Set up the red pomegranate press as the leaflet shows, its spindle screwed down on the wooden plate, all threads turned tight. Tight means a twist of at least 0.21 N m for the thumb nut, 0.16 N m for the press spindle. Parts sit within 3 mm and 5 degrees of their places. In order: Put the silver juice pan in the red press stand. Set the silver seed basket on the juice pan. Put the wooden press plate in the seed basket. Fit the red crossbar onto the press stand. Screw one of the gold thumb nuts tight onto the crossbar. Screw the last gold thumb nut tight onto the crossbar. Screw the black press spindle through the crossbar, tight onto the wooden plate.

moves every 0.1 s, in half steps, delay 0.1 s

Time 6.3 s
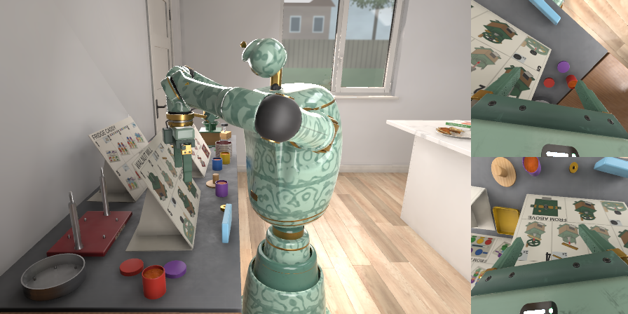C518 R453571521500600500535500406110e448517594 L469573442500600500535500406110e524528396

hold
R502494500 L502494501e504488501
R502480501e502486501 L502480501e510466506
R504464501e507474503 L502462501e513444509
R504452501e511462502 L502450501e515434513
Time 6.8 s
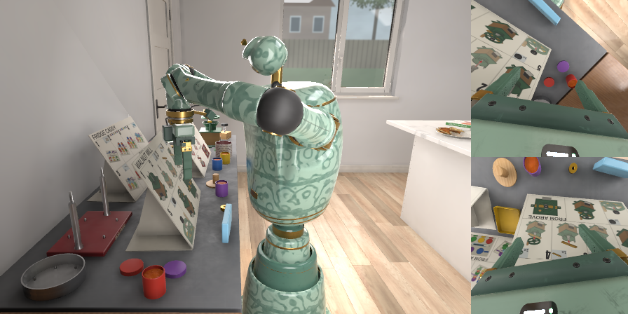C518 R453567521500600500535500406110e449514594 L469569442500600500535500406110e525521397

R502450501500500502500e511460502 L502450501e513438513
R500456500e509462502 L502456500500500502500e511446510
R500458500e509460502 L500458500e510450508
R500458500e509458502 L500458500e507448511
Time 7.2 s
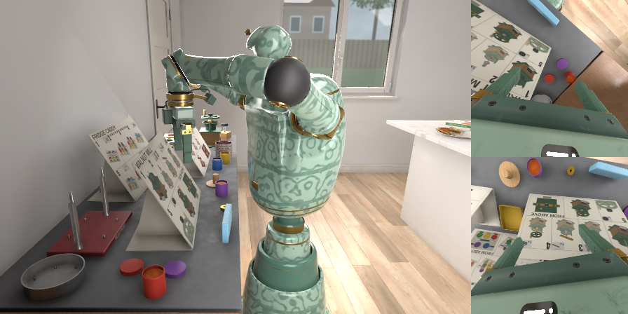C518 R453557521499600500535500406110e451505594 L469559443500600500535500406110e528508399

R500458500e509458502 L500456500e507448511
R500460500e509460502 L500458500e507450511
R500464500e506464501 L500466500e504456509
R500472500500500498500e504468501 L500472500e502460508
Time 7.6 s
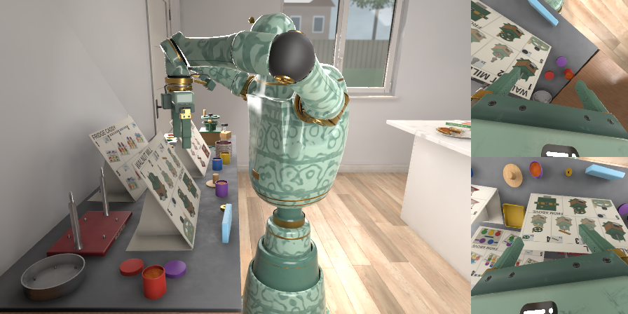C518 R453548521499600500535500406110e453496594 L469550443500600500535500406110e529497402

R500482500e502476500 L500482500500500498500e501468506
hold
R500500500 L500500500
hold
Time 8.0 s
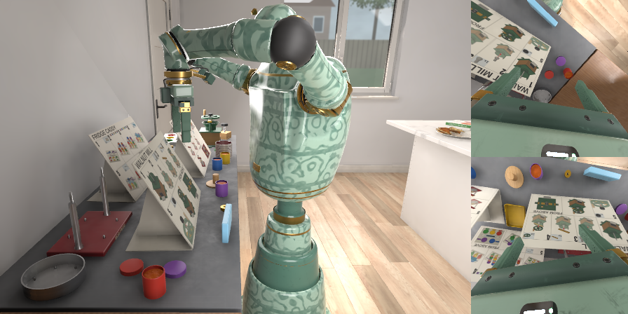C518 R453547521500600500535500406110e453493594 L469549443501600500535500406110e529494402

hold
hold
B500501497
B501504489
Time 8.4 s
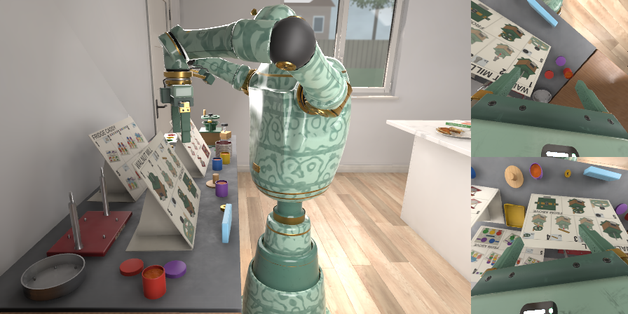C518 R453546521500600500535500406110e454493594 L469548443501600500535500406110e529493402

B501508478
B502512466
B503515455
B504519446
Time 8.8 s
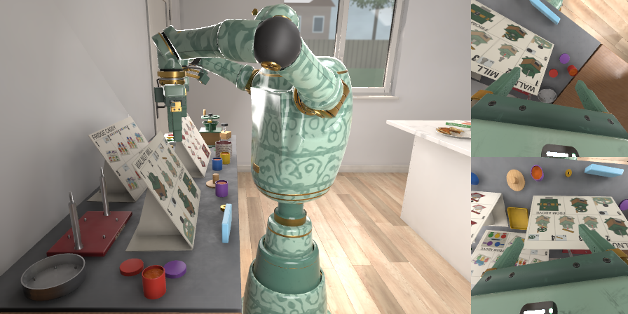C518 R454546527500600500526500403110e461493599 L462548447501600500526500403110e518493401

L500500500 B504522438
B505524431
B506525426
B506526422
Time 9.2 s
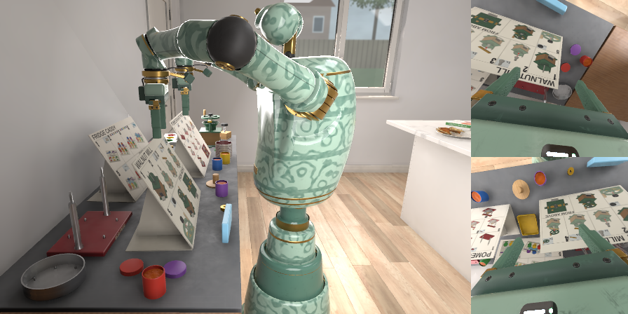C518 R458546537499600500506500400110e479493606 L449548457501600500506500400110e495493401

B506527421
B506527423
B506526425
B505524429
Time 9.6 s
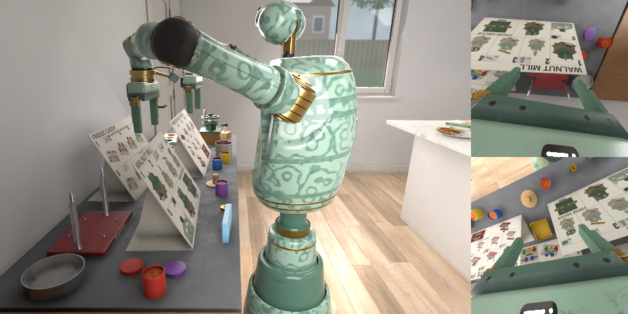C518 R464546548499600500482500402110e501493610 L437548472501600500482500402110e469493407

B505522436
B504519444
B503516453
B502513464
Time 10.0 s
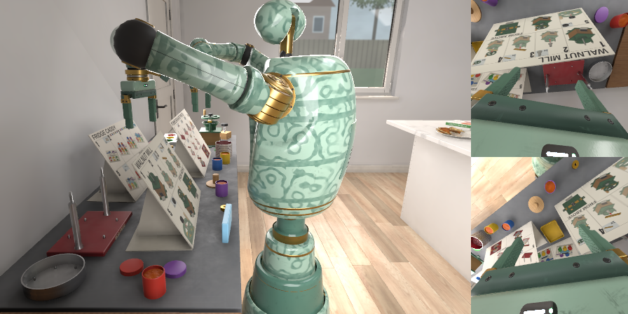C518 R470546555499600500466500406110e518493610 L431548485501600500465500406110e451493415

B502509475
B501505486
hold
hold
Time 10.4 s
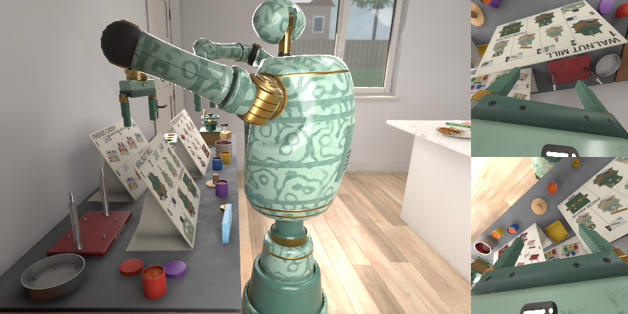C518 R472546557499600500461500408110e523493609 L430548489501600500461500408110e446493418

hold
L495494475500494500460
L487496451500488500460
L480518428500484500460
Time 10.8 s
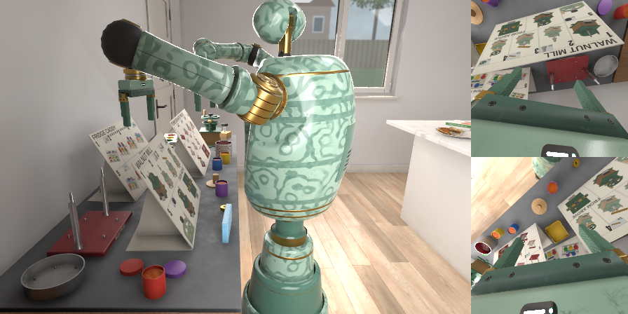C518 R472546557499600500461500408110e523493609 L428548484501600500465500406074e447494414

L476546413500482500460
L474558404500480500460
L474560404500478500500
L475560407499478502500
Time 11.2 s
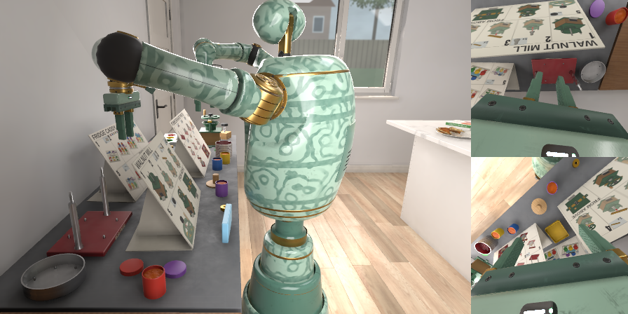C518 R472546557499600500461500408110e523493609 L422559464501600500479500402028e451503398

L475558407499478502500
L475558407498478499500
L474558404498478499500
L473560406499480502500
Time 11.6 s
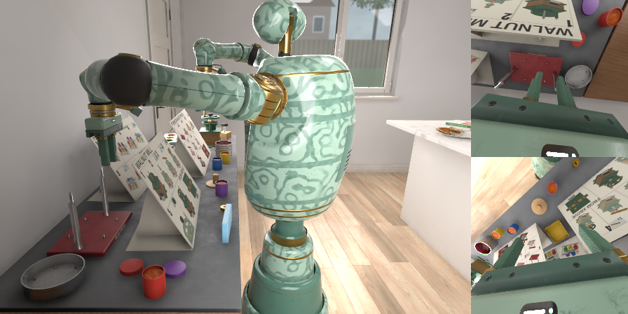C518 R472546557499600500461500408110e523493609 L416572444501600500496500400028e458512385

L475560407499480502500
L475558407499478502500
L476558405499478502500
L475558407499480502500
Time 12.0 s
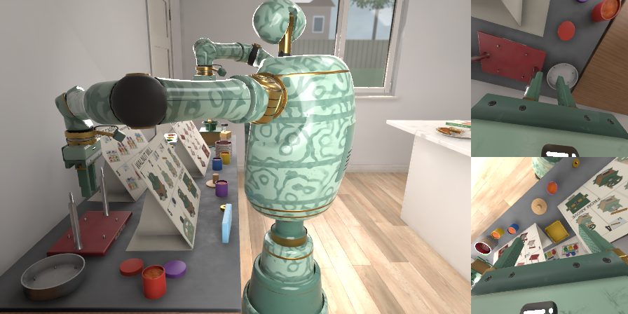C518 R472546557499600500461500408110e523493609 L410585424500600500512500401028e465519378

L475558407500480500500
L475558407500478500500
L475558410499478502500
L477562418499482502500
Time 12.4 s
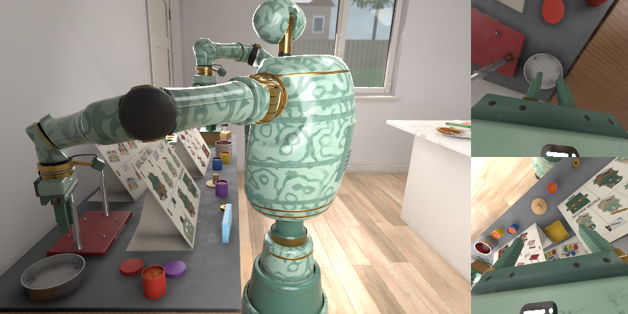C518 R472546557499600500461500408110e523493609 L404598404501600500527500404028e468523375

L481566430499484502500
L487564458499490502500
L492554483e480506516
L498532496
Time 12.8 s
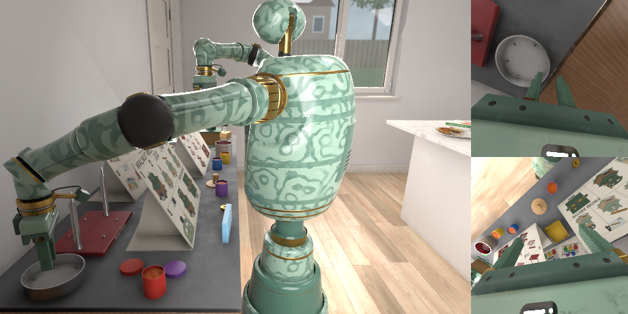C518 R472546557499600500461500408110e523493609 L401612394501600500535500406028e465526378

hold
hold
hold
hold
hold
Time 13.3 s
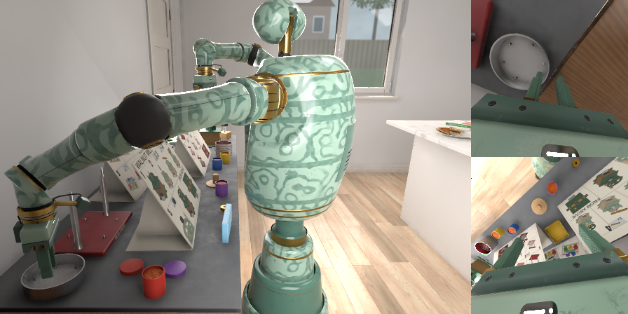C518 R472546557499600500461500408110e523493609 L401613394500600500534500406028e464526378

L499498502
L499498502
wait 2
L494520498
L489542498
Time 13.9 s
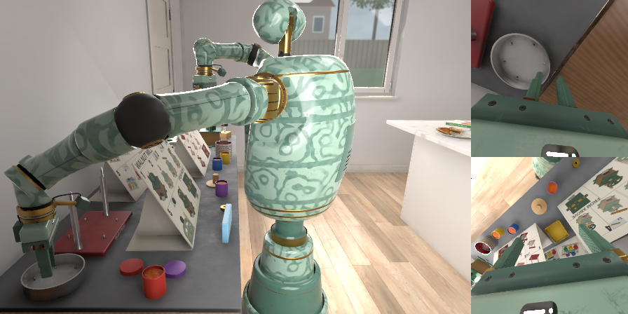C518 R473546557499600500461500408110e523493609 L400615394500600500535500406028e463526379

L492550497
L497546498
L500540500
L502534501
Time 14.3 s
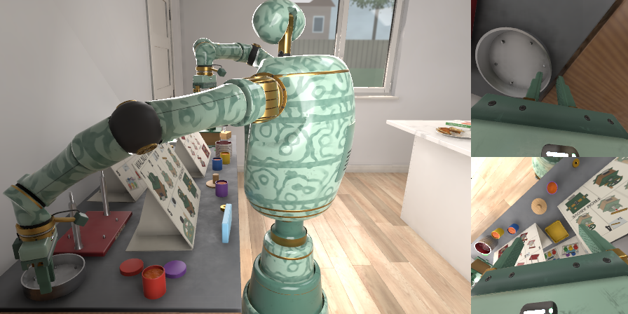C518 R472546557499600500461500408110e523493609 L399625394500600500535500406028e459531383

L500520500
hold
hold
L503498499502500501472
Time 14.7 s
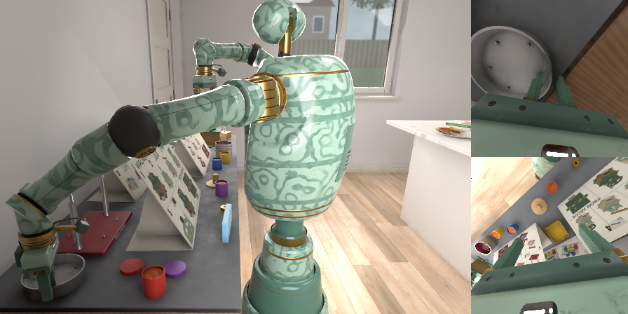C518 R472546557499600500461500408110e523493609 L399628394500600500534500406028e458532384

hold
L500500500
hold
hold
hold
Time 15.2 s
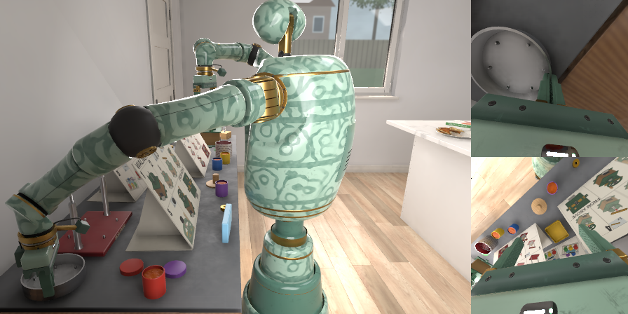C518 R472546557499600500461500408110e523493609 L399628394500600501534501406002e459532384

L500472500
L502444501
L502420501500498500500
L503408499
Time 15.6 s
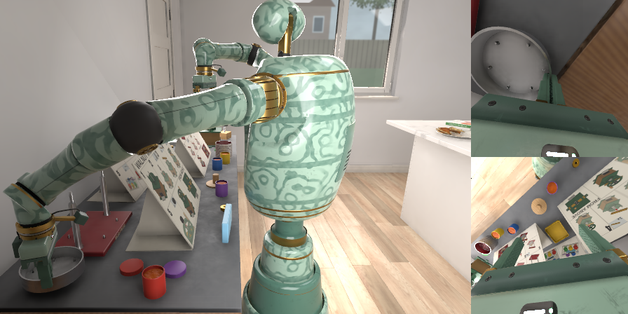C518 R472546557500600500461500408110e523493609 L399618394500600500535500406002e462528380

L502398501
L502392501
L501388503
L501388506501498498500
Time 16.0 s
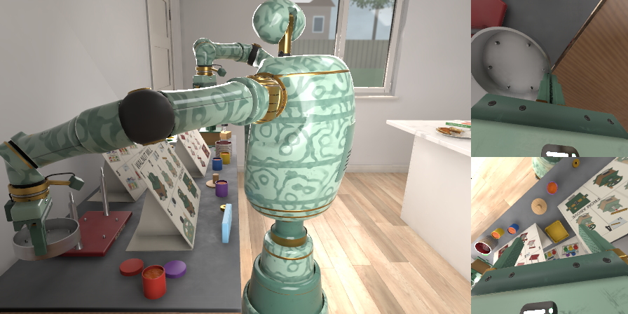C518 R472546557500600500461500408110e523493609 L399595394499600500535500406002e468523375

L503392521501494498500
L505398539501490498500e500474500
Re501496498 L506414564502484501500e492472509
L509432585502480501500
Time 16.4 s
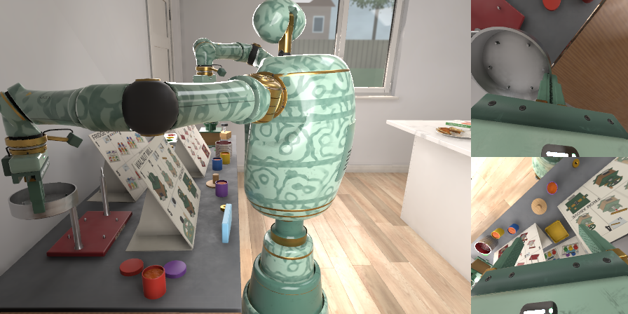C518 R472546557499600500461500408110e523493609 L400574402499600500542500409002e468518375

L510454598501476498500
L511468608501474498500
L513480609502472501500
L514486610502472501500
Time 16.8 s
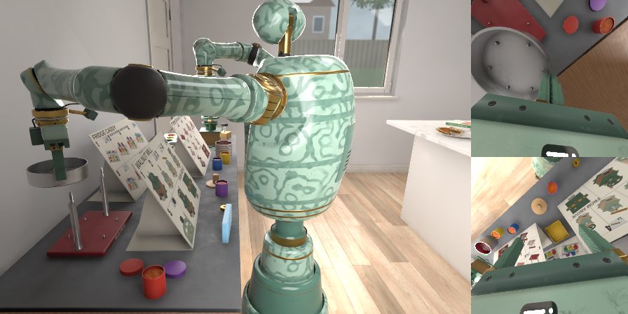C518 R472546557499600500461500408110e523493609 L403567423500600499559499419002e462513381

L514496610503474499500
L512508606503474499500
L509528592502476501500e465486546
L508550575502482501500e472494539
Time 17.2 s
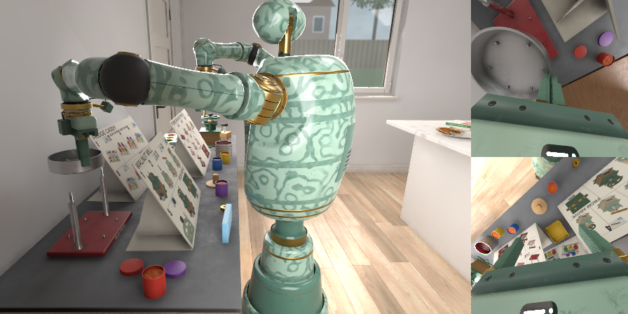C518 R472546557499600500461500408110e523493609 L406569445500600499573499432002e454509392

L506566549502488501500e476514530
L503576528502492501500e482530517
L501580513e489532510
L501578503e491532506
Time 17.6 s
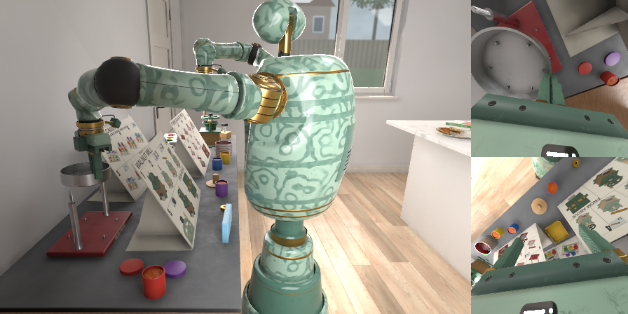C518 R472546557499600500461500408110e523493609 L407585453501600499578499437002e449513397

L500548500e495522504
L501516498e502504497
hold
hold
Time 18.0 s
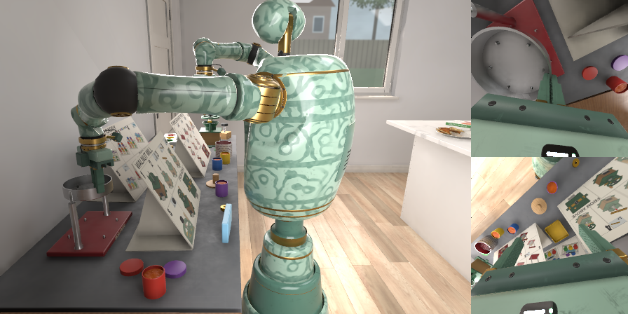C518 R472546557499600500461500408110e523492609 L407592453500600500578500437002e449515398

hold
L497498501502500501500
L500516500
L501550498
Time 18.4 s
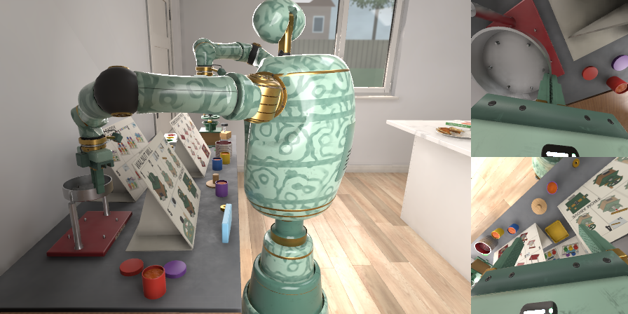C518 R472546557499600500461500408110e523493609 L407593453500600500578500437002e449516398

L501576498
L500582500
L500576500
L500564500
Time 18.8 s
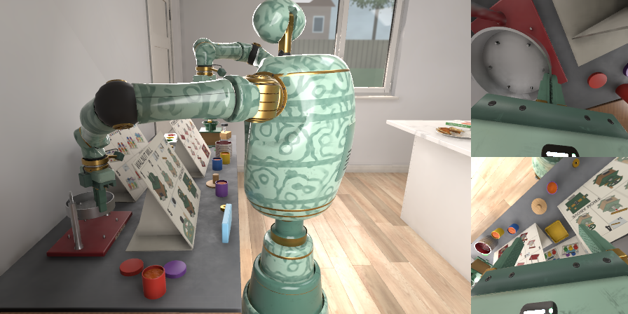C518 R472546557499600500461500408110e523493609 L407610453501600500578500437002e446524401

L501544498
L501518498
hold
hold
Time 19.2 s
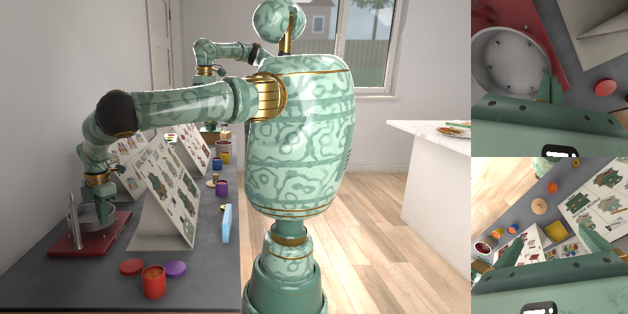C518 R472546557499600500461500408110e523493609 L407616453500600501578500437002e446527402

hold
L502498501
Le496488507
Le491476513
L499496502e490466520
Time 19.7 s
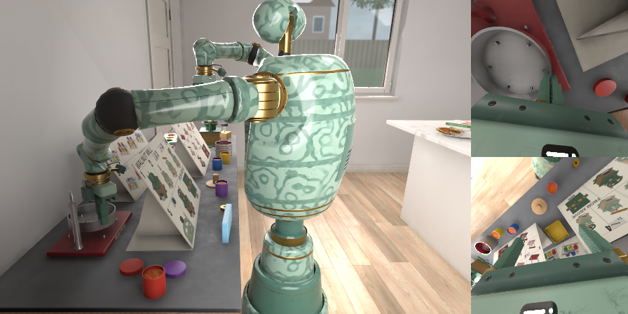C518 R472546557499600500461500408110e523493609 L407616453500600501578500437002e445524403

Le490464522
Le491466521
Le491466525
hold
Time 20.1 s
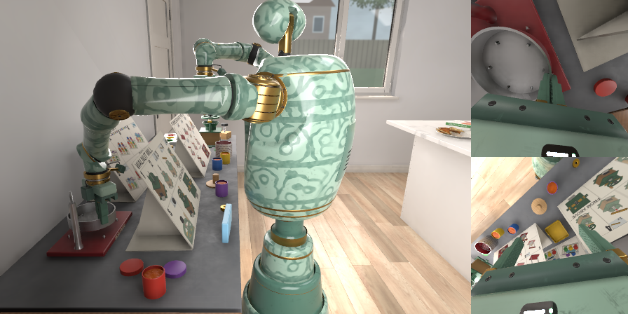C518 R472546557500600500461500408110e523493609 L407617453500600500578500437002e443517408

hold
hold
hold
hold
L501514503
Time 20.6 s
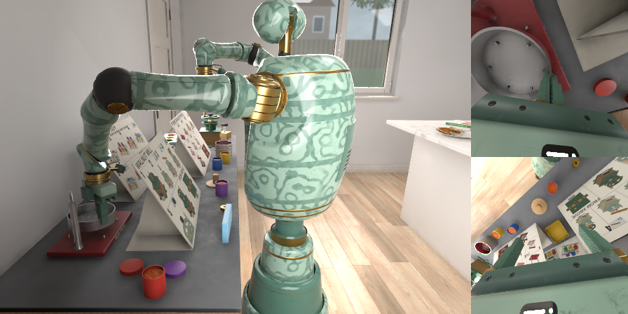C518 R472546557499600500461500408110e523493609 L407616453500600500578500437002e443516409

L501528503499500502500e496532502
L501526503e498530499
L500518500e501524496
L500512500e502520494
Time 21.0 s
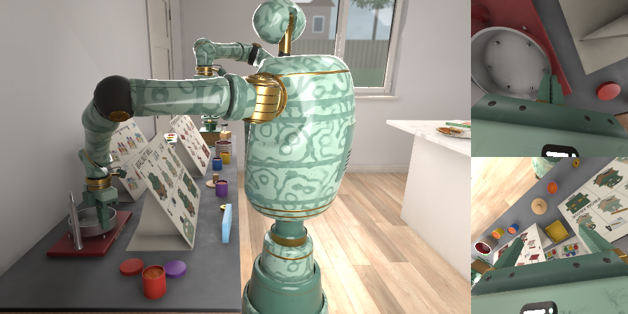C518 R472546557499600500461500408110e523493609 L407621454500600499578500437002e442522410

L501512498e502518494
hold
hold
hold
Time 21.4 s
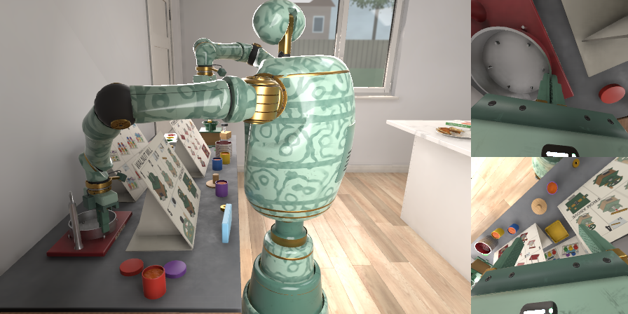C518 R472546557499600500461500408110e523493609 L407623454500600500578500437002e443524409

L502502501500500500521
hold
hold
hold
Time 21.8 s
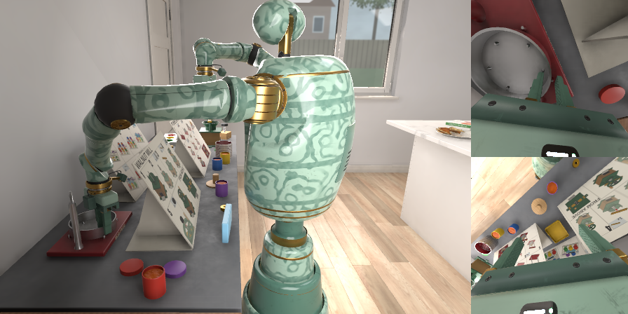C518 R472546557499600500461500408110e523493609 L407624454500600500578500437023e443524409

L501484498
L501456498e512490474
L503428499e518488462
L501410498e519474464
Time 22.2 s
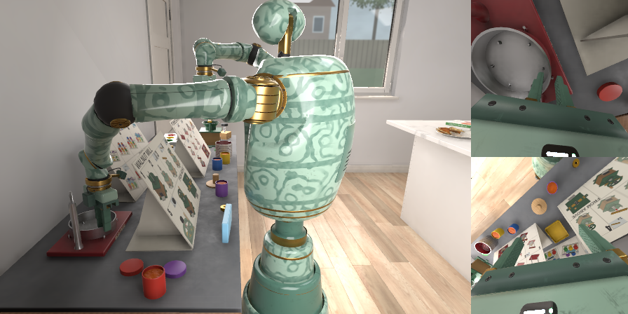C518 R472546557499600500461500408110e523493609 L407617454500600500578500437023e445522404

L500402500e516462472
L501394503
L502394501
L502390501
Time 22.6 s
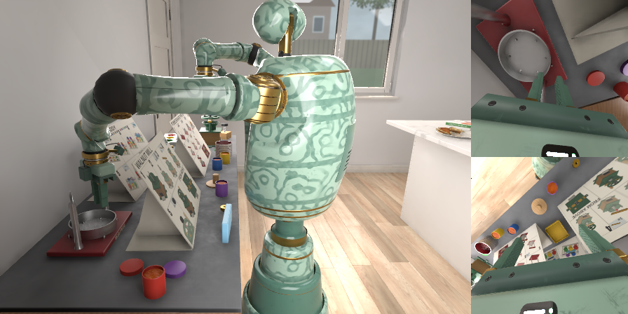C518 R472546557499600500461500408110e523493609 L407596454499600500578501437023e448513399

L502390501
L502390501
L502392501
L502392501
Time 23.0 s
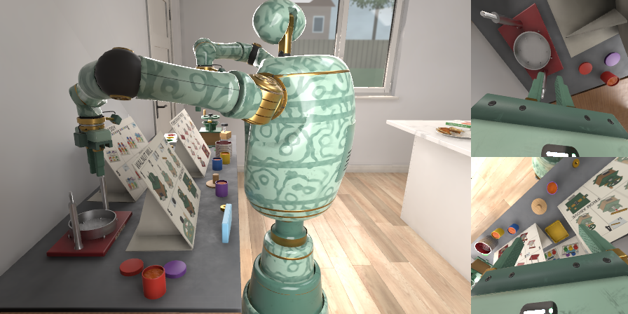C518 R472546557499600500461500408110e523493609 L407573454499600500578501437023e451504397

L502404501
L502426501
L500452500
L500478500
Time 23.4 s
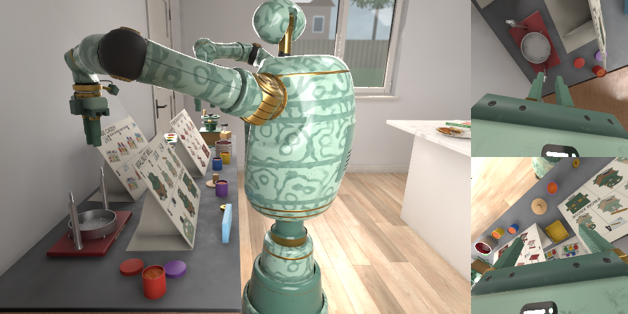C518 R473546557499600500461500408110e523493609 L407554454499600500578500437023e453497398

hold
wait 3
L503500499
hold
L501500498
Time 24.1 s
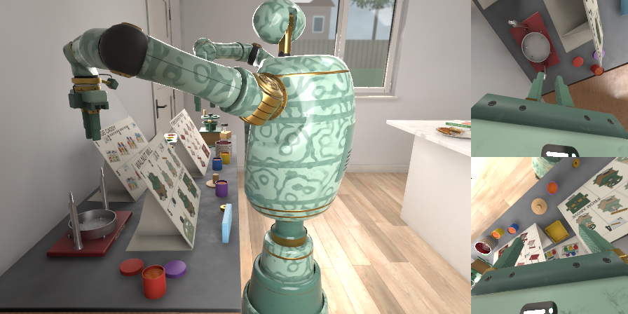C518 R472546557499600500461500408110e523493609 L407553454500600499578500437023e453497398

L501500498
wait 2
B501499498
B503493495
B507486490
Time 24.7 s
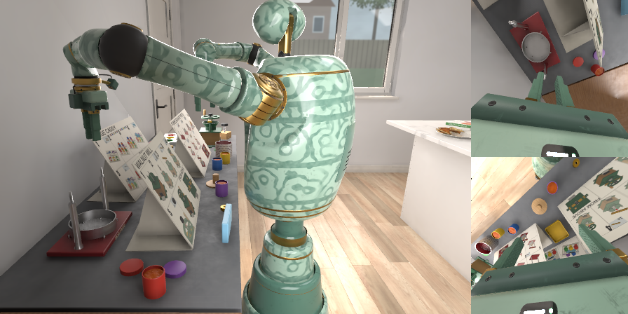C518 R473546558499600500460500408110e524493610 L407553455500600500577500436023e453497400

L501498506500500500500 B510478485
B513471479
B516464475
B519458471
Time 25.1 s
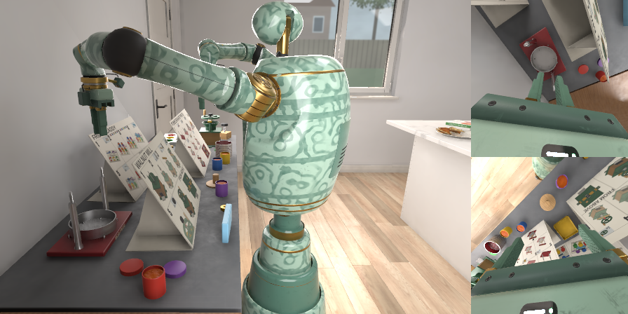C518 R477546576499600500455500411110e531493625 L405553477500600500573500432023e447497418

B521453468
B523449465
B524446463
B525443461
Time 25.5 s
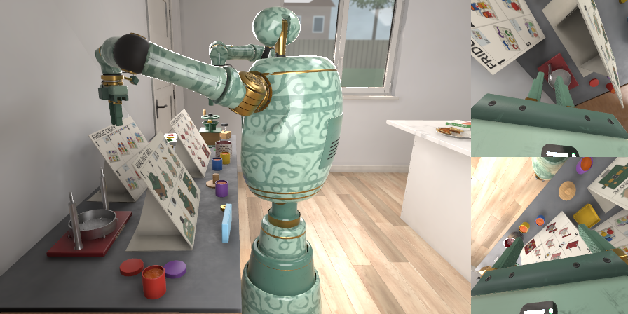C518 R486546607499600500446500416110e545493650 L404553516500600500566500425023e441497453

B525442460
B525442460
B524443461
B524445462
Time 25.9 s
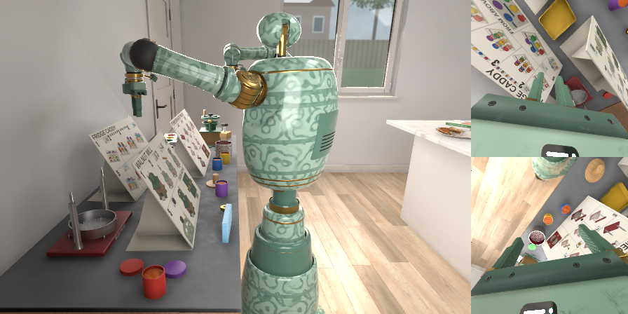C518 R501546641499600500436500423110e565493677 L409553561500600500556500417023e438497494

B523449465
B521453467
B519457471
B516463475
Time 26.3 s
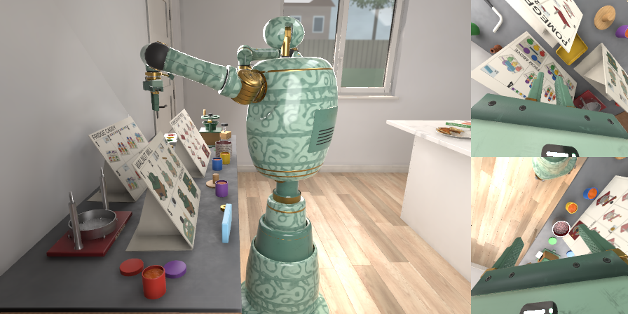C518 R517546668499600500429499430110e584493697 L417553598500600499548500412023e439497528

B513470479
B510477484
B508485489
B504492494
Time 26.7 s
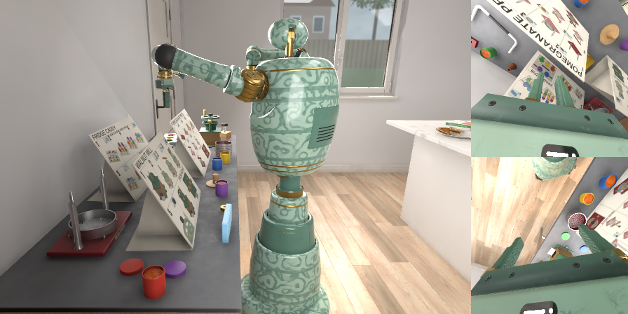C518 R526546681499600500425499433110e594493707 L423553616499600499543500410023e441497545

hold
hold
hold
hold
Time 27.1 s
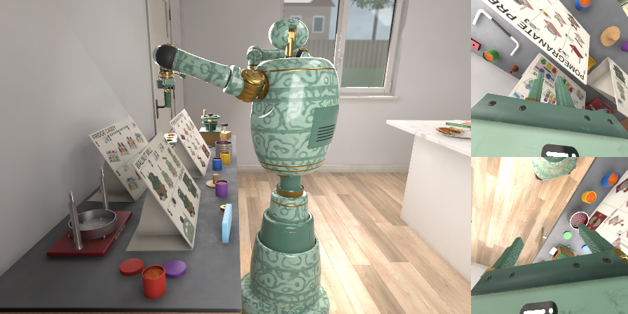C518 R527546681499600500425500434110e595493707 L423553616499600500543500410023e441497546

hold
hold
hold
R522498517500504500500 L523508521500504500540
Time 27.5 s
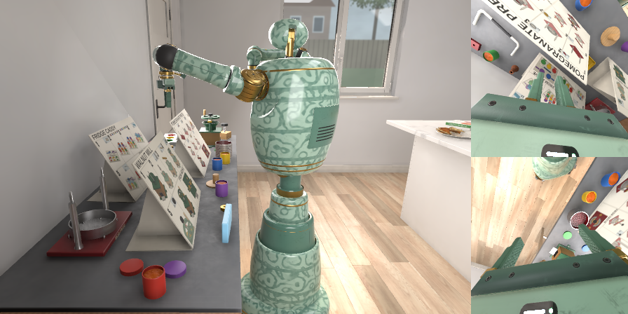C518 R527546682499600500425500434110e595493707 L423553617499600500543500410023e441497546

R545500540500506500500 L548518547500510500540
R563500557500508500500 L566522563500514500540
R568500562500510500500 L571524570500514500540
R569500560500512500500 L571528570500514500532
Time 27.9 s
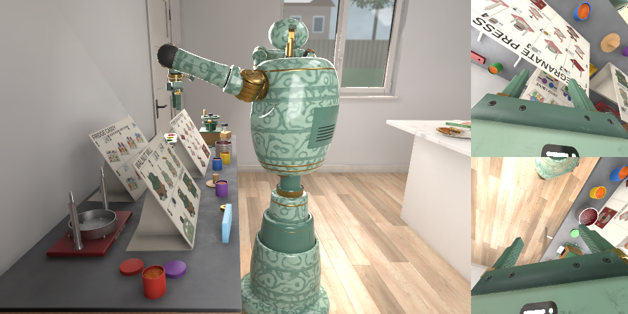C518 R539546692499600500421499438110e609495709 L436558629500600499535500406104e441496557

R563500557500510498500 L574528568500514500500
R552498547500508498500 L573528570502514500500
R538498533500506498500 L573528572502516500500
R520498517 L573528570502516498500
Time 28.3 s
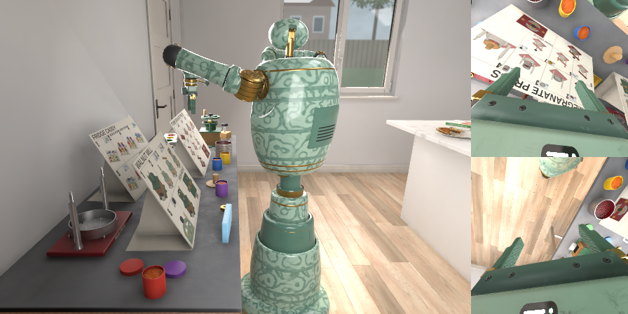C518 R550546702499600499418499443110e622498708 L452564644499600499524500403110e443496573

L573526570502514498500
R500500500 L573526570500514500500
L573530570500514500500
L571532570502514500500
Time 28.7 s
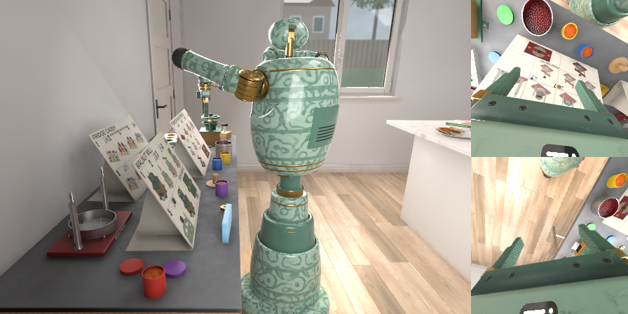C518 R551546703500600500418500443110e623498708 L468571659500600499514499401110e449499591

L568538568502514500500
L560550561502514500500
L552560551502512500500
L539568538502508500500
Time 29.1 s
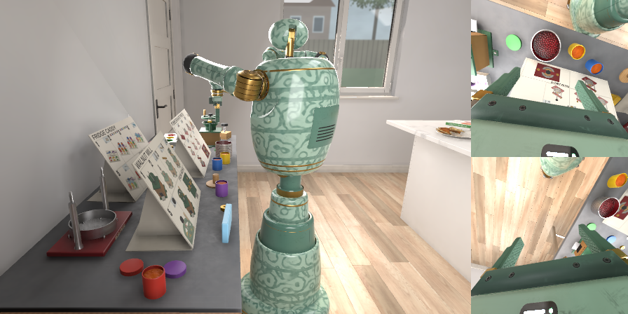C518 R551546703500600500418500443110e623498708 L482581672500600499504499400110e458506606

L527572528502504500500
L514576516502502500500
L505576509502502500500
L500568502
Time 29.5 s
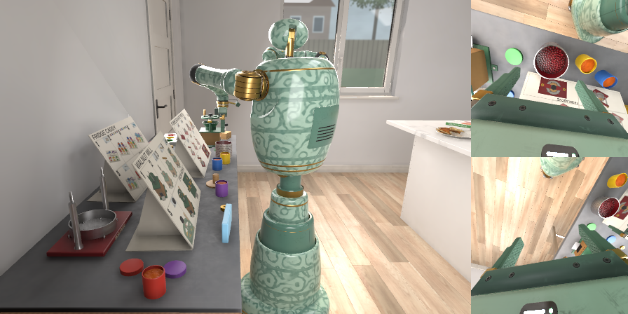C518 R551546703500600500418500443110e623498708 L486598676500600500501500400110e461517612

L500554500
L500530500
L500510500500500500500
hold
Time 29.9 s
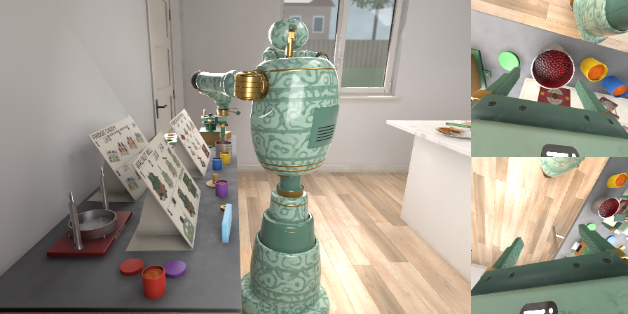C518 R551546703500600500418500443110e623498708 L486605676500600500501500400110e462522613

hold
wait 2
L498498498
hold
hold
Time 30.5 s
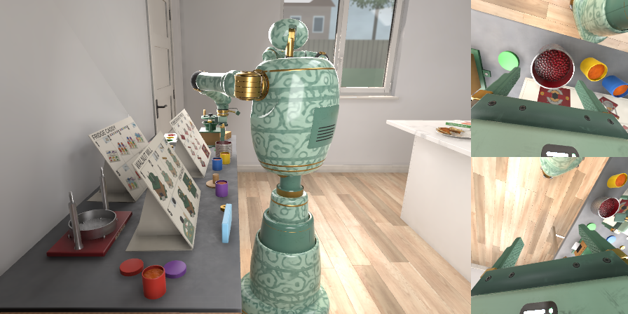C518 R551546703500600500418500443110e623498708 L486605676500600500501500400110e462522613

L500498498
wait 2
L505518495
L509538491
L509546491
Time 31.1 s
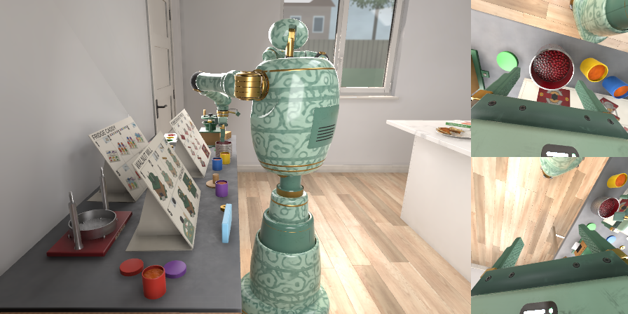C518 R551546703500600500418500443110e623498708 L487609675500600500501500400110e462525613

L504542497
L500538498
L500532498
L500518500
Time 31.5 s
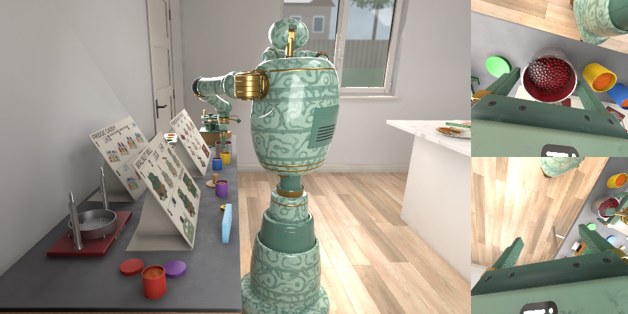C518 R551546703500600500418500443110e623498708 L487618675500600500501500400110e463530614

L500506500
hold
L500498498500500500495
hold
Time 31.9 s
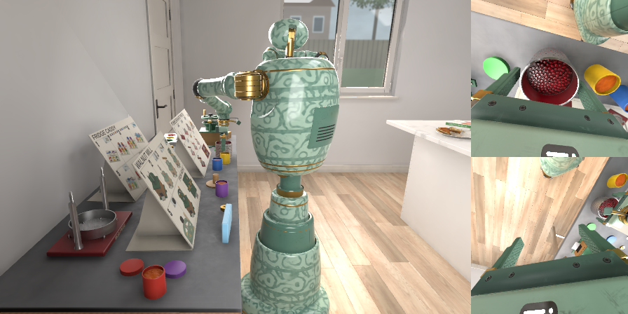C518 R551546703500600500418500443110e623498708 L487618675500600500501500400105e463531614

L500498500500500500495
hold
L502500500500500500495
hold
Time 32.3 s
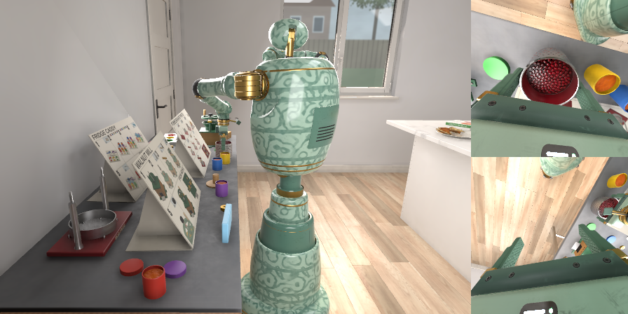C518 R551546703500600500418500443110e623498708 L487618675500600500501500400095e463531614

L500500498500500500495
hold
hold
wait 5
L502476500
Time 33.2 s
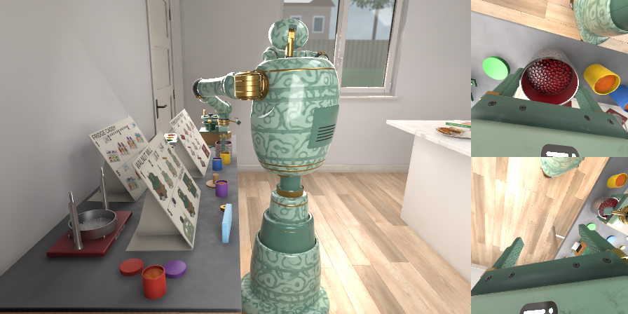C518 R551546703500600500418500443110e623498708 L487618675500600500501500400095e463531614

L502448500
L500424500
L502412498
L502402500
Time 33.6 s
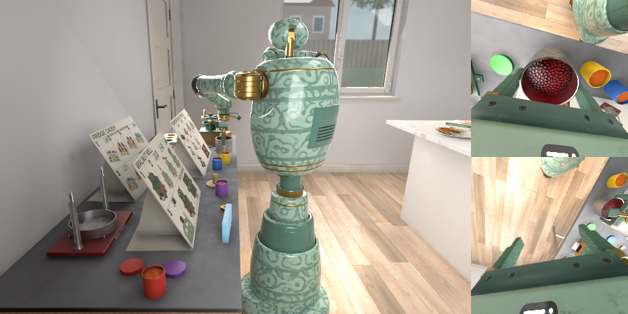C518 R551546703500600500418500443110e623498708 L487607675500600500501500400095e461522613

L502396500
L500394500
L500392500
L502392500
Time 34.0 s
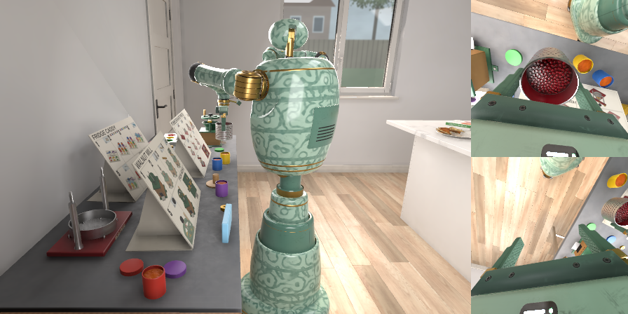C518 R551546703500600500418500443110e623498708 L487586675500600500501500400095e461508610

L502398500
L502416500
L500438498
L500466498
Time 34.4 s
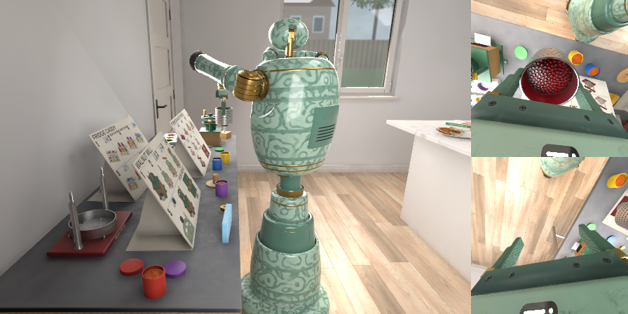C518 R551546703500600500418500443110e623498708 L487567675500600499501499400095e462498608

hold
hold
hold
B497504503
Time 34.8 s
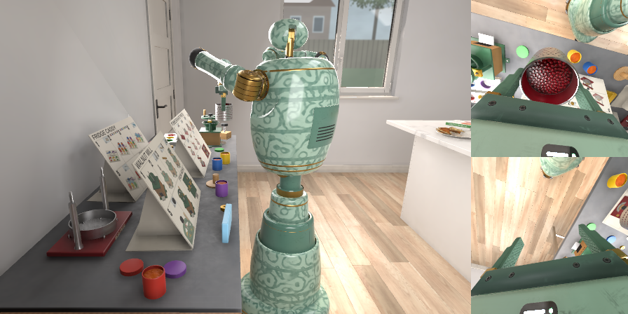C518 R551546703500600500418500443110e623498708 L487564675500600499501499400095e462498608

B491510507
B484517513
R499494490502500500500 L499494492 B478524518
R501496492 B473529522
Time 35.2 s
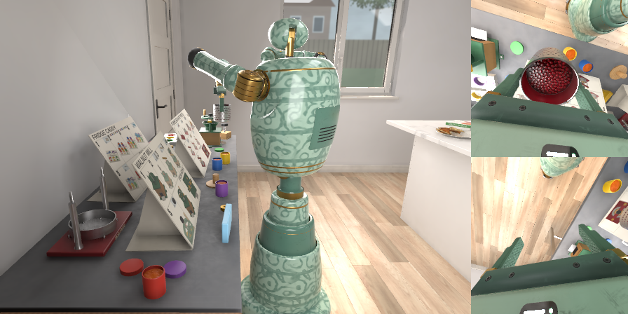C518 R546546694500600500420500440110e617498700 L483564663500600499504499400095e461498595

L501496496502500500500 B469533525
B466536527
B464538528
B464538529
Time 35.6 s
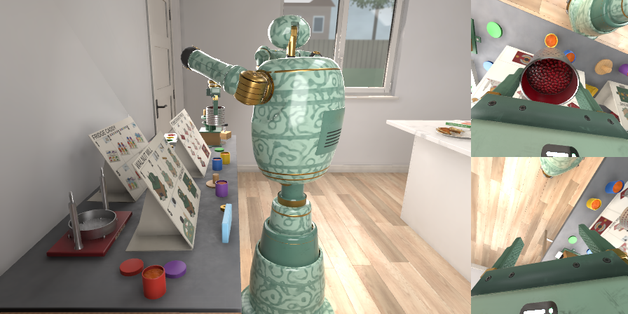C518 R536546670500600500425500434110e607498683 L476564635500600500512500401095e459498565

B465537528
B468534526
B472530523
B477525519
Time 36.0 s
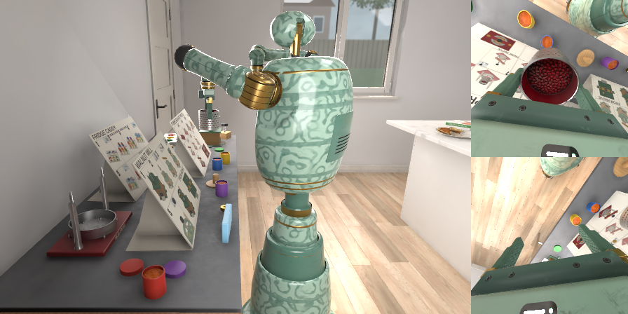C518 R528546647500600500430500429110e598498665 L471564607500600500520500402095e459498536

B482519515
B488513510
R501500503
hold
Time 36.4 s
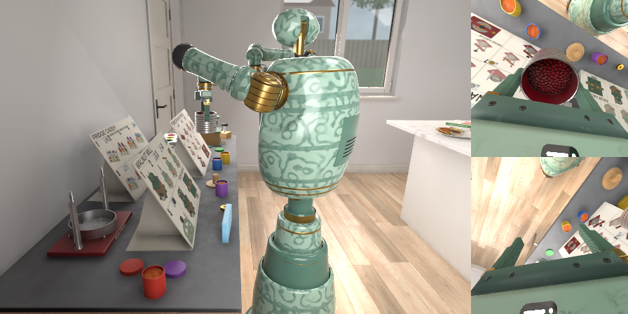C518 R525546637500600500432500426110e594498658 L470564595500600500523500403095e460498525

hold
hold
hold
hold
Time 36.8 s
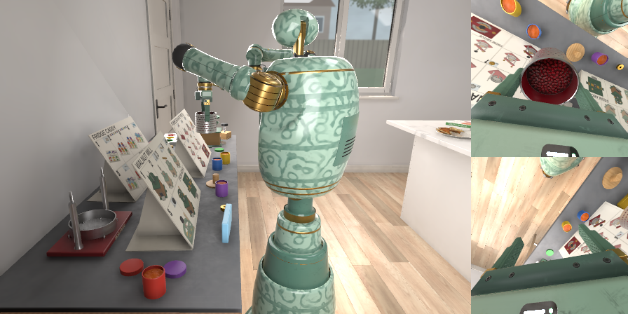C518 R525546638500600500432500426110e594498659 L470564596500600500523500403095e460498525

hold
hold
L500462496
L496426488
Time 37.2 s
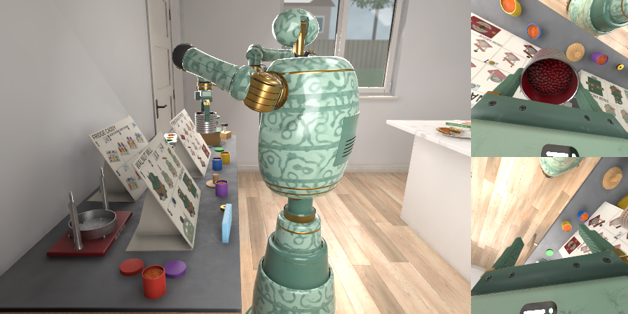C518 R525546638500600500432500426110e594498658 L469562596500600500523500403095e460496525

L484410468500502500500
L471418446
L458440424500504500500
L449464408500504500500
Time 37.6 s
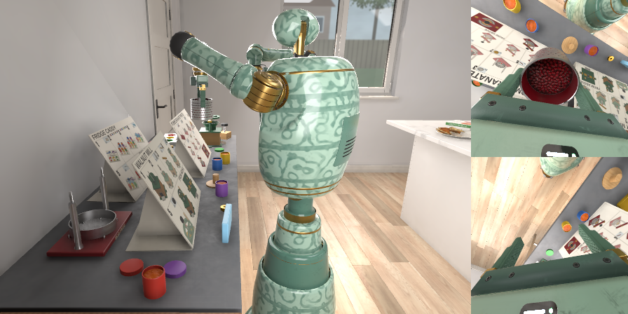C518 R525546638500600500432500426110e594498658 L463546586499600500521500402095e459488513

L445484402500504500500
L446492400500506500500
L446496400
L446496400498504499500
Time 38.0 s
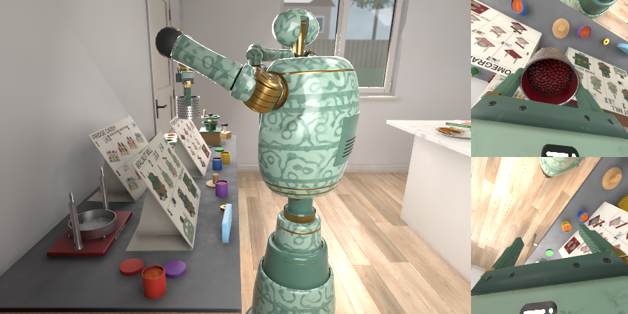C518 R525546638500600500432500426110e594498658 L451544565500600501518501402095e453489492

L444498400498506499500
L444498400
L446496400500504500500
L446496400499506502500
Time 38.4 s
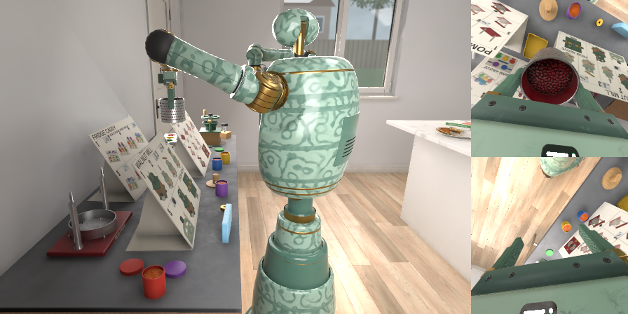C518 R525546638500600500432500426110e594498658 L439543544500600501515501401095e452493473

L446498399
L446498399498504499500
L444496400498504499500
L444496400498506499500
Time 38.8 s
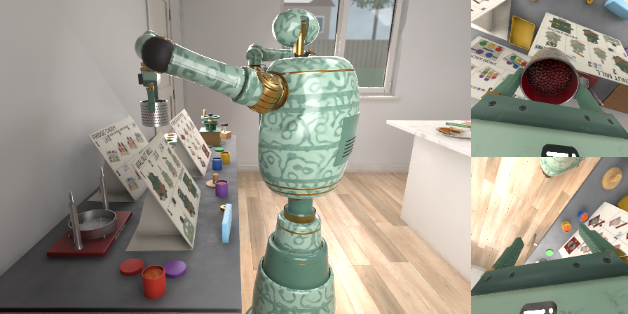C518 R525546638500600500432500426110e594498658 L427543523500600500511500401095e454499457

L446498400
L446498400500504500500
L446496400499506502500
L446496400
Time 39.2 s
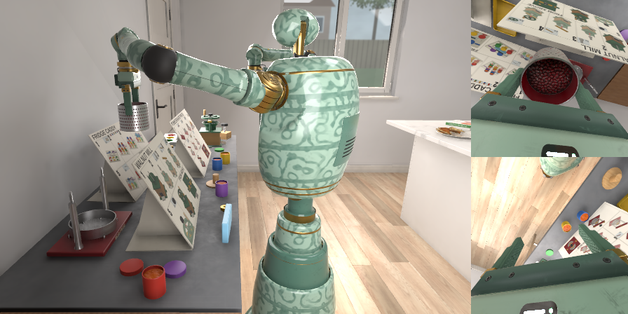C518 R525546638500600500432500426110e594498658 L414543502500600500507500400095e458504446

L446496400500504500500
L446498400498506499500
L446504400
L447512403499504502500
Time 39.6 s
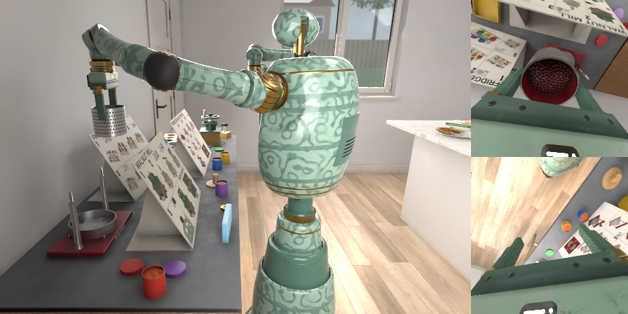C518 R525546638500600500432500426110e594498658 L402543482501600500504500400095e459508442

L454530412499504502500
L462548426497504501500
L472564444
L481572465
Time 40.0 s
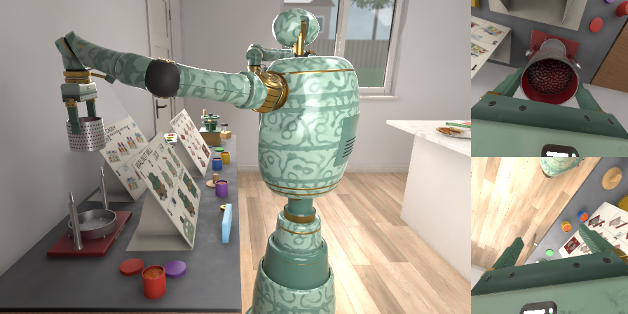C518 R525546638500600500432500426110e594498658 L393553466500600500501500400095e460513441

L490578481
L497582490
L501584496
L501584498
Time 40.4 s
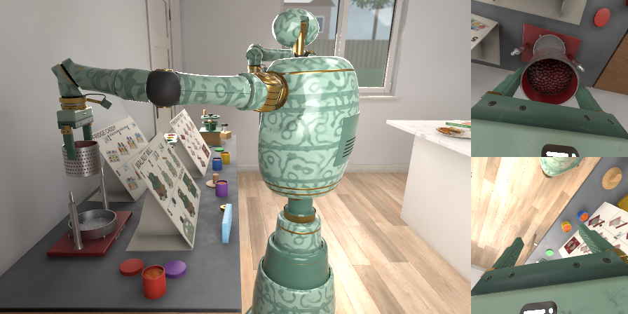C518 R525546638500600500432500426110e594498658 L392571464500600500501500400095e460518439

L500584500
L502584501
L503584499
L503582499
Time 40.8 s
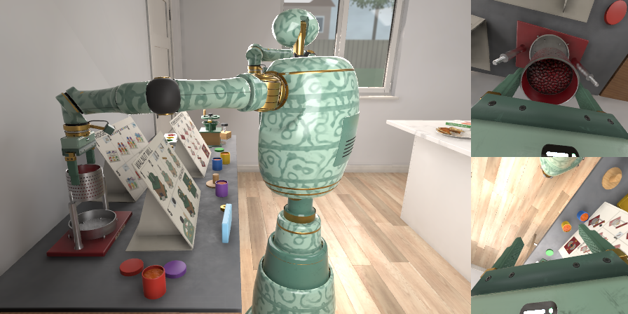C518 R525546638500600500432500426110e594498658 L392590464500600500501500400095e459523440

L501572498
L500556500
L502530501
L502508501
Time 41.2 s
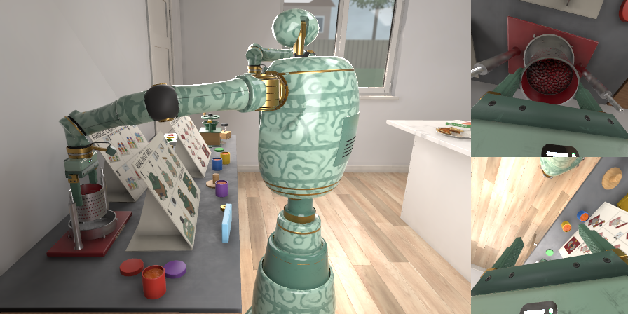C518 R525546638500600500432500426110e594498658 L391602464500600500501500400095e458527442

hold
L502496501500502500500
hold
hold
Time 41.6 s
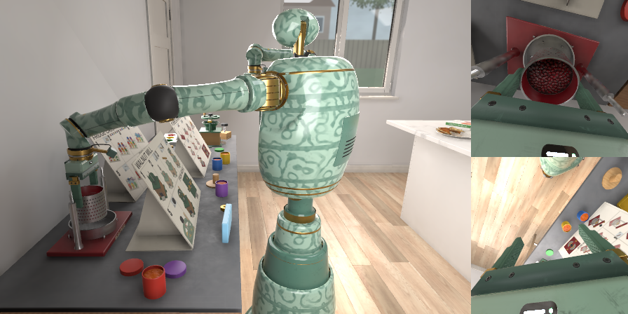C518 R525546638500600500432500426110e594498658 L392602464500600500500500400095e458527442

hold
hold
hold
L502494501
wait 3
L506518500
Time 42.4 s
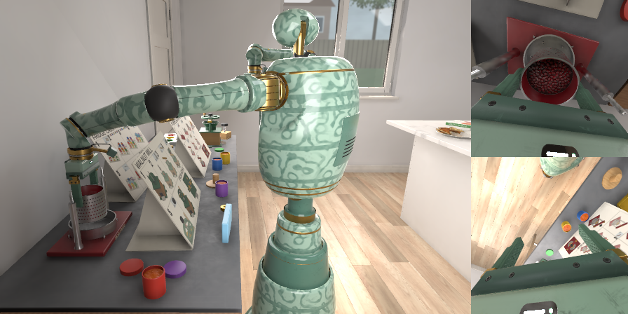C518 R525546638500600500432500426110e594498658 L392602464500600500500500400095e458527442

L512538502499500502500
L509540504e496504505
L504532500
L500522500
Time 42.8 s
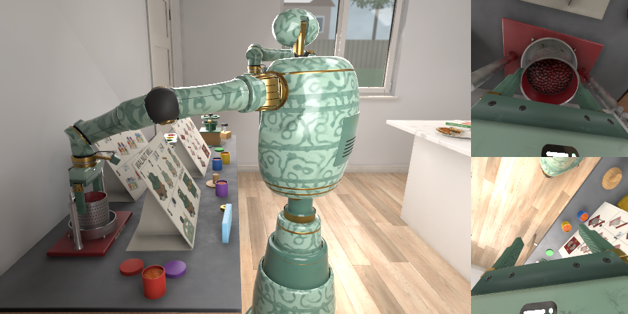C518 R525546638500600500432500426110e594498658 L393610464499600500500500400095e457528443

L501516498
L500506500
hold
hold
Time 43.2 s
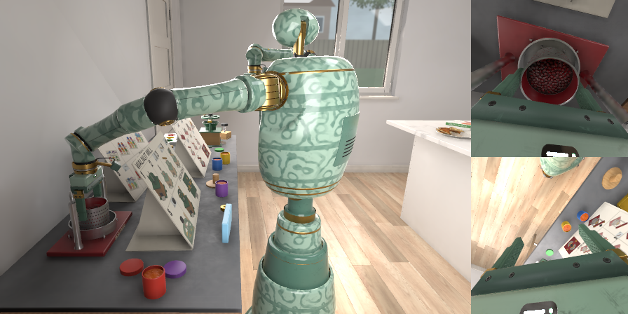C518 R525546638500600500432500426110e594498658 L393613464499600500500500400095e457529444

hold
L502502501500500500515
hold
hold
hold
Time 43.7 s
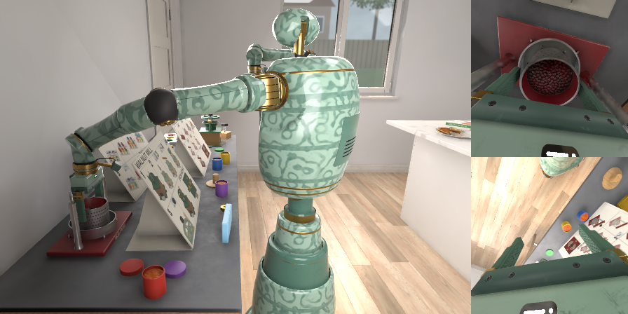C518 R525546638500600500432500426110e594498658 L393613464499600500500500400110e457529444

L500482500
L500454500
L503428499
L503416499
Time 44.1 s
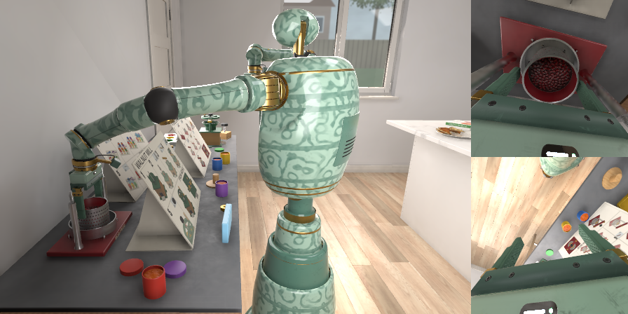C518 R525546638500600500432500426110e594498658 L393607464499600500500500400110e459526441

L500406500
L500398500
L502392501
L504390501
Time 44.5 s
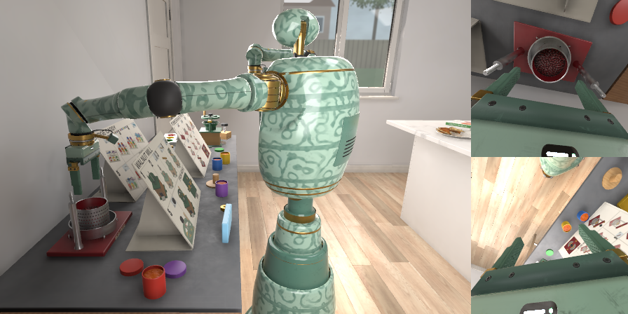C518 R525546638500600500432500426110e594498658 L393586464499600500500500400110e461522437

L508392507
L516394519
L530408539501500498495
L548430559e505478498
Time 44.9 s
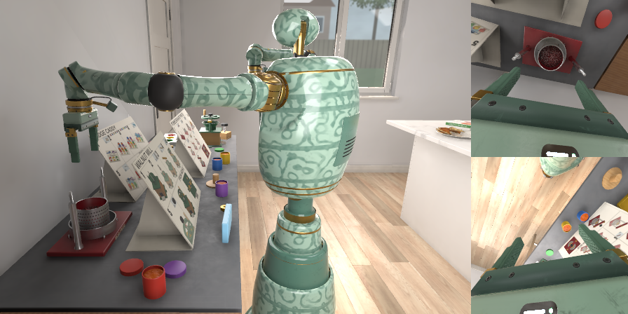C518 R525546638500600500432500426110e594498658 L396563467498600500500500400108e462517437

L562458574499500497495
L570482582
L572500587501500498495
L572508587
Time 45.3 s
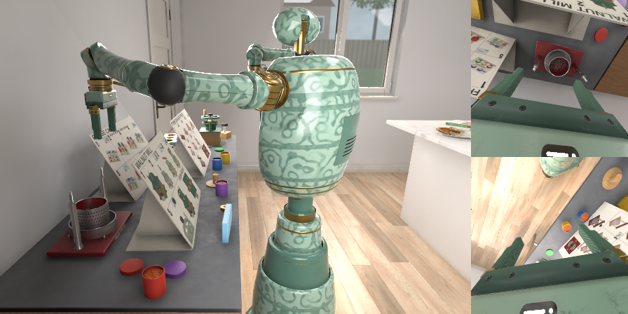C518 R525546638500600500432500426110e594497658 L409555482499600499500499400095e463515436

L572510587501500498495
L574510588
L574510588501500498495e484484526
L573510589e478478535
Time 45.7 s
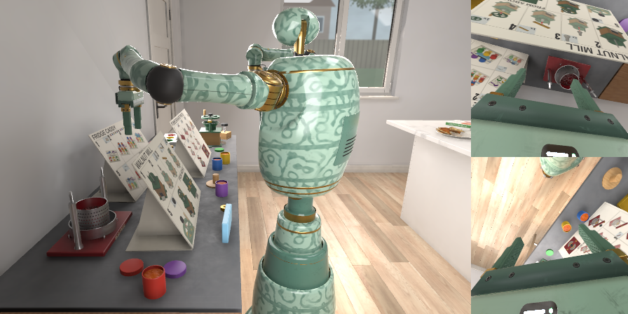C518 R525546638500600500432500426110e594498658 L425557500499600499500499400085e460513440

L572510587503500497495e476480540
L574510588e474478546
L574510588501500498495
L574510588
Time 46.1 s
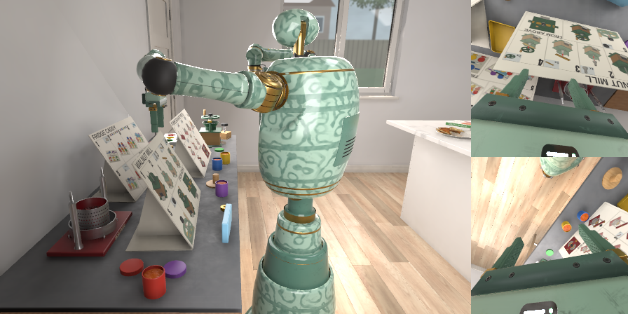C518 R525546638500600500432500426110e594498658 L440559519499600500500500400075e455508450

L574512588501500498495
L574512588
L574510588503500497495
L576510586
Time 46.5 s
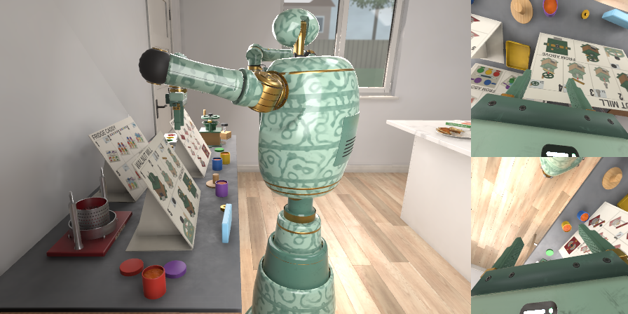C518 R525546638500600500432500426110e594498658 L455561537499600499501499400065e450503467

L576512586501500498495
L574516588
L571526584503500499495
L565542576
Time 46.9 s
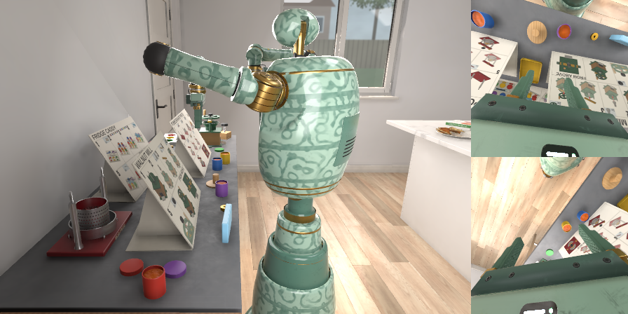C518 R525546638500600500432500426110e594498658 L471564555499600499501499400055e448499490

L554558561503500499497
L540570543
L526578527
L516584515501500498500
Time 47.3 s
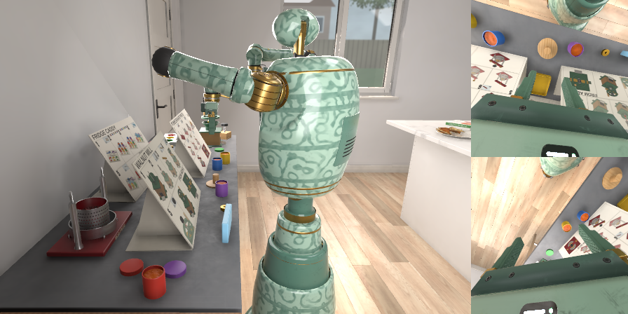C518 R525546638500600500432500426110e594498658 L481577566499600500501500400052e449506504

L508586507e494564521
L503586503e493570512
L502586501e496564509
L501586498e500562506
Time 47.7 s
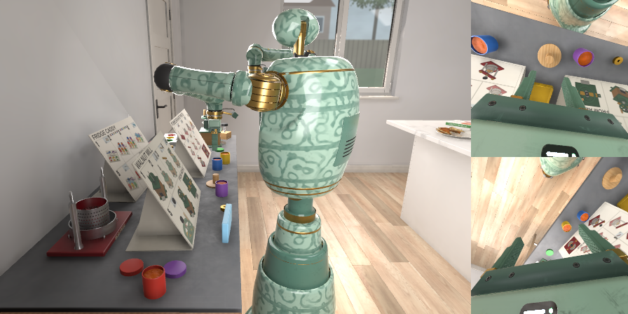C518 R525546638500600500432500426110e594498658 L482595567500600499501499400052e448519508

L501578498
L503568499
L501546498
L500520500
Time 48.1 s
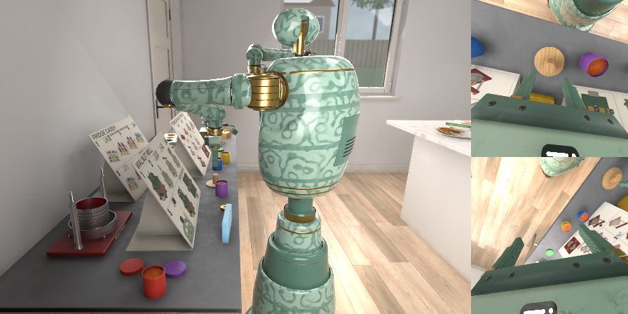C518 R525546638500600500432500426110e594498658 L482611567500600500501500400052e449529509

hold
hold
L501520498
L501542498
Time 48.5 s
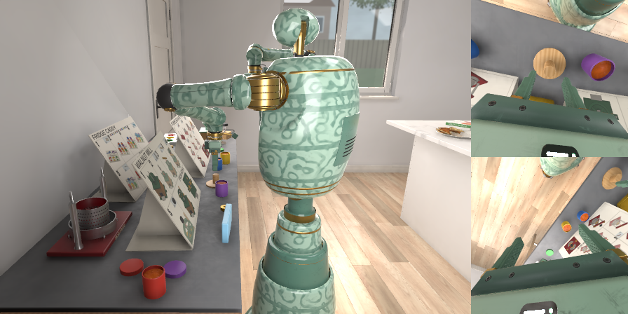C518 R525546638500600500432500426110e594498658 L482613568500600500501500400052e449531509

L503548499
L502544501
L500540500
L501534498
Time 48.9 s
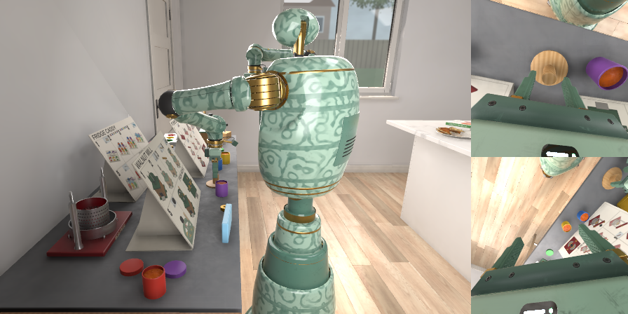C518 R525546638500600500432500426110e594498658 L483623568500600500501500400052e450538510

L501520498
hold
L500498500
L500498500499500502460
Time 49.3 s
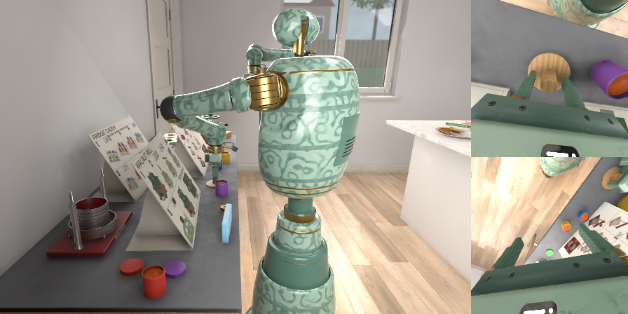C518 R525546638500600500432500426110e594498658 L483627567500600500501500400052e451540510

L500498500499500502460
L500498500500500500460
hold
hold
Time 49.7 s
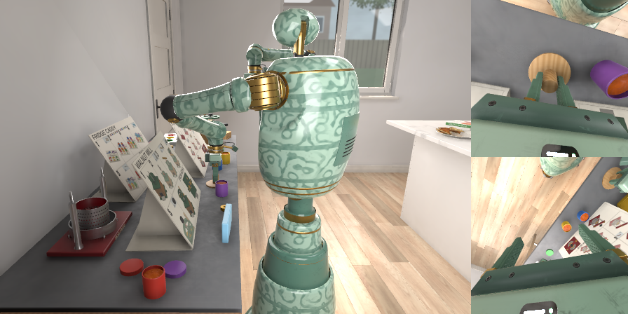C518 R525546638500600500432500426110e594498658 L482627568500600500501500400026e451540511

hold
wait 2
L500472500
L500442500
L503418499
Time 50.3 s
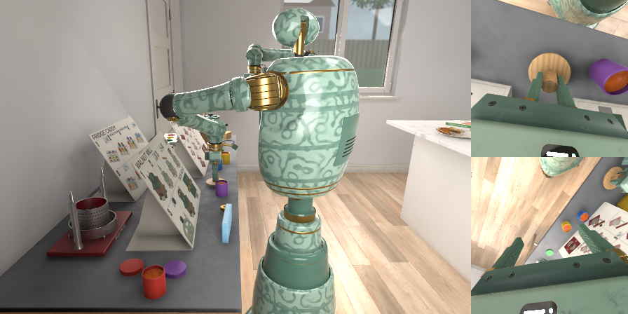C518 R525546638500600500432500426110e594498658 L482621568500600500501500400026e450536510

L503404499
L502394501500500500500
L502388501
L503386499
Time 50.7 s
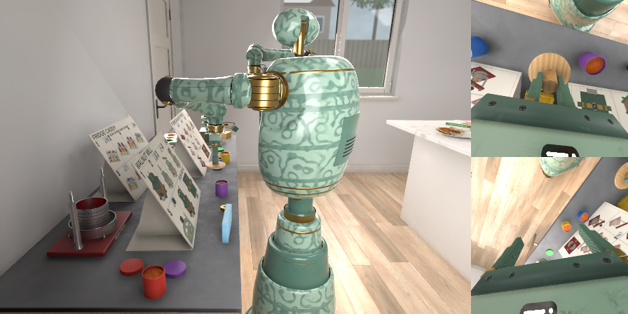C518 R525546638500600500432500426110e594498658 L482599568499600501501501400026e448520508

L503384499
L500384496
L493388489
L478394473e506442451
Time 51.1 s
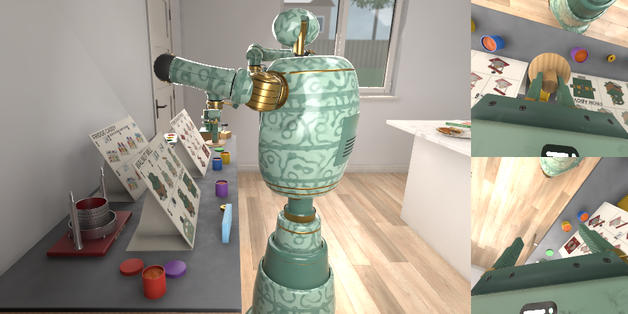C518 R525546638500600500432500426110e594498658 L482574566499600500501500400026e449503504

L464406454
L449430436
L437452423
L429472416
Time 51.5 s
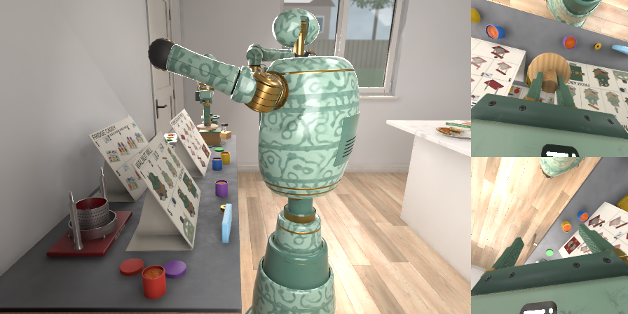C518 R525546638500600500432500426110e594498658 L471559554499600501501501400026e449496485

L426484412
L427490411
L426492408
L426494408
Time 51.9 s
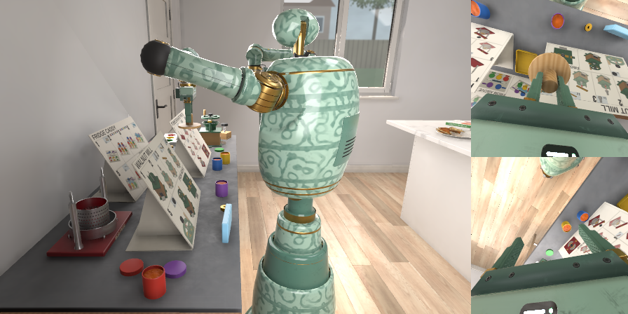C518 R525546638500600500432500426110e594498658 L455556536500600501501501400026e451501463

L428494409
L427492411
L425492410
L425492410
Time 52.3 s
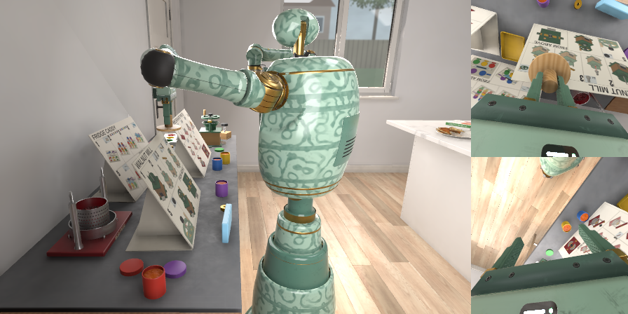C518 R525546638500600500432500426110e594498658 L440554517500600501501501400026e457507447

L426492408
L428492409
L428492409
L428492409498500499500
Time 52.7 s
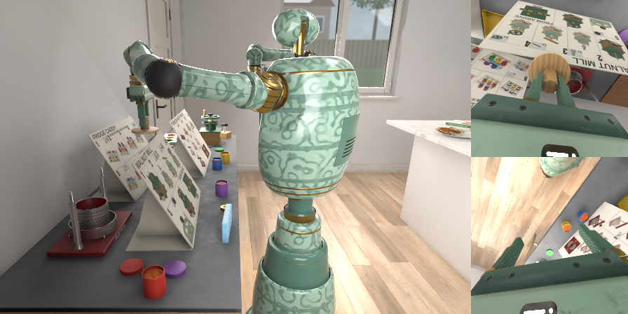C518 R525546638500600500432500426110e594498658 L424552498500600501501501400026e462512438

L426494408
L425494410
L428498409
L431510412
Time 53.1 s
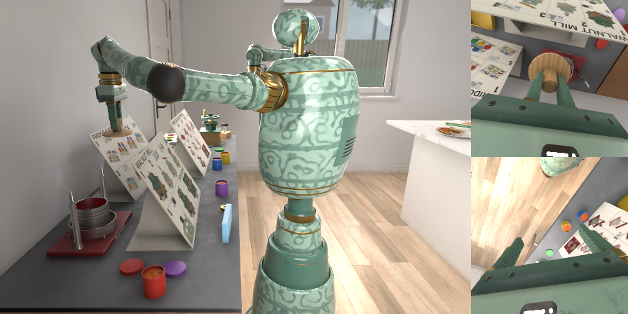C518 R525546638500600500432500426110e594498658 L408551480501600501500501400026e463514436

L434528415
L446550433
L461566451
L477576470
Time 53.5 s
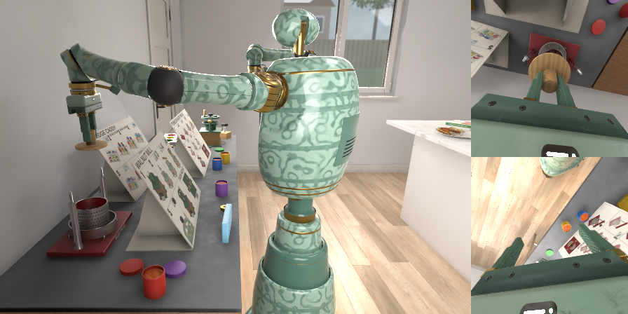C518 R525546638500600500432500426110e594498658 L396561466500600501500501400026e462517437

L487584482
L495588490
L498588495
L499588497
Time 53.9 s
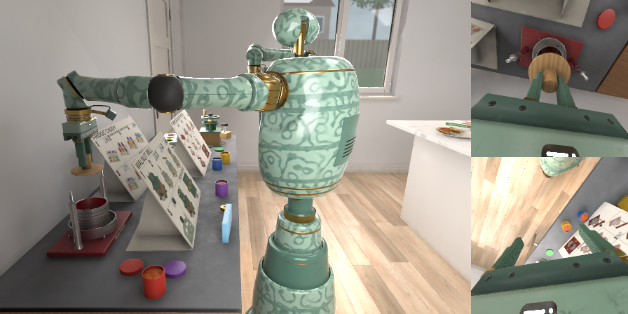C518 R525546638500600500432500426110e594498658 L394579464500600501501501400026e461521437

L501586498
L501574498
L501558498499500502500
L501534498
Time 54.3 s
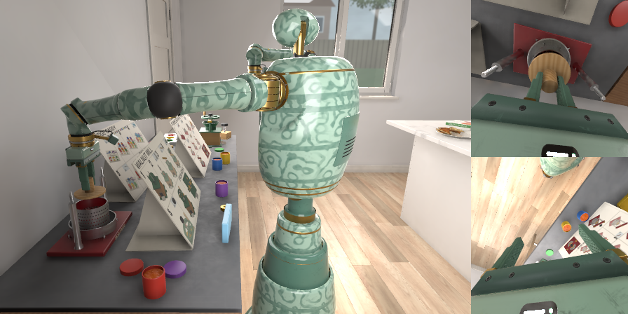C518 R525546638500600500432500426110e594498658 L394595464500600500501500400026e460525439

hold
hold
hold
L499508502498500499500e493496508
L497518503e489500513
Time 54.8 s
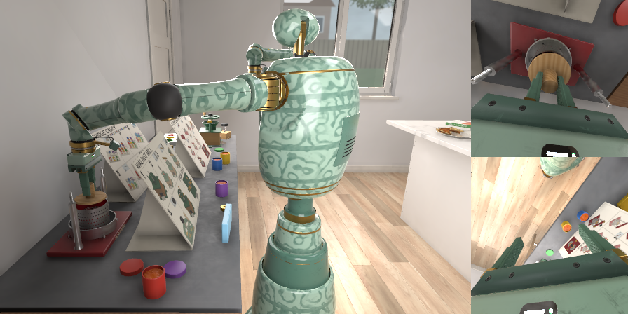C518 R525546638500600500432500426110e594498658 L394597464500600500501500400026e460525439

L497520503498500499500e491502512
L500518500
L500518500
L501524498
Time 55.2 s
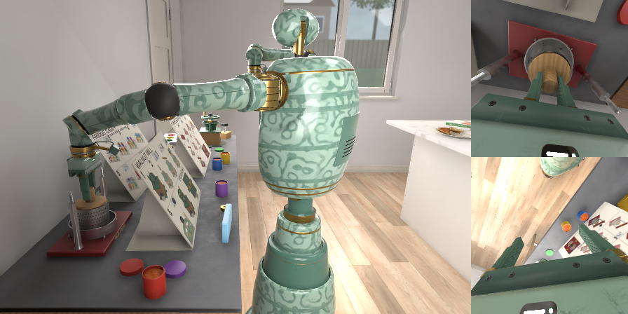C518 R525546638500600500432500426110e594498658 L393602464500600499500499400026e458526441

L501528498
L502528501
L502516501
hold
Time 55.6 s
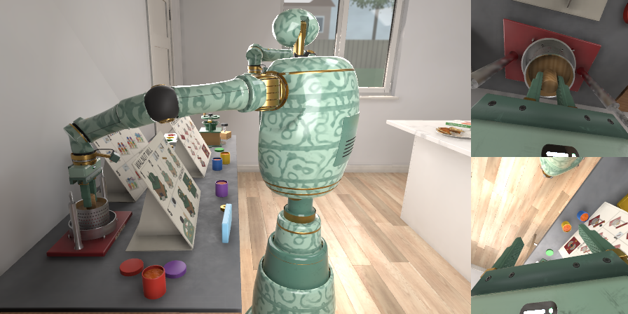C518 R525546638500600500432500426110e594498658 L393608464500600499501499400026e458527442

hold
hold
L500498500500500500521
hold
hold
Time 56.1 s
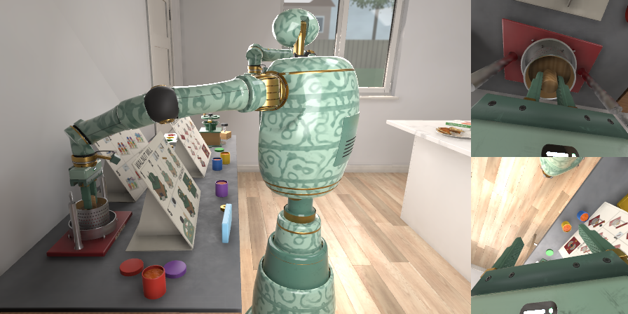C518 R525546638500600500432500426110e594498658 L393608464500600499501499400044e458527442

hold
L501486498
L500460500
L502436501
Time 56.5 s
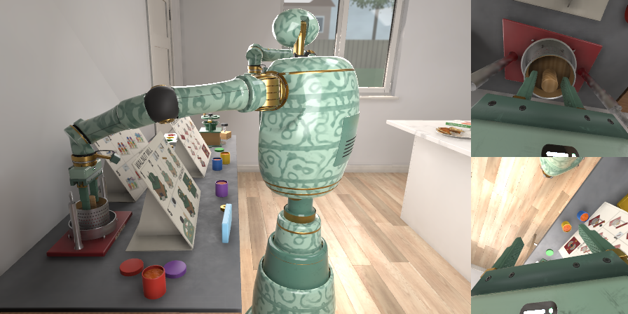C518 R525546638500600500432500426110e594498658 L393605464500600499501499400047e458526441

L502424501
L503414499
L500406500501498498500
L500400500
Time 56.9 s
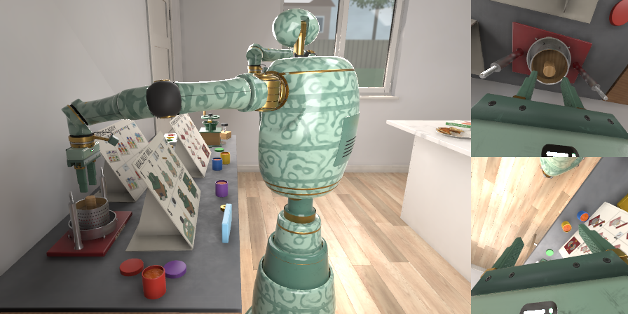C518 R525546638500600500432500426110e594498658 L393588464500600499501499400047e461522438

L502398501
L502400501
Re500500500 L500400500e496468509
L499412502
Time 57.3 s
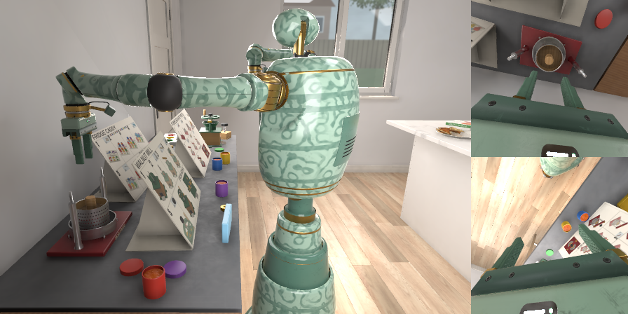C518 R525546638500600500432500426110e594498658 L393566464500600499501499400047e461517439

L501432503
L502458501
L500482500
hold
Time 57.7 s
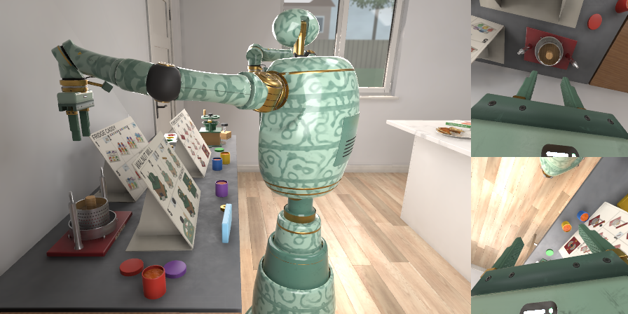C518 R525546638500600500432500426110e594498658 L393553464500600499501499400047e460513440

hold
hold
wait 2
B500498503
B500494507
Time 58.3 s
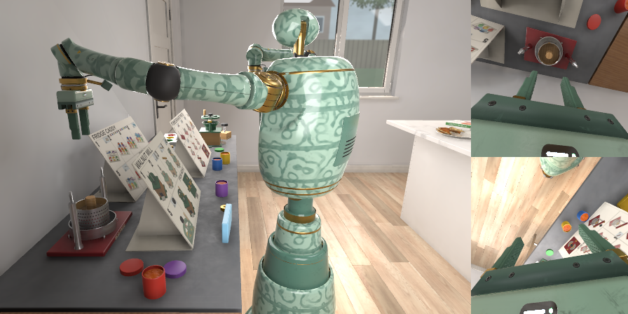C518 R525546638500600500432500426110e594498659 L393554464501600499501499400047e460513440

B500488512
B500483517
B501479522
B501475527
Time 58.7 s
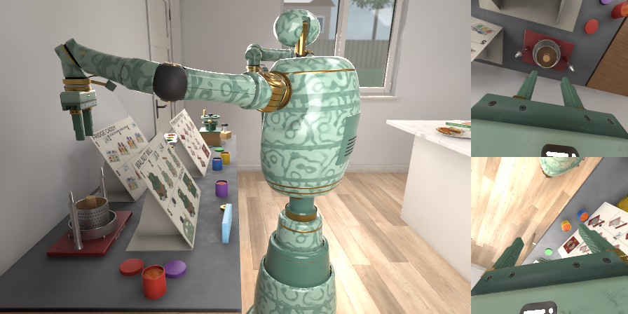C518 R524546641500600500435500424110e591498666 L399554462501600499505499400047e468513441

B501471532
B501466537
B501462541
B502459545
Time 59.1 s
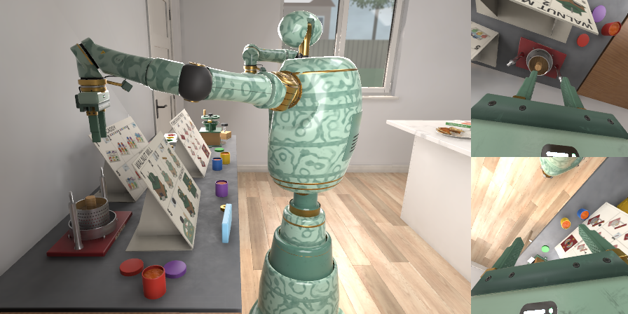C518 R520546647500600500444500417110e584498679 L414554456501600499515499401047e486513443

B502455548
B502452552
L502498501 B503449556
B503446558
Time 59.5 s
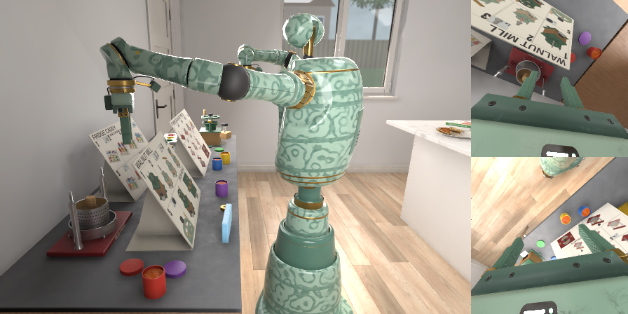C518 R513546655500600500457500410110e571498698 L437554451501600499530499405047e511513449

B503443561
B503441563
B504440566
B504438567
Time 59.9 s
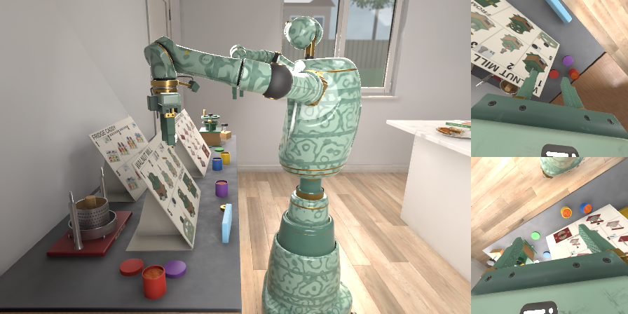C518 R503546665500600500474500403110e551498717 L466554450501600499547499412047e539513461

B504437568
B504436569
B504435570
B504435570
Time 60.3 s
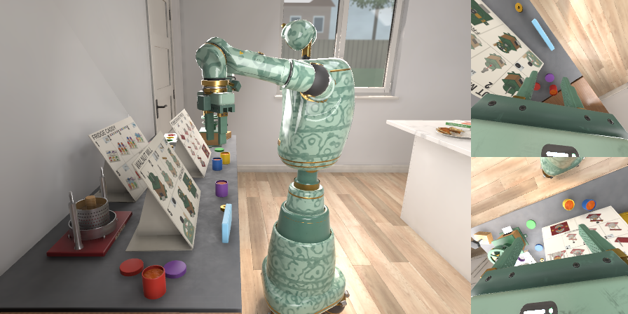C518 R489546672500600500495500400110e526498734 L498554454501600500564499424047e568513481

B505436569
B505436569
B504437568
B503439567
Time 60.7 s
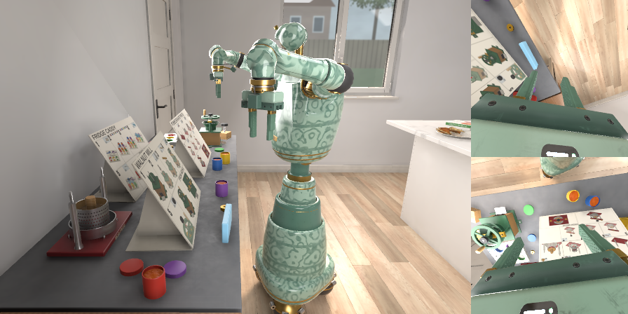C518 R474546677500600500516500401110e497498745 L528554466501600500579499439047e591513506

B503440565
B504442563
B504444560
B503447557
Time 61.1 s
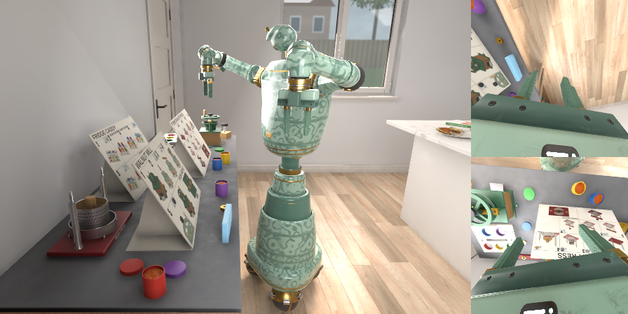C518 R460546679500600500534500406110e470498750 L554553482501600500589499455047e607513533

B502449554
B502453551
B502456548
B502460544
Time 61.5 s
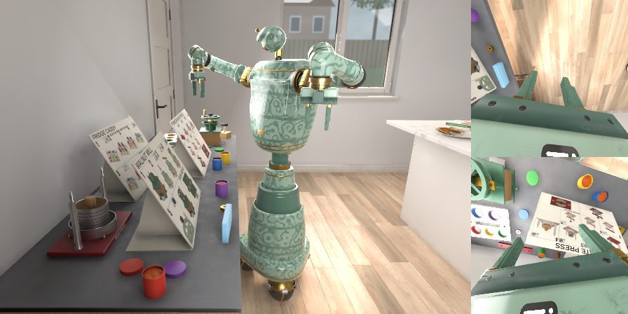C518 R448546678500600500549500413110e447498750 L572553499501600500595499470047e616513557

B501463539
B501467535
B501472531
B501477526
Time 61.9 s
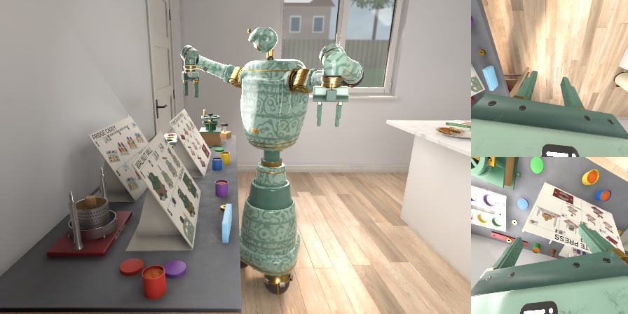C518 R439546676500600500559500419110e431498748 L583553513501600500598499481047e621513575

B500481521
B500485516
B500490511
B500495505
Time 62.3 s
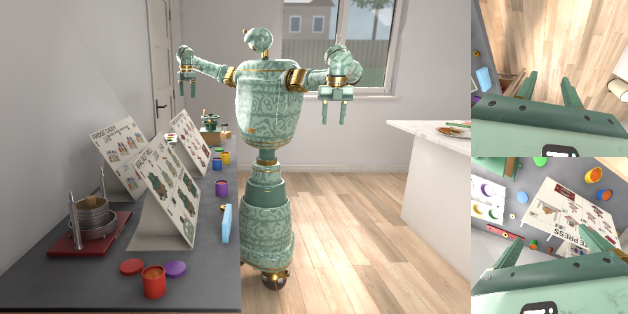C518 R435546675500600500564500423110e424498746 L589553520501600500599499487047e622513583

hold
hold
hold
hold
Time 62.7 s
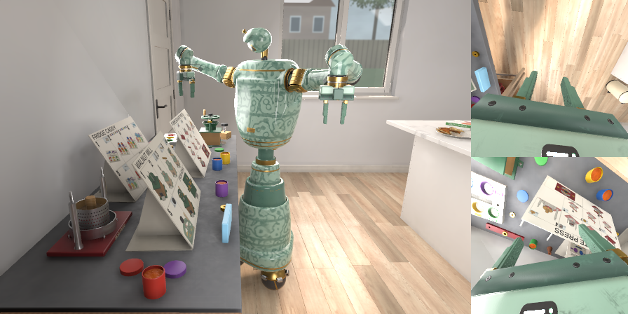C518 R435546674500600500564500423110e424498746 L589554520501600500599499488047e622513583

hold
hold
hold
R480520516500522500460
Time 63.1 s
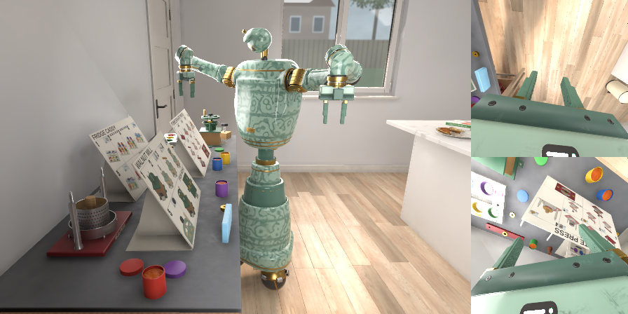C518 R435546675500600500564500423110e424498746 L589554521501600500599499488047e622513583

R456542531500546500500
R439556541500560500500
R434560546500566500500
R432562548500570500500
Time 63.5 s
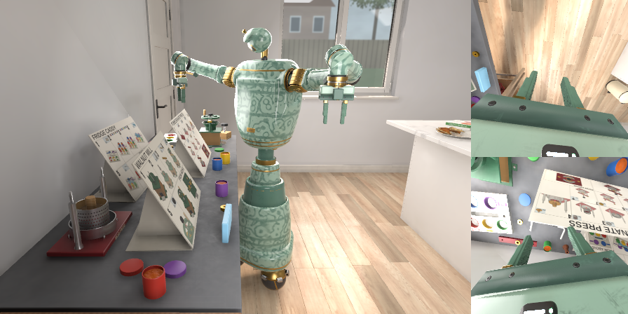C518 R423557683501600500528500404070e423506755 L589554521501600500599499488047e622513583

R432564546500572502500
R432564548502572502500
R432564548502570502500
R432564546500570502500
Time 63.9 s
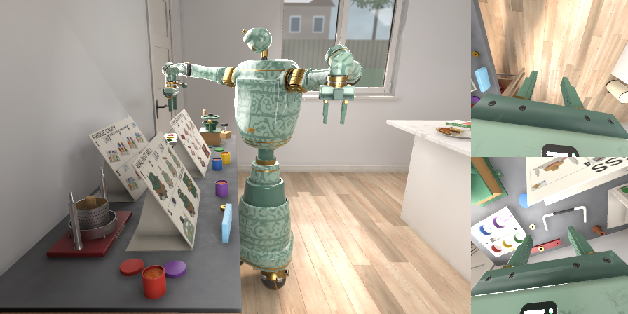C518 R408572693500600500474500403070e425515764 L589554521501600500599499488047e622513583

R432564546500570500500
R430564546500570500500
R430562546500570502500
R432564546500570502500
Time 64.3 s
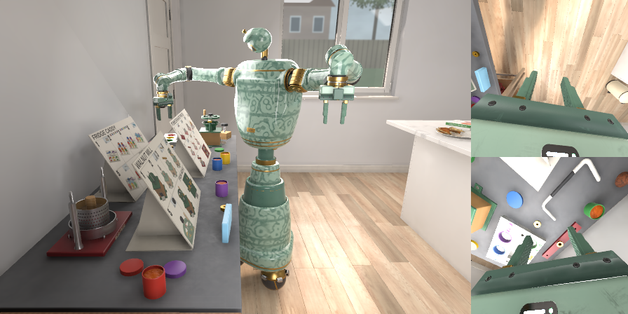C518 R393586704501600500429501430070e426520767 L589554521501600500599499488047e622513583

R432564546500570502500
R430564546500570502500
R432564544500568502500e493512484
R442568538500560502500
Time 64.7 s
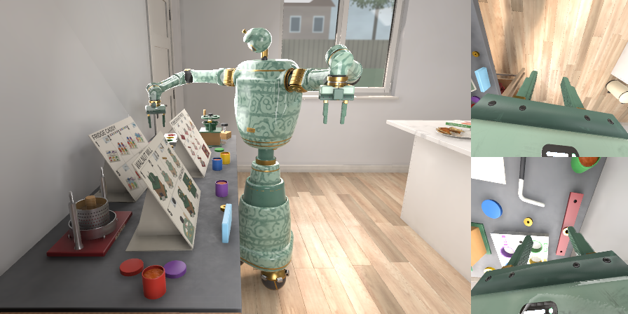C518 R379600714500600500403500475070e425524765 L589554521501600500599499488047e622513583

R453570528500548500500
R472566516500530500500
R488552506500512502500
R498528500
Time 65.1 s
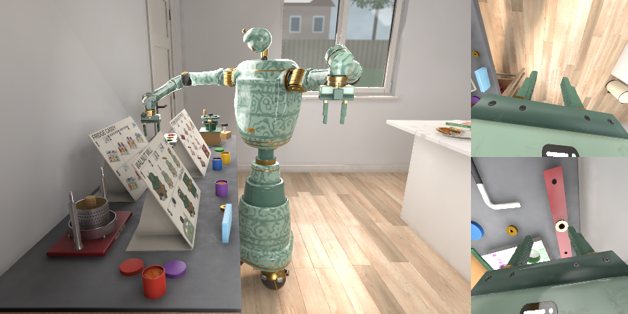C518 R372614719500600500400500500070e423529760 L589554521501600500599499488047e622513583

R500508498500500502500
R500500498
hold
R498504500500500500505
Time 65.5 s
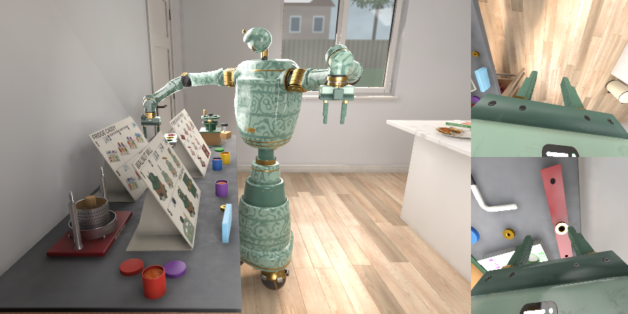C518 R372615719500600500400500500070e423529759 L589554521501600500599499488047e622513583

R487524501499498506500
R479548503499498512500
R481556502
R489552502499500504500
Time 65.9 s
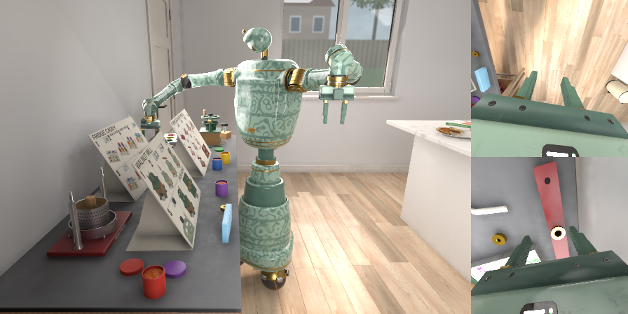C518 R368624719495600500400495499075e422533756 L589554521501600500599499488047e622513583

R498540500
R502526500500500502493
R502514502500500498500
R504506501499500494500
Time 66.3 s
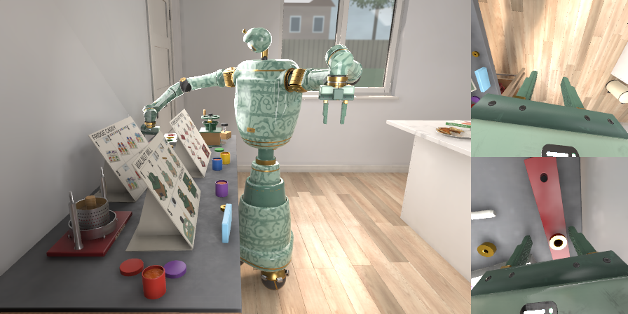C518 R368630719494600500400494499068e422537753 L589554521501600500599499488047e622513583

R504504499500500490493
R504502501500500490500
R504500501499500496493
hold
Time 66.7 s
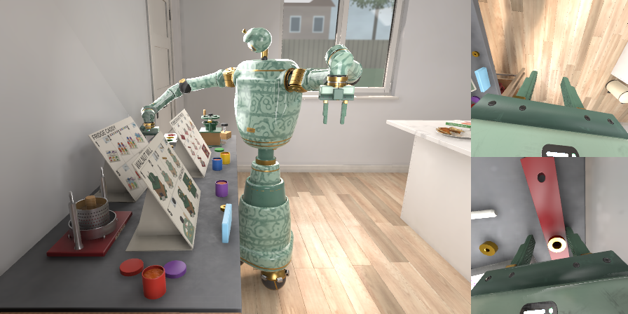C518 R369631719500600500400500499054e422538751 L589554521501600500599499488047e622513583

R500498500500500500493
hold
R500500500500500500493
hold
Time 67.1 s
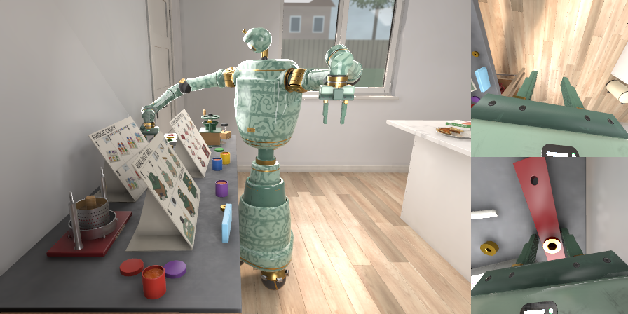C518 R369631719500600500400500499040e422538750 L589554521501600500599499488047e622513583

R502498500500500500493
hold
R500498500
hold
R500498500500500500493
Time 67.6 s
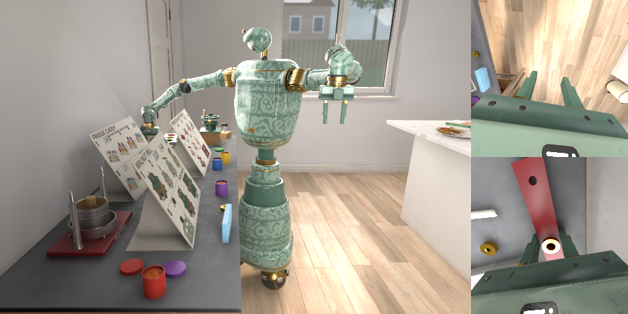C518 R369631719500600500400500499038e422538750 L589554521501600500599499488047e622513583

R500498500500500500504
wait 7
R502496500
hold
R500496502
hold
R500492500
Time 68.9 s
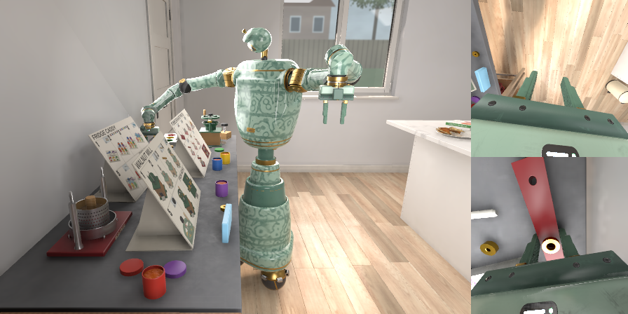C518 R369631719500600500400500499038e422538751 L589554521501600500599499488047e622513583

R500470500
R502442498
R510420494
R517410488
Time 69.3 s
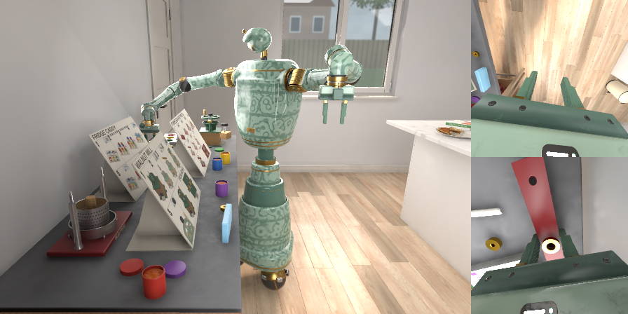C518 R369623719500600500400500499038e422532755 L589554521501600500599499488047e622513583

R528404476
R539404464
R544404459
R544404459500498500500e505464515
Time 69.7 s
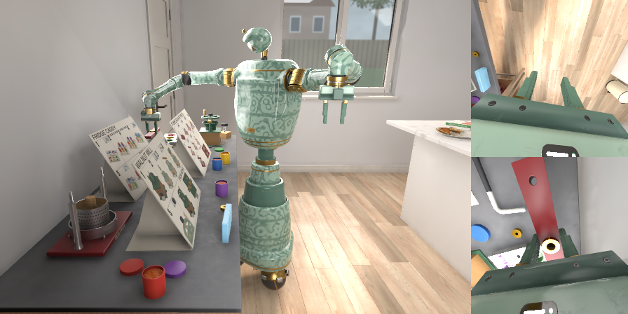C518 R375603713500600500400500499038e424524762 L589554521501600500599499488047e622513583

R546404459
R546404459500500500500
R546404459
R544404459
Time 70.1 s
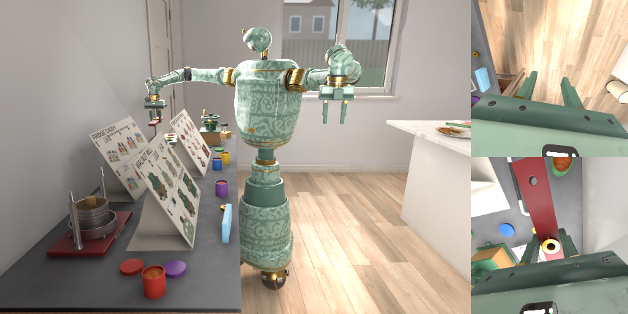C518 R385583704500600499400500499038e425518764 L589554521501600500599499488047e622513583

R544404459
R544408459
R536424467
R526444475
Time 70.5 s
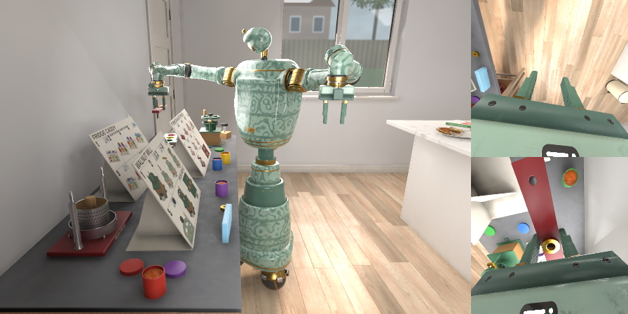C518 R394564695500600499400500499038e424512761 L589554521501600500599499488047e622513583

R515470487
hold
R502496500
hold
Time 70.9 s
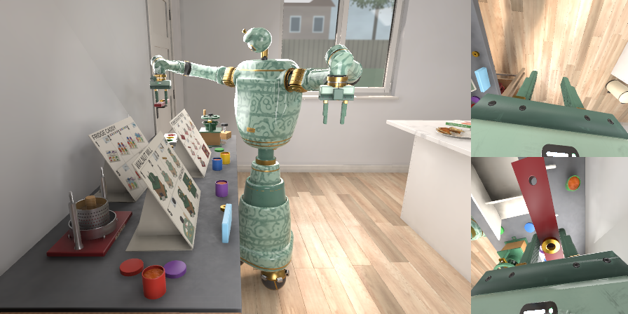C518 R396559693501600499400500499038e424511760 L589554521501600500599499488047e622513583

hold
B501501500
B502502500
R500496500502500500500 B504504500
B506505500
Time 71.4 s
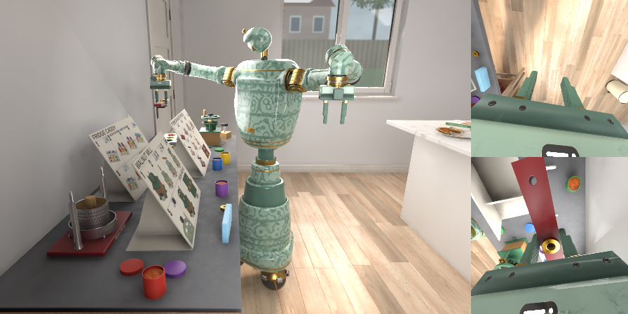C518 R396559692500600500400500499038e424511758 L589553520501600500599499488047e622513582

B507507500
B509508500
B511510500
B512511500
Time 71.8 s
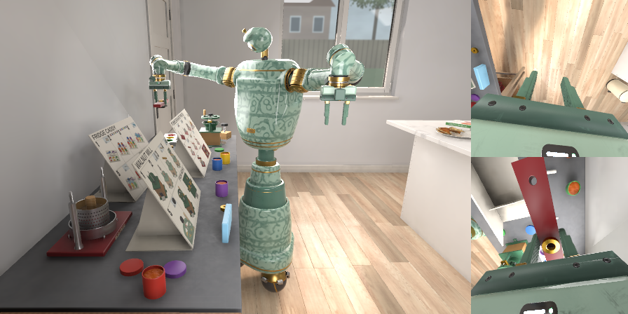C518 R396559687500600500400500499038e424511753 L589553514501600500599499488047e622513577

B513513500
B515514500
B517515500
B518516500
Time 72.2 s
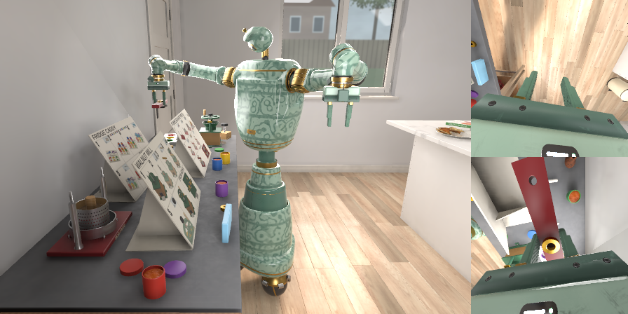C518 R396559678500600500400500499038e424511744 L589553506501600500599499488047e622513568

B519518499
B520519499
B522520500
B523521500
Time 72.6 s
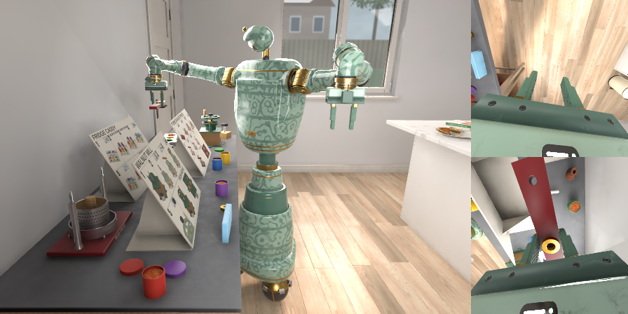C518 R396559666500600500400500499038e424511733 L589553494501600500599499488047e622513556

B524523500
B525524500
B526524500
B527525500
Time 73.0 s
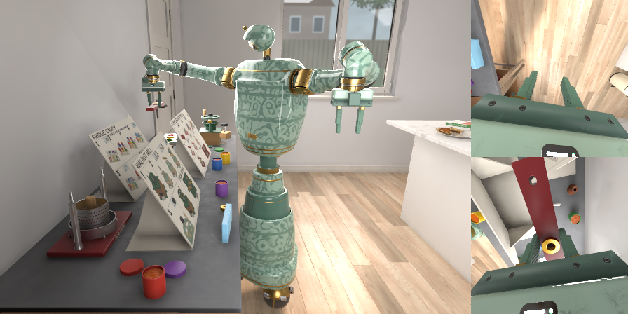C518 R396559651500600500400500499038e424511718 L589554479501600500599499488047e622513541

B528526500
B529527499
B529527499
B530528500
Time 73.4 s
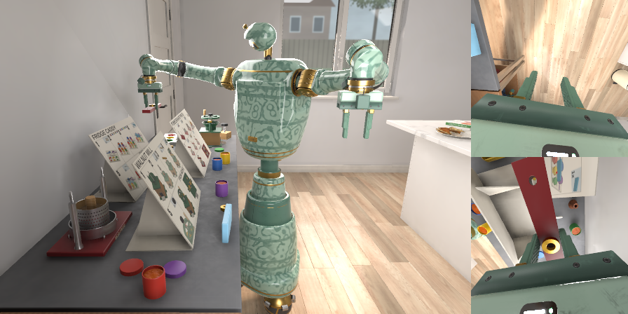C518 R396559635500600500400500499038e424511701 L588554462501600500599499487047e621513524

B531529500
B531529500
B531529500
B532530500
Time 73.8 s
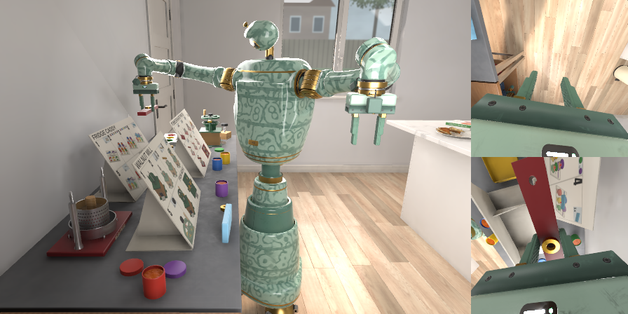C518 R396559616500600500400500499038e424511683 L589554443501600500599499487047e622513506

B532530499
B532530500
B532530500
B533530500
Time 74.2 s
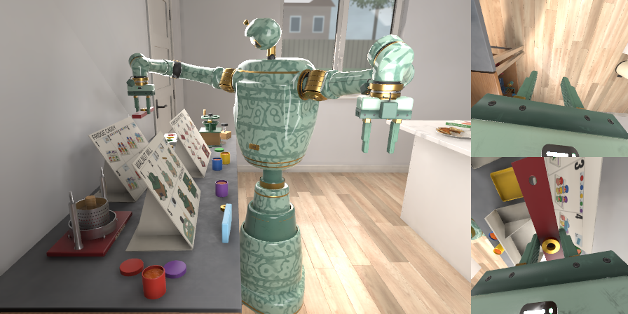C518 R396559597500600500400500499038e424511664 L588554424501600500599499487047e621513487

B532530499
B532530500
B531529500
B531529500
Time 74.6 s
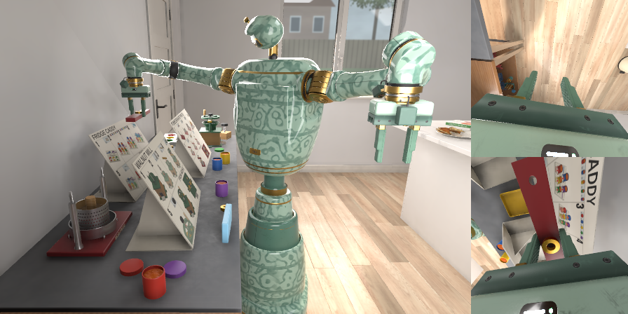C518 R396559578500600500400500499038e424511645 L588554405501600500599499487047e621513468

B531529499
B531528499
B529527500
B529527500
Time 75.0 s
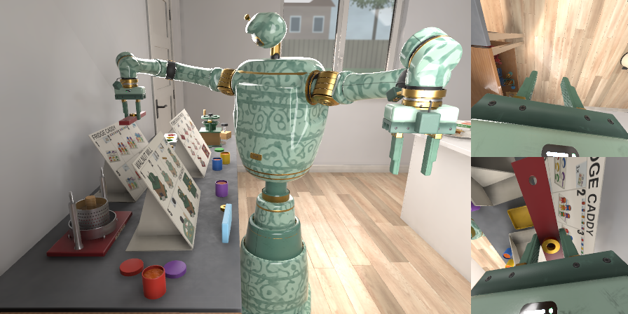C518 R396559560500600500400500499038e424511627 L588554387501600500599499487047e621513450

B528526500
B527525500
B526524500
B525524500
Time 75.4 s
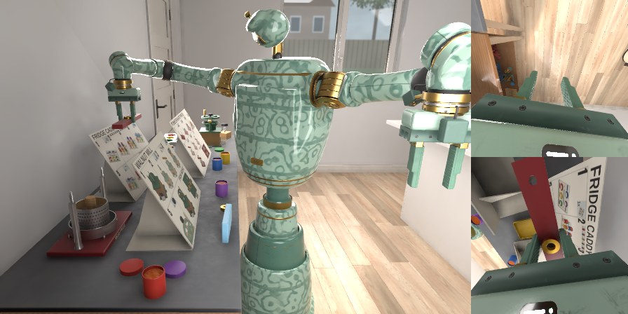C518 R396559544500600500400500499038e424511611 L588554371501600500599499487047e621513433

B524523500
B523521500
B522520499
B521519499
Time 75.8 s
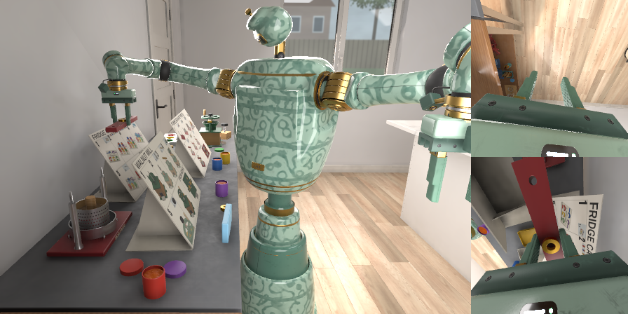C518 R396559531500600500400500499038e424511597 L587554357501600500599499487047e621513420

B520518500
B518517500
B516516500
B515514500
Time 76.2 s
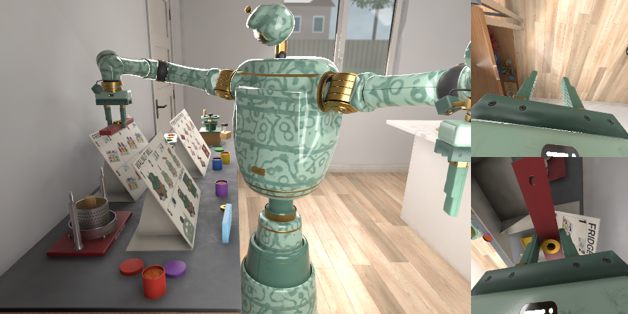C518 R396559520500600500400500499038e424511586 L587554346501600500599499487047e620513409

B514513500
B512511500
B511510500
B509508500
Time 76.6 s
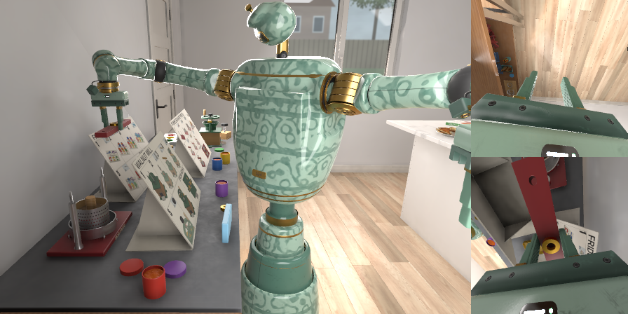C518 R396559512500600500400500499038e424511579 L587554339501600500599499487047e620513401

B507507500
B506505500
B504504500
B502502500
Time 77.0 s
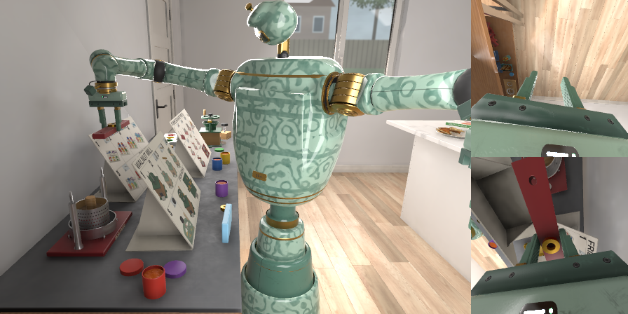C518 R396559509500600500400500499038e424511575 L587554335501600500599499487047e620513398

hold
hold
hold
hold
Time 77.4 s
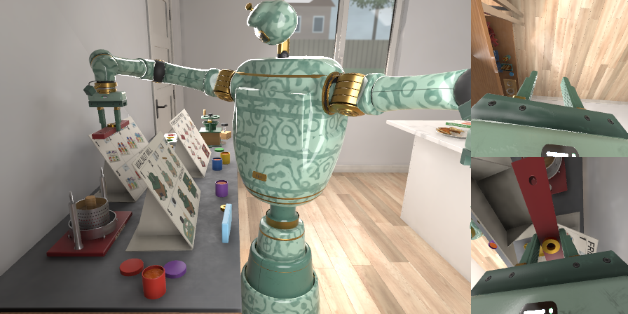C518 R396559509500600500400500499038e424511575 L587553335501600500599499487047e620513397

hold
R505504468
R506514434
R508520410
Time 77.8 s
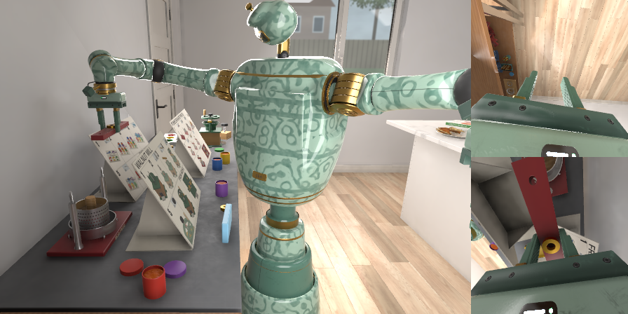C518 R396560502500600500400500499038e422510569 L587553335501600500599499487047e620513397

R510522400
R511524396
R511524396
R511524396
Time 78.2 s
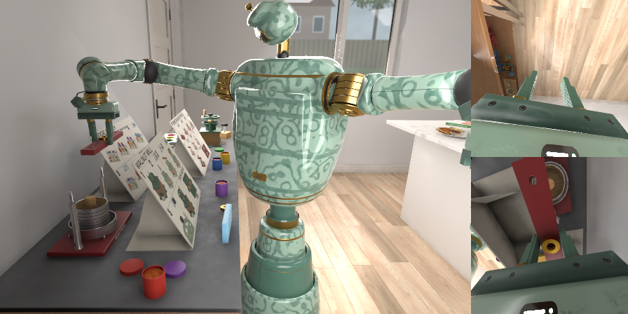C518 R397566480500600501400500500038e419511549 L587554335501600500599499487047e620513397

R510526398
R509534406
R508542420
R505548450
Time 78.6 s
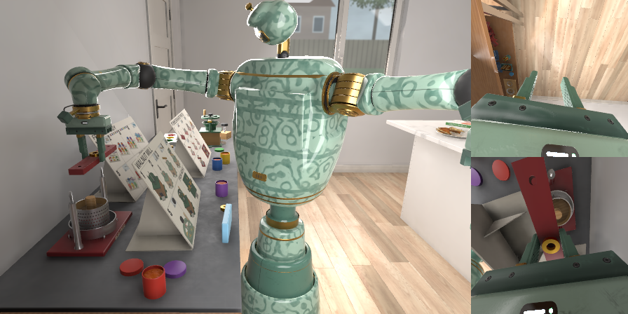C518 R399574460500600501400500499038e421515528 L587554335501600500599499487047e620513397

R503546478
R501528494498502500500
hold
R502496500500500500500
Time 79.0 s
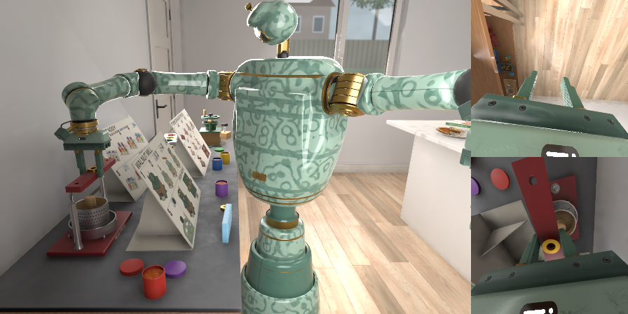C518 R399581457500600500400500500038e422519525 L587554335501600500599499487047e620513397

hold
R497496503
R479498512502500500500
R463500520
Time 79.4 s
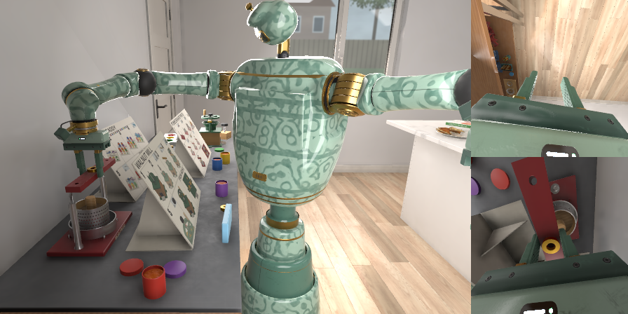C518 R397581458500600500400500500038e422519525 L587554335501600500599499487047e620513397

R466504517502498500500
R477510511
R490512506
R497512503
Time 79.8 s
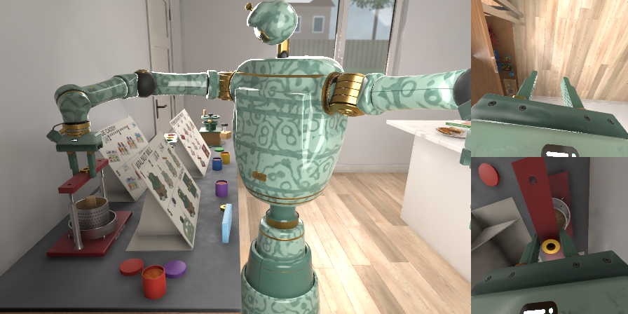C518 R392583460500600501400500499038e422520525 L587554335501600500599499487047e620513397

R500518502
R502526500
R500532500
R500526500
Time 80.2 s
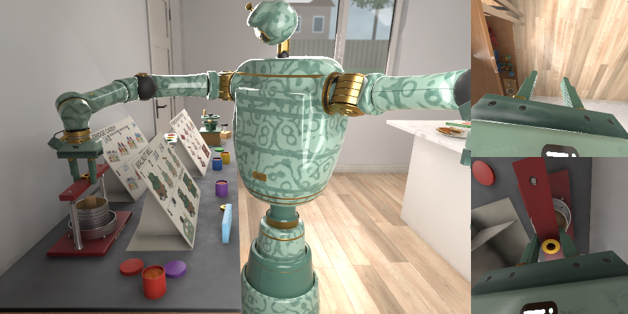C518 R392589460500600501400500499038e422524524 L587554335501600500599499487047e620513397

R502514502
R502502502
hold
hold
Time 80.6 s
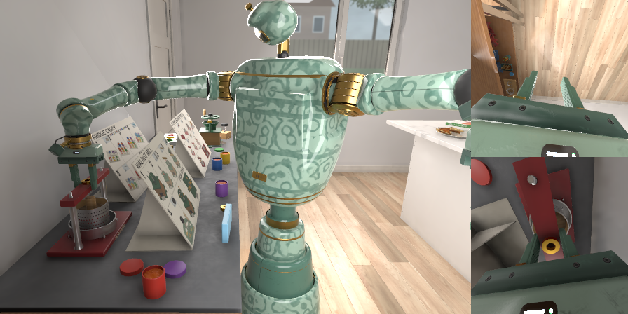C518 R392591460500600501400500499038e422525525 L587554335501600500599499487047e620513397

hold
R502500500500500500518
hold
hold
R500498502
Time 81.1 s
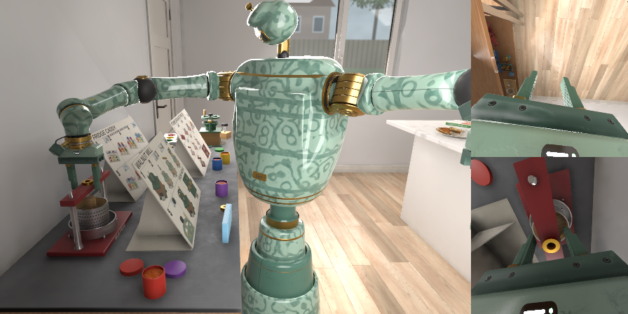C518 R392591460500600501400500499056e422525525 L587554335501600500599499487047e620513397

R500494502
R500472502
R503448503
R518434510
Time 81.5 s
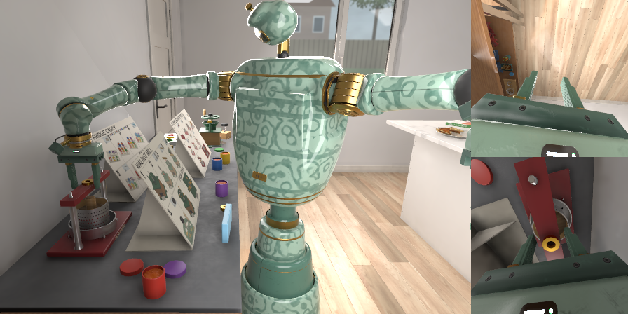C518 R392587460500600501400500499056e422522525 L587554335501600500599499487047e620513397

R534436522
R553450536
R568464546
R562476542500500500500
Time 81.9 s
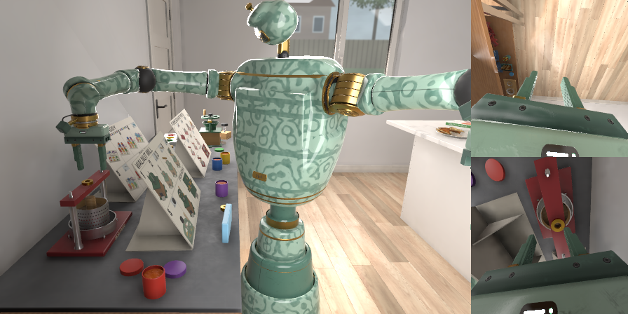C518 R400576466500600501400500499056e420515537 L587554335501600500599499487047e620513397

R546484531
R525492516
R509498504500500498500
hold
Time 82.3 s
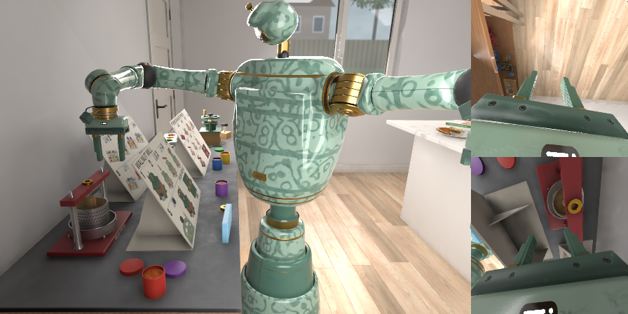C518 R409573471499600500400499499056e419514542 L587554335501600500599499487047e620513397

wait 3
R500500502
hold
hold
R502500500
hold
hold
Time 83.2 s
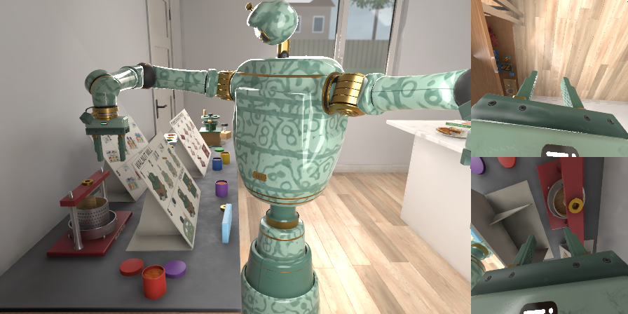C518 R409573471500600500400500499056e419514542 L587554335501600500599499487047e620513397

B499499499
B496495496
B492489492
B488484488
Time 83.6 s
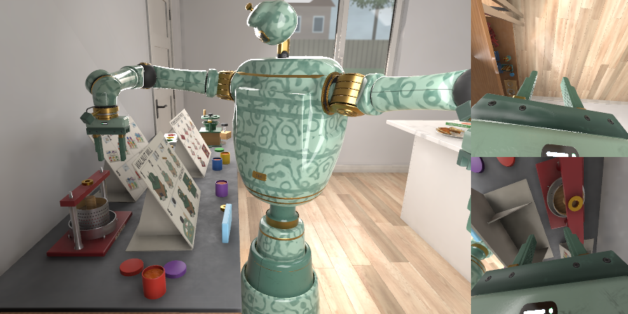C518 R408573474500600501400500500056e419514546 L585554337501600501599499486047e618513399

B484479483
B481474479
B477470476
B474466474
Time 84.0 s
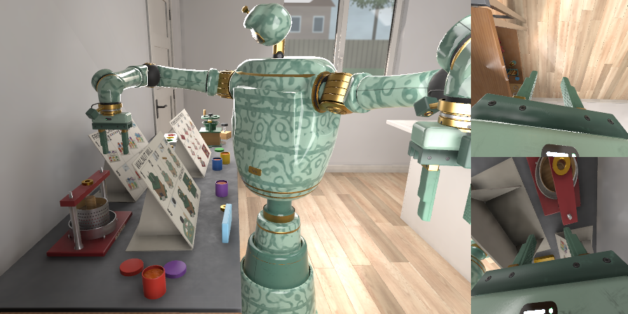C518 R403573497500600501400500506056e419514567 L572554348501600500598499480047e609513409

B471463471
B469460469
B468459467
B467458466
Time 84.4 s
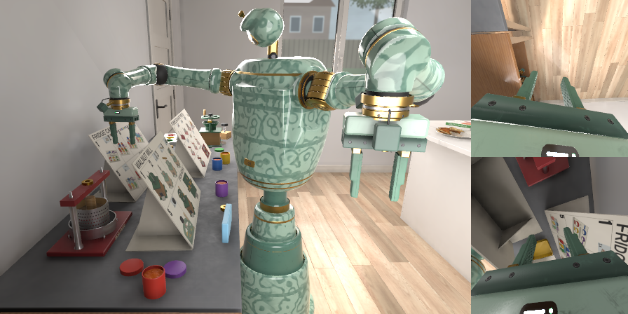C518 R399573532500600500401500515056e421514600 L553554369501600500596499471047e596513425

B467457466
B467457467
B468458467
B469460468
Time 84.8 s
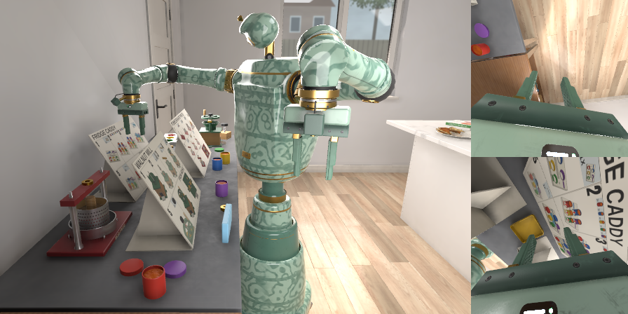C518 R398573570500600500403500525056e427514636 L535553392501600500592499461047e583513444

B471463470
B473466473
B476469476
B480473479
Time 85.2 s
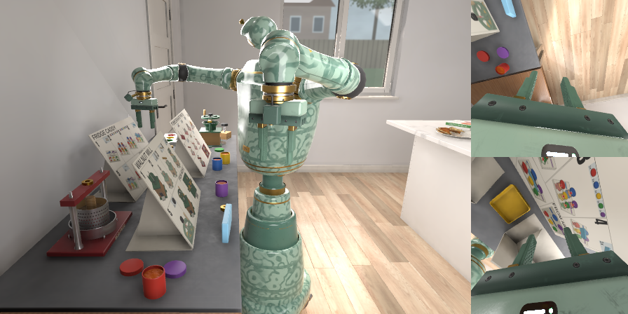C518 R401573601500600500406500533056e435514665 L522553413501600500589499454047e575513460

B484478482
R500500498 B487483486
B491488491
B495493495
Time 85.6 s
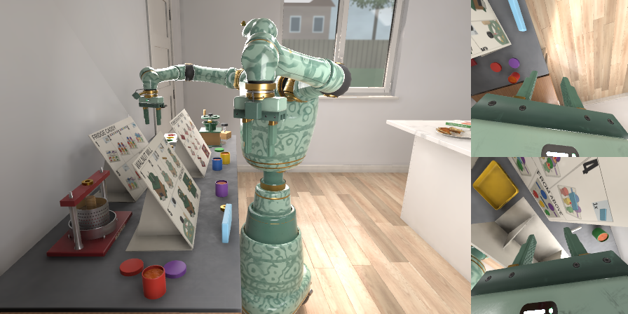C518 R403573618500600500407500537056e440514679 L516553424501600500587499450047e570513468

hold
hold
hold
hold
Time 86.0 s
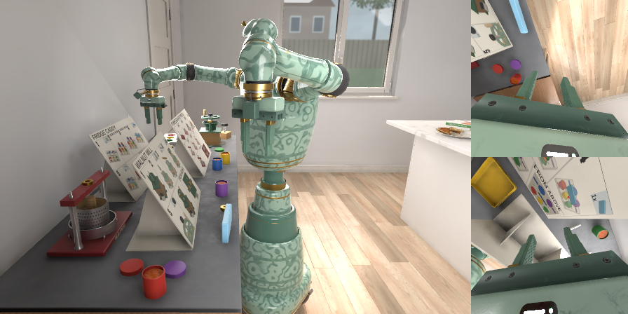C518 R403573618500600501407500538056e440514680 L515554424501600500586499450047e570513469

hold
hold
hold
R498510535500496500493 L492518526500502500500
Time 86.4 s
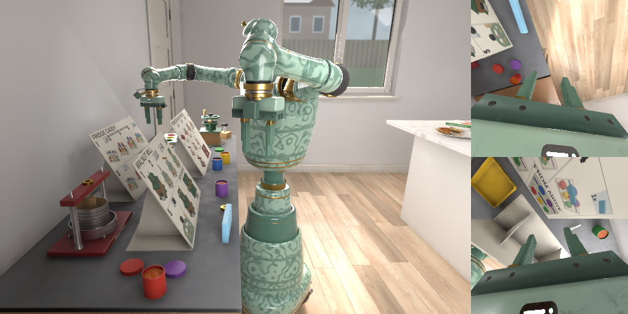C518 R403573619500600500407500538056e440514680 L515554424501600500586499450047e570513469

R497520572500492500500 L483536554500504500500
R497528596500490500500 L477546575500506500500
R494532605500488500500 L474550584500508500500
R495532609500488500500 L473556586500508502500
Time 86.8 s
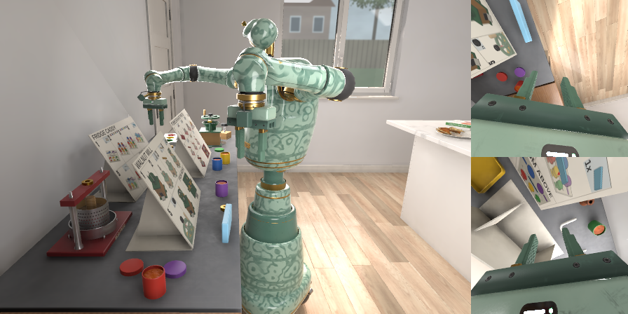C518 R403579637500600500405500531049e446517694 L511563439501600499584498446047e576517469

R495532607500488500500 L473558584500508502500
R495532607500488500500 L473558584502508500500
R495532609500488500500 L471558587502508500500
R495532609500488500500 L471556587500508502500
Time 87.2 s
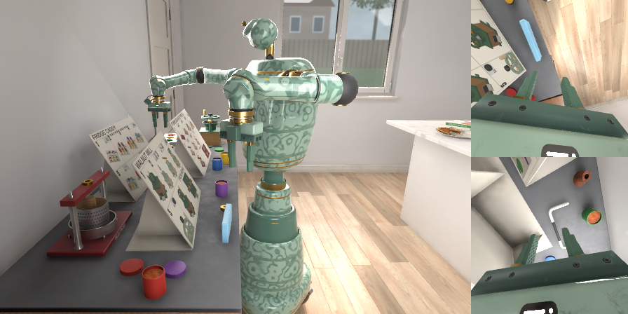C518 R402586660500600500402500522049e455520708 L505576457501600500581499441047e576520469

R495532607500488500500 L473556586500508502500
R495532607500488500500 L474556584502508502500
R493532607500488500500 L473558584502508502500e462500495
R493532607502488500500 L471558585500508502500e453498496
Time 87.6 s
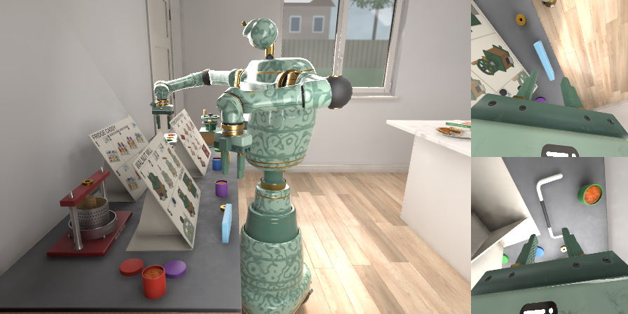C518 R401594684500600499401500512049e464523717 L500589476501600500577499437047e571521469

R495532607502488500500 L471554585500508500500e449510497
R495534607500488500500 L473556584500508500500e443514498
R495534607500488502500 L474558582500506502500
R495542598500488502500 L477562573500506502500
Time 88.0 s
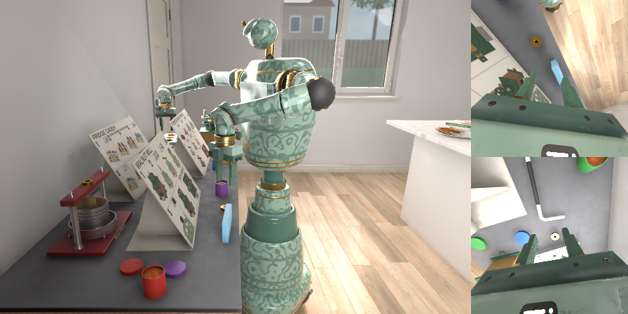C518 R400601707500600500400500503049e468525720 L494601494501600499574499432047e558523468

R495548584500490500500 L482566558500506502500
R497554553 L490562534
R500552524 L495552515
R501532506 L499530504
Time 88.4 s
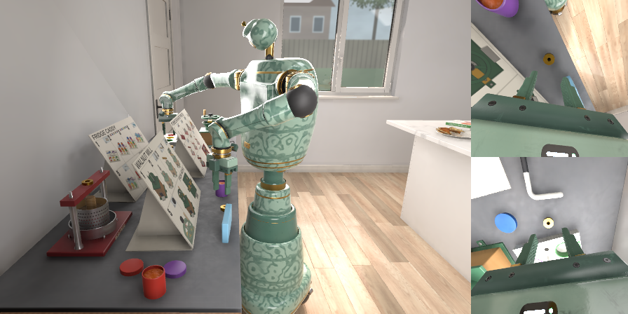C518 R399612720501600500400501499049e465528718 L491614503500600500572500431047e549529470

hold
hold
hold
hold
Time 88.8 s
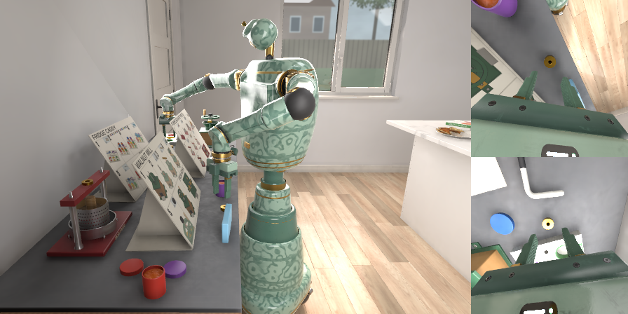C518 R399614720500600500400500499049e465529718 L491615503500600500572500431047e548530470

R500498498500498500500
L500500498
hold
L500500498
hold
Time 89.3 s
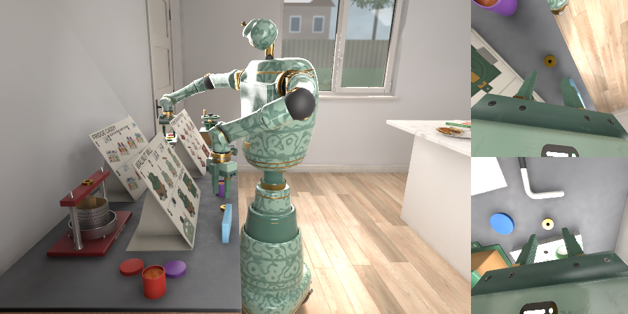C518 R399613720500600500400500498049e465529718 L491616503500600500572500431047e548530470

hold
hold
R506526499 L511520514
R508552499 L519540525
R506558499 L514550520502502498500
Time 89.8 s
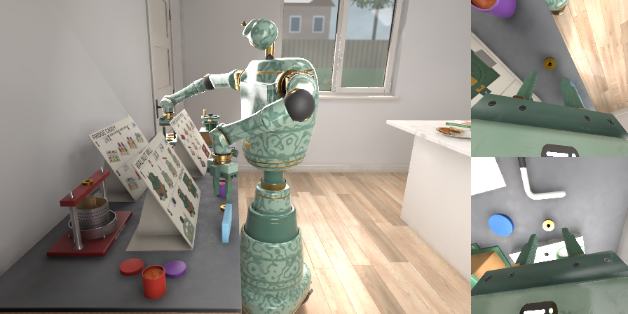C518 R400619720501600500400501498049e464531716 L493620505500600500572500431047e548532470

R504554499 L505552507
R502550500 L502550502500500500500
R500542500e484516479 L502544500
R500524502 L500526500
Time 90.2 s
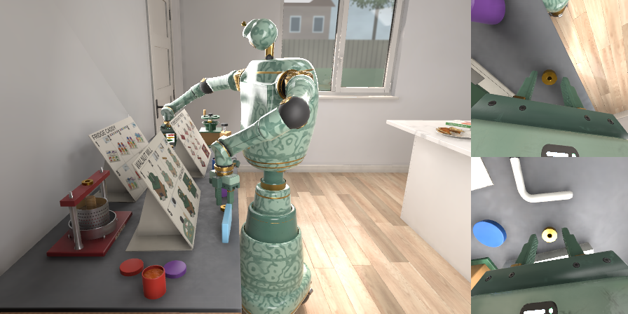C518 R400630720500600500400500498049e460535712 L494631506501600500572499430047e545537472

R500508500500502502500
R502500500
R502498502500500500460 L502498500500500500460
R500498500500500500460 L502498500500500500460
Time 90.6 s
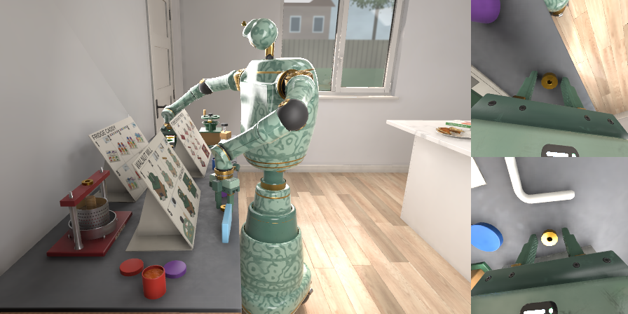C518 R400631720500600500400500499044e460535712 L494632506501600500572500430047e544538472

R500500500500500500460 L500498500500500500460
R502500500500500500490 L500500500500500500490
R502500500500500500490 L500500500500500500490
R500500500500500500490 L502500500500500500490
hold
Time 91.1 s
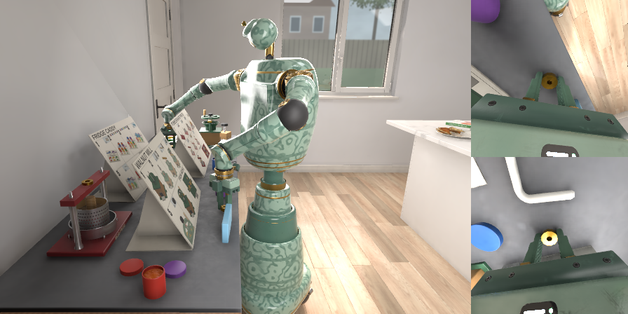C518 R400631720500600500400500499029e460536712 L494632506501600500572500430029e545538472

hold
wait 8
R500472500 L500474502
R500442500 L500448502
R502418500 L498428500
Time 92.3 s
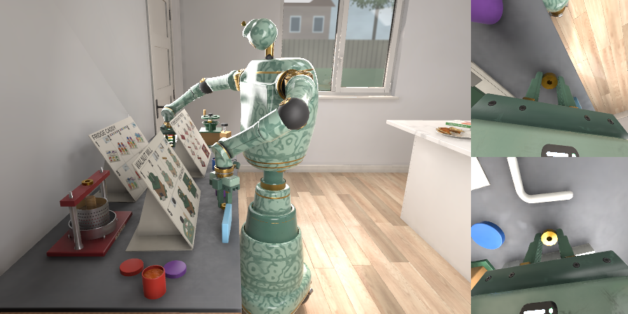C518 R400625720500600500400500499029e462532714 L494626506501600500572500430029e546535471

R503408493 L496418501
R505400481 L490408500e513452492
R509398470 L486402499e507448495
R514400455 L484398501500500500500e506450497
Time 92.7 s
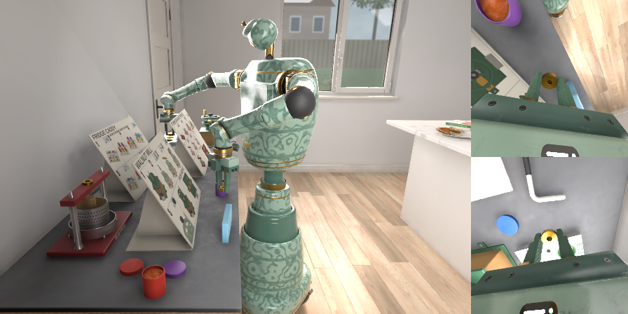C518 R401605716499600500400499499029e470525721 L492607506500600500572500430029e549526470

R516406442500500500500 L484396501e504452499
R518414432 L484398501e498452502
R521420425 L482398501
R523424423 L482398499
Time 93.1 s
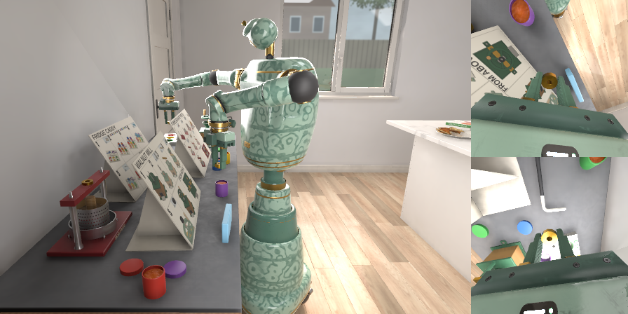C518 R405586702499600500400499499029e474523724 L488585506500600500571500430029e549515470

R522424421 L484398499502500500500
R522424419 L484400501
R524424418 L484404501
R522426421 L488422500
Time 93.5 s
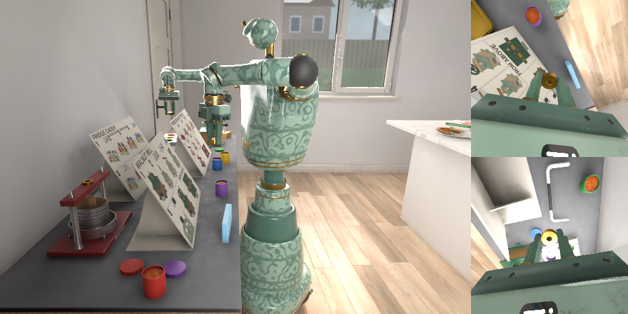C518 R409570685499600500400499499029e472520722 L485563506500600500571500430029e548505472

R521428425 L492444501
R519440436 L496470501
R514456453
R508476474 L500498500
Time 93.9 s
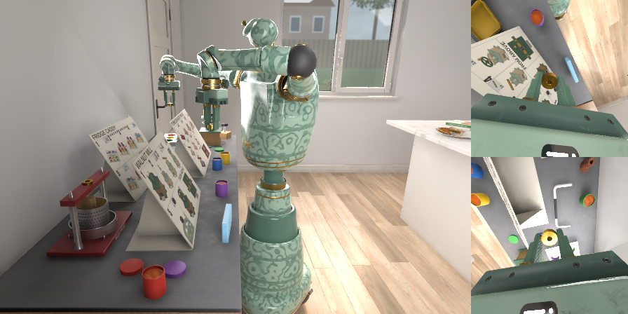C518 R413557671500600500400500499029e466517718 L483556506500600500571500430029e548501473

hold
R502500500500500500500
hold
hold
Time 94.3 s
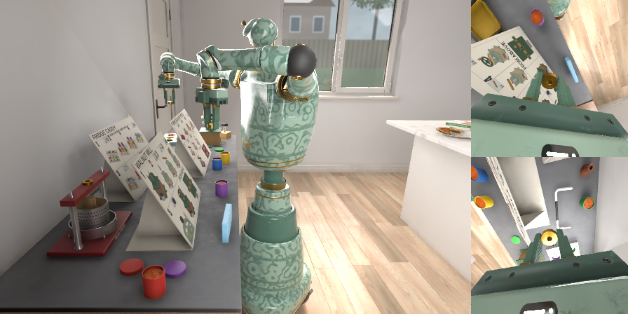C518 R413556670500600500400500499029e466516718 L483556506500600500571500430029e548501473

B502504501
B506510504
B510517507
B513524509
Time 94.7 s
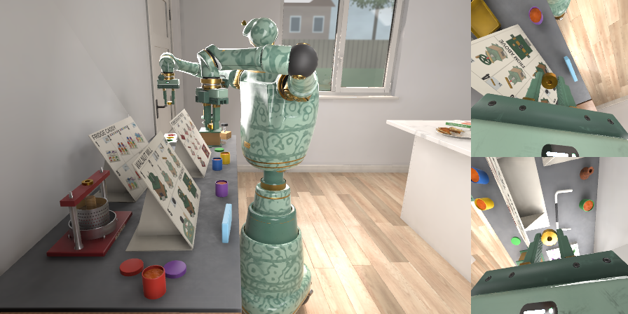C518 R412556665500600499400500498029e464516713 L484555502500600500572500431029e549501468

B517532512
B520537514
B522542516
R500498498 B525546517
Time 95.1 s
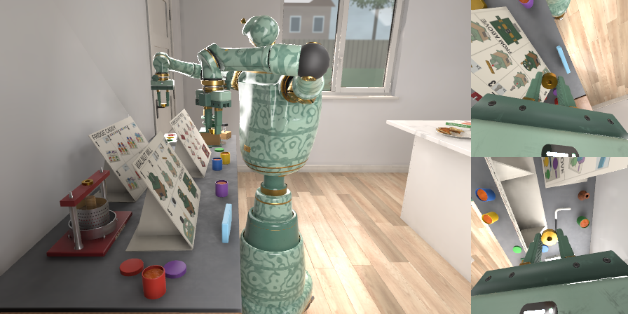C518 R409556641500600500400500493029e459516691 L487556481500600500575500434029e553501451

B527549518
B528552519
B528553520
B528553520
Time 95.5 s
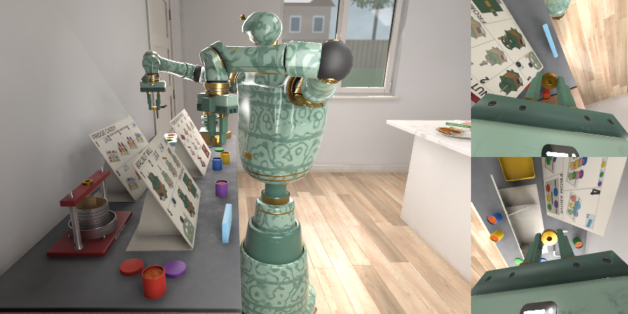C518 R405556608500600500401500488029e452516661 L493556452500600500579500438029e560501426

B528552520
B527551519
B525548518
B523543516
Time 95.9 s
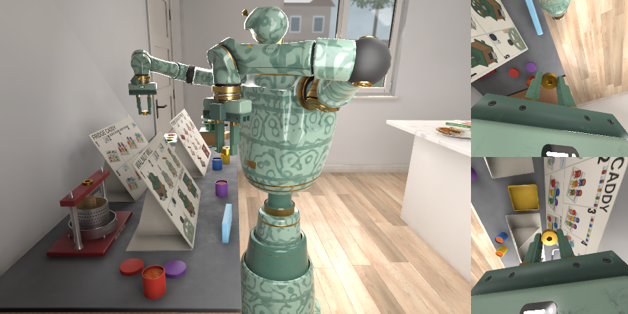C518 R404556574500600500402500482029e448516630 L500556424500600500582500443029e569501402

B521538515
B518533513
B514527510
B511520507
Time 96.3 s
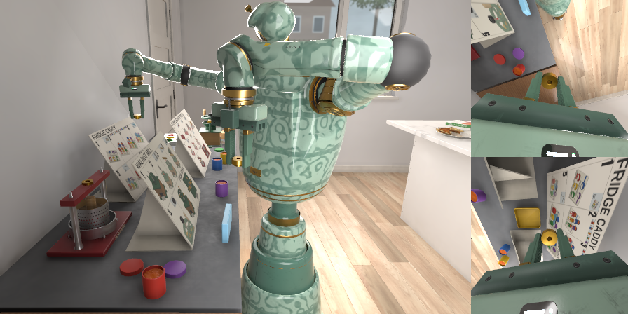C518 R404556552500600500402500478029e446516610 L506556406500600501584500446029e576501387

B507512505
B503505502
hold
hold
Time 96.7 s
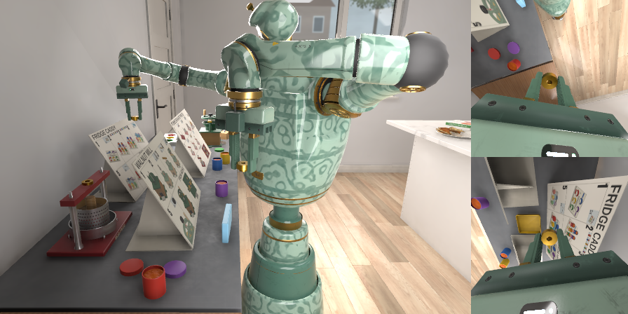C518 R404556547500600500403500477029e445516605 L507556402500600500585500447029e578501383

hold
hold
hold
hold
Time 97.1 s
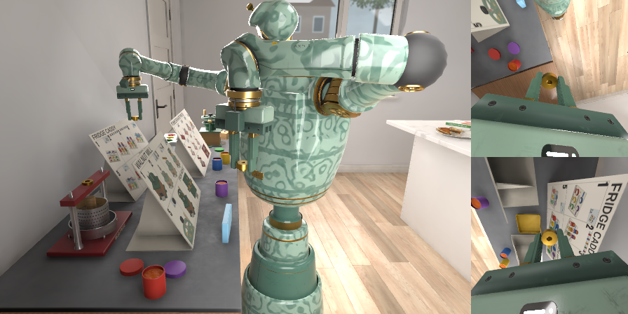C518 R404556547500600500403500477029e445516605 L508556402500600500585500447029e578501383

hold
R495504470500480500500
R488510438500460500500
R485514413500446500500
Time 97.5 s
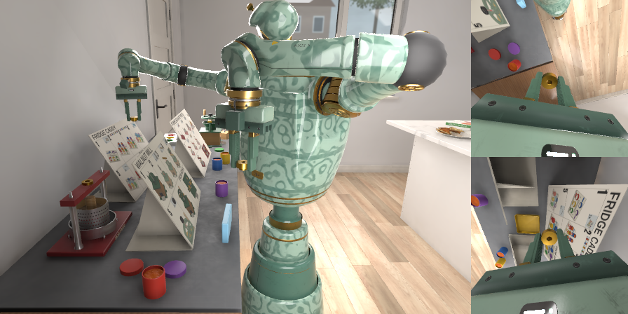C518 R403557541500600500407500464029e442515600 L508556402500600500585500447029e578501383

R483514405500438500500
R483514401498434500500
R481514401498434500500
R481516401498436502500
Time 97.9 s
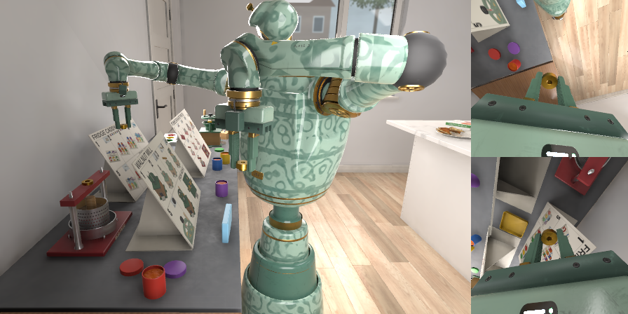C518 R399560520500600501434501425029e433513583 L508556402500600500585500447029e578501383

R481516401498436502500
R481516401498434500500
R483516401498436500500
R485528411498442500500
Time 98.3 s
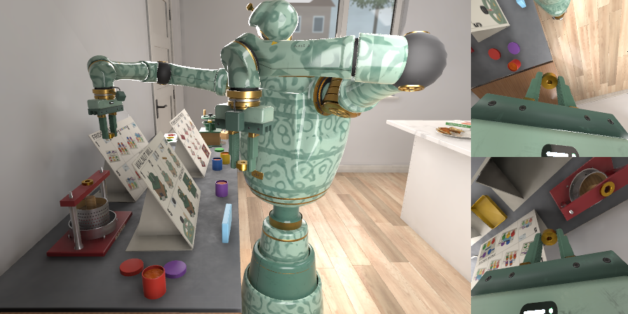C518 R394564499500600500476500403029e429512563 L508556402500600500585500447029e578501383

R487538425498450502500
R492544454498468502500
R495544480500486502500
R498528498500496500500
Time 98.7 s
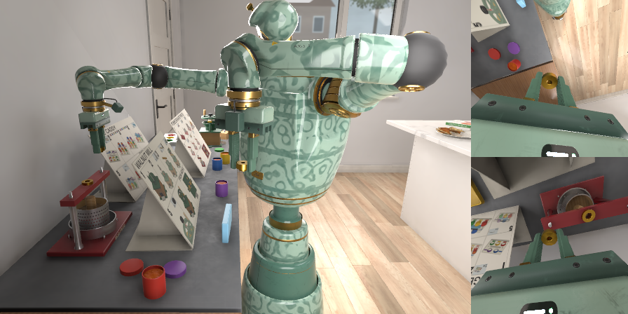C518 R392573488500600500501500400029e428516551 L507556402500600500585500447029e578501383

hold
hold
hold
R498518502500500502500
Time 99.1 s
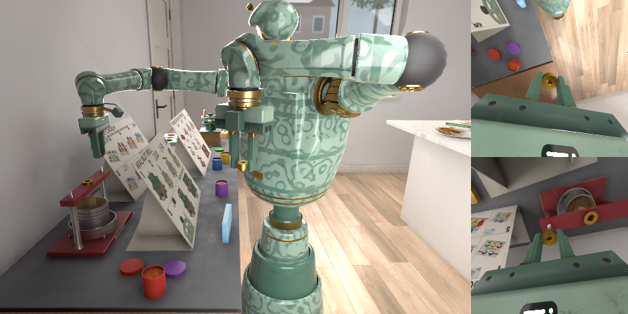C518 R392574488500600500501500400029e428517551 L508556402500600500585500447029e578501383

R496538502
R498540502
R500532500
R502522500
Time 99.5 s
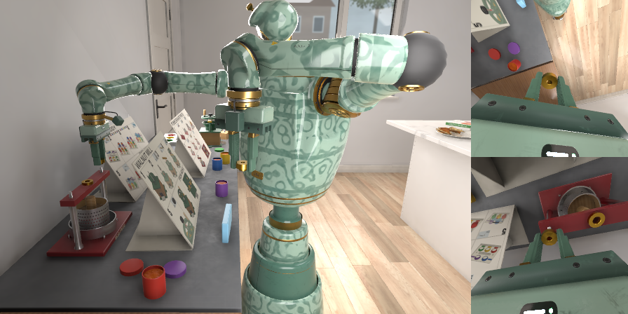C518 R391582488499600500501500400029e428521551 L507556402500600500585500447029e578501383

R502514500
R500510502
R500510502
R500512500
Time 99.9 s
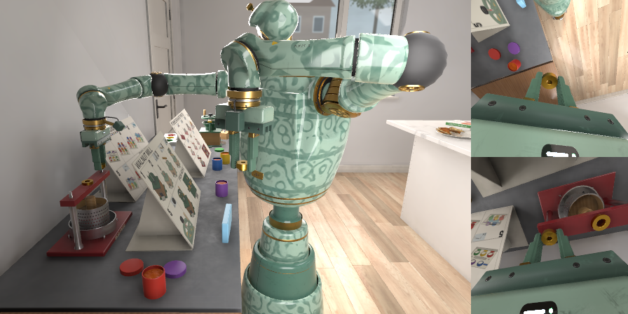C518 R391585488499600500501500400029e428522551 L508556402500600500585500447029e578501383

R502510500
R502506500
hold
hold
R500500500498546502500
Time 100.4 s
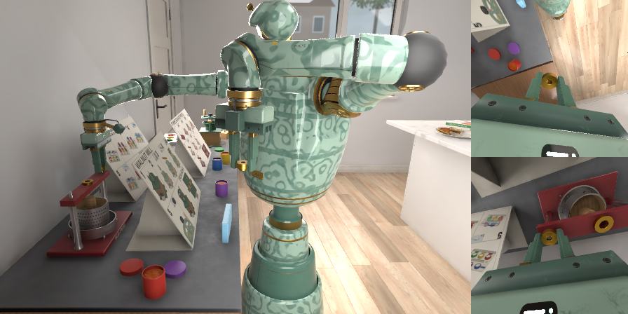C518 R391587488499600500501500400029e428523550 L508556402500600500585500447029e578501383

R500500500498592502500
R500500500498610500500
R500500500498610500500
R500500500498610500500
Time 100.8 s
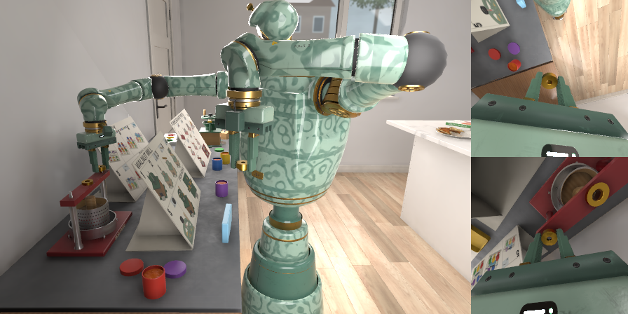C518 R391587488499600500433499426029e428525551 L508556402500600500585500447029e578501383

R500500500498610500500
R500500500500612502500
R500500500500612502500
R500500500498610500500e500518502
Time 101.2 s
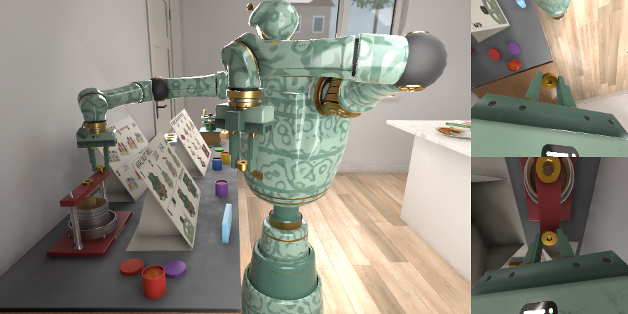C518 R392587489499600500400499499029e428527551 L508556402500600500585500447029e578501383

R500500500498610500500
R500500500500610502500
R498500500500610500500
R498500500500610500500
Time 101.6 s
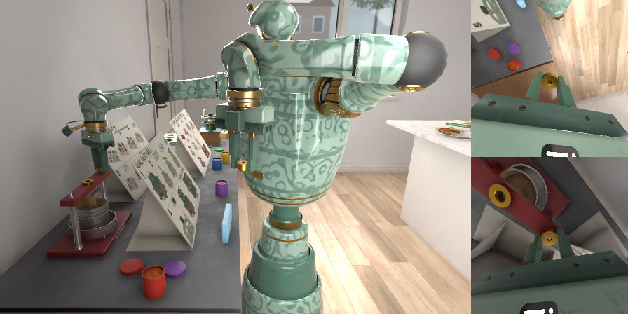C518 R392587488499600500431500573029e428531551 L508556402500600500585500447029e578501383

R498500500500610502500
R498500500500610502500
R498500500498612500500e502520498
R498498500498610500500
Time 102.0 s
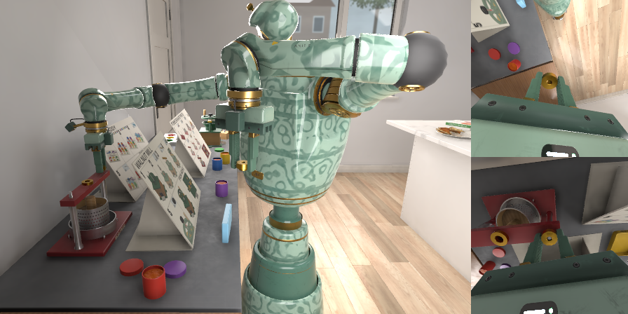C518 R392587488499600500507500600029e429534551 L508556402500600500585500447029e578501383

R496498500500610500500
R496498500500610500500
R496498502498612502500
R496498502498612500500e500504502
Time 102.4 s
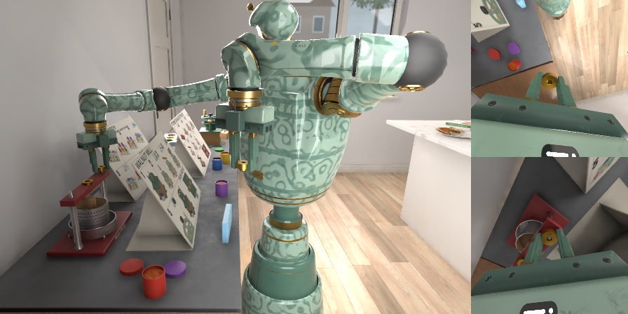C518 R392587488499600500578501563029e430537551 L508556402500600500585500447029e578501383

R496498502500610500500
R496498502500610500500e500498500
R498498502500610500500
R498498502500610500500
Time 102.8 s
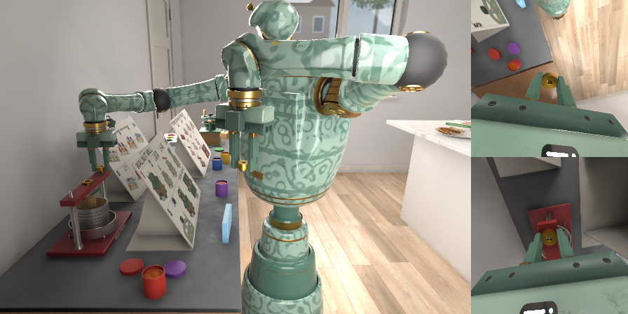C518 R392587488499600500599501486029e430538550 L508556402500600500585500447029e578502383

R498498502500604500500
R498498502500566500500
hold
hold
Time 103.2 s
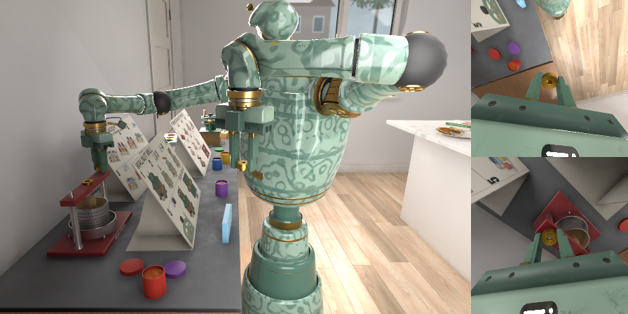C518 R392587488499600500580501440029e430540550 L508556402500600500585500447029e578502383

hold
R498500502500496500513
R498500502500486500500
R498498502500448500500
R498498502500410500500
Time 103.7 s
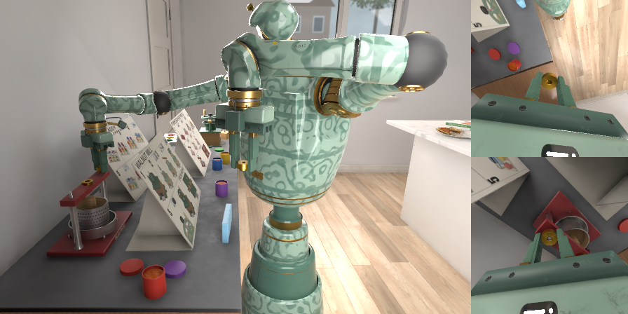C518 R392587488499600500585501447029e430539550 L508556402500600500585500447029e578502383

R500498502500390502500
R502498500500386500500
R502498500500388500500
R502498500500390500500
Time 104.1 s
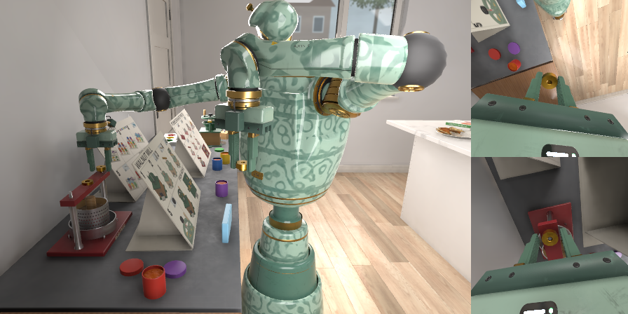C518 R392587488499600500597501524042e429535551 L507556402500600500585500447029e578502383

R502498500500390500500
R502498500500390500500
R500498500500390502500
R502498500500390502500
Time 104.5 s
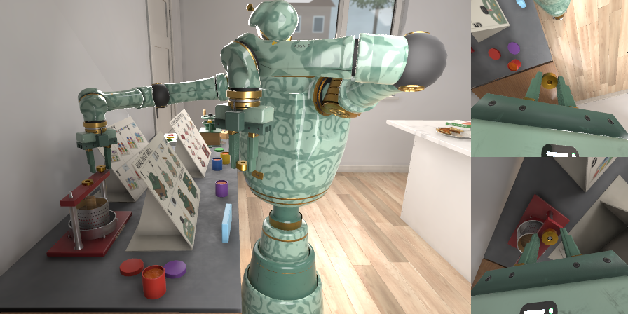C518 R392587488499600500548501587042e429531551 L508556402500600500585500447029e578502383

R502498500500390500500
R502498500502390500500
R500498500500390500500
R502498500500390500500
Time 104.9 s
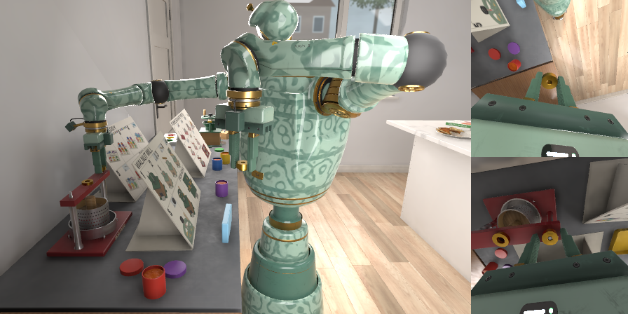C518 R392587488499600500469500595042e428528551 L508556402500600500585500447029e578502383

R502498500500390500500
R502500500500390500500
R500500500500390500500
R500500502500390500500
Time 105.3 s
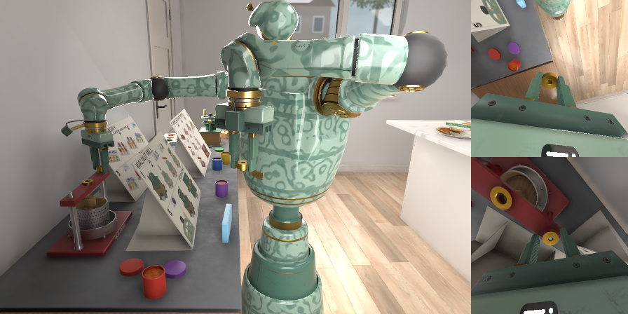C518 R392587488499600500409499541042e428525551 L508556402500600500585500447029e578502383

R500498500500390500500
R502498502500390500500
R502498502500390500500
R500498500500390500500
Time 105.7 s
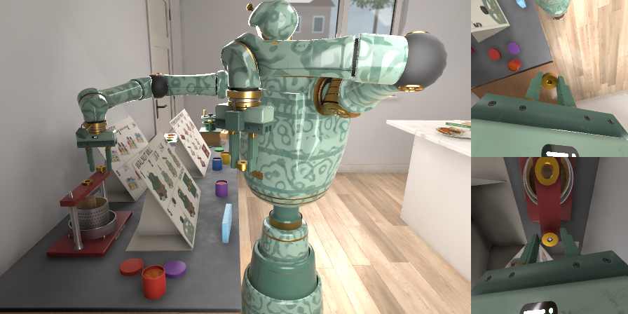C518 R392587488499600500408499461042e428522551 L508556402500600500585500447029e578502383

R500500500500390500500
R502500500500390500500
R502498500500388500500
R500498502500398500500
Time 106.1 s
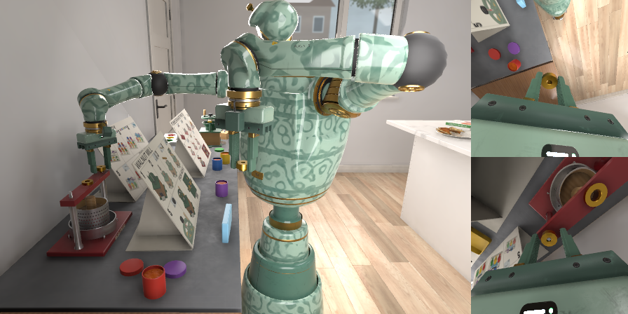C518 R392587488499600500466499406042e428520550 L508556402500600500585500447029e578502383

R500498502500438500500
R500500500500488500483
R502500500500548500500
R502498500500596500500
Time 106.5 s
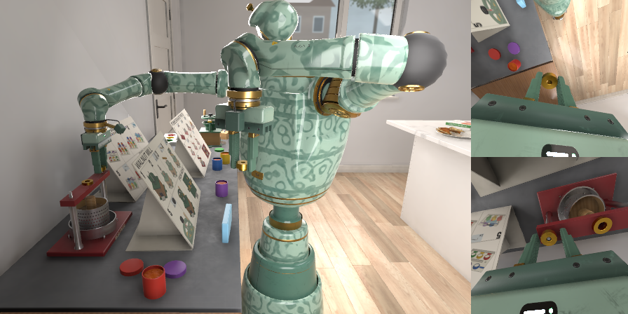C518 R392587488499600500496500400029e428520550 L508556402500600500585500447029e577502383

R502498498500616500500
R502498498498620500500e498520502
R502498498498622500495
R502498498498622500500
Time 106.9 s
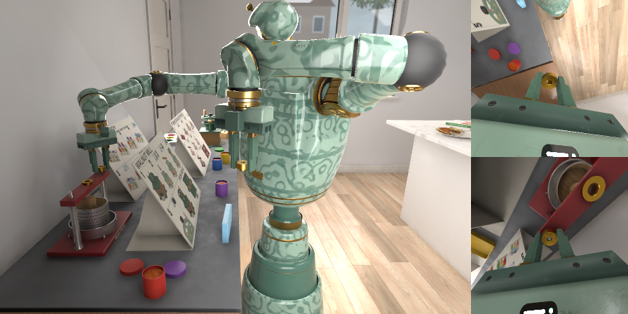C518 R392587488499600500423499436029e428523551 L507556402500600500585500447029e578502383

R502498498498622500500
R502498498498620500500
R502498498500620500500
R502498498500622500500
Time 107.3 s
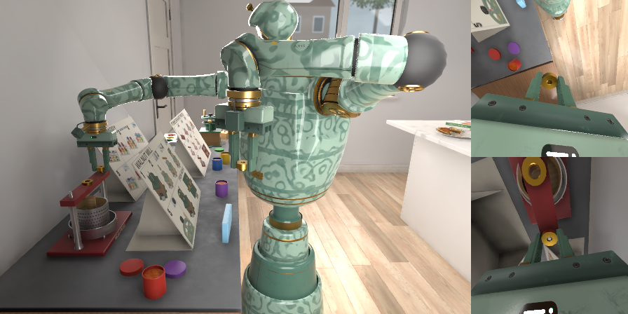C518 R392587488499600500402499519029e428525551 L507556402500600500585500447029e578502383

R502498498498622500500
R502498500498620500500
R504498500500620500500
R504498498500620500500
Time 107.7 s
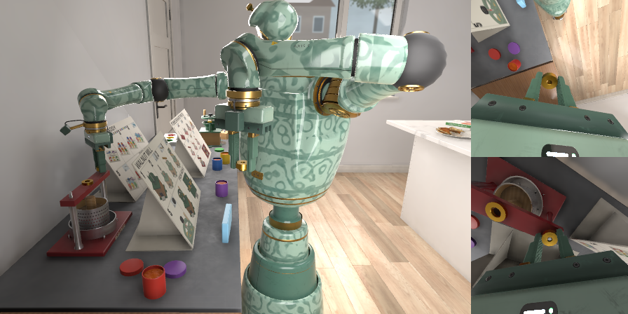C518 R391587488499600500454500589029e428528551 L507556402500600500585500447029e578502383

R504498498498620500500
R504498498498620500500
R504498498498620498500
R504496498498620498500
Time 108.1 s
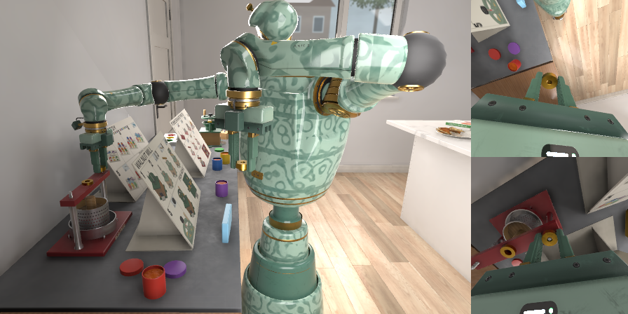C518 R391587488498600500540500592029e428531551 L507556402500600500585500447029e578502383

R502496496498622500500
R502496496498620500500
R502496496498620500500
R502496496498620500500
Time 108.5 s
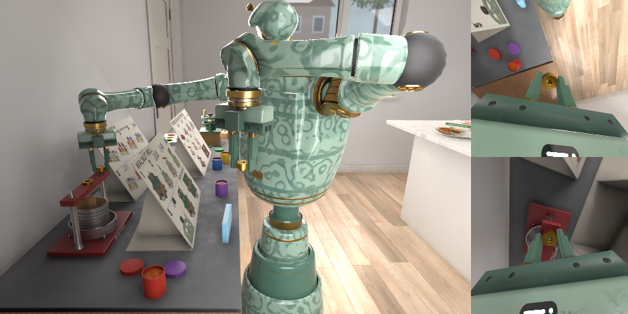C518 R392587489499600500596501526029e429534551 L507556402500600500585500447029e578502383

R500496496498620500500
R500496496498612500500e506524496
R500496496498572502500
hold
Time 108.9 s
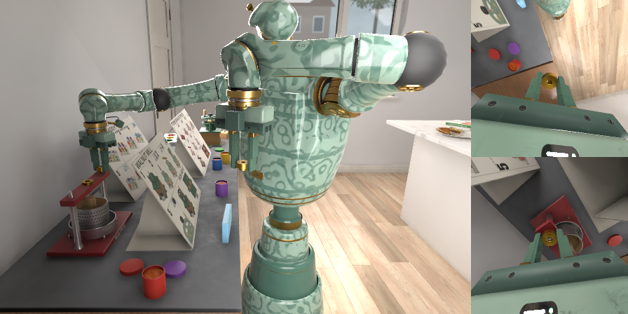C518 R392587489499600501585501447029e430538550 L508556402500600500585500447029e578501383

hold
R498496496
hold
R498496496498500502514
R498496496498496502500
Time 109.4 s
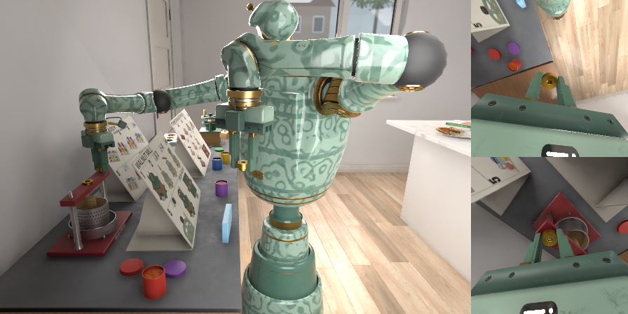C518 R392587488499600500582501443040e430538550 L508556402500600500585500447029e578501383

R500498498500486500500
R502498500500450500500
R502498502500412500500
R500498502500392500500
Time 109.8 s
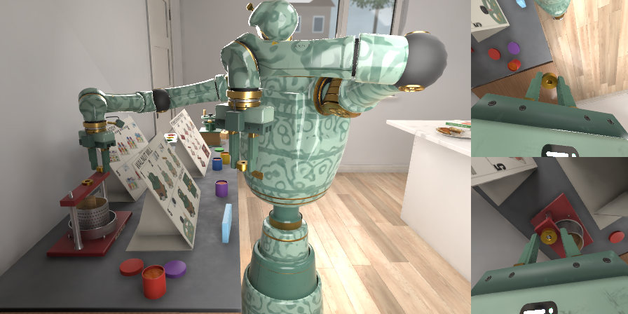C518 R392587488499600500597501476043e429537550 L508556402500600500585500447029e578501383

R500500500500390500500
R502500500500390500500
R502498502500390502500
R500498502500390502500
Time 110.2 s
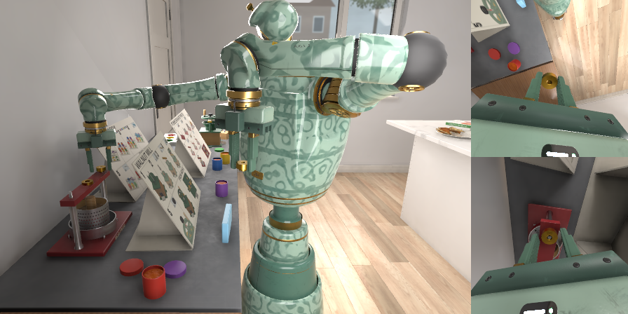C518 R392587488499600500583501555043e429533551 L508556402500600500585500447029e578501383

R500498500500390500500
R502498500500390500500
R502498500500390500500
R502498502500390500500
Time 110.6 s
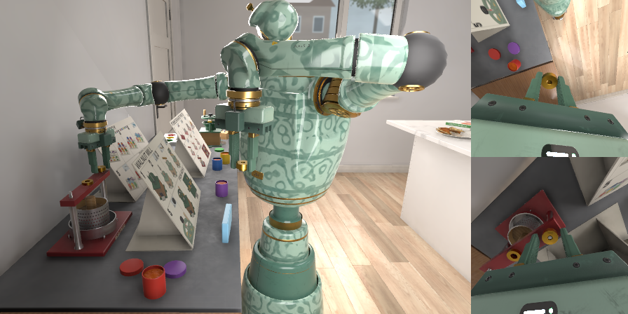C518 R392587488499600500516500599043e428529551 L508556402500600500585500447029e578501383

R500498500500390500500
R500500500500390500500
R500498500500390502500
R502498500500390502500
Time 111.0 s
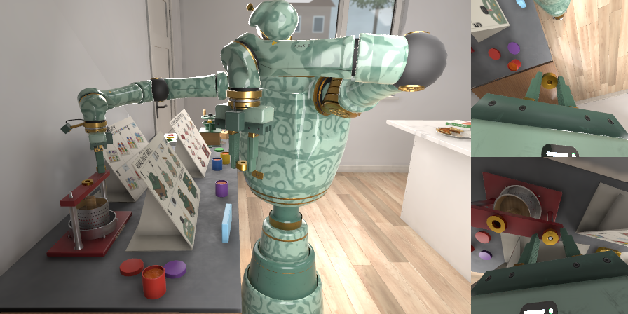C518 R392587488499600500439499579043e428526551 L508556402500600500585500447029e578501383

R502498500500390500500
R502500500500390500500
R500500500500390500500
R500498502500390500500
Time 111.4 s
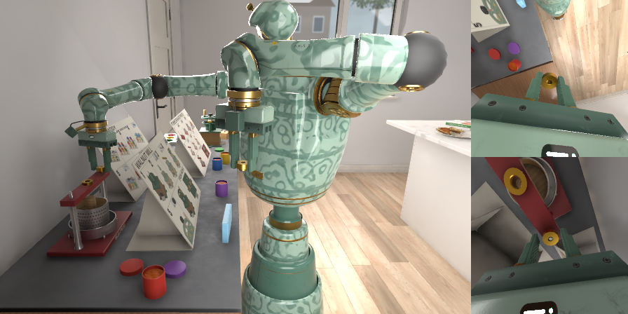C518 R392587488499600500400499509043e428524551 L508556402500600500585500447029e578501383

R502498502500388500500
R502498502500390500500
R500500500500390500500
R500500500500390500500e500498498
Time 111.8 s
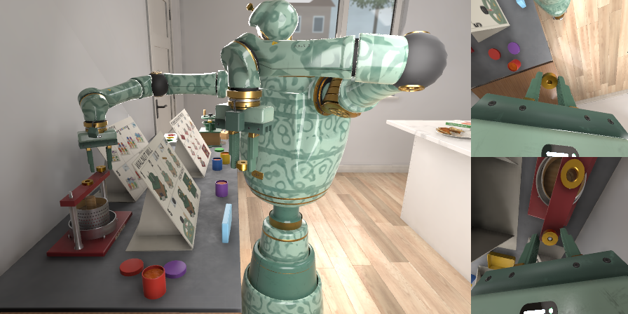C518 R392587488499600500426499432043e428521550 L508556402500600500585500447029e578501383

R502498500500390500500
R502498502500390500500
R500498500500398500500
R500500500500438500500
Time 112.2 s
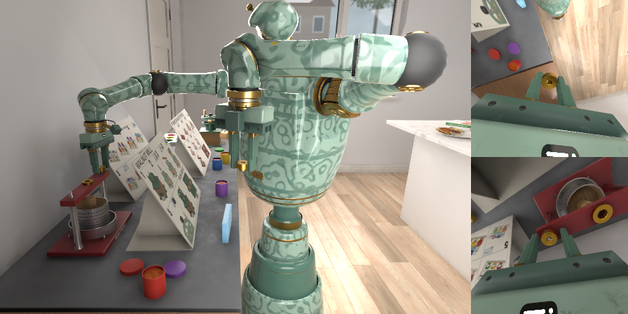C518 R392587488499600499497499400043e428520550 L508556402500600500585500447029e578502383

R502500500500488500482
R502498502500548500500
R500498500500594500500
R502498498500616500500
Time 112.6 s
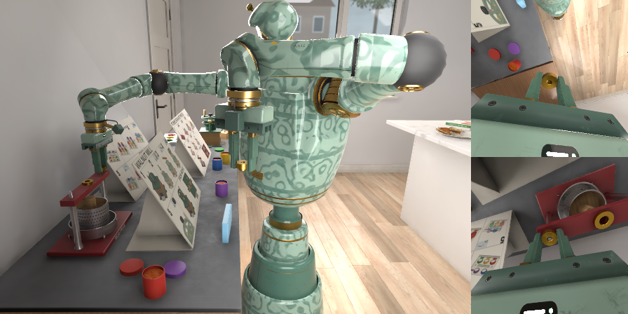C518 R392587488499600500472500404029e428521550 L507556402500600500585500447029e578502383

R502498498500620500500
R502498500500622500500
R502498500500620500500
R502498500498620500500
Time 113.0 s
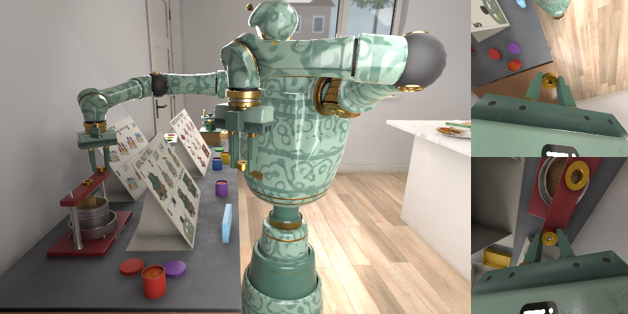C518 R392587488499600500407499462029e428523550 L507556402500600500585500447029e578502383

R502498500498620500500
R502498500500620500500
R502498500500618500500
R502498500500618500500
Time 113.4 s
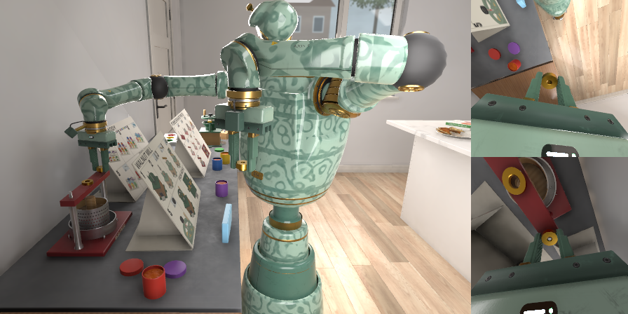C518 R391587488499600500412499548029e428525551 L507556402500600500585500447029e578502383

R502498500500620500500e502520502
R504498500500620500500
R504498498498620500500
R504498498498620500500
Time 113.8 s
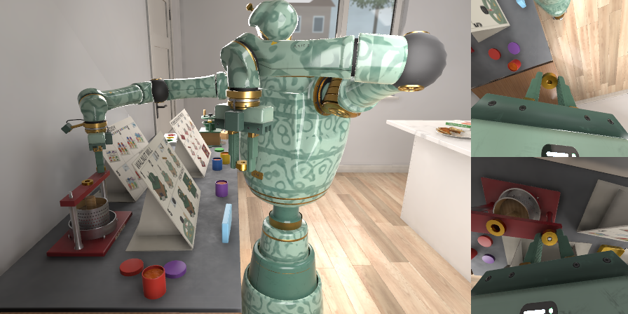C518 R391587488499600500483500599029e428529551 L507556402500600500585500447029e578501383

R504498498498618500500
R504498498498618498500
R502496498498618498500
R502496498498620500500
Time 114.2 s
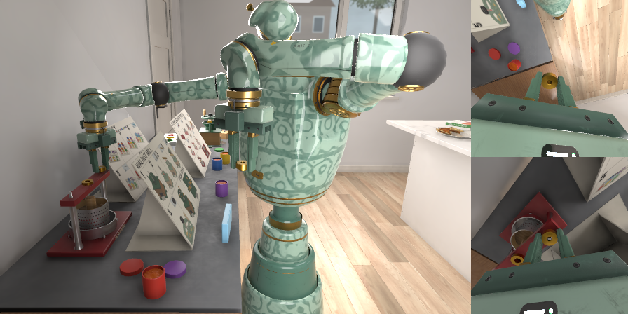C518 R392587488499600500565501576029e429532551 L507556402500600500585500447029e578501383

R502496498500620500500
R502496498498618500500
R500496498498620500500
R500496498498620500500
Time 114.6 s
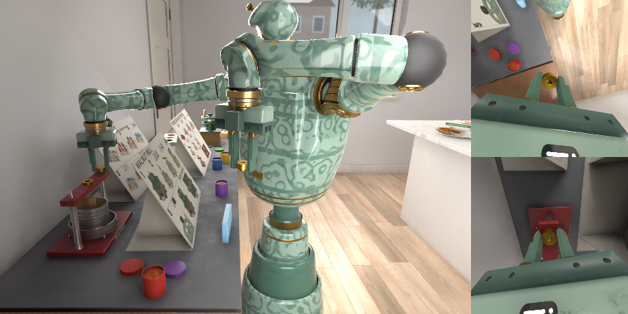C518 R392587488499600500600501496029e429535551 L507556402500600500585500447029e578501383

R500496498498610500500
R500496498498570500500
R500496498498526500500
hold
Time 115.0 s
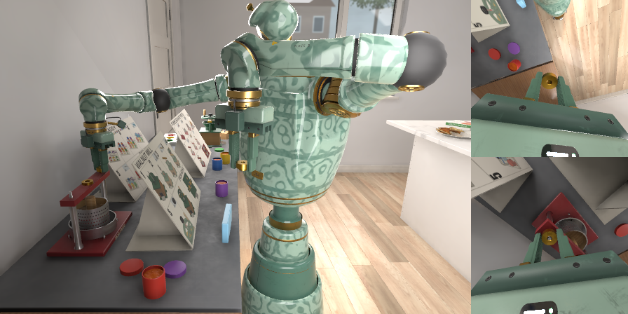C518 R392587488499600500584501446029e430538550 L508556402500600500585500447029e578501383

hold
R500496498500494500513
R500496498500484500500
R500496498498448500500
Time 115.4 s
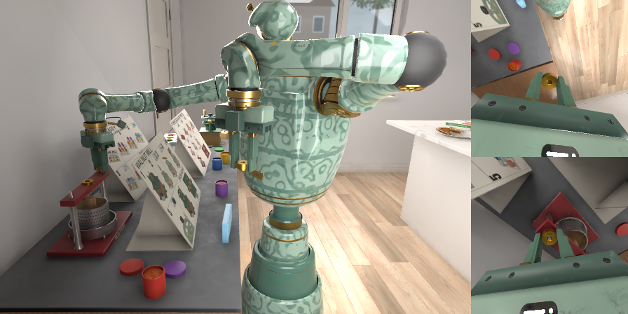C518 R392587488499600500586501450042e429537550 L508556402500600500585500447029e578501383

R502500500500410500500
R500498502500392502500
R500498502500390502500
R500498502500390500500
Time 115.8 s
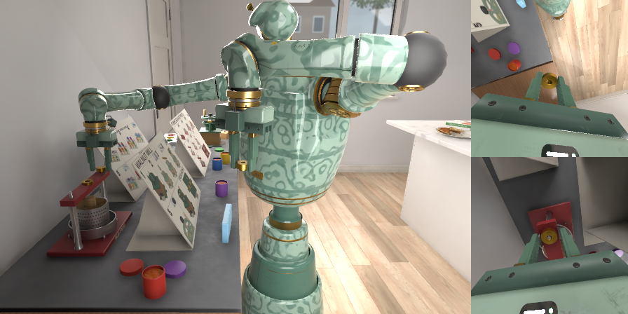C518 R392587488499600500598501520042e429534551 L508556402500600500585500447029e578501383

R502500500500390500500
R502498500500390500500
R502498500500390500500
R500498500500388502500e498492498
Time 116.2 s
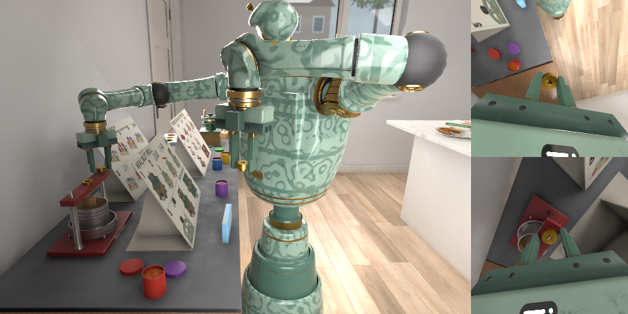C518 R392587488499600500551501586042e428530551 L508556402500600500585500447029e578501383

R500500502500390502500
R500500502500390500500
R500498500500390500500
R502498500500390500500
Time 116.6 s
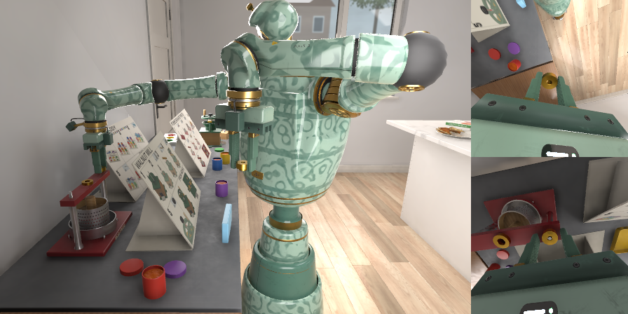C518 R392587488499600500472500596042e428528551 L508556402500600500585500447029e578501383

R502498500500390500500
R502498500500390500500
R500498500500390502500
R502500500500390502500
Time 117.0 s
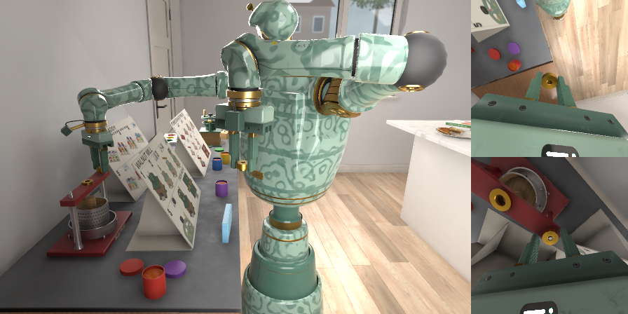C518 R392587488499600500410499544042e428525551 L508556402500600500585500447029e578501383

R502500502500390500500
R500498502500390500500
R500498500500390500500
R502498500500390500500
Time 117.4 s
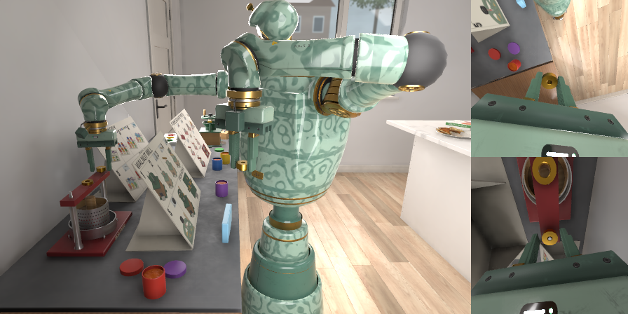C518 R392587488499600500407499464042e428523551 L508556402500600500585500447029e578501383

R502500500500390500500
R502500500500390500500
R500498500500390500500
R500498502500390500500
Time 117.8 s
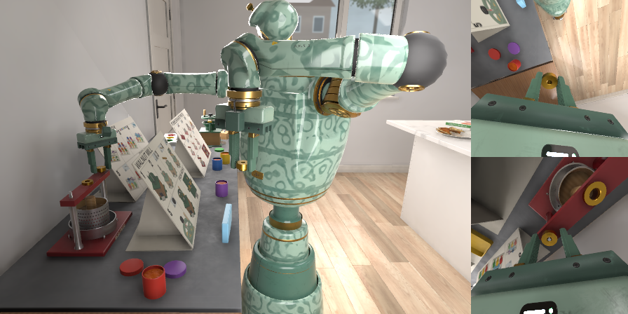C518 R392587488499600499463499407042e428520550 L508556402500600500585500447029e578501383

R500500502500398500500
R500500502500438500500
R502498500500488500483
R502498500500548500500
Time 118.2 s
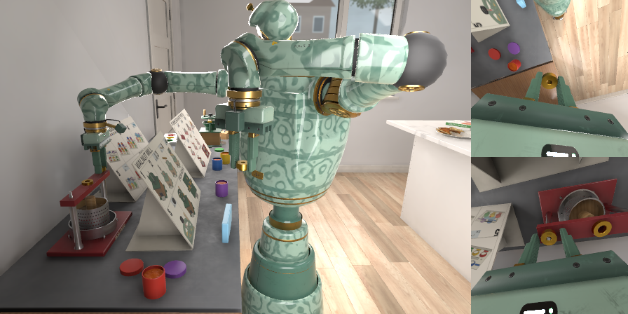C518 R392587488499600500508500400029e428520550 L508556402500600500585500447029e578501383

R502498498500594500500
R502498498500616500500
R502498498500620500500e500516502
R502498498500622500500
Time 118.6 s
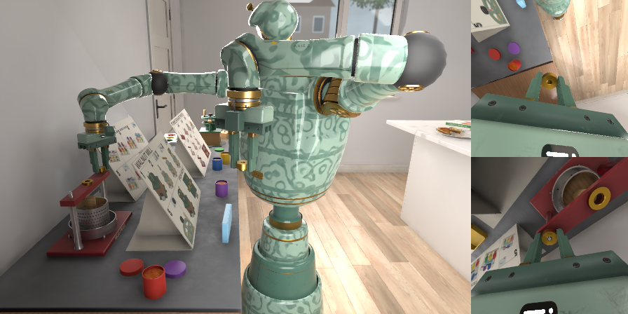C518 R392587488499600500436499423029e428522550 L507556402500600500585500447029e578501383

R502498498500622500500
R502498498498620500500
R502498498498620500500
R502498500498622500500
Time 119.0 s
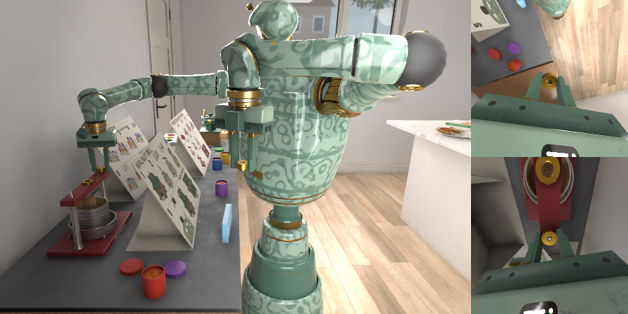C518 R392587488499600500400499501029e428524551 L507556402500600500585500447029e578501383

R502498500500622500500
R502498498500620500500
R502498498500620500500
R502498498498618500500
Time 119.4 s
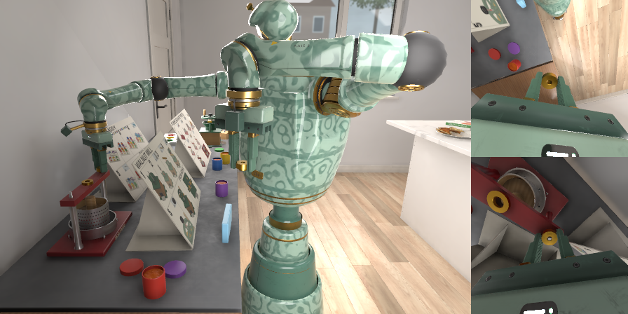C518 R391587488499600500439499579029e428527551 L507556402500600500585500447029e578501383

R502498498498618500500
R502496498498620500500
R502496498500620500500
R502496498498618500500
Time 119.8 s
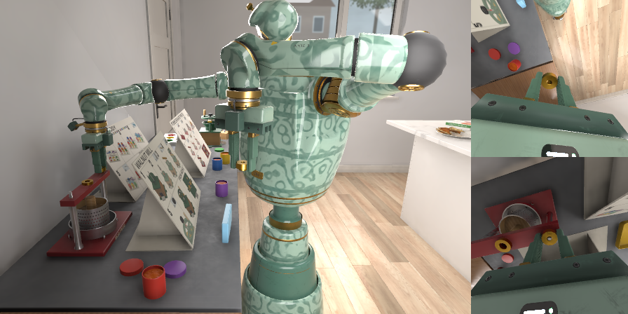C518 R391587488499600500523500597029e428529551 L507556402500600500585500447029e578501383

R502496498498620500500
R502496498498620500500
R502496498498618500500e502524498
R502496498498618500500
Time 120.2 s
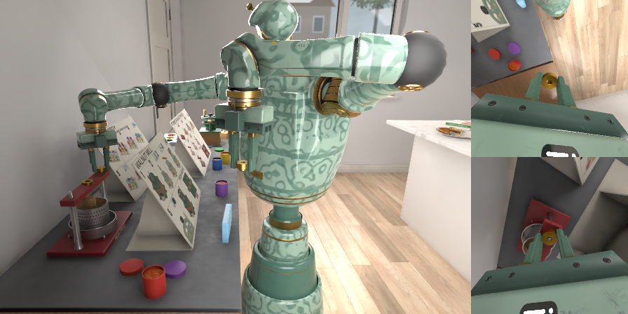C518 R392587488499600500590501543029e429533551 L507556402500600500585500447029e578501383

R500496498498620500500
R500496498498620500500
R500496498498612500500
R500496498498570500500
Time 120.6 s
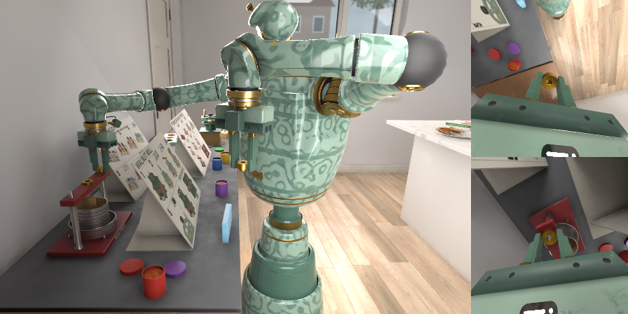C518 R392587488499600500591501459029e429537550 L507556402500600500585500447029e578501383

R500496498498526500500
hold
hold
R500496498500494500513
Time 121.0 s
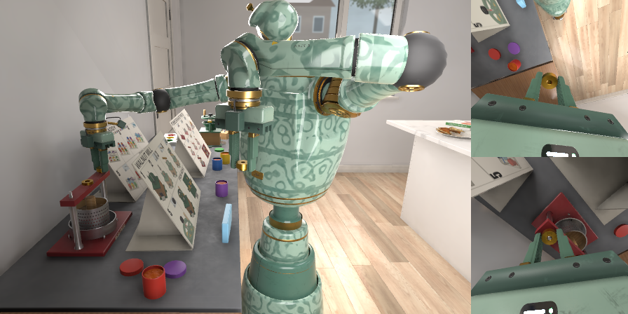C518 R392587488499600500586501448029e430538550 L508556402500600500585500447029e578501383

R500496498500484500500
R500500500500446500500
R500500502500406500500
R502498502500388500500
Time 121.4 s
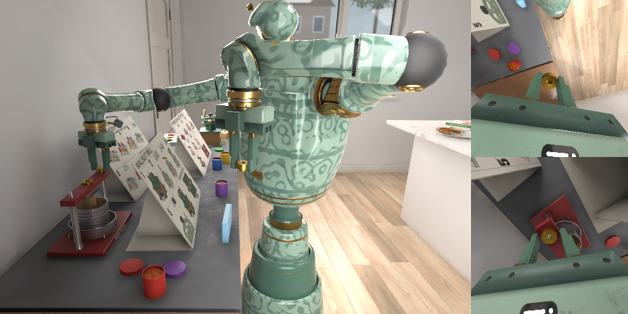C518 R392587488499600500599501485042e429536550 L508556402500600500585500447029e578501383

R502498500500386500500
R500498500500386500500
R500498502500386500500
R502498502500386500500
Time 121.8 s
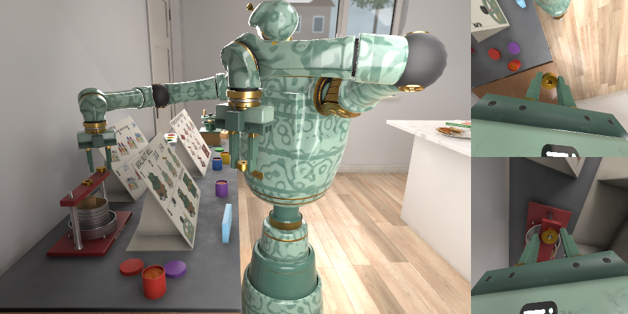C518 R392587488499600500576501564042e429532551 L508556402500600500585500447029e578501383

R502498500500386502500
R500498500500386502500
R500498500500384500500
R502498500500384500500
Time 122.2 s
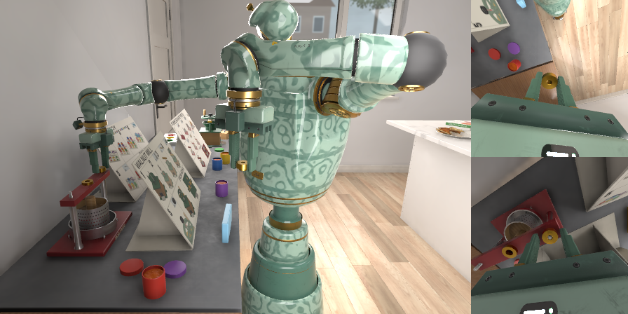C518 R392587488499600500501500600042e428528551 L508556402500600500585500447029e578501383

R502500500500386500500
R502500500500386500500
R502498500500386500500
R500498500500386500500
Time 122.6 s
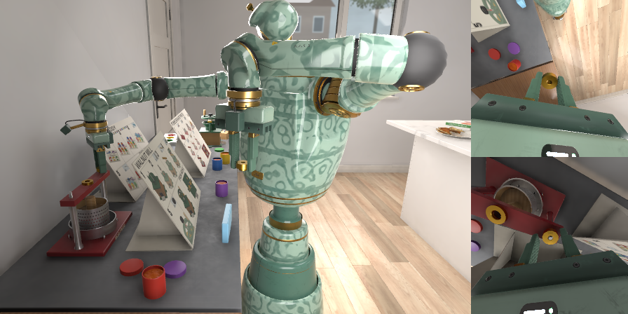C518 R392587488499600500425499566042e428525551 L508556402500600500585500447029e578501383

R500500502500386500500
R500498500500386500500
R502498500500386500500
R502498500500384500500
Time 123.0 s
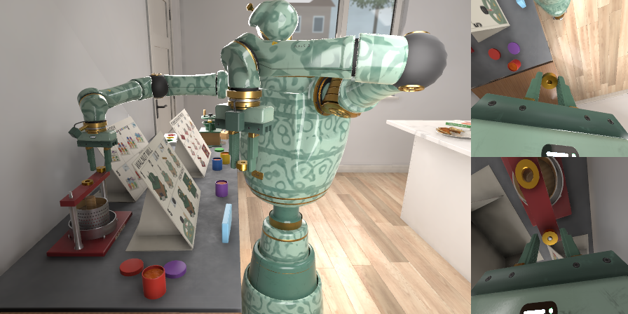C518 R392587488499600500401499487042e428523550 L508556402500600500585500447029e578501383

R500500502500384500500
R500500502500386500500
R502498502500386500500
R502498500500386500500
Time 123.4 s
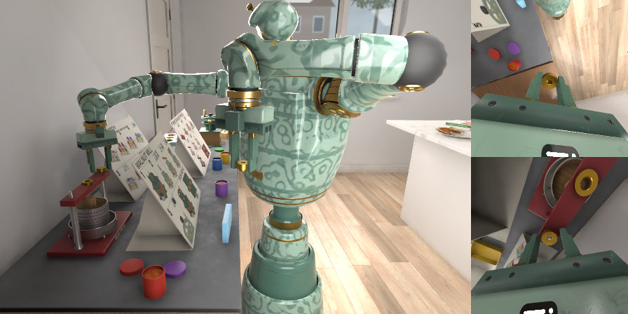C518 R392587488499600500445499416042e428521550 L508556402500600500585500447029e578501383

R502500500500392500493
R500500500500432500500
R500498500500476500500
R500498502500496500493
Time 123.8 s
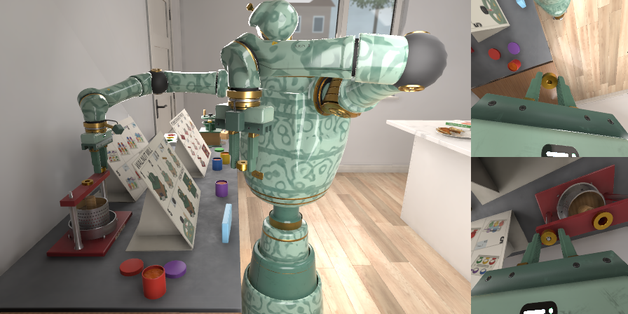C518 R392587488499600500494500400035e428519550 L508556402500600500585500447029e578501383

hold
R500498498500502500493
hold
R500498498500500500493
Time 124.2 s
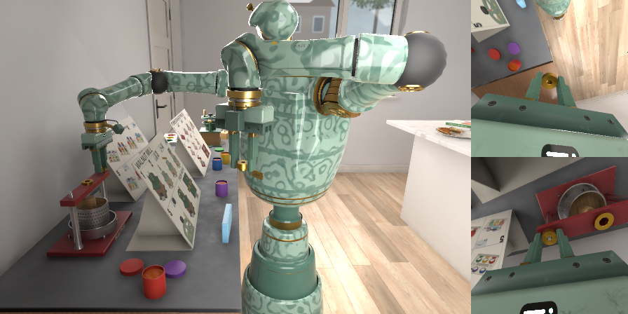C518 R392587488499600500494500400029e428519550 L508556402500600500585500447029e578501383

R500498498500508500500
R500498498500548500500e500512502
R500498498500592500500
R500498498500612500500
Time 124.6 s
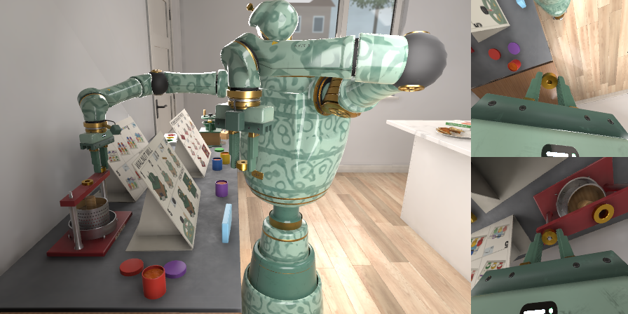C518 R392587488499600500460499408029e428521550 L507556402500600500585500447029e578501383

R500498498500616500500
R500498498500618500500
R502498500500618500500
R502498500500616500500
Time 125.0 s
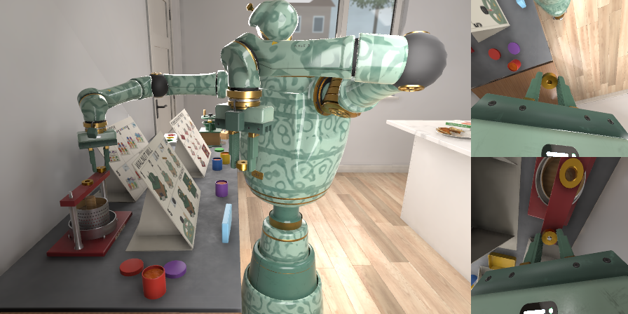C518 R392587488499600500405499470029e428523551 L507556402500600500585500447029e578501383

R502498500500616500500
R502498500500616500500
R502498500500616500500
R502498500500616500500
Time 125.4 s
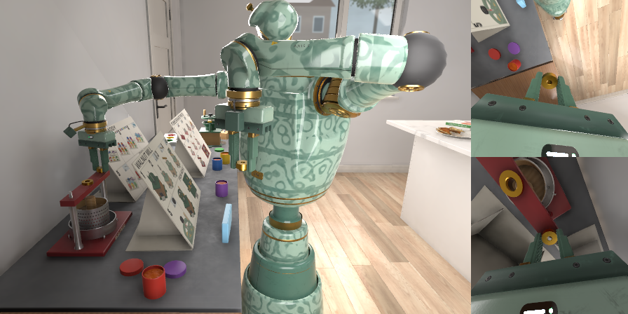C518 R391587488499600500415499553029e428525551 L507556402500600500585500447029e578501383

R502498500500614500500
R504498500500614500500
R504498498500616500500
R504498498500616500500
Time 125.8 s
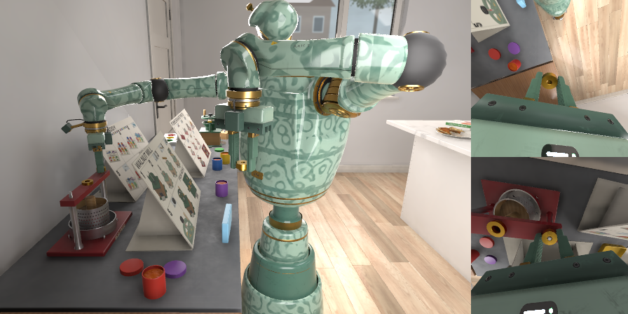C518 R391587488499600500485500599029e428528551 L507556402500600500585500447029e578501383

R504498498498614500500
R504498498498614500500
R502498498498616500500
R502498498498616500500
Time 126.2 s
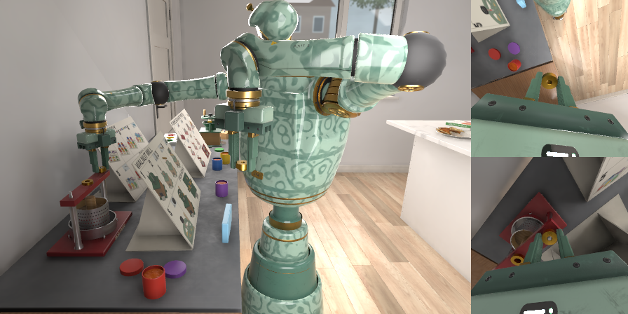C518 R391587488499600500565501576029e428531551 L507556402500600500585500447029e578501383

R502498496498614500500
R502496496498614500500e504524498
R502496496498608500500
R500496496498568500500
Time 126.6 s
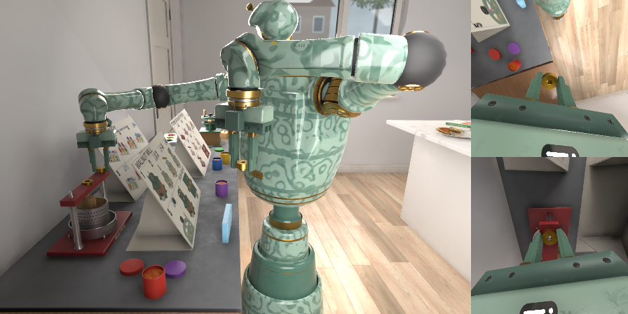C518 R392587489499600500600501503029e429535551 L507556402500600500585500447029e578501383

hold
hold
hold
R500496498500502502513
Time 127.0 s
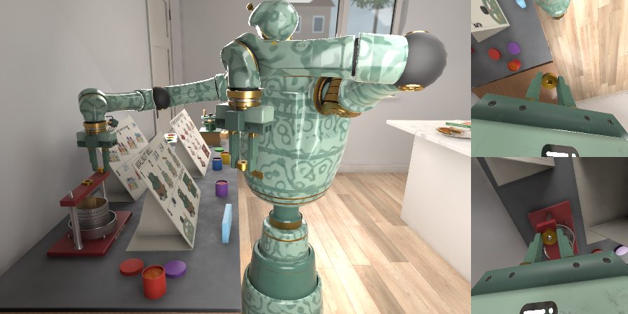C518 R392587488499600500600501493029e429536551 L508556402500600500585500447029e578501383

hold
R502500500500502500500
hold
R500484502
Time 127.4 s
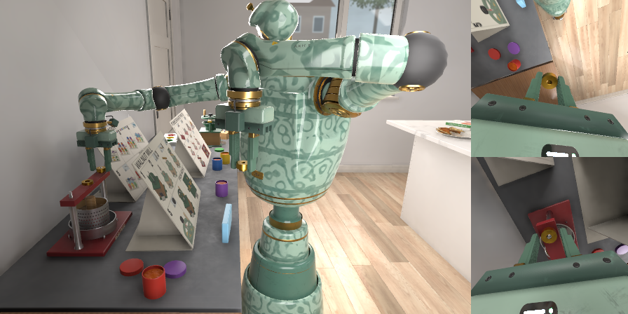C518 R392587488499600500600501491042e429536550 L508556402500600500585500447029e578501383

R500458500
R500432500
R502412502
R502402502
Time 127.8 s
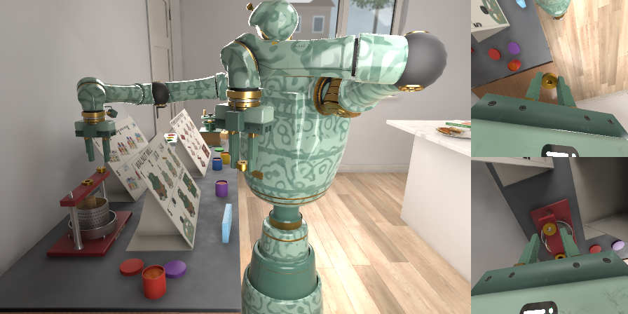C518 R392574488499600500600501491042e428528551 L508556402500600500585500447029e578501383

R500402500
R500412500
R502430500
R502456500
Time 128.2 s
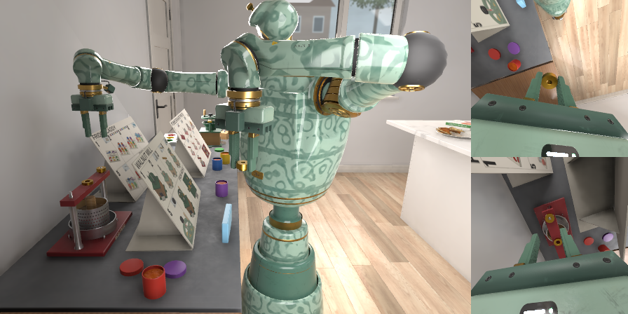C518 R392555488499600500600501491042e428517549 L508556402500600500585500447029e578501383

hold
hold
hold
hold
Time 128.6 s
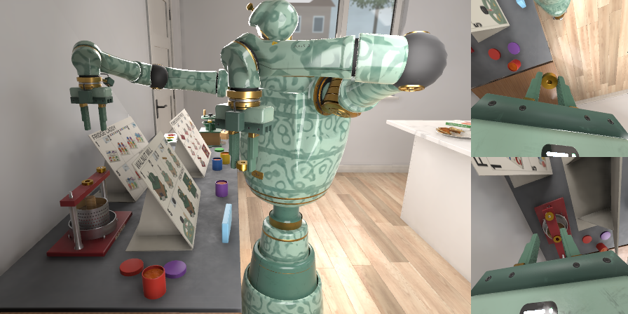C518 R392553488499600500600501491042e429515549 L507556402500600500585500447029e578501383

B500500498
B500500490
R500498502 B500500479
B501500468
B501499458
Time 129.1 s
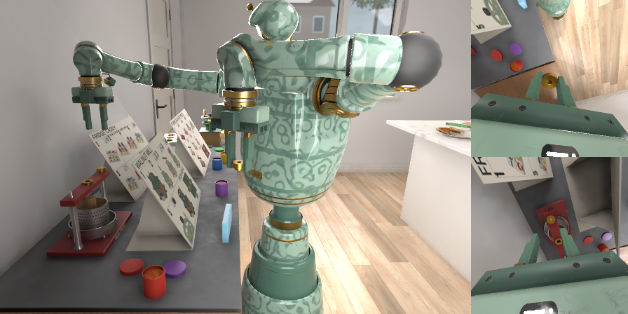C518 R391553495499600500599501487042e431515555 L503556404500600500582500443029e570501382

B501499449
B500499441
B501500434
B501500429
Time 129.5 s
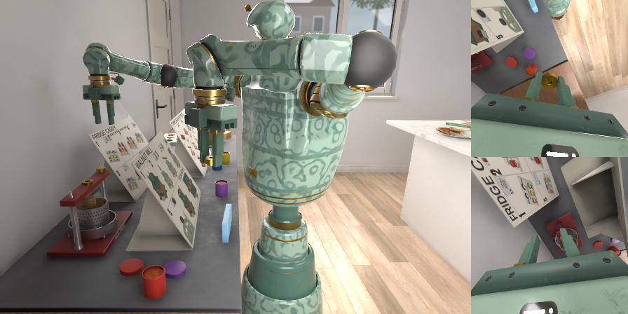C518 R389553521499600500596501471042e439515576 L485556413501600500572500431029e546501381

B501499424
B501499422
B501499421
B501499421
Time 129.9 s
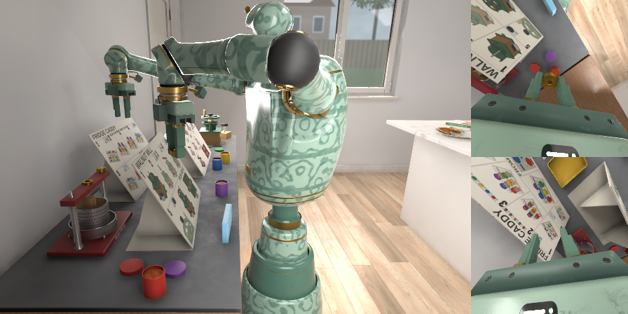C518 R394553558499600500587501450042e456515600 L463556431501600500554500416029e515501386

B501499423
B501499427
B501499433
B501499439
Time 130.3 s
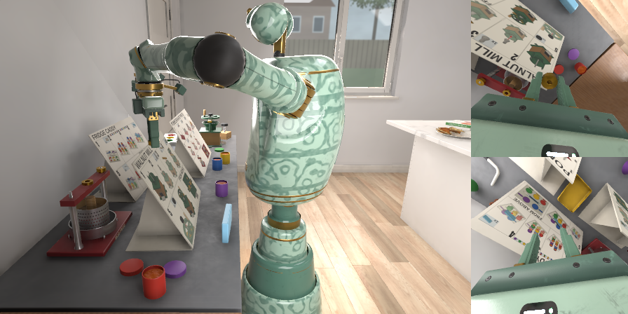C518 R408553593499600501573501432042e477515619 L446556454501600500534500406029e487501397

B501500447
B500500456
B500499466
B500499476
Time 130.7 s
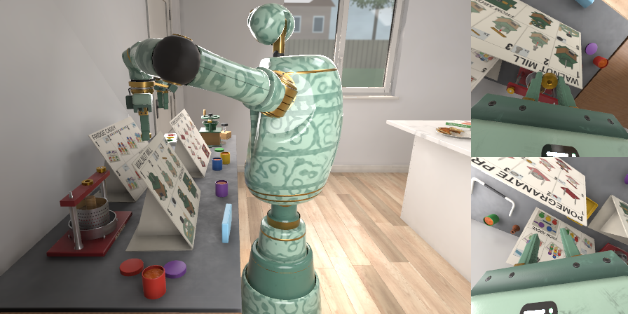C518 R421553613499600501562501422042e491515629 L438556470501600500519500402029e471501407

B500500487
hold
hold
hold
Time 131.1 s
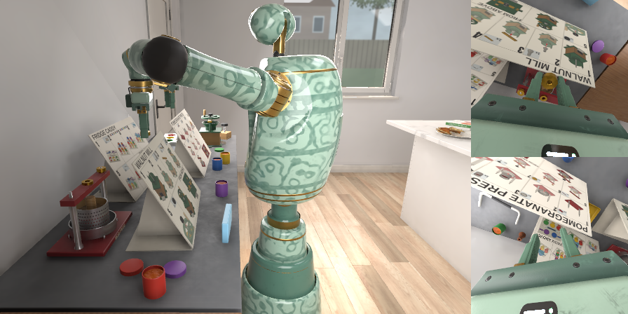C518 R424553618499600501559501420042e494515630 L436556474501600500516500401029e469501409

hold
hold
L475506477500502500500
L448512453500506500500
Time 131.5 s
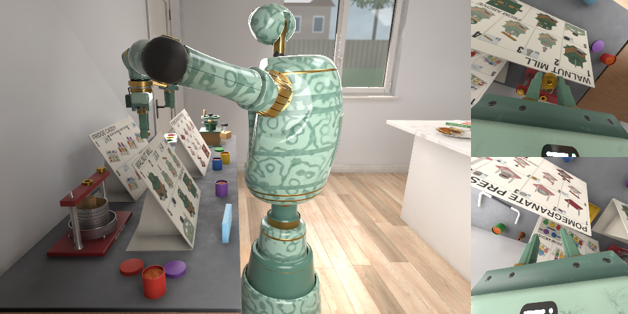C518 R424553618499600501559501420042e494515630 L436556474500600500516500401029e469502408

L430518437500508500500
L422520431499508501500
L419520429499508501500
L420520427499510501500
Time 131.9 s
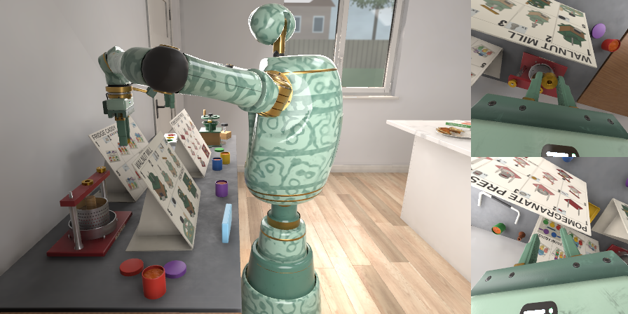C518 R424553617499600501559501420042e494515630 L420560461501600500510500401029e468508407

L419520426500510503500
L419522429500508503500
L425530434497508503500
L435540444497508503500
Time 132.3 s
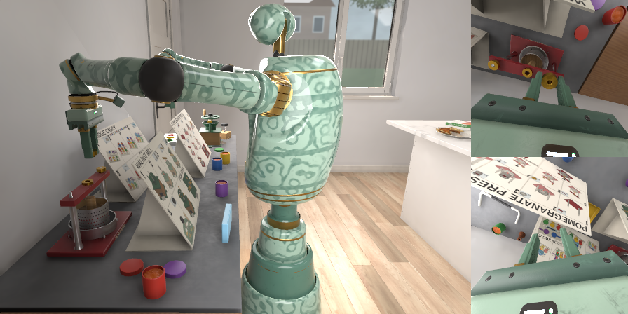C518 R424553617499600501559501420042e494515630 L402565446501600501504501400029e465512410

L458548463
L481548482
L496530493
hold
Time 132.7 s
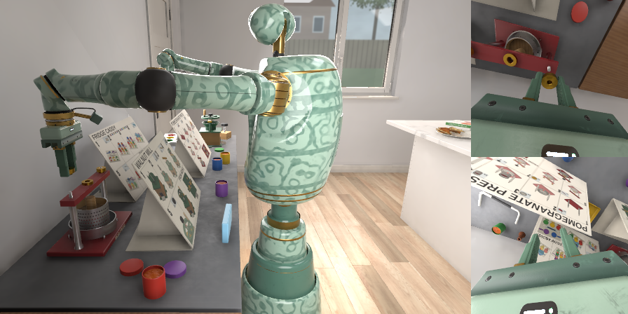C518 R424553618499600501559501420042e494515630 L394575439500600500501500400029e462517413

L501500501
hold
hold
hold
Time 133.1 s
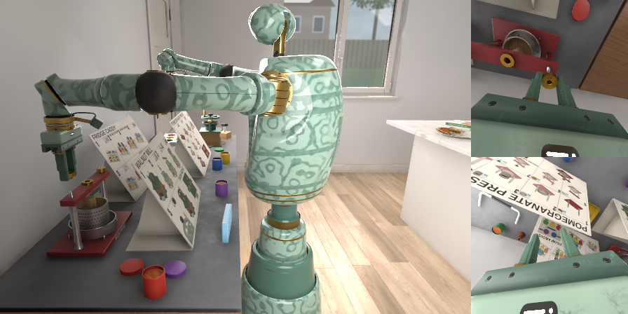C518 R424553618499600501559501420042e494515630 L394575439500600500501500400029e462517412

L501496501
hold
hold
hold
L500514500
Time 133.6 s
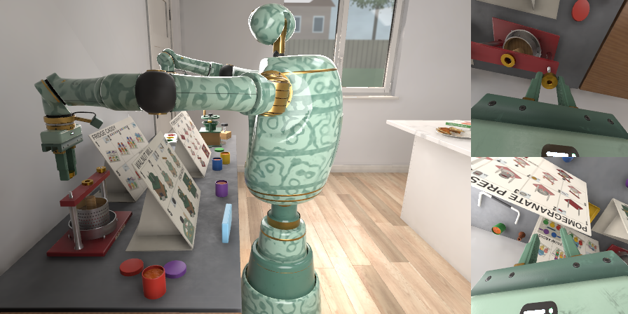C518 R424553618499600501559501420042e494515630 L394575439500600500501500400029e462517413

L499528501
L499532501501502499500
L500526500
L501522499500500500500
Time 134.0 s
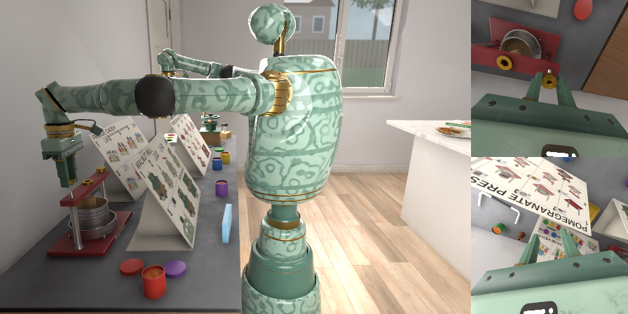C518 R424553618499600501559501420042e494515630 L394581439501600500500500400029e461520413

L501518499500492500500
L501514501500454500500
L500510503500412500500
L499508501499394501500e499484504
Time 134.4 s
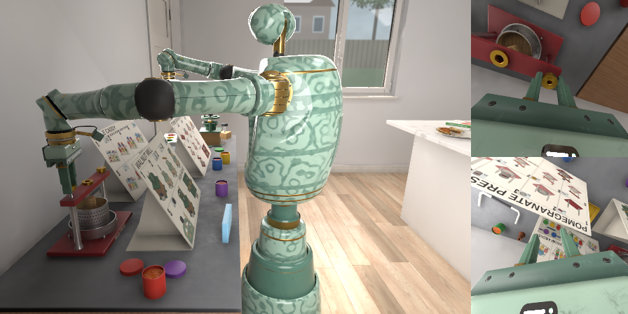C518 R424553618499600501559501420042e494515630 L394585439501600500534500406029e461521414

L501508501500390500500
L501510501500390500500
L501508501500390500500
L501508501500390500500
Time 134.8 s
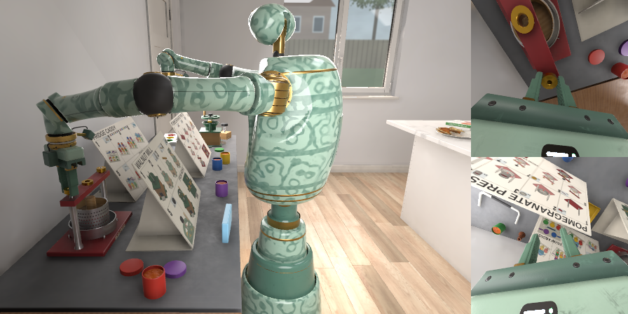C518 R424553617499600501559501420042e494515630 L394587439501600500592499461029e460518415

L500506503501396501500
L500504503501434501500
L501500501500476500500
L501500499
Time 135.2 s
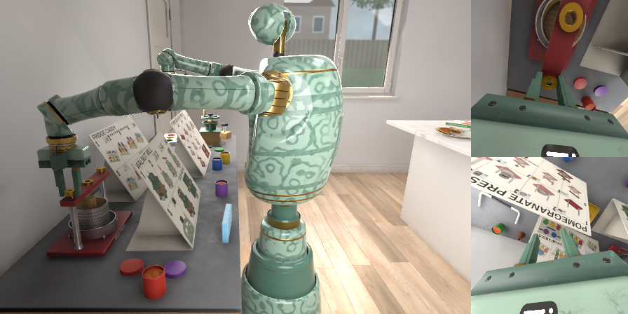C518 R424553618499600501559501420042e494515630 L393588440500600500600500509028e460517416

hold
L501500499500506500500
L501500499500544500500
L501502499500588500500e501504499
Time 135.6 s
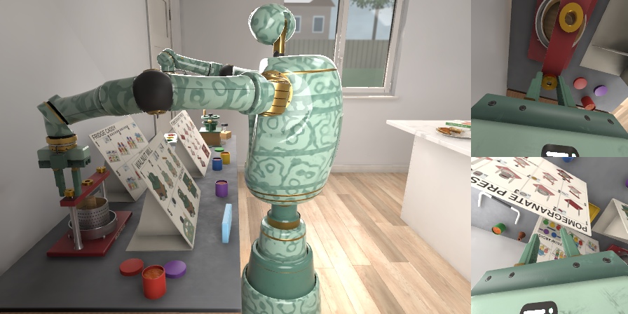C518 R424553618499600501559501420042e494515630 L394588440500600500600500496028e460518415

L501502499500608500500
L501502499500610500500
L501502499500610500500
L501502499500612500500
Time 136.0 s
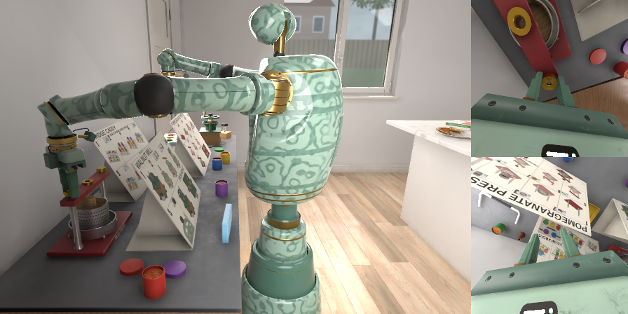C518 R424553618499600501559501420042e494515630 L394588440500600500567500425028e461520414

L500502497500612500500
L500502497500612500500
L500502497500612500500
L499502499500610500500
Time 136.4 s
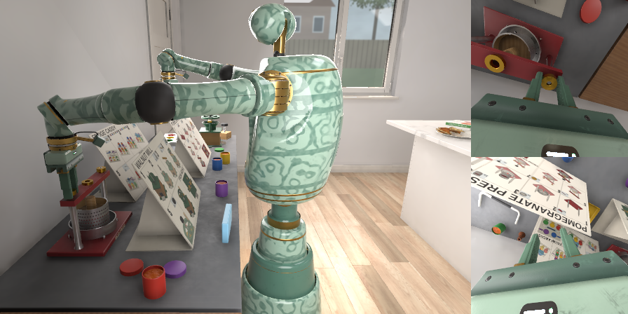C518 R424553618499600501559501420042e494515630 L394588439500600500489501401028e461524414

L499502499500610500500e499506501
L499502499500612500500
L500502500500612500500
L500502500500612500500
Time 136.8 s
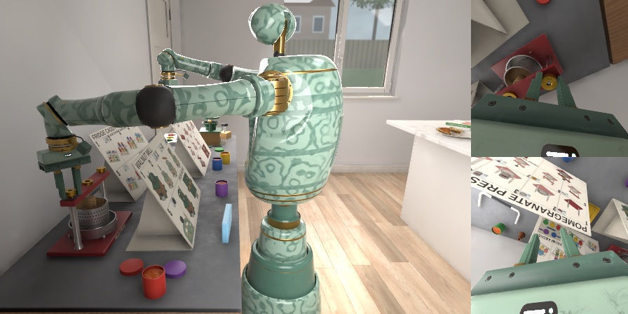C518 R424553618499600501559501420042e494515630 L394588439500600500420500440028e461525413

L499502501500612500500
L499502501500612500500
L500502503500610500500
L500502503500610500500
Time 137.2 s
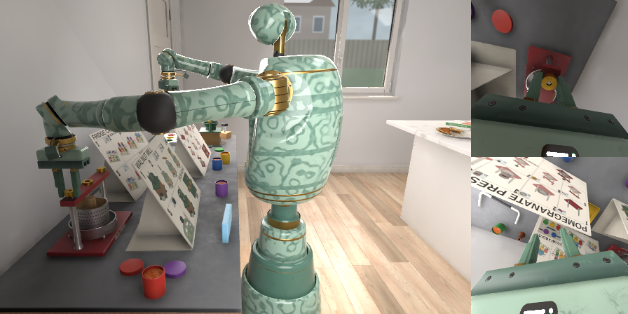C518 R424553618499600501559501420042e494515630 L393588439500600500402500518028e461529414

L500502503500612500500e497506503
L502502504500612500500
L503502503500612500500
L503502503500612500500
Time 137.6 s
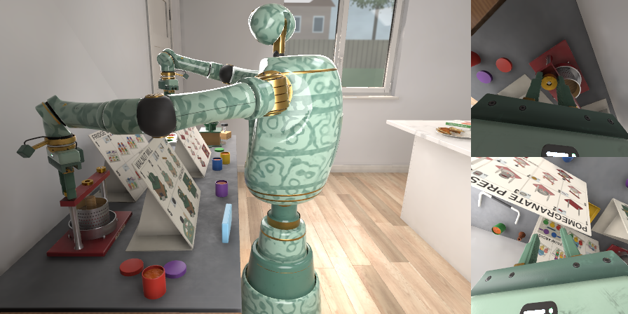C518 R424553618499600501559501420042e494515630 L393588439500600500446500584028e461530414

L503502503499612499500
L503502503499612499500
L504502501500612500500
L504502501500604500500
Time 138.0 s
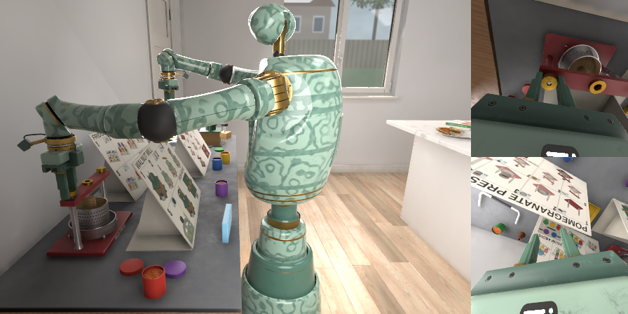C518 R424553618499600501559501420042e494515630 L393588439500600500525500597028e461533415

L504502501499566499500
hold
L504502498500506500500
hold
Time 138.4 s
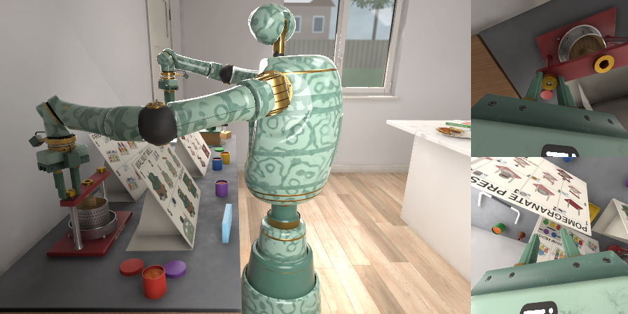C518 R424553618499600501559501420042e494515630 L393588440500600500552500585028e461534415

hold
L504502498499496499514
L504502498499484499500e501492499
L503500500500448500500
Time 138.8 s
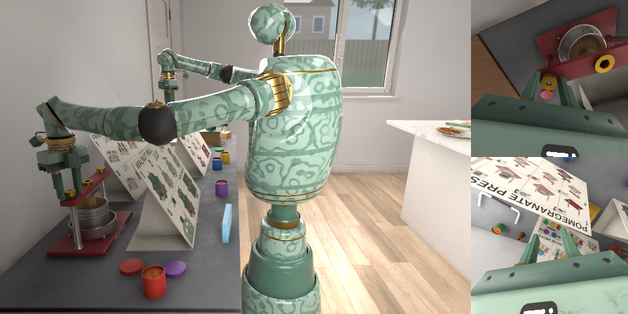C518 R424553618499600501559501420042e494515630 L393589439500600500548500587042e461534415

L501498499500410500500
L501498499500394500500
L501498499500390500500
L500498500499390501500
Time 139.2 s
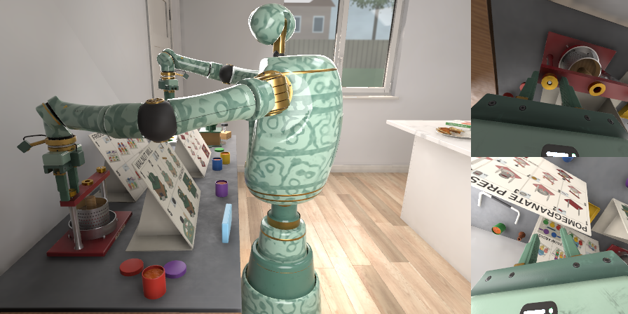C518 R424553618499600501559501420042e494515630 L393589439501600500477500597042e461532414

L500498500499390501500
L503498500500390500500e500482497
L503498500500390500500
L501496499500390500500
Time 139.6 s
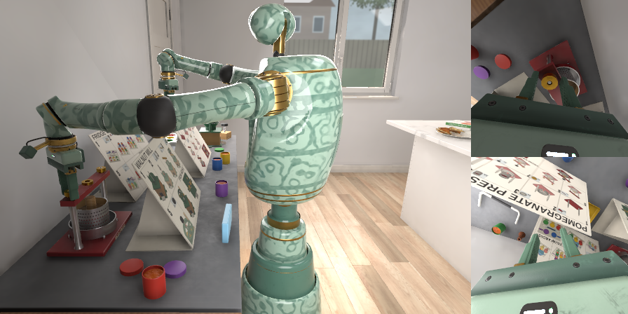C518 R424553618499600501559501420042e494515630 L393588439501600500413500550042e461529414

L501498501500390500500
L501498501499390501500
L501498501499390501500
L501498499500390500500
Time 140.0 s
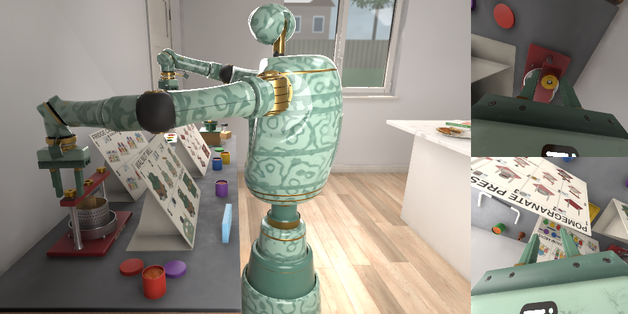C518 R424553618499600501559501420042e494515630 L393588439500600500405500470042e461527414

L500498500500390500500e497482503
L500498500500390500500
L500498500500390500500
L501498501500390500500
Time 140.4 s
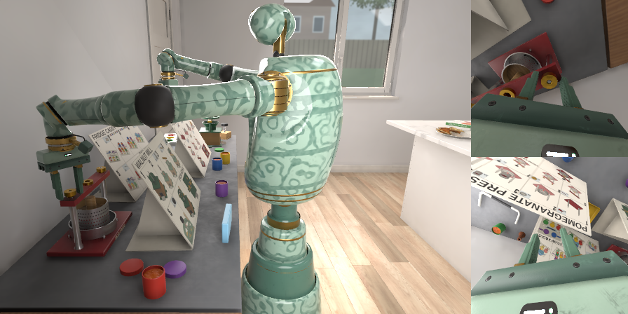C518 R424553618499600501559501420042e494515630 L393588439501600500457500410042e461524414

L503498500500390500500
L501498499500390500500
L500498500500390500500
L501500501499390501500e497484503
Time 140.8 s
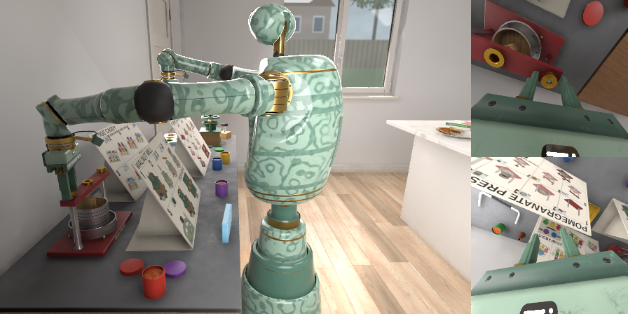C518 R424553618499600501559501420042e494515630 L393588439501600500537500407042e460522415

L500500500499390501500
L501498499501390501500
L501498499501390501500
L501498499500390500500e499482504
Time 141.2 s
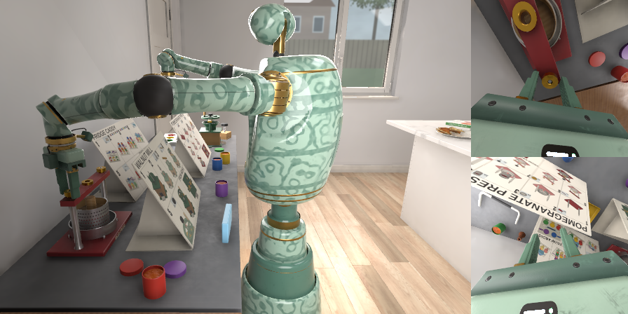C518 R424553618499600501559501420042e494515630 L393588439500600500594500465042e460519415

L501498501500398500500
L501498501500438500500
L501500501500488500483
L500500500500548500500
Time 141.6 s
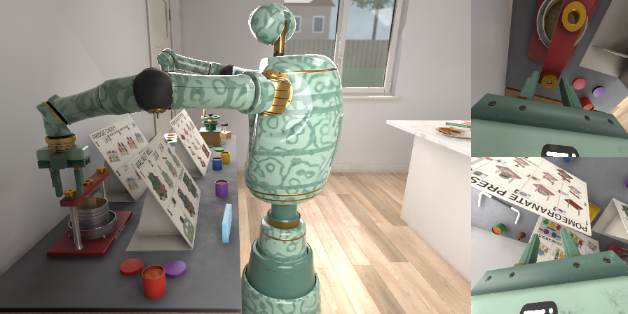C518 R424553618499600501559501420042e494515630 L393588439501600500599499510042e460517416

L501500499500596500500
L501500499500616500500
L501500499500618500500
L501500499500620500496e499510499
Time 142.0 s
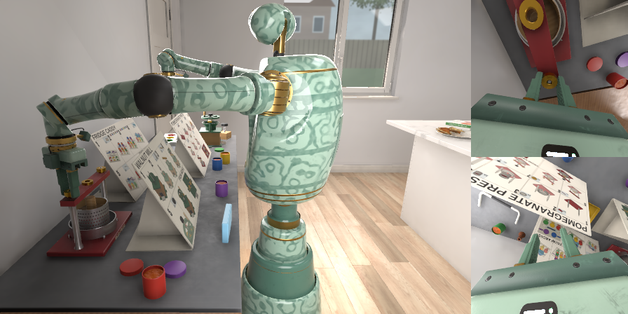C518 R424553618499600501559501420042e494515630 L394588439500600500578500437028e461520415

L500500500500620500500
L500500500500618500500
L500500500500620500500
L500500500500620500500
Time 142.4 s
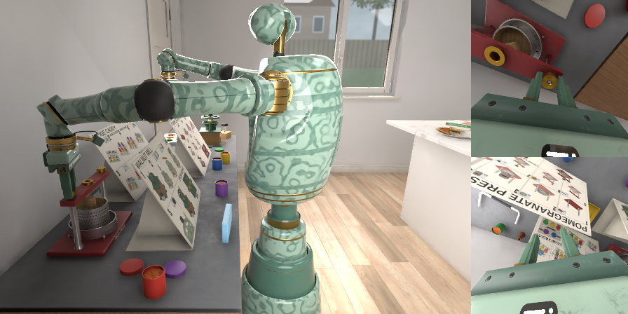C518 R424553618499600501559501420042e494515630 L394588439500600500500500400028e461523414

L500500500500620500500
L500500500500620500500
L500500500500618500500e500506500
L500500500500618500500
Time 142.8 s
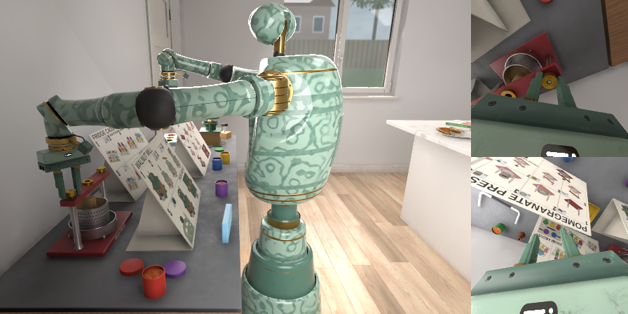C518 R424553618499600501559501420042e494515630 L393588439500600500422500437028e461526414

L500500500499620499500
L500500500499620499500
L500500500501620499500
L501500501501618499500
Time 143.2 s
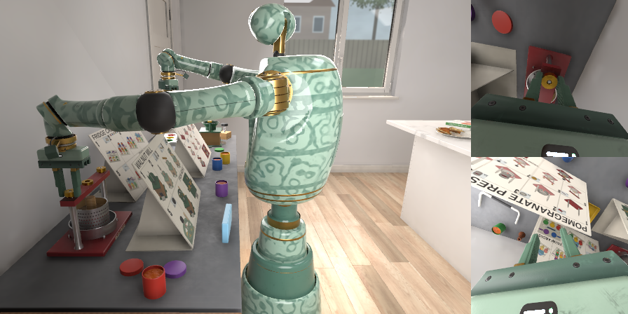C518 R424553618499600501559501420042e494515630 L393588439500600500402500522028e461529414

L503500500500618500500
L503500500500620500500e501508499
L503500500501620499500
L503500500501620499500
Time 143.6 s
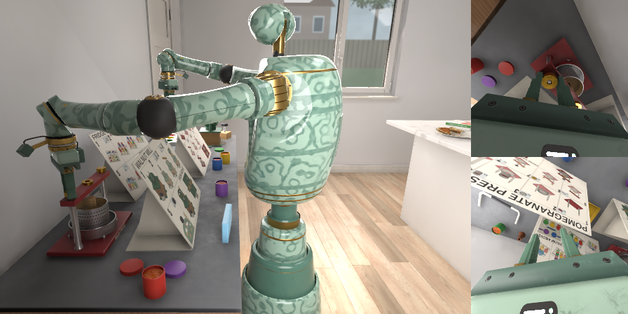C518 R424553618499600501559501420042e494515630 L393588439500600500455500590028e461531414

L503500500500618500500
L503500500500620500500
L503500500500612500500
L503500500500570500500
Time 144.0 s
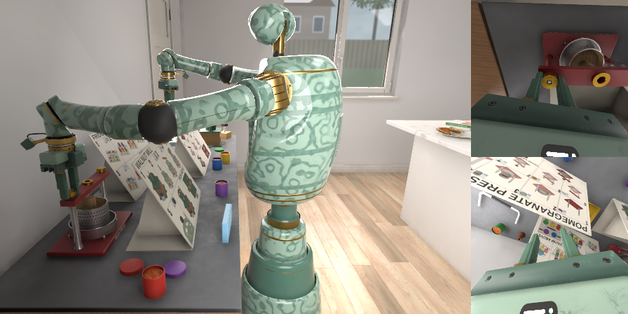C518 R424553618499600501559501420042e494515630 L393588439500600500539500592028e462534414

Le497494500
L503500500500504500500
hold
hold
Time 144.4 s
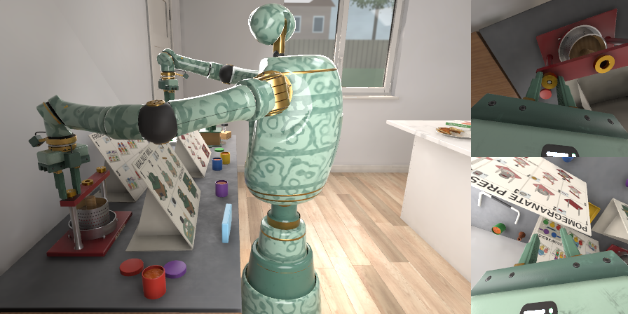C518 R424553618499600501559501420042e494515630 L393588439500600500550500587028e462533414

L503500497501494499513
L501500499501484499500
L501500499499448499500
L503498500499410501500
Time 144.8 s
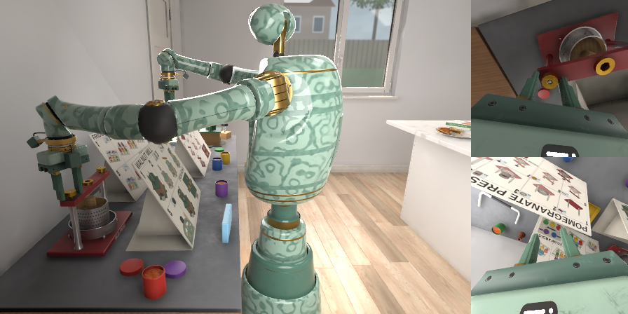C518 R424553618499600501559501420042e494515630 L393588439501600500534500594041e461533415

L503498500499392501500
L501500499500390500500
L499498501500390500500
L501498501500390500500
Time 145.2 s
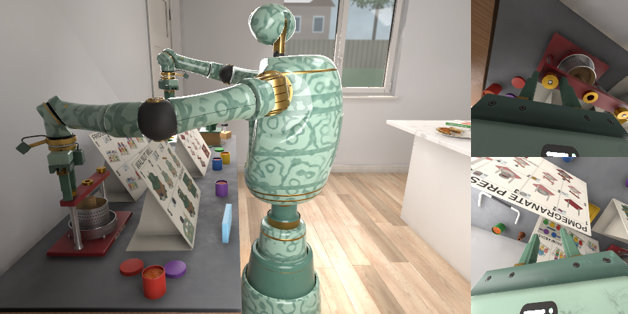C518 R424553618499600501559501420042e494515630 L393588439500600500455500589041e461531414

L501498501500390500500e503484497
L501498499500390500500
L501498499500390500500
L500498500500390500500
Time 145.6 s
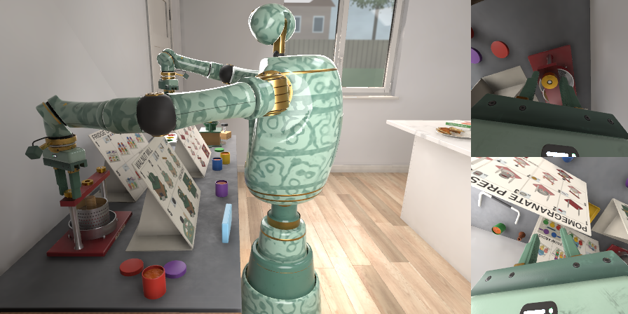C518 R424553618499600501559501420042e494515630 L393588439501600500404500527041e461528414

L500498500500390500500
L501498501499390501500
L503498500500390500500e497482500
L501498499500390500500
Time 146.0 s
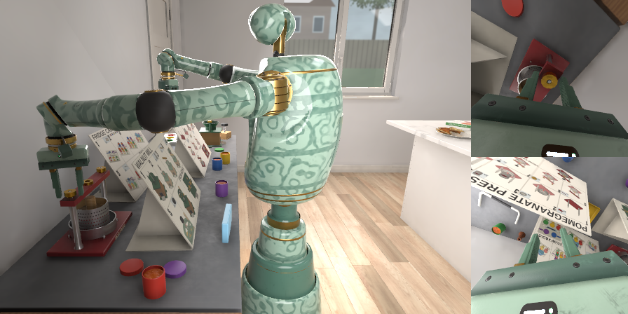C518 R424553618499600501559501420042e494515630 L394588439500600500414500448041e461526414

L500498500500388500500
L501500501500390500500
L500498500500390500500
L500498500500390500500
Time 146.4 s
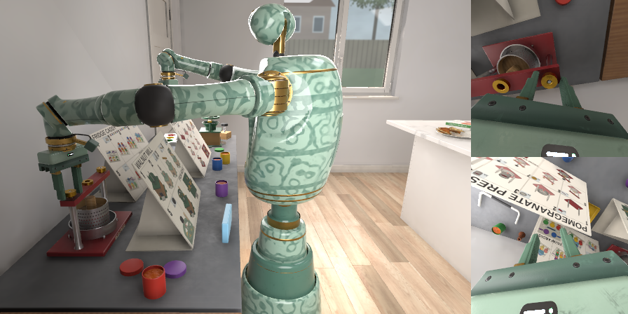C518 R424553618499600501559501420042e494515630 L393588439500600500480500402041e461524414

L503500500500390500500
L503498500500390500500e499482501
L500498500500390500500
L500498500499390501500
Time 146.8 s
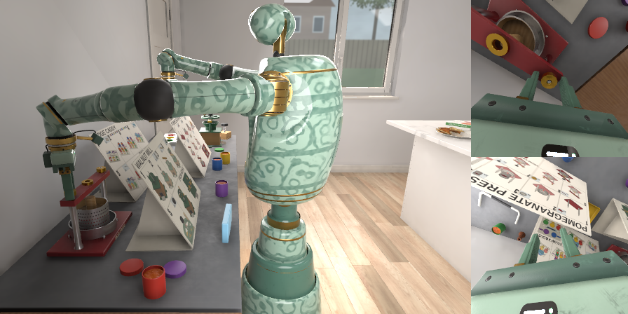C518 R424553618499600501559501420042e494515630 L393588439501600500559500419041e460521415

L501498501499390501500
L501498499500390500500
L501498499501390501500
L500500500501398501500e500482503
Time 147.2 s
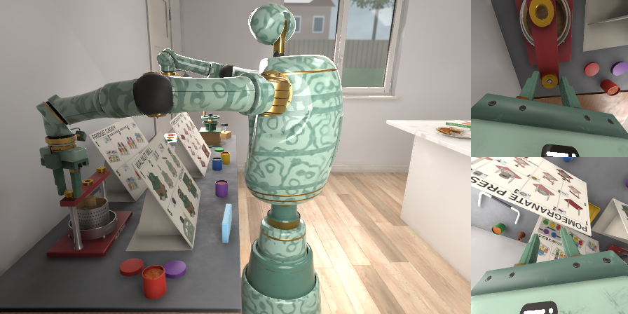C518 R424553618499600501559501420042e494515630 L393588439500600500599500488041e460518415

L501500501500438500500
L501498501500488500483
L501498501500548500500
L501498499500596500500
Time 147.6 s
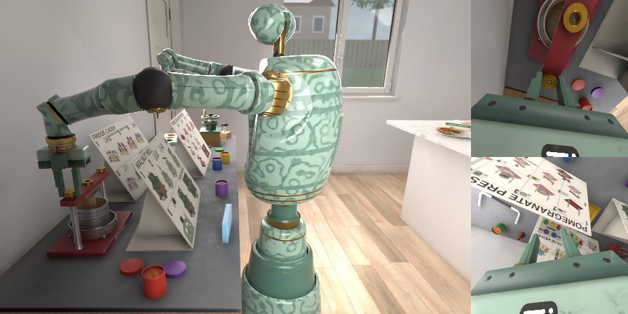C518 R424553618499600501559501420042e494515630 L394588439501600500600499500029e460517415

L501498499500616500500
L501500499500618500500
L501500499500618500500
L501500499500620500500
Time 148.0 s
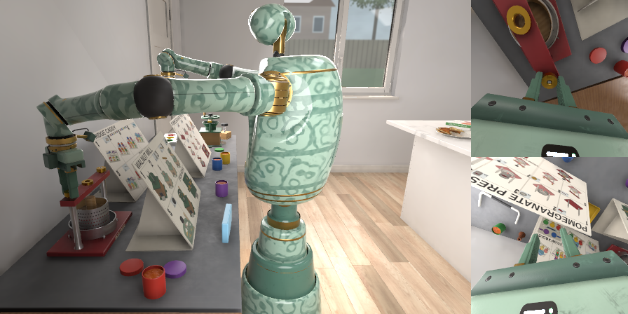C518 R424553618499600501559501420042e494515630 L394588439500600500564500424029e461521414

L500500500500620500500e500508500
L500500500500620500500
L500500500500618500500
L500500500500618500500
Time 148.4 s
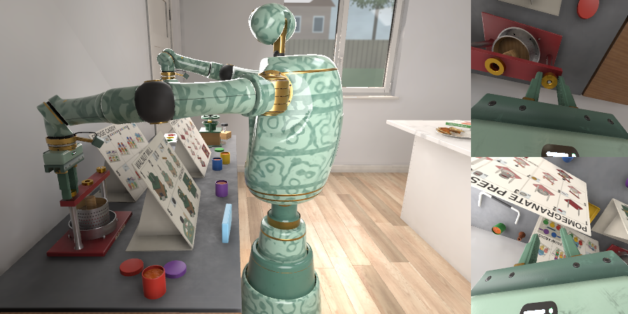C518 R424553618499600501559501420042e494515630 L394588439500600500481500402029e461523414

L500500500500620500500
L500500500500620500500
L500500500500618500500
L500500500500618500500e499506501
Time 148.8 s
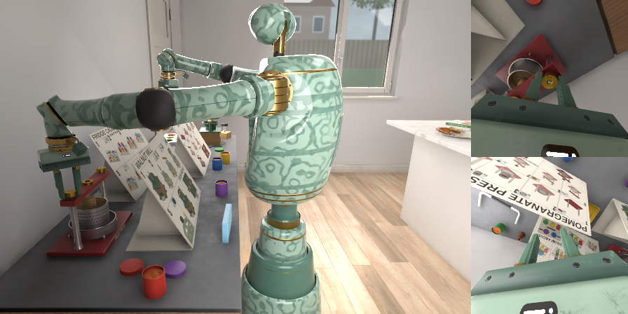C518 R424553618499600501559501420042e494515630 L393588439500600500412500453029e461527414

L500500500500620500500
L501500501500620500500
L501500501499620499500
L501500501499620499500
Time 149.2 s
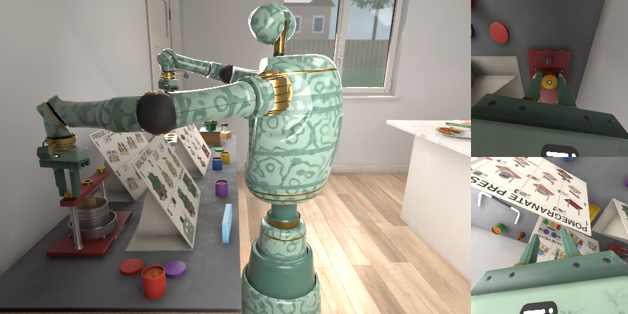C518 R424553617499600501559501420042e494515630 L393588439500600500408500539029e461529414

L503500500501620499500
L503500500501618499500
L503500500500618500500e500506500
L503500500500620500500
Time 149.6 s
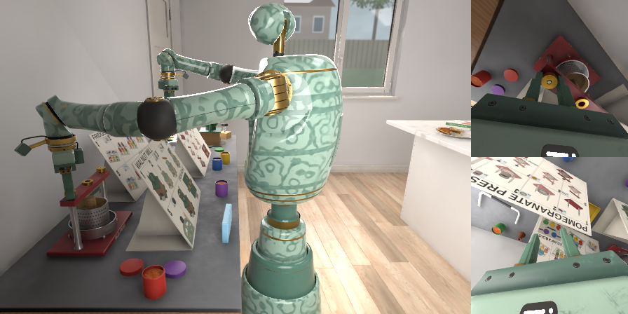C518 R424553618499600501559501420042e494515630 L393588439500600500472500596029e461531414

L503500500500620500500
L503500500501610499500
L503500500501570499500
L503500500500526500500
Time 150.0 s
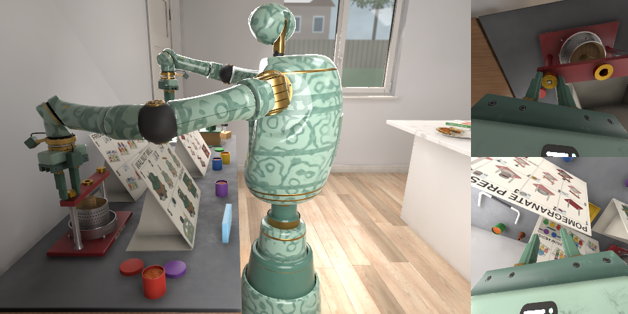C518 R424553618499600501559501420042e494515630 L393588439500600500545500589029e461534415

hold
hold
L504500498500494500513
L504500498500484500500
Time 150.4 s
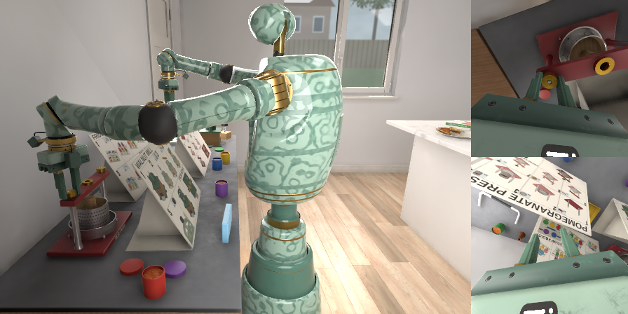C518 R424553618499600501559501420042e494515630 L393588439500600500546500589042e462534414

L501498499500448500500
L500498500500410500500
L500498500500394500500
L500498500500390500500e500484497
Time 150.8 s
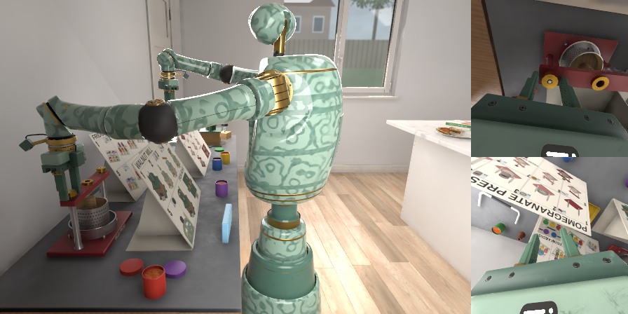C518 R424553618499600501559501420042e494515630 L393588439501600500491500600042e462533414

L500498500500390500500
L501498501500390500500
L501498501499390501500
L501498499499390501500
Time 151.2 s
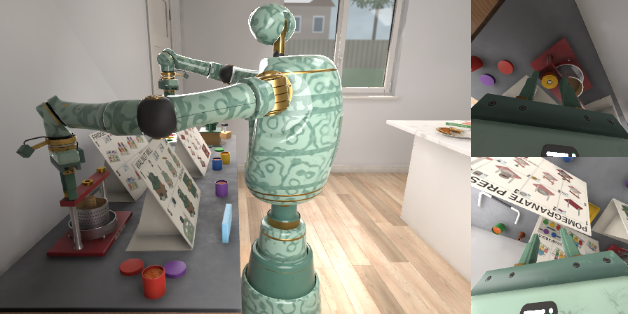C518 R424553618499600501559501420042e494515630 L393588439500600500421500561042e461530414

L501498499500390500500
L500498500500390500500e499484501
L501498501500390500500
L501498501500390500500
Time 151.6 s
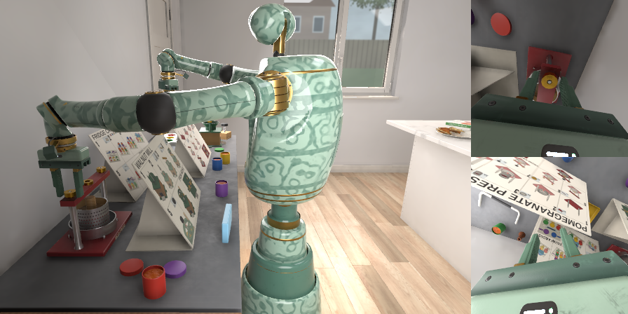C518 R424553618499600501559501420042e494515630 L393588439500600500401500483042e461527414

L501498499500390500500
L500498500500390500500
L500498500500390500500e499484501
L503498500500390500500
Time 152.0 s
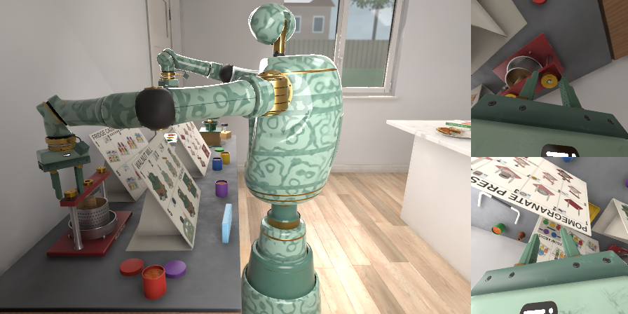C518 R424553618499600501559501420042e494515630 L393588439501600500445500416042e461525414

L501498501500390500500
L501500499500390500500
L500500500500390500500
L501498501500390500500e501484501
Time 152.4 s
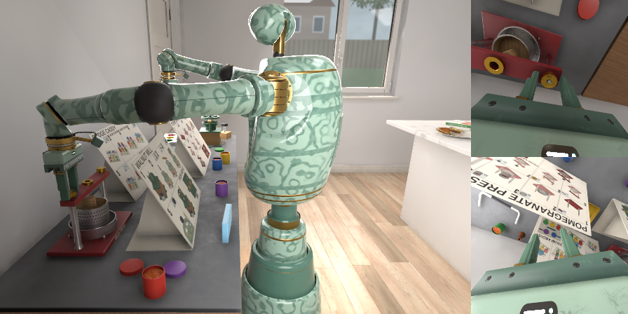C518 R424553618499600501559501420042e494515630 L393588439501600500525500403042e461522414

L501498501499390501500
L500498500499390501500
L501498499501390501500
L501498499501390501500
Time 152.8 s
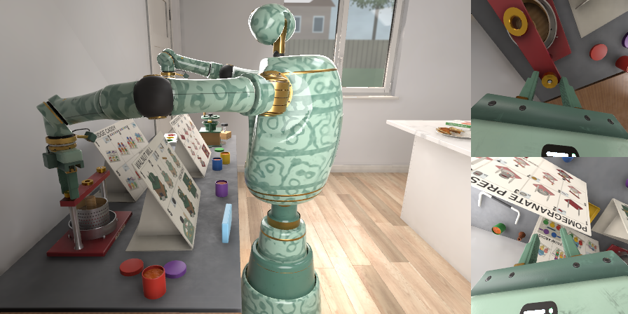C518 R424553618499600501559501420042e494515630 L393588439500600500588500452042e460520415

L501500499500390500500e497480506
L501498501500398500500
L501498501500436500500
L501500501500488500483
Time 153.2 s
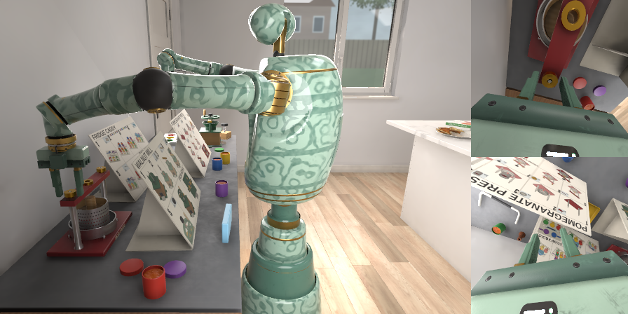C518 R424553618499600501559501420042e494515630 L394588439501600500598499518042e460516416

L500498500500550500500
L501498499500596500500
L501498499500616500500
L501498499500620500495
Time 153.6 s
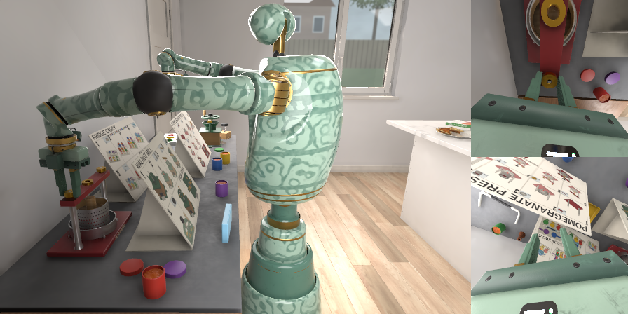C518 R424553618499600501559501420042e494515630 L394588439501600500592499462029e460519415

L501498499500620500500
L501500499500618500500
L500500500500618500500e501510499
L500500500501618499500
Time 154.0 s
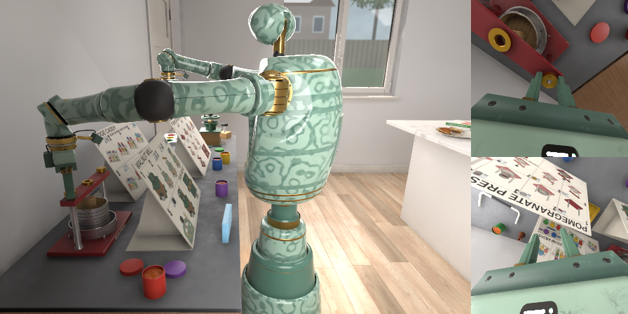C518 R424553618499600501559501420042e494515630 L394588439500600500528500404029e461522414

L500500500501620499500
L501500499500620500500
L501500499500620500500
L501500499500618500500e500508500
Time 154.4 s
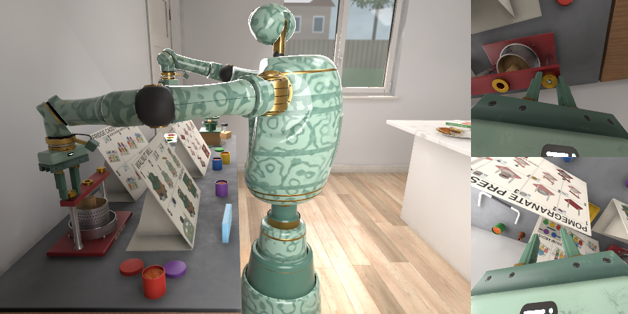C518 R424553618499600501559501420042e494515630 L393588439501600500443500418029e461525414

L500500500500618500500
L500500500500620500500
L501500499500620500500
L501500499500618500500
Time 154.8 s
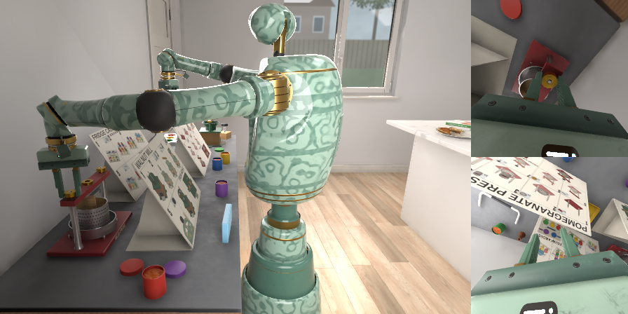C518 R424553618499600501559501420042e494515630 L393588439500600500400500492029e461528414

L503500500501618499500
L503500500501620499500e499506501
L503500500500620500500
L503500500500620500500
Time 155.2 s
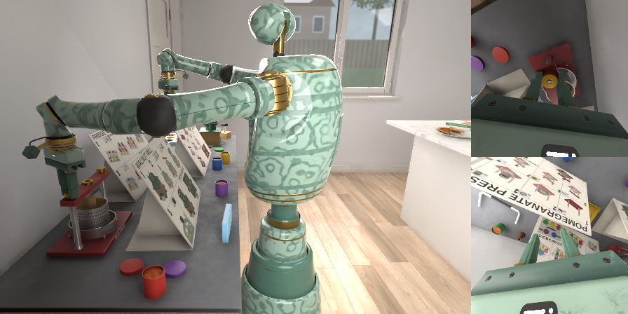C518 R424553618499600501559501420042e494515630 L393588439500600500431500573029e461530414

L503500500500620500500
L503500500500618500500
L503500500500618500500
L503500500500612500500
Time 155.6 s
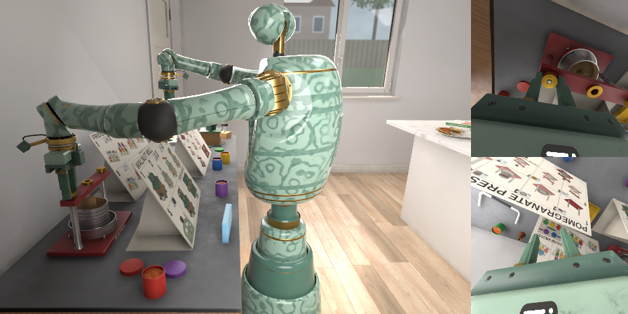C518 R424553618499600501559501420042e494515630 L393588439500600500513500599029e462533414

L503500500500570500500
L503500500499526499500
hold
hold
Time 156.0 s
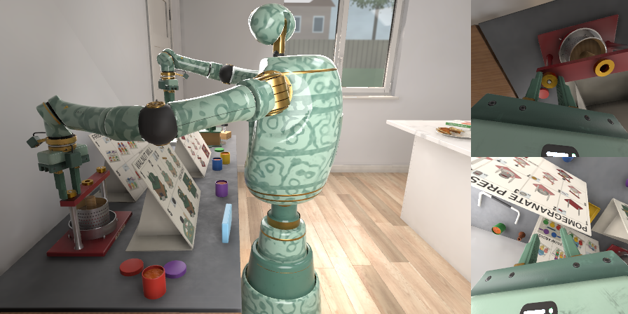C518 R424553618499600501559501420042e494515630 L393588439500600500544500590029e462534415

L503500500500494500513
L503500500500484500500
L501498499500448500500e500488497
L501498499500408500500
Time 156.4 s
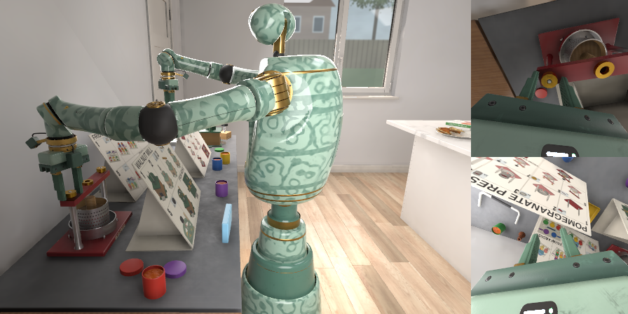C518 R424553618499600501559501420042e494515630 L394588439501600500527500596042e462533414

L500498500500390500500
L501498501500386500500
L500498500499386501500
L500498500499388501500
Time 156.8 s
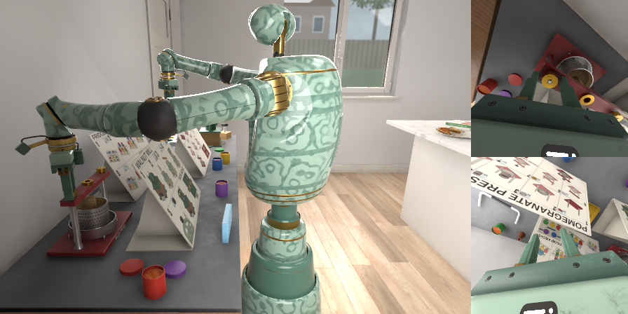C518 R424553618499600501559501420042e494515630 L393588439500600500446500584042e461531414

L500498500500388500500e500486500
L501498501500386500500
L503498500500386500500
L501498499500386500500
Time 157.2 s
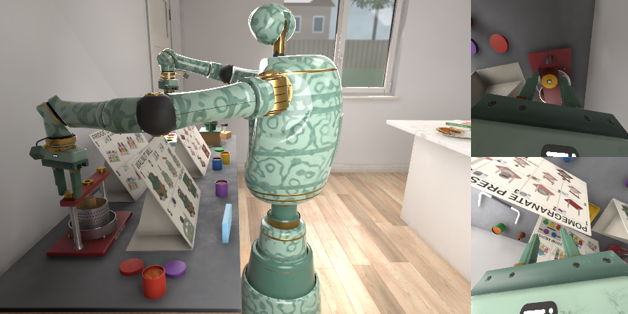C518 R424553618499600501559501420042e494515630 L394588439500600500401500516042e461528414

L501498499500386500500e497484500
L500498500500386500500
L501498501500388500500
L501498501500388500500
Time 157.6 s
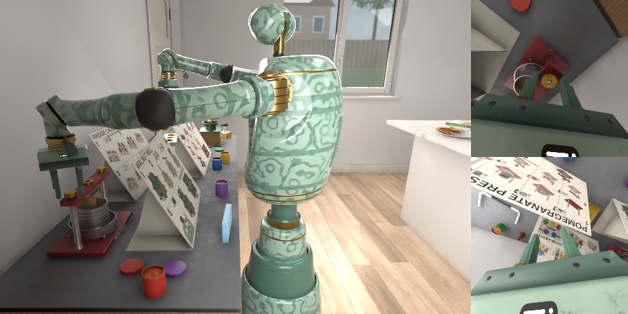C518 R424553618499600501559501420042e494515630 L393588439501600500423501436042e461526414

L500498500500386500500
L501500499500386500500
L501498501500386500500e499482501
L501498501500388500500
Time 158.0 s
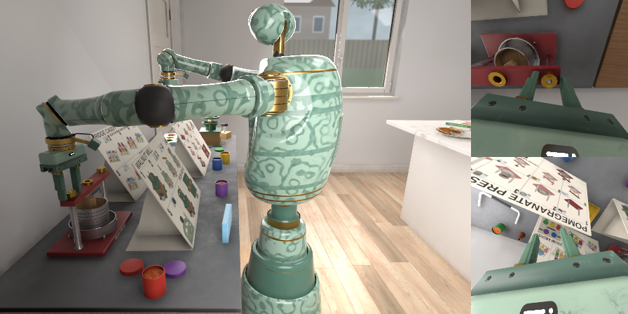C518 R424553618499600501559501420042e494515630 L393588439501600500497500400042e461523414

L500498500500388500500
L501498499500386500500
L501498499499386501500
L503500500500386500500
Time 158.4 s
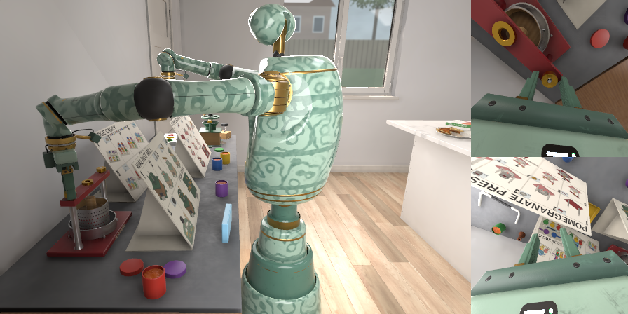C518 R424553618499600501559501420042e494515630 L394588439501600500573500432042e461520414

L501498501500386500500e497480506
L500498500500394500493
L500498500500434500500
L500500500500476500493
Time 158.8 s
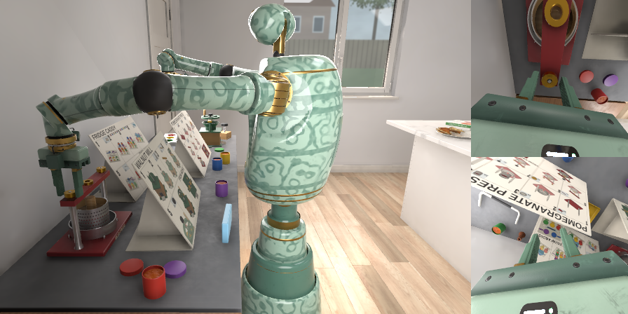C518 R424553618499600501559501420042e494515630 L393588439501600500600499496035e460517416

L500500500500498500493
hold
L500498500500500500493
hold
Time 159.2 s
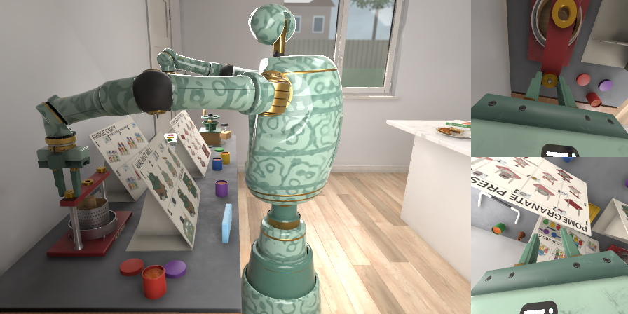C518 R424553618499600501559501420042e494515630 L394588439501600500600499498029e460517416

L500498500499500501493
L500498500500510500500
L500498500501548501500
L500498500501590501500
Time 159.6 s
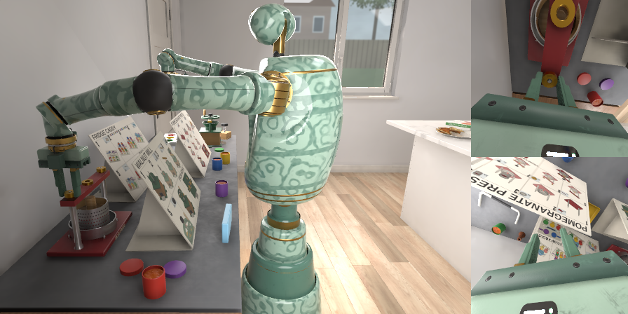C518 R424553618499600501559501420042e494515630 L394588439501600500599499483029e460518415

L500500500500612500500
L500500500500616500500
L501500499500614500500
L503500500500614500500e499508499
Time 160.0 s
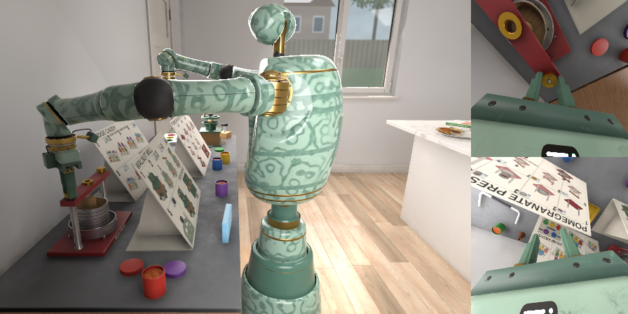C518 R424553618499600501559501420042e494515630 L393588439500600500553500415029e461522414

L503500500500616500500
L503500500500616500500
L503500500500614500500
L501500499501614499500
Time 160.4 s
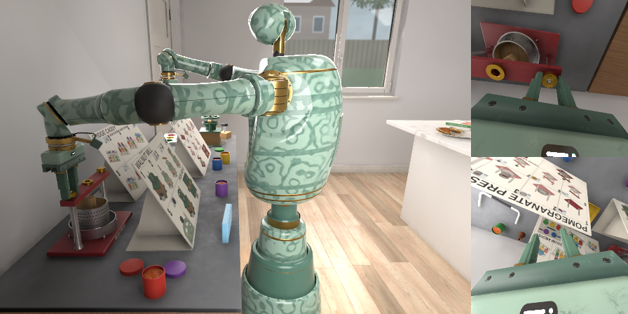C518 R424553618499600501559501420042e494515630 L393588439500600500470500405029e461524414

L501500499501616499500
L501500499500616500500
L501500499500614500500e500506500
L501500499500614500500
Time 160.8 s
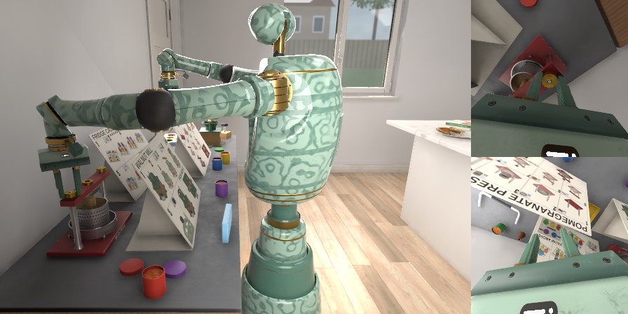C518 R424553618499600501559501420042e494515630 L393588439500600500408501461029e461527414

L501500499500616500500
L501500499500616500500
L501500499500616500500
L501500499500614500500
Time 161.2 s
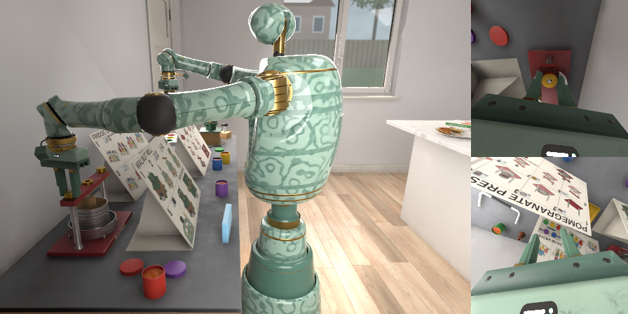C518 R424553618499600501559501420042e494515630 L393588439500600500410500545029e461529414

L501500499500614500500
L501500499500616500500e499506501
L503500500500616500500
L503500500500608500500
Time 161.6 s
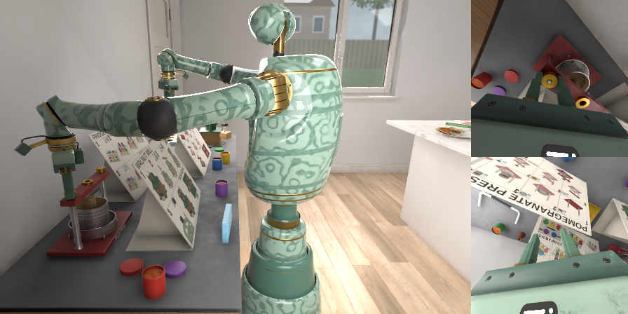C518 R424553618499600501559501420042e494515630 L393588439500600500474500597029e462531414

L503500500499570499500
L501500499
L501500499500506500500
hold
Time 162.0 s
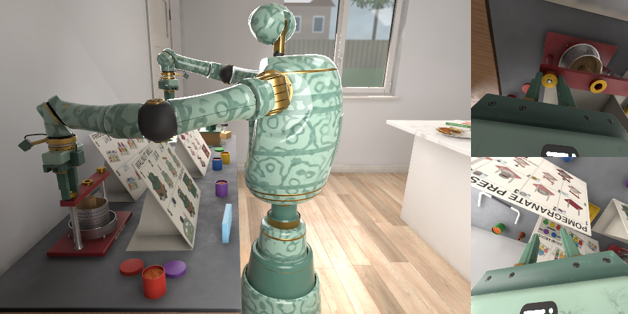C518 R424553618499600501559501420042e494515630 L393588439500600500505500600029e462532414

hold
L501500499500526500500
L501500499500546500500
L501500499500534500500
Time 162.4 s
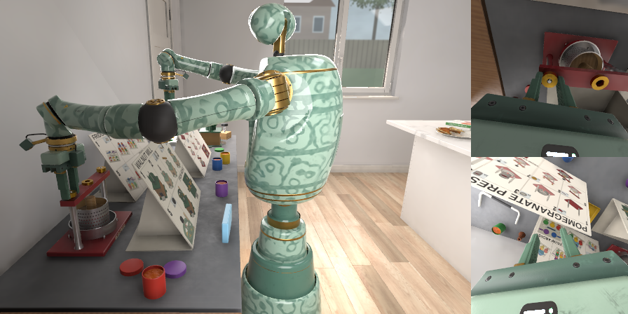C518 R424553618499600501559501420042e494515630 L393588439500600500521500598029e462533414

L501500499500514500500
hold
hold
L500500500500502500514
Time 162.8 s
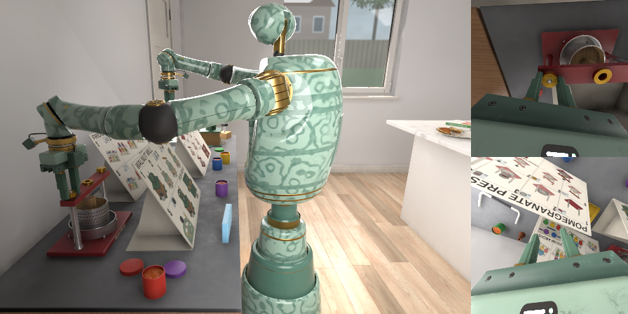C518 R424553618499600501559501420042e494515630 L394588439500600500526500596028e462533414

hold
hold
hold
L503488500
L503468500
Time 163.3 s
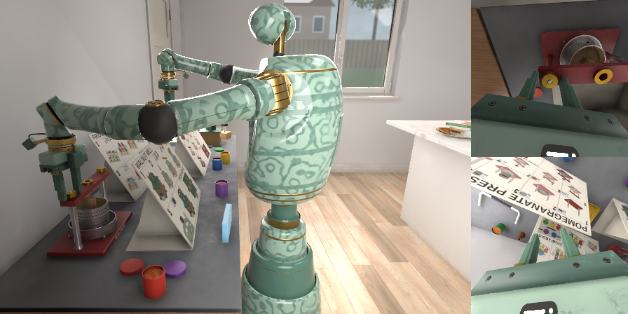C518 R424553618499600501559501420042e494515630 L393588439500600500527500596042e462533414

L500452500
L500444500
L501446501
L501456501
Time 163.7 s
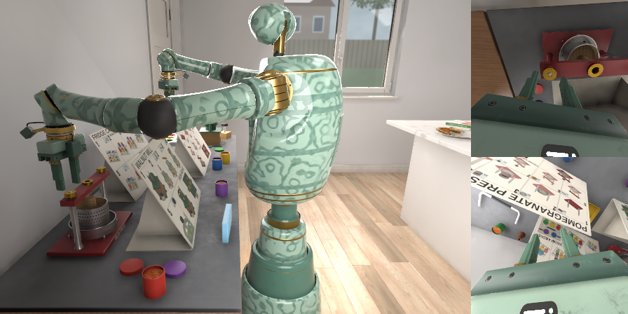C518 R424553618499600501559501420042e494515630 L393578439500600500527500596042e461528414

L500472500
L500488500
hold
hold
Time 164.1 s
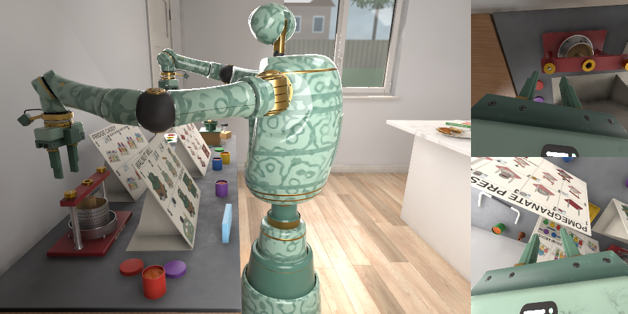C518 R424553618499600501559501420042e494515630 L393573439500600500527500596042e461527414

B500498500
B500493500
B501486500
B501479500
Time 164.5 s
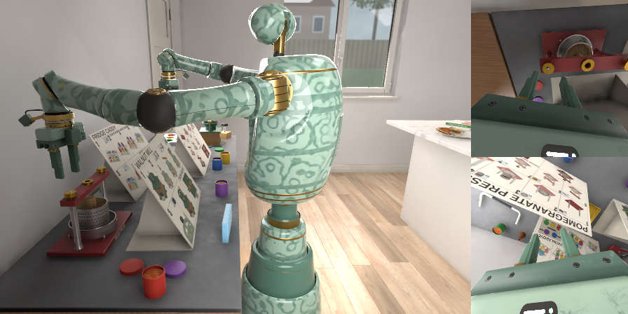C518 R425553620499600501559501420042e494515633 L394573441500600500527500596042e461527417

B501471501
B501464501
B502459501
B502454501
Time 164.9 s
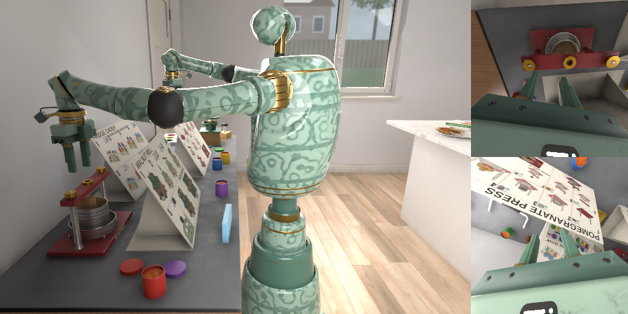C518 R427553634499600501560501420042e497515647 L397573456500600500527500596042e464527432

L501498501 B503448501
B503443501
B503440501
B502438501
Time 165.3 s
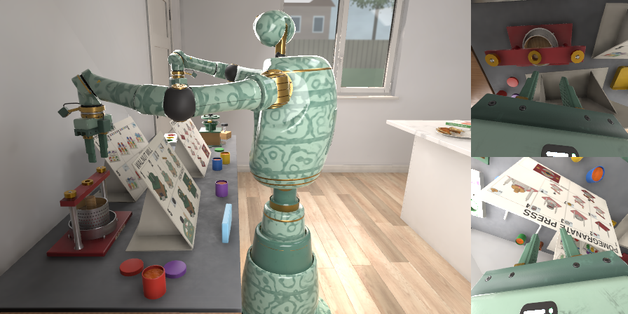C518 R431553658499600501560501420042e500515671 L401573479500600500527500596042e469527455

B502436501
B503435501
B503436501
B503436501
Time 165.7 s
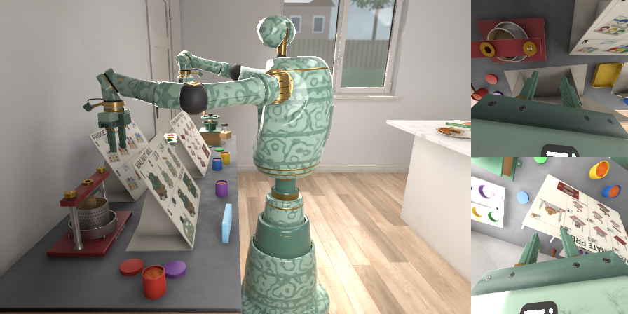C518 R435553685499600501560501420042e505515698 L406573507500600500526500596042e474527482

B503438501
B503440501
B502444501
B502448501
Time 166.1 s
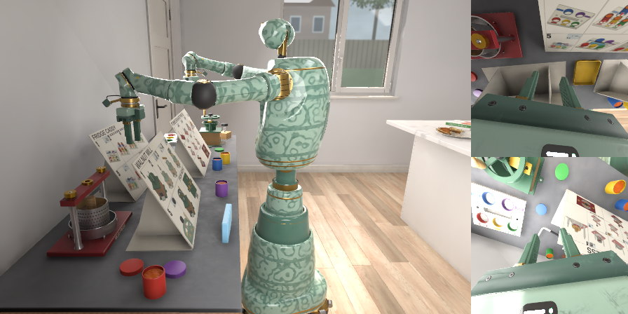C518 R439553711499600501560501420042e509515724 L410573532500600500526500597042e478527508

B502454500
B502459500
B501465501
B501472501
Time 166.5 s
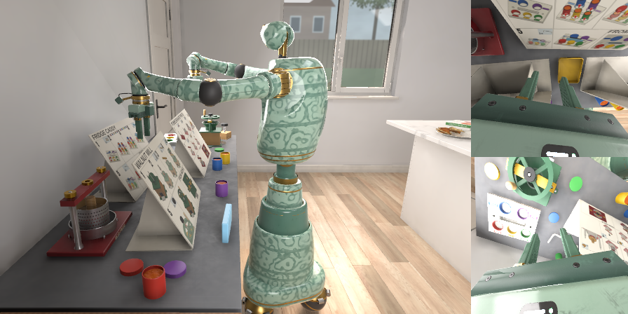C518 R442553729499600501561501420042e511515742 L413573550500600500526500597042e481527525

B501479500
B501486500
hold
hold
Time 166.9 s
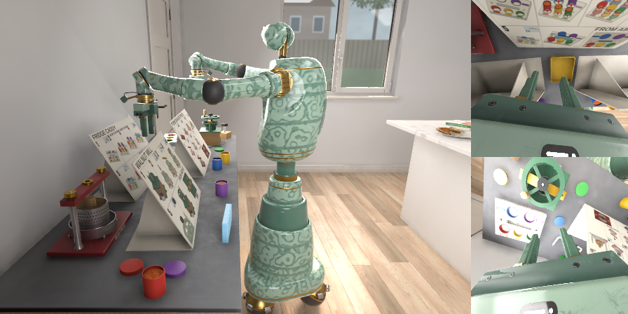C518 R443553735499600501561501420042e512515748 L415573556500600500526500597042e482527532

hold
hold
hold
R519512527500482500531
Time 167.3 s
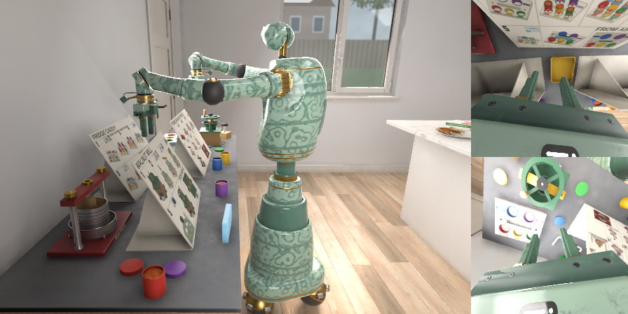C518 R443553734499600501561501420042e512515748 L414573556500600500526500597042e482527532

R539522549500464500500
R553530566500452500500
R556532574500446500500
R558536578499444499500
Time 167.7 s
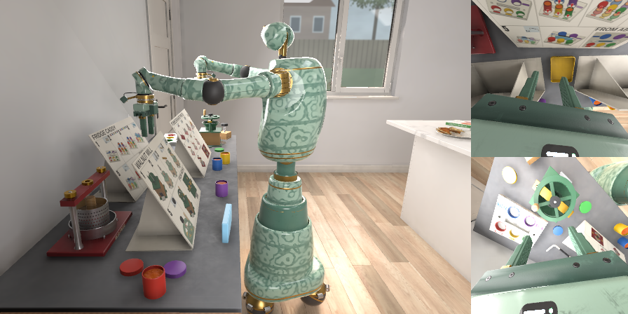C518 R453559747499600501583501445073e523518758 L415573556500600500526500597042e482527532

R559536577499442499500
R559534577500442500500
R559534577500444500500
R559536577500444500500
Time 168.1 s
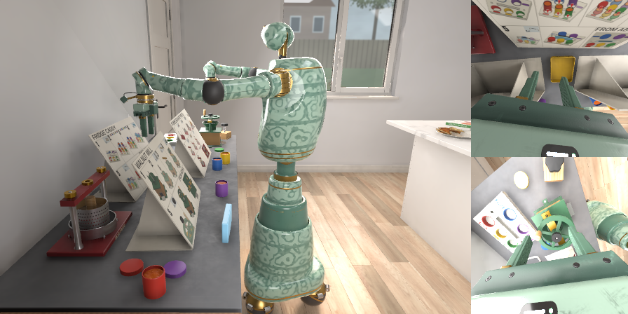C518 R465567764499600500599501485073e538521767 L414573556500600500526500597042e482527532

R559536577501444499500
R557538576501442499500
R555540576500444500500
R549550567500452500500
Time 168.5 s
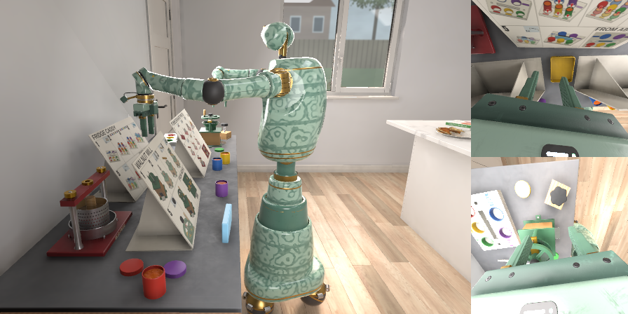C518 R478576781500600500596500527073e550523771 L414573556500600500526500597042e482527532

R542560555500460500500
R530568538500470500500
R520570525500480500500
R510564513500490500500
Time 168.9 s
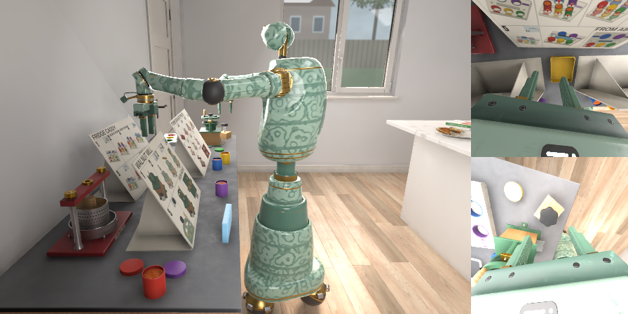C518 R485591790500600500587500549073e554527772 L415573556500600500526500597042e482527532

R504550504
R501528501
hold
hold
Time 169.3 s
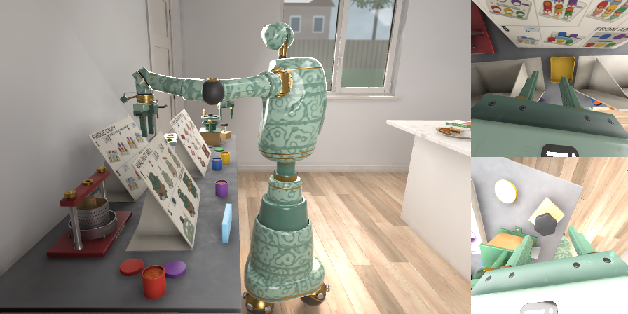C518 R485598790500600500587500550073e554529772 L414573556500600500526500597042e482527532

R501498499
R500502500
R490524504
R482546507
R486552506
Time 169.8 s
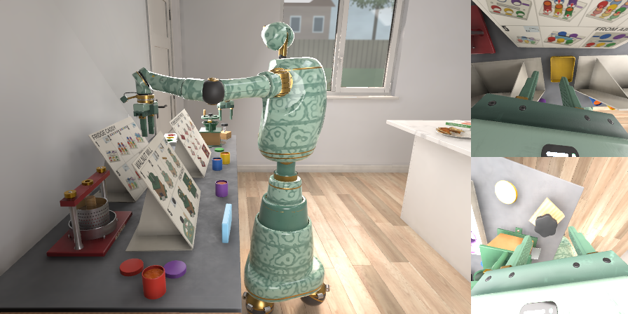C518 R484601791500600500587500550073e551531771 L415573556500600500526500597042e482527532

R496546501
R500526500
hold
hold
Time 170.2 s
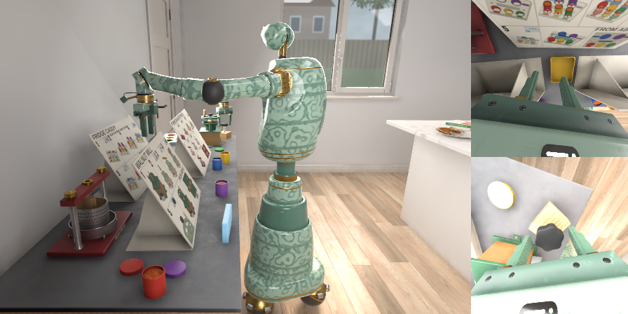C518 R482609792500600500587500550073e549534770 L415573556500600500526500597042e482527532

R501500499500500500496
hold
R501498501500500500496
R501498501
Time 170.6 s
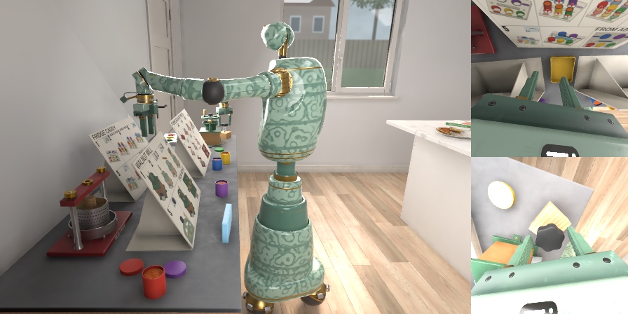C518 R482609792500600500587500550065e549534770 L414573556500600500526500597042e482527532

R500498500500500500496
hold
R501500499500500500496
hold
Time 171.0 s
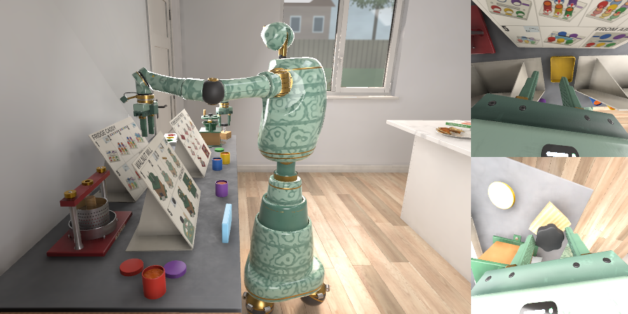C518 R482609792500600500587500550057e549534770 L414573556500600500526500597042e482527532

R500498500500500500496
R500498500
R500498500500500500496
hold
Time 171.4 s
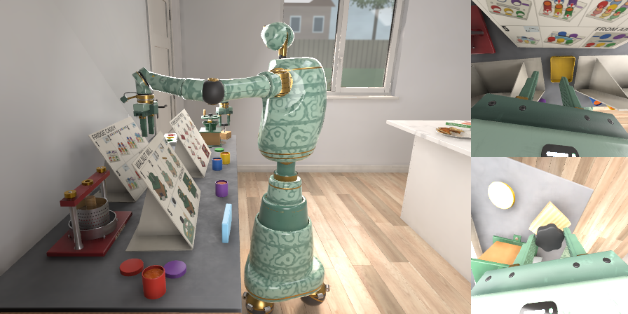C518 R482609792500600500587500550053e549534770 L414573556500600500526500597042e482527532

R501498499501500501496
hold
R503498500500500500500
hold
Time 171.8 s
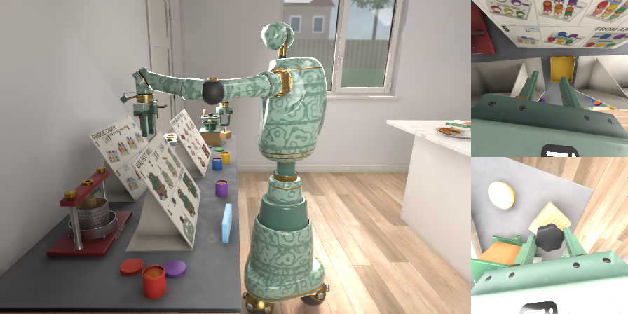C518 R482609792500600500587500550053e549534770 L414573556500600500526500597042e482527532

R500498500
R500494500 L504496501
R500472500 L521486518
R500446500 L541472538
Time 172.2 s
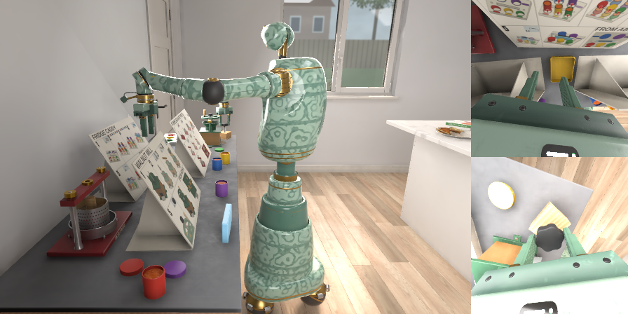C518 R483608792500600500587500550053e549533770 L415573556500600500526500597042e483526531

R501430499 L556460552
R503426497500492500500 L563454559
R498426490500466500500 L564452563
R496426482500440500500 L566454564
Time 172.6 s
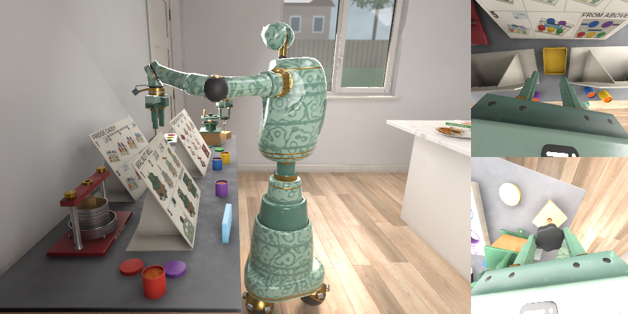C518 R482594791500600500584500555053e552527772 L427564567500600500526500597042e486522526

R495430476500422500500 L567454563
R497438475499416499500 L564456560
R497442475499414499500 L552464547500500500500
R495442473500414500500 L537474536
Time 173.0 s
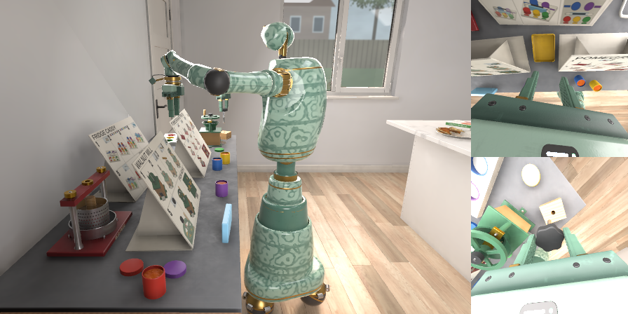C518 R481579786500600500540500592053e552522772 L441555580500600499526501597042e487516526

R494442472500414500500 L520486520501500499500
R495442473500414500500 L509494506
R495444473499414499500
R495442473499414499500
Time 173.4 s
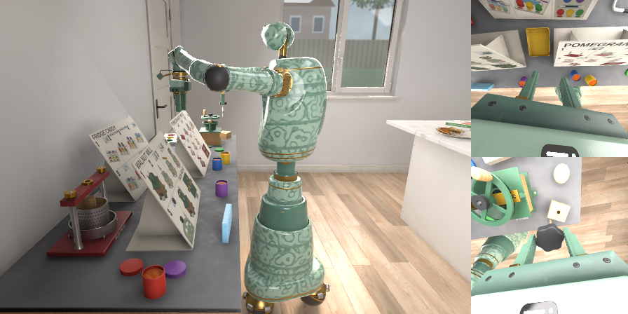C518 R480567780500600500477500597053e552517772 L445553583500600500526500597042e486515527

R495442473500414500500
R495442473499414501500
R495444473499414499500
R495442473499414499500
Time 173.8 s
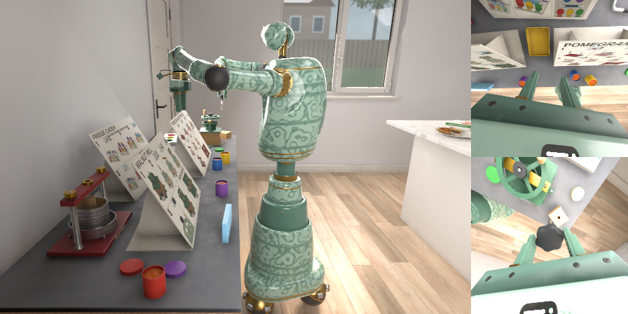C518 R479555775500600500423500564053e550511770 L445553583500600500526500597042e486515527

R495442473500414500500
R495444473500414500500
R497444475500416500500
R497444475500418500500
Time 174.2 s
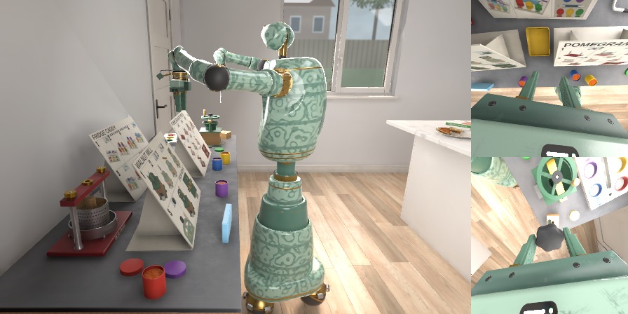C518 R478543769500600500400500505053e548504769 L445553583500600500526500597042e486515527

R495454479499432499500
R498466484499450499500
R500482492500472500500
hold
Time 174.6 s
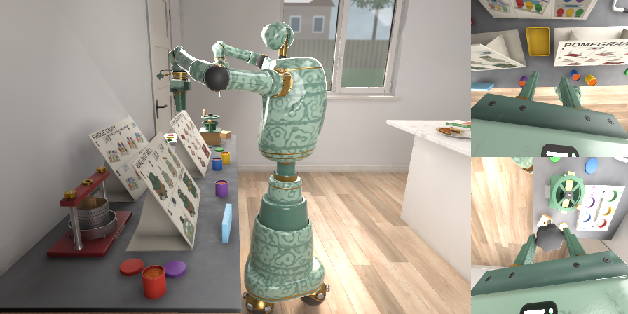C518 R477534765500600500408500461053e546499767 L445553583500600500526500597042e486515527

hold
hold
B500503503
B501510510
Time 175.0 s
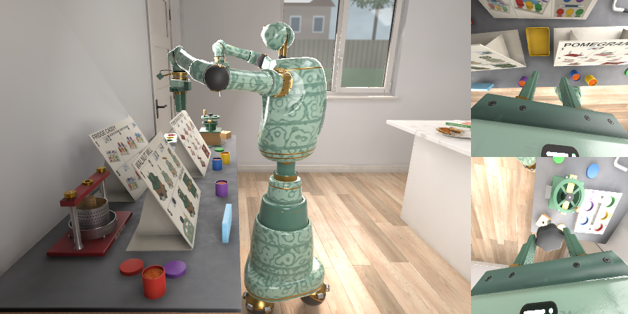C518 R477534765500600500409500459053e546499766 L445553583500600500526500597042e487515526

B502520521
B503530532
B503539543
B503547551
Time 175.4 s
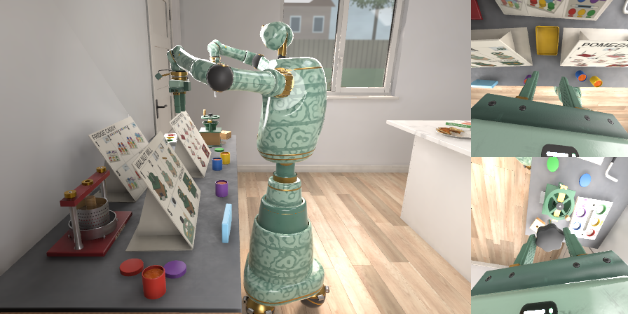C518 R465534749500600500412500453053e531499752 L446552565500600499518501598042e493515507

B503554557
B503558561
B503560563
B503560563
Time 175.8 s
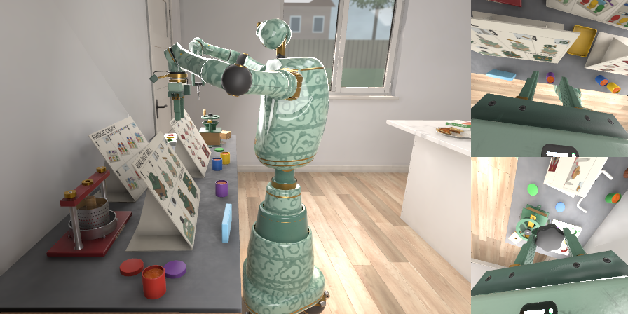C518 R441534705500600500422500438053e505499719 L454553521500600500501500600042e512515472

L503498501 B503558562
B503554559
B502548552
B502542544
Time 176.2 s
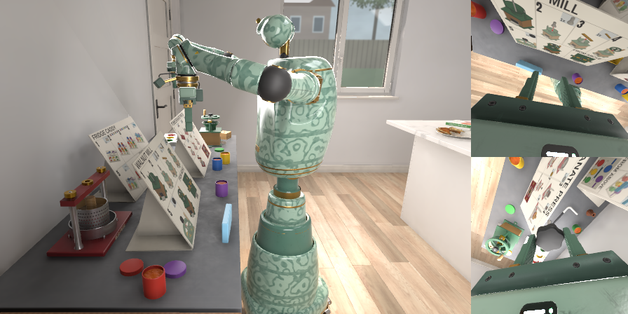C518 R425534656500600501434501425053e486499683 L472553478500600500483500599042e536515441

B502533535
B502523525
B502512513
B502505505
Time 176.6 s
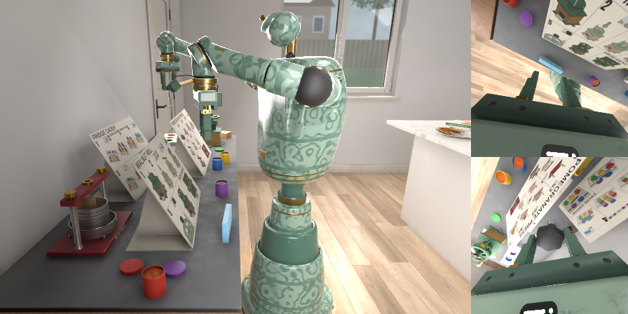C518 R421533629500600501442501419053e479499666 L484553456500600500474500596042e549515429

B503504506
B507509512
B511515520
B515521526
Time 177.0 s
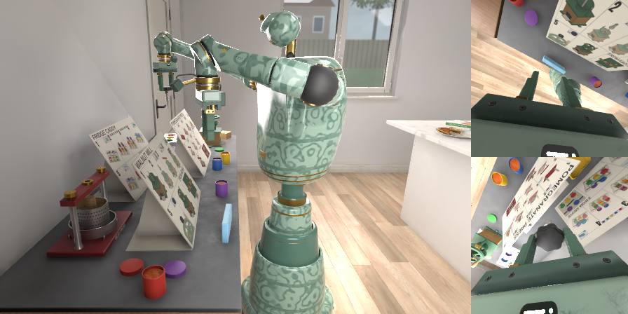C518 R418534624500600500444500417053e474499659 L486552452500600499471501596042e552515424

B518526532
B520529537
B522532541
B524535545
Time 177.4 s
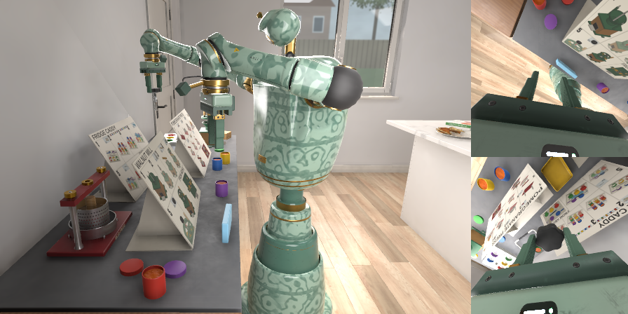C518 R409534594500600500452500412053e461499634 L494552431500600500461500592042e564515409

B525538548
B526539549
B527539549
B526539549
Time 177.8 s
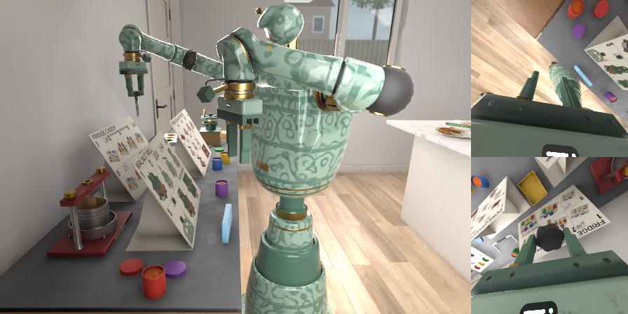C518 R401534551500600500466500406053e447499598 L509553402500600500449500586042e582515390

B525538548
B524536545
B522533541
B520529537
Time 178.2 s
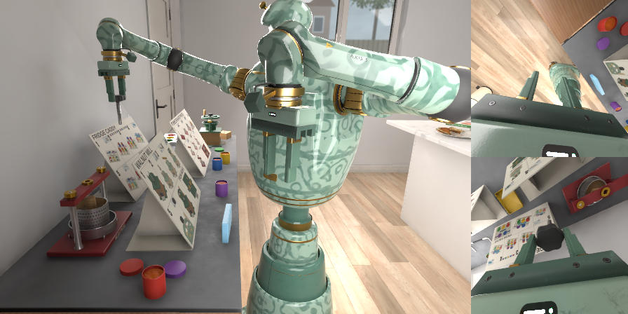C518 R400534509500600501479501402053e439499563 L528553376500600500437500578042e601515376

B518525532
B515520527
B511516520
B507511514
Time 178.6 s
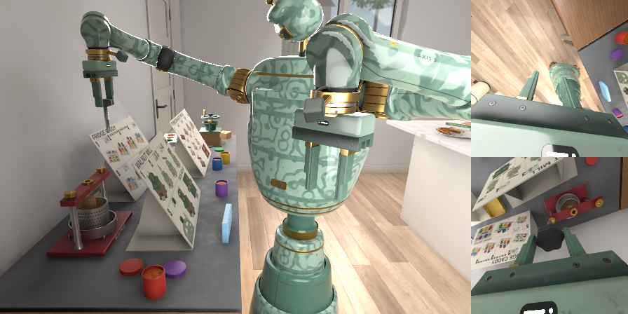C518 R402534482500600501488501401053e436499541 L542553362500600500430500572042e613515369

B503505507
hold
hold
hold
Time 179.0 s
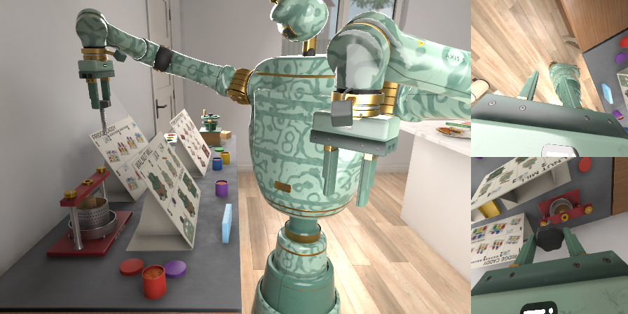C518 R403534477500600500490500401053e436499539 L545553359500600500429500570042e615515368

hold
hold
hold
hold
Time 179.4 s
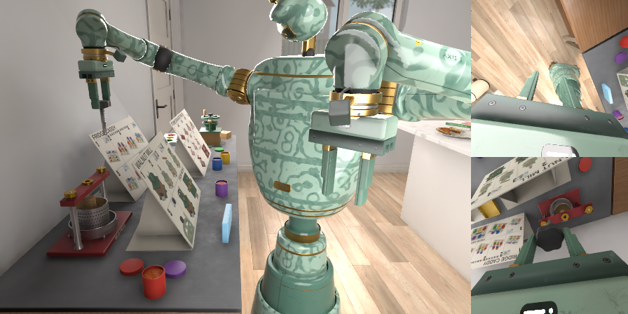C518 R403534477500600500490500401053e436499539 L545553359500600500429500570042e615515368

R488520484500496500500
R474542464500492500500
R463558451500488500500
R460564448498488499500
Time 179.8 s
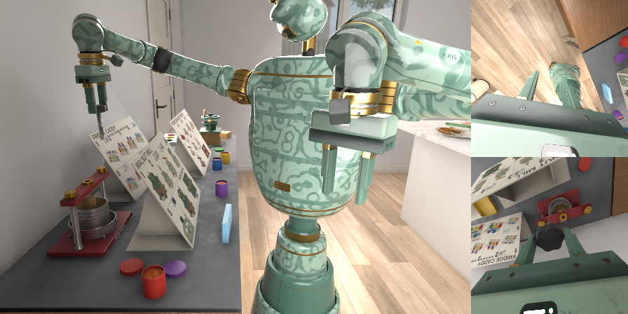C518 R400540473500600501494501400053e435502532 L545553359500600500429500570042e615515368

R465570454498490499500
R474570466498492501500
R485562479
R494548492
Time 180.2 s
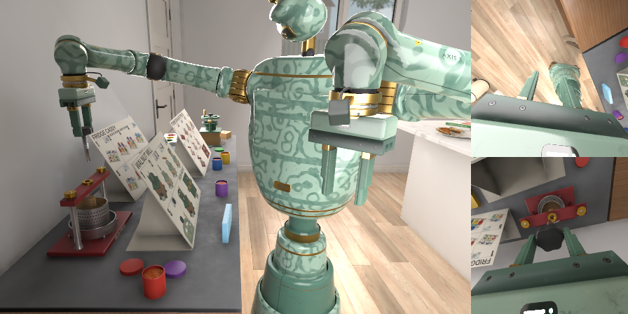C518 R392555464500600500501500400053e433508523 L545553359500600500429500570042e615515368

R501526498500498500500
hold
hold
R499498502
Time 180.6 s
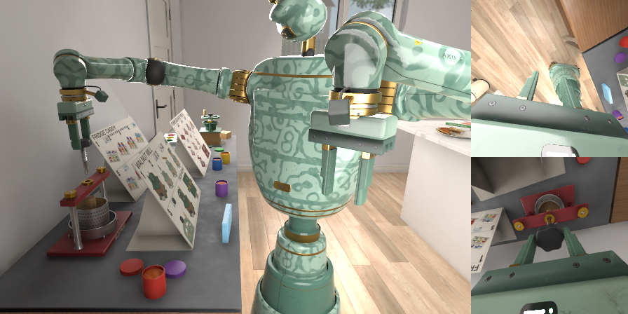C518 R392560463500600500502500400053e432510523 L545553359500600500429500570042e615515368

R499500502
R500512500499500502500
R501524498
R501526498
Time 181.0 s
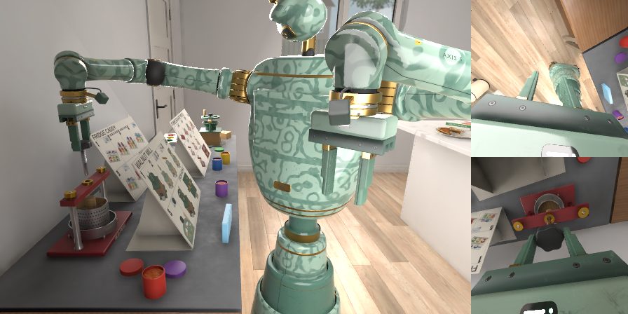C518 R392563463499600500502500400053e432511523 L545553359500600500429500570042e615515368

R500522500
R501520502499500502500
R501520502
R501522502
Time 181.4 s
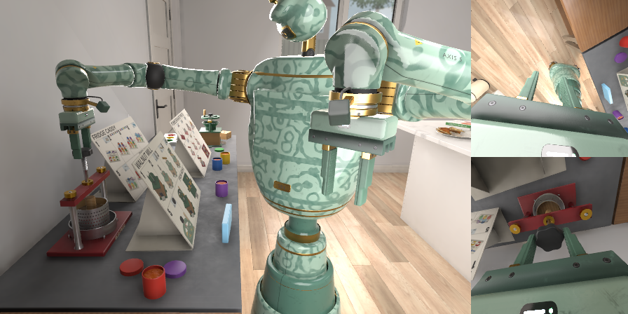C518 R392568463499600500502500400053e432514524 L545553359500600500429500570042e615515368

R500522500
R501522502
R501522502
R501522502
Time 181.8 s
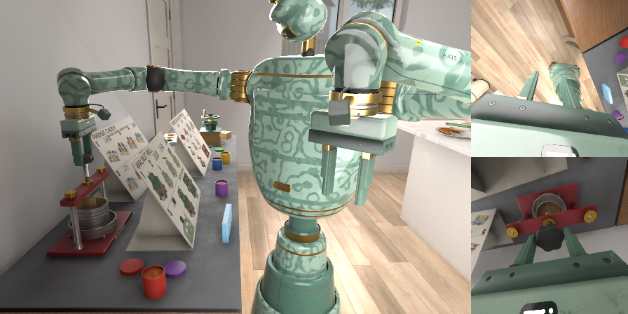C518 R392573463499600500502500400053e432516524 L545553359500600500429500570042e615515368

R502522501
R500512500
hold
hold
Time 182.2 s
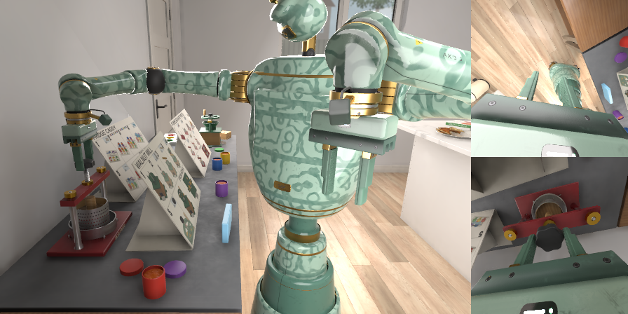C518 R392576463499600500502500400053e432517524 L545552359500600500429500570042e615515368

hold
R500504500500546500500
R500504500500592500500
R500504500500610500500
R500504500500612500500
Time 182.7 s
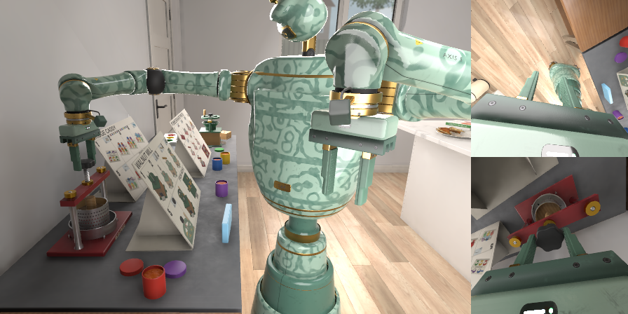C518 R392576463499600500460500408053e432518524 L545553359500600500429500570042e615515368

R500504500500612500500
R498504499498612501500
R498504499498610501500
R498504499499612502500
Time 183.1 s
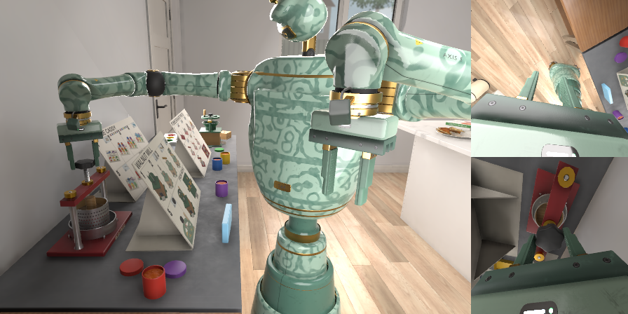C518 R392576463499600500405499467053e431520524 L545553359500600500429500570042e615515368

R498504499499612502500
R498504499499612502500
R498504499499610502500
R498504499499610502500
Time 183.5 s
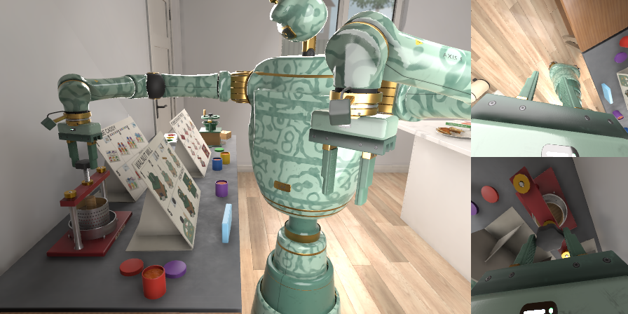C518 R392576463499600500412499547053e432522524 L545552359500600500429500570042e615515368

R498504501499612502500
R498502501499612502500
R498502501500612500500
R498502499500612500500
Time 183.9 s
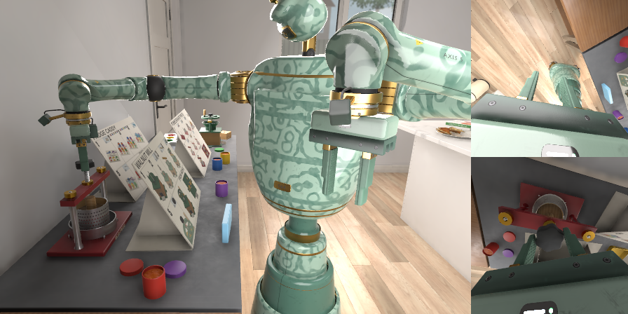C518 R392576463499600500474500597053e432525524 L545553359500600500429500570042e615515368

R498502499499612502500
R498502501499612502500
R498502501499612502500
R498502501499610502500
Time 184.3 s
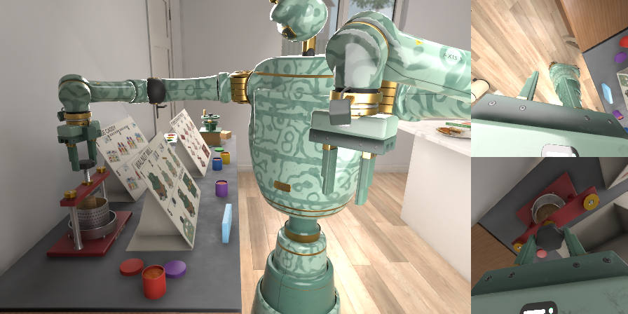C518 R392576463499600500554500584053e432527524 L545553359500600500429500570042e615515368

R498502501498612501500e501522498
R498502501498612501500
R498502501498612501500
R498502501499612502500
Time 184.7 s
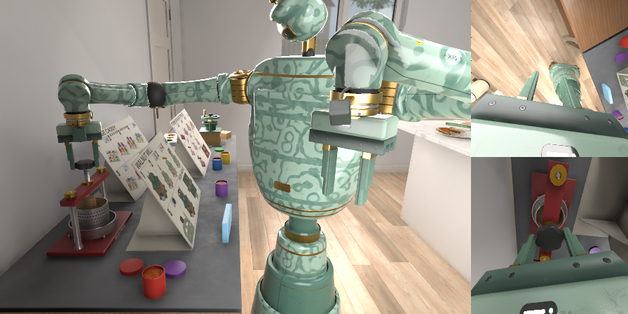C518 R392576463499600500598500518053e432531523 L545553359500600500429500570042e615515368

R498502501499612502500e501508498
R498502501499604502500
R498502501499566502500
hold
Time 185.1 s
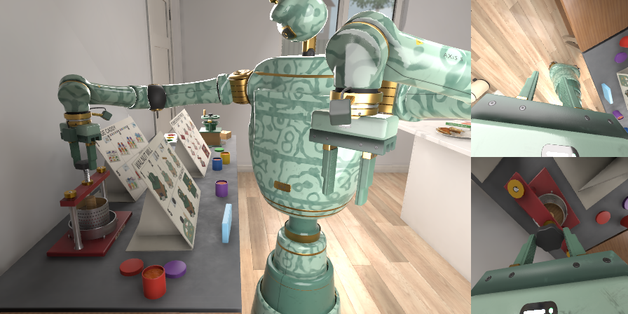C518 R392576463499600500583500445053e432533523 L545553359500600500429500570042e615515368

R498502501499506502500
hold
hold
R498502501502496501513
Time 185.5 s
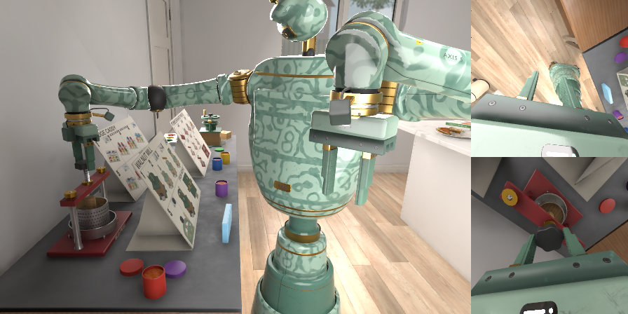C518 R392576463499600500581500441053e432533523 L545553359500600500429500570042e615515368

R498502501502486501500
R500502500502448501500
R502500501500410500500
R502498501500394500500
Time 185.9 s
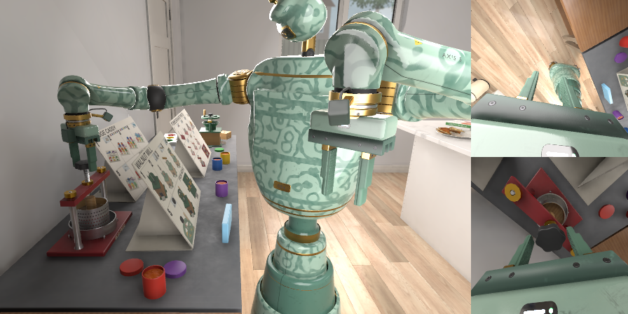C518 R392577463499600501593501464066e432531523 L545553359500600500429500570042e615515368

R500498500500392500500
R500498500500390500500
R499500502500390500500
R501500502500390500500
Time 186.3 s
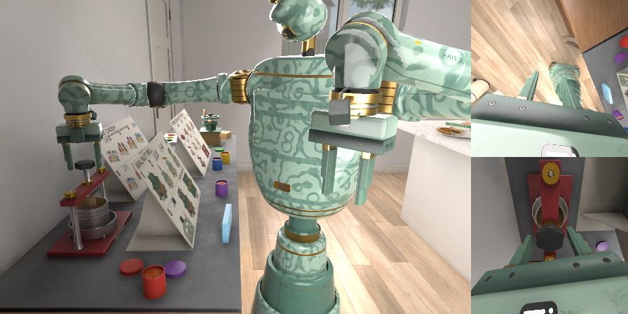C518 R392577463499600500590501544066e432528524 L545553359500600500429500570042e615515368

R502500501502390501500
R502500501502390501500
R502500501500390500500
R502500501500390500500
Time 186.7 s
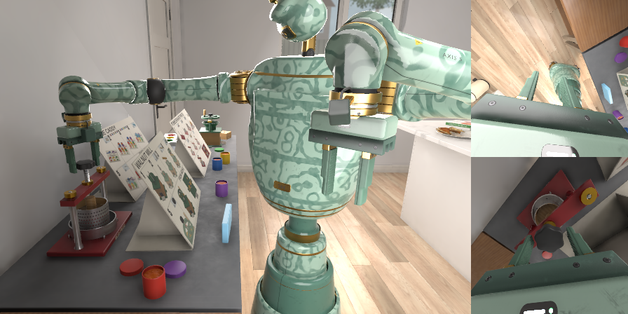C518 R392577463499600501529500596066e432526524 L545553359500600500429500570042e615515368

R500498500500390500500
R502500501501390498500
R502500501500390500500
R502500501500390500500
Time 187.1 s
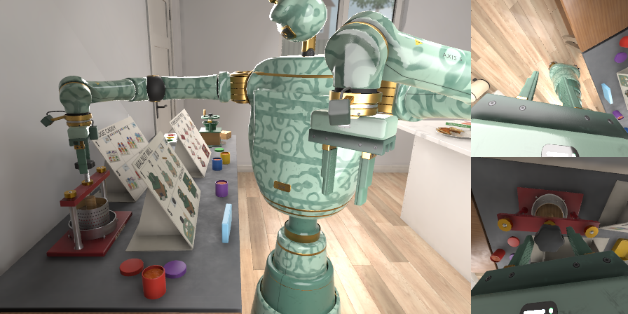C518 R392577463499600500449499586066e431523525 L545553359500600500429500570042e615515368

R499498502500390500500
R500498500500390500500
R500498500500390500500
R502500501502390499500
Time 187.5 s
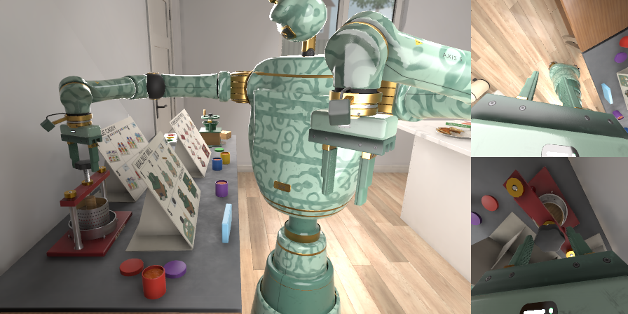C518 R392577463499600500402499521066e431521525 L545553359500600500429500570042e615515368

R501500502502390501500
R500498500500390500500
R502498501501390498500
R502498501501390498500
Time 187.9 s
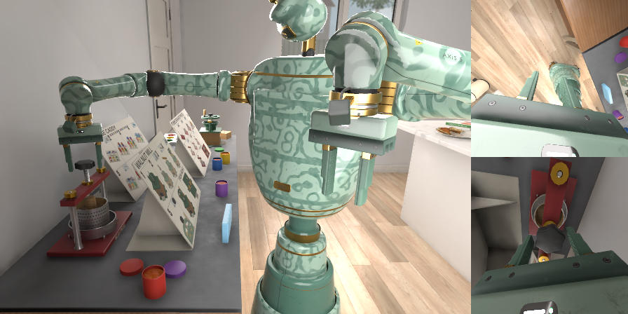C518 R392577463499600500418499443066e432519524 L545553359500600500429500570042e615515368

R500500500500390500500
R500500500500390500500
R502498501500396500500
R502500501500436500500
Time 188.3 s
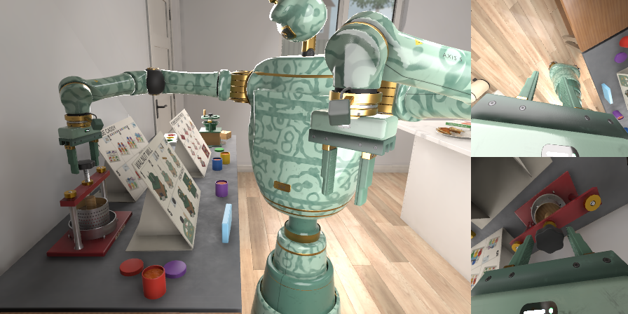C518 R392577463499600500486500401066e432517524 L545553359500600500429500570042e615515368

R499500502500488500483
R499498502500550500500
R500498500500596500500
R502500501500616500500
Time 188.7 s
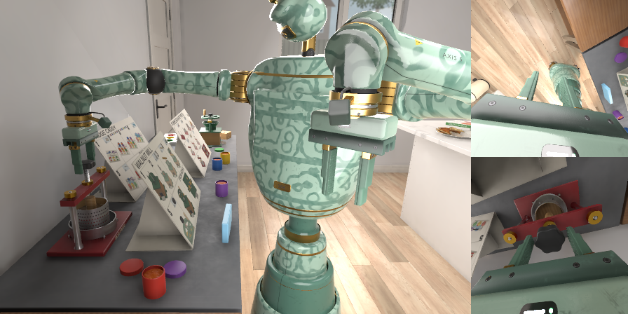C518 R392577463499600500479500402066e432518524 L545553359500600500429500570042e615515368

R502500501500618500500
R501500502500620500500
R501500502499620502500
R501500502499618502500
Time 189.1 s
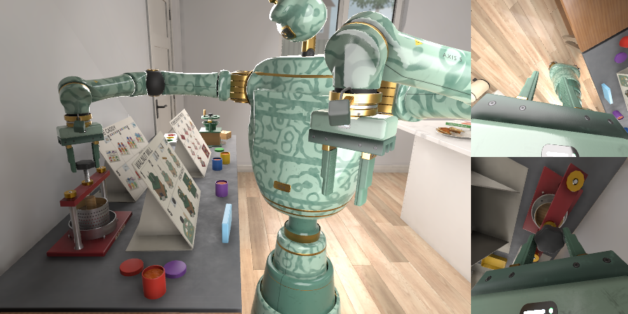C518 R392577463499600501411499455053e431520524 L545553359500600500429500570042e615515368

R501500502498618501500
R501500502498620501500
R501500502500620500500
R503498503500620500500
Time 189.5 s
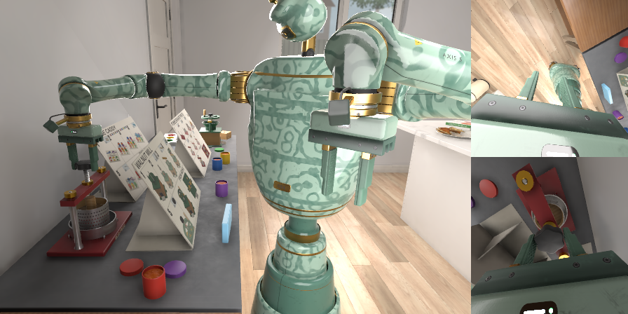C518 R392578463499600500409499541053e431522524 L545553359500600500429500570042e615515368

R503498503500618500500
R503498503500618500500
R503498503500620500500
R503498503500620500500
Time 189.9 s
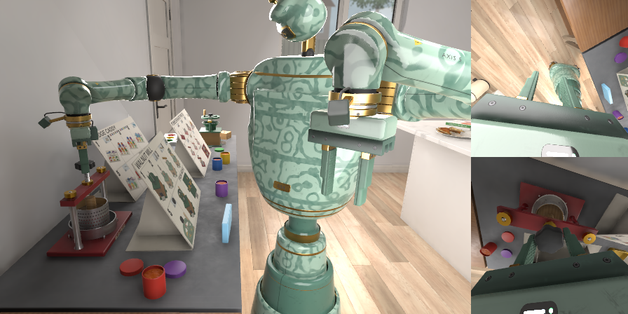C518 R392578463499600500474500597053e431524524 L545553359500600500429500570042e615515368

R504498501500620500500
R504498501500620500500
R504498501498618499500
R504498501498620501500
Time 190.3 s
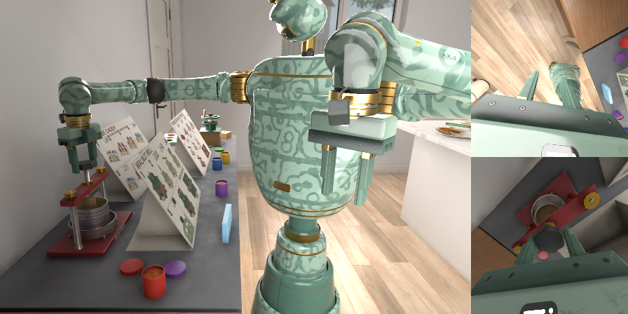C518 R392578463499600501559500581053e432527524 L545553359500600500429500570042e615515368

R502498501498620501500
R502498501498618501500
R502498501499618502500
R500498500499620502500
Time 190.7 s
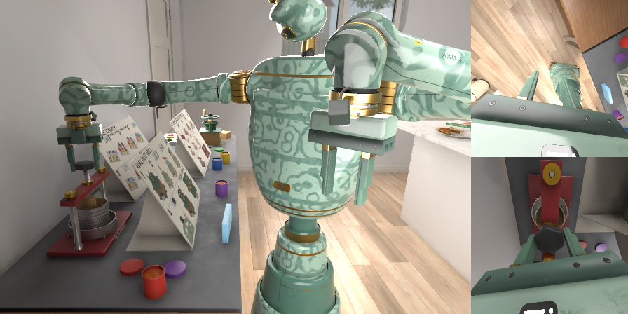C518 R392578464499600500600501505053e432530524 L545553359500600500429500570042e615515368

R500498500499612502500e503522497
R500498500499570502500
hold
hold
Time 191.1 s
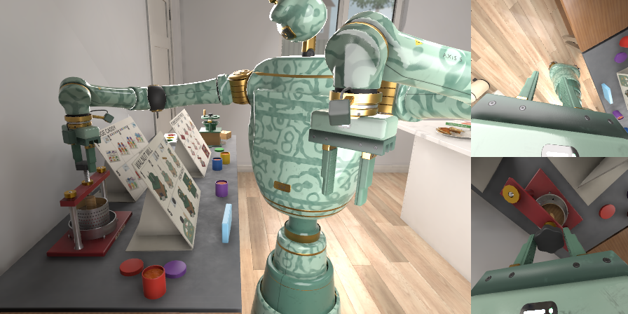C518 R392578463499600501583501444053e432533523 L545553359500600500429500570042e615515368

R500498500499500502500
hold
hold
R500498500500496500513
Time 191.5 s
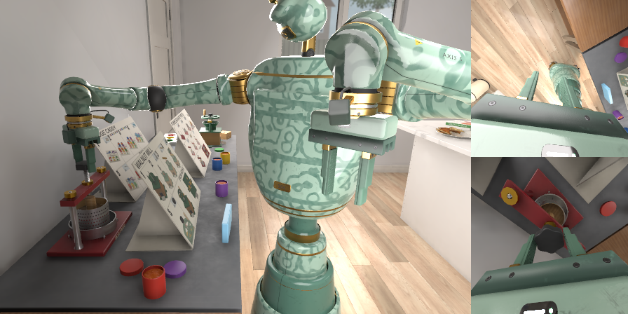C518 R392578463499600500583501444053e432533524 L545552359500600500429500570042e615515368

R500498500500486500500
R500498500500448500500
R499500502500410500500
R499498502500394500500
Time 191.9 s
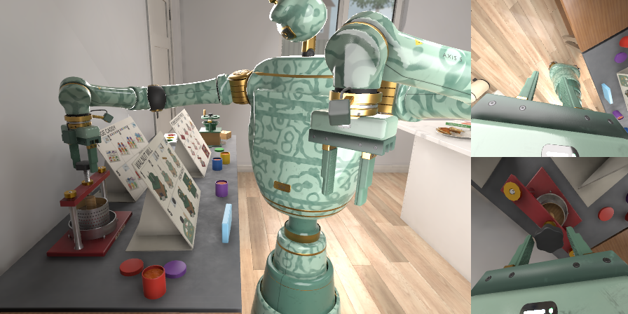C518 R392578463499600500595501468066e432531524 L545553359500600500429500570042e615515368

R502500501502390501500
R502498501502390501500
R502498501500390500500
R500498500500390500500
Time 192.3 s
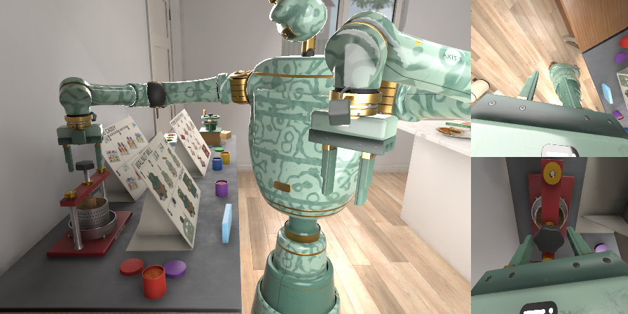C518 R392578463499600501588501547066e432528524 L545553359500600500429500570042e615515368

R502500501500390500500
R502500501501390498500
R500498500502390501500
R500498500500390500500
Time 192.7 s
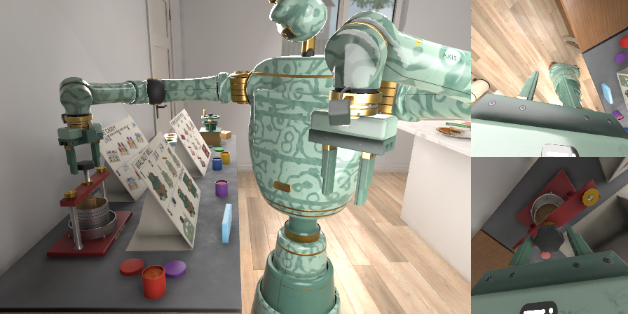C518 R392578463499600500525500597066e432526524 L545553359500600500429500570042e615515368

R501498502500390500500
R501500502500390500500
R500500500500390500500
R500500500501390498500
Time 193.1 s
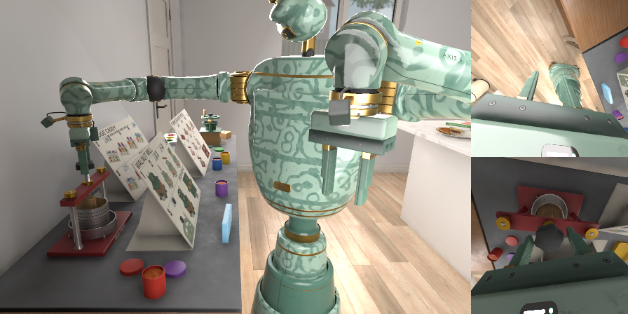C518 R392578463499600500446499584066e431523525 L545553359500600500429500570042e615515368

R502498501502390501500
R502498501500390500500
R500498500500390500500
R499500502500390500500
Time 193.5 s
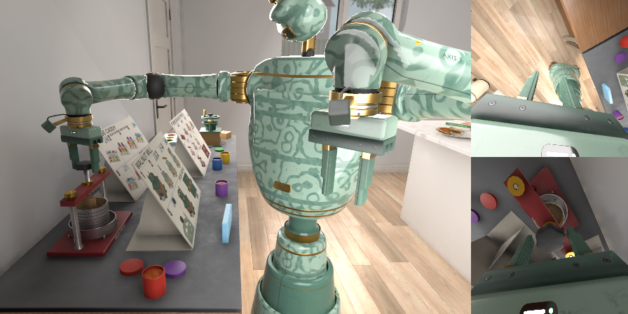C518 R392578463499600500402499518066e431521525 L545553359500600500429500570042e615515368

R502500501501390498500
R502498501502390499500
R500498500500390500500
R500498500500390500500
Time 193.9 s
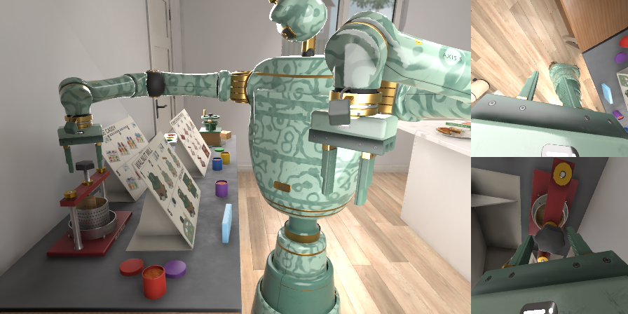C518 R392578463499600501420499440066e432519524 L545553359500600500429500570042e615515368

R501500502500390500500
R502498501500390500500
R502498501501398498500
R500500500502438499500
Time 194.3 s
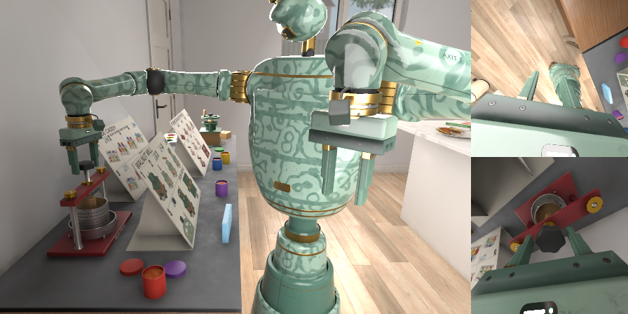C518 R392578463499600500489500401066e432517524 L545553359500600500429500570042e615515368

R500500500500488500484
R500498500499548502500
R501498502499594502500
R501498502500616500500
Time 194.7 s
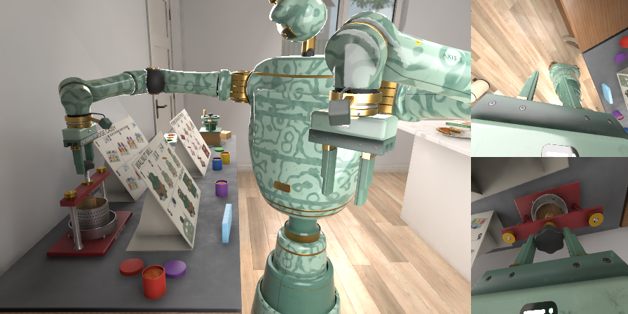C518 R392578463498600500483500402053e432518524 L545553359500600500429500570042e615515368

R501498502498620499496
R501498502498620501500
R501498502499620502500
R501498502499620502500
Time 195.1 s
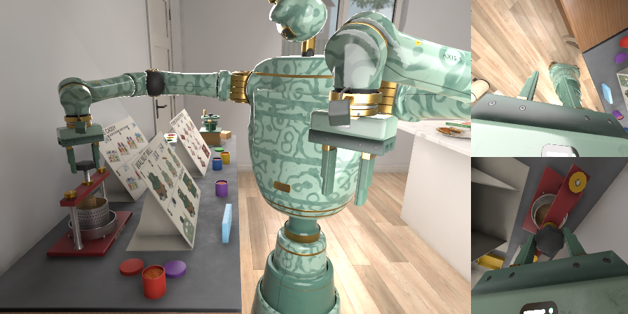C518 R392578463499600500413499451053e431520524 L545553359500600500429500570042e615515368

R501498502499620502500
R501498502499620502500
R503498505499620502500
R503498505499620502500
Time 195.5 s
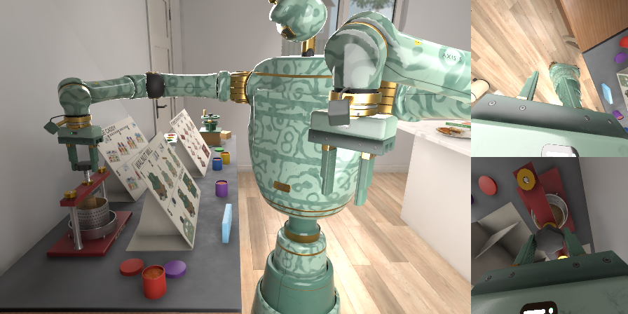C518 R392578463499600500407499538053e431522524 L545553359500600500429500570042e615515368

R503498503500618500500
R503498503500618500500
R503498503500620500500
R503498503500620500500
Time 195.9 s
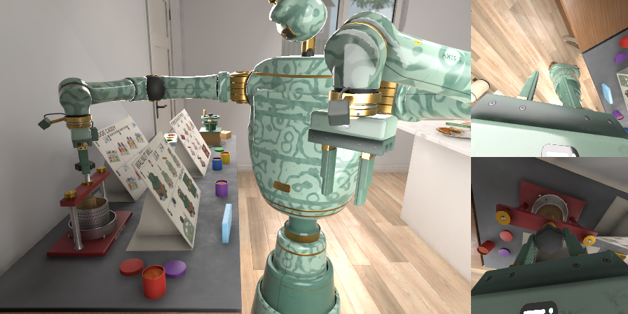C518 R392578463499600500471500596053e431524524 L545553359500600500429500570042e615515368

R503498503500620500500
R503498503500620500500
R504498501500620500500
R504498501498618501500
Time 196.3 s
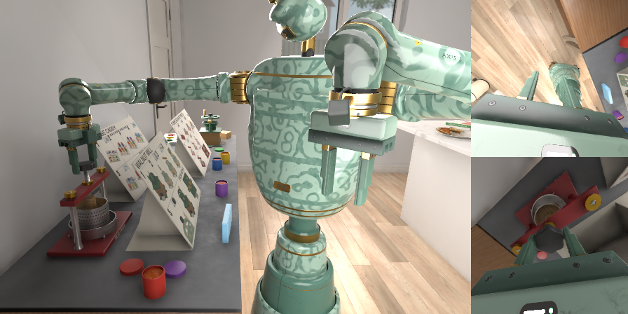C518 R392579463499600501557500582053e432527524 L545553359500600500429500570042e615515368

R504498501498618501500
R502498501498620499500
R502498501498620499500
R502498501499618502500
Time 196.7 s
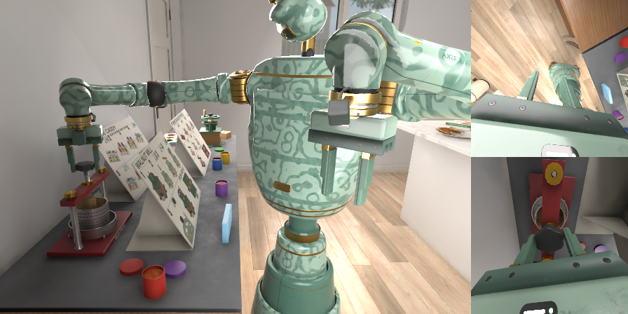C518 R392579464499600500600501508053e432530524 L545553359500600500429500570042e615515368

R500498500499610502500e503520497
R500498500499570502500
R500498500499526502500
hold
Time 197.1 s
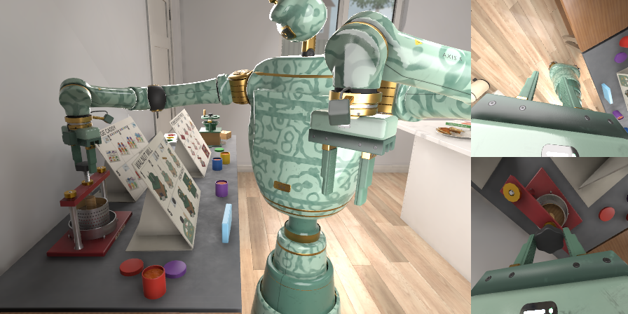C518 R392579463499600501585501447053e432533524 L545553359500600500429500570042e615515368

R500498500500500500500
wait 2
R500498500500496500513
R500498500500486500500
R500498500500448500500
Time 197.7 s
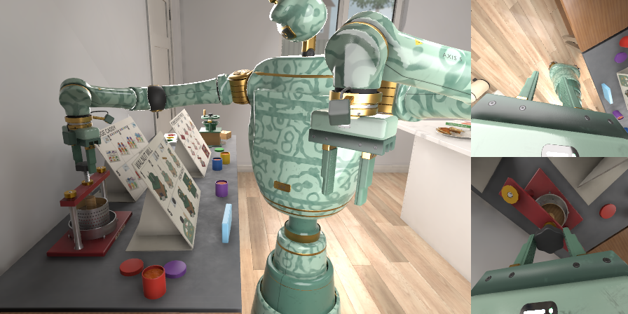C518 R392579463499600500586501449066e432532523 L545553359500600500429500570042e615515368

R499498502500410500500
R501498502500394500500
R502500501500390500500
R502500501500390500500
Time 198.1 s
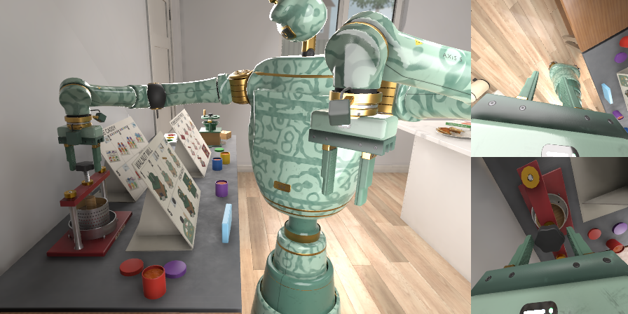C518 R392579463499600500599501511066e432530524 L545553359500600500429500570042e615515368

R500500500502390501500
R500498500502390501500
R502498501500390500500
R502500501501390498500
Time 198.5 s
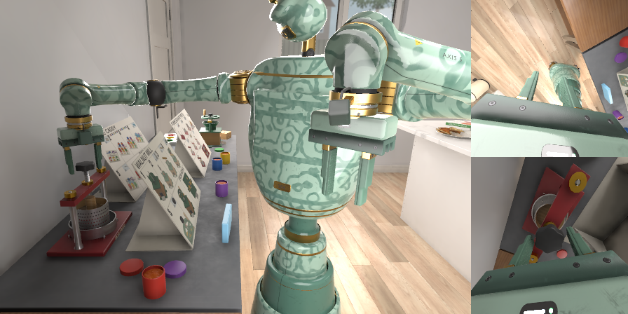C518 R392579463499600500559501580066e432527525 L545553359500600500429500570042e615515368

R502500501502390499500
R502500501502390501500
R500498500500390500500
R499498502500390500500
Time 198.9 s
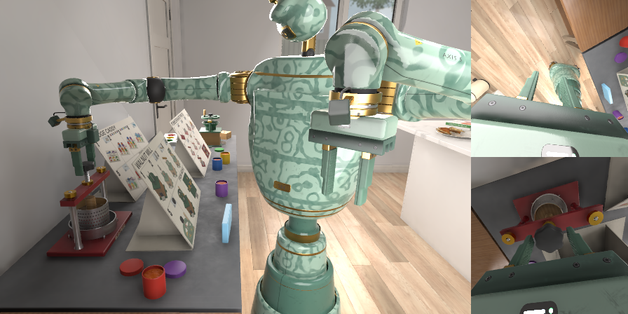C518 R392579463499600501481499598066e432524524 L545553359500600500429500570042e615515368

R499498502500390500500
R502500501501390498500
R502498501501390498500
R500498500500390500500
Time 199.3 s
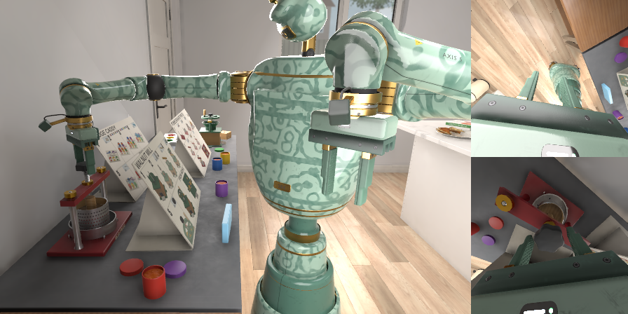C518 R392579463499600501415499553066e431522524 L545553359500600500429500570042e615515368

R500498500500390500500
R502500501500390500500
R502500501501390498500
R499498502501390498500
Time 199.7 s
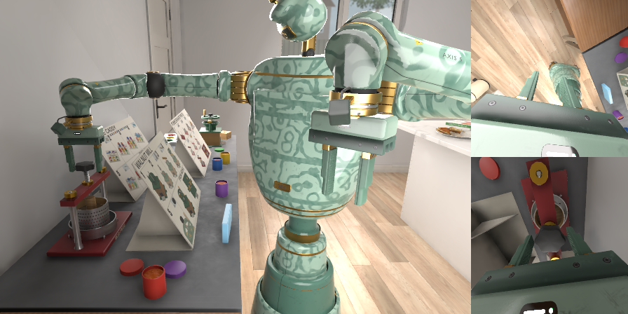C518 R392579463499600500404499473066e432520524 L545553359500600500429500570042e615515368

R500498500500390500500
R502498501500390500500
R501500502500390500500
R500500500500390500500
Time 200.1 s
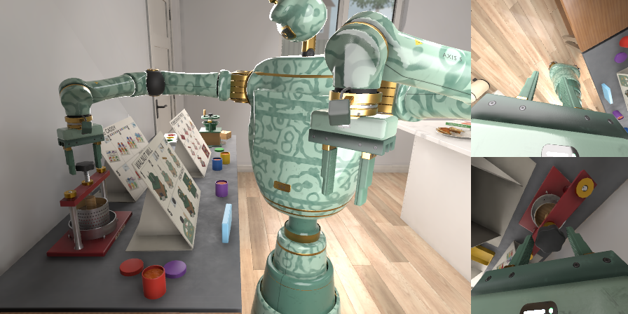C518 R392579463499600500454499411066e432518525 L545553359500600500429500570042e615515368

R500500500502398501500
R502498501502436501500
R502498501501488498484
R500498500500548500500
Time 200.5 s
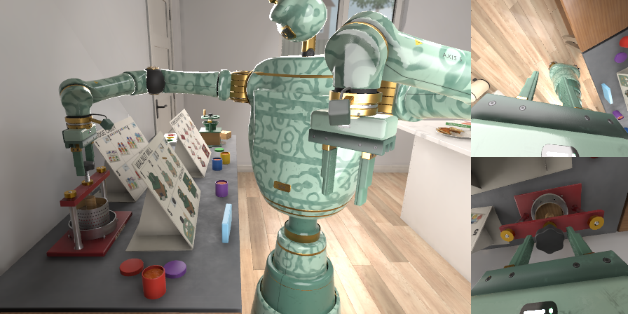C518 R392579463498600500511501401065e432517524 L545553359500600500429500570042e615515368

R500500500500596500500
R499500502498616501500
R499500502499620502496
R499500502500620500500
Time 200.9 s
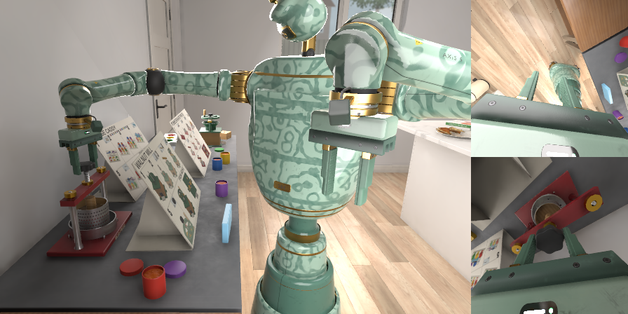C518 R392579463499600500445500416053e432519524 L545553359500600500429500570042e615515368

R501500502498620501500
R501500504499620502500
R501500504499620502500
R501500504499620502500
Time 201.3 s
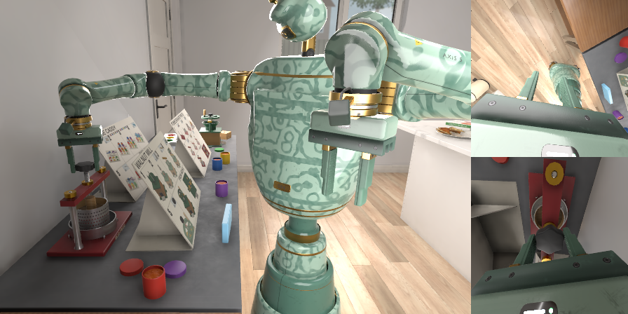C518 R392579463499600500400499490053e431521524 L545553359500600500429500570042e615515368

R503500505499620502500
R503500505500618500500
R503500505500618500500
R503500503500620500500
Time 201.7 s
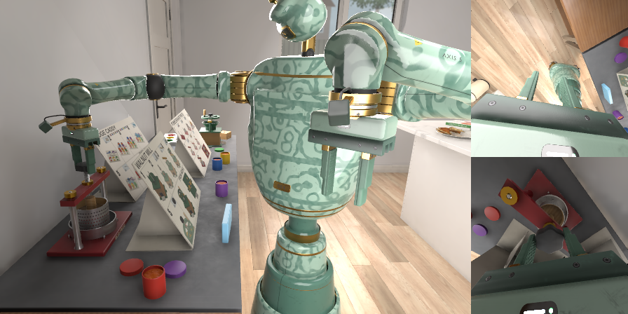C518 R392579463499600500430499571053e431523525 L545553359500600500429500570042e615515368

R503500503500620500500
R505500503500620500500
R505500503500620500500
R504500501498620499500
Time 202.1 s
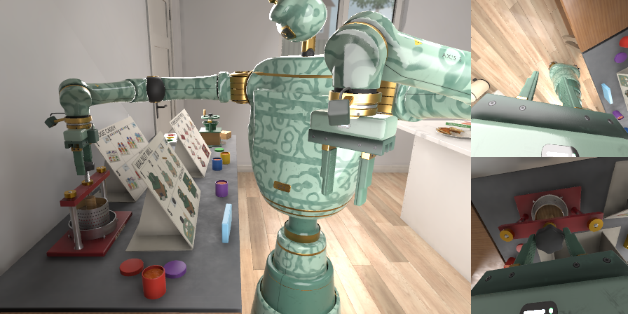C518 R392579463498600500512500599053e432526524 L545553359500600500429500570042e615515368

R504500501498618499500
R504498501498618499500
R504498501498618501500
R502498501498618501500
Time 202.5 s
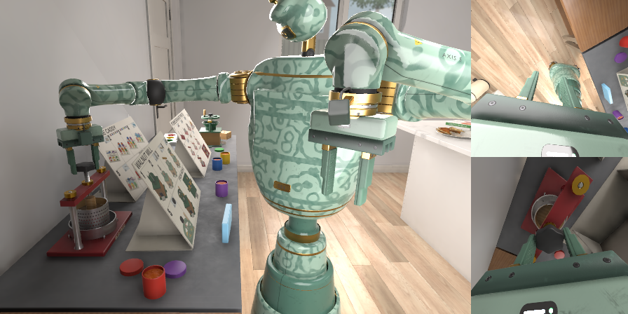C518 R392579464499600501585500553053e432528524 L545553359500600500429500570042e615515368

R502498501498620501500
R502498501498620501500
R500498500499610502500
R500498500499570502500
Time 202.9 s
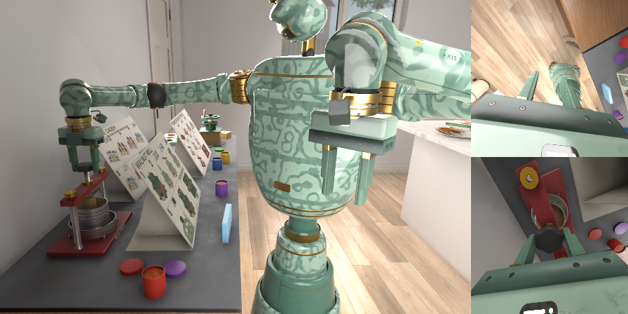C518 R392579464499600500595501468053e432531524 L545553359500600500429500570042e615515368

hold
hold
R500498500500500500500
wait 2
R500498500500496500513
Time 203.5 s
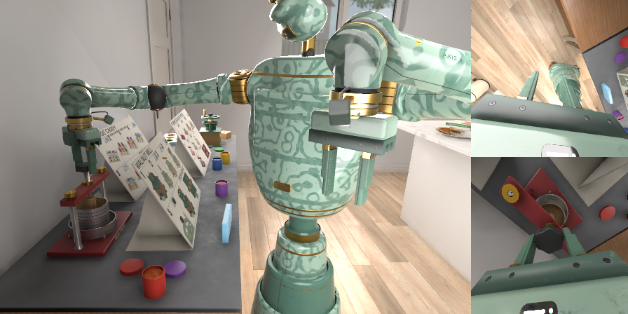C518 R392579464499600500586501449053e432532524 L545553359500600500429500570042e615515368

R500498500500484500500
R500500500500446500500
R500500500500408500500
R501500502500392500500
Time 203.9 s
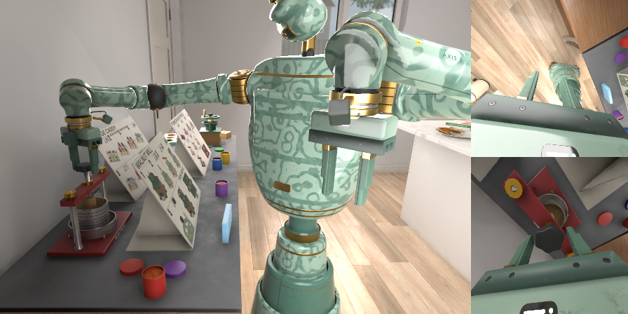C518 R392579463499600500597501475066e432530524 L545553359500600500429500570042e615515368

R501498502500388500500
R502498501502386501500
R501500498502386501500
R501500498500386500500
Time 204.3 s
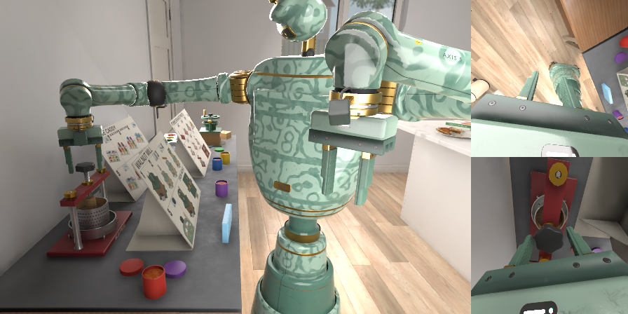C518 R392579463499600501583501556066e432527524 L545553359500600500429500570042e615515368

R500498500500386500500
R501498502500386500500
R501500502501386498500
R502498501501388498500
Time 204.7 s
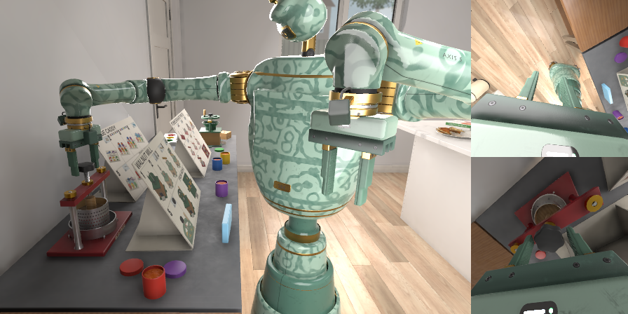C518 R392579463499600500513500599066e432525525 L545553359500600500429500570042e615515368

R500498500500388500500
R500498500500386500500
R501500502500386500500
R502500501500386500500
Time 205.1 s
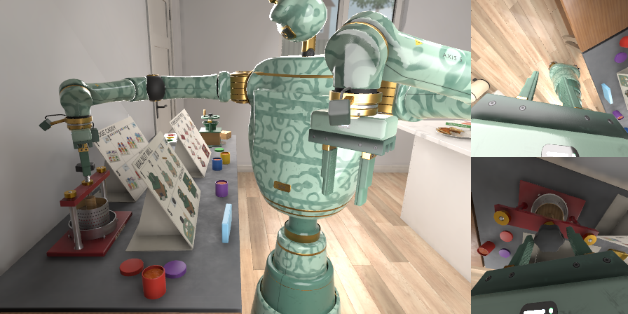C518 R392579463499600500434499575066e431523525 L545553359500600500429500570042e615515368

R502500501500386500500
R500498500500386500500
R499498502500388500500
R500498500500388500500
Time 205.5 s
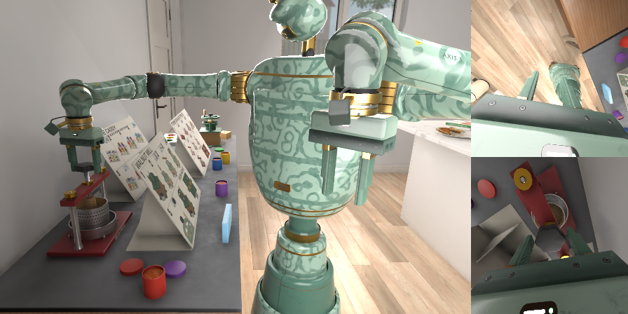C518 R392579463499600500400499500066e431521525 L545553359500600500429500570042e615515368

R502500501502386501500
R502500501502386501500
R500498500501386498500
R500498500501386498500
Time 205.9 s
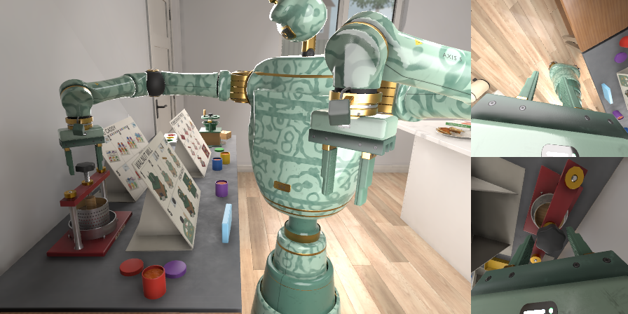C518 R392579463498600500434499425066e432519524 L545553359500600500429500570042e615515368

R502498501501394498495
R502498501500434500500
R500500500500476500495
R499500502
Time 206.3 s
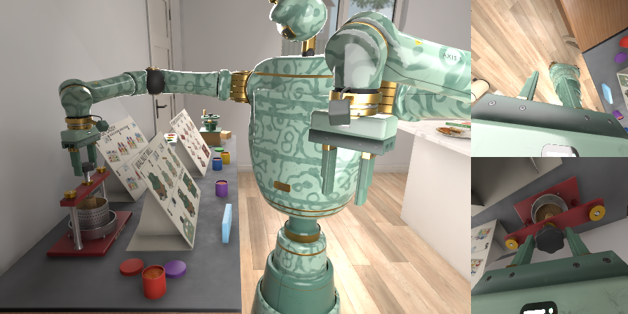C518 R392579463499600500489500401057e432518524 L545553359500600500429500570042e615515368

R501500502500502500495
hold
R501498502500500500495
hold
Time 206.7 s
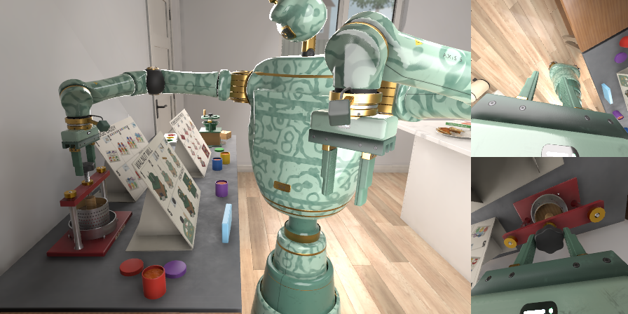C518 R392579463499600500489500401053e432518524 L545553359500600500429500570042e615515368

R501498502500508500500
R501498502500548500500
R501500502500592500500
R501500502500612500500
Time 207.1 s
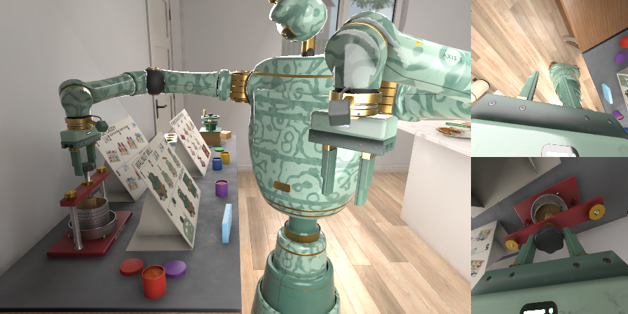C518 R392579463499600500466500406053e432518524 L545553359500600500429500570042e615515368

R501498502499616502500
R501498502499616502500
R501498502499618502500
R501498502498618501500
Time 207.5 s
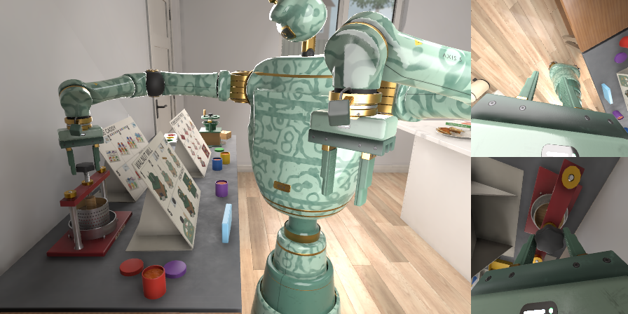C518 R392579463499600501407499463053e432520524 L545553359500600500429500570042e615515368

R501498502498616501500
R501498504499616502500
R503498505501618502500
R503498505501618502500
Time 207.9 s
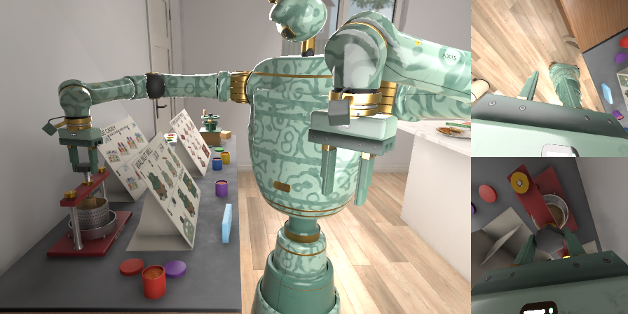C518 R392580463499600500412500547053e431522524 L545553359500600500429500570042e615515368

R503498503499616502500
R503498503499616502500
R503498503500616500500
R503498503501618498500e502518501
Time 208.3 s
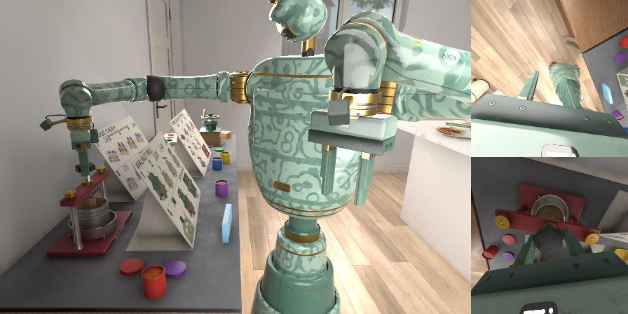C518 R392580463498600500478500598053e432525525 L545553359500600500429500570042e615515368

R503498503500618500500
R503498503500616500500
R504498501498616499500
R504498501498616499500
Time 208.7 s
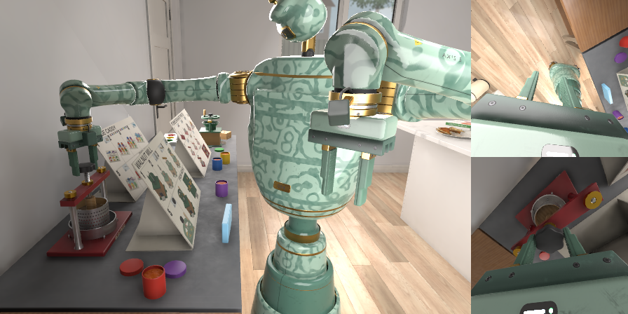C518 R392580463498600501560501580053e432528524 L545553359500600500429500570042e615515368

R502498501498616499500
R502498501498618501500
R502498501499610502500
R501498502500570500500
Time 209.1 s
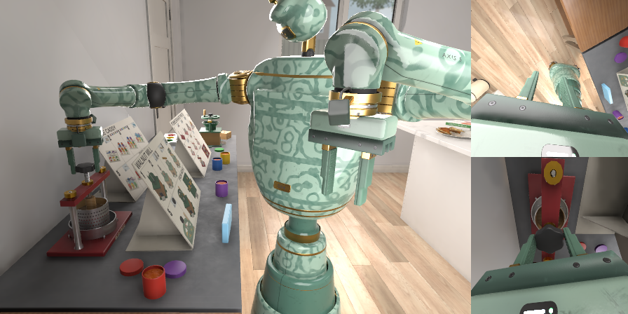C518 R392580463498600500600502508054e432531524 L545553359500600500429500570042e615515368

hold
hold
R502498501500502500500
hold
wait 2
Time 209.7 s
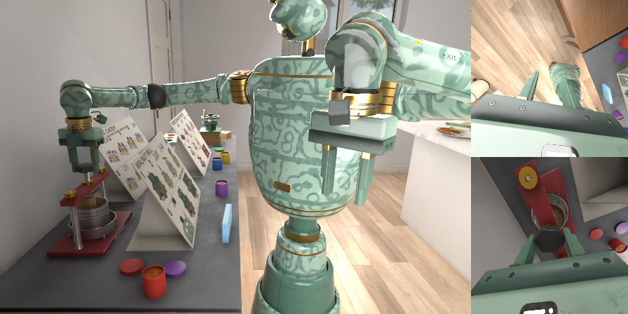C518 R392580464499600500599501488053e432531524 L545553359500600500429500570042e615515368

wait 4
R502498501500524500500
R502498501500542500500
R502498501500532500500
R502498501500516500500
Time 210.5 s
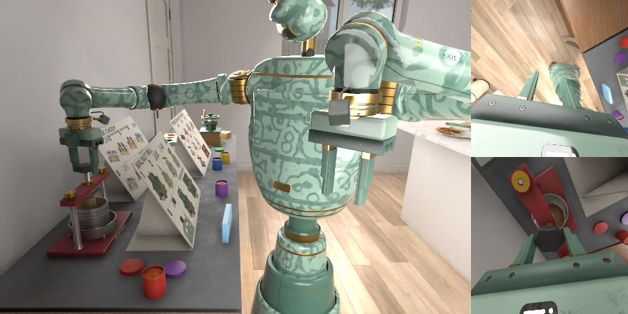C518 R392580463499600501596502471054e432532524 L545553359500600500429500570042e615515368

hold
hold
R502498501500502500513
hold
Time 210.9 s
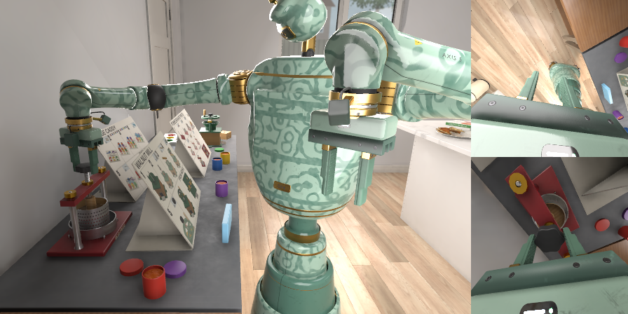C518 R392580463499600501595502469058e432532524 L545553359500600500429500570042e615515368

hold
hold
R499494502
R499472502
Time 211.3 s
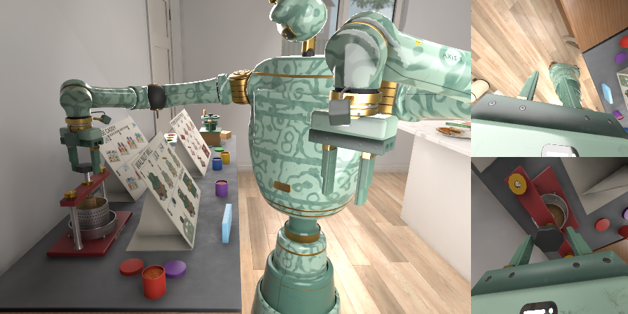C518 R392579463499600501595501469066e432532524 L545553359500600500429500570042e615515368

R502448501
R508428502
R516422502500496500500
R545434503500488500500
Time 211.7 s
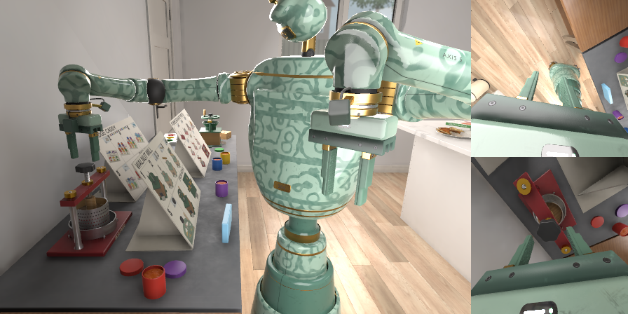C518 R394565463498600500595502469066e431525524 L545553359500600500429500570042e615515368

R573454505501480498500
R591474507501476498500
R599488507501474498500
R602498506501472498500
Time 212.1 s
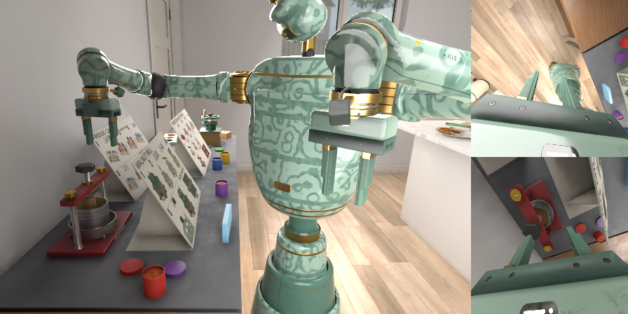C518 R412559464499600500599501486066e432523532 L545553359500600500429500570042e615515368

R596498506499474498500
R579498506499480498500
R559500505501486498500
R532500502501492498500
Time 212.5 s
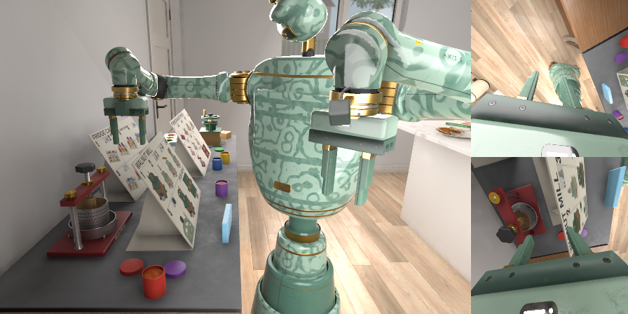C518 R428559465499600500600501501066e432524535 L545553359500600500429500570042e615515368

R510500501501496498500
hold
hold
hold
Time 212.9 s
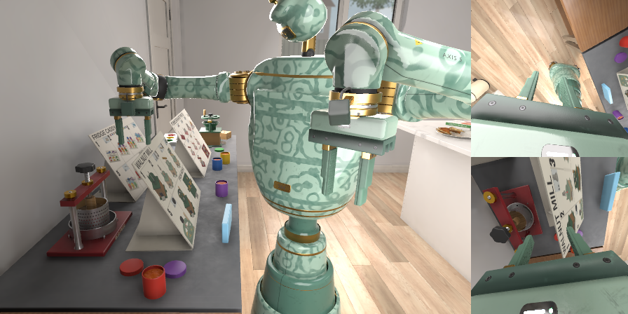C518 R430559465500600500600500503066e432524535 L545553359500600500429500570042e615515368

hold
hold
hold
hold
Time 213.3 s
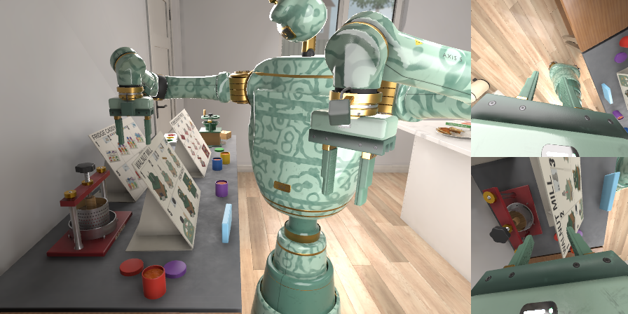C518 R430559465500600500600500503066e432524535 L545553359500600500429500570042e615515368

hold
hold
hold
hold
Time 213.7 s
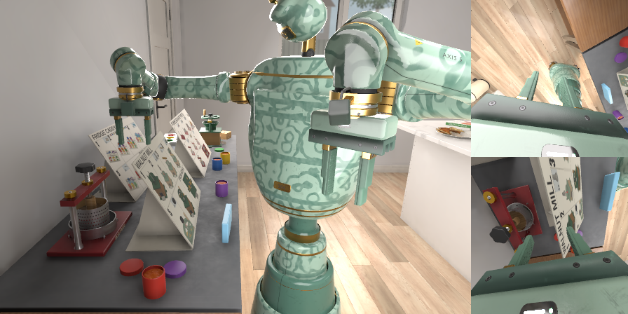C518 R430559465500600500600500503066e432524535 L545553359500600500429500570042e615515368

done
